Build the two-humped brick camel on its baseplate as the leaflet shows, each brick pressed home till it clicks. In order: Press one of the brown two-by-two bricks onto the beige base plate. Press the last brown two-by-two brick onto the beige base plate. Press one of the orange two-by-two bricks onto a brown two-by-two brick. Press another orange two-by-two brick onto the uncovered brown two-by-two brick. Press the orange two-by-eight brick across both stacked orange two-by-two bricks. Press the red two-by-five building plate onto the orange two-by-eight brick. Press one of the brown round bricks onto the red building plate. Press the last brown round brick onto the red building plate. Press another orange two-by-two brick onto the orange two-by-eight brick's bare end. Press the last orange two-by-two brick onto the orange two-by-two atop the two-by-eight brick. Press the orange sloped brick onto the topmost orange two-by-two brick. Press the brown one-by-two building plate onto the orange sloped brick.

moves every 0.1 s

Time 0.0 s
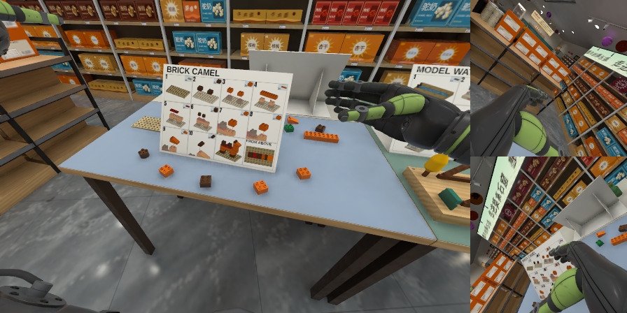C541 R544529325404506527527500596096t515488623i521606624m504606625r487607622l472604602e625577248 L404503354500511599600505499096t515512623i521394624m504394625r487393622l472396602e374538274 E516540

R501499500 L501499500
R501498500 L501498500
R501495500e500495500 L501494500e500495500
R500490499e500490499 L500489499e500490500
R500484499e500485499 L500484499e500486500
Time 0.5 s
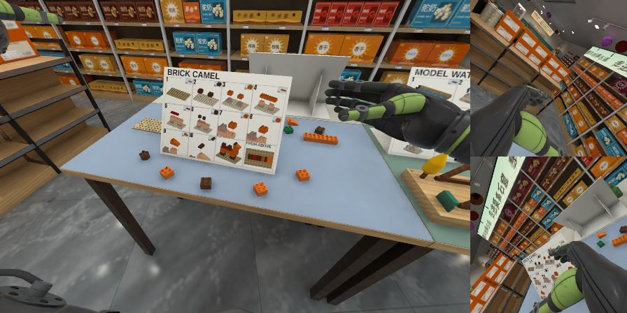C541 R544528325404506527527500596096t515488623i521606624m504606625r487607622l472604602e625577248 L404503354500511599600505499096t515512623i521394624m504394625r487393622l472396602e374538274 E516540

R501480500e500481500 L501480500e500482500
R501477500e500479502 L501476500e501477500
R501476500e500478502 L501475500e501476499
R501476500e500479502 L501476499e500477499
R500478499e500480500 L501478499e500479500
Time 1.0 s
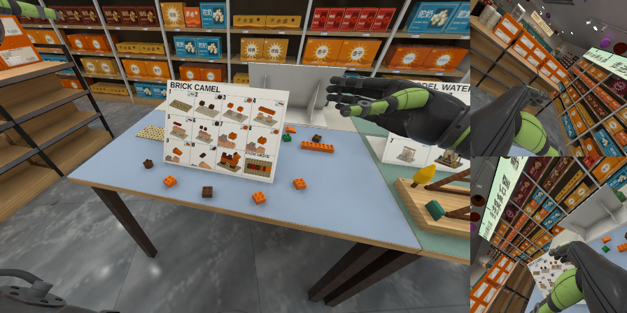C541 R544527325404506527527500596096t515488623i521606624m504606625r487607622l472604602e625577249 L404501354500511599600505499096t515512623i521394624m504394625r487393622l472396602e374537273 E516540

R500478499e500479500 L501478500e500478500
R501480500e500479499 L501479500e500480500
R501480500e500480500 L501479499e500480500
R501480499e500481500 L501480499e500481500
R501480499e500481500 L501480499e500481500
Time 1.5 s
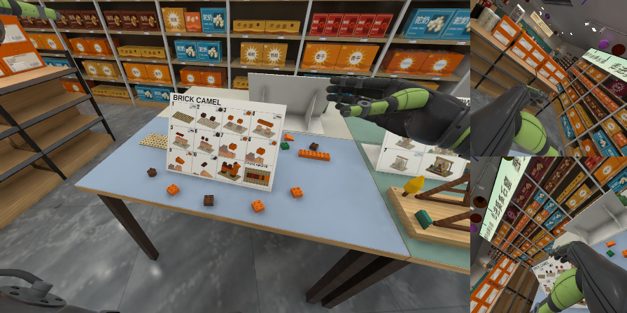C541 R544527325404506527527500596096t515488623i521606624m504606625r487607622l472604602e625577249 L404502354500511599600505499096t515512623i521394624m504394625r487393622l472396602e374537273 E516540

R501481499e500481499 L500481499e500482500
R500479499e500480500 L500479499e500480500
R500478499e500479500 L501478499e500479500
R501478499e500479500 L501477499e500478500
R501478500e500479500 L501478499e500479500
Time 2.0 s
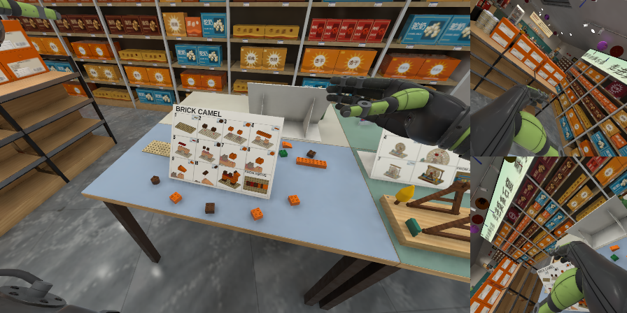C541 R544527325404506527527500596096t515488623i521606624m504606625r487607622l472604602e625577249 L404502354500511599600505499096t515512623i521394624m504394625r487393622l472396602e374537273 E516540

R501479500e500479500 L501478499e500479500
R500480499e500480499 L501479499e500480500
R500479499e500480499 L500479499e500480500
R501477499e500478500 L500478499e500479500
R501478499e500479499 L501478499e500480501
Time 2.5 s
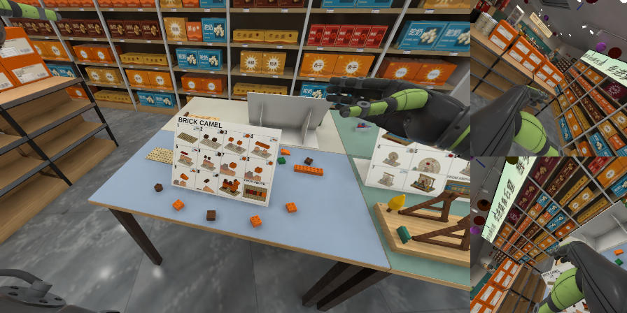C541 R544527325404506527527500596096t515488623i521606624m504606625r487607622l472604602e625577249 L404502354500511599600505499096t515512623i521394624m504394625r487393622l472396602e374537273 E516540

R501479498e500479499 L501478499e500480501
R500480498e500480498 L501480499e500481500
R500484498e500482497 L501484498e499485501
R501490499e500488498 L500489498
R501495499e500495499 L500494499
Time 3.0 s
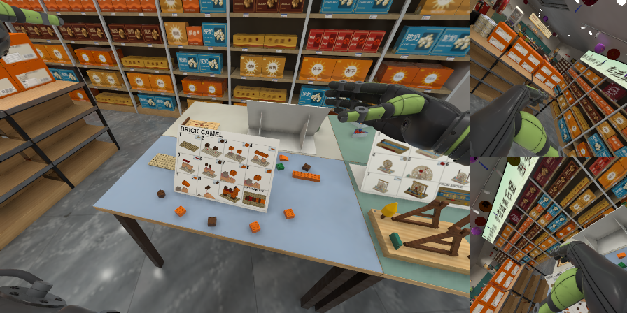C541 R544529325404506527527500596096t515488623i521606624m504606625r487607622l472604602e625577247 L404504354500511599600505499096t515512623i521394624m504394625r487393622l472396602e374538273 E516540

hold
hold
hold
hold
hold
B503503503
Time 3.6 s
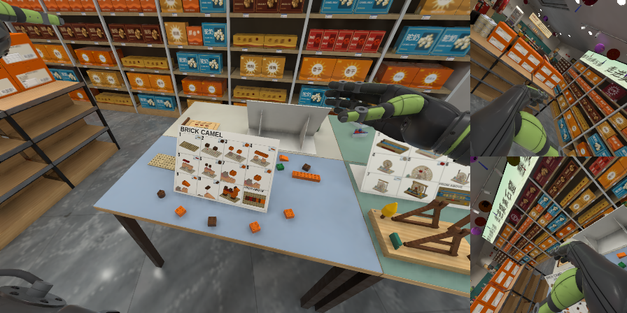C541 R544529325404506527527500596096t515488623i521606624m504606625r487607622l472604602e625577247 L404504354500511599600505499096t515512623i521394624m504394625r487393622l472396602e374538274 E516540

B509509511
B517518522
B525526532
B532534540
B537540547
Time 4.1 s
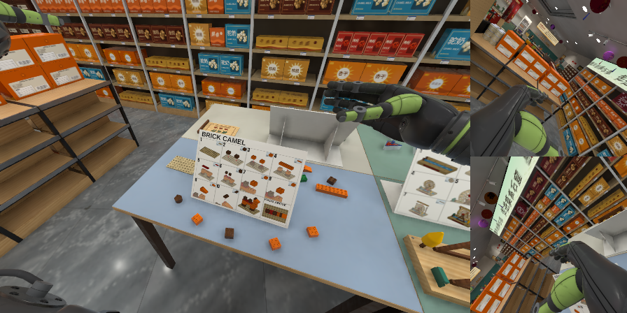C541 R544529325404506527527500596096t515488623i521606624m504606625r487607622l472604602e626577244 L403503355500511599600505500096t515512623i521394624m504394625r487393622l472396602e375538274 E516540

B541544552
B543546555
B543548557
B542547556
B541545553
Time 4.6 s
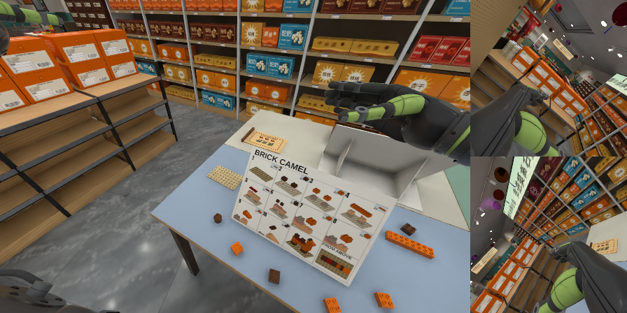C541 R544529324404506527527500596096t515488623i521606624m504606625r487607622l472604602e627577241 L404504354500511599600505499096t515512623i521394624m504394625r487393622l472396602e376538273 E516540

B537540548
B532534541
B526528533
B519520524
B511511514
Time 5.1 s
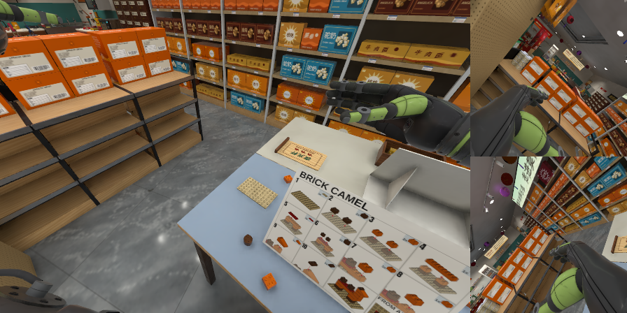C541 R545529324404506527527500596096t515488623i521606624m504606625r487607622l472604602e627577243 L404504353500511599600504499096t515512623i521394624m504394625r487393622l472396602e375538272 E516540

hold
hold
hold
hold
hold
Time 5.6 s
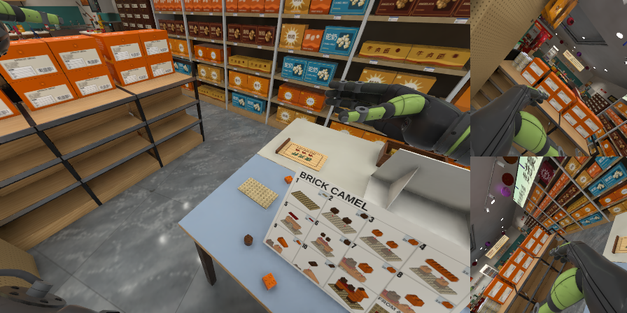C541 R544529325404506527527500596096t515488623i521606624m504606625r487607622l472604602e625577248 L404503354500511599600505499096t515512623i521394624m504394625r487393622l472396602e373538274 E516540

hold
hold
hold
hold
hold
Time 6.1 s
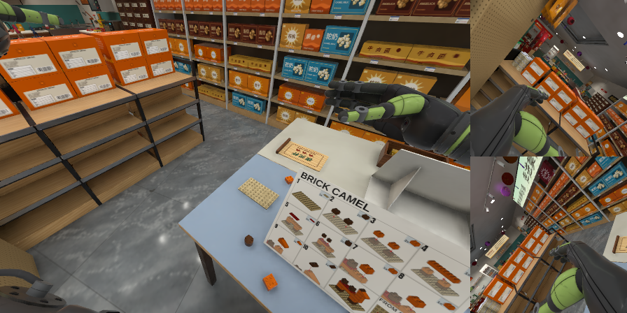C541 R544529325404506527527500596096t515488623i521606624m504606625r487607622l472604602e625577247 L404504354500511599600505499096t515512623i521394624m504394625r487393622l472396602e374538274 E516540

E497505
E485524
E470548
E462561
E467553
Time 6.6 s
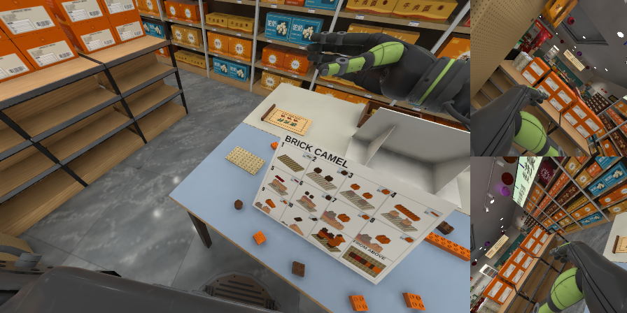C552 R533526332401506515515500599096t515488623i521606624m504606625r487607622l472604602e622573264 L390500345488511599599505511096t515512623i521394624m504394625r487393622l472396602e370535261 E509551

hold
hold
hold
hold
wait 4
Ri501500500r500492501l500499501
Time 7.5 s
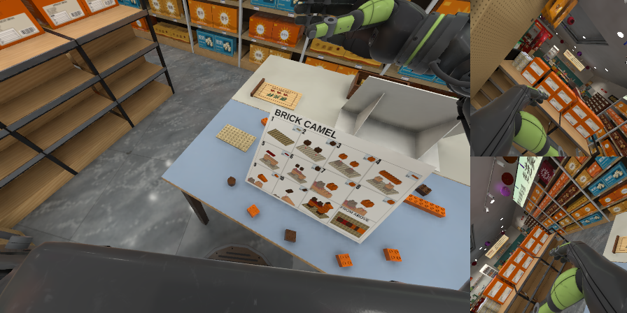C556 R528524334401506511511500599096t515488623i521606624m504606625r487606622l472604602e621572272 L385499340484511598599505516096t515512623i521394624m504394625r487393622l472396602e369533256 E506556

Ri502500500m501500500r500462496l502480507
Rm502500500r502437471l505448498
Ri502500500m502500500r502447450l507438471
Rr502475452l505460452
Rr501496474l502487464
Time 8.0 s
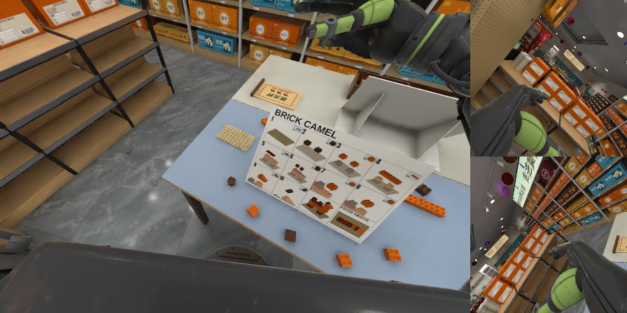C556 R528524334401506511511500599096t515488623i524605624m506606625r490540571l479538569e621572272 L385499340484511598599505516096t515512623i521394624m504394625r487393622l472396602e369533256 E506556

Rl500500483
Rr500500498
Rr500500498l500501497
Li501500500r500508501l500501501
Li502500500m501500500r500538496l502520507
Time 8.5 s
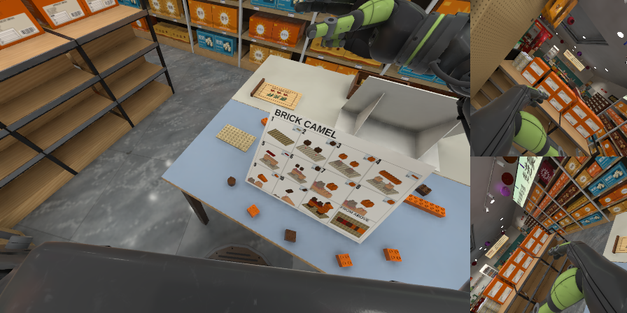C556 R528524334401506511511500599096t515488623i524605624m506606625r490540566l478539560e621572272 L385499340484511598599505516096t515512623i522395624m504394625r487399622l472397603e369533256 E506556

Lm502500500r502563471l505552498
Li502500500r502553450l507562471
Lr502525452l505540452
Lr501504474l502513464
Ll500500483
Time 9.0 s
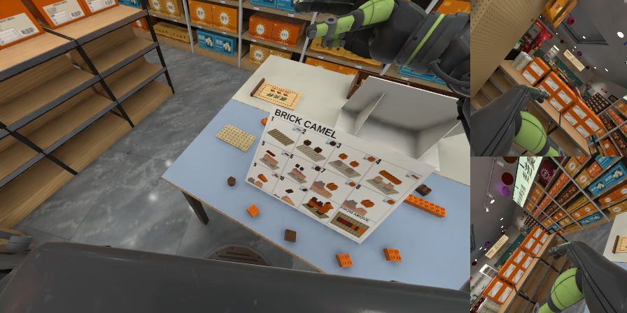C556 R528524334401506511511500599096t515488623i524605624m506606625r490540566l478539560e621572272 L385499340484511598599505516096t515512623i524395624m506394625r490460568l478462564e369533256 E506556

Lr500500498
R503500499499500502500t500511501i500485501m500488500 L502500499500503501500t500489501i500515501m500512500r500500498l500499497
R508502501496499507500 L505503501499507503500t500488501
R512503504493499511500t500514501i500488500m500488500 L508505502498511505500t500486501i500512500m500512500
R515504505491499514500t500512500i500489500m500488500 L511506502498515507500t500488500i500511500m500512500
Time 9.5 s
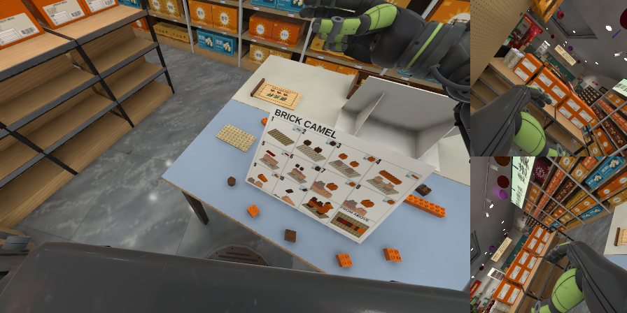C556 R532525336401495509509509599075t515501624i524589625m506593625r490540566l478539560e621575269 L388501342495513599599510503074t515498624i524410625m506407625r490460566l478461560e368540257 E506556

R517504505490499516500t500512500i500488500m500488500 L513507501499517509500t500487500i500512500m500512500l501500500
R517503505490499516500t500512500i500489500m500488500 L513508499500516510500t500488500i500511500m500512500
R516501505490499516500t500509500i500495500m500495500 L514508498500516511500t500496500i500505500m500505500
R516500506490500517500t500503500i500498500m500495500 L515510498500516511500t500497500i500502500m500505500
R516500506490500517500t500503500m500496500 L516512497501515512500t500497500
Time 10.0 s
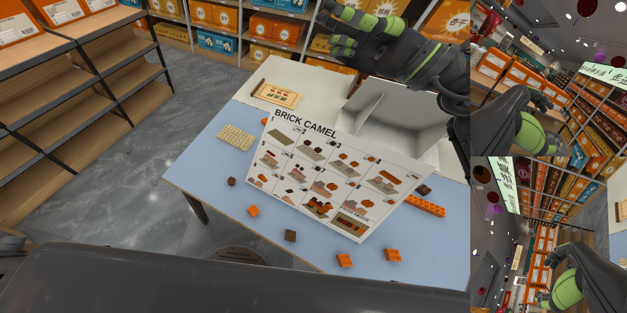C556 R541526340407466512502529596049t515515624i524577626m506579625r490540566l478539560e622581262 L396507342523515596592529474050t515486624i524422626m506421625r490460566l479461560e370566262 E506556

R515500506491499517500t500506499i499495499m500495499l501500499 L517515497501515512500t500501500i500501500m500501500e512540501
R516498506492499517500t500502500i500499500m500499500l501500500 L519518498500515512500t500493499i499505499m500504499r500500499l500500499
R516498506491499517500 L521520498499515512500t500499500i500501500m500501500r500500501l500500499
R516499506491500517500 L524521499499516511500t500492499i500503499m500504499r500500499
R517499506492500517500t500499500i500501500 L526523499498516511500t500501500i500498500m501499500r500500501l500500501
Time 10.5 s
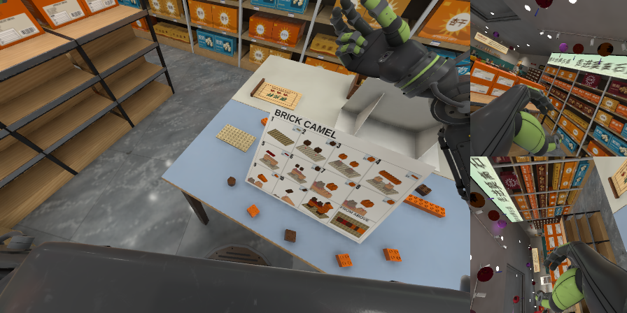C556 R550525344422441519489543589045t515517624i524576626m506577625r490540566l479539560e621586259 L408518341545523586572548449040t515480624i524426625m506425625r490460566l479461559e376585262 E506556

R518498507492500517500 L528524500498516511500i500498500
R518499507492499517500 L530524500498516510500
R519499507492500517500 L531524499498516510500
R519500508492500518500 L532525499498516510500
R520500507493500518500 L533525498499517510500
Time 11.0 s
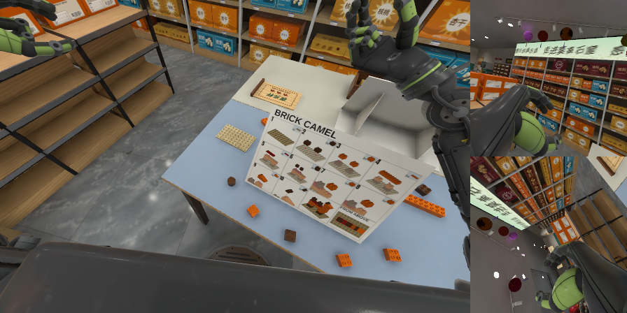C556 R561524349445422529473550582045t515517624i524577625m506577625r490540566l479539560e619590256 L426533340563537569543557430045t515483624i524423625m507423625r490460567l478461560e381593258 E506556

R520501507493500518500 L534525497499517510500e500504490
R521502507493500517500 L534526496498516510500
R521503507493500517500 L535526495498516510500
R522503508493501518500 L535526495499517510500
R522504508493501518500 L535528494499517510500
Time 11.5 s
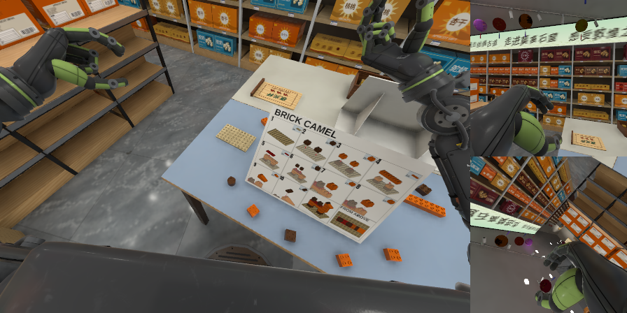C556 R573525354473413540457548576045t515517624i524577625m506577625r490540566l479539560e620590254 L445548338572551546508560421045t515483624i524423625m507423625r490460567l478461560e380593254 E506556

R523504507494501518500 L536529493499516510500
R524505506494501518500 L536529491500516510500
R524506506494501518500 L536529490500516510500
R524507506494501518500 L536530490500516510500
R524508506495502518500 L535531489500516510500
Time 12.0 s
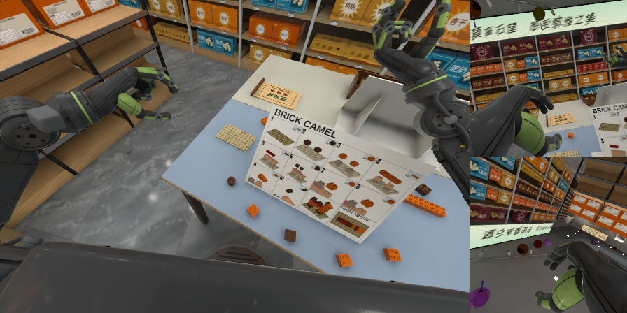C556 R588529359504414550443539572045t515517624i524577625m506577625r490540566l479539560e624584250 L465566332572566524472558423045t515483624i524423625m507423625r490460567l478461560e378589257 E506556

R524508506495502518500 L535532488501516511500
R525509505495502518500 L535532486501516511500
R525510504495502519500 L535533485501515511500e511508523
R525511504495502519500 L535534484501515511500
R525511503496502518500 L535534483502515511500
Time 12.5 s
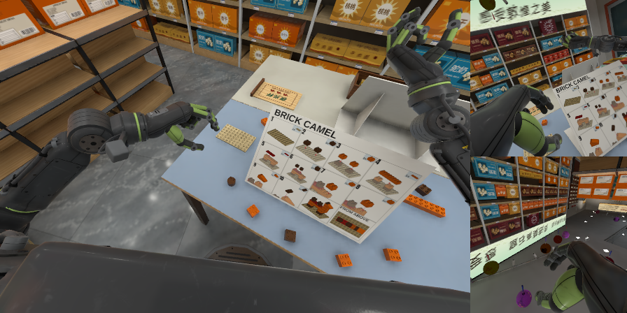C556 R603535362535426557434524571045t515517624i524577625m506577625r490540566l479539560e625583248 L484585324561579506440550437045t515483624i524423625m507423625r490460567l478461560e381591268 E506556

R525512502496503518500 L535534482502515511500
R525512502496503518500 L535535480502515511500
R525512502496503518500 L534535479503515512500
R524513501497504519500 L534534478503515511500
R524514499497504519500 L534533478503515511500
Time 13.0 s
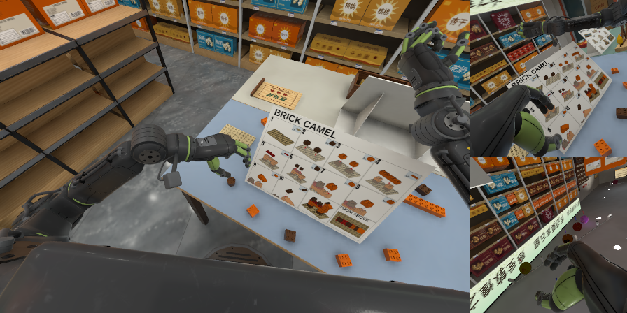C556 R618544364562447558434505575045t515517624i524577625m506577625r490540566l479539560e624584247 L503605312542590495416537461045t515483624i524423625m507423625r490460567l478461560e396601280 E506556

R524515499497504518500 L533533477503516511500
R524515498497504518500e502497497 L534532475503516511500
R523515498497504519500 L534531474503516510500
R523515497497505518500 L534530474502516509500
R522515496497505518500 L534530474501516509500
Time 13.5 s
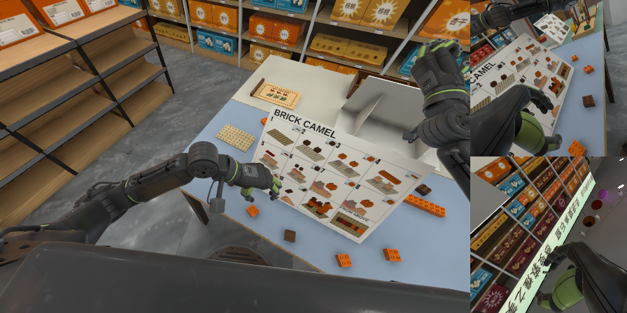C556 R632554363580475555441487580045t515517624i524577625m506577625r490540566l479539560e625583245 L521624298521597489402520491045t515483624i524423625m507423625r490460567l478461560e416609289 E506556

R521515495498505518500 L535529473501516509500
R521515494498505518500 L535528472501516509500
R519515494498505517500 L531525474500515509500
R516512494499505514500 L525521478499512507500
R509508496499503509500 L516514485499508504500
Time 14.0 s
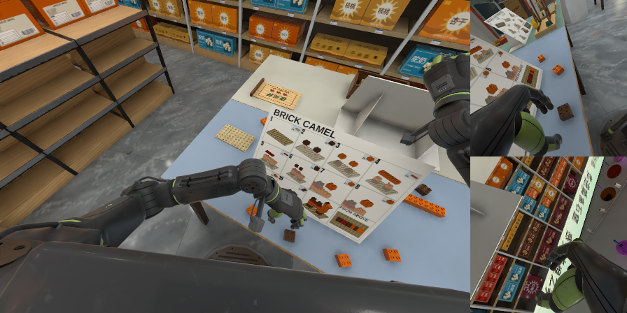C556 R643564360588502547455473585045t515517624i524577625m506577625r490540566l479539560e625583244 L537638285502599486402504517045t515483624i524423625m507423625r490460567l478461560e439612294 E506556

R502503498499501504500 L506505493500504501500
hold
hold
L499499499
hold
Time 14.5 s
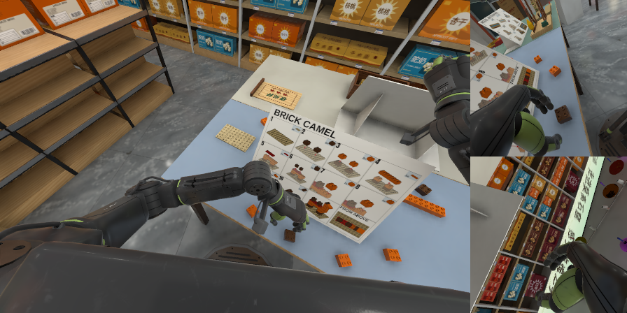C556 R643564360588504547456473585045t515517624i524577625m506577625r490540566l479539560e625583243 L538639284501599487402504519045t515483624i524423625m507423625r490460567l478461560e442612294 E506556

hold
R499497498 L499498499
R498496498
hold
L499499499
hold
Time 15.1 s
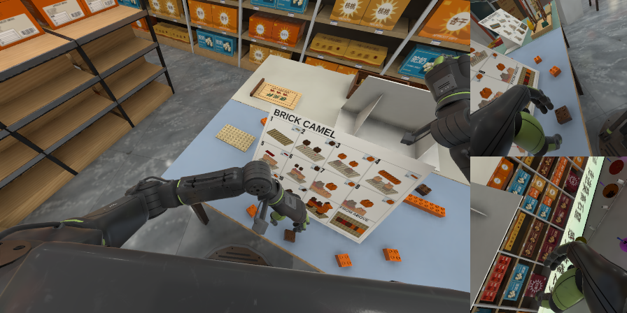C556 R643564360588504547456473585045t515517624i524577625m506577625r490540566l479539560e625582243 L538639284501599487402504519045t515483624i524423625m507423625r490460567l478461560e441612294 E506556

R500500499 L500500498500500501500
R504504497500502505500 L507505492500503502500
R510509495500503510500 L515512486500506503500
R515513493499504514500 L514518486500506502500
R517516492498505516500 L509521491500504501500t500495500i500504500m500504500
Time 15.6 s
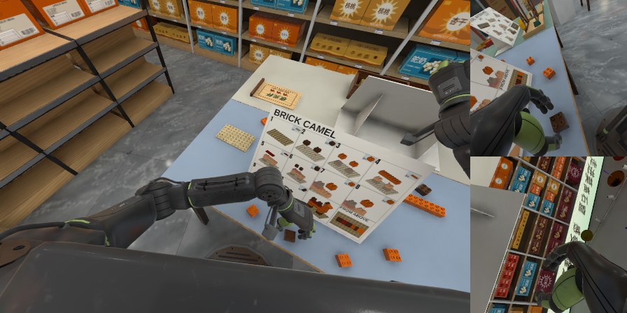C556 R648568358588516544463468587045t515517624i524577625m506577625r490540566l479539560e625583242 L543644280497599487403500526045t515483624i524423625m507423625r490460567l478461560e448613294 E506556

R516517491499506517500 L503518495
R515518491499506517500 L499512498i500504500m500504500
R515520491499506517500 L498505500t500496500i500504500m500504500
R515521490499506517500 L499501500i500504500m500504500
R514522489499506518500 Lt500497500i500504500m500504500
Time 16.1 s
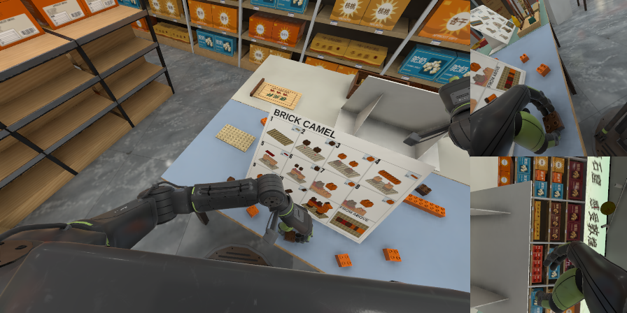C556 R657581353582546534485461591045t515517624i524577625m506577625r490540566l479539560e625583240 L544650279496599487404500527032t515477624i524430625m507430625r490460567l478461560e448614292 E506556

R513522489500507518500 Lt500497500i500504500m500504500
R512523489500507517500e500501497 Lt500501500i500504500m500504500
R510524489500507517500 L498497500500499500500t500499500i500499500m499500500
R510523488500507517500 L494487504500496500500t501482495i499507498m499507497r500500498l501500498
R509524487500507516500 L488477511500493500500t504464487i498515495m499514494r500500497l501500497
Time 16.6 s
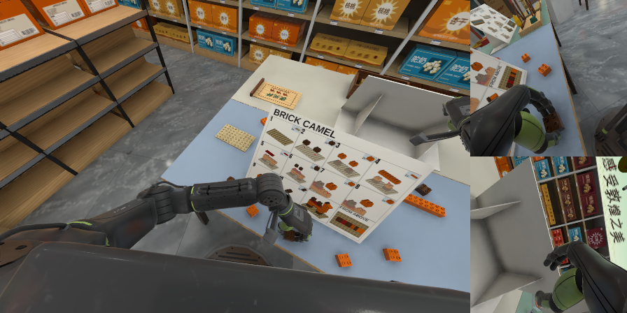C556 R663596347566571524510460591045t515517624i524577625m506577625r490540566l479539560e625584238 L543647280497599486403500524028t515475624i524432625m506432625r490460566l479461560e447614292 E506556

R508525487500508516500 L478474520500490500500t505456479i497522492m499521491r500500497
R507526487500509517500 L469476529499488500500i497523492r500500497l501500497
R507524486500509516500 L464480534499488500500t505458479i497524491m499522490r500500497e468494504
R507525485500509515500 L463485536500488500500r500500497l500500498
R506525485501510515500 L464487535500488500500i498525491r500500497l500500498
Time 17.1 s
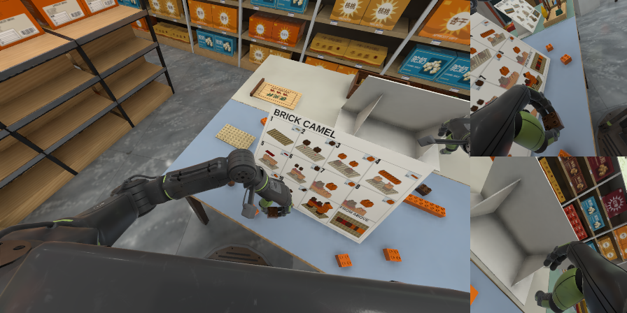C556 R667611339545588515536466587045t515517624i524577625m506577625r490540566l479539560e624587236 L528636296500599485400501503025t516472624i522432625m504433625r490460561l479461555e432610295 E506556

R506525484501510516500 L464488536499488500500
R506524484501510515500 L464488536499487500500m501522490r500499497l500499498
R505524483501511514500 L464488536500487500500
R505523483501511514500 L464488537501487500500
R504522483501512514500 L465489538501486500500t504458479i496524491r500499498l500499498
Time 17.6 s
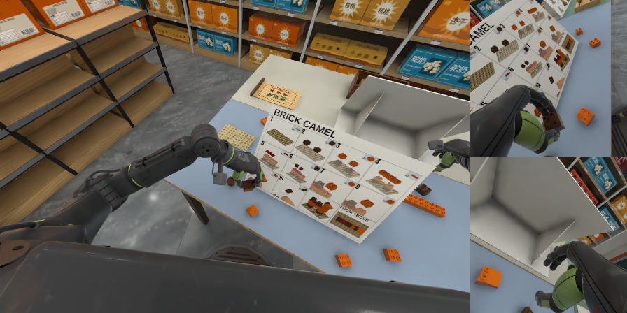C556 R670626331520597511560478577045t515517624i524577625m506577625r490540566l479539560e621592234 L509630316504599485402501479025t515473624i524433625m507433625r490459558l479460553e415604295 E506556

R504522482501512514500 L467492540500485500500
R504522481501512514500 L471495543500485501500
R505520481500513513500 L478499545501485501500r499498499l500499500
R504519482500513511500 L485503548502485500500
R502515486501510509500 L489505550501486500500
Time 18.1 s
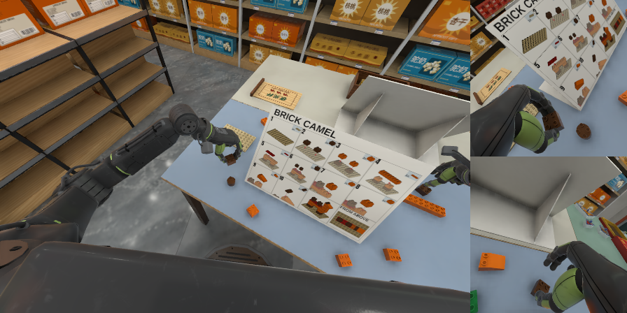C556 R672638321498599511580495559045t515517624i524577625m506577625r490540566l479539560e618596233 L495629341508599488412501452025t515473624i523433625m507433625r490457556l478458551e409600296 E506556

R502510489501507506500 L491506550501486500500
R501503494500504503500 L493507550501485500500
R499500497 L495509550501485500500
L497511550501486501500
L497512549501486501500
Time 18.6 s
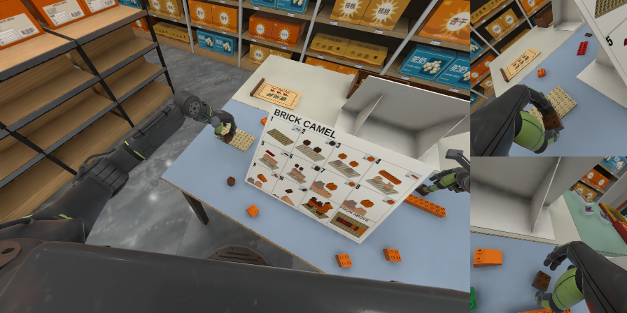C556 R672641318492599512584500554045t515517624i524577625m506577625r490540566l479539560e617597232 L492634370510599490428500430025t514473624i523433625m507433625r490457556l478458551e419598303 E506556

L498513547501486500500
L498515544500487500500
L499516533501491501500
L499515520501494501500
L499510508501497500500
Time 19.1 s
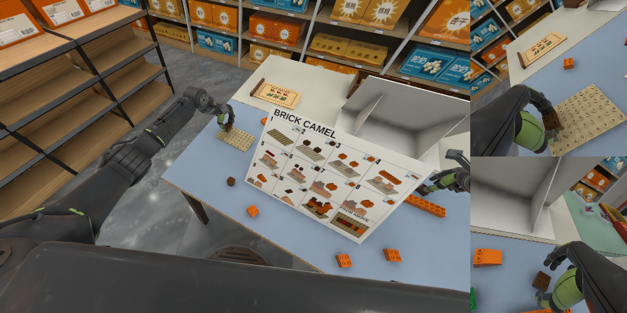C556 R672641318493599512584500554045t515517624i524577625m506577625r490540566l479539560e617597232 L492642390511599491444499417025t514473624i523433625m507433625r490457556l478458551e432594310 E506556

hold
hold
hold
L498505499502500499500
L497511498502499498500
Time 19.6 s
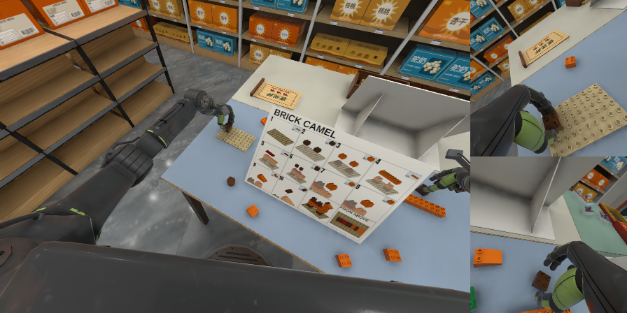C556 R672641318493599512584500554045t515517624i524577625m506577625r490540566l479539560e617597232 L492644391512599493444501417025t514473624i523433625m507433625r490457556l478458551e433595309 E506556

L497509498501499498500
L498504499
L499502499
L500503499
L499503499
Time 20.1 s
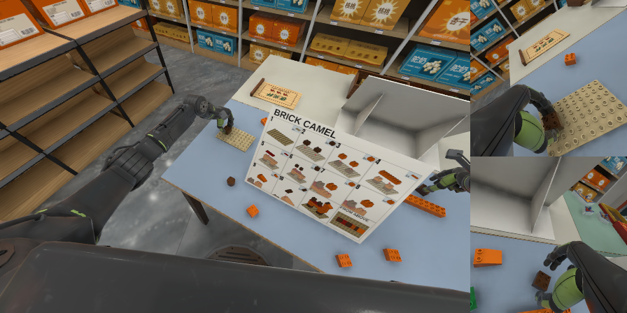C556 R672641318493599512584500554045t515517624i524577625m506577625r490540566l479539560e617597232 L491647391514599494445503417025t514473624i522433625m507433625r490457556l478458551e433596308 E506556

L499505499
L499507499
L499509498
L499511498t506458479i498523491
L499512498
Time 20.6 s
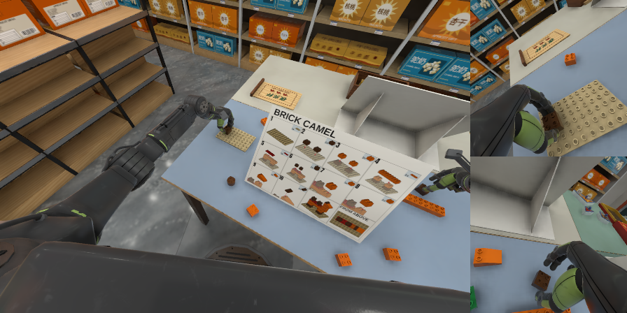C556 R672641319493599512584500554045t515517624i524577625m506577625r490540566l479539560e617597233 L491648392514599495445503417025t514473624i523433625m507433625r490457556l478458551e434596309 E506556

L498512498
hold
hold
L498503498
L498496497
L499495498
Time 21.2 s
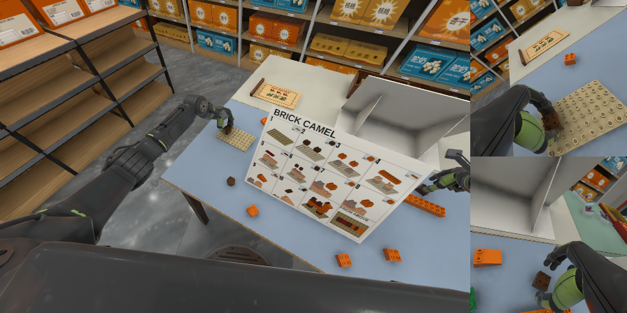C556 R672642318492599512584500554045t515517624i524577625m506577625r490540566l479539560e617597232 L491647391514599494445502417025t515473624i523434625m507433625r490457556l478458551e433596308 E506556

L499496498501499500500
L499498497
L499500497
L499502499
L499503500
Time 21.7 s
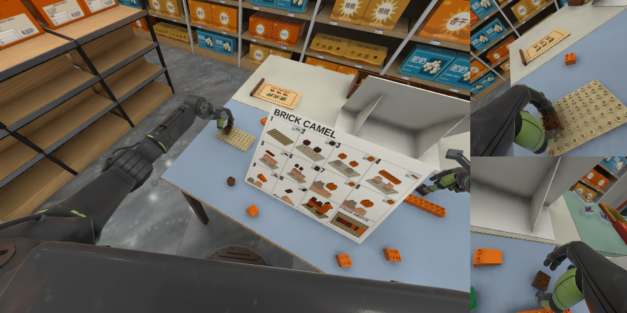C556 R672641318493599512584500554045t515517624i524577625m506577625r490540566l479539560e617597232 L491648391514599495446503416025t515473624i523434625m507433625r490457556l478458551e432597308 E506556

L499503500
L499504499
L499506499
L499507499
L499508499499500500500
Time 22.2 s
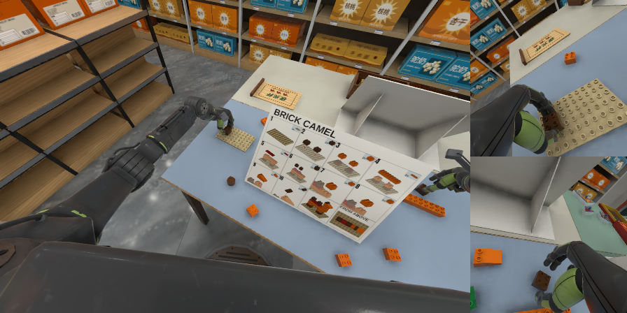C556 R672641319493599512584500554045t515517624i524577625m506577625r490540566l479539560e617597233 L491649391514599495446503416025t515474624i523434625m507434624r490457556l478458551e433597308 E506556

L499509499
hold
hold
R504509500 L498503498t504466486i498517494m498516493
R507518500500501500500t500505500i500495500m500495500 L498499498t501488497i499506499m499506498
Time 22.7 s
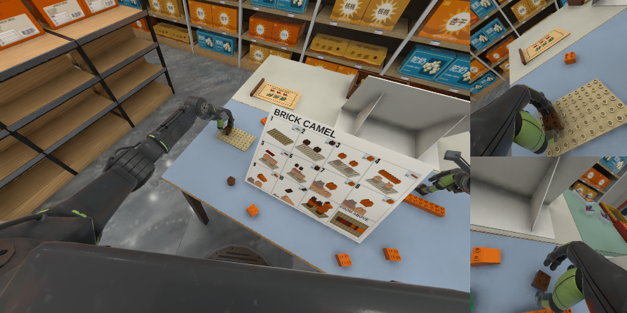C556 R673644318492599512584500554045t515517624i524577625m506577625r490540566l479539560e617597233 L491649391514599494446503416025t515474624i523434625m506433625r490457556l478458551e434597309 E506556

R505517500 L499499498t500501500i500499500m500499500
R502511499t500505500i500495500m500495500 L498499498t500503500i500497500m501497500
Rt500504500i500495500m500495500 L498498498t500504500i500495500m501495500
R499500498t500504500i500495500m500495500 L499496498t500510500i500489500m500489500r500502504l501502503
Rt500504500i500495500m500495500 L499489499t501508500i500491500m500492500r500501504l500501503
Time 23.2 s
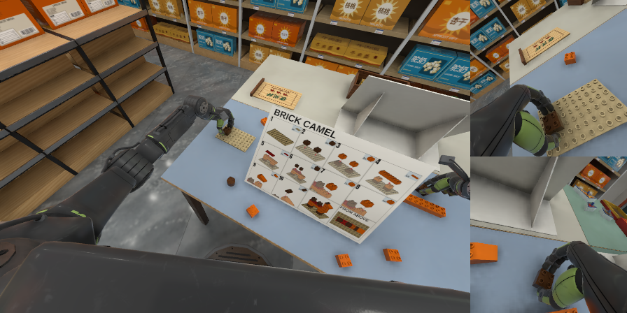C556 R675649318493599512585500553030t515524624i524568626m506569626r490540566l479539560e616599234 L491648390514599494446502416043t514482624i523424625m507424625r490459558l478459553e433597308 E506556

Rt500501500i500494500m500495500 L498482500t501504500i500496500m499496500r500502507l501502505
Rt500508498i499496499m500496498 L495479502l500501503
Rt502526492i498488496m500489495r500501498l500500498 L494481503r500500504
Rt505542481i497481492m499482491r500500497 L496488502r500500502l500500502
Rt506545478i497478491m499480490r500500497l501500497 Lr500500502
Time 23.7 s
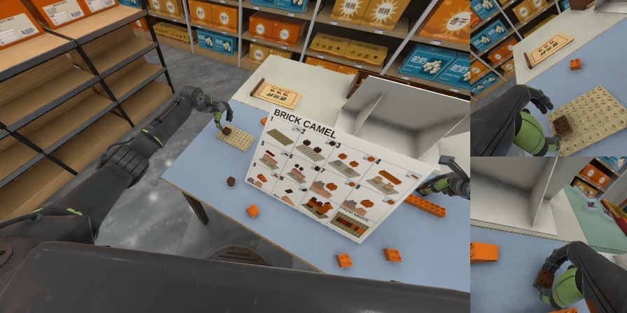C556 R675649318493599512585500553025t515526624i523566625m506566625r490540564l479539558e616599234 L489640392514599494446503416046t515484624i523423625m506423625r490460564l478460557e430594309 E506556

Ri497477491m499478490r500500497
Ri498476491r500500497l501501497 L499499498r500500501l501500501
Rr500500497 Ll501500501
Rr500500497l500500498
Rr500501497l500500498
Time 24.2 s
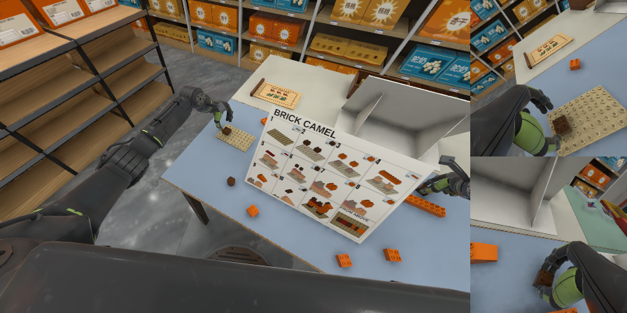C556 R675649318493599512585500553025t515527624i525566625m506566625r490540559l479540554e616599234 L489640391514599494446503416046t515484624i523423625m506423625r490460566l479460559e430595309 E506556

hold
R497491500501499500500r500501498l500501498 L499498492
R494477501501498501500 L498496480500500499500
R487465503503497501500e507490491 L497495466500501498500e474511483
R475459507506496503500t505538480i496479492m500480491r499501499l500501499 L497493456500501498500
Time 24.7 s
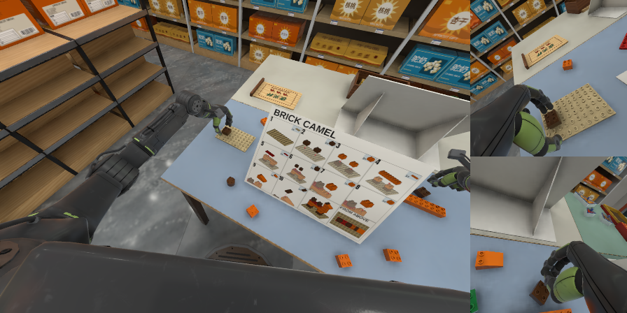C556 R670639320491598515583499556000t517551615i523555622m505550618r490541557l479541552e617597231 L489638381515599494445504416046t515484624i523423625m506423625r490460566l479460559e423598304 E506556

R465461512506496503500t503519490i497484494m500492497 L498493450499502498500
R463466517504496502500t498485509i501504503m500507507r500499509l500498508 L501494451498504498500
R476480512t497487508i500502502m499505506 L502496470
R492493504500499501500t497490507i498500502m500503505 L501499490498502499500
Rt498498503i499497501m500498502
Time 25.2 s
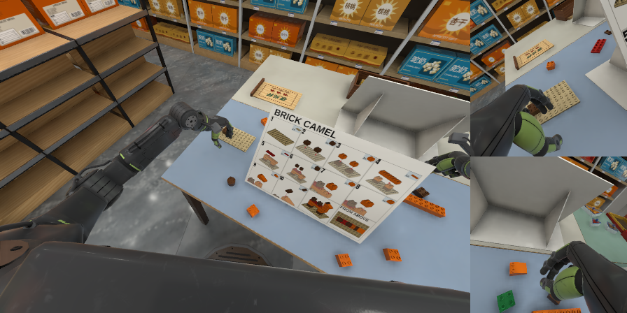C556 R659628326487597519580499560000t515539624i524556625m506554625r490540566l478539559e618596231 L490637365518598491442503419046t515484624i523423625m506423625r490460566l479460559e414602296 E506556

Rt500504500i500496500m500496500
R498498499i500495500
Rt502519492i498491496m499492495r500500499l501500499 L498498499
Rt504534482i496484492m499484490r500500497l501500497
Rt505534481i496485492m499484490
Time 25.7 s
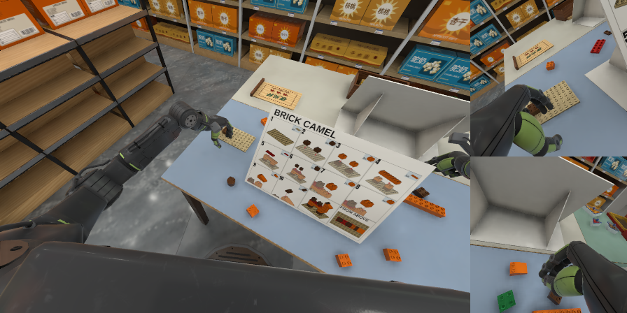C556 R659628326487597519580499560000t516550621i526549624m505548623r490540564l479539558e618596231 L490636365518598491442503419046t515484624i523423625m506423625r490460566l479460559e414602296 E506556

Rt503525487i496489495m500488493 L499499499
R504500494499503499500t501508495i496496498m500498499 L501498489500501500500
R511502486498506499500t499484504i500509502m500517505r500500501l500500501 L503497474499502499500
R514504482497508499500t499465506i503522503m500525505r500500502l500500502 L505496460499503499500
R514507482497509498500i502526503m500530506 L507495451499503499500
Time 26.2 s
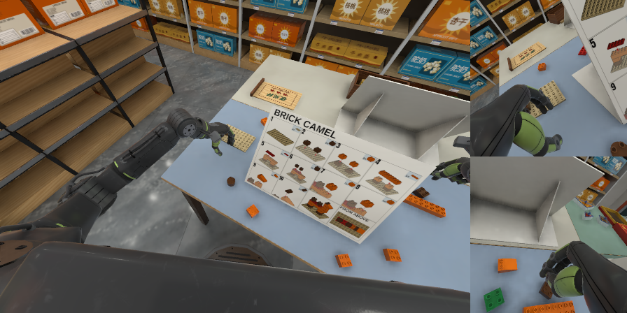C556 R664630320490598517585500552000t516555616i525554623m505546617r490540564l479539558e618596229 L492635352518598490439503421046t515484624i523423625m506423625r490460566l479460559e410604292 E506556

R512513485497509498500t497461507i502524504m499528508r500500502l500500502 L507497446498504499500
R511521487496509498500t497475503i500513501m501520504 L507499446498504499500
R508523490496508498500t499490500i499504500m501507501 L508501446497504499500
R504520493498505499500 L508504446497504499500
R502512496t501499501i499500500 L507506447498504498500
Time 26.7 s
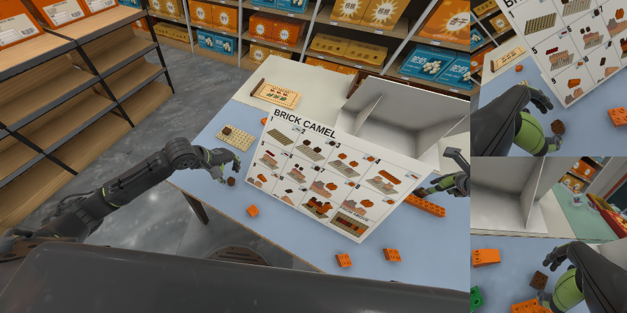C556 R669641315494599513591500540043t514518623i525576626m506575625r490540566l479539560e616599229 L496636323520597485434501425046t515484624i523423625m506423625r490460566l479460559e404608280 E506556

R500504498500501500500 L507508447498505498500
L506507455498504499500
Ri499499499m501500500 L505505467
L502503481499502500500
Ri499500499 L500501493
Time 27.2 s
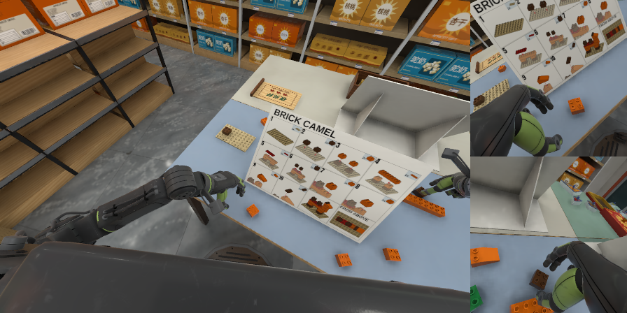C556 R669641315494599513592500540042t514518624i524574625m506575625r490540566l479539560e615599229 L499639305520596482430501429046t515484624i523423625m506423625r490460566l479460559e402611271 E506556

hold
hold
hold
hold
R503504501500499499500t501502500m500499500
R507511502500498499500t501509499i500496500m500495499r500500499l500500499
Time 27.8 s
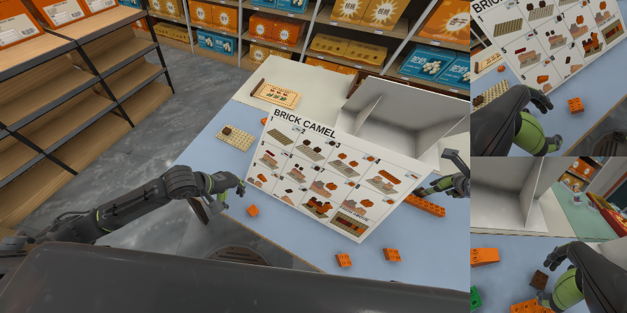C556 R670642315494599513592500540042t514518624i523575625m507575625r490540566l479539560e615600230 L499639305520596481430501429046t515484624i523423625m506423625r490460566l479460559e402611271 E506556

R505514502t501505500i500498500m500497500r499500500
R502513501t501512498i500494499m500494498r500500498l500500498
R499510500t500502500i500496500m500496500r500500501l500500501
R498507499t500501501m500496501
Rt500500501i500497501m500497501
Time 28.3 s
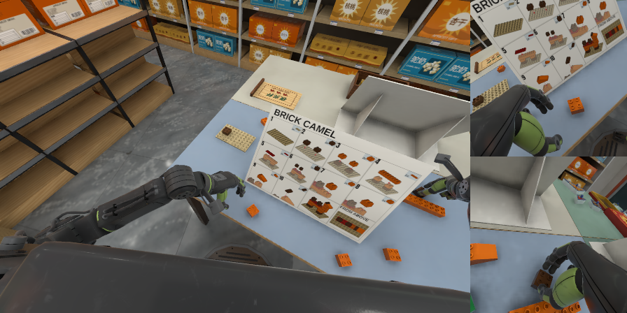C556 R671648316495599513591499542026t515528623i523569625m506568625r490540566l478539559e615601232 L499639305520596481430501429046t515484624i523423625m506423625r490460566l479460559e402611271 E506556

R498504499i500496500m500496500
Rt499501501i500495500m500495500
Ri500495500m499500500
Rt500502501i500495500
Rt500504500i501500500m500501499
Rt500504500i500501500
Rt500505500
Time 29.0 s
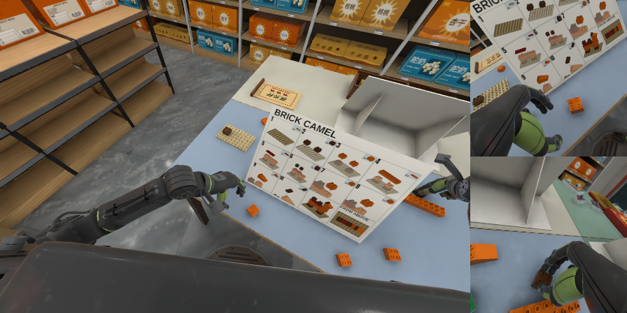C556 R672648316495599513591499542021t515530625i524565626m506567625r490540566l478539560e615601232 L499639305520596481430501429046t515484624i523423625m506423625r490460566l479460559e403611271 E506556

Rt500505500
Rt500506499
R499505499t500493499i500504499m500502500
R499499499t500484499i500513499m500509500
R499492499t500481499i500514499m500510500
R499490499t499484499i500507500m500506500
R498492499t500497500i500500501 L499499499
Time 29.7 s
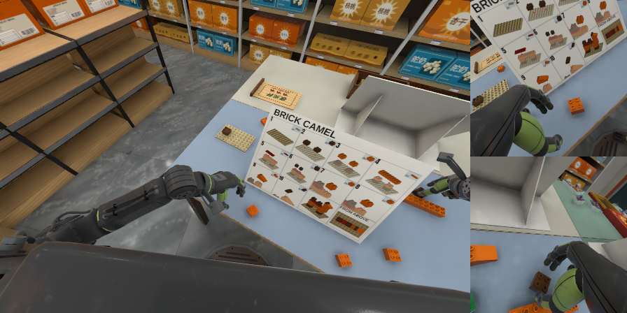C556 R671646315494599513591500541049t515514624i524579625m506577625r490540566l478539560e615600231 L499639305520596481430501429046t515484624i523423625m506423625r490460566l479460559e402611270 E506556

Rt500503500i500498500
Rt500505501
Ri500499500
hold
hold
hold
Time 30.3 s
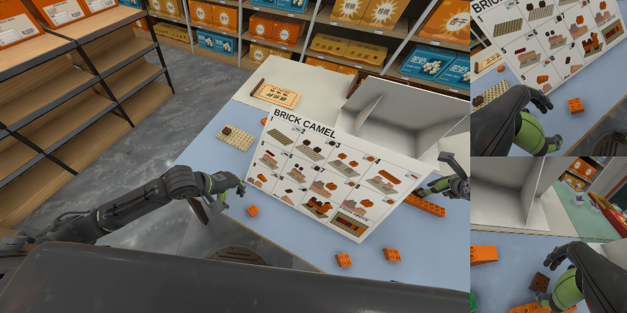C556 R671645315494599513591500541044t515517624i524576626m506576625r490540566l478539560e615600231 L499639305520596481430501429046t515484624i523423625m506423625r490460566l479460559e402611271 E506556

R498501502
R497504505500501500500
R497507504
R499507501
R499505499
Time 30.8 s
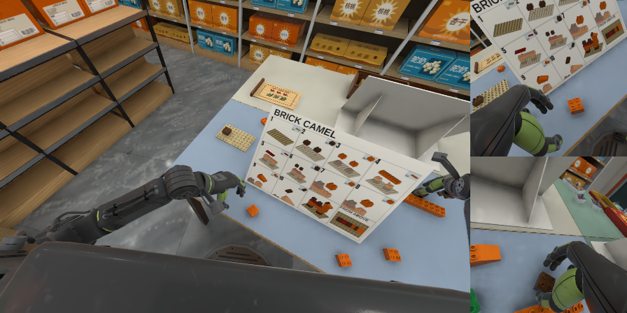C556 R670649317494599513591500541044t515517624i524576626m506576625r490540566l478539560e614601233 L499639305520596481430501429046t515484624i523423625m506423625r490460566l479460559e402611270 E506556

R499503499
R501501497
R503499496
R503499496
hold
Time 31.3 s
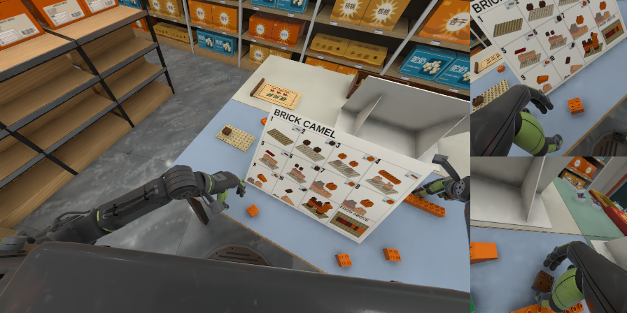C556 R671650316494599513591500541044t515517624i524576626m506576625r490540566l478539560e614601232 L499639305520596481430501429046t515484624i523423625m506423625r490460566l479460559e402611271 E506556

hold
Rt500505500i500494500m500495500
hold
R499498499t500505500i500494500m500495500
Rt500504500i500494500m500495500
Rt500504500i500494500m500495500
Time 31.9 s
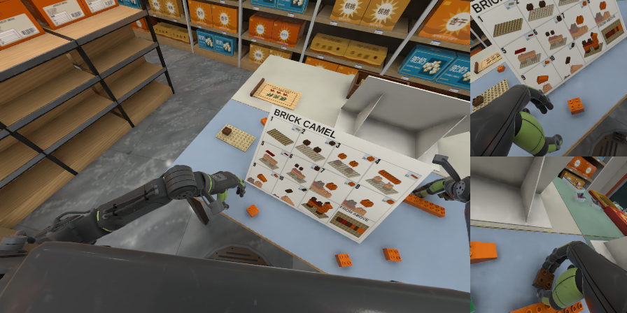C556 R671650316494599513591500541032t515523625i524569626m506570625r490540566l478539560e614601232 L499639305520596481430501429046t515484624i523423625m506423625r490460566l479460559e402611271 E506556

Rt500504500i500494500m500495500
Rt500499500i500499500m500495500
Rt501510498i499494498m500497499r500500499l501500499
Rt503528491i498486495m499490495r500500497l501500498
Rt505544481i497479492m499483491l501500497
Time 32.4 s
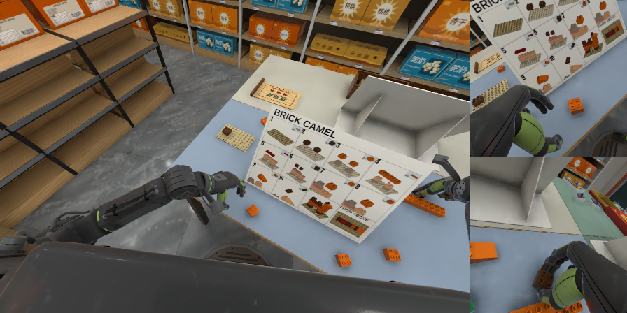C556 R671650316494599513591500541027t515524624i524565625m506566625r490540565l479539559e614601232 L499639305520596481430501429046t515484624i523423625m506423625r490460566l479460559e402611271 E506556

Rt506546477i496476490m499480490r500500497
R498498499i496475490m499479490r500500497l501500497
R497498499t506545478r500500497
Rr500500497l501500498
R498499499t505544478i499474489r500500497l500500498
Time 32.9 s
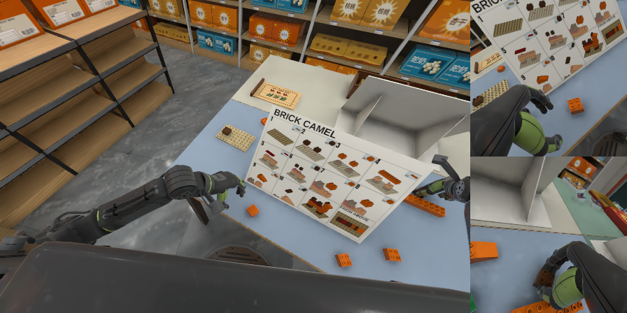C556 R671650316494599513591500541025t515526624i521566626m505566624r490540561l479539555e614602232 L499639305520596481430501429046t515484624i523423625m506423625r490460566l479460559e402611271 E506556

hold
Rr500501498l500501498
R499498499t506545478i493477491r500501498
hold
Rt508545478i494477491r499501499l500501499
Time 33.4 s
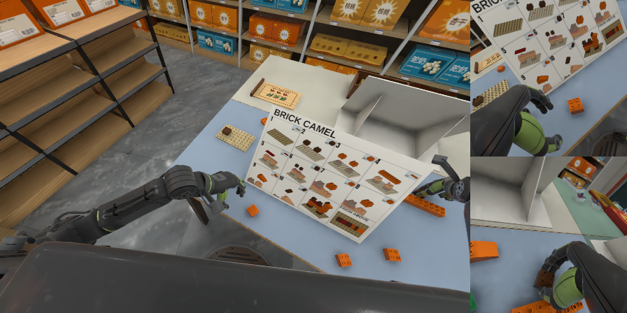C556 R671650315494599513591500541025t513526624i522565625m505566625r491540557l479540552e614602232 L499639305520596481430501429046t515484624i523423625m506423625r490460566l479460559e402611271 E506556

Ri498475490
R498496499 L501499499500500499500
R496484501500499500500r500501499l500501499 L511499495498503498500
R492470503500498501500 L523499491497507498500
R483462508500496502500e510488498 L529499489496509497500
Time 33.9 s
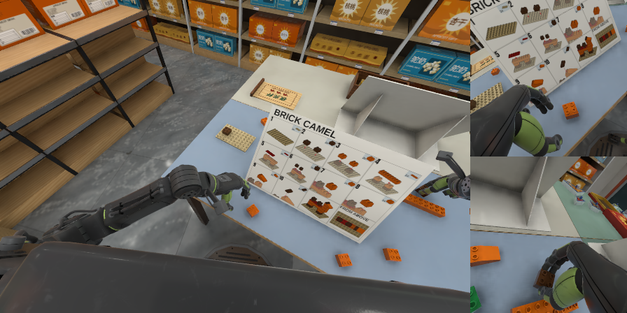C556 R669643316494599513591500542025t513526624i523565626m505566625r490542556l478542551e615600231 L504639303521595478426500433046t515484624i523423625m506423625r490460566l479460559e406613273 E506556

R473459514501495503500t508545478r500502499 L529500489496509497500
R465461518501494504500 L521504492497506498500
R461465520501493504500 L510509495498503499500
R459469521501493504500 L503507497
R458471522501493504500
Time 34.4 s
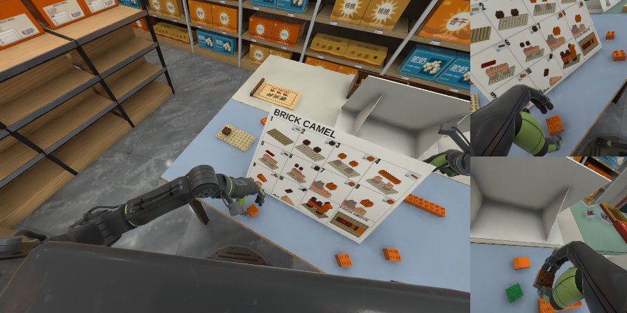C556 R651624326486598513585505552025t514526624i523565626m505566625r490543555l478542551e618596235 L514641299521593471420499440046t515484624i523423625m506423625r490460566l479460559e414616275 E506556

R458472524500494504500
R458474526500494503500
R459475527500494502500
R459475528499495500500
R460475531498495499500
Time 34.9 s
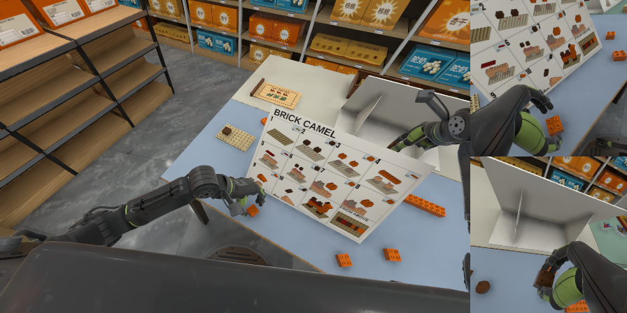C556 R628610341481598511579508560025t514526624i523565626m505566625r490543555l478542551e617594251 L514641299521593471420499440046t515484624i523423625m506423625r490460566l479460559e414616275 E506556

R460476532497495498500
R460477533497496496500
R459478532496497495500
R457481531495496494500
R455484530494496493500
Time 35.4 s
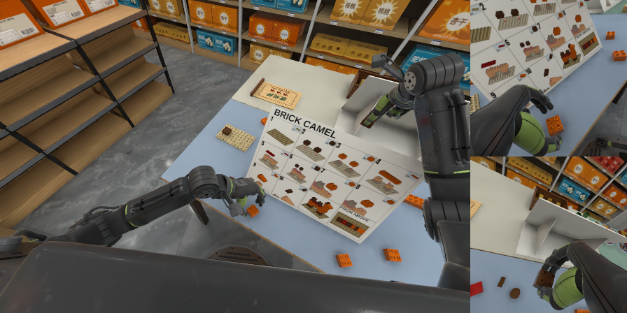C556 R607599359488599502575508566025t514526624i523565626m505566625r490543555l478542551e607589277 L514641299521593471420499440046t515484624i523423625m506423625r490460566l479460559e414616275 E506556

R453489529495496494500
R452493528497496495500
R452497527497496496500
R451498527498497497500
R450498525499497498500
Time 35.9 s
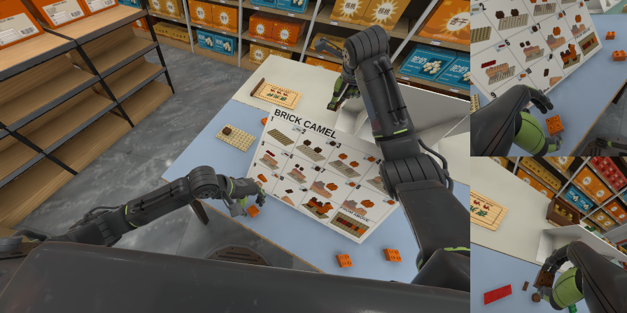C556 R581596374497600493571507570025t514526624i523565626m505566625r490543555l478542551e589582297 L514641298521593471420499440046t515484624i523423625m506423625r490460566l479460559e414616275 E506556

R449498521499496499500
R448496516500496500500e468487518
R447495512502496500500e476483515
R447493507503497501500e482481512
R447492503504497502500e483481511
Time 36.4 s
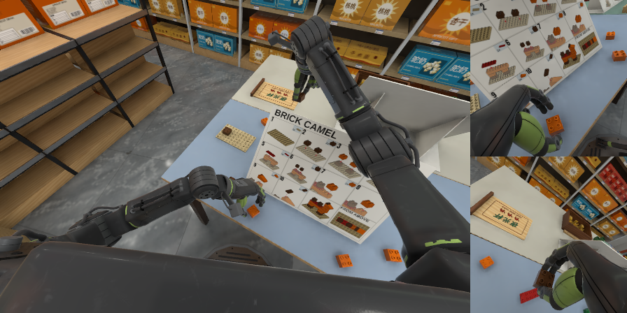C556 R553595383499600494566505575025t514525624i523565626m505566625r490543555l478542551e574574306 L514642298521593471420500440046t515484624i523423625m506423625r490460566l479460559e414616274 E506556

R447491498505497503500e483484510
R447492495505497504500e482489507
R448498493505497504500e478499504
R450507492505497504500e476508501
R456523492504498504500e479516498
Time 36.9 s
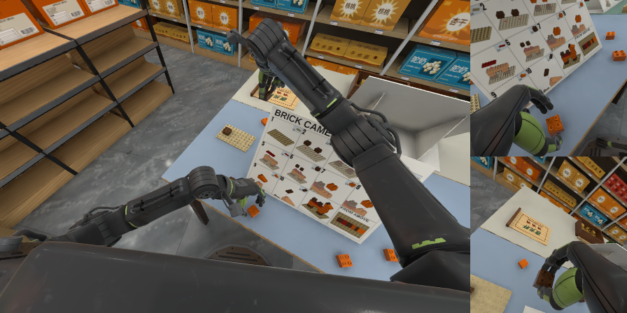C556 R524594382493600503561502579025t514525624i523565626m505566625r490543555l478542551e563572309 L514642298521593471420500440046t515484624i523423625m506423625r490460566l479460559e414616274 E506556

R465535493504498503500
R475545495503498503500
R482549496502499502500
R488552497
R491552497501499501500e494519490
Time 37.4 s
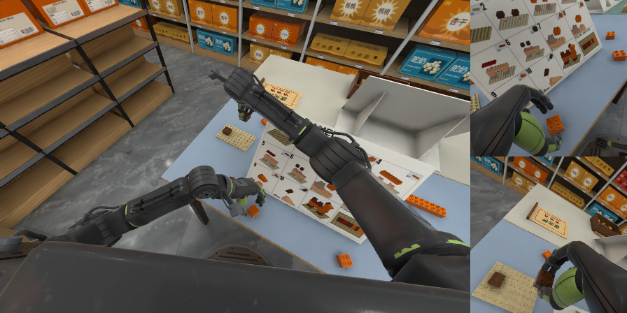C556 R510619380489599507560501580025t515525624i523565626m505566625r490543555l478542551e556584305 L514641298521593471420500440046t515484624i523423625m506423625r490460566l479460559e415616275 E506556

R495552498e499512493
R498549498e499507496
R500540498e498504498
R500528499e498501499
R500514499e499500499
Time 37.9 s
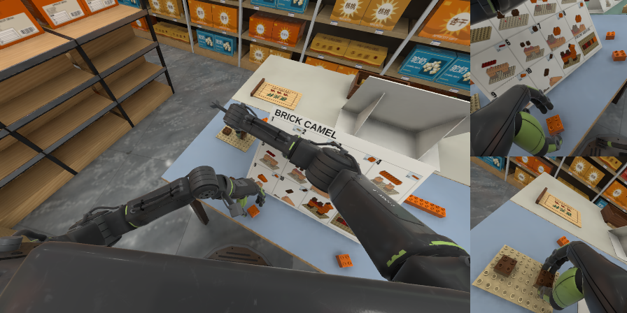C556 R508643380489599508559501581025t515525624i523565626m505566625r490543555l478542551e555588303 L514642298521593471420500440046t515484624i523423625m506423625r490460566l479460559e415616274 E506556

Re500499500
hold
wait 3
R501499499
R502499499 L501499500
hold
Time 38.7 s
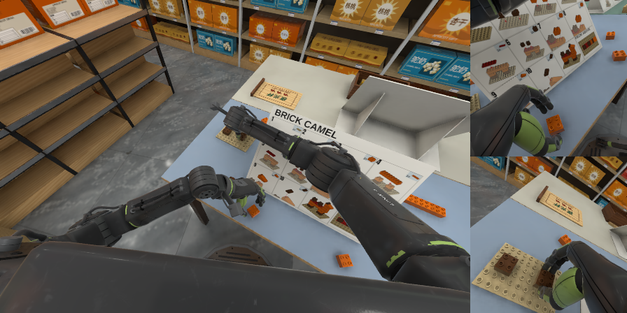C556 R508644380489599508559501581025t515525624i523565626m505566625r490543555l478542551e555588303 L514641298521593471420500440046t515484624i523423625m506423625r490460566l479460559e415616275 E506556

L501499499
Rt506545478m500480491
hold
R501501499501499500500
R502505500502497500500
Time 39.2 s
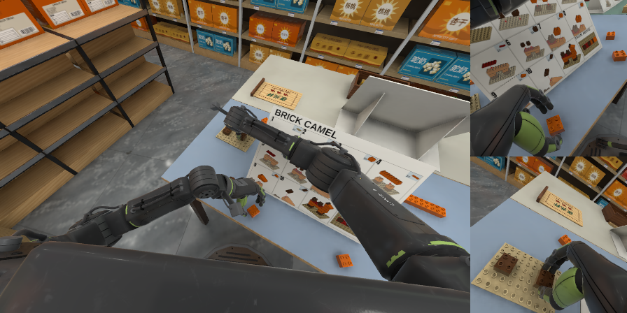C556 R509644380488599508558500581025t514526624i523565626m506566625r490543555l478542551e555588303 L515641298521593471420500440046t515484624i523423625m506423625r490460566l479460559e415616275 E506556

R502506500502496500500
R502504499
R501502499
R500502499
R500503499
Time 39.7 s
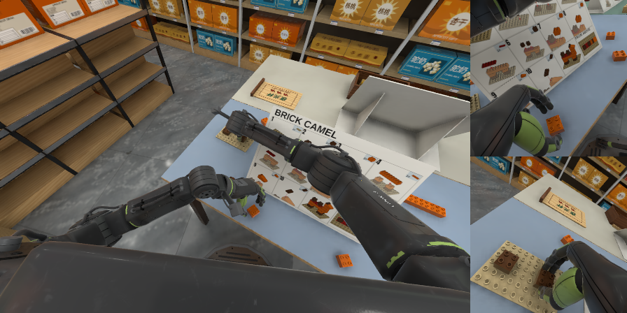C556 R509647380488599509555499583025t514526624i523565626m506566625r490543555l478542551e556590302 L515641298521593471420500440046t515484624i523423625m506423625r490460566l479460559e415616275 E506556

R501503499
R501504499
R501506499
R501508499
R501509499
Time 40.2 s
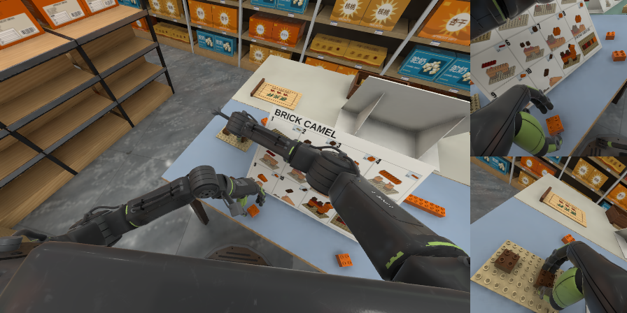C556 R509648381488599510556499583025t514525624i523565625m506566625r490543555l478542551e555590302 L515641299521593471420500440046t515484624i523423625m506423625r490460566l479460559e415616275 E506556

R501508499
hold
hold
R501503499t503525492i498487496m500489496 L503512503500502500500
R501499499t500499500i500499500m500499500 L505523504500504499500t500495500i501504500m500504500
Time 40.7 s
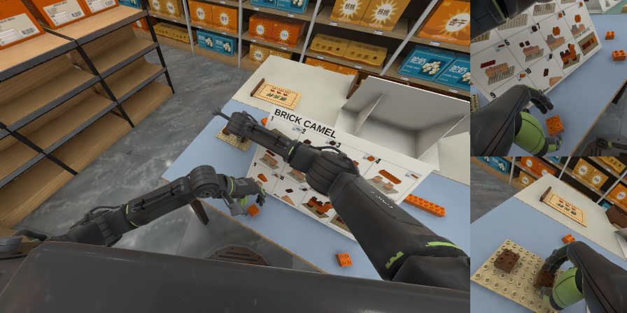C556 R509648381488599510556499583025t514525624i523565626m506566625r490543555l478542551e555590302 L515643300521593471419500441046t515484624i523423625m506423625r490460566l479460559e415616276 E506556

R501498499t500498500i500502500m500502500 L504521503
Rt500497500i500504500m500504500 L502514500i500504500m500504500
Rt501492500i500511500m500511500r500499502l500499501 L501507498t500497500i500504500m500504500
R500495498t501491499i500511499m500511500r500496504l501497503 Lt500497500i500504500m500504500
R501483500499501500500t501495500i500507500m500506500r500499505l501498505 Lt500497500i500504500m500504500
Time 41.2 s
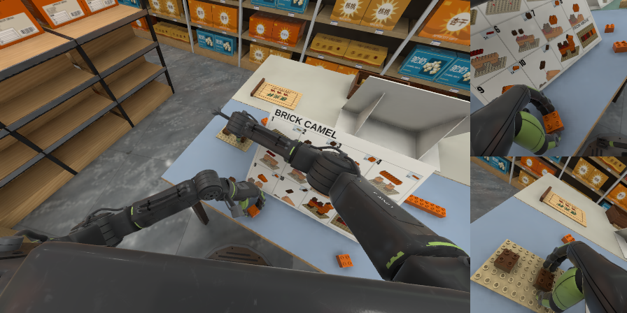C556 R509648380488599509556499583044t515516624i523575625m506576625r490542557l478540552e556590302 L516650300521593470418500443034t515478624i524430625m506429625r490460566l479460559e415617273 E506556

R503469504497502500500t501500500i500502500r500499503 Lt500497500i500504500m500504500
R506458511494503501500t500502500r500501505l500500502e497473514 Lt500497500i500504500m500504500
R510452515490504502500l500500502e494461518 L500497500t500501500i500504500
R521453515486503504500t500501500e499463515 L498486502501499501500t500493499i499503499
R533459511484500506500r500500502l500500502 L494473507501497501500t502474492i498511496m500510496r500500498l500500499
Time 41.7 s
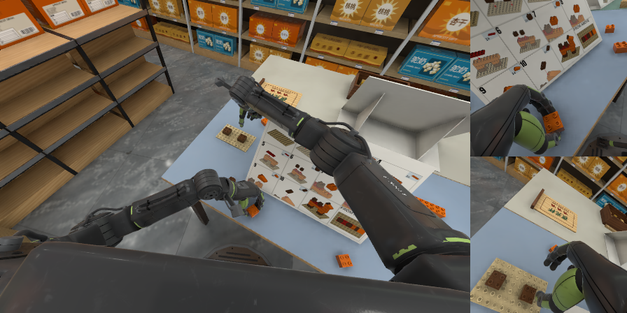C556 R514627386485599495560513579046t515516624i523577625m506577625r490541564l479539557e556576308 L516648300521593471418500442029t515478624i524434625m506433625r490460566l479460559e415617274 E506556

R544468505486496509500l500500502 L486467518501496500500t504458482i497518493m499517492r500500497l500500497
R549473500489494511500r500499501 L479467529502495500500t505456479i497522492m499520490
R553479496492493512500r500499501l501500502 L475474536502494501500t505460482m499520491r500500497l501499498
R553481494496492513500 L474481540501494500500t504464485i498520493m499518492r500500497l501499498
R554484492498491513500 L475488543500494500500t503470489i499517495m499515494l501499498
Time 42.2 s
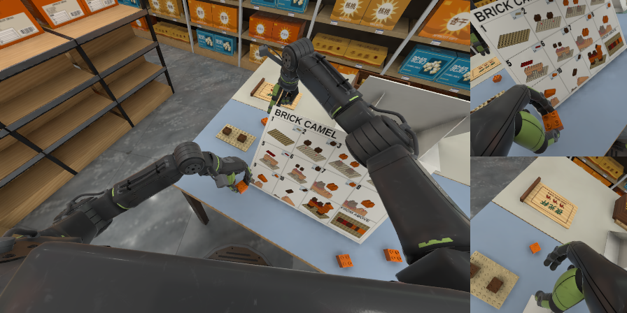C556 R539612385467591475545539580046t515517624i523577625m506577625r490540566l479539560e575570307 L504634317523594476425502434025t515474624i522433625m506433625r490460562l479460555e408609281 E506556

R553486489500491512500 L477494546499494500500r500500497l500500498
R553488486503492511500e544503480 L483497549499494500500t503469488l500500498
R553489484505493511500 L488497551499493500500t503467487i498518494m500516493r500499497l500500498
R553491482507493510500 L492499551499493500500t504463484i498520493m500518492l500499498
R551492479508493509500 L493502551499494500500t505459481i497522492m500520491r500499498
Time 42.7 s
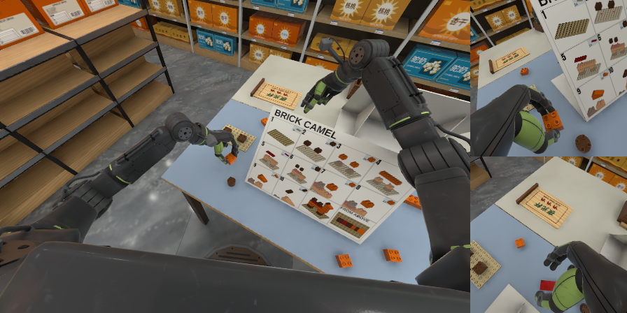C556 R568607378453585474524540588046t515517624i523577625m506577625r490540566l479539560e598574295 L496633344526594476433500426025t515474624i523433625m506433625r490459558l479459552e409604290 E506556

R550493477510494508500 L494504552500494500500t505457479i497523491m499521490r500499499l500499499
R549494475511495507500 L494504552501494500500r500499499
R547495472511496506500 L494504551501495500500r500499499
R546496469511496505500 L494505551501495500500
R544498466512497504500 L495507550501495499500
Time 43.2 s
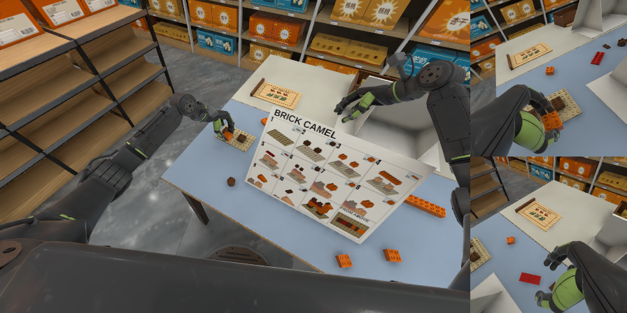C556 R594604364445583487511523597046t515517624i523577625m506577625r490540566l479539560e616579273 L492636374528593478441499420025t515473624i522433625m504434624r490458556l478458551e421599303 E506556

R542500464513499502500e526501449 L496509547502496499500
R539503462512501501500e524496446 L497511535502497500500
R537505461511502501500 L497512522
R534508463509503500500 L497508510501498500500
R531511465507505499500
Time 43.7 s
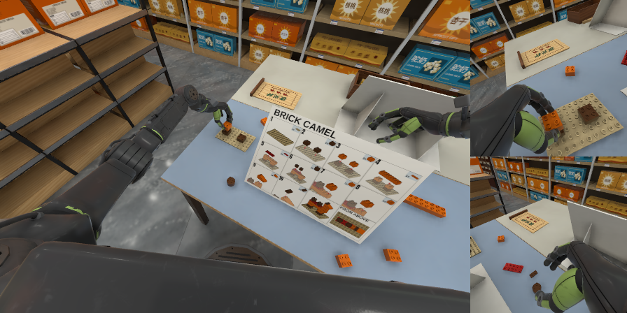C556 R616606345444583506513501599046t515517624i523577625m506577625r490540566l479539560e628576243 L491641391530593480445500417025t515473624i522433625m504434624r490458556l478458551e433592311 E506556

R527514468505506499500 L499500499t503461482i499522492m501519491r499499499
R526515470503507499500e504488467 Lt502468488i499518494m502515494l500500499
R527517471502507498500e498503471 Lt502470488i499517494
R530521470501508497500e493516473 Li498517495
R534525468499510497500
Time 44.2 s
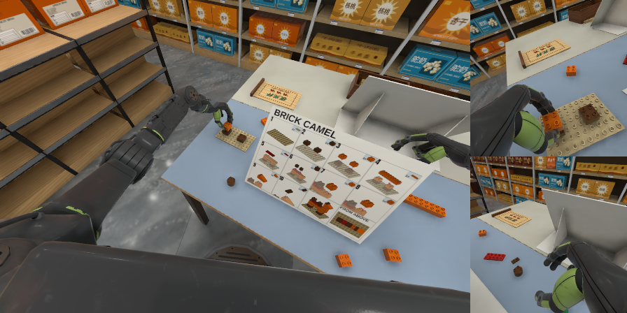C556 R632615330449584519526493596046t515517624i523577625m506577625r490540566l479539560e629574225 L491642391530593481445501416025t514474624i523434625m507433625r489457555l478458550e434592311 E506556

R536525467498511497500
R535525468497510496500
R534526469495509496500
R534526470495509495500
R533526471494508495500
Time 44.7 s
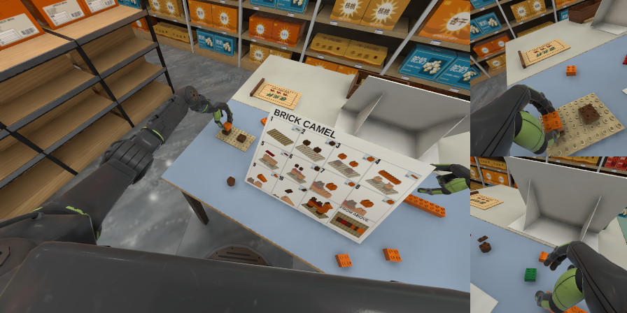C556 R652630313460589523543496590046t515517624i523577625m506577625r490540566l479539560e625580215 L491642391530594481445501416025t514474624i523434625m507433625r489457555l478458550e434592311 E506556

R531526472494507495500e499501497
R523523479496506496500
R513519486497504498500
R505510493
R501502498
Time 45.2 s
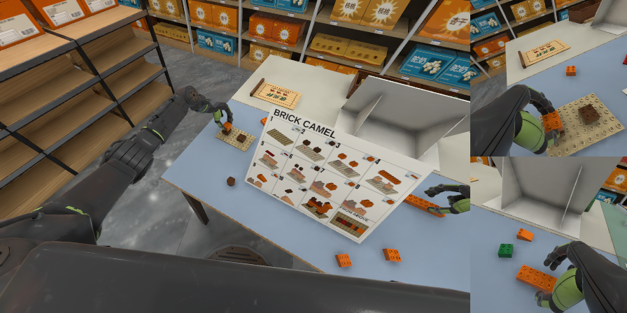C556 R663642304466592520551501586046t515517624i523577625m506577625r490540566l479539560e624581214 L491641391530594481445501416025t514474624i523434625m507433625r489457555l478458550e434592311 E506556

R499498500500500499500
Lt504469489l500500501
hold
hold
hold
R498498499 L498499499
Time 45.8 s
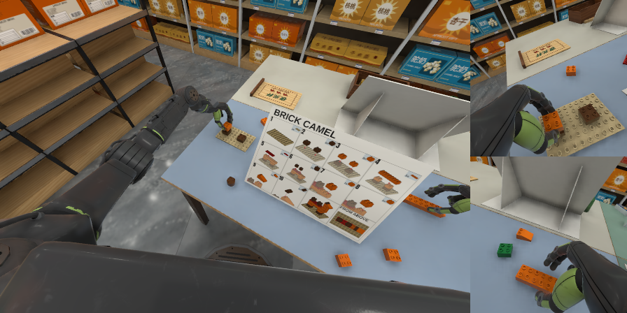C556 R664642304466592520551500586046t515517624i523577625m506577625r490540566l479539560e624581214 L491641391530594481445501416026t514474624i523434625m507433625r489457555l477458551e434592311 E506556

L497499499
R498498499
hold
hold
L499501499500498499500
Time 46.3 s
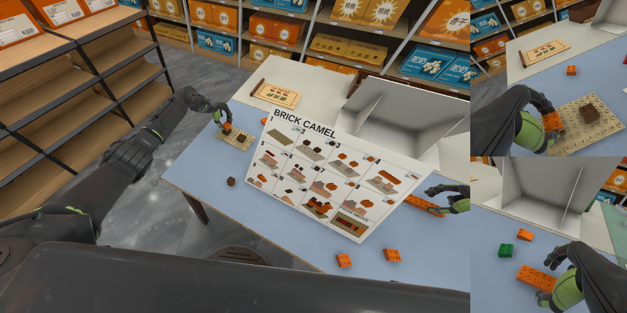C556 R663642304466592520551500586046t515517624i523577625m506577625r490540566l479539560e624581214 L491642391530593481445501416026t514474624i523434625m507433625r489457555l477458551e433592311 E506556

L499503500500496498500
L498504500500497499500t505468488l501500500
L499503499
L499502499
L499502499
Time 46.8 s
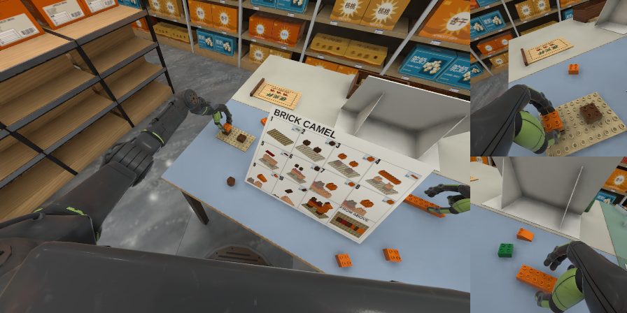C556 R663642304466592520551500586046t515517624i523577625m506577625r490540566l479539560e624581214 L490644392532593482448501414026t516474624i523434625m507434625r489457555l478458551e433594310 E506556

L499503499
L499504499t504466487i498517494m498516493
L499506499t505462484i498519493m498518492
L499507499t505458481i498521492m499520491
L499509499t506456479i497522491m500520490
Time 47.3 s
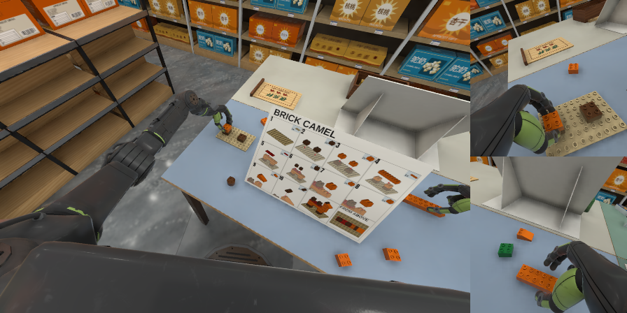C556 R663642304466592520551500586046t515517624i523577625m506577625r490540566l479539560e624581215 L490645392532593482448502414025t516474624i525435625m506434624r489457555l478458551e434594311 E506556

L499508499
Li496521492
hold
hold
R500506503 L499503498t502476493i499511497m499511496
R502514505 L499499498t500500499i501500500m500501500
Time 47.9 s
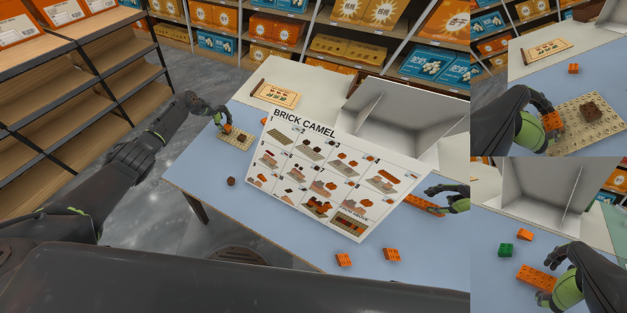C556 R664643305466592520551500586046t515517624i523577625m506577625r490540566l479539560e624582216 L491645392532593482448502415025t516474624i523434625m507434624r489457555l478458551e435594311 E506556

R501516504 L499498499t500502500i500498500m500498500
R500512502 Lt500504500i500496500m500496500
R500505500 Lt500509500i499490500m500489500r500501502l500501501e494495501
Li500491500m500490500r500502506l501503503e491491504
Lt500505500m499495500r500501504l500501504e492490505
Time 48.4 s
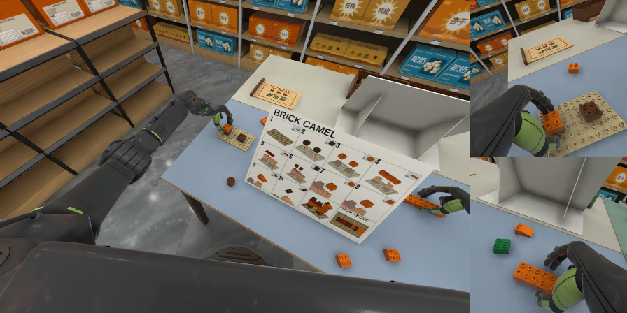C556 R664649306466592520551500586046t515517624i523577625m506577625r490540566l479539560e623585218 L490645391532593482448501414044t516484624i523425625m507424625r490458558l478459552e432592311 E506556

R498498499 Lt499500500r501503504l501502504e493489504
Lr500501505l501501505e494489505
R499499499t500501500i500499500 L499498500e495489505
R499501499t500504500i500495500m500496500 Lr500499503e497491504
R499503499 L499497499r500500502l500500501
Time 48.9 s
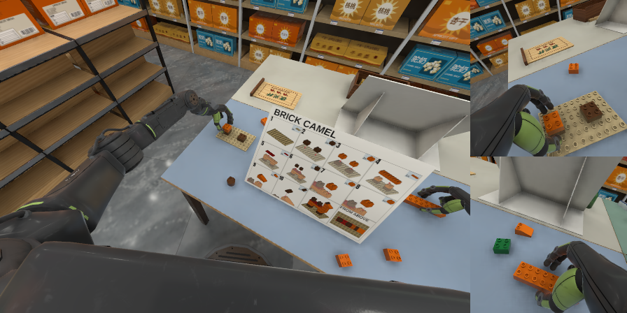C556 R664649306466592520551500586043t515518624i523576625m506576625r490540566l479539560e623586218 L491645392532593482448501414046t515484624i524423625m506423625r490460565l479461558e428587314 E506556

R499503499t500504500i500495500m500496500 L499489497l500500501
R499501499t500503500i500495500m500496500 L500476494500502500500
R499499499t500503500i500495500m500496500 L501466484501502499500
Rt500503500i500495500m500496500 L502464470501500498500
Rt500504500i500495500m500496500 L503469458500500499500
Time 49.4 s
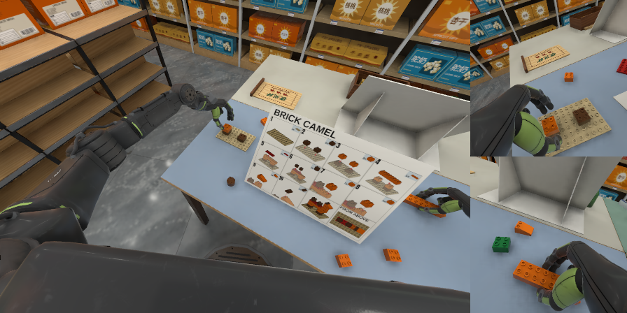C556 R664650305466592520551500586031t515523624i523568626m506569625r490540566l479539560e622586219 L491632385533593483447503415046t515484624i524423625m506423625r490460566l478461559e417584311 E506556

Rt500499500i500499500m500496500 L505474451500503501500
Rm500496500 L506479449500506501500
Rt501510498i499494498m500497499l500500499 L507482449499507502500
Rt502530491i498485495m500490495r500500497l500500498 L508484449499508502500e483493492
Rt505544482i497478492m499483492l500500497 L509485448500509503500e486492494
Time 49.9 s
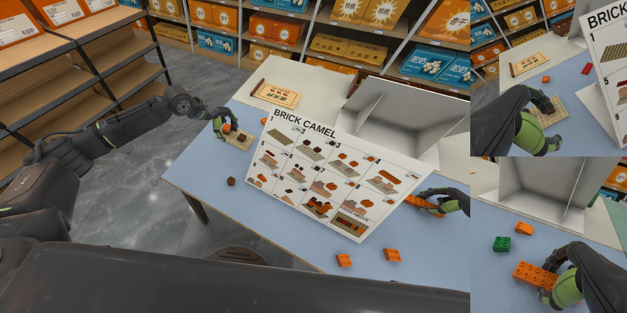C556 R664650306466592520551500586027t515524624i523566625m506566625r490540565l479539559e623587219 L495621358529594480439502421046t515484624i524423625m506423625r490460566l478461559e403581305 E506556

Rt505545479i497476491m499480491r500500497 L513487448500509503500
Ri497475491m499479491r500500497l501500497 L518489449500510503500
Ri498474490m499479490r500500497 L524492452500510504500
Rr500500497l501501498 L530494456500509504500
Rr500500497l500500498 L535498459500509504500
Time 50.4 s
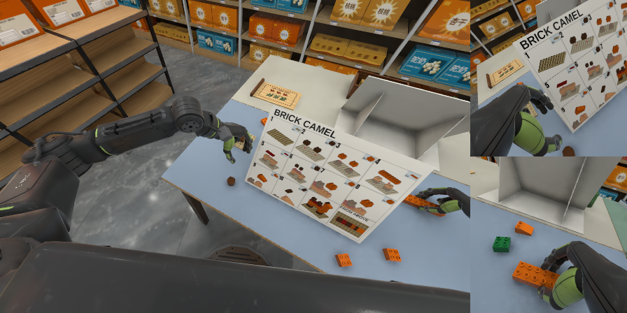C556 R665650306466592520551500586025t514525624i527564625m506566625r491540560l479540555e623587220 L506616331518596477427498432046t515484624i524423625m506423625r490460566l478461559e405581307 E506556

L539501462500509504500
Rt507545478i493477491r499501497l500500498 L541502464500509504500
L541503464500509504500
L541504464500508503500e548504513
Rt508545478i493476490r500501499l500501499 L541504464501508503500
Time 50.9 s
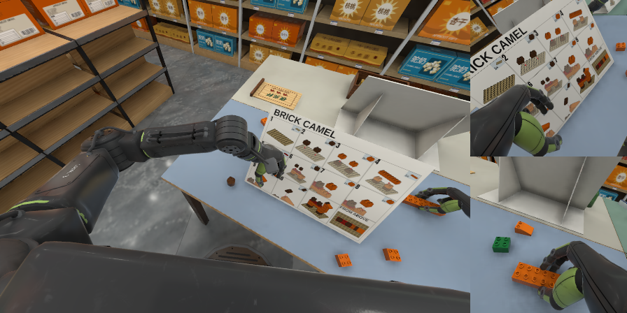C556 R664650306466592520551500586025t514525624i527564626m506566625r490541557l479540552e622586219 L528618311507597475417492445046t515484624i524423625m506423625r490460566l478461559e428585315 E506556

L540505463501509503500
L540506463500509502500
Rr500502499l500501499 L539509464500509501500
L538511464500509499500
L537513464500510498500e540499495
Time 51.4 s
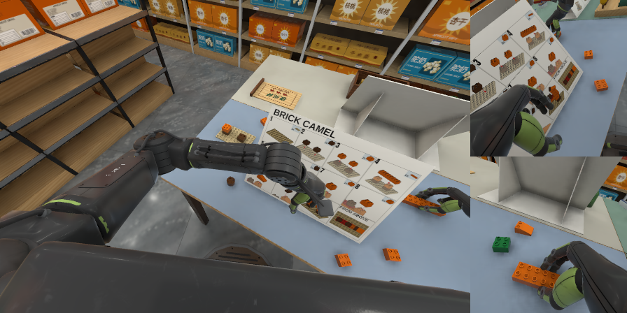C556 R664650306466592520551500586025t514525624i526564626m506566625r490543556l478542551e622586219 L549623291499597475409489460046t515484624i524423625m506423625r490460566l478461559e454588314 E506556

L536515464499511497500e538495495
L535517465499511496500e535503489
Rt509545478i494475489 L535520465499511495500e533511483
L534521466499511494500e531512480
L533522466499511494500
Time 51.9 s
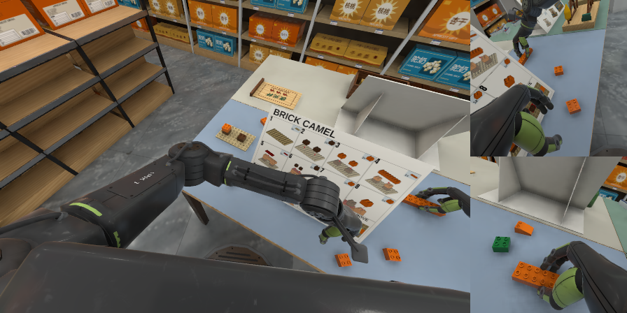C556 R664650306466592519551500586025t515525624i527564625m505566625r490543556l478542551e622586219 L569633272500596474402495481046t515484624i524423625m506423625r490460566l478461559e473590308 E506556

L527521472499509495500
L519519481500506496500
L510512490500503497500
Ri493474488 L502504496
hold
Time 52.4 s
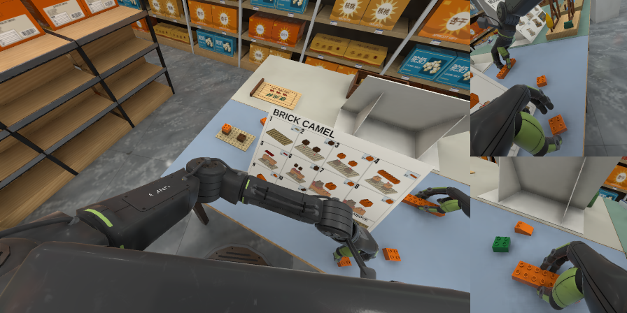C556 R664650306466592520551500586025t516525624i524565626m505565625r490543556l478542551e622586219 L579641263503596473400500491046t515484624i524423625m506423625r490460566l478461559e480594301 E506556

L499500500500500500500
Rt503545477i502475490m501484492
Rt500544479i504476491m501486493 L499499499
Rt498523493i502488496m501493497 L499503499499500497500
Rt499500500i496499500m499499500 L501510499497500494500e491519489
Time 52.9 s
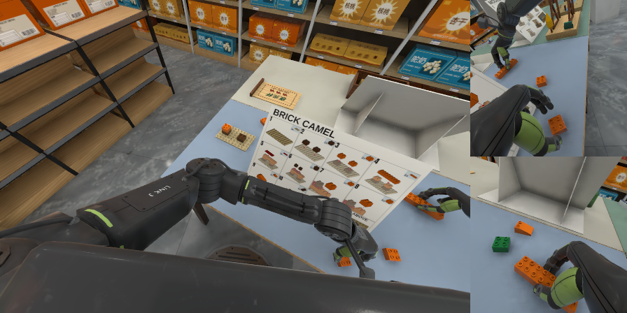C556 R664650306466592520551500586024t523525624i521566625m506562624r490543556l478542551e622586219 L579642263504596472400502491046t515484624i524423625m506423625r490460566l478461559e480595300 E506556

Rt499498500i495501500m499501500 L501515499497500494500e490526482
Rt500496500i497503500m499503500 L501518499498500495500e493521484
Rt498489499i500512499m499512500r500498502l500499502 L501516499499500497500
Rt495489500i502511500m501514501r500499504l500499503 L500513499
Rt494494500i504508500r500497504l501497504 L500507499500500499500
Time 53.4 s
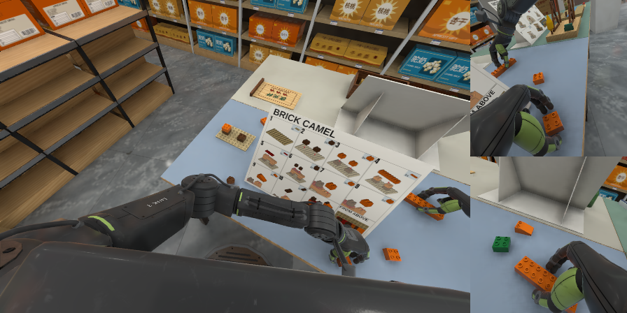C556 R664650306466592520551500586046t520514624i517576625m504574624r490542558l478541552e622586219 L580650262511594469401508491046t515484624i524423625m506423625r490460566l478461559e476604294 E506556

Rt495500500r500499506l501499505
Ri504501500m501502500r500499503
Ri504500500r500500502l500500503 Lt500495501i500505500m500504501
Rt499501500r500500502 Le502497501
Rl500500502 Lt500495500i500505500m500504500
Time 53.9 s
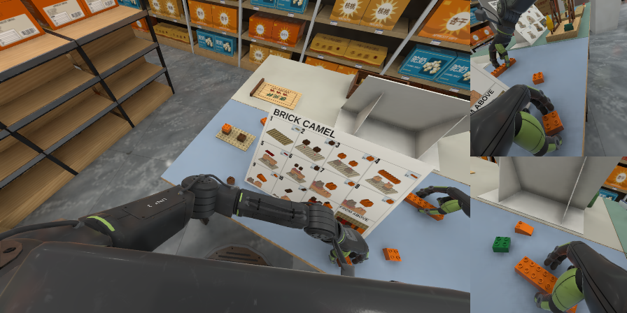C556 R664650306466592520551500586050t515514624i523578625m506579625r490540563l478539558e622586219 L581651262511594469401509491042t515484625i524427625m506426626r490460566l478461559e477604294 E506556

Rr500500502 Lt500494500i500505500m500506500
Rr500500502 Lt500494500i500505500
Li500505500m500505500
Lt500494500i500505500m500505500
Lt499493499i500505500m500505500
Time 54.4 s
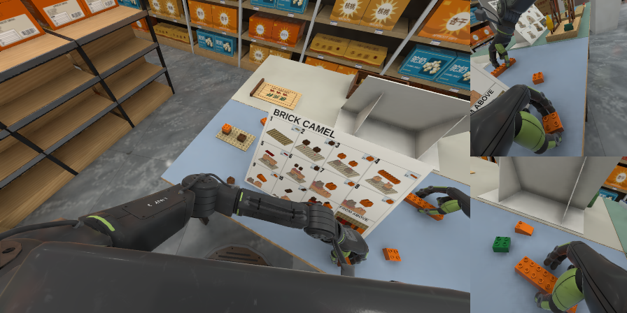C556 R664650306466592520551500586049t515515624i524578625m506579625r490540566l478539559e622586219 L581651262511594468401509491031t516480625i524434625m506434625r490460566l478461559e477603295 E506556

Lt499493499i500505500m500505500
Lt500487497i499504499m500505498
Lt502470491i498512496m500512494r500500497l501499498
Lt504455480i497520491m499520489
Lt505453478i497523491m499521489r500500497l501499497
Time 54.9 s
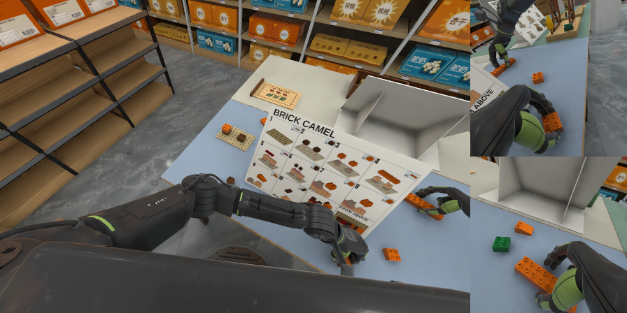C556 R664650306466592520551500586049t515515624i524578625m506579625r490540566l478539559e622586219 L581651262511594468401509491025t516476624i524436625m507436625r490460564l479460558e476603295 E506556

R498498499500502499500 Lt505453478i497523490m498522489r500500497
R498498499499504498500 Ll500500498
R498498499497505496500 Lr500500497l500500498
R497499499496507495500 Lt503453477l500500498
R496498499496508495500e508481495 Lt502452477r500499497l500499498
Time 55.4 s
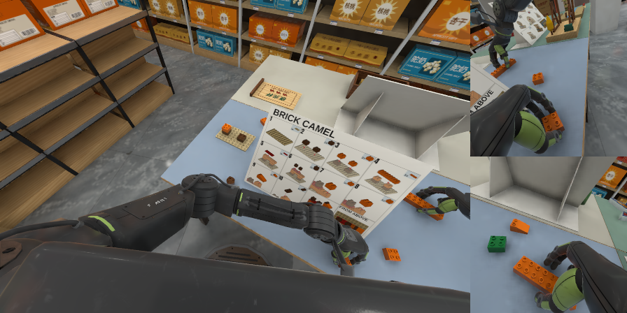C556 R664651306474595518559501581049t515515624i524578625m506579625r490540566l478539559e623582216 L581651262512594469401509491024t518477625i524436625m499438624r490460560l479460554e476604295 E506556

R496498500497507495500 L496498501500499501500
R497498500498505496500 L491487505500496501500i496523490r500499498l500499498e494504500
R498498499498504497500 L485475511499494501500t500456480i496521491m506518491r500499498l500499498e487504503
L475471520499492503500t498463485i497518493m506515493r500499498l500499498e479500511
L467471528499490504500t499460484i497519493m504517493e474496517
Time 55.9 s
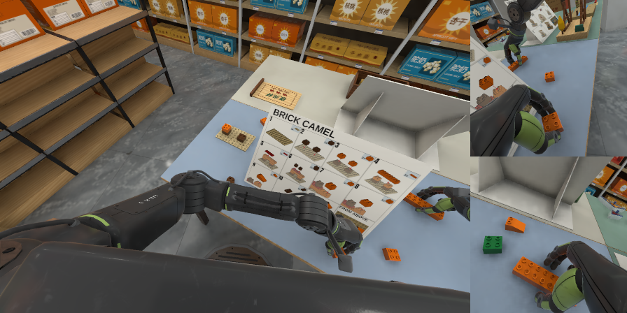C556 R663650306480597517565500576049t515515624i524578625m506579625r490540566l478539559e626576215 L572641269512594469402506480025t514477624i524437625m506436625r490458556l478458551e470605297 E506556

R498499499 L462474532499489504500t502457481i497521492m500519491r500499499e470494519
L461477532499490505500t506453478i497523491m499522489r500498499e469496513
L460479532498490505500m499523488
L460481532498490504500i497523490m501524487
L459482534499490504500t508453478
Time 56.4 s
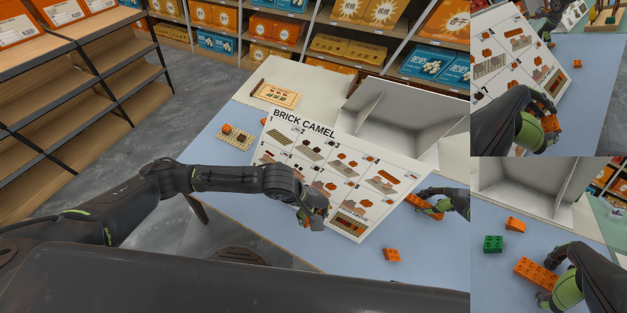C556 R663651306480597517565500576049t515515624i524578625m506579625r490540566l478539559e626576215 L552630287511594469408498461025t511476624i527437625m502436625r490457555l478458551e451603304 E506556

L458483533499490504500
L458485533500491503500
L458487533500491502500
L458488534500491501500t509453478i493522490
L457489534501492500500
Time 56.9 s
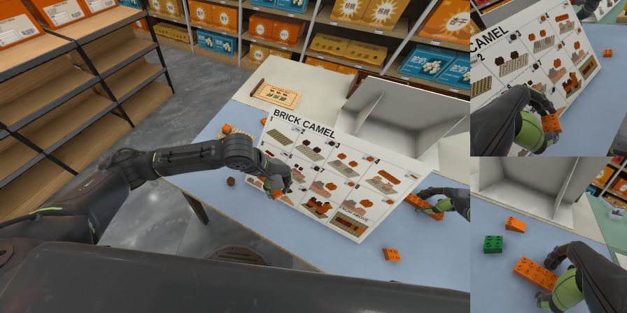C556 R664651306480597517565500576049t515515624i524578625m506579625r490540566l478539559e626576215 L529623306513595471416495445024t513476624i523438625m504436625r490457555l478458551e430597308 E506556

L457491533502492499500t508460483i495519492m501520490
L457493533502492499500t506465487i500515495m501517493
L458494534502492499500t504465487m501516493
L459494537502493498500m500515494
L462495539502493497500t502465487i498518493e468485491
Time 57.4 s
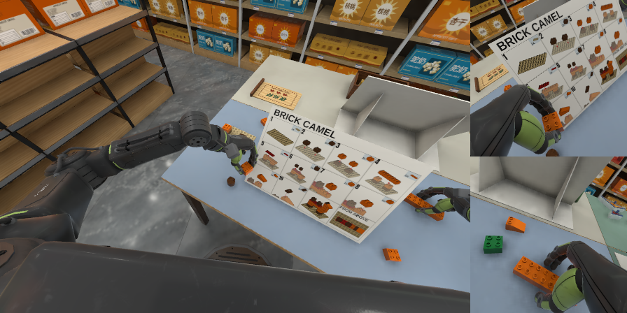C556 R664650306480597517565500576049t515515624i524578625m506579625r490540566l478539559e626576215 L507620326520595477425500434025t516476624i523436625m507436625r490457555l478458551e408591303 E506556

L467498542503493496500
L478504546504493497500
L490511549503493497500t503463486i499519493m499516493
L500516549503493497500t505459483i499521492m498518491
L505520548503493498500t506455479i498524490m498520489
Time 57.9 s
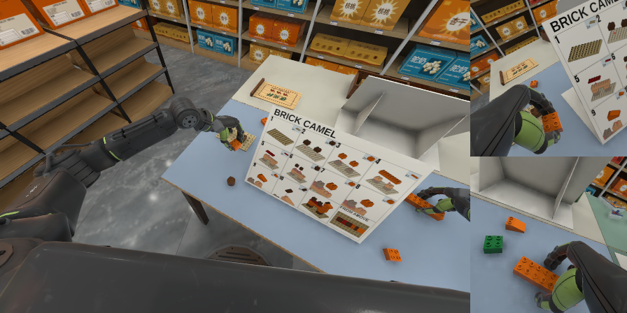C556 R664650306480597517565500576049t515515624i524578625m506579625r490540566l478539559e626576215 L501625353528595485435507425025t514476624i524436625m506436625r490457555l478458551e405588302 E506556

L508521547502492498500t506454478i497525489m498522489
L510522547501492499500
L510523546501493499500m498521489
L510524541501494500500t511453478i488522490m497522489
L508522529501495500500t515453477m497523488
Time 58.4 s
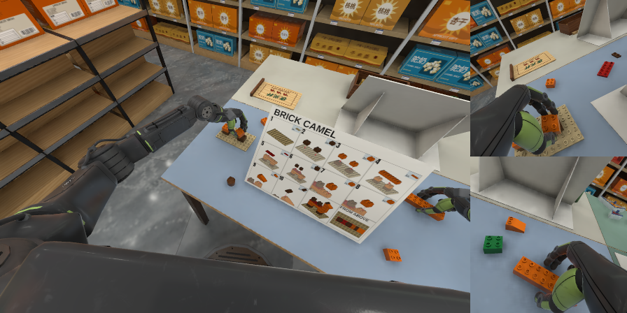C556 R664650305480597517565500576049t515515624i524578625m506579625r490540566l478539559e626576215 L506638378531594489445509417024t510476624i523438625m501436625r490457555l478458551e422592309 E506556

L505519517501497500500
L501510507501498500500i501523490m506522488
L500502500t501457481i504522492m506516492
Lt493465486i502520492m505511494
Lt491466487i497521492m503510495
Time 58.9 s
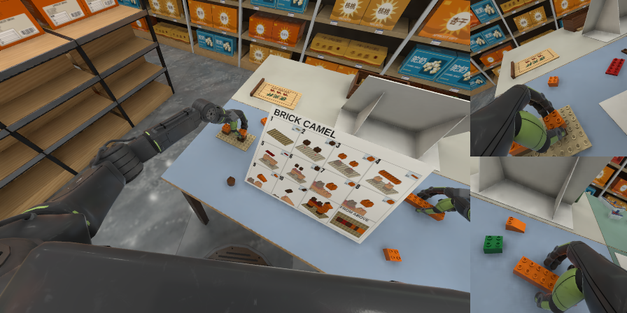C556 R664650305480597517564500576049t515515624i524578625m506579625r490540566l478539559e626576215 L507642381532594490447509416024t523476624i523435625m506438625r490457555l478458551e427593310 E506556

L499499500500501500500m499511495
R498498500500502500500 L500500500501505499500i498519493m500513494
R498498500500504500500 L500500501501509498500
R498498499500505500500 L500501500501510498500t503466488m499518492
R498498499500504500500t500507500i500493500m500494500 L500500500501510498500
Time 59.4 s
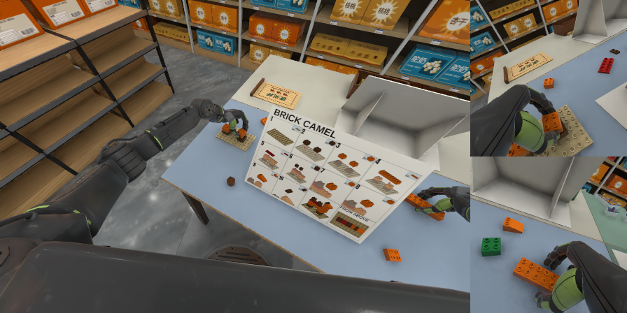C556 R663650306481597518569500573049t515515624i524578625m506579625r490540566l478539559e626576214 L508643381532594488437511423025t513476624i524436625m508435626r490457555l478458551e429593310 E506556

Rt500502500i500499500m501500500 L500500500501509498500
Rt501514498i499493499m500494499r500500499l501500499 L499500500501508498500t505466487e507496504
Rt500504500i500495500m500496500r499500500l501500500 L499500500501507498500
Rt500503500 L500500500501506499500
Rt499501501i500496500m500497501r500500501 L500501499501504499500t506465487
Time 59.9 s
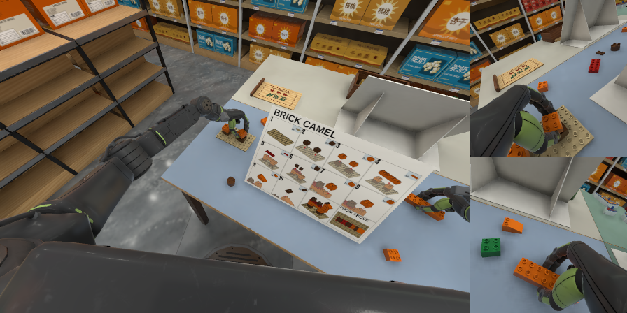C556 R663650306481597518569500572033t515523624i524570625m506572625r490540566l479539559e626576214 L508643382532593485427514433025t514476624i524437625m507435625r490457555l478458551e432592312 E506556

Ri500497500m500496501
Rt500501500i500499500m500498500 L498501499
Rt502517495i499491498m500493497r500500498l500500499 L498502499
Rt503531488i498484495m500487494r500500497l500500497 L499503499
Rt503531489i498484495m500487495r500500497 L499505499t505461484i497520492m498518492
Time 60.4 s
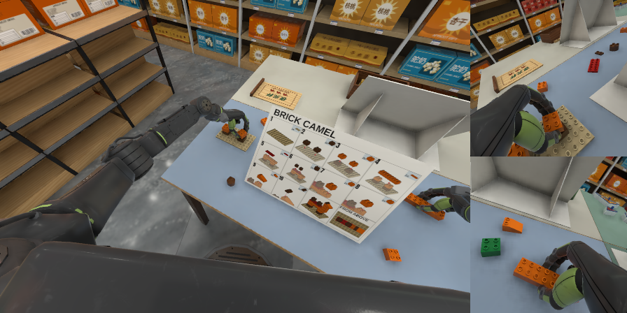C556 R663650306481597518569500572026t515527623i524568625m507568624r490540564l479539557e626576215 L508644382533593485427515433025t516476624i524436625m507436625r490457555l478458551e433592312 E506556

Rt503527490i498483495m499487495r500500497l501500497 L499506499t505457481i496523490m498520490
Rt503525492i498484496m499488496r500500497 L499507498t505454478i496525489m498522489
Rt502521494i498487497m499490497r500500497l501501498 L499509498t504454478
Rt502518495i499489497m500492498r500500497l500500498 L500510497m498521490
Rt501514497i499491498m500494499l500500498 L500512497t502454478
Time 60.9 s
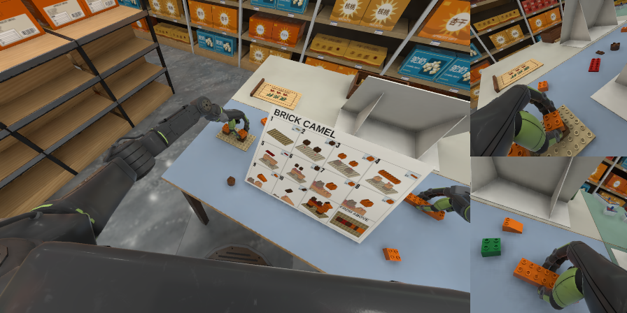C556 R663650306481597518569500572027t515526624i524567625m506568625r490540560l479540554e626576215 L508644383533593485427515433025t519476624i527436625m510436625r490457555l478458551e435592312 E506556

Rt501510498i499493498m500496499r500501497l500500498 L500513497
Rt501507499i499495499m500498499l500501498 Li493522491
Rt501505499i500496499m500499499 L499512496
Rt501504499i500497499r499502500l500501500
Rm500499500
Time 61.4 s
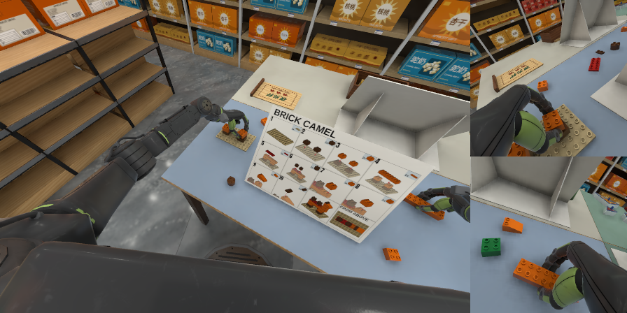C556 R663650306481597518569500572029t515525624i524568625m506569625r490542557l478541552e626576215 L508645383533593485427515433025t520475624i522435625m510436625r490457555l478458551e435592312 E506556

Rt501507499i499496499m500498500l500500501
Rt502512497i499494499m500496499
R499500501t502515496i499492498m500494498r500500499l500500499
Rt502513497
Ri499491498r500501498l500501499
hold
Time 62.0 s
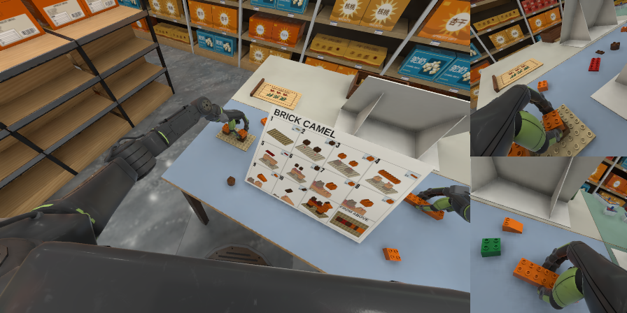C556 R663650306481597518569500572027t515526624i524568625m507568625r490543556l478542551e626576216 L508645383533593485427515433025t520475624i522435625m510436625r490457555l478458551e435592312 E506556

Rt501512497i499492498
Rt501511498m499496499
Rt501510498i499493498 L500506496
L500497496
Rt501510498i499494499m500497499 L499495496499496500500
L498496497500489499500
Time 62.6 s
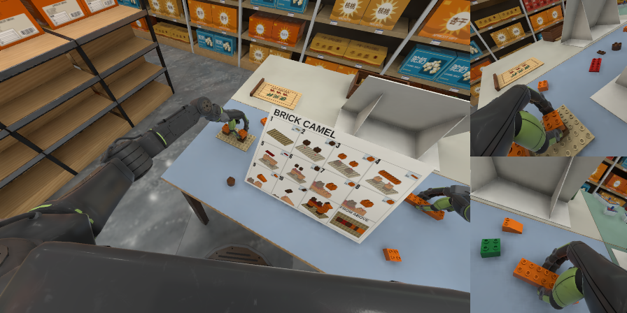C556 R663650306481597518569500572028t515525624i524567625m506568625r490543556l478542551e626576215 L508644382533593485430514430025t519476624i522435625m510436625r490457555l478458551e433592311 E506556

L498498497501486498500t501460483i499520492m496518492
R499499498t501509498 L498500497501485498500t500465487i499517494m496515494
Rt501508498 L498500498500489499500
Ri500495499m500498500 Lm497516493
Rr500500501
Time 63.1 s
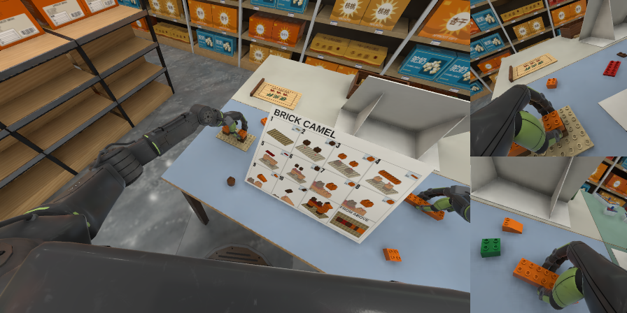C556 R663650306481597518569500572028t515525624i524567626m506568625r490543556l478542551e626576215 L508644381537592492444516419025t518476624i523435625m506436625r490457555l478458551e426595308 E506556

Lm499516493
Rt501509498m500497499
Rr500500499 L501498498500500502500
L502497497499499505500
Rm500498499 L501497498499499505500
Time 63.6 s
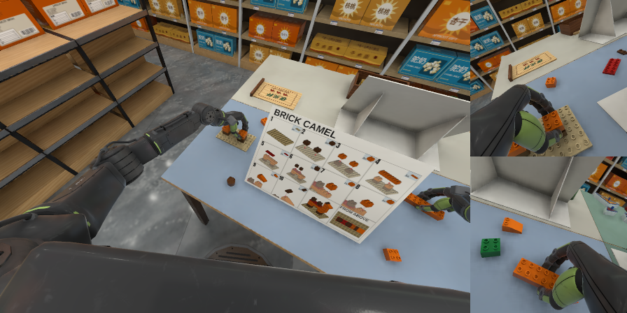C556 R663650306481597518569500572028t515525624i524567626m506568625r490543556l478542551e626576215 L508644381533594492444513418025t518476624i523435625m507436625r490457555l478458551e427594309 E506556

L500499499
L499502499
Ri499494498 L499503499
Rt501510498m500497499 L499503499
Rt501511498 L499504499
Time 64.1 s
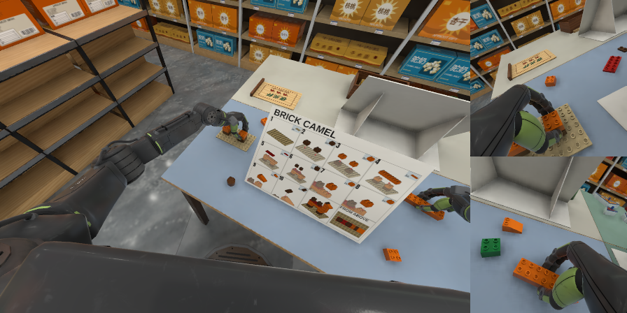C556 R663650306481597518569500572028t515525624i524567625m507568625r490543556l478542551e626576215 L508645381532594492444512418025t518476624i523435625m507436625r490457555l478458551e428594309 E506556

Rt501513497i499492498m499496499 L499505499t501463485i498519493m499517493
Rt501514497i499491498m499495499 L499507499t502459482i498521492m499518491
L499508499t503455479i498523491m498520490
Rt501513497l501500499 L499509499t503453477i498524490m498521490
Rt501512497i499492498m500496499 L499508499i497524490
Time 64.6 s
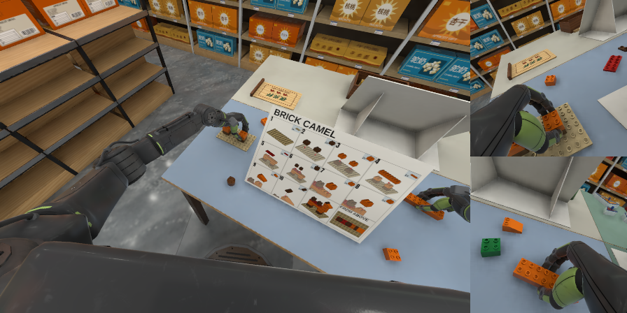C556 R663650306481597518569500572027t515526624i524567625m506568625r490543556l478542551e626576215 L508646382533594492444512418025t520476624i525436625m508437624r490457555l478458551e429594310 E506556

Rt501511497i499493498
Rt501510498m500497499
Rt501509498i499494499
Lt501455479m496519491
R496490502t502518495i498490497m500493498r500500501l500499501 L500504498t500477493i498512496m498509496
R492477506500500501500t503528490i498484495m500488496 L499500498t500501500i500499500m501500500
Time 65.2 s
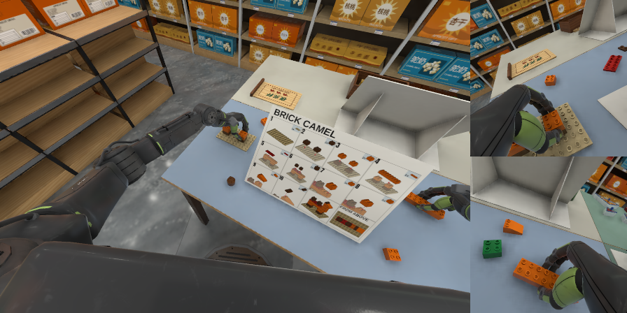C556 R662648307481597518569500572027t515526624i523567625m506568625r490543556l478541551e626575215 L508646381532594492444512418026t520476624i524435625m508436625r490457555l478458551e428594310 E506556

R484468515499499503500t503531489i498483495m500487495l500500501e507482504 L499498498t501502500i500498500m501498500
R474467523497497505500i498483495m499487495 Lt500504500i500496500m501496500e498497502
R467468529496496507500r500500499l500501500 Lt498509500i500489500m500488500r500502502l500501502
R462472531496496507500 L499497499t496508500i500489500m499488500r500501504l500501503
R466478526497497505500 L499495499500502500500t496504500i500493500m498492500r500502507l501502506
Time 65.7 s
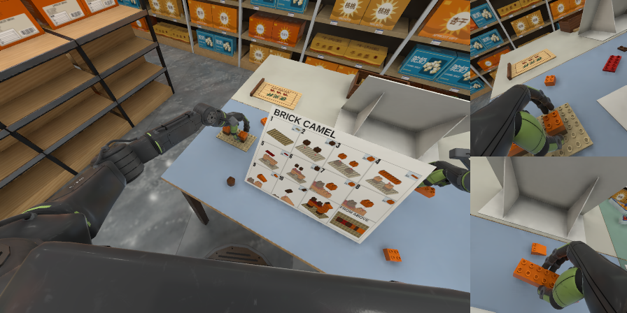C556 R646632321471595511565511576026t515526624i524567625m506568625r490543556l478542551e631563222 L508645380532594491444512418047t518486625i524423626m508423625r490458558l478459553e427593309 E506556

R475484516497498503500 L499490499501504500500t497499500l501501504
R480486510497498502500 L499487499502505500500r500500504l500500503
R481487510498498502500 L499486499502505500500t499498500r500500502l500500502
R476487512497497502500 L499484498502507501500r500500502
R466482517495496501500 L498475498503511501500m499501501
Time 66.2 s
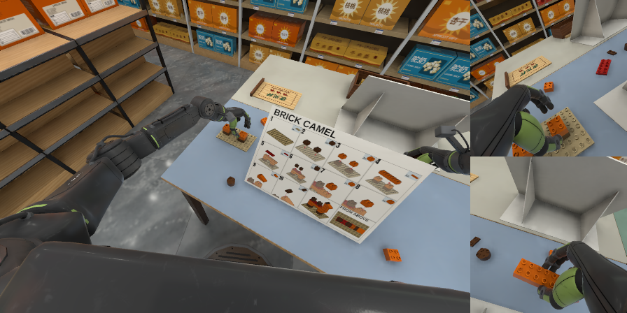C556 R634625328466594504561519577026t515526624i524567625m506568625r490543556l478542551e632564230 L508638380530595491434514426046t515484625i524423626m507422625r490459564l478460558e426591311 E506556

R456478521494495500500 L496468498504515501500r500500502l500500501
R452478522493495499500 L493469497505518502500r500501501
R451479522493495498500 L490475494505518502500r500501501
R450482522493495496500 L486484491504518502500l501501501
R450485522493496495500 L482493489504518502500
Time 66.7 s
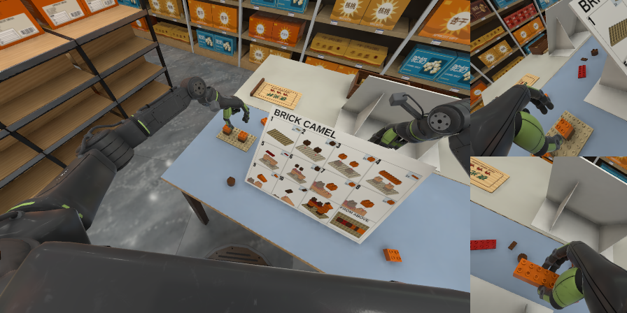C556 R608616340470595488555527579026t515526624i524567625m506568625r490543556l478542551e626579249 L503626377523597491414516452046t515484625i524423626m506423626r490460566l479461559e423585313 E506556

R450487523494497496500 L479498488505517501500
R451489525495498496500 L478500488505517501500
R452491528496498497500 L478501487505518502500
R453493529496499497500 L478501487504518502500
R453495529497499498500 L478501487504518502500e492495499
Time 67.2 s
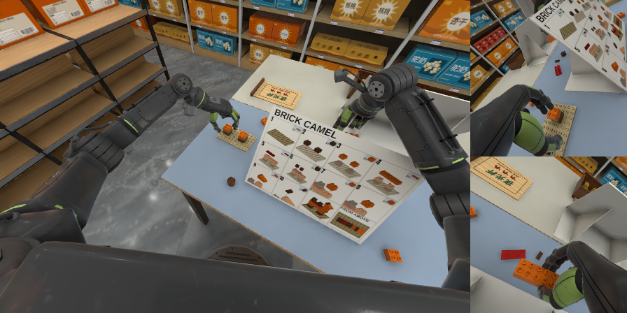C556 R583611354477595478554531578026t515526624i524567625m506568625r490543556l478542551e611584276 L491626371517598494402516485046t515484625i524423626m506423626r490460566l479461560e418585311 E506556

R453496529497499499500 L477501487505517502500
R453498529497500499500t505531488l501500499 L478501487505517502500
R453498529498500500500 L478501487505518502500
R453500527498500500500 L478501487504518502500
R452502525 L478501487504517502500
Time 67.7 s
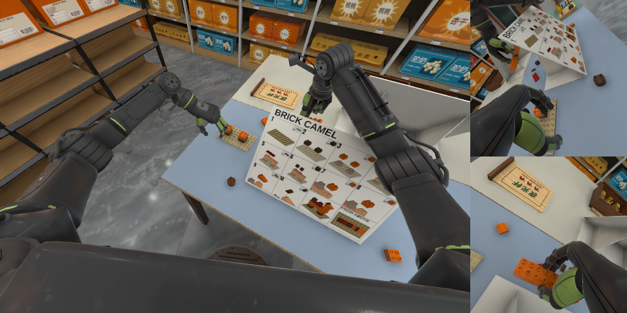C556 R557611370477593472554535576026t516527624i524567626m506568625r490543556l478542551e589581297 L479628365512599498403512519046t515484625i524423626m506423626r490460566l479461560e413583309 E506556

R451503523500500499500t504530489i498482494 L479501487505517502500
R451504522 L478501487505518503500
R450506520503501498500e455486518 L478501487504518503500
R450508519506501497500 L479501487504517502500
R452509518511502497500 L480500487505517502500
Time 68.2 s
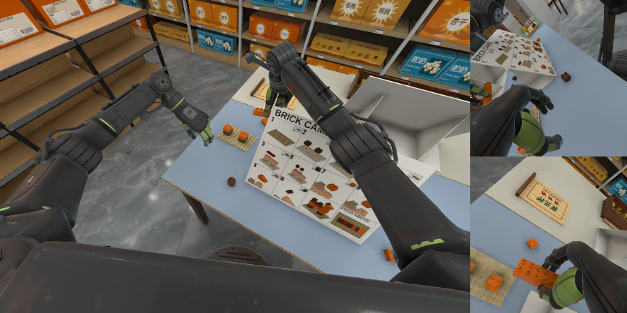C556 R530615383481596477556529578026t516527624i524567626m506568625r490543556l478542551e565575307 L467629359508600504414505551046t515484625i524423626m506423626r490460566l479461560e409582307 E506556

R453511515515503497500 L482501488505516502500
R455517508518502499500e481507499 L485500490503512502500
R456524500519501501500e494509496 L491500493502508502500
R460531492518499503500e498516493 L496499496501504501500
R466533488515497504500e498519492
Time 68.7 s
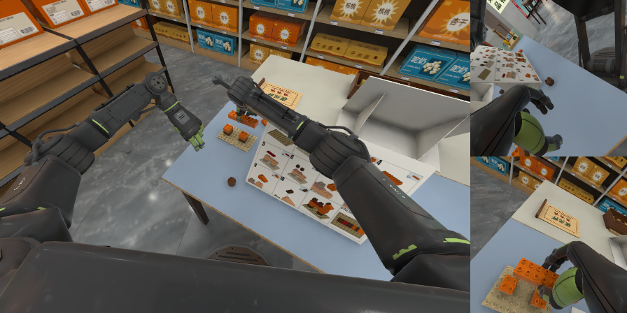C556 R506628386481598509557504582026t516527624i524567626m506568625r490543556l478542551e556580306 L461630355507599508424500565046t515484625i524423626m506423626r490460566l479461560e405581306 E506556

R477530489510498504500e498512495
R488522493505499503500e498505498
R496510497
hold
hold
hold
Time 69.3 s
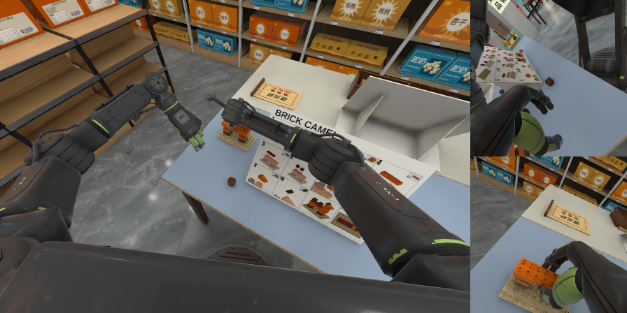C556 R501636385478596515556500583026t516527624i524567626m506568625r490543556l478542551e556583305 L461630356507599508424500564046t515484625i524423626m506423626r490460566l479461560e405581306 E506556

hold
hold
R502499498501500500500 L502499499
R503499498
L502499498
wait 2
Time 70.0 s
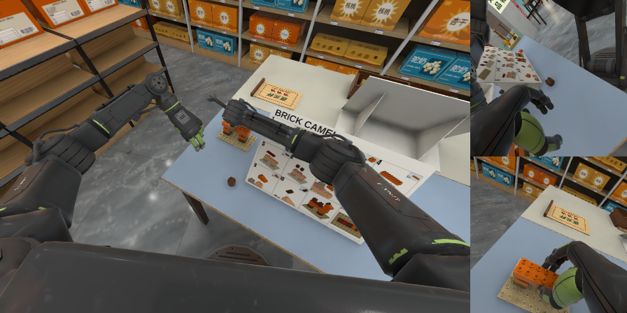C556 R502636384478596516556499583026t516527624i524567626m506568625r490543556l478542551e556584305 L461630355507599508424500564046t515484625i524423626m506423626r490460566l479461560e406581306 E506556

Rt503530489i497481494m500488496
R502500498 L501498499
R504502498501499500500
R504504498502498500500
R503503498
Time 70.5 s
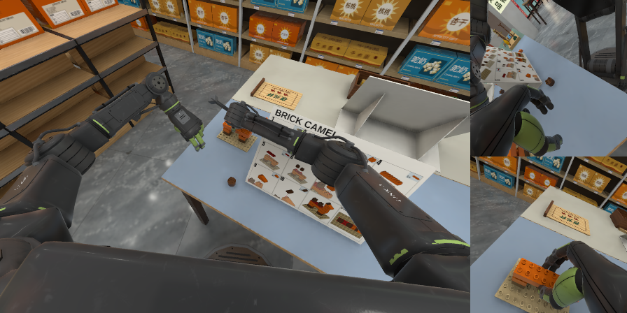C556 R503638384478596517554498584026t515527624i524567626m506568625r490543556l478542551e558585304 L461630355507599508424500564046t515484625i524423626m506423626r490460566l479461560e406581306 E506556

R501502499
R501502499
R500503499
R500504499
R500505498
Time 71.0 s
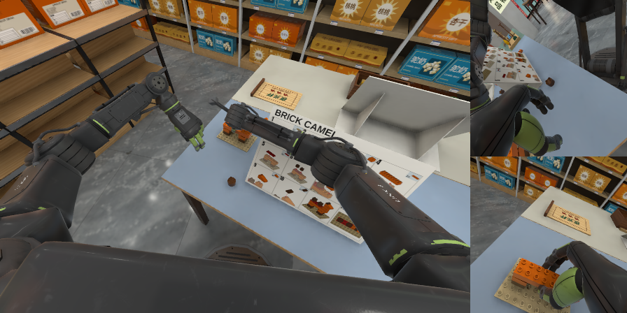C556 R503639385478596517554497584026t515527624i524567626m506568625r490543556l478542551e558585304 L461630356507599508424500564046t515484625i524423626m506423626r490460566l479461560e406581306 E506556

hold
hold
R500500498
R500497498
R500497499500502500500
R500497499500503500500
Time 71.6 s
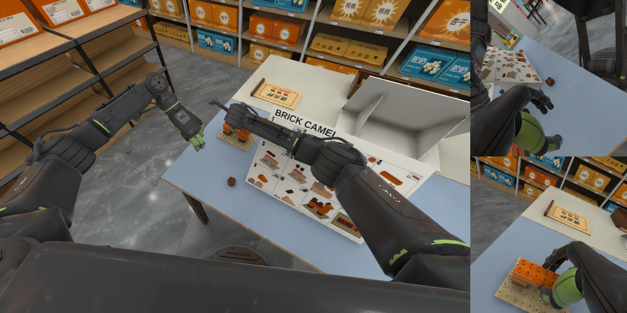C556 R503638384478596517555498583026t515527624i524567626m506568625r490543556l478542551e557585304 L461630356507599508424500564046t515484625i524423626m506423626r490460566l479461560e406581306 E506556

R500498498
hold
R501501499
R501502499
R501503499
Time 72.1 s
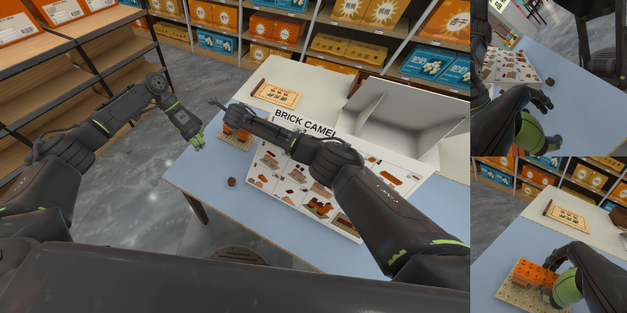C556 R502639384478596517556498583026t515527624i524567626m506568625r490543556l478542551e556585304 L461630355507599508424500564046t515484625i524423626m506423626r490460566l479461560e406581306 E506556

R501504499
R501504499
hold
hold
R501501499t502515496i499490497m500494498
R501499498t500501500i500500501m500500501
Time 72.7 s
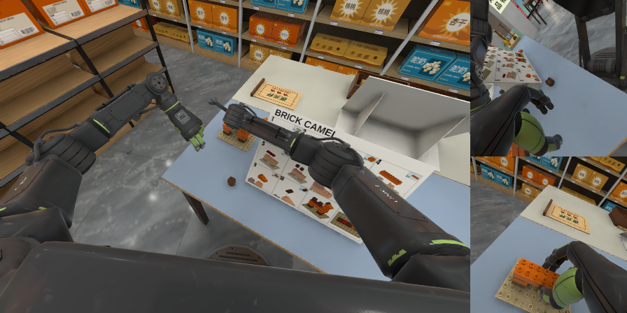C556 R502639385478596518556498583026t515527624i524567626m507568625r490543556l478542551e556585304 L461630356507599508424500564046t515484625i524423626m506423626r490460566l479461560e406581306 E506556

R501498498t500498500i500502500m500502500
R501496498t500496500i500504500m500504500
R500488499498499497500t500490500i500510499m500510499r500499502l500499501e496486507
R499481498495499493500r500497503l501498505e490474512
R495483493493499491500t500495500i500505500m500504500r500498506l500499504e484474511
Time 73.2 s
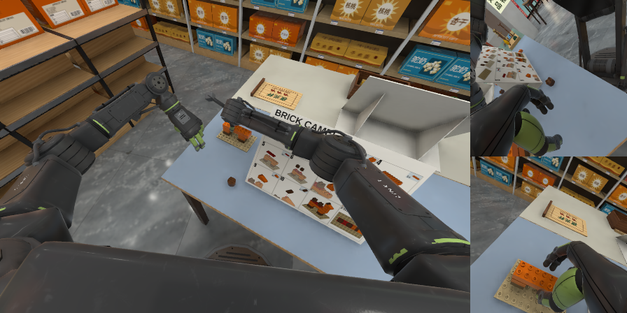C556 R502634384483598514556498583045t515517624i524577626m507577625r490541558l478541552e555580306 L461630355507599508424500564046t515484625i524423626m506423626r490460566l479461560e405581306 E506556

R490491488493498491500r500499504l501498504e481481506
R490500488494499492500i500499500r500500503l500499504e478490502
R492506489495499493500r500500502l500499504
R496508492496499496500r500500502
R498508495r500500502
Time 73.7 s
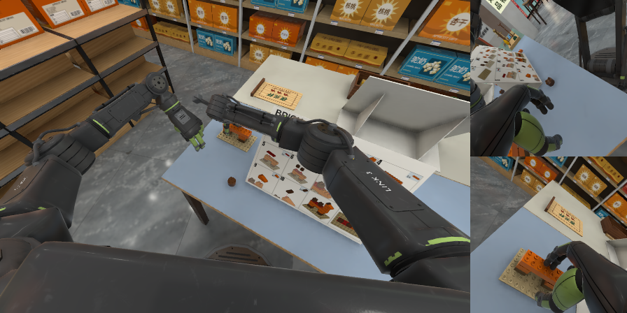C556 R498635379496600503553499585046t515516624i524577626m507577625r490540563l478539559e547575308 L462630355507599508424500564046t515484625i524423626m506423626r490460566l479461560e406581306 E506556

R501506499r500500502l501500501
R501508498r500500502
R501510498m499501501
R501511498
R500513497
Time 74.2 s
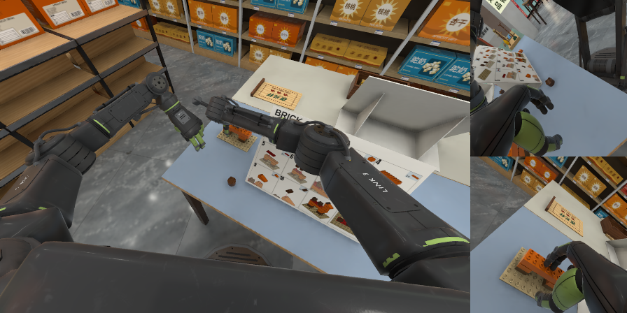C556 R498636380497600504553498585045t515516624i523576625m506576624r490540566l479539560e545575308 L462630356507599508424500564046t515484625i524423626m506423626r490460566l479461560e406581307 E506556

R500514496i500502500
R500516496m500502502
R501518496i501503500m500502503
R501519496m500503503
R501521497i501504501m500504504
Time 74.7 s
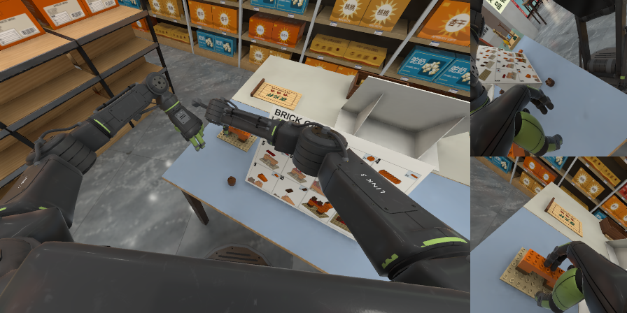C556 R497636381498600507553496584044t515516624i523575625m506575623r490540566l479539560e544576309 L461630357507599508424500564046t515484625i524423626m506423626r490460566l479461560e406581308 E506556

hold
Ri501505501
Rm501505504
R501521496495500503500i502506501m501506505
hold
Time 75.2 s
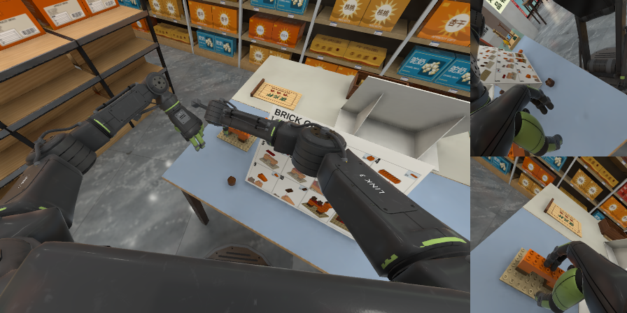C556 R497637381498600508554494584044t515516624i523575625m506575624r490540566l479539560e544576309 L461629357507599508424500564046t515484625i524423626m506423626r490460566l479461560e406581308 E506556

Ri502507501m501507505
hold
Ri502507502m501508506 Lt500503501i499496501m500504498
Ri502508502 Lt500511501i497487501m499518487
Rm501508506 Lt500521500i495478500m499531468
Lt500524498i494477497m500526459
Rm501509505 Lt500518497i494486496m501514468
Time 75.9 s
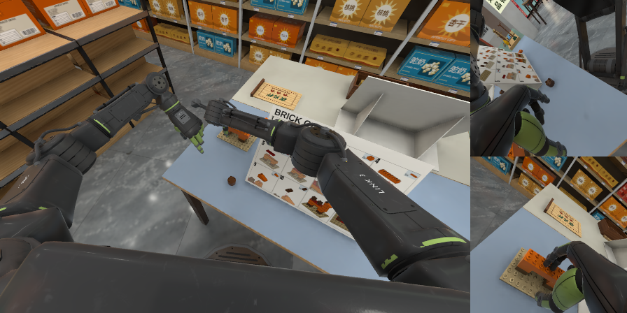C556 R497636381499600508554494584045t515516624i524576626m506576625r490540566l479539560e544576309 L461629357507599508424500564062t515504625i519400626m505454594r490460566l479461560e406581308 E506556

Ri502508500 Lm501501483
Lt500503499m501500492
Lm500500495
Ri501508500
Rm501509505
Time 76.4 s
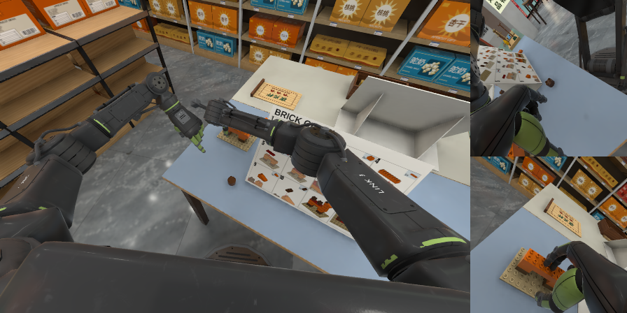C556 R497636381499600507554494584045t515516624i524576626m506576624r490540566l479539560e544576309 L461629357507599508424500564070t515512623i515399625m506456574r490460566l479461560e406581308 E506556

R502519499i501508500 Lt500485501i500509500
R502514499 Lt500483500i500511500
R502508500i501508500 Lt500485497i500510499
R503502500 Lt500490491i500510488
R503497500 Lt501488484i501512482
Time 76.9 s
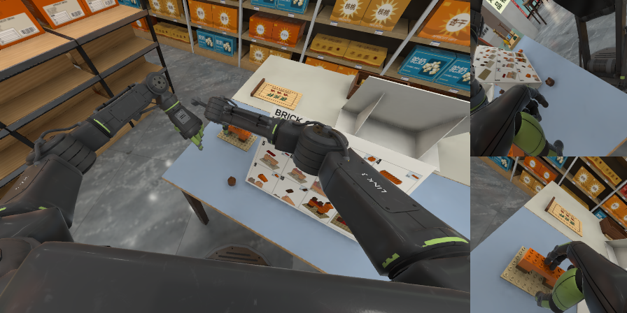C556 R497635380497600504554498584049t515516624i524582625m507579628r490540566l479539560e545576308 L462630356507599508424500564040t515491618i515416619m506456574r490460566l479461560e406581307 E506556

R503493500m500508503 Lt501490486i501510485
R503486499i500497500 Lt499496497i500501501
R503474498i499494500m499499499e506486506 Lt500500498i500500499
R505464501i499493500m500493496 Lt500497499i501504497m500500499l500500499
R510457507m500493496 Lt501489496i502513492m500500497r500500497l500500498
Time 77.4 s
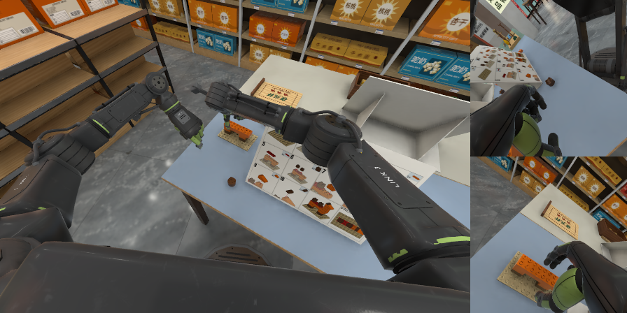C556 R499623380496600503554500584048t515516624i524578625m506580627r490540566l479539560e549570309 L462630355507599508424500564027t516483608i517425608m506456574r490460566l479461559e406581306 E506556

R514456513e505474507 Lt500499498i500500498m500500501r499500500l500499500
R519457518e505468507 Li499497501m500500501r500500501l500500501
R521461519e504472505
R519471516
R513482511
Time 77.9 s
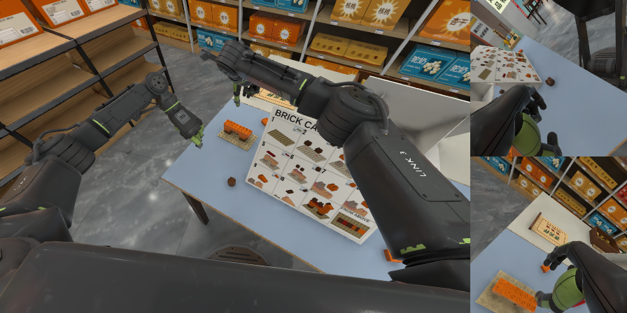C556 R508604389495600503554500584046t515516624i524577625m506577626r490540566l479539560e552557312 L462630355507599508424500564027t516483606i516424608m506457574r490460566l479461560e406581306 E506556

R507492504
R502497500
hold
hold
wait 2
R501500498
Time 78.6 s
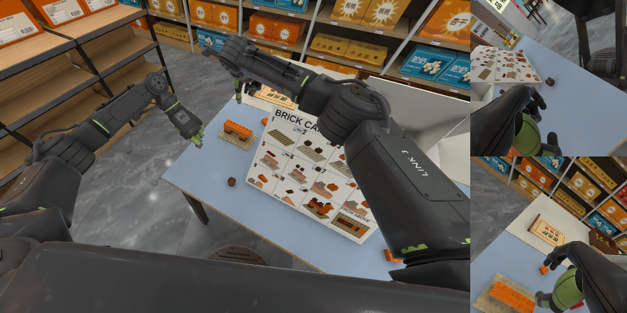C556 R509603390495600503554500584046t515516624i524577625m506577626r490540566l479539560e552556312 L461630355507599508424500564027t516483606i516424608m506457574r490460566l479461560e406581306 E506556

hold
hold
R501499498
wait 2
B501501496
B503502487
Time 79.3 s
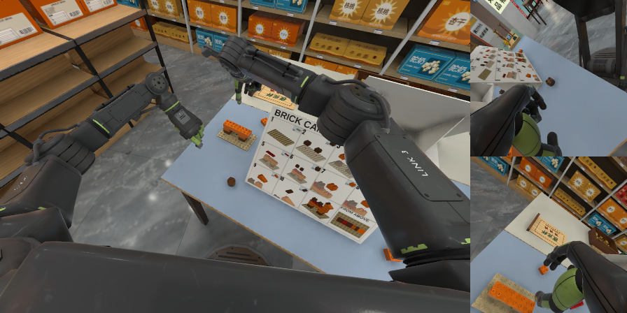C556 R509603390496600503554500584046t515516624i524577625m506577626r490540566l479539560e552556313 L461630356507599508424500564027t516483606i516424608m506457574r490460566l479461560e405581305 E506556

B507504476
B510506466
B512508457
B514510448
B517511440
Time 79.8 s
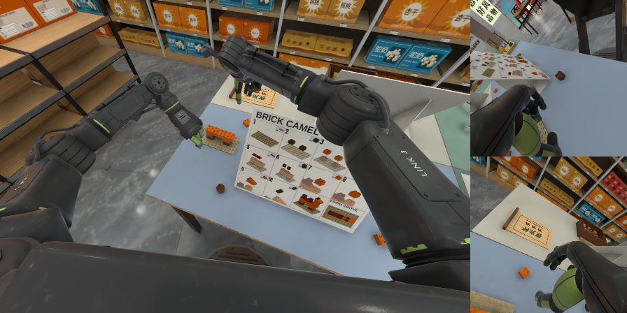C556 R509603390496600503554500584046t515516624i524577625m506577626r490540566l479539560e551556313 L462630356507599508424500564027t516483606i516424608m506457574r490460566l479461560e405581303 E506556

B519512434
B520513429
B521513424
B522513422
B523514421
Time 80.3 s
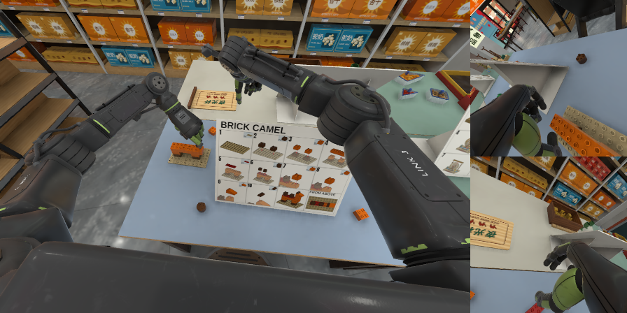C556 R509603390496600503554500584046t515516624i524577625m506577626r490540566l479539560e551556312 L462630355507599508424500564027t516483606i516424608m506457574r490460566l479461560e404581302 E506556

B522514422
B522513423
B521512427
B519512432
B517511438
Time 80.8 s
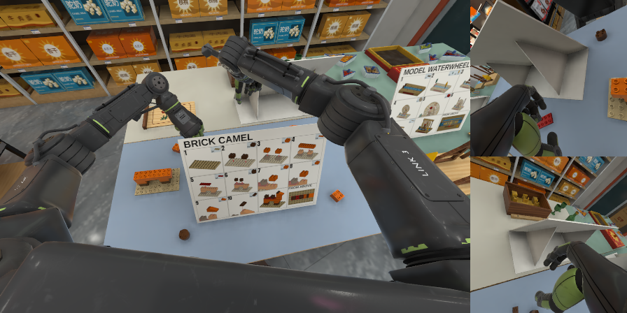C556 R509603390495600503554500584046t515516624i524577625m506577626r490540566l479539560e551556312 L462630355507599508424500564027t516483606i516424608m506457574r490460566l479461560e404581302 E506556

B515510446
B513508454
B510507463
B507505473
B504503484
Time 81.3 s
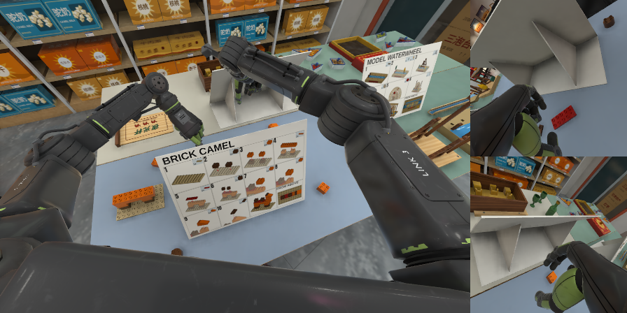C556 R509603390495600503554500584046t515516624i524577625m506577626r490540566l479539560e553556312 L462630355507599508424500564027t516483606i516424608m506457574r490460566l479461560e405581304 E506556

hold
hold
hold
hold
hold
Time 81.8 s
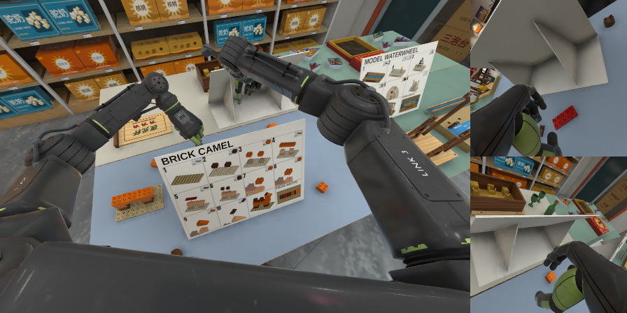C556 R509603390495600503554500584046t515516624i524577625m506577626r490540566l479539560e553556312 L462630355507599508424500564027t516483606i516424608m506457574r490460566l479461560e406581306 E506556

L507510499
L513521498
L518530497500499500500
L520533497
L515530497
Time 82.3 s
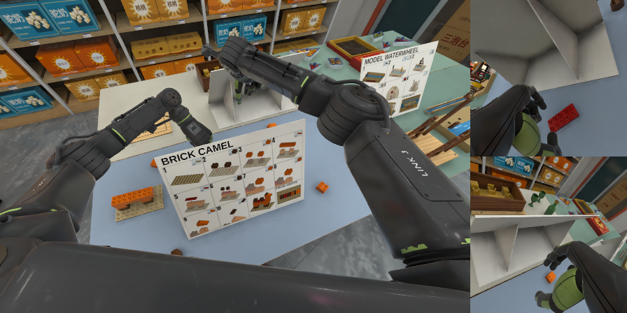C556 R509603390495600503554500584046t515516624i524577625m506577626r490540566l479539560e553556312 L469644355507599508423501564027t516483606i516424608m506457574r490460566l479461560e411586306 E506556

L508521498
L503511499
hold
hold
hold
L504509495
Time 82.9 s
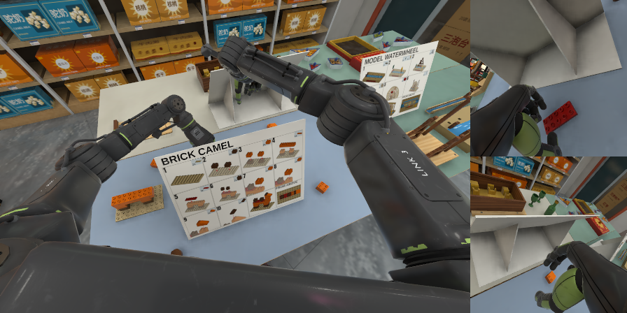C556 R509603390496600503554500584046t515516624i524577625m506577626r490540566l479539560e552556312 L470648355507599508423501564027t516483606i516424608m506457574r490460566l479461560e414589306 E506556

L506520493
L505520494
L502512497t501495500i501505500
L501506498
L501503498i501505500
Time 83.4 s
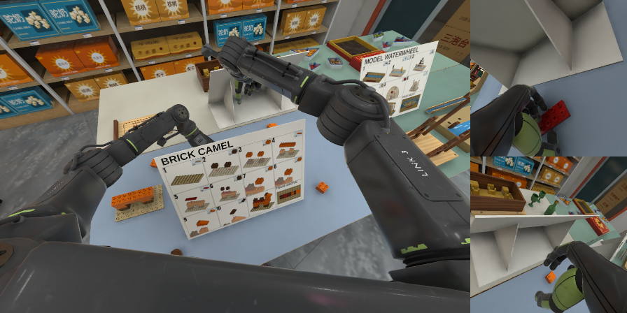C556 R509603390495600503554500584046t515516624i524577625m506577626r490540566l479539560e552556312 L472657353507599508423501564022t517479606i517428608m506457574r490460566l479461560e416592304 E506556

Lt500498500i500505500
Li500505500
Lt500499500i501505500
Lt500497500i500504501
Lt500498500i500502500
Lt500491497i501508497m500500498r500500498l500500498
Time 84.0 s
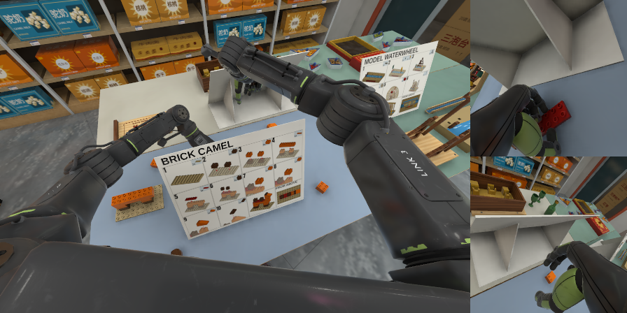C556 R509603390495600503554500584046t515516624i524577625m506577626r490540566l479539560e552556312 L472657353508599508423501564016t517476607i517433607m506457574r490460566l479461560e416593305 E506556

Lt502484494i503514493m500500497r500500497l501500497
Lt502482493i503516492m500500497
Lt502481492i503518491m500500497r500500497l501499497
Lm500500497r500500497
R503499498 L500499499i504519491m500500497l500500498
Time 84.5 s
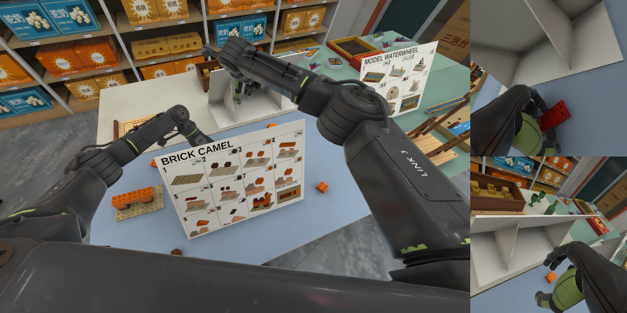C556 R509603390495600503554500584046t515516624i524577625m506577626r490540566l479539560e552556312 L472657353507599508423501564015t517475607i517433607m506456569r491460561l479460555e416592305 E506556

R515500493499500503500 L499490498500501500500m500500497r500500497l500500498
R529502487497500506500 L496480497500503500500
R541503482497500507500 L489473494500504500500m500500497r499500497l500499498e486488501
R548503479497500507500 L481473489499505499500e480487497
R550504477496500506500 L473475485499506499500m500500497r500499498l500499498
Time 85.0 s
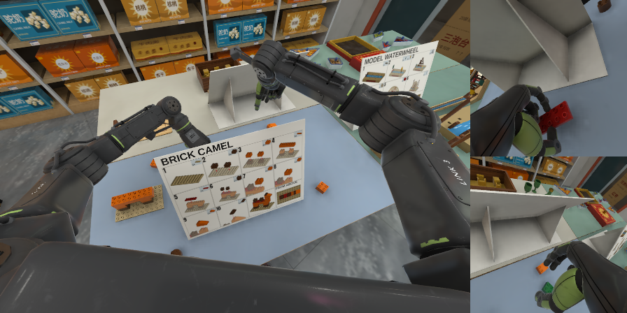C556 R527605382485599499553509584046t515516624i524577625m506577626r490540566l479539560e574560309 L465646350509599507428502569015t518475607i522434608m506456565r490460558l479460552e409588303 E506556

R549505477497500504500 L469479483499507499500
R547507476497500503500e546506479 L467483481499508499500i499519489m500499498l500499499
R547507476497501502500e544503476 L468486480499508500500t502481491r499499499
R546509474498501502500e541504474 L469488477499508500500
R545511472498501501500 L470490475500508500500
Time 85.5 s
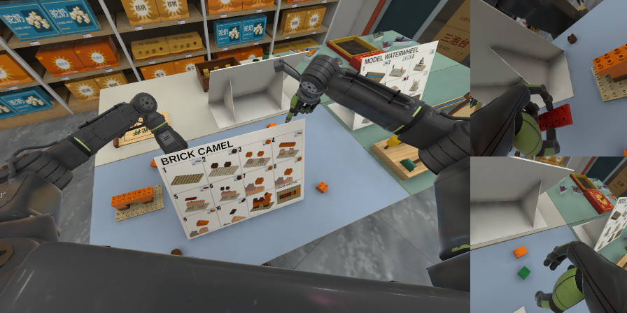C556 R552609369480598495554515583046t515516624i524577625m506577626r490540566l479539560e600563296 L447638339511599505439503579015t516475608i528435608m506455562r490459556l478458551e395583296 E506556

R542513468 L471489473500508501500t505481491r500498499
R537515465 L472488472500508501500
R532517461500501501500 L472489471500508500500
R526518458501502501500 L472489471500508500500t506480489i493519488
R521519455503503500500e525503461 L472492472500508501500
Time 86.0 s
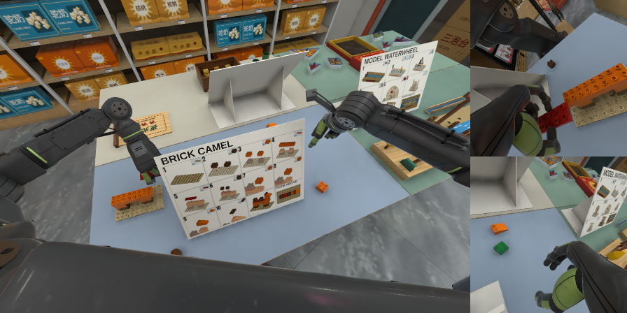C556 R570619349480598496556515582046t515516624i524577625m506577626r490540566l479539560e619566277 L431633324510599504451501587015t518474608i522434609m506455562r490457556l478458551e382576284 E506556

R517521453505505499500e522501461 L470494473500509500500
R516524454505508497500 L469497473500509500500t504481490i502518490
R516527457504510495500 L469501473500508500500
R515530461503510494500 L471504476499508500500
R514531465502508494500 L474507479499507500500t500481490i503517491
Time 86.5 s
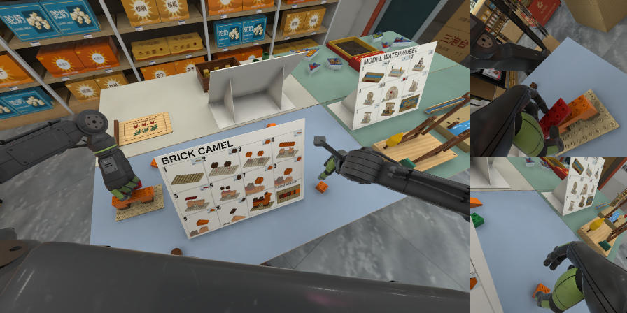C556 R579634326488599507568503573046t515516624i524577625m506577626r490540566l479539560e627569260 L415633311511599503466501594015t522475608i517434608m506455562r490457556l478458551e373567272 E506556

R510528475501505495500 L481511485500505500500
R506522486500503497500 L489512491500503500500
R503513493 L495508496
L499502498
hold
hold
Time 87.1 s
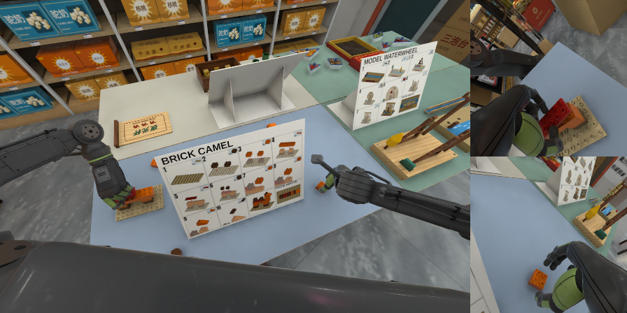C556 R581642321492599508571500570046t515516624i524577625m506577626r490540566l479539560e627573256 L411638307512599502470502595015t522475608i517434608m506455562r490457556l478458551e371565269 E506556

R500499499500500499500
Lt499481491
R500499500500500500500 L501499499501503500500
L501499498502507501500
L501499498503509501500
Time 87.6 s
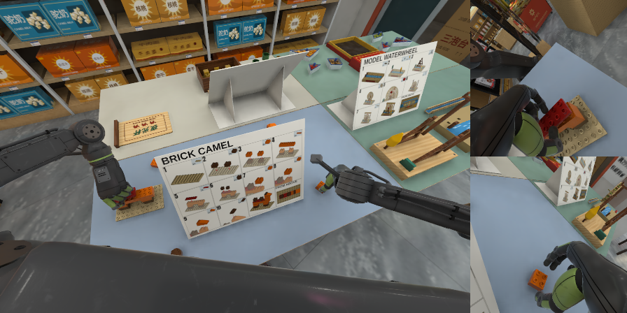C556 R581642321493599508571500570046t515516624i524577625m506577626r490540566l479539560e627573256 L411638307511599503474500597015t521475608i517434608m506455562r490457556l478458551e372566269 E506556

L501498498503509500500
L501499498502507500500
L501501498
L501503499
L500503500t499481490i504518490
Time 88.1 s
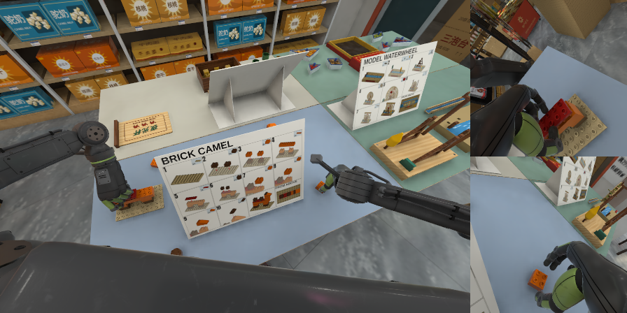C556 R581642321493599508571500570046t515516624i524577625m506577626r490540566l479539560e627573256 L411638307511599505484497599015t521475608i517434608m506455562r490457556l478458551e372566269 E506556

L500502499
L500502499
L500503499
L500505499
L500505499
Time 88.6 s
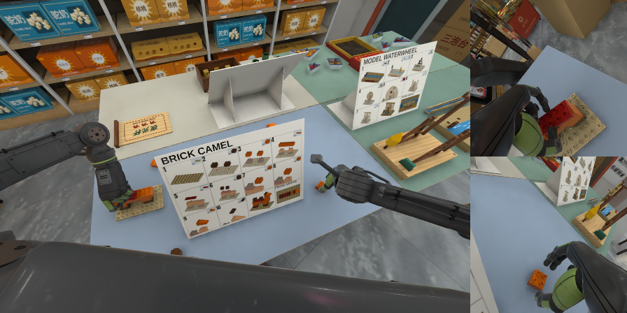C556 R581642321493599508571500570046t515516624i524577625m506577626r490540566l479539560e627573257 L411639307511599505484497599015t519475607i521433607m506455562r490457556l478458551e372567270 E506556

hold
hold
L500501499t500484493i499516493
L500497499t500486493i499514494
R500499499 L500496499500496500500t500487494i499513495
L499496499500492500500t500488494i501512494
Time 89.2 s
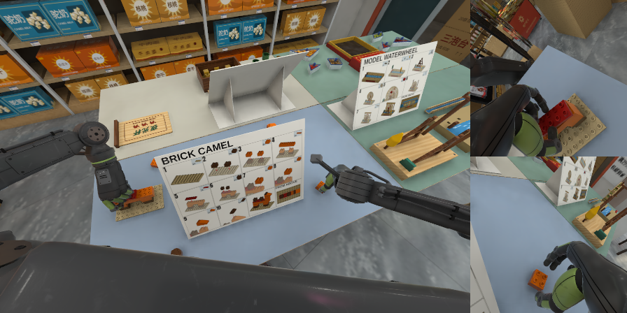C556 R581642321493599508571500570046t515516624i524577625m506577626r490540566l479539560e627573256 L411639307511599505481498598015t519475607i518433608m506455562r490457556l478458551e372566269 E506556

L498497499500492499500t500489495i501512495
L498498498500493499500t499490495i501511495
hold
L500499499
Lt499491496
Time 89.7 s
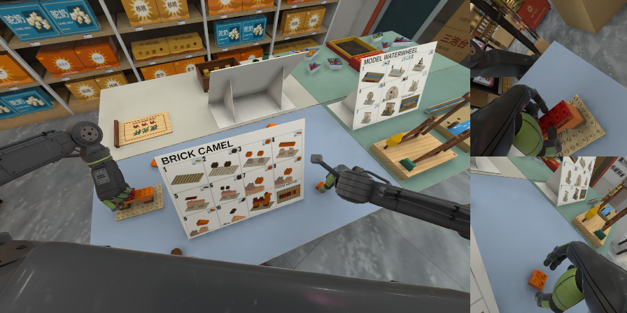C556 R581642321493599508571500570046t515516624i524577625m506577626r490540566l479539560e627573256 L410638307511599505472498596015t519475607i517433608m506455562r490457556l478458551e371564268 E506556

hold
hold
L501498499499501499500i502510495
L501499500497503498500
hold
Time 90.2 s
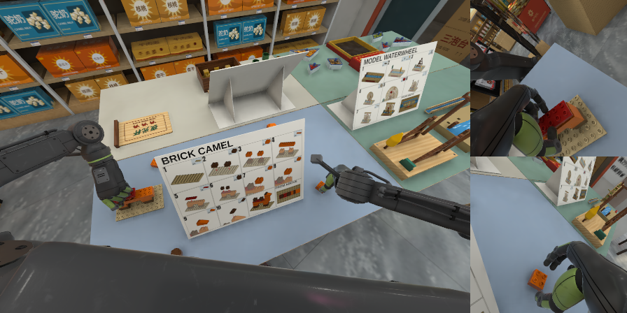C556 R581642321493599508571500570046t515516624i524577625m506577626r490540566l479539560e627573256 L411638307513599503474501597015t519475607i517433608m506455562r490457556l478458551e371565269 E506556

L501501500
L500501499
L500502498
hold
L501501499
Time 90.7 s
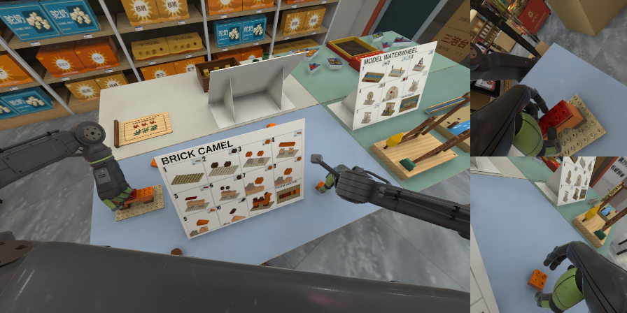C556 R581642321493599508571500570046t515516624i524577625m506577626r490540566l479539560e627573256 L411639307513599503475501597015t518475607i517433608m506455562r490457556l478458551e372566269 E506556

L501501499
L500501499
L500501499
hold
hold
L500499499
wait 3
Lt499495498i501507498
L500500499t500499500i500501500
Lt500502500i500498500
Lt500504500i500496500
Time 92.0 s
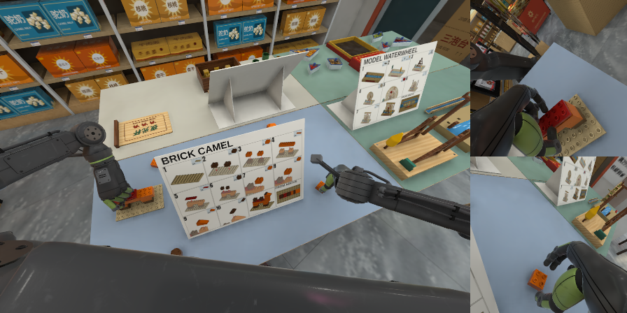C556 R581642321493599508571500570046t515516624i524577625m506577626r490540566l479539560e627573256 L410640307513599502474501597017t518476607i517432608m506455562r490457556l478458551e372566269 E506556

Lt499508501i499491500m500500502r500501501l500501501
L501500499t498506500m500501506r500501502l500500503
Lm500502507r500502506l500501503
Lm500501507r500501504l501502506
Lm500500506
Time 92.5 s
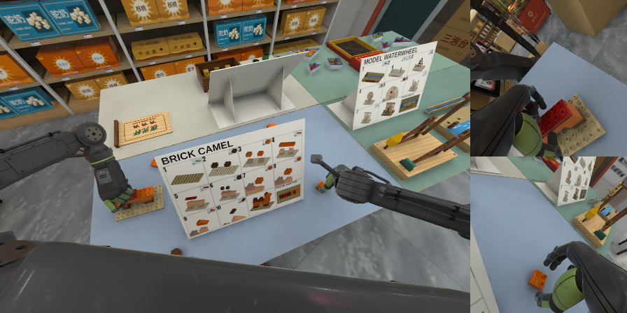C556 R581642321493599508571500570046t515516624i524577625m506577626r490540566l479539560e627573256 L411640307513599502474501597027t516482607i516424608m506457571r490459561l478461556e372567269 E506556

Lr500502503l500500503
L500495499501500501500r500502503l500500502
L500486500503499503500r500501503
L498480505505498505500m500500501
L495480514507498507500r500499501l501500501
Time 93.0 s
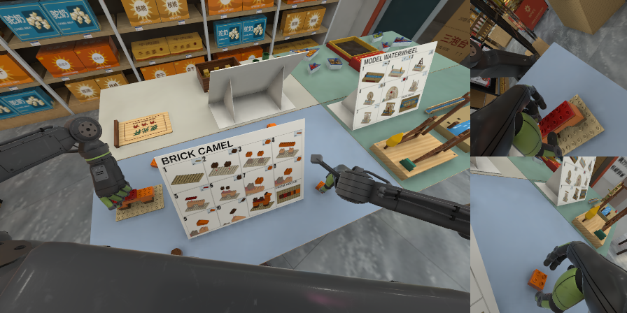C556 R581642321493599508571500570046t515516624i524577625m506577626r490540566l479539560e627573256 L410634309508599508473494596027t516482607i516424608m506457574r490461564l478461559e371564268 E506556

L492483522508497508500r500499501
L491488524507497507500r500499501
L493492520505498506500
L497495509r500500501
L499498501501500501500
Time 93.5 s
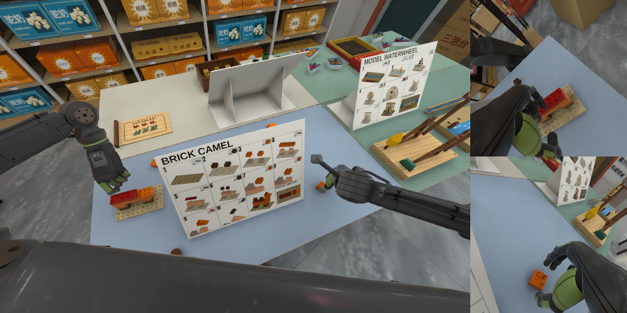C556 R581642321493599508571500570046t515516624i524577625m506577626r490540566l479539560e627573256 L406630319498599517471483594027t516482607i516424608m506457574r490460566l479461560e372564271 E506556

hold
hold
L501499499
Lt501503506i500495508m500500508
Lt501512514i502484515m499494527
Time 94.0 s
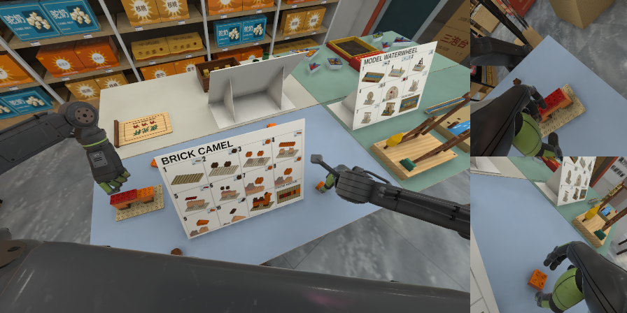C556 R581642321493599508571500570046t515516624i524577625m506577626r490540566l479539560e627573256 L406630319497598517471483594031t517484611i516420614m506457580r490460566l479461560e372564271 E506556

Lt502522516i504476515m499468546
Lt498524510i505478507m500446540
Lt499516503i506489501m501450521
Lt498507499i504497499m501467503
Lt499503499m501485500
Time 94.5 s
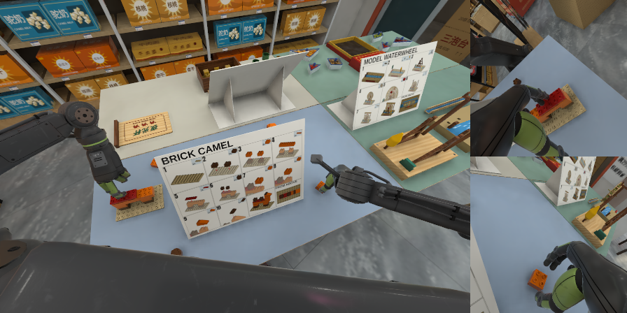C556 R581642321493599508571500570046t515516624i524577625m506577626r490540566l479539560e627573256 L406630319497598517471483594096t516510624i523395624m506398625r490460566l479461560e372564271 E506556

hold
hold
Lt500498501i500501501m500501500
Lt500495501i500506501m500505499
L500500500
L500501499m500504500
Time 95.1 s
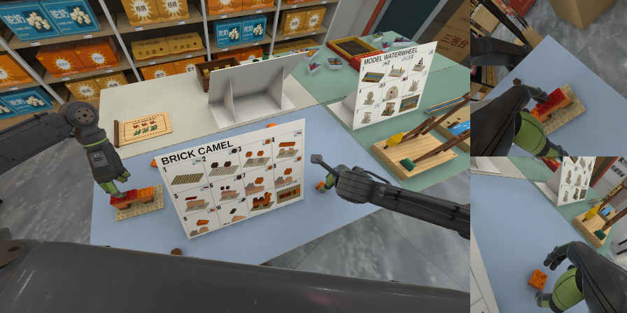C556 R581642321493599508571500570046t515516624i524577625m506577626r490540566l479539560e627573256 L406630319497598517471483594092t516507624i524400625m506398625r490460566l479461560e372564271 E506556

L500501499
L500503499
L500505499
L500506499
L501505499
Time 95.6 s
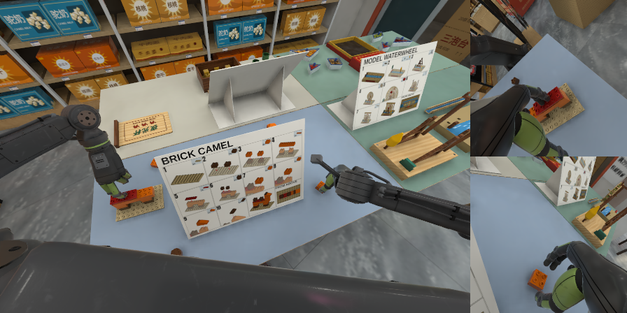C556 R581642321493599508571500570046t515516624i524577625m506577626r490540566l479539560e627573256 L406632319498598517471483594091t516507624i524400625m506401625r490460566l479461560e372565271 E506556

L501506500
L500509501
L500511502i500499500
L500513502502500501500
L499514502m499499502
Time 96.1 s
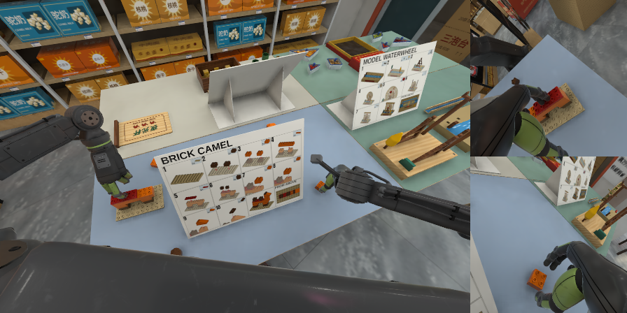C556 R581642321492599508571500570046t515516624i524577625m506577626r490540566l479539560e626573257 L405634320498599515471485595092t515507624i524400625m507400624r490460566l479461560e372567273 E506556

L499516502m499499502
L499518502
L499520503m499499503
Li499501501
Lm498500503
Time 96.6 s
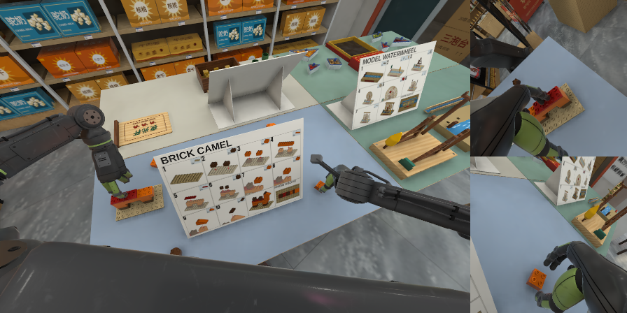C556 R581642321492599508571500570046t515516624i524577625m506577626r490540566l479539560e626573257 L405634321499599512471488595093t515507624i524399625m507399624r490460566l479461560e373568275 E506556

hold
Lm498500504
hold
L500514499i500502500m498501504
L500508498
R499501502 L501502498m498499504
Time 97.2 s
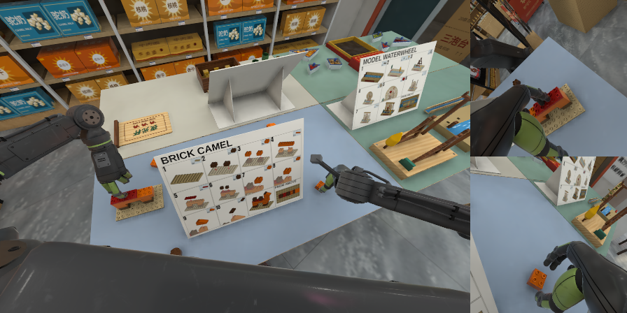C556 R581642321492599508571500570046t515516624i524577625m506577626r490540566l479539560e626573257 L405634320499599512472488595090t515507624i524401626m506402625r490460566l479461560e373568274 E506556

R500504503500501500500 L501496498
R501508503500502500500 L501492498i500499500
R502510502 L501488498t500493500i500505500m500500499
R502511500 L503479499502497501500t500487500i500511499m501506497
R501512499 L506472501500494500500t499487500i500510499
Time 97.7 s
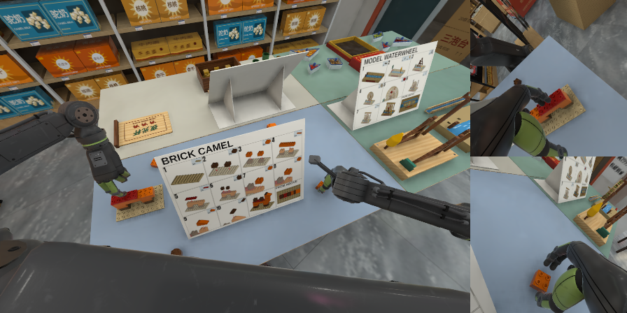C556 R582647322493599508573500569046t515516624i524577625m506577626r490540566l479539560e626575257 L406628319497599517470483594080t516500624i523407626m506403627r490460566l479461560e372564270 E506556

R500510499 L509476503498490500500t499488500i500511500m501508499
R500507499t500504500i500495500m500494500 L513483504496485500500t500488500i500512500m501511499
R501504500 L516489506495483499500t500494500i500506500m500512500
Rt500504500i500495500m500494500 L517492506495482499500t500496500i500505500m500512500
R500499499t500504500i500495500m500494500 L518494507495482500500t500497500m500505500
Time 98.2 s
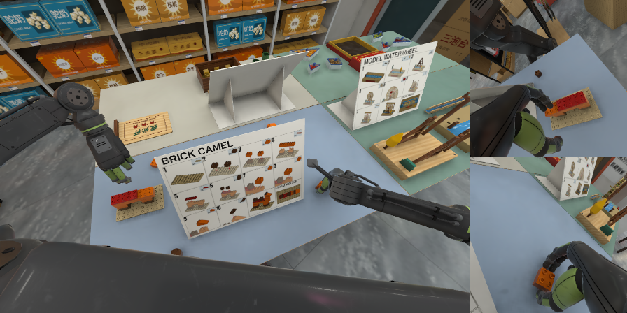C556 R582651322493599508572500569037t515520624i524572625m506572626r490540566l479539560e625577257 L413619322494599508445490583051t515486624i523420625m506419625r490460566l479461560e373566274 E506556

Rt500504500i500495500m500494500 L519495508495482500500t500502500i500500501m500501500
Rt500504500i500494500m500494500 L522497509495482500500t500493499i500504500m500503499r500500499l500500499
Rt500504500i500494500m500494500 L523498511495482500500t500501500i500501500m500501500r499500500l500501500
Rt500501500i500499500m500498499 L526500512495482500500t501490499i500506499m500505499r500500499l500500499e509507514
Rt501512497i499495498m500494497r500500499l500500499 L528502514495482500500t500501501i500499500m500501501r500500501l500500501
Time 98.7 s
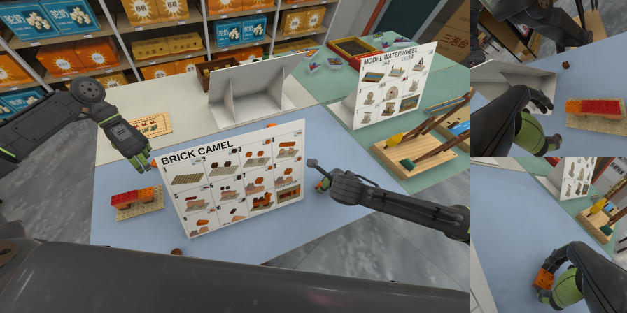C556 R582650322493599508572500569029t515522625i524566626m507565626r490540566l479539560e625577257 L425618327493600496420497560043t515482624i523424625m506423625r490460566l479461559e378570281 E506556

Rt502525493i498490496m499490495r500500497l500500497 L532505515495482500500l500499500
Rt503532489i498485495m499486494 L534507516496481499500m500499500l501500500
Rr500500497l501500497 L536508518496482499500t500502500
Rt503531489i498485495m499485493r500500497l501501497 L538508520495482500500
L539508522495482500500
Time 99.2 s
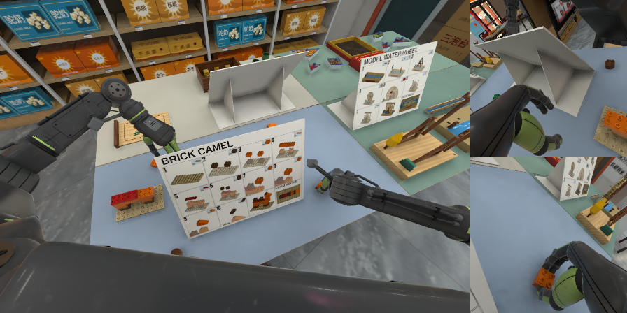C556 R582650322493599508572500569026t515525624i524566625m506565625r490540561l479539556e625577257 L445622337497599484404502529045t515483625i523423626m506423625r490460566l479461559e387578291 E506556

Rr500500497l500500498 L538508523496482500500
Rm500485494l500500498 L537509523496482501500
Rr500501497l500500498 L537510522495482500500
L537511521495482500500
L536511521496482500500e522507514
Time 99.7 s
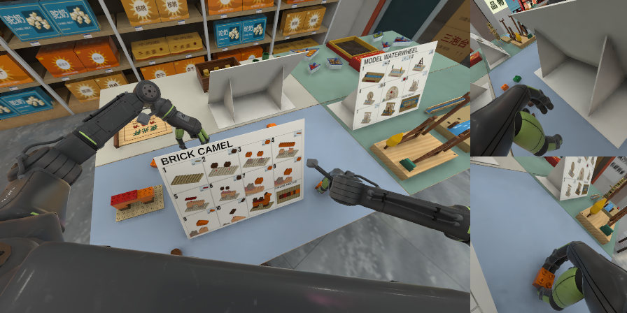C556 R582650322493599508572500569026t515525624i523566625m507565625r491541557l479540552e625577257 L466628349504596473400503495045t515483625i523423626m506423625r490460566l479461559e400584300 E506556

Rt502530489r499501499l500501499 L536511521497481500500e522506513
L537512521496481500500e524508512
L538512520496482499500e526508511
Rr500502499l500501499 L538513520497482499500
L537513520497481499500
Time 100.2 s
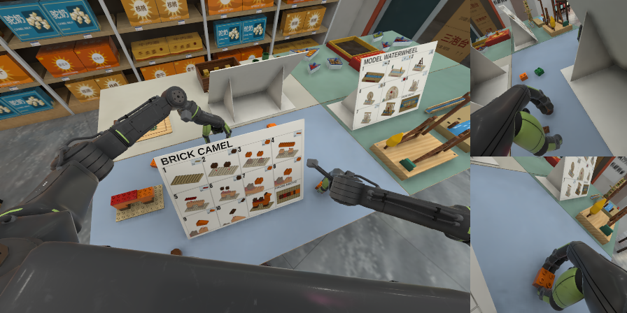C556 R582650322493599508572500569026t515525624i523566625m507565625r490542556l478541551e625577257 L487635360515594468408501461045t515483625i523423626m506423625r490460566l479461559e413588307 E506556

L535515518497482499500
L527515514498486499500
L518514509499491500500
L508509504500495500500
R499499499
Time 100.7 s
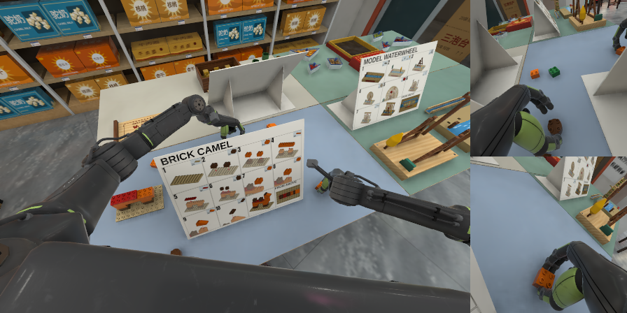C556 R582651322493599508572500569026t515525624i523566625m507565625r490543556l478542551e625577257 L500642367523592468419500442045t515483625i523423626m506423625r490460566l479461559e424591309 E506556

hold
hold
hold
hold
R498499500
L498499500
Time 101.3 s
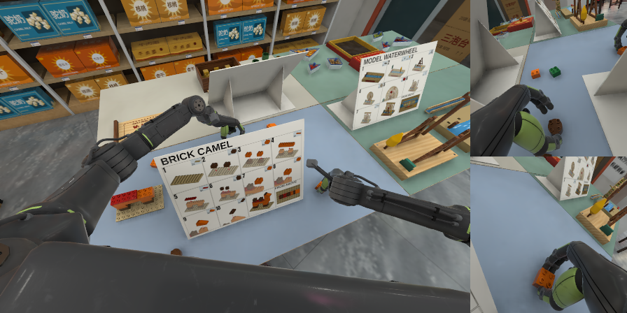C556 R581651322493599508572500569026t515525624i523566625m507565625r490543556l478542551e625577257 L500642367523592468419500441045t515483625i523423626m506423625r490460566l479461559e424592309 E506556

R498499500
hold
hold
hold
R499489499 L501511499
R499480501500499500500 L503522499
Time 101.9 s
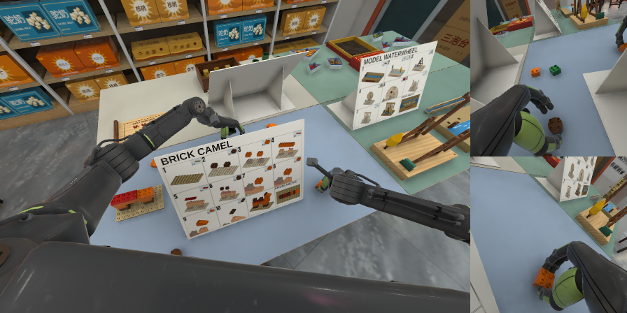C556 R581648322493599508572500569026t515525624i523566625m507565625r490543556l478542551e625577257 L501646367523592468419500442045t515483625i523423626m506423625r490460566l479461559e425592309 E506556

R497474507501498501500 L502522498
R494471513501497501500 L500514499t500494500i500505500m500504501
R492469518501496501500 L499507499
R490470522501496501500e497492515 L499502499t500494500i500505500m500505500
R489472524501496501500e496492518 Lt500495500i500506500m500506500
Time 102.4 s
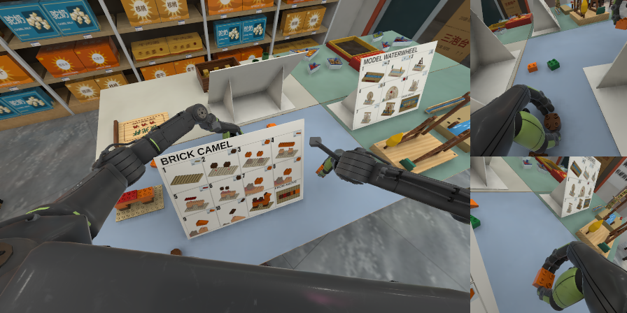C556 R578633332490599509568500573026t515525624i523566625m507565625r490543556l478542551e625572261 L501651367523592469419500442034t515477625i523428626m506427626r490460566l479461559e428595308 E506556

R489473525501496501500 Lt500495500i500506500m500506500
R489474526501496502500 Lt500495500i500506500m500505500
R489474526501495502500 Lt500500499i500501500m500506500
R488475527502495502500 Lm500506500
R488477527502495501500 L498497499t500492498i500505499m500503499r500500499
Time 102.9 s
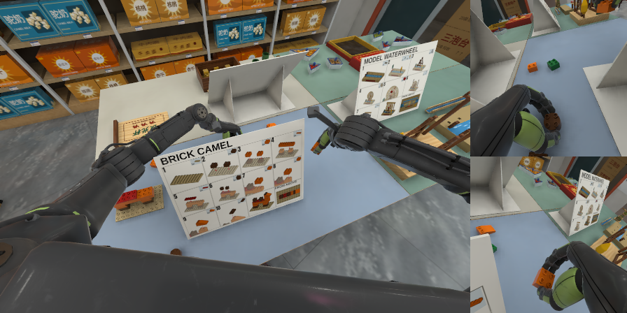C556 R572619347486598510561501579026t515525624i523566625m507565625r490543556l478542551e622569270 L501651367523592469419500441028t515476624i524433626m507434626r490460566l479461559e428595308 E506556

R488478528502495501500 L497486499500498500500t502479495i499510497m499506497r500500498l500500498
R487480529502495502500 L495472499500495500500t503469490i498515495m499511494r500500497l500500497
R487481530502496502500e487494522 L487463499500490500500t502476493i498512497m499510496r500500497e472486499
R487483531501496501500e485493523 L479461499500486500500t503476492i498513496r500500497l501500497
R486485532501495501500e483495523 L473463499500483500500m500510496r500500497
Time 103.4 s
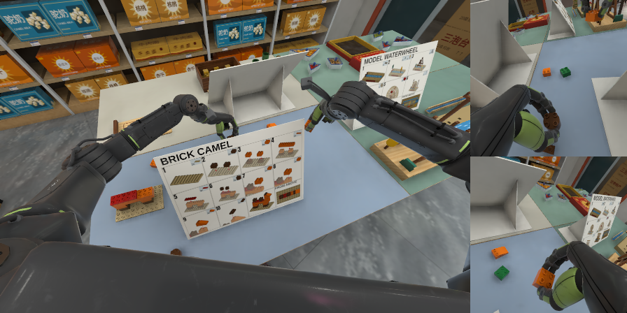C556 R565609364482598511554501584026t515525624i523566625m507565625r490543556l478542551e615566281 L495635367528592473430500428024t515473624i524434626m506434625r490460562l479461556e416590307 E506556

R486487532502495502500 L472468498499483500500t503473491i498515495m500512495r500500497l501499498
R487488530502496502500 L470473499500482500500t504470489i498516495m500513494r500500497l500500498
R489490527502496501500 L468478499500482500500t504469488i498517494m499514494l500500498
R491493520502497501500 L466486499500482500500r500499497l500500498
R494495513 L466493499499484500500l500499498
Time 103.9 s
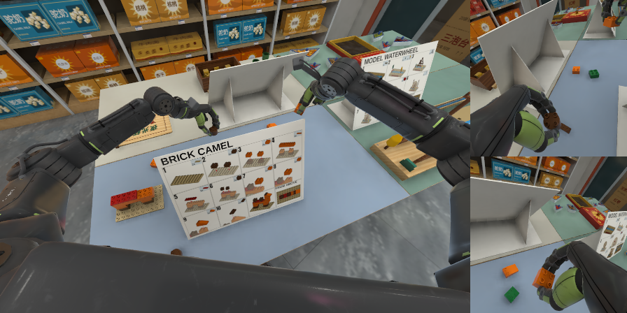C556 R559605378479597511548500588026t515525624i523566625m507565625r490543556l478542551e607565290 L478624367535592484458500409024t515473624i525434625m506434625r491460558l479460552e398584299 E506556

R497496506501499501500 L471497499499487500500t503472490i497515495m500512495
L479500499500491500500t503478493i497512496m500509496r499499499l500499499
L490500499500495500500l500499499
Lr500498499
hold
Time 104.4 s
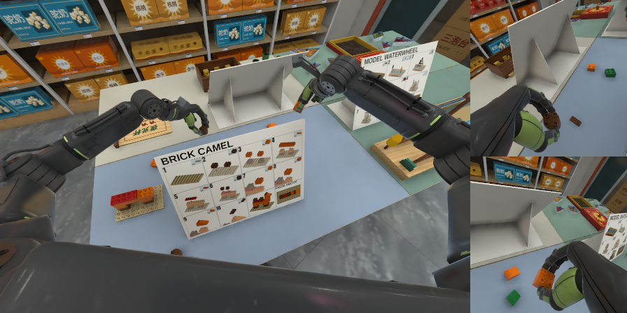C556 R559604379478597512547500588026t515525624i523566625m507565625r490543556l478542551e606565291 L470624368537592488469500405024t515473624i523433625m506434625r490458556l478459551e392583294 E506556

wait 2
L500499498
hold
R501499498
hold
R501499499
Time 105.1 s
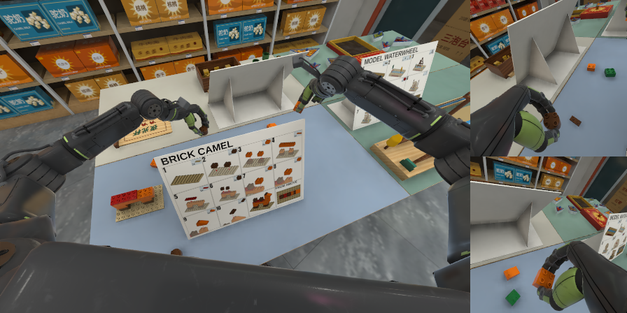C556 R559604379478597512547500588026t515525624i523566625m507565625r490543556l478542551e606565291 L470624368537592488469500405024t515473624i523433625m506434625r490458556l478459551e392583294 E506556

hold
hold
B499500503
B497499513
B493497528
B490495542
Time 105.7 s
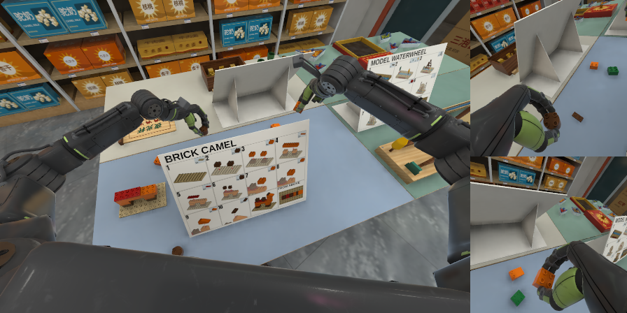C556 R559604379478597512547500588026t515525624i523566625m507565625r490543556l478542551e607565290 L470624367537592487469499405024t515473624i523433625m506434625r490458556l478459551e392583293 E506556

B487494553
B485493562
B483492569
B483491572
B482491572
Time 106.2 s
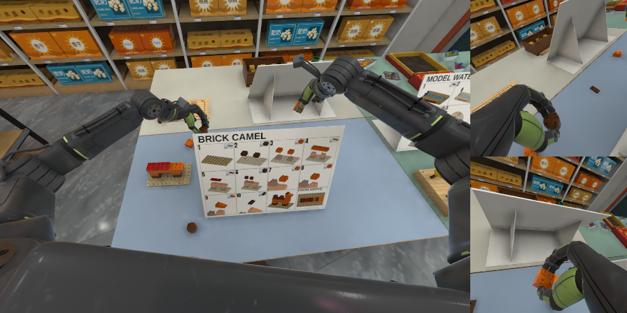C556 R559604379478597512547500588026t515525624i523566625m507565625r490543556l478542551e607565291 L470624368537592488469500405024t515473624i523433625m506434625r490458556l478459551e393583294 E506556

B483491570
B485492565
B487494556
B489495544
B492496532
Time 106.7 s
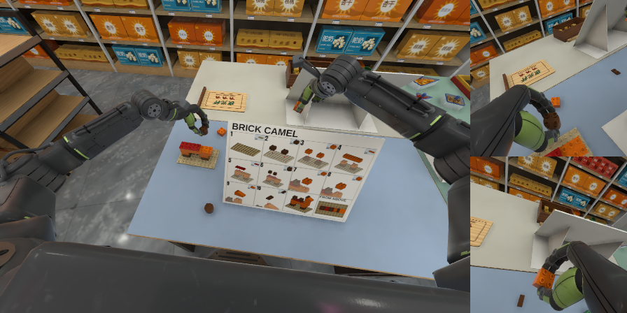C556 R559604380478597512547500588026t515525624i523566625m507565625r490543556l478542551e607565292 L470624368537592488469500405024t515473624i523433625m506434625r490458556l478459551e393583294 E506556

B496498518
hold
hold
hold
hold
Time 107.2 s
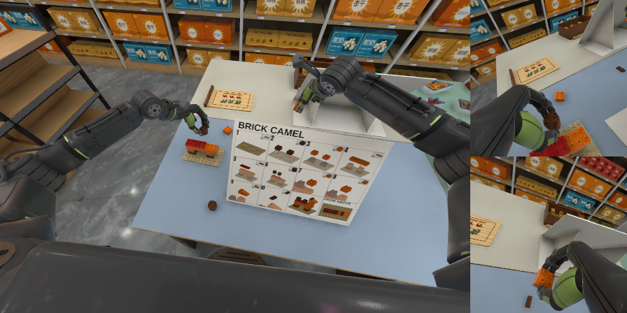C556 R559604379478597512547500588026t515525624i523566625m507565625r490543556l478542551e606565291 L470624368537592487469500405024t515473624i523433625m506434625r490458556l478459551e392583294 E506556

hold
L492494496501495500500
L484491494501490500500
L476493491501486501500
L472498489501484501500
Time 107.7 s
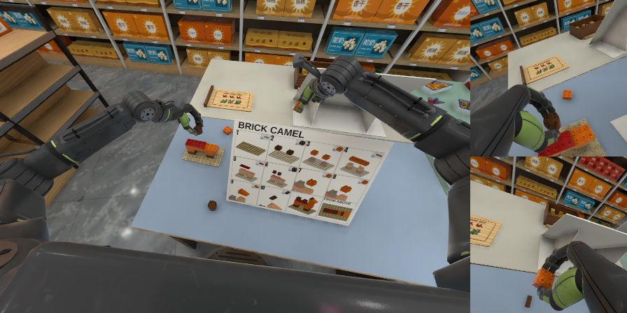C556 R559604379478597512547500588026t515525624i523566625m507565625r490543556l478542551e606565291 L464622366538592494482501402024t515473624i523433625m506434625r490458556l478459551e387581289 E506556

L475505490501485500500
L482512493501488500500
L490518496500491501500
L496520498500493501500
L500513498
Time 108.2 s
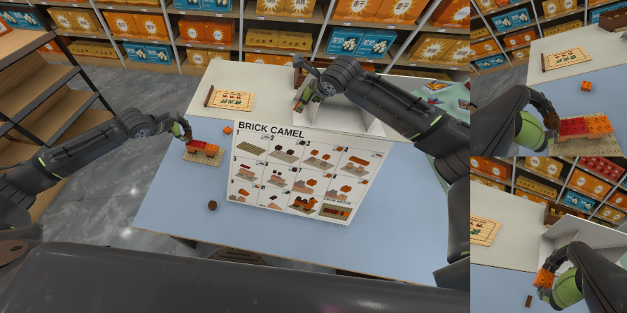C556 R559604379478597512547500588026t515525624i523566625m507565625r490543556l478542551e607565291 L455629363538592503503502400024t515473624i523433625m506434625r490458556l478459551e384582282 E506556

hold
hold
hold
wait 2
Lt502478493i498514496m500509497r499499500
hold
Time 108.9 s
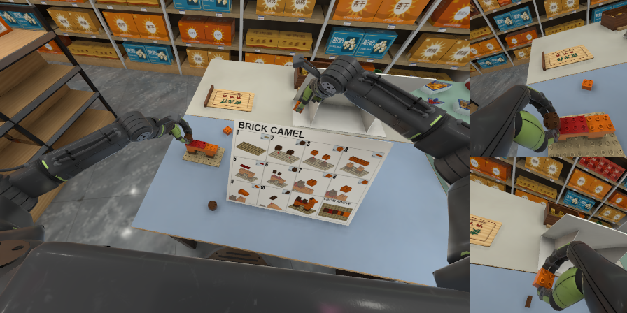C556 R559604379478597512547500588026t515525624i523566625m507565625r490543556l478542551e607565291 L455630363538593503504502400024t515473624i523433625m506434625r490457556l478459551e384583282 E506556

Rt503530489i499485496m499484493 L501498499
hold
hold
L501501499500499500500
L502503498499499501500
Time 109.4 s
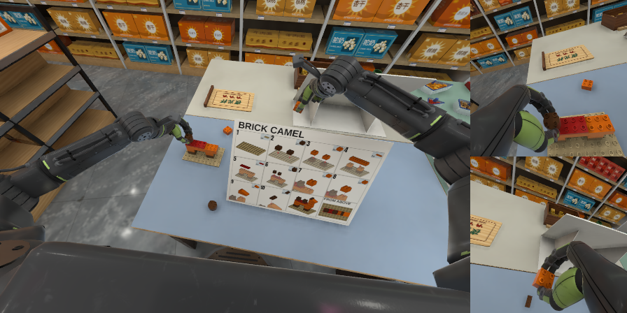C556 R559604379478597512547500588026t515525624i525565626m507565625r490543556l478542551e607565291 L456631363538593503504501400024t515473624i523433625m507434625r490457556l478459551e384583282 E506556

L501503498
L501502499
L501502499
L500503498
L500504498
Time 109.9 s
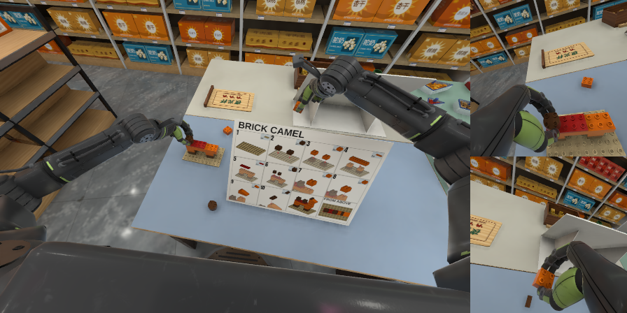C556 R559604379478597512547500588026t515525624i525565626m507565625r490543556l478542551e607565291 L456633363537593502504501400024t515473624i523433625m507434625r490457556l478459551e384584282 E506556

L500504499
L500505499t502477493m499510497
Rt504530489i498486495 L500507499t502474491i498516495m499511496
L500509499t503471489i498517494m499513495
L500509499t503469489i498518494
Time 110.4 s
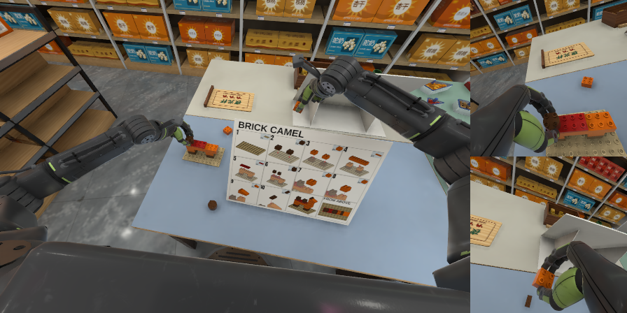C556 R559604380478597512547500588026t515525624i525565625m507565625r490543556l478542551e606565292 L456634364538593503504502400024t515473624i524435625m506435624r490457556l478459551e385585282 E506556

L500508498
hold
hold
L500502498t501484496i498508498m500506498
L500498498t500499500i500500501m500500501
L500497498t500502500i500498500m500498500
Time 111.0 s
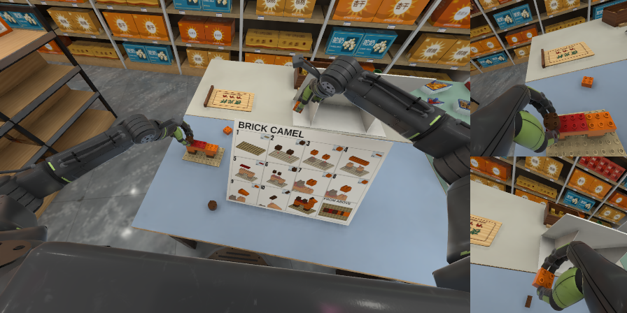C556 R559604380478597512547500588026t516525624i525565625m507565625r490543556l478542551e606565292 L456633363537593502504501400026t514475625i524433626m506434625r490457556l478459551e385585282 E506556

Lt500504500i500496500m500496500
Lt500510499i500490499m500490499r500501502l500501501
L501495499i500490500m500490500r500500504l500502505
L501484499t501505500i500494500m500494500r500501504
L502474499501502500500
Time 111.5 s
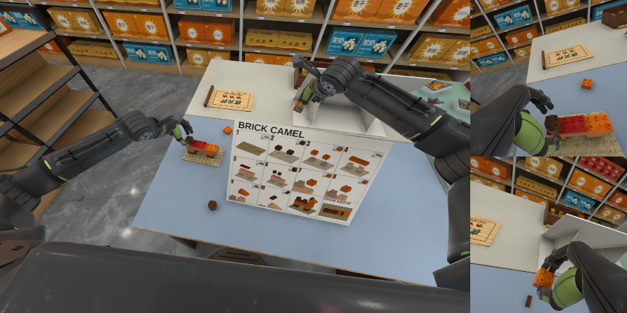C556 R559604379478597512547500588026t516525624i525565625m507565625r490543556l478542551e607565291 L456629363537593502504501400046t515484624i524423625m506423625r490458560l478461555e384584282 E506556

L506478495502504499500r500503504l501500502
L511488487502506499500t500499500r500502504
L515499473502510501500r500501505l501500502
L518506460502513502500r500500502
L519509453502515502500r500500502l500500502e491495487
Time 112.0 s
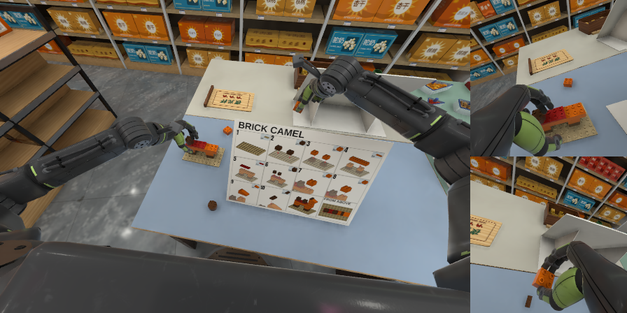C556 R559604379478597512547500588026t516525624i525565625m507565625r490543556l478542551e607565291 L463627349536593500487505401046t515484624i524423625m506423625r490460565l479461558e381581279 E506556

L519510450502516503500l500500502e491494488
L517509449501517503500
L517509448501516503500
L517510448500512503500
L517512449499507503500
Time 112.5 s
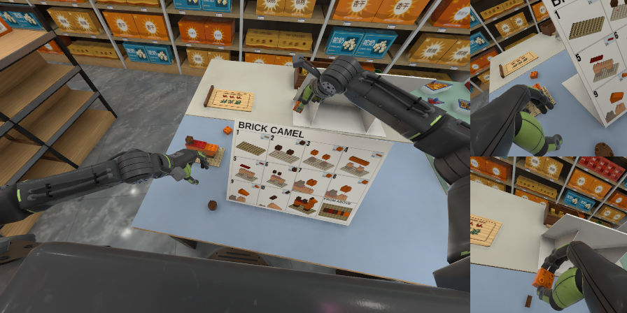C556 R559604380478597512547500588026t516525624i525565625m507565625r490543556l478542551e606565292 L472632322530595493461505408046t515484624i524423625m506423625r490460566l479461559e377580272 E506556

L518514451498502503500
L519516455497499503500
L516516466497498503500
Rt505530489i497485495 L510515478498498502500
L505510489
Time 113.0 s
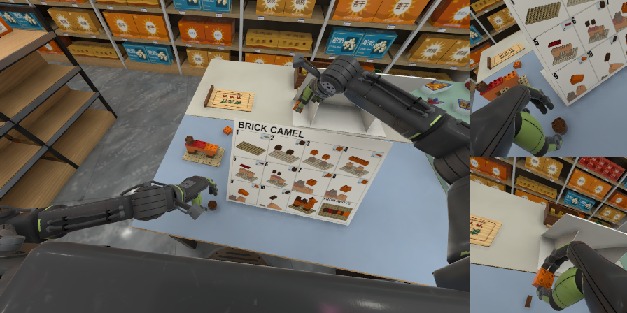C556 R559604380478597512547500588026t517525624i524566625m507565625r490543556l478542551e606565292 L479641303526596489463500407046t515484624i524423625m506423625r490460566l479461559e382591268 E506556

hold
hold
hold
hold
Rt502531489m498485494
L499500500
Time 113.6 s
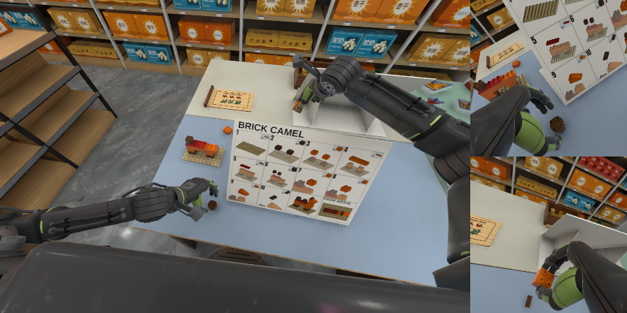C556 R559604380478597512547500588026t517525624i524566625m506564625r490543556l478542551e606565292 L479641303526596489462500407046t515484624i524423625m506423625r490460566l479461559e382592267 E506556

hold
hold
hold
Rt501528491i499486496m500488495 L503511500500501500500
Rt500526492i499487496m500489496 L505523501500502500500
Rt500524493i499488497 L504522501
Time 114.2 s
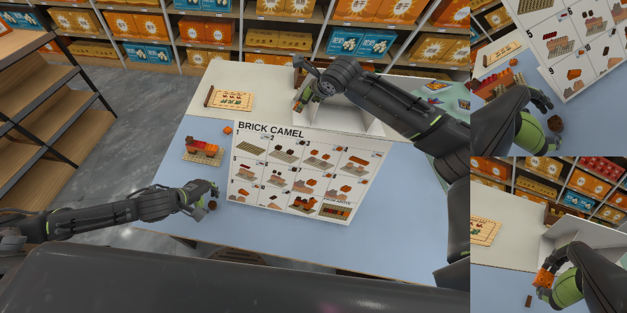C556 R559604380478597512547500588026t516524624i524566625m505565626r490543556l478542551e606565292 L480647304526596489461500408046t515484624i524423625m506423625r490460566l479461559e384594267 E506556

Rt500523493i498489497m500489496 L501514500
Rt501522494 L500507498
Ri499490497m500490496
Rt501521494i499490497
Lt500495500i500505500m500504500
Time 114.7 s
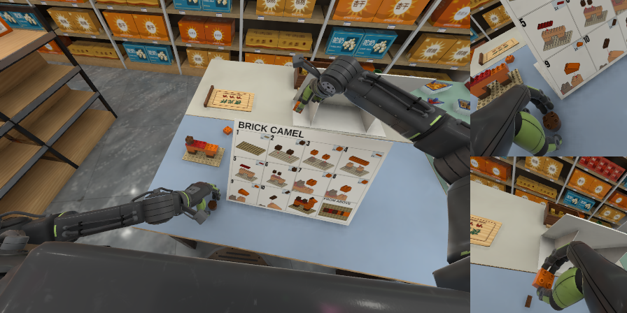C556 R559604380478597512547500588026t515524624i524565625m506565626r490543556l478542551e606565292 L480651304526596489461500408046t515484624i524423625m506423625r490460566l479461559e384596266 E506556

hold
Li500505500m500504500
Lt500496500i500505500m500504500
Li500505500m500504500
Lt500496500i500505500m500504500
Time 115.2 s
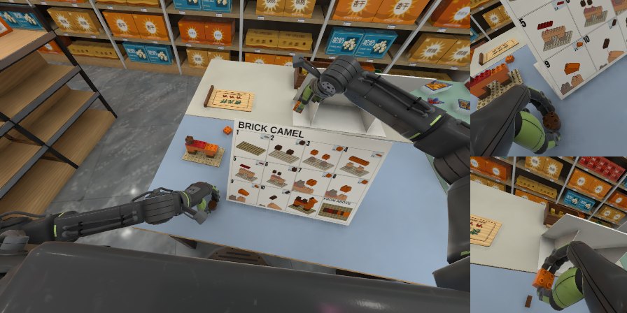C556 R559604380478597512547500588026t515524624i524566625m506565626r490543556l478542551e606565292 L480651304526596489461500408032t515477624i524431625m506430625r490460566l479461559e384596266 E506556

Lt500496500i500505500m500504500
Lt500496500i500505500m500504500
Lt500501500i499500500m500504501
Lm500501501
Lt500491498i499505499m500502499r500500499l500500499
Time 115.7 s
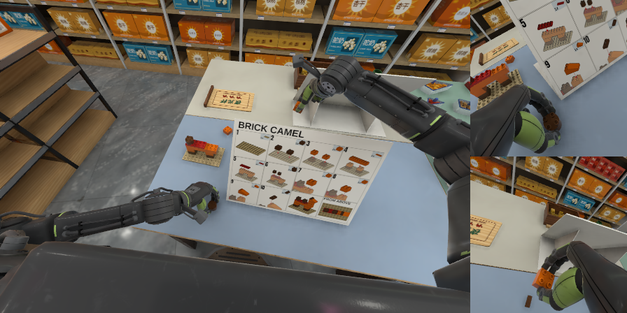C556 R559604380478597512547500588026t515524624i524566625m506565626r490543556l478542551e606565292 L481651304526596489461500408028t515477625i524433626m506434626r490460566l479461559e384596266 E506556

Rt501520494 Lt501483496i499509498m500504497r500500497l501500497
Lm500505497
Li499509498r500500497l501499497
Lr500500497l501500498
Lt502486497r500500497l500500498
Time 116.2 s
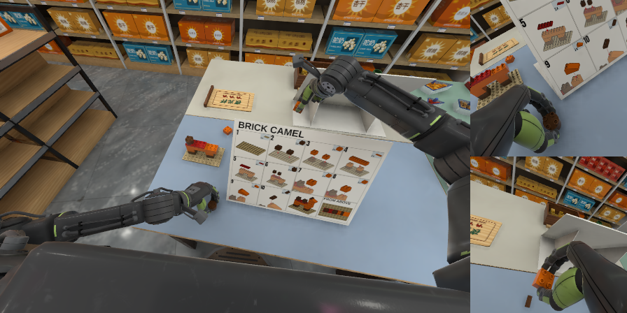C556 R559604380478597512547500588026t515524624i524565625m506565626r490543556l478542551e606565292 L480651304526596489461500408025t515474624i524435626m506434625r490460562l479460555e384596266 E506556

Lm500506498r500500497l500500498
hold
L500497500t502485496i498509497r500499497l500499498
L500486503t502484496l500499498
L499473508i499510497r500499498l500499498
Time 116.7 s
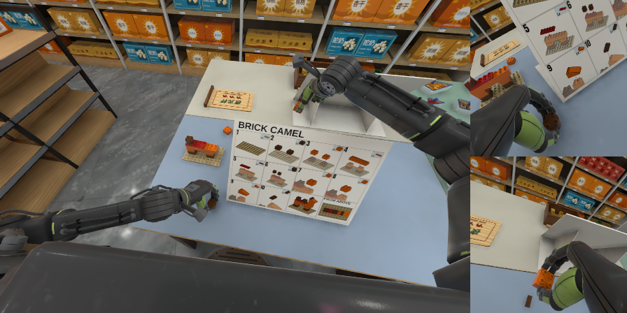C556 R559604380478597512547500588026t515524624i524565625m506565626r490543556l478542551e606565292 L480647305526596489461500408025t515474624i524435626m506434625r490460558l478459552e384595267 E506556

L495470521t503484496i499510497r500499498e495483519
L491472535t503483496m500506498l500499499
L489476543t503482495m500507498r500499499
L489479546i498511497r500498499
L489481548t502481495
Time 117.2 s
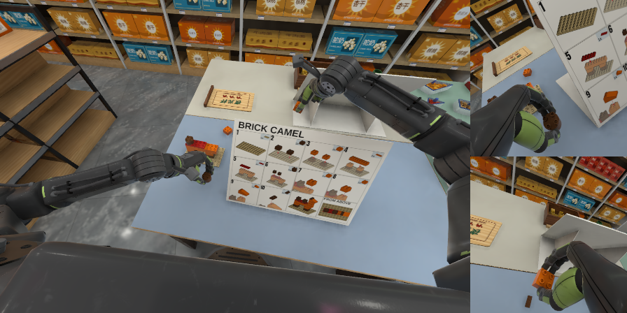C556 R559604380478597512547500588026t515524624i524565625m506565626r490543556l478542551e606565292 L475634326525596489461500408025t515474624i524435626m507434625r490458556l478458551e382586277 E506556

L489482549500500499500
L488485549t503480494i498512496m499508497r499499500
L488488549
L488490548
L490494544
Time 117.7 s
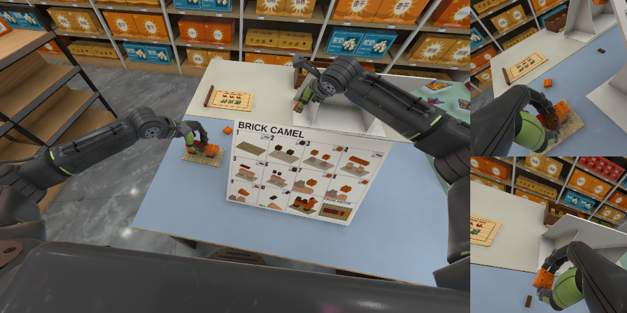C556 R559604379478597512547500588026t515524624i524565625m506565626r490543556l478542551e606565291 L469628354526596488461500408024t516474624i524435626m506435625r490457556l478458551e386582287 E506556

L493502531e510499514
L495509517501500500500
L498507506
hold
L500499499
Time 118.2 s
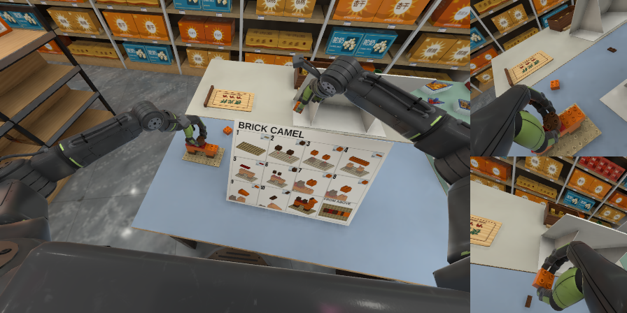C556 R559604379478597512547500588026t515524624i524565625m506565626r490543556l478542551e607565291 L467631361526596489460500408024t516474624i524435626m506435625r490457556l478458551e389582290 E506556

hold
Lt502477493i498514496m500509496
L500501499499498498500t503471490i498517495m500512495
L500503498499497497500t503470489i497518494m500513495
L500503498t504469489
L500502498
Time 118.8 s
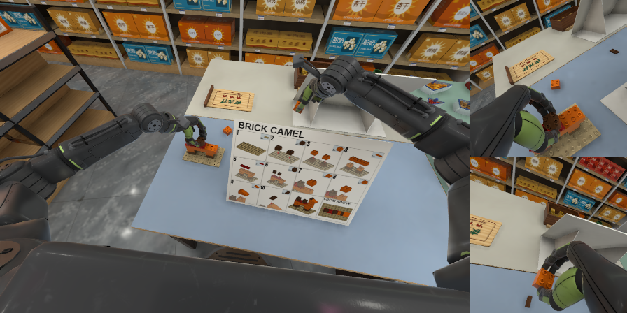C556 R559604379478597512547500588026t515524624i524565625m506565626r490543556l478542551e607565291 L467632361529595489463500407024t515474624i523435626m506435625r490457556l478458551e389583289 E506556

L501503499
L501503499
L500503499
L500504499
L500506499
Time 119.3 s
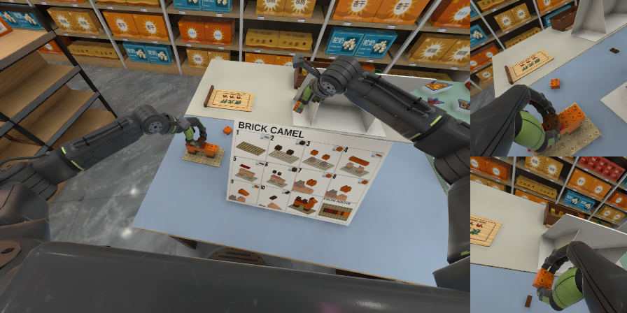C556 R559604379478597512547500588026t515524624i524565625m506565626r490543556l478542551e606565292 L467633361529595489463501407024t516474624i523435626m506435625r490457556l478458551e389584290 E506556

L500508499
L500509499
L500509499
hold
hold
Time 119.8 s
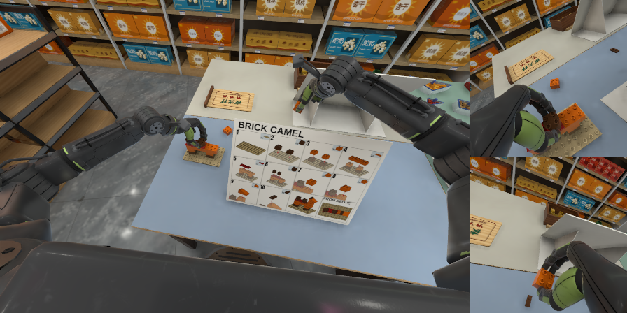C556 R559604380478597512547500588026t515524624i524565625m506565626r490543556l478542551e606565292 L468634362529595490463501407024t516474624i523435625m506436624r490457556l478458551e390584290 E506556

Lt502468488
hold
R498499500t502524493i498488496m500488495 L500508498t501475492i499513496m500509496
R488498499499498499500t503530490i498485495m500485493 L500503498t500491498i500504499m500503499
R477497498498495497500t503531489 L500499498t500501500i500499500m500499500
R466497496497493496500 L500498498t500503500i499497500m500497500
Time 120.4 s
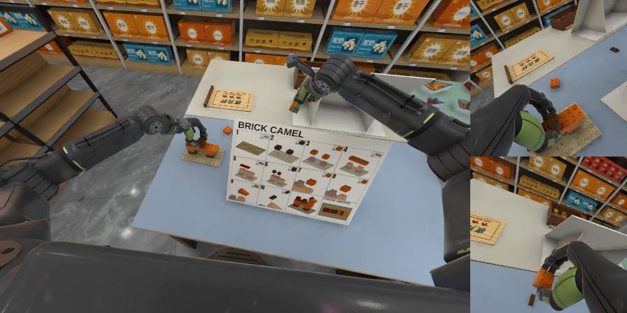C556 R554604379480597509544501590026t515524624i524565625m507565625r490543556l478542551e603565294 L467634361529595489463500407026t516475624i524434626m506435624r490457556l478458551e390584290 E506556

R459496494496492495500i497485495 L500498498t500505500i499495500m500495500
R455495493496491494500 Lt500509500i499488500m500488501r500502503l501502502
R454494493497492494500e469492520 L500495498t499507500i500490500m500491501r500501503l500501503
R454494494498494495500e467492519 L500486500t499504500i501495500r500502506l501502506
R455494495499495496500e466494517 L500478502500501500500t499500500r500501503l500501504
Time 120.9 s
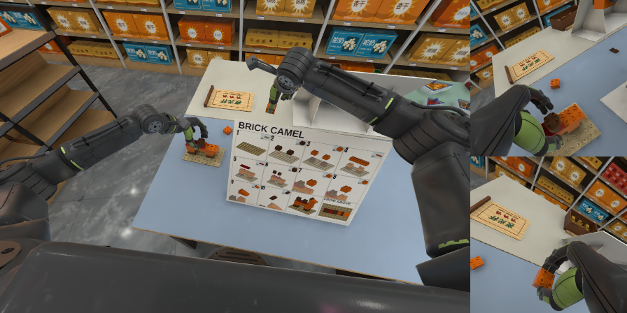C556 R530602376489599501531503595026t515524624i524565625m507565626r490543556l478542551e589562304 L467631361529595489463500407046t515484625i523423626m506424625r490458560l478460554e389583290 E506556

R456494494500496498500e467496514 L498479506500502501500r500500502l500500502
R457493493501497499500e468495512 L496483512501503501500r500500502l500500502
R457494491501498500500 L494487520501505501500
R457496489501498500500 L492491527501506502500r500500502
R457497488501497500500 L490495533501507503500r500500502l501500501
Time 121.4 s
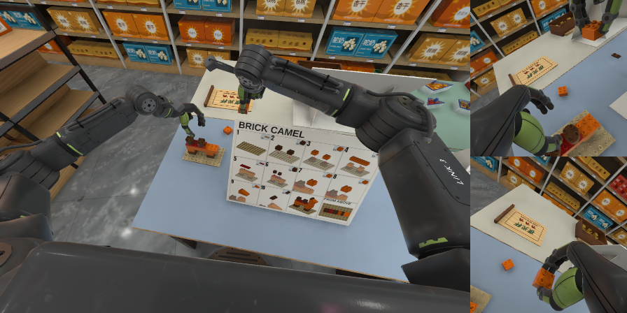C556 R506599373491600501525501597026t515524624i523565625m507565626r490543556l478542551e571560310 L464624370526596488456500410045t515484625i524423626m506423625r490459564l478461558e392580295 E506556

R458500486501498500500 L489499536502508504500l501500501
R460504483502498500500 L490503535502508503500
R461508481502498499500e469500502 L491506531502507503500r500501501
R466516480501498500500e473495502 L493506523502506503500
R472524481501499500500e477501500 L495504515502504502500
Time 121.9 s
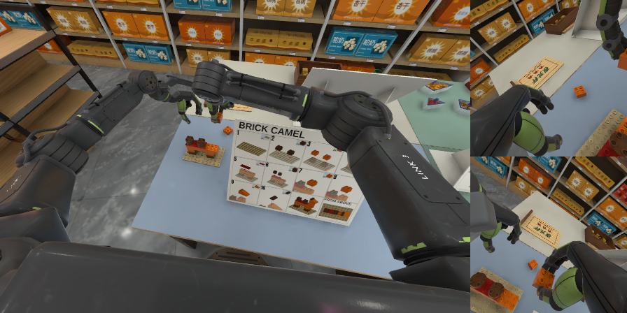C556 R484604364492600503522499598026t515524624i523565625m507565626r490543556l478542551e555560312 L459626388518597487444499417045t515484625i524423626m506423625r490460566l479461559e404579305 E506556

R482533483501499500500 L498502507
R490539485501499501500
R498541488e498531493
R503538491e501527493
R504530494e501518495
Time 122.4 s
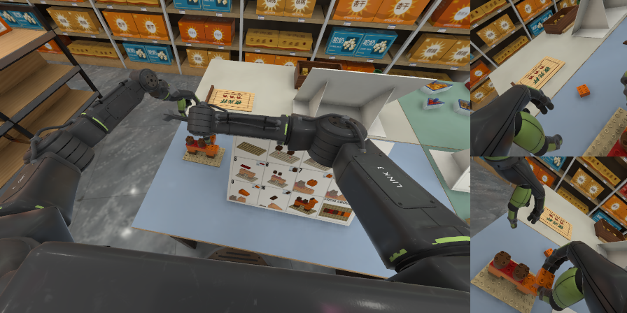C556 R479625358492600504520498598026t515524624i523565625m507565626r490543556l478542551e552572309 L458627390518598488443500418045t515484625i524423626m506423625r490460566l479461559e406579307 E506556

R502520496e499512496
R501510498e499505498 L500498499
hold
hold
hold
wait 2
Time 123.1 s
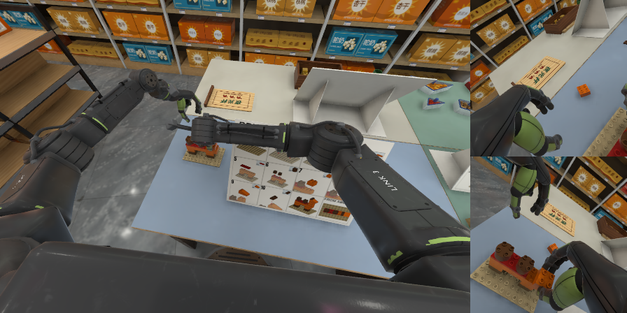C556 R479631357492600504520498598026t515524624i523565625m507565626r490543556l478542551e552574308 L458627390518598488443500418045t515484625i524423626m506423625r490460566l479461559e406579307 E506556

L502498498
hold
hold
R502499499
hold
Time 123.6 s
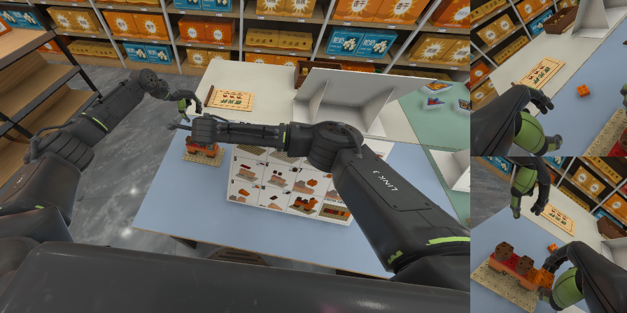C556 R479631357492600504521498598026t515524624i523565625m507565626r490543556l478542551e552574308 L458627390518598488443500418045t515484625i524423626m506423625r490460566l479461559e406579307 E506556

hold
R502500501501500502500
R503501503501501504500
R503501503501501505500
R502501502501501504500
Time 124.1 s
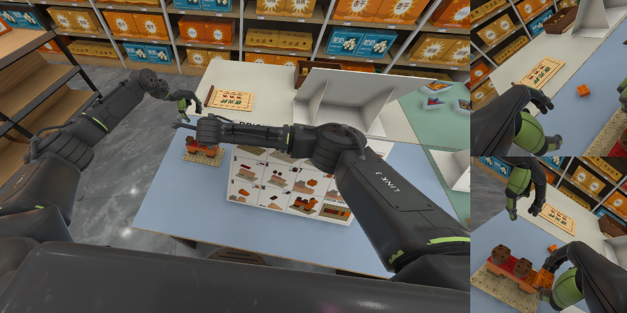C556 R480632359487599505522498598026t515524624i523565625m507565626r490543556l478542551e554575308 L458627390518598488443500418045t515484625i524423626m506423625r490460566l479461559e406579307 E506556

R501502500
R501502499
R501502499
R501502499
R501503499
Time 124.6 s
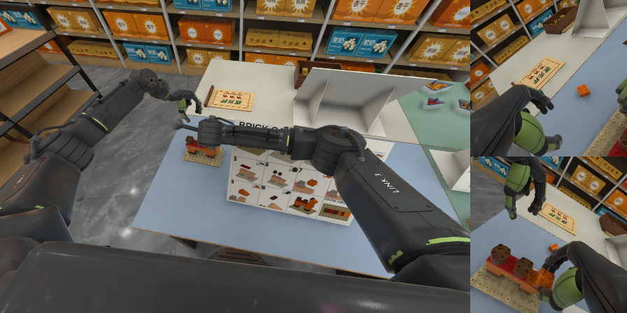C556 R480633359486599506522498597026t515524624i523565625m507565625r490543556l478542551e554577308 L458627390518598488443500418045t515484625i524423626m506423625r490460566l479461559e406579307 E506556

R501504499
R501505498
R501506498
R502508499
R502509499
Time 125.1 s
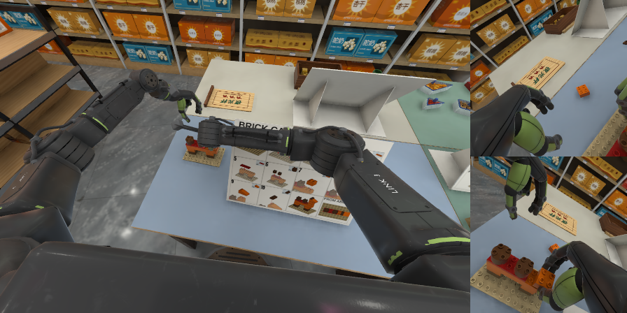C556 R479634360485599506522497598026t515524624i523565625m507565625r490543556l478542551e554577308 L458627390517598488443500418045t515484625i524423626m506423625r490460566l479461559e406579307 E506556

hold
R502509498
hold
hold
R502501498
R502493498
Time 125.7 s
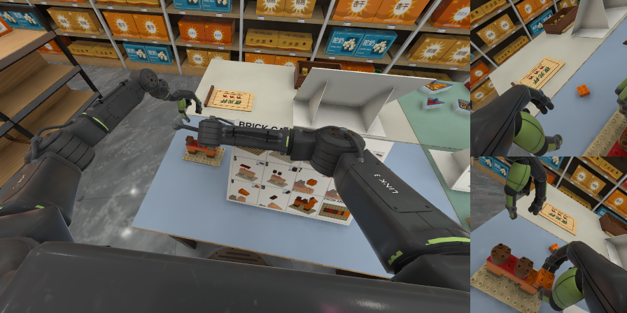C556 R480633359486599506522498598026t515524624i523565625m507565625r490543556l478542551e554577308 L458627390518598488443500418045t515484625i524423626m506423625r490460566l479461559e406579307 E506556

R502493498
hold
R501498497
R501500498
R501502499
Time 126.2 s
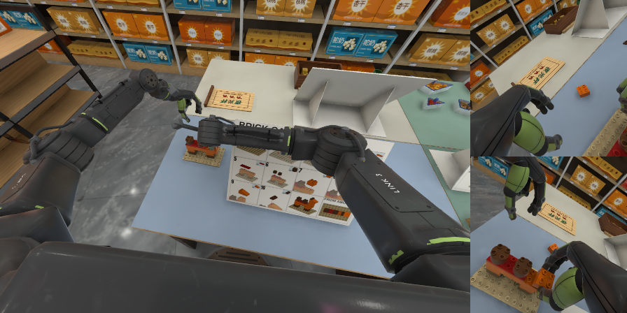C556 R480632359486599506522498597026t515524624i523565625m507565625r490543556l478542551e555577308 L458627390518598488443500418045t515484625i524423626m506423625r490460566l479461559e406579307 E506556

R501503499
R500503499
R500503499
R501504498
R501505498
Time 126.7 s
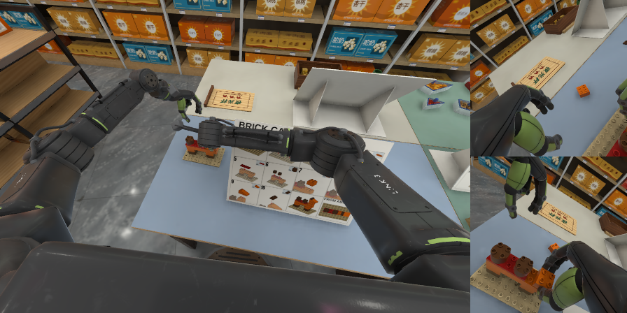C556 R480634359486599506522497597026t515524624i523565625m507565625r490543556l478542551e554578308 L458627390518598488443500418045t515484625i524423626m506423625r490460566l479461559e406579307 E506556

R501507499
R501508499
R501507498
R501506498
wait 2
R501501498t501516496i499492498m499492497 L501500500
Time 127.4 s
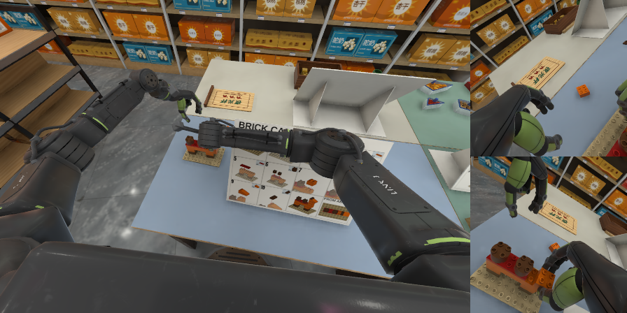C556 R480635359486599506522497597026t515524624i523565625m507565625r490543556l478542551e554578308 L458627390518598488443500418045t515484625i524423626m506423625r490460566l479461559e406579307 E506556

R501497498t500499500i500499500m500499500e499495502 L501501501500501500500
R501497498t500498500i500502500m500502500 L502502502
R501497498t500496500i500504500m500504500 L503503502
Rt500492500i500511500m500512500r500499502l500499501 L504505502501501501500
R502494500r500497503l501497503 L504506503
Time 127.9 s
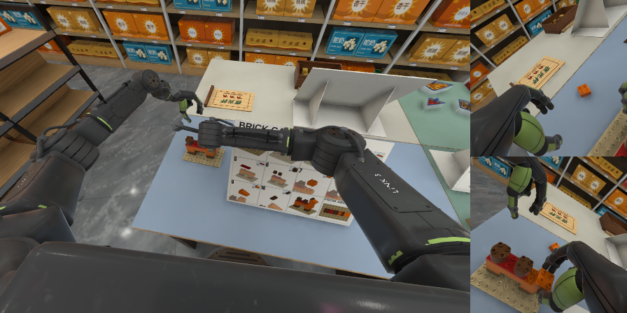C556 R480634358486599506522498597037t515519624i524571626m507570625r490543556l478541551e555577307 L459629392517598488442500418045t515484625i524423626m506423625r490460566l479461559e409580308 E506556

R501484503t500497500m500507500r500499505l501498505 L504507504500501501500
R501472506499499500500r500499504 L505507504500502500500
R502468512496498498500t500502500l500500502 L505507504501502500500
R504468518493496496500r500500502l500500502 L504507504
R508472520492495495500r500500502 L504506503500501501500
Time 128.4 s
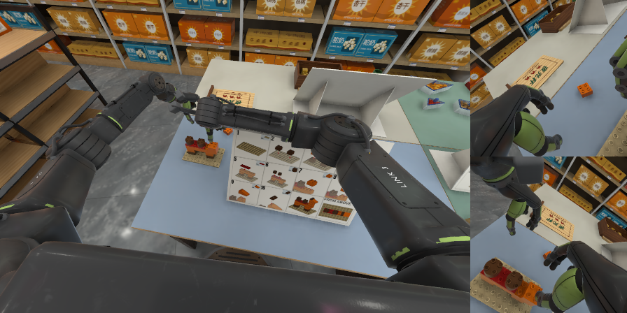C556 R481621364489599500519503598046t515516624i524577626m507577625r490541562l478539556e553569310 L460634395516598488440500420045t515484625i524423626m506423625r490460566l479461559e414581310 E506556

R515476521492495495500r500500502 L506505502500502501500
R529481520495496498500r500500502l500500502e511484504 L509504501
R543485517498497501500r500500502 L513503499501501500500
R552491513499497503500r500500502 L519502498501502500500
R554496509499496504500l501500501 L524503497500502500500
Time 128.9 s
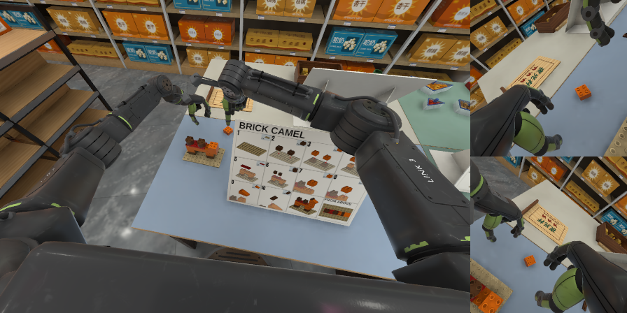C556 R499612374491599490512511599046t515517624i524577626m507577625r490541565l478539559e565563310 L466637395515598488437500422045t515484625i524423626m506423625r490460566l479461559e419582312 E506556

R553498506500497504500r500499501 L526503496500502500500
R553499504500498503500e542501489 L526502495
R553500501500498502500e542498486 L524502494500501500500
R553500499501498502500 L522502494500502500500
R553501498501498502500 L520502495
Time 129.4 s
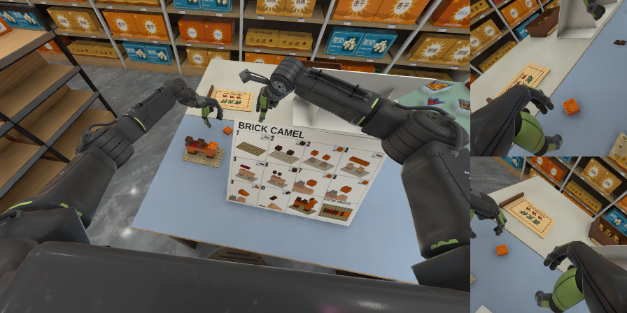C556 R527612376487599490506511599046t515517624i524577626m507577625r490540566l479539559e589564303 L479639394515598487435500424045t515484625i524423626m506423625r490460566l479461559e425583313 E506556

R553501497500498502500 L518502495500501500500
R554502497500498502500 L517502495500502500500
R553503497501499502500 L516502495e510498504
R552505497501499501500 L514502495500502500500
R551507496e522501480 L511501496
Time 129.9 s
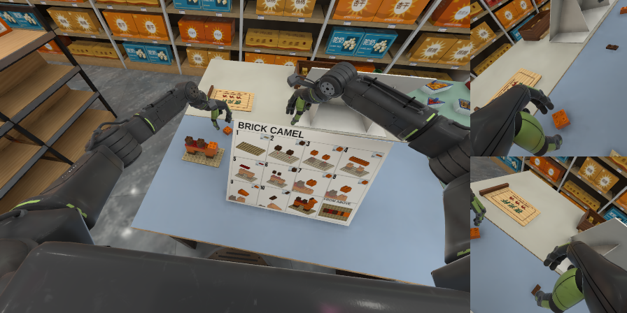C556 R556614375484598491503510599046t515517624i524577626m507577625r490540566l479539559e606566291 L488641392514598486432500426045t515484625i524423626m506423625r490460566l479461559e429583315 E506556

R550510496501499500500e519500482 L509500497
R550513496502499500500e517502482 L506500497501501500500
R550513496502499500500
R550512496502499499500 L500499498500500500500
R550513496502499499500
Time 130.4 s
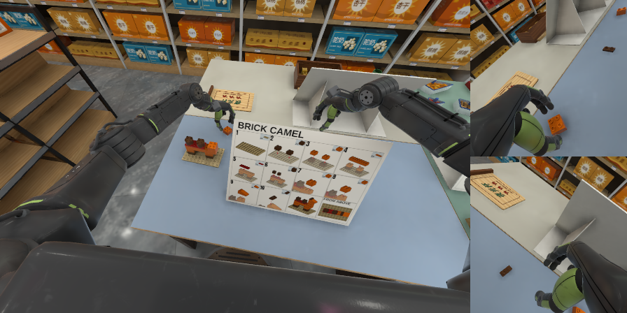C556 R584621373484599493501507600046t515517624i524577626m507577625r490540566l479539559e616567280 L491642391514598487432500427045t515484625i524423626m506423625r490460566l479461559e431584315 E506556

R549514496502499499500
R548516496502499499500
R546518496502500499500
R540517495503500499500
R532516495503500498500
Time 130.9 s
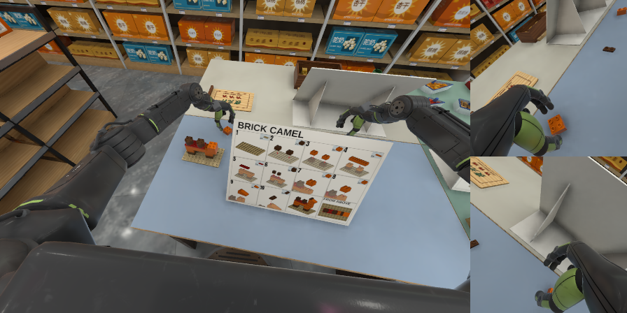C556 R610631371486599497500503600046t515517624i524577626m507577625r490540566l479539559e619571274 L491642391514598487432500427045t515484625i524423626m506423625r490460566l479461559e431584315 E506556

R528518495503501497500e499506498
R525519495503501498500e498506500
R520519496502501499500
R514518497
R506510498
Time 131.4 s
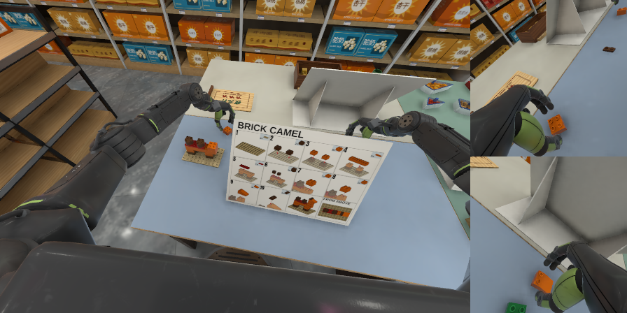C556 R623642370488599500501500600046t515517624i524577626m507577625r490540566l479539559e618575273 L491642391514598487432500427045t515484625i524423626m506423625r490460566l479461559e430584315 E506556

hold
hold
hold
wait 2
R498498499 L498499499
R497498500 L497499499
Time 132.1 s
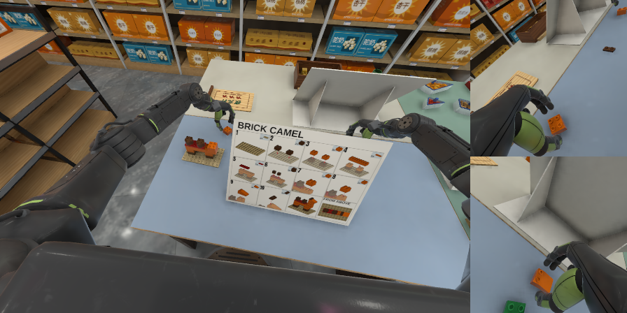C556 R623643370489599501501500600046t515517624i524577626m507577625r490540566l479539559e617575273 L491642391514598487432500427045t515484625i524423626m506423625r490460566l479461559e430584315 E506556

hold
R498498499
hold
hold
R500509503 L501507500
R501518506 L503515502
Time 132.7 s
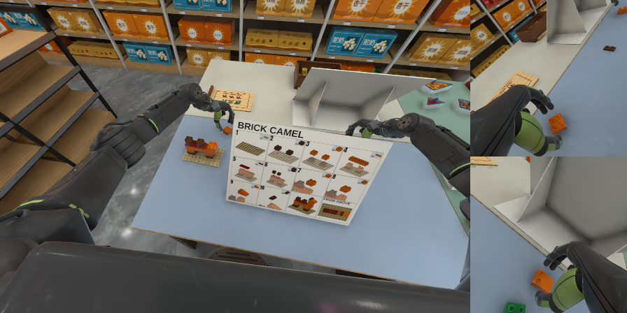C556 R624644371489599501501499600046t515517624i524577626m507577625r490540566l479539559e616576275 L490643392514598487432500427045t515484625i524423626m506423625r490460566l479461559e432584315 E506556

R499519505 L503518502
R499512502t500505500i500495500m499495500 L501514502
R499505499 L500510500
R499500498i500495500m500495500 L499507498
R498498498t500504500i500494500m500495500 L499503497
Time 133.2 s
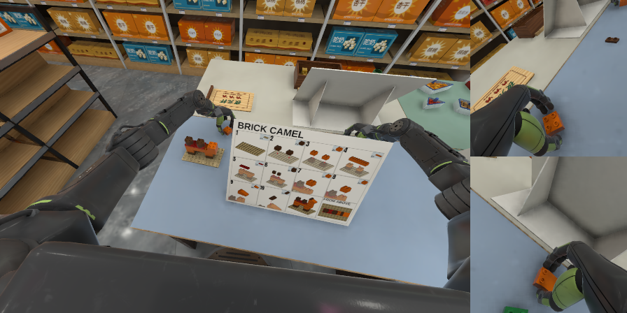C556 R624651372488599500501500600037t515521624i524572626m506572625r490540566l479539559e612580278 L492651393514598487432500427045t515484625i524423626m506423625r490460566l479461559e438586315 E506556

Ri500494500m500495500
Rt500503500i500494500m500495500
Rt500504500i500494500m500495500 Lt500495500i500506500m500505500
Rt500499500i500500499m500495500
Rt500506499i499496499m500498499 Lt500495500i500506500m500505500
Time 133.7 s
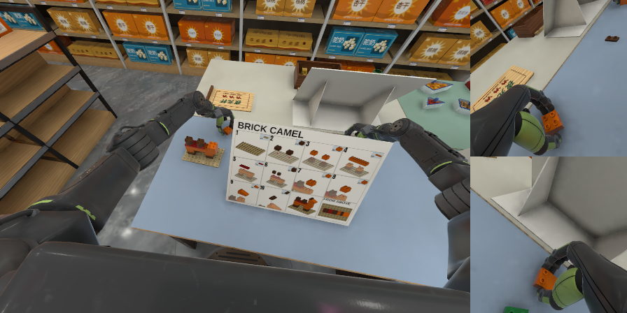C556 R624651372489599501501500600029t515522625i524566626m506566626r490540566l479539559e612580278 L491651393514598487432500427038t515480625i524428626m506427625r490460566l479461559e438586315 E506556

Rt501519495i499491497m500494496r500500498l500500498 Lt500495500i500506500m500505500
Rt503530491i498486496m499489495r500500497 Lt500495500i500506500m500505500
Rt503530490i498485496m499487495r500500497l501500497 Lt500495500i500507500m500505500
Ri498484495m499486495r500500497 Lt500500499i500502500m500505500
Rr500500497l501501497 Lt501492498i499504498m500503499
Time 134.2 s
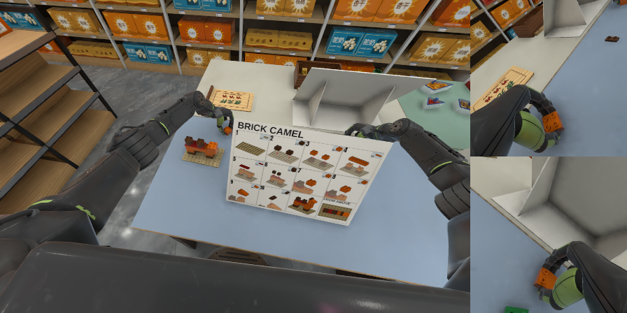C556 R624651372489599501501500600026t515525624i524565626m506566625r490540563l479539556e612580278 L492651393514598487432500427029t515477625i524434626m506433626r490460566l479461559e438586315 E506556

Rr500500497 Lt502480495i498509497m500506497r500500498l500500498
Rt503529490r500500497l500500498 Lt503469490i498514495m499511495r500500497
Rr500500497l500500498 Lt503469489i498515495m499513494r500500497l501500497
Li498516495r500500497
Lr500500497l501499498
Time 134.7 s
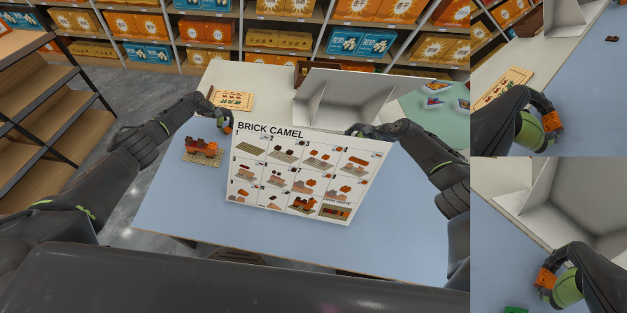C556 R624651372489599501501500600026t515525624i524565626m506566625r491540558l479540553e612580278 L491651393514598487432500427026t515474624i524434625m506433625r490460562l479461556e438586315 E506556

Rr499501499l500501499 Lt503471490r500500497l500500498
Lr500500497l500500498
hold
R498496499r500501499l500501499 L499497499r500499497l500499498
R497484498501500499500 L499486498500499500500
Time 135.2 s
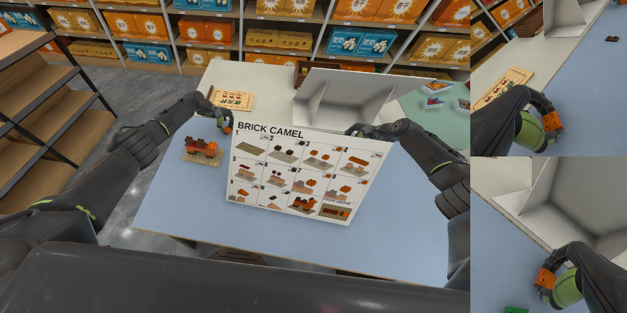C556 R624651372489599500501500600026t515525624i524565626m506566625r490541557l479541552e612580278 L491651393514598487432500427026t515474624i524434625m506433625r490460558l479460553e438586315 E506556

R494469499502499499500 L498473495500497500500
R487457498506496499500r500502499 L494463489500494500500r500499499l500499499
R476453498509493499500 L492458483500491500500
R469453497510493498500e517481483 L490456478500489500500
R464457497509495498500e513482486 L490458475500488500500r500499499
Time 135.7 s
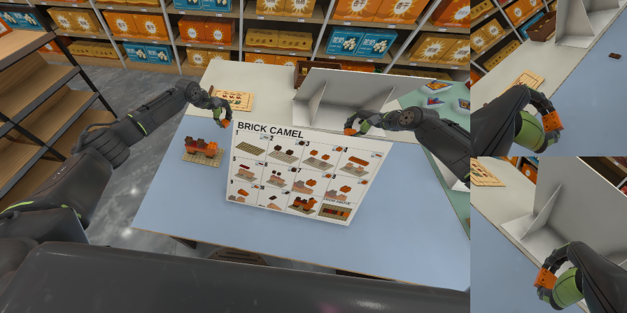C556 R615629372491599512493488599026t515525624i524565626m506566625r490543556l478542551e622571268 L489632387515598489442500419026t515474624i524434625m506433625r490459557l478459551e419583312 E506556

R459463497506499497500e507488493 L489461472500487500500
R454468499503503495500 L488465469499487500500
R450474500500507495500 L486478464499487500500
R448478501498511496500 L485492460500487500500e472498482
R447481504496511499500 L485507460500487500500
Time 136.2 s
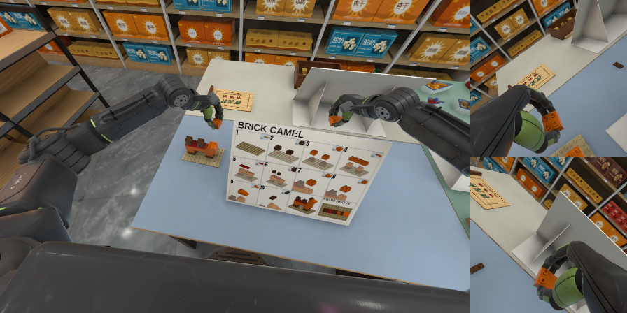C556 R590614373500599516499484599026t515525624i524565626m506566625r490543556l478542551e622567271 L482618369518598494464501407026t515474624i524434625m506433625r490458556l478458551e401579304 E506556

R448483507494508504500 L486518464499489500500
R449487507490505508500 L491522476499493500500
R452490505488502509500 L496519488499496500500
R461492503490500508500 L499511495
R472494501493499507500e485496517
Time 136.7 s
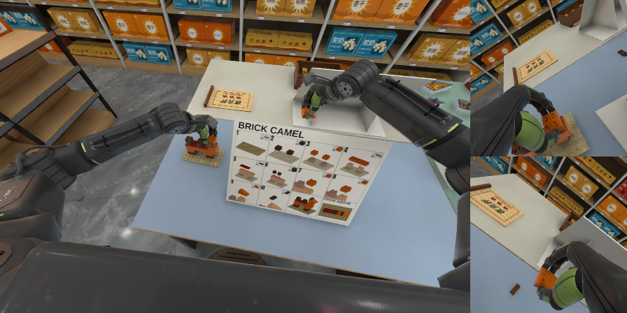C556 R564608376489599500509501600026t515525624i524565626m506566625r490543556l478542551e610567287 L478628358519598495476500403026t515474624i524434625m506433625r490458556l478458551e396584297 E506556

R486496499496499504500
R496498498
hold
hold
hold
hold
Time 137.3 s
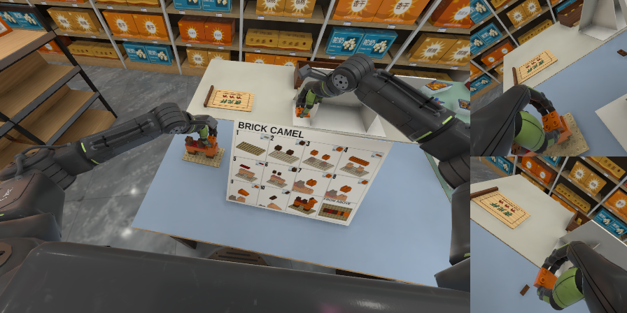C556 R560607376485599496508505600026t515525624i524565626m506566625r490543556l478542551e608566289 L478627358519598495475500403026t515474624i524434625m506433625r490458556l478458551e396583297 E506556

R501500499 L501499500
hold
R501500499
hold
hold
hold
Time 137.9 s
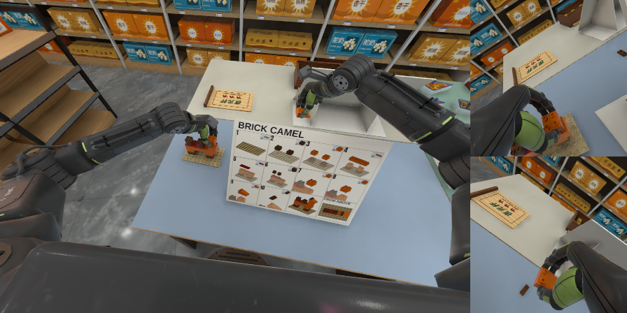C556 R560607376485599496508505600026t515525624i524565626m506566625r490543556l478542551e608566289 L479627358519598495475500403026t515474624i524434625m506433625r490458556l478458551e396584297 E506556

L501502498501499498500
L501504496501498497500
L501503496
L500502499
L500503499
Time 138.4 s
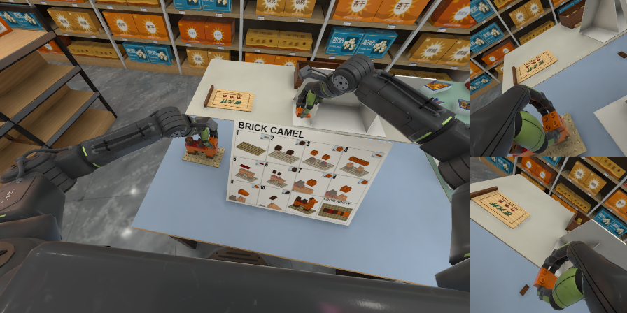C556 R560607376485599496508505600026t515525624i524565626m506566625r490543556l478542551e608566289 L479629358521598496477501403026t515474624i524434625m506433625r490458556l478458551e396585296 E506556

L500503499
L500503499
L500505498
L500507498
R500499500 L500509499500500500500
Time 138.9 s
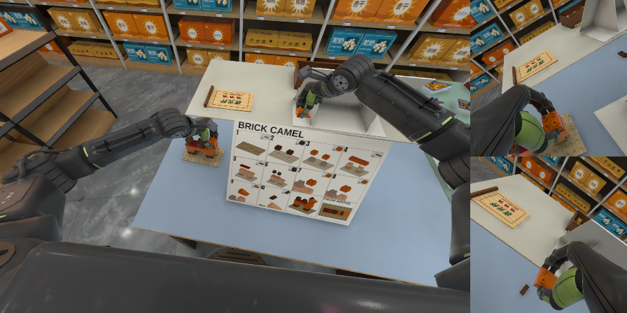C556 R560607376485599496508505600026t515525624i524565626m506566625r490543556l478542551e608566290 L479630358522598497477502403026t515474624i524434625m506434624r490458556l478458551e396585296 E506556

L500510498
L500512498
hold
hold
Rt504529490m500487495 L500502498
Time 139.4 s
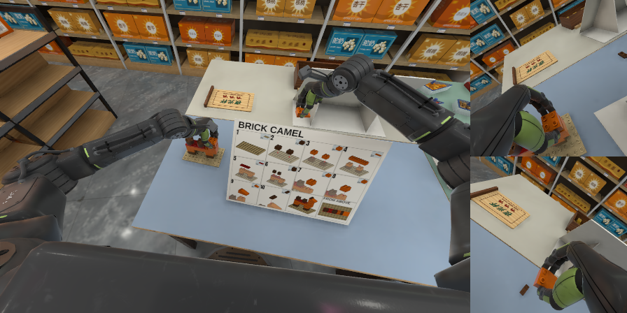C556 R560607376485599496508505600026t515525624i524565626m506566625r490543556l478542551e608566290 L479630359522597497477503403025t515475624i524435625m506434624r490458556l478458551e396586297 E506556

L500495498
L500495498
L500496497
hold
L500500498
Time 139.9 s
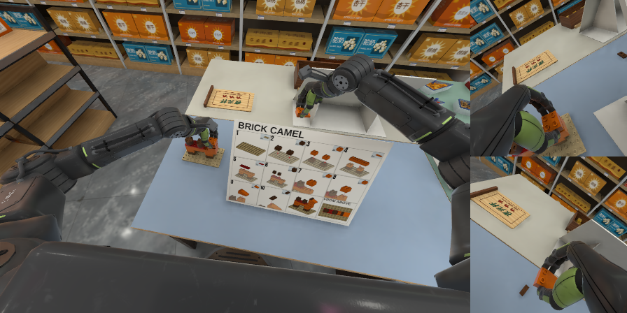C556 R560607376485599496508505600026t515525624i524565626m506566625r490543556l478542551e608566289 L479629357522598497477502403026t515475624i524435625m506434624r490458556l478458551e396585296 E506556

L500502499
L500503499
L500503499
L500504499
L500505499
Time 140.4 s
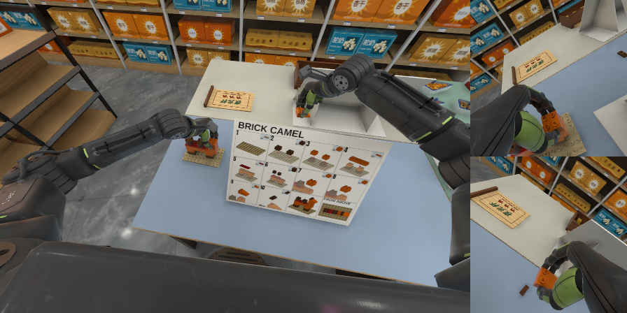C556 R560607376485599496508505600026t515525624i524565626m506566625r490543556l478542551e608566289 L479630357522598497477502403026t515475624i524435625m506434624r490458556l478458551e396586296 E506556

L500507499
L500508499
L500509499
hold
hold
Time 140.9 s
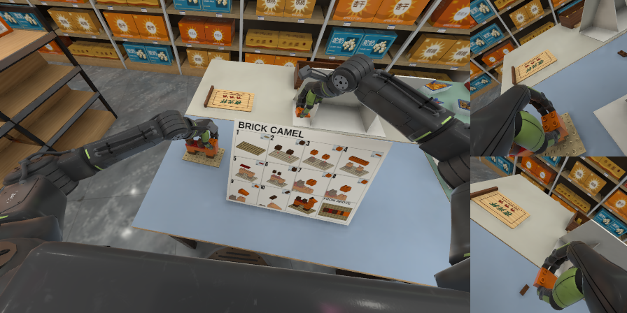C556 R560607376485599496508505600026t515525624i524565626m506566625r490543556l478542551e608566290 L479631358522598497477503403026t515475624i524435625m506434624r490458556l478458551e396586296 E506556

L499502498t501484496i499508498m500506498
L499498498t500501500i500501500m500501500
L500498499t500502500i500498500m500498500
R498498498 Lt500504500i500496500m500496500
R489498497500502500500 L500497498t500507500i500489500m500490501r500501502l500501501
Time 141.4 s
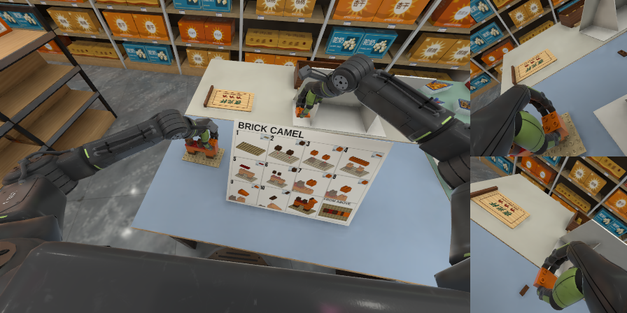C556 R560607376485599496508505600026t515525624i524565626m506566625r490543556l478542551e608566289 L479631357521598496477501403031t515479624i524433625m506432624r490458556l478458551e396586295 E506556

R478498497499503499500 L499495498500501500500t500507500i500490500m500491501r500503503l500501504
R468498498498503498500 L499484500501505501500t500504500r500501506l500501503
R462498498498503498500 L499471501502510501500r500501504l501502503e495482507
R458499496499503498500 L496463502502514502500t500499500r500500503l501501504
R457499495500503498500 L492464504502516503500r500500502l501501504
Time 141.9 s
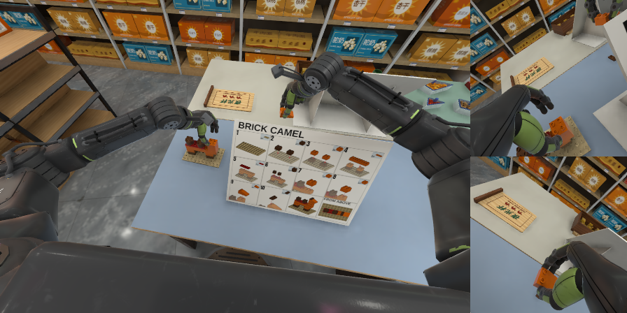C556 R543607375487599494514507599026t515525624i524565626m506566625r490543556l478542551e598567297 L478620358519598496464503407046t515484624i524423625m506423625r490460562l479461556e394579297 E506556

R457499494500503498500e473497517 L487475509502518503500r500500502l500500503
R458498494e472497516 L482489513502518502500r500500502
R458498494500501499500 L479496518502518502500r500500502l500500501
R458499494500501500500 L479498521502518502500
R458499494500501500500 L481497523502518502500r500500502
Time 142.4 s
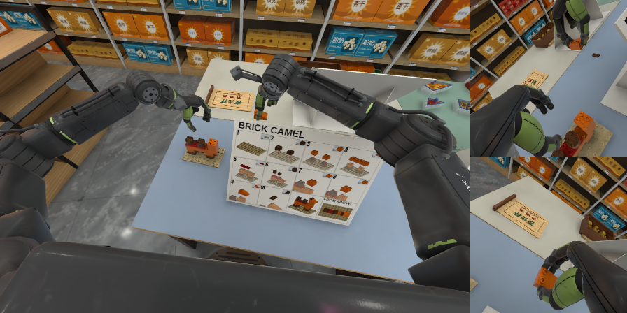C556 R519607372489599495517507598026t515525624i524565626m506566625r490543556l478542551e583566306 L468614367512599494435504424046t515484624i524423625m506423625r490460565l479461559e392573298 E506556

R459499495499501499500 L483496525503518503500
R459499494499501499500 L484496525503518503500
R459500492500502499500e464496508 L485498525503518503500
R459501490501502498500 L486504525503519503500
R461503488501503498500 L489510523503519503500
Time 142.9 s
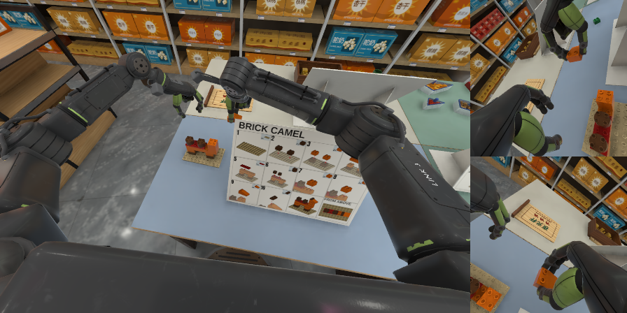C556 R496608369492599494520508598026t515525624i524565626m506566625r490543556l478542551e563565310 L459614381506600496413503450046t515484624i524423625m506423625r490460566l479461559e401572306 E506556

R464509483502503500500e470498502 L492519517503518503500
R469516480504503501500e479500500 L495524511503517503500
R476521479506503503500t505529490e486510498 L498524505503514502500
R483524479507503505500e493518496 L500519501502510502500
R491522485 L500510499
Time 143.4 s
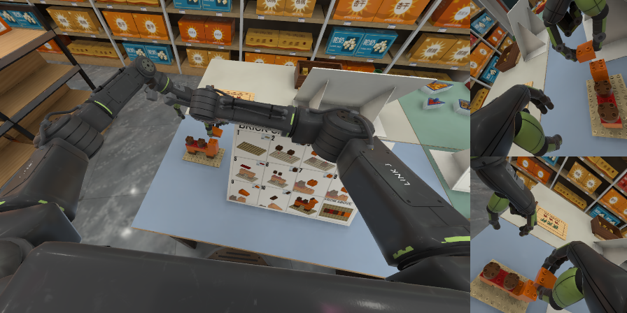C556 R480617360488599503526500597026t516525624i524565626m506566625r490543556l478542551e553569310 L456626388501600499403501476046t515484624i524423625m506423625r490460566l479461559e413574313 E506556

R497517493502501502500 L501502498
R500509498
R501502499500500500500
hold
hold
hold
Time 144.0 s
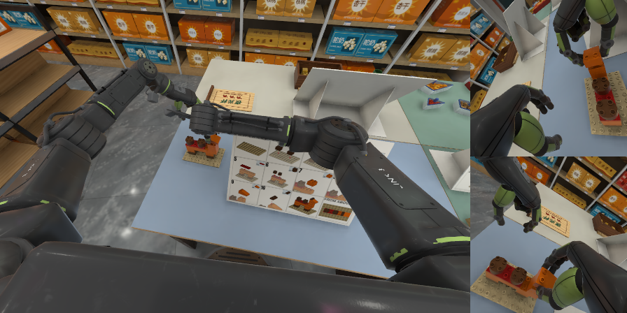C556 R479622359487599504527499596026t517525624i524565626m506565625r490543556l478542551e553572309 L456627388500600499403500477046t515484624i524423625m506423625r490460566l479461559e413574313 E506556

Rt502530489i497483494
R502499499 L501498498
R502498499
hold
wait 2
R502500498501499501500
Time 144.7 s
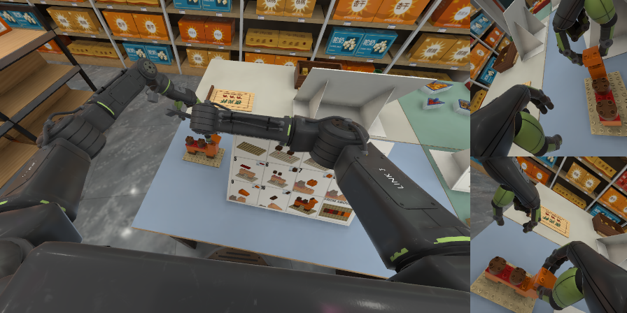C556 R479622359487599505527499596026t516525624i523566626m506566625r490543556l478542551e553572309 L456627388500600499403500477046t515484624i524423625m506423625r490460566l479461559e413574313 E506556

R502501497501498503500
R502502496501498504500 L502498498
R502501497501498503500
R501501498
R500502499
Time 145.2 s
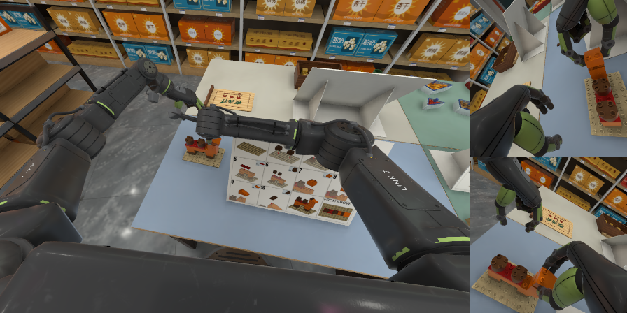C556 R480623358482598506524499597026t516525624i523566626m506566625r490543556l478542551e556574309 L456627387500600499403500477046t515484624i524423625m506423625r490460566l479461559e413574313 E506556

R500503499
R501502499
R501502499t502529489
R501504499
R502505499
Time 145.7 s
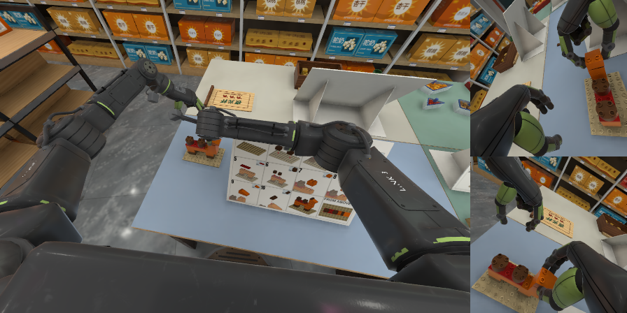C556 R479625359482598506524498597026t516525624i523565625m506565625r490543556l478542551e556575309 L456627388500600499403500477046t515484624i524423625m506423625r490460566l479461559e413574313 E506556

R502507499500500500500
R501509499
R502510499t501530490i498485495m500489496
hold
Rt502530490m499488495
hold
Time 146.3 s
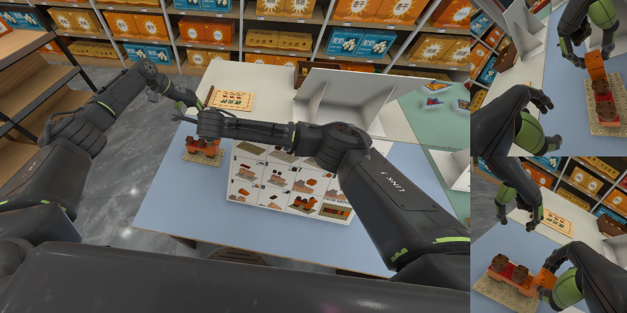C556 R479625359482598507524498597026t516524624i523565625m506565624r490543556l478542551e556575309 L456627388500600499403500477046t515484624i524423625m506423625r490460566l479461559e414574314 E506556

hold
R502502498
R502495498
R502494499500500500500
R502495499501500502500
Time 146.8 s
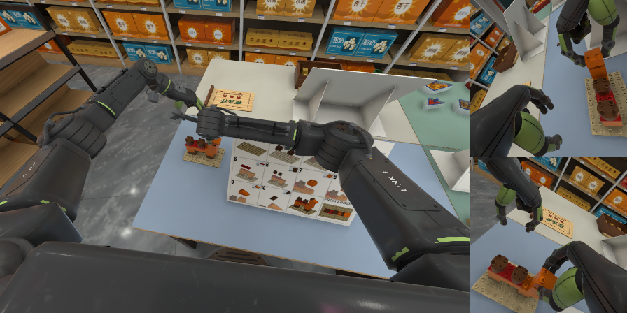C556 R480624358482598506523498597026t515524624i523565625m506565624r490543556l478542551e557575308 L456627387500600499403500477046t515484624i524423625m506423625r490460566l479461559e414574313 E506556

R502498498
R501501498e499498501
R500502499
R500502500
R501501499
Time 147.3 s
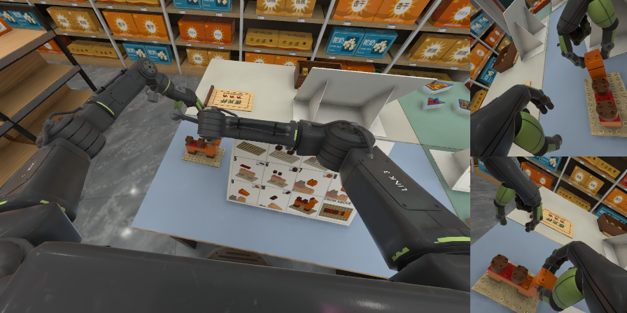C556 R480624359481598507524498597026t515524624i523565625m506565624r490543556l478542551e557574308 L456626387500600499403500477046t515484624i524423625m506423625r490460566l479461559e413574313 E506556

R502502499
R501503499
R501505499
R501507499
R501509499
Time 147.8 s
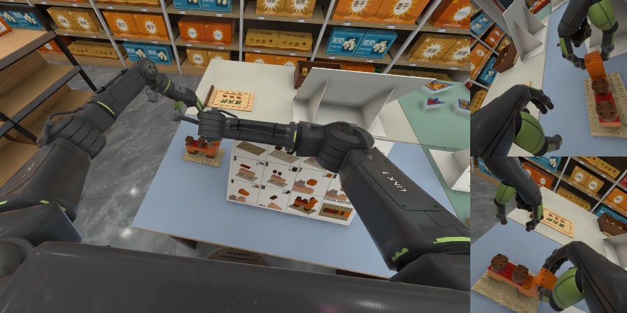C556 R479626359480598507524498597026t515524624i523565625m506565624r490543556l478542551e557575309 L456626388500600499403500477046t515484624i524423625m506423625r490460566l479461559e413574313 E506556

hold
R502506498
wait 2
Lt500501500i499499500m500501500
Lt500507501i498492501m499509497
Lt500517501i495482501m499525480
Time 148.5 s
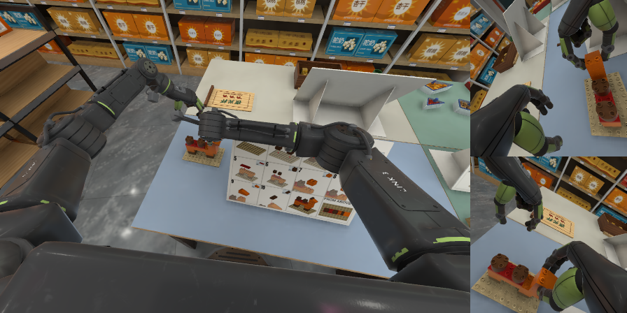C556 R479626359480598507524498597026t515524624i523565625m506565624r490543556l478542551e557575309 L456626388500600499403500477049t515488625i523417626m506429623r490460566l479461559e413574314 E506556

Lt501524499i495476499m500531460
Lt501521498i494481497m500520461
Li495490497m501507473
Li497497499
Rt504529490m500487495 Lm501501494
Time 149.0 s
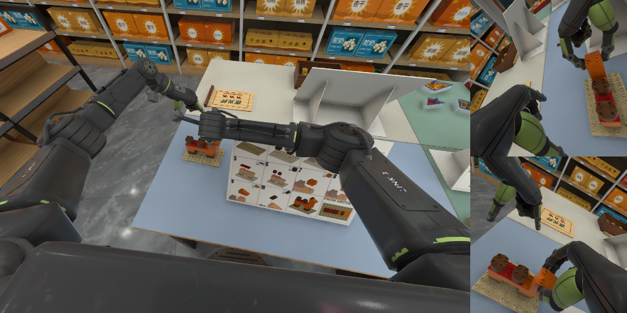C556 R479626359480598507524498597026t515524624i523565625m506565624r490543556l478542551e557575309 L456626388500600499403500477071t515512623i515395624m506456577r490460566l479461559e413574314 E506556

hold
Lm500500498
Rt502525493i499487496m499489496 Lt500494501i500506501
R501502498t501511498i500494499m499495499 L501499499t500485501i500517500
R501498498t500499500i500501500m500501500 L503500498501501500500t500485499i500516497
R501497498t500497500i499503500m500503500 L504500497t500488495i500514490
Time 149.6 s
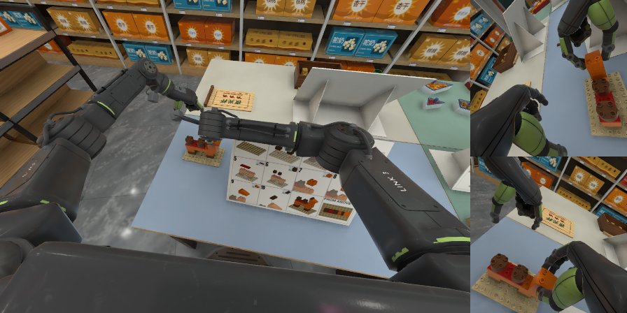C556 R480625359481598507524498597028t516523624i524566626m506566625r490543556l478542551e557575308 L457627387500600500403500477050t516499624i515410624m506456574r490460566l479461559e413574313 E506556

R501497498t500496500i499505500m500504500 L503499497t500489488i501513484
Rt500492500i500511500m500510500r500500503l500500502 L503498497t500489484i501511487
R501496499t499495500i500509500r500499504l500499503 L504498496501500500500t500490487i501510493
R501487501r500497505l501497504 L504499497t501488493i501508498
R502476505i500501500m500502501r500498505l501498505 L504499497i501505500
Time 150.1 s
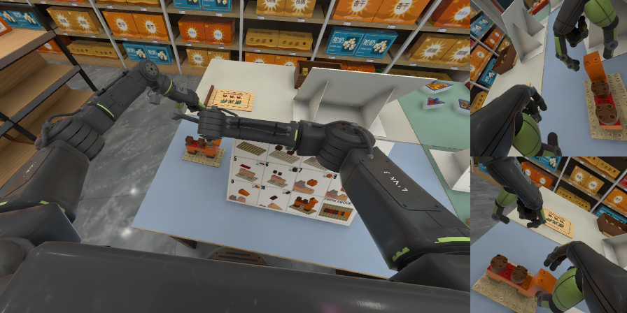C556 R480623359481598507524498597046t515516624i523577626m506576625r490541560l478540554e557574309 L458627387500600501403500478024t516481607i517428608m506456574r490460566l479461559e412575312 E506556

R504470510498499498500i501500500r500500504l500500503 L504499497t501496500i501503500
R507470515495498495500r500501503l500500503e495475506 L503499497501500501500i500501500
R510473518494497494500r500500502e493470507 L503500497
R515476519494496494500r500500502e497474505 L504500497i500501500
R527481517495497496500r500499501l500500501e511484502 L505500496501501500500t500497499i501505499m500500499r500500499l500500499
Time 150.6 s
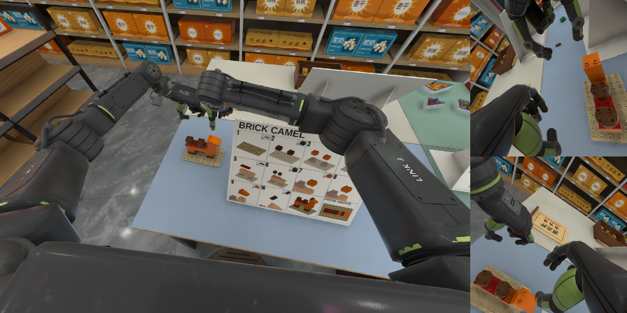C556 R484609367489599498520505598046t515516624i524577626m506577626r490541565l479539559e556562311 L459628386500600502403500478018t517477607i517431608m506456574r490460566l479461559e412575312 E506556

R539484516r500499501e525491500 L506499496t500499500i500501500m500501500l501500500
R548489512500500501500e537497497 L507499495501500500500t500498500i500499500
R551492508501500503500e542500494 L507499495502500501500m500500501l500500501
R551495505501501503500e543503490 L506500495
R551498504501501503500e541503488 L506500496501501500500
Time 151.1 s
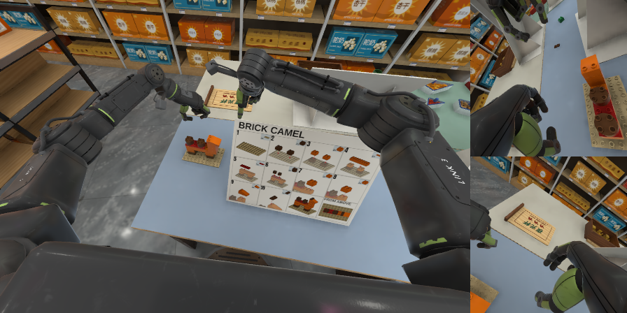C556 R509603373487599496519506598046t515516624i524577626m506577626r490540566l478539559e576560309 L462628384499600504402500479015t517474607i517432607m506457575r490460566l479461560e410576310 E506556

R551499502502503503500e540503486 L506500496501501500500r500500501
R551500499502504502500e539504483 L506500495
R551501498503505502500e537504481 L506500495502500500500
R552501498503506503500e536502479 L507499496
R551501498503505503500 L507500495501501500500
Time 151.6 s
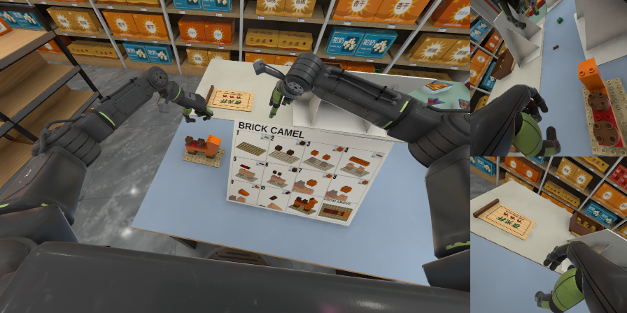C556 R537604374482598503527502596046t515516624i524577626m506577626r490540566l478539559e598561299 L465629382499600507402500480015t517474606i517432607m506457575r490460566l479461560e409578310 E506556

R549501498503504502500 L506500496501501501500
R540501498502504501500 L505500497
R529500499501503501500 L504499497501500500500
R515499499
R505499499
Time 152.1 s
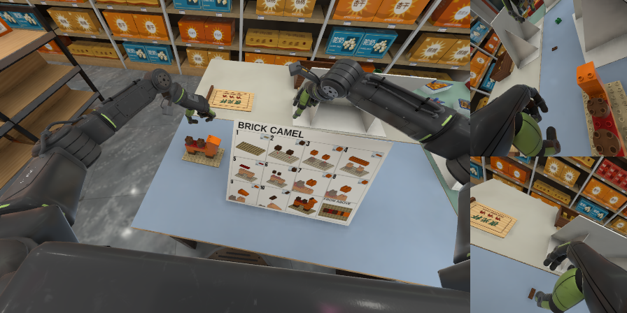C556 R555604374480598507532500595046t515516624i524577626m506577626r490540566l478539559e609562289 L467629381498600508402500480015t517474606i517432607m506457575r490460566l479461560e409578309 E506556

hold
hold
hold
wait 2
R498499499
hold
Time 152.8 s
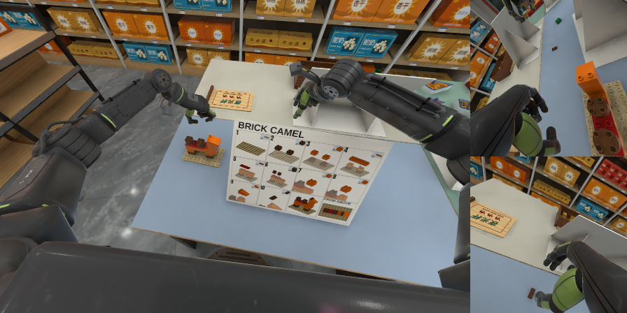C556 R555604374480598507532500595046t515516624i524577626m506577626r490540566l478539559e609562290 L467629381499600508402500480015t517474606i517432607m506457575r490460566l479461560e409578309 E506556

hold
hold
B501500498
B503501489
B506501475
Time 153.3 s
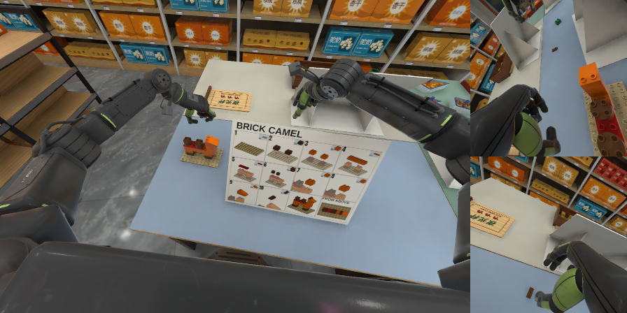C556 R555604374480598507532500595046t515516624i524577626m506577626r490540566l478539559e608562291 L467629382499600508402500480015t517474606i517432607m506457575r490460566l479461560e408578309 E506556

B509501460
B512502447
R502500499 B515503438
B516502432
B517502429
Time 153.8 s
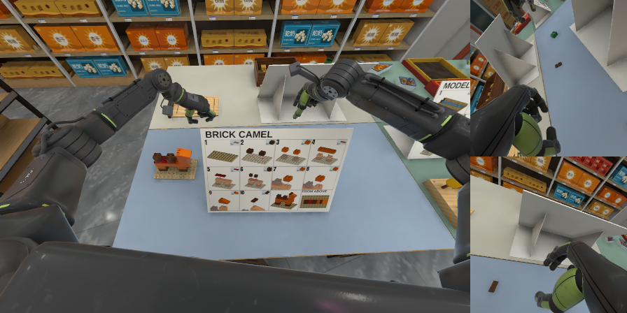C556 R555605374480598507532500595046t515516624i524577626m506577626r490540566l478539559e607562292 L468629381499600508402500480015t517474606i517432607m506457575r490460566l479461560e407578306 E506556

B517502430
B515502434
B513502442
B511502452
R499498498501500500500 B508502465
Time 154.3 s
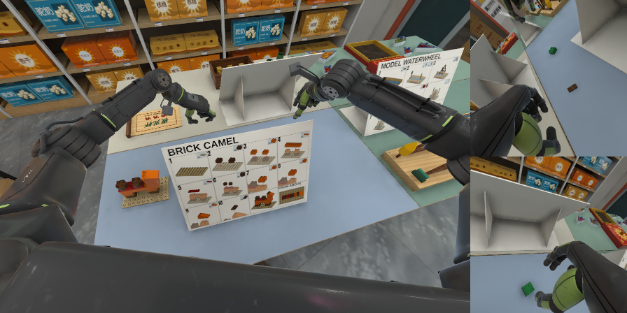C556 R555605374480598507532500595046t515516624i524577626m506577626r490540566l478539559e608562290 L467629381498600508402500480015t517474606i517432607m506457575r490460566l479461560e407578307 E506556

B505501480
hold
hold
hold
hold
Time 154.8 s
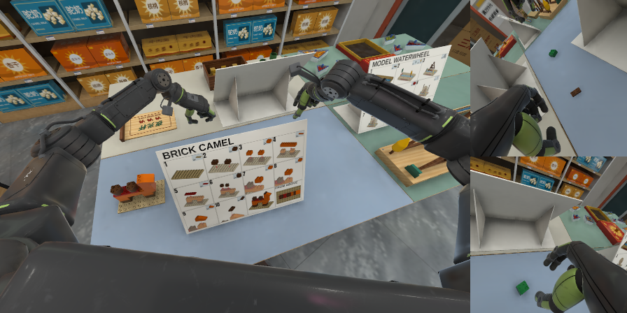C556 R555604374480598507532499595046t515516624i524577626m506577626r490540566l478539559e609562289 L467629381498600508402500480015t517474606i517432607m506457575r490460566l479461560e409578309 E506556

hold
L511503495
L521507489501501500500
L529514484501502500500
L533520483501502500500
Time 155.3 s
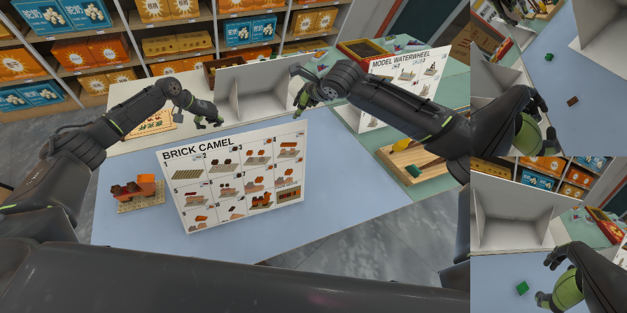C556 R555605374480598507532499595046t515516624i524577626m506577626r490540566l478539559e609562289 L477634377499600509402500482015t517474606i517432607m506457575r490460566l479461560e410581309 E506556

L532525484501502500500
L528528486
L518525490500501500500
L508519495
L503510497
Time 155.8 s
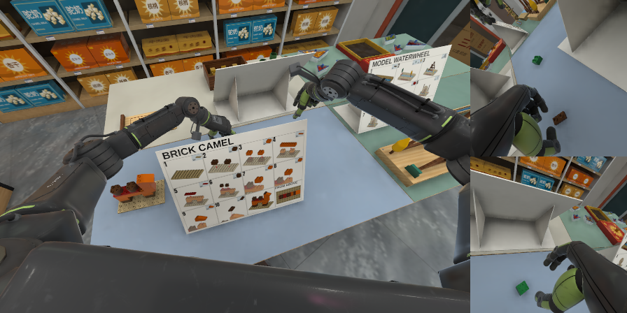C556 R555605374480598507532500595046t515516624i524577626m506577626r490540566l478539559e609562289 L487647372499600509401500484015t517474606i517432607m506457575r490460566l479461560e417588308 E506556

hold
hold
L499499499
L500500499
L503507500500501500500
L506515501
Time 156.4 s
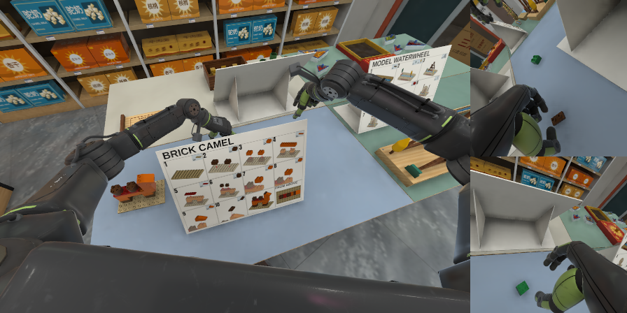C556 R555605374480598507532499595046t515516624i524577626m506577626r490540566l478539559e609562290 L488649372499600509401500485015t517474606i517432607m506457575r490460566l479461560e418589308 E506556

L506518500500501500500
L504515499
L502511499
L501508499t500495500i500505500
L500504499
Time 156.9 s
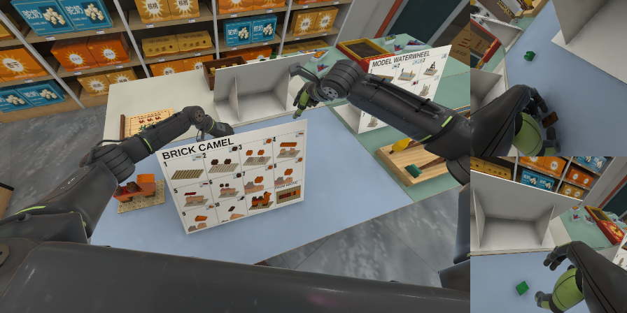C556 R555605374480598507532499595046t515516624i524577626m506577626r490540566l478539559e609562289 L490657372499600509401500486014t517473607i517433607m506457575r490460566l479461560e423592308 E506556

L499502499
Li500504501
Li500504501
Lt500498500i500504501
Lt500497500i500504501
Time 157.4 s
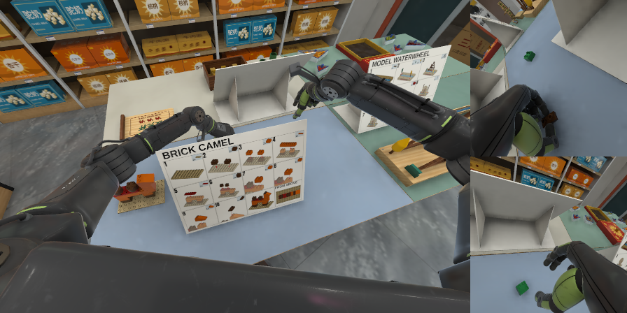C556 R555605374480598507532499595046t515516624i524577626m506577626r490540566l478539559e609562290 L491657372499600509401501486006t517468607i518439607m506457575r490460566l479461560e423592308 E506556

Lt501496500i501504501
Lt501501500i500500501
Lt501497498i501503498m500500498r500499498l500500499
Lt501493496i501507496m500500497r500500497l501500497
Lt501490495i502510495m500500497
Lm500500497r500500497l501499497
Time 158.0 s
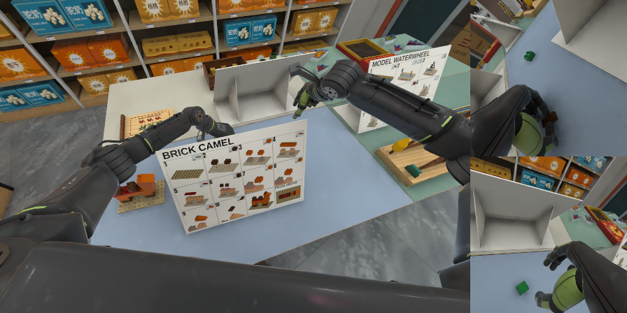C556 R555605374480598507532499595046t515516624i524577626m506577626r490540566l478539559e609562290 L491657372499600509401501486004t518467606i519440607m506456572r491460564l479461558e423592308 E506556

L498500498t501490495m500500497r500500497l501500497
L495489497500501501500m500500497e493492503
L491476495i501510495m500500497r500500497l500500498
L482465492500502502500m500500497l500500498
L472464487500504503500m500500497r499500497l500500498
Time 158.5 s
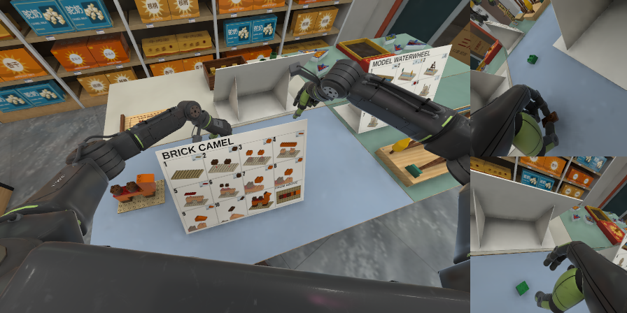C556 R555604374480598507532500595046t515516624i524577626m506577626r490540566l478539559e609562289 L486648370497600509401499488003t518467606i519441607m506456567r491460560l479461554e416588308 E506556

L465468484499504503500
L461474480498503502500m500500497r500499498l500499498
L459479477498501502500
L459483475498500502500
L459485473498498502500m500499499r499499499l500499499
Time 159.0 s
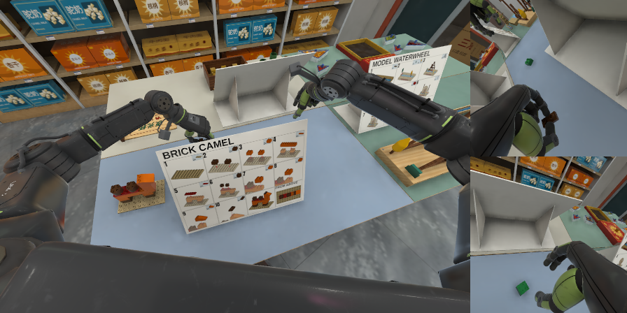C556 R555604374480598507532499595046t515516624i524577626m506577626r490540566l478539559e609562289 L466635360493599508401494491003t518467606i519441607m506456563r491459557l479460552e397580299 E506556

L460485471497497502500
L462486469497497502500e469481473
L464485468497497502500r500498499l500499500
L466484466497497502500
L468482465498497500500
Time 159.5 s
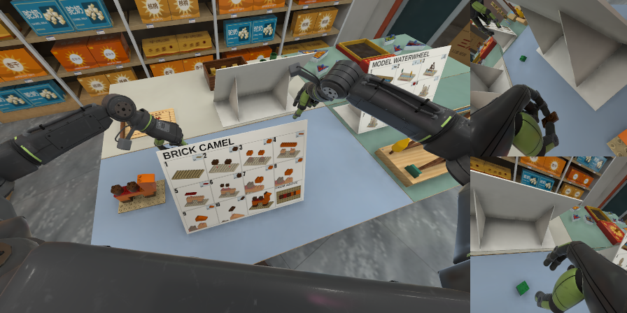C556 R555605374480598507532500595046t515516624i524577626m506577626r490540566l478539559e609563290 L445628343490599503401490486004t518467606i519441607m506455563r490457556l478458551e379570283 E506556

L469482463500497498500
L470484461503497496500
L472487461504497495500
L474490463504497495500
L480498472502498496500
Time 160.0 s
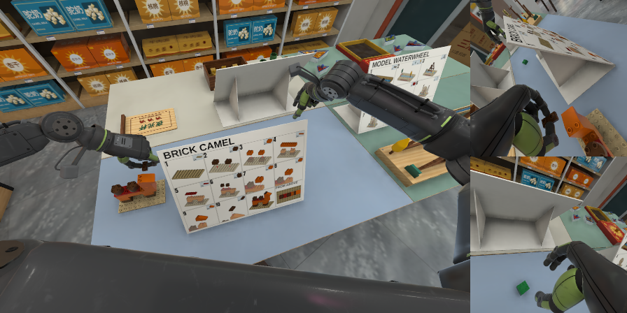C556 R555605374480598507532499595046t515516624i524577626m506577626r490540566l478539559e609563290 L429620323496600508402498480004t518467606i519441607m506455563r490457556l478458551e367549258 E506556

L488505482501499498500
L495505491501499499500
hold
hold
hold
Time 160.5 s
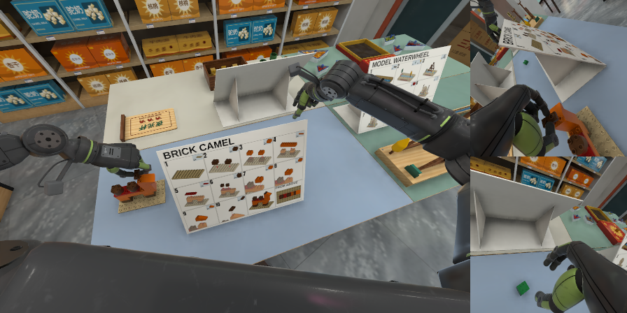C556 R555605374480598507532500595046t515516624i524577626m506577626r490540566l478539559e609563290 L425622319498600509402501478004t518467606i519441607m506455563r490457556l478458551e367544252 E506556

L501502497500499500500
L501505496
L501505497499499500500
L501503499
L500502499
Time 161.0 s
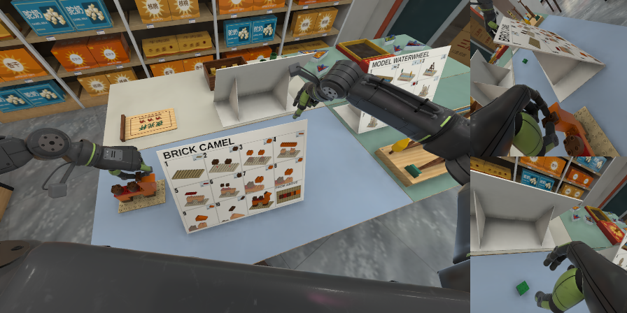C556 R555605374480598507532499595046t515516624i524577626m506577626r490540566l478539559e609563290 L425624318499600508403501477004t518467606i519441607m506455563r490457556l478458551e367544253 E506556

L500502499
L501502499
L501502499
L501501499
L501501499
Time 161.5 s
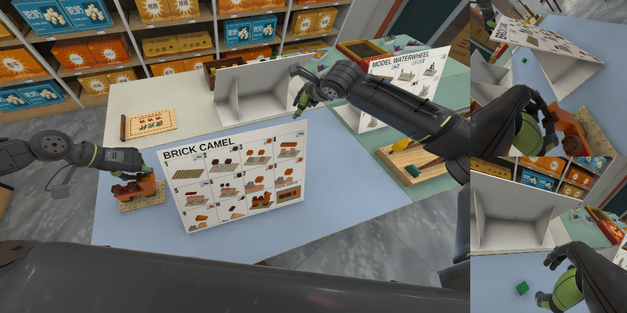C556 R555605374480598507532499595046t515516624i524577626m506577626r490540566l478539559e609563290 L425626318499600508403501477004t518467606i519441607m506455563r490457556l478458551e367545254 E506556

hold
hold
hold
L501501499
L501502499
L501503499
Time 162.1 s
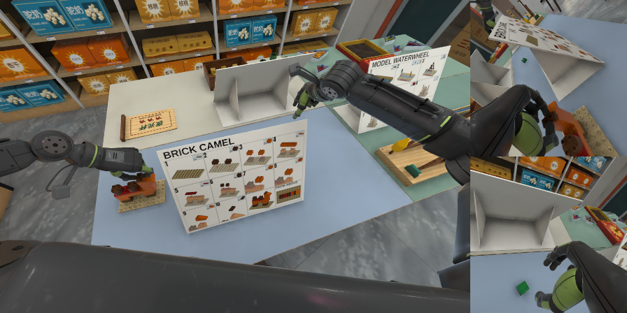C556 R555605374480598507532499595046t515516624i524577626m506577626r490540566l478539559e609563290 L425626318498600508403501476004t518467606i519441607m506455563r490457556l478458551e367545254 E506556

L501504499
L501505499
L501505499
L500506498
L500505498
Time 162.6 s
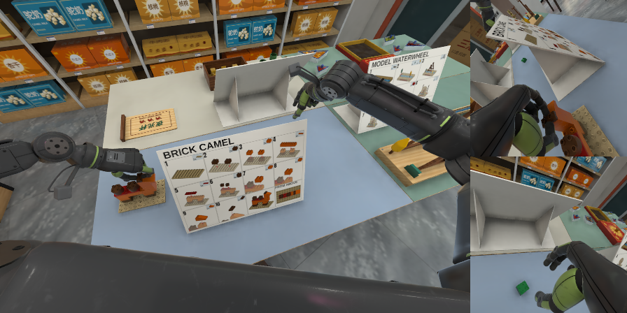C556 R555605375480598507532499595046t515516624i524577626m506577626r490540566l478539559e609563290 L425627319499600509403501476003t518467605i519441606m506455563r490457556l478458551e367546254 E506556

Lt500491497
hold
hold
L500506498
L500507498
L500508498
L500509498t500490496
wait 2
L500505498
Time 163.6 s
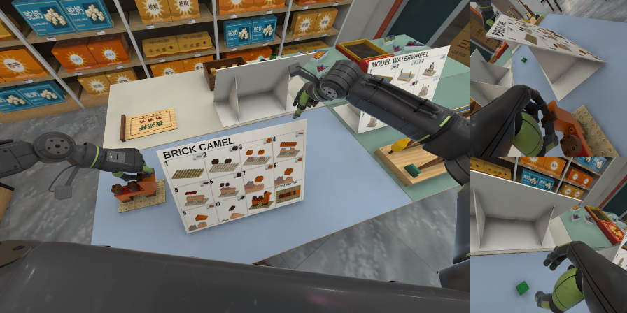C556 R555605375480598507532499595046t515516624i524577626m506577626r490540566l478539559e609563291 L425628319499600509403501476003t518466605i519440605m506455563r490457556l478458551e367546255 E506556

L500501498t501493498i501508498
L500498498t500498499i500503499
L501496498t500501499i500499499
L501495498t500503500i500497499
L501495499t500504499i500497499
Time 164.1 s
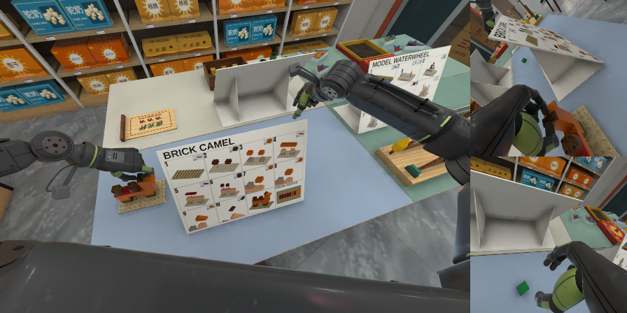C556 R555605374480598507532499595046t515516624i524577626m506577626r490540566l478539559e609563290 L425626318499600508403501477006t518468605i519438605m506455563r490457556l478458551e367545254 E506556

L501494499i500497500m500500501r500501501l500500501
L501492499t499497501i499502502m500501512r500503510l501503509
L500493499t499497502i499502503
L501495499t500497502i500503502
L501497499t500497500i500505500
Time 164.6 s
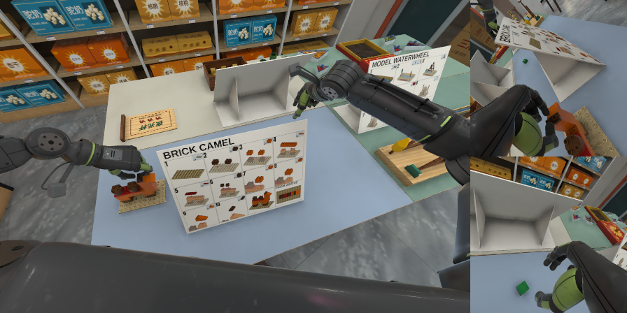C556 R555605374480598507532499595046t515516624i524577626m506577626r490540566l478539559e609563290 L425624318499600508403501477004t518467607i518439608m506457574r490460565l479461560e367544253 E506556

L501498499t500497500i501505500r500500501
Lt500497500i501505500
L501499499t500498500i501505500
L501501499t500498500i500505500
L501502499t500497500i500504500
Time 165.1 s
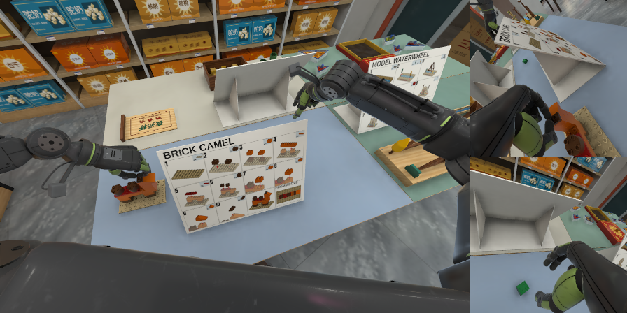C556 R555605374480598507532499595046t515516624i524577626m506577626r490540566l478539559e609563290 L425624318499600508403501477000t518463607i519447608m506456575r490460566l479461560e367544253 E506556

L501503499t500497500
L500503499t500501500
L500505498t500497498i501504498m500500499r500500499l500500499
L501507498m500500497r500499498l500500498
L500508498r500500497
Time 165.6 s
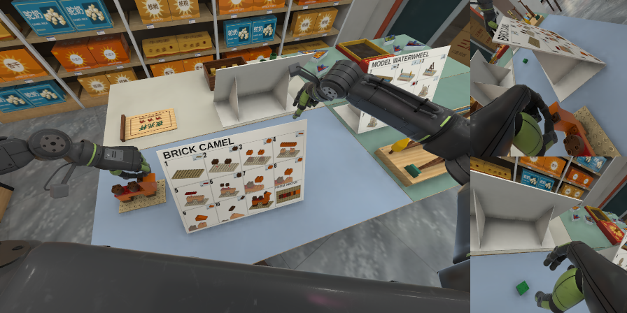C556 R555605375480598507532499595046t515516624i524577626m506577626r490540566l478539559e609563290 L425625319499600509403501476000t518463605i520449607m506456573r490460565l479461558e367545254 E506556

L500510498m500500497r500500497l500499498
L500511498
L499512497
L499512497
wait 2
L500509497
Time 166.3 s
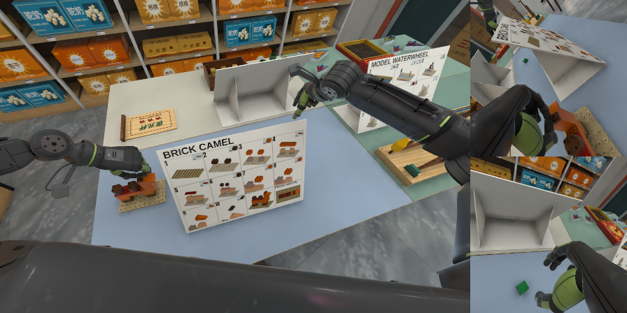C556 R555605375480598507532499595046t515516624i524577626m506577626r490540566l478539559e608563291 L425625319499600510403501476000t518464604i520449605m506456570r490460562l478460557e366545254 E506556

L500505497
L500501497
L500497498i500502500m500500499r500499499l501500499
L501493498t499502502i499495501m499500500r500499500l501500500
L501487498t498513502i497482501m500500502r500500502l500500501
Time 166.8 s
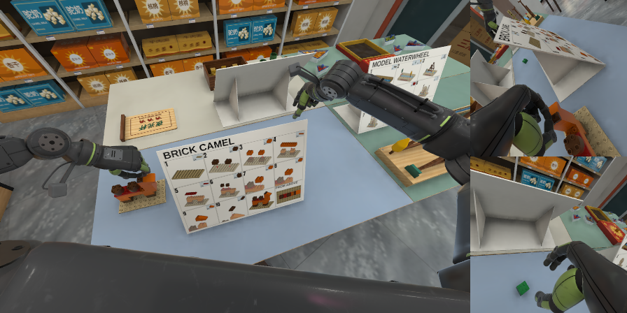C556 R555605374480598507532500595046t515516624i524577626m506577626r490540566l478539559e609563290 L425624318499600508403501477000t518462606i519449607m506456570r490459562l479460556e367544253 E506556

L501479499t498520502i497477501m500501503r500501503l500501503
L501475501500500501500t498517500i498479500m500500503r500501503
L502478506500499503500i499489500m500500502r500500502
L503484514499499504500t500504499
L504490526497499506500m500500501
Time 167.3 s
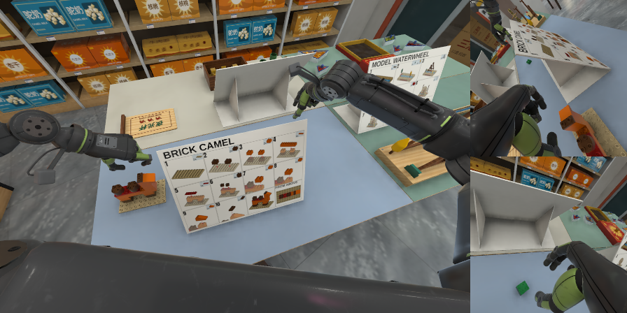C556 R555605375480598507532499595046t515516624i524577626m506577626r490540566l478539559e609563290 L426613322495600508403497476027t515483607i516423608m506457574r490460566l479461559e367544253 E506556

L504495537496499506500
L504498542499500501500
L505501541502500496500
L504501532503501494500e508516522
L503500521503501495500e506509515
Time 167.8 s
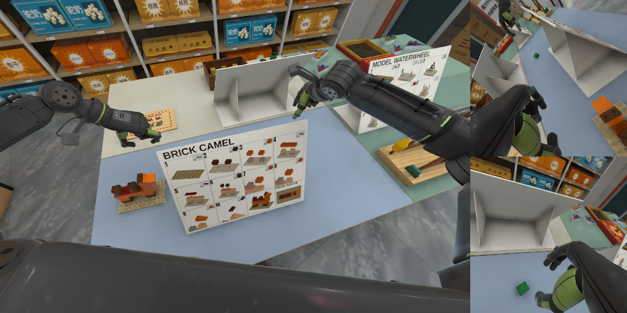C556 R555605374480598507532500595046t515516624i524577626m506577626r490540566l478539559e609562290 L428613342496600506403497476028t516483607i516423608m506457574r490460566l479461559e371560269 E506556

L502498510503501497500
L501499502
hold
hold
hold
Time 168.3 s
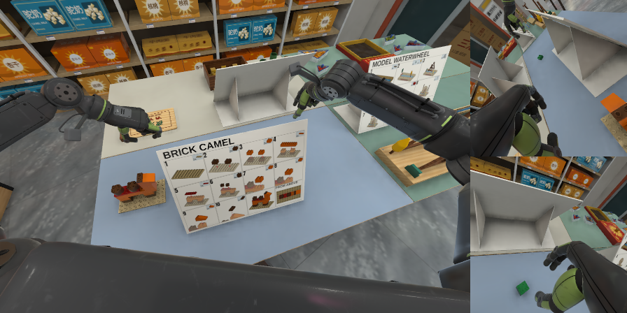C556 R555604374480598507532499595046t515516624i524577626m506577626r490540566l478539559e609562290 L428613345498600509403501477028t516483607i516423608m506457574r490460566l479461559e372561271 E506556

hold
hold
hold
hold
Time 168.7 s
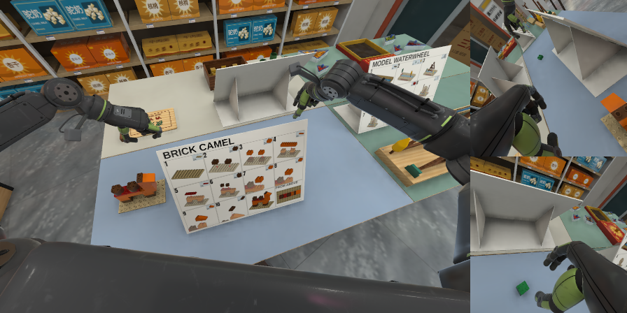C556 R555604374480598507532499595046t515516624i524577626m506577626r490540566l478539559e609562290 L428613345498600509403501477028t516483607i516423608m506457574r490460566l479461559e372561271 E506556

hold
L501499499
done
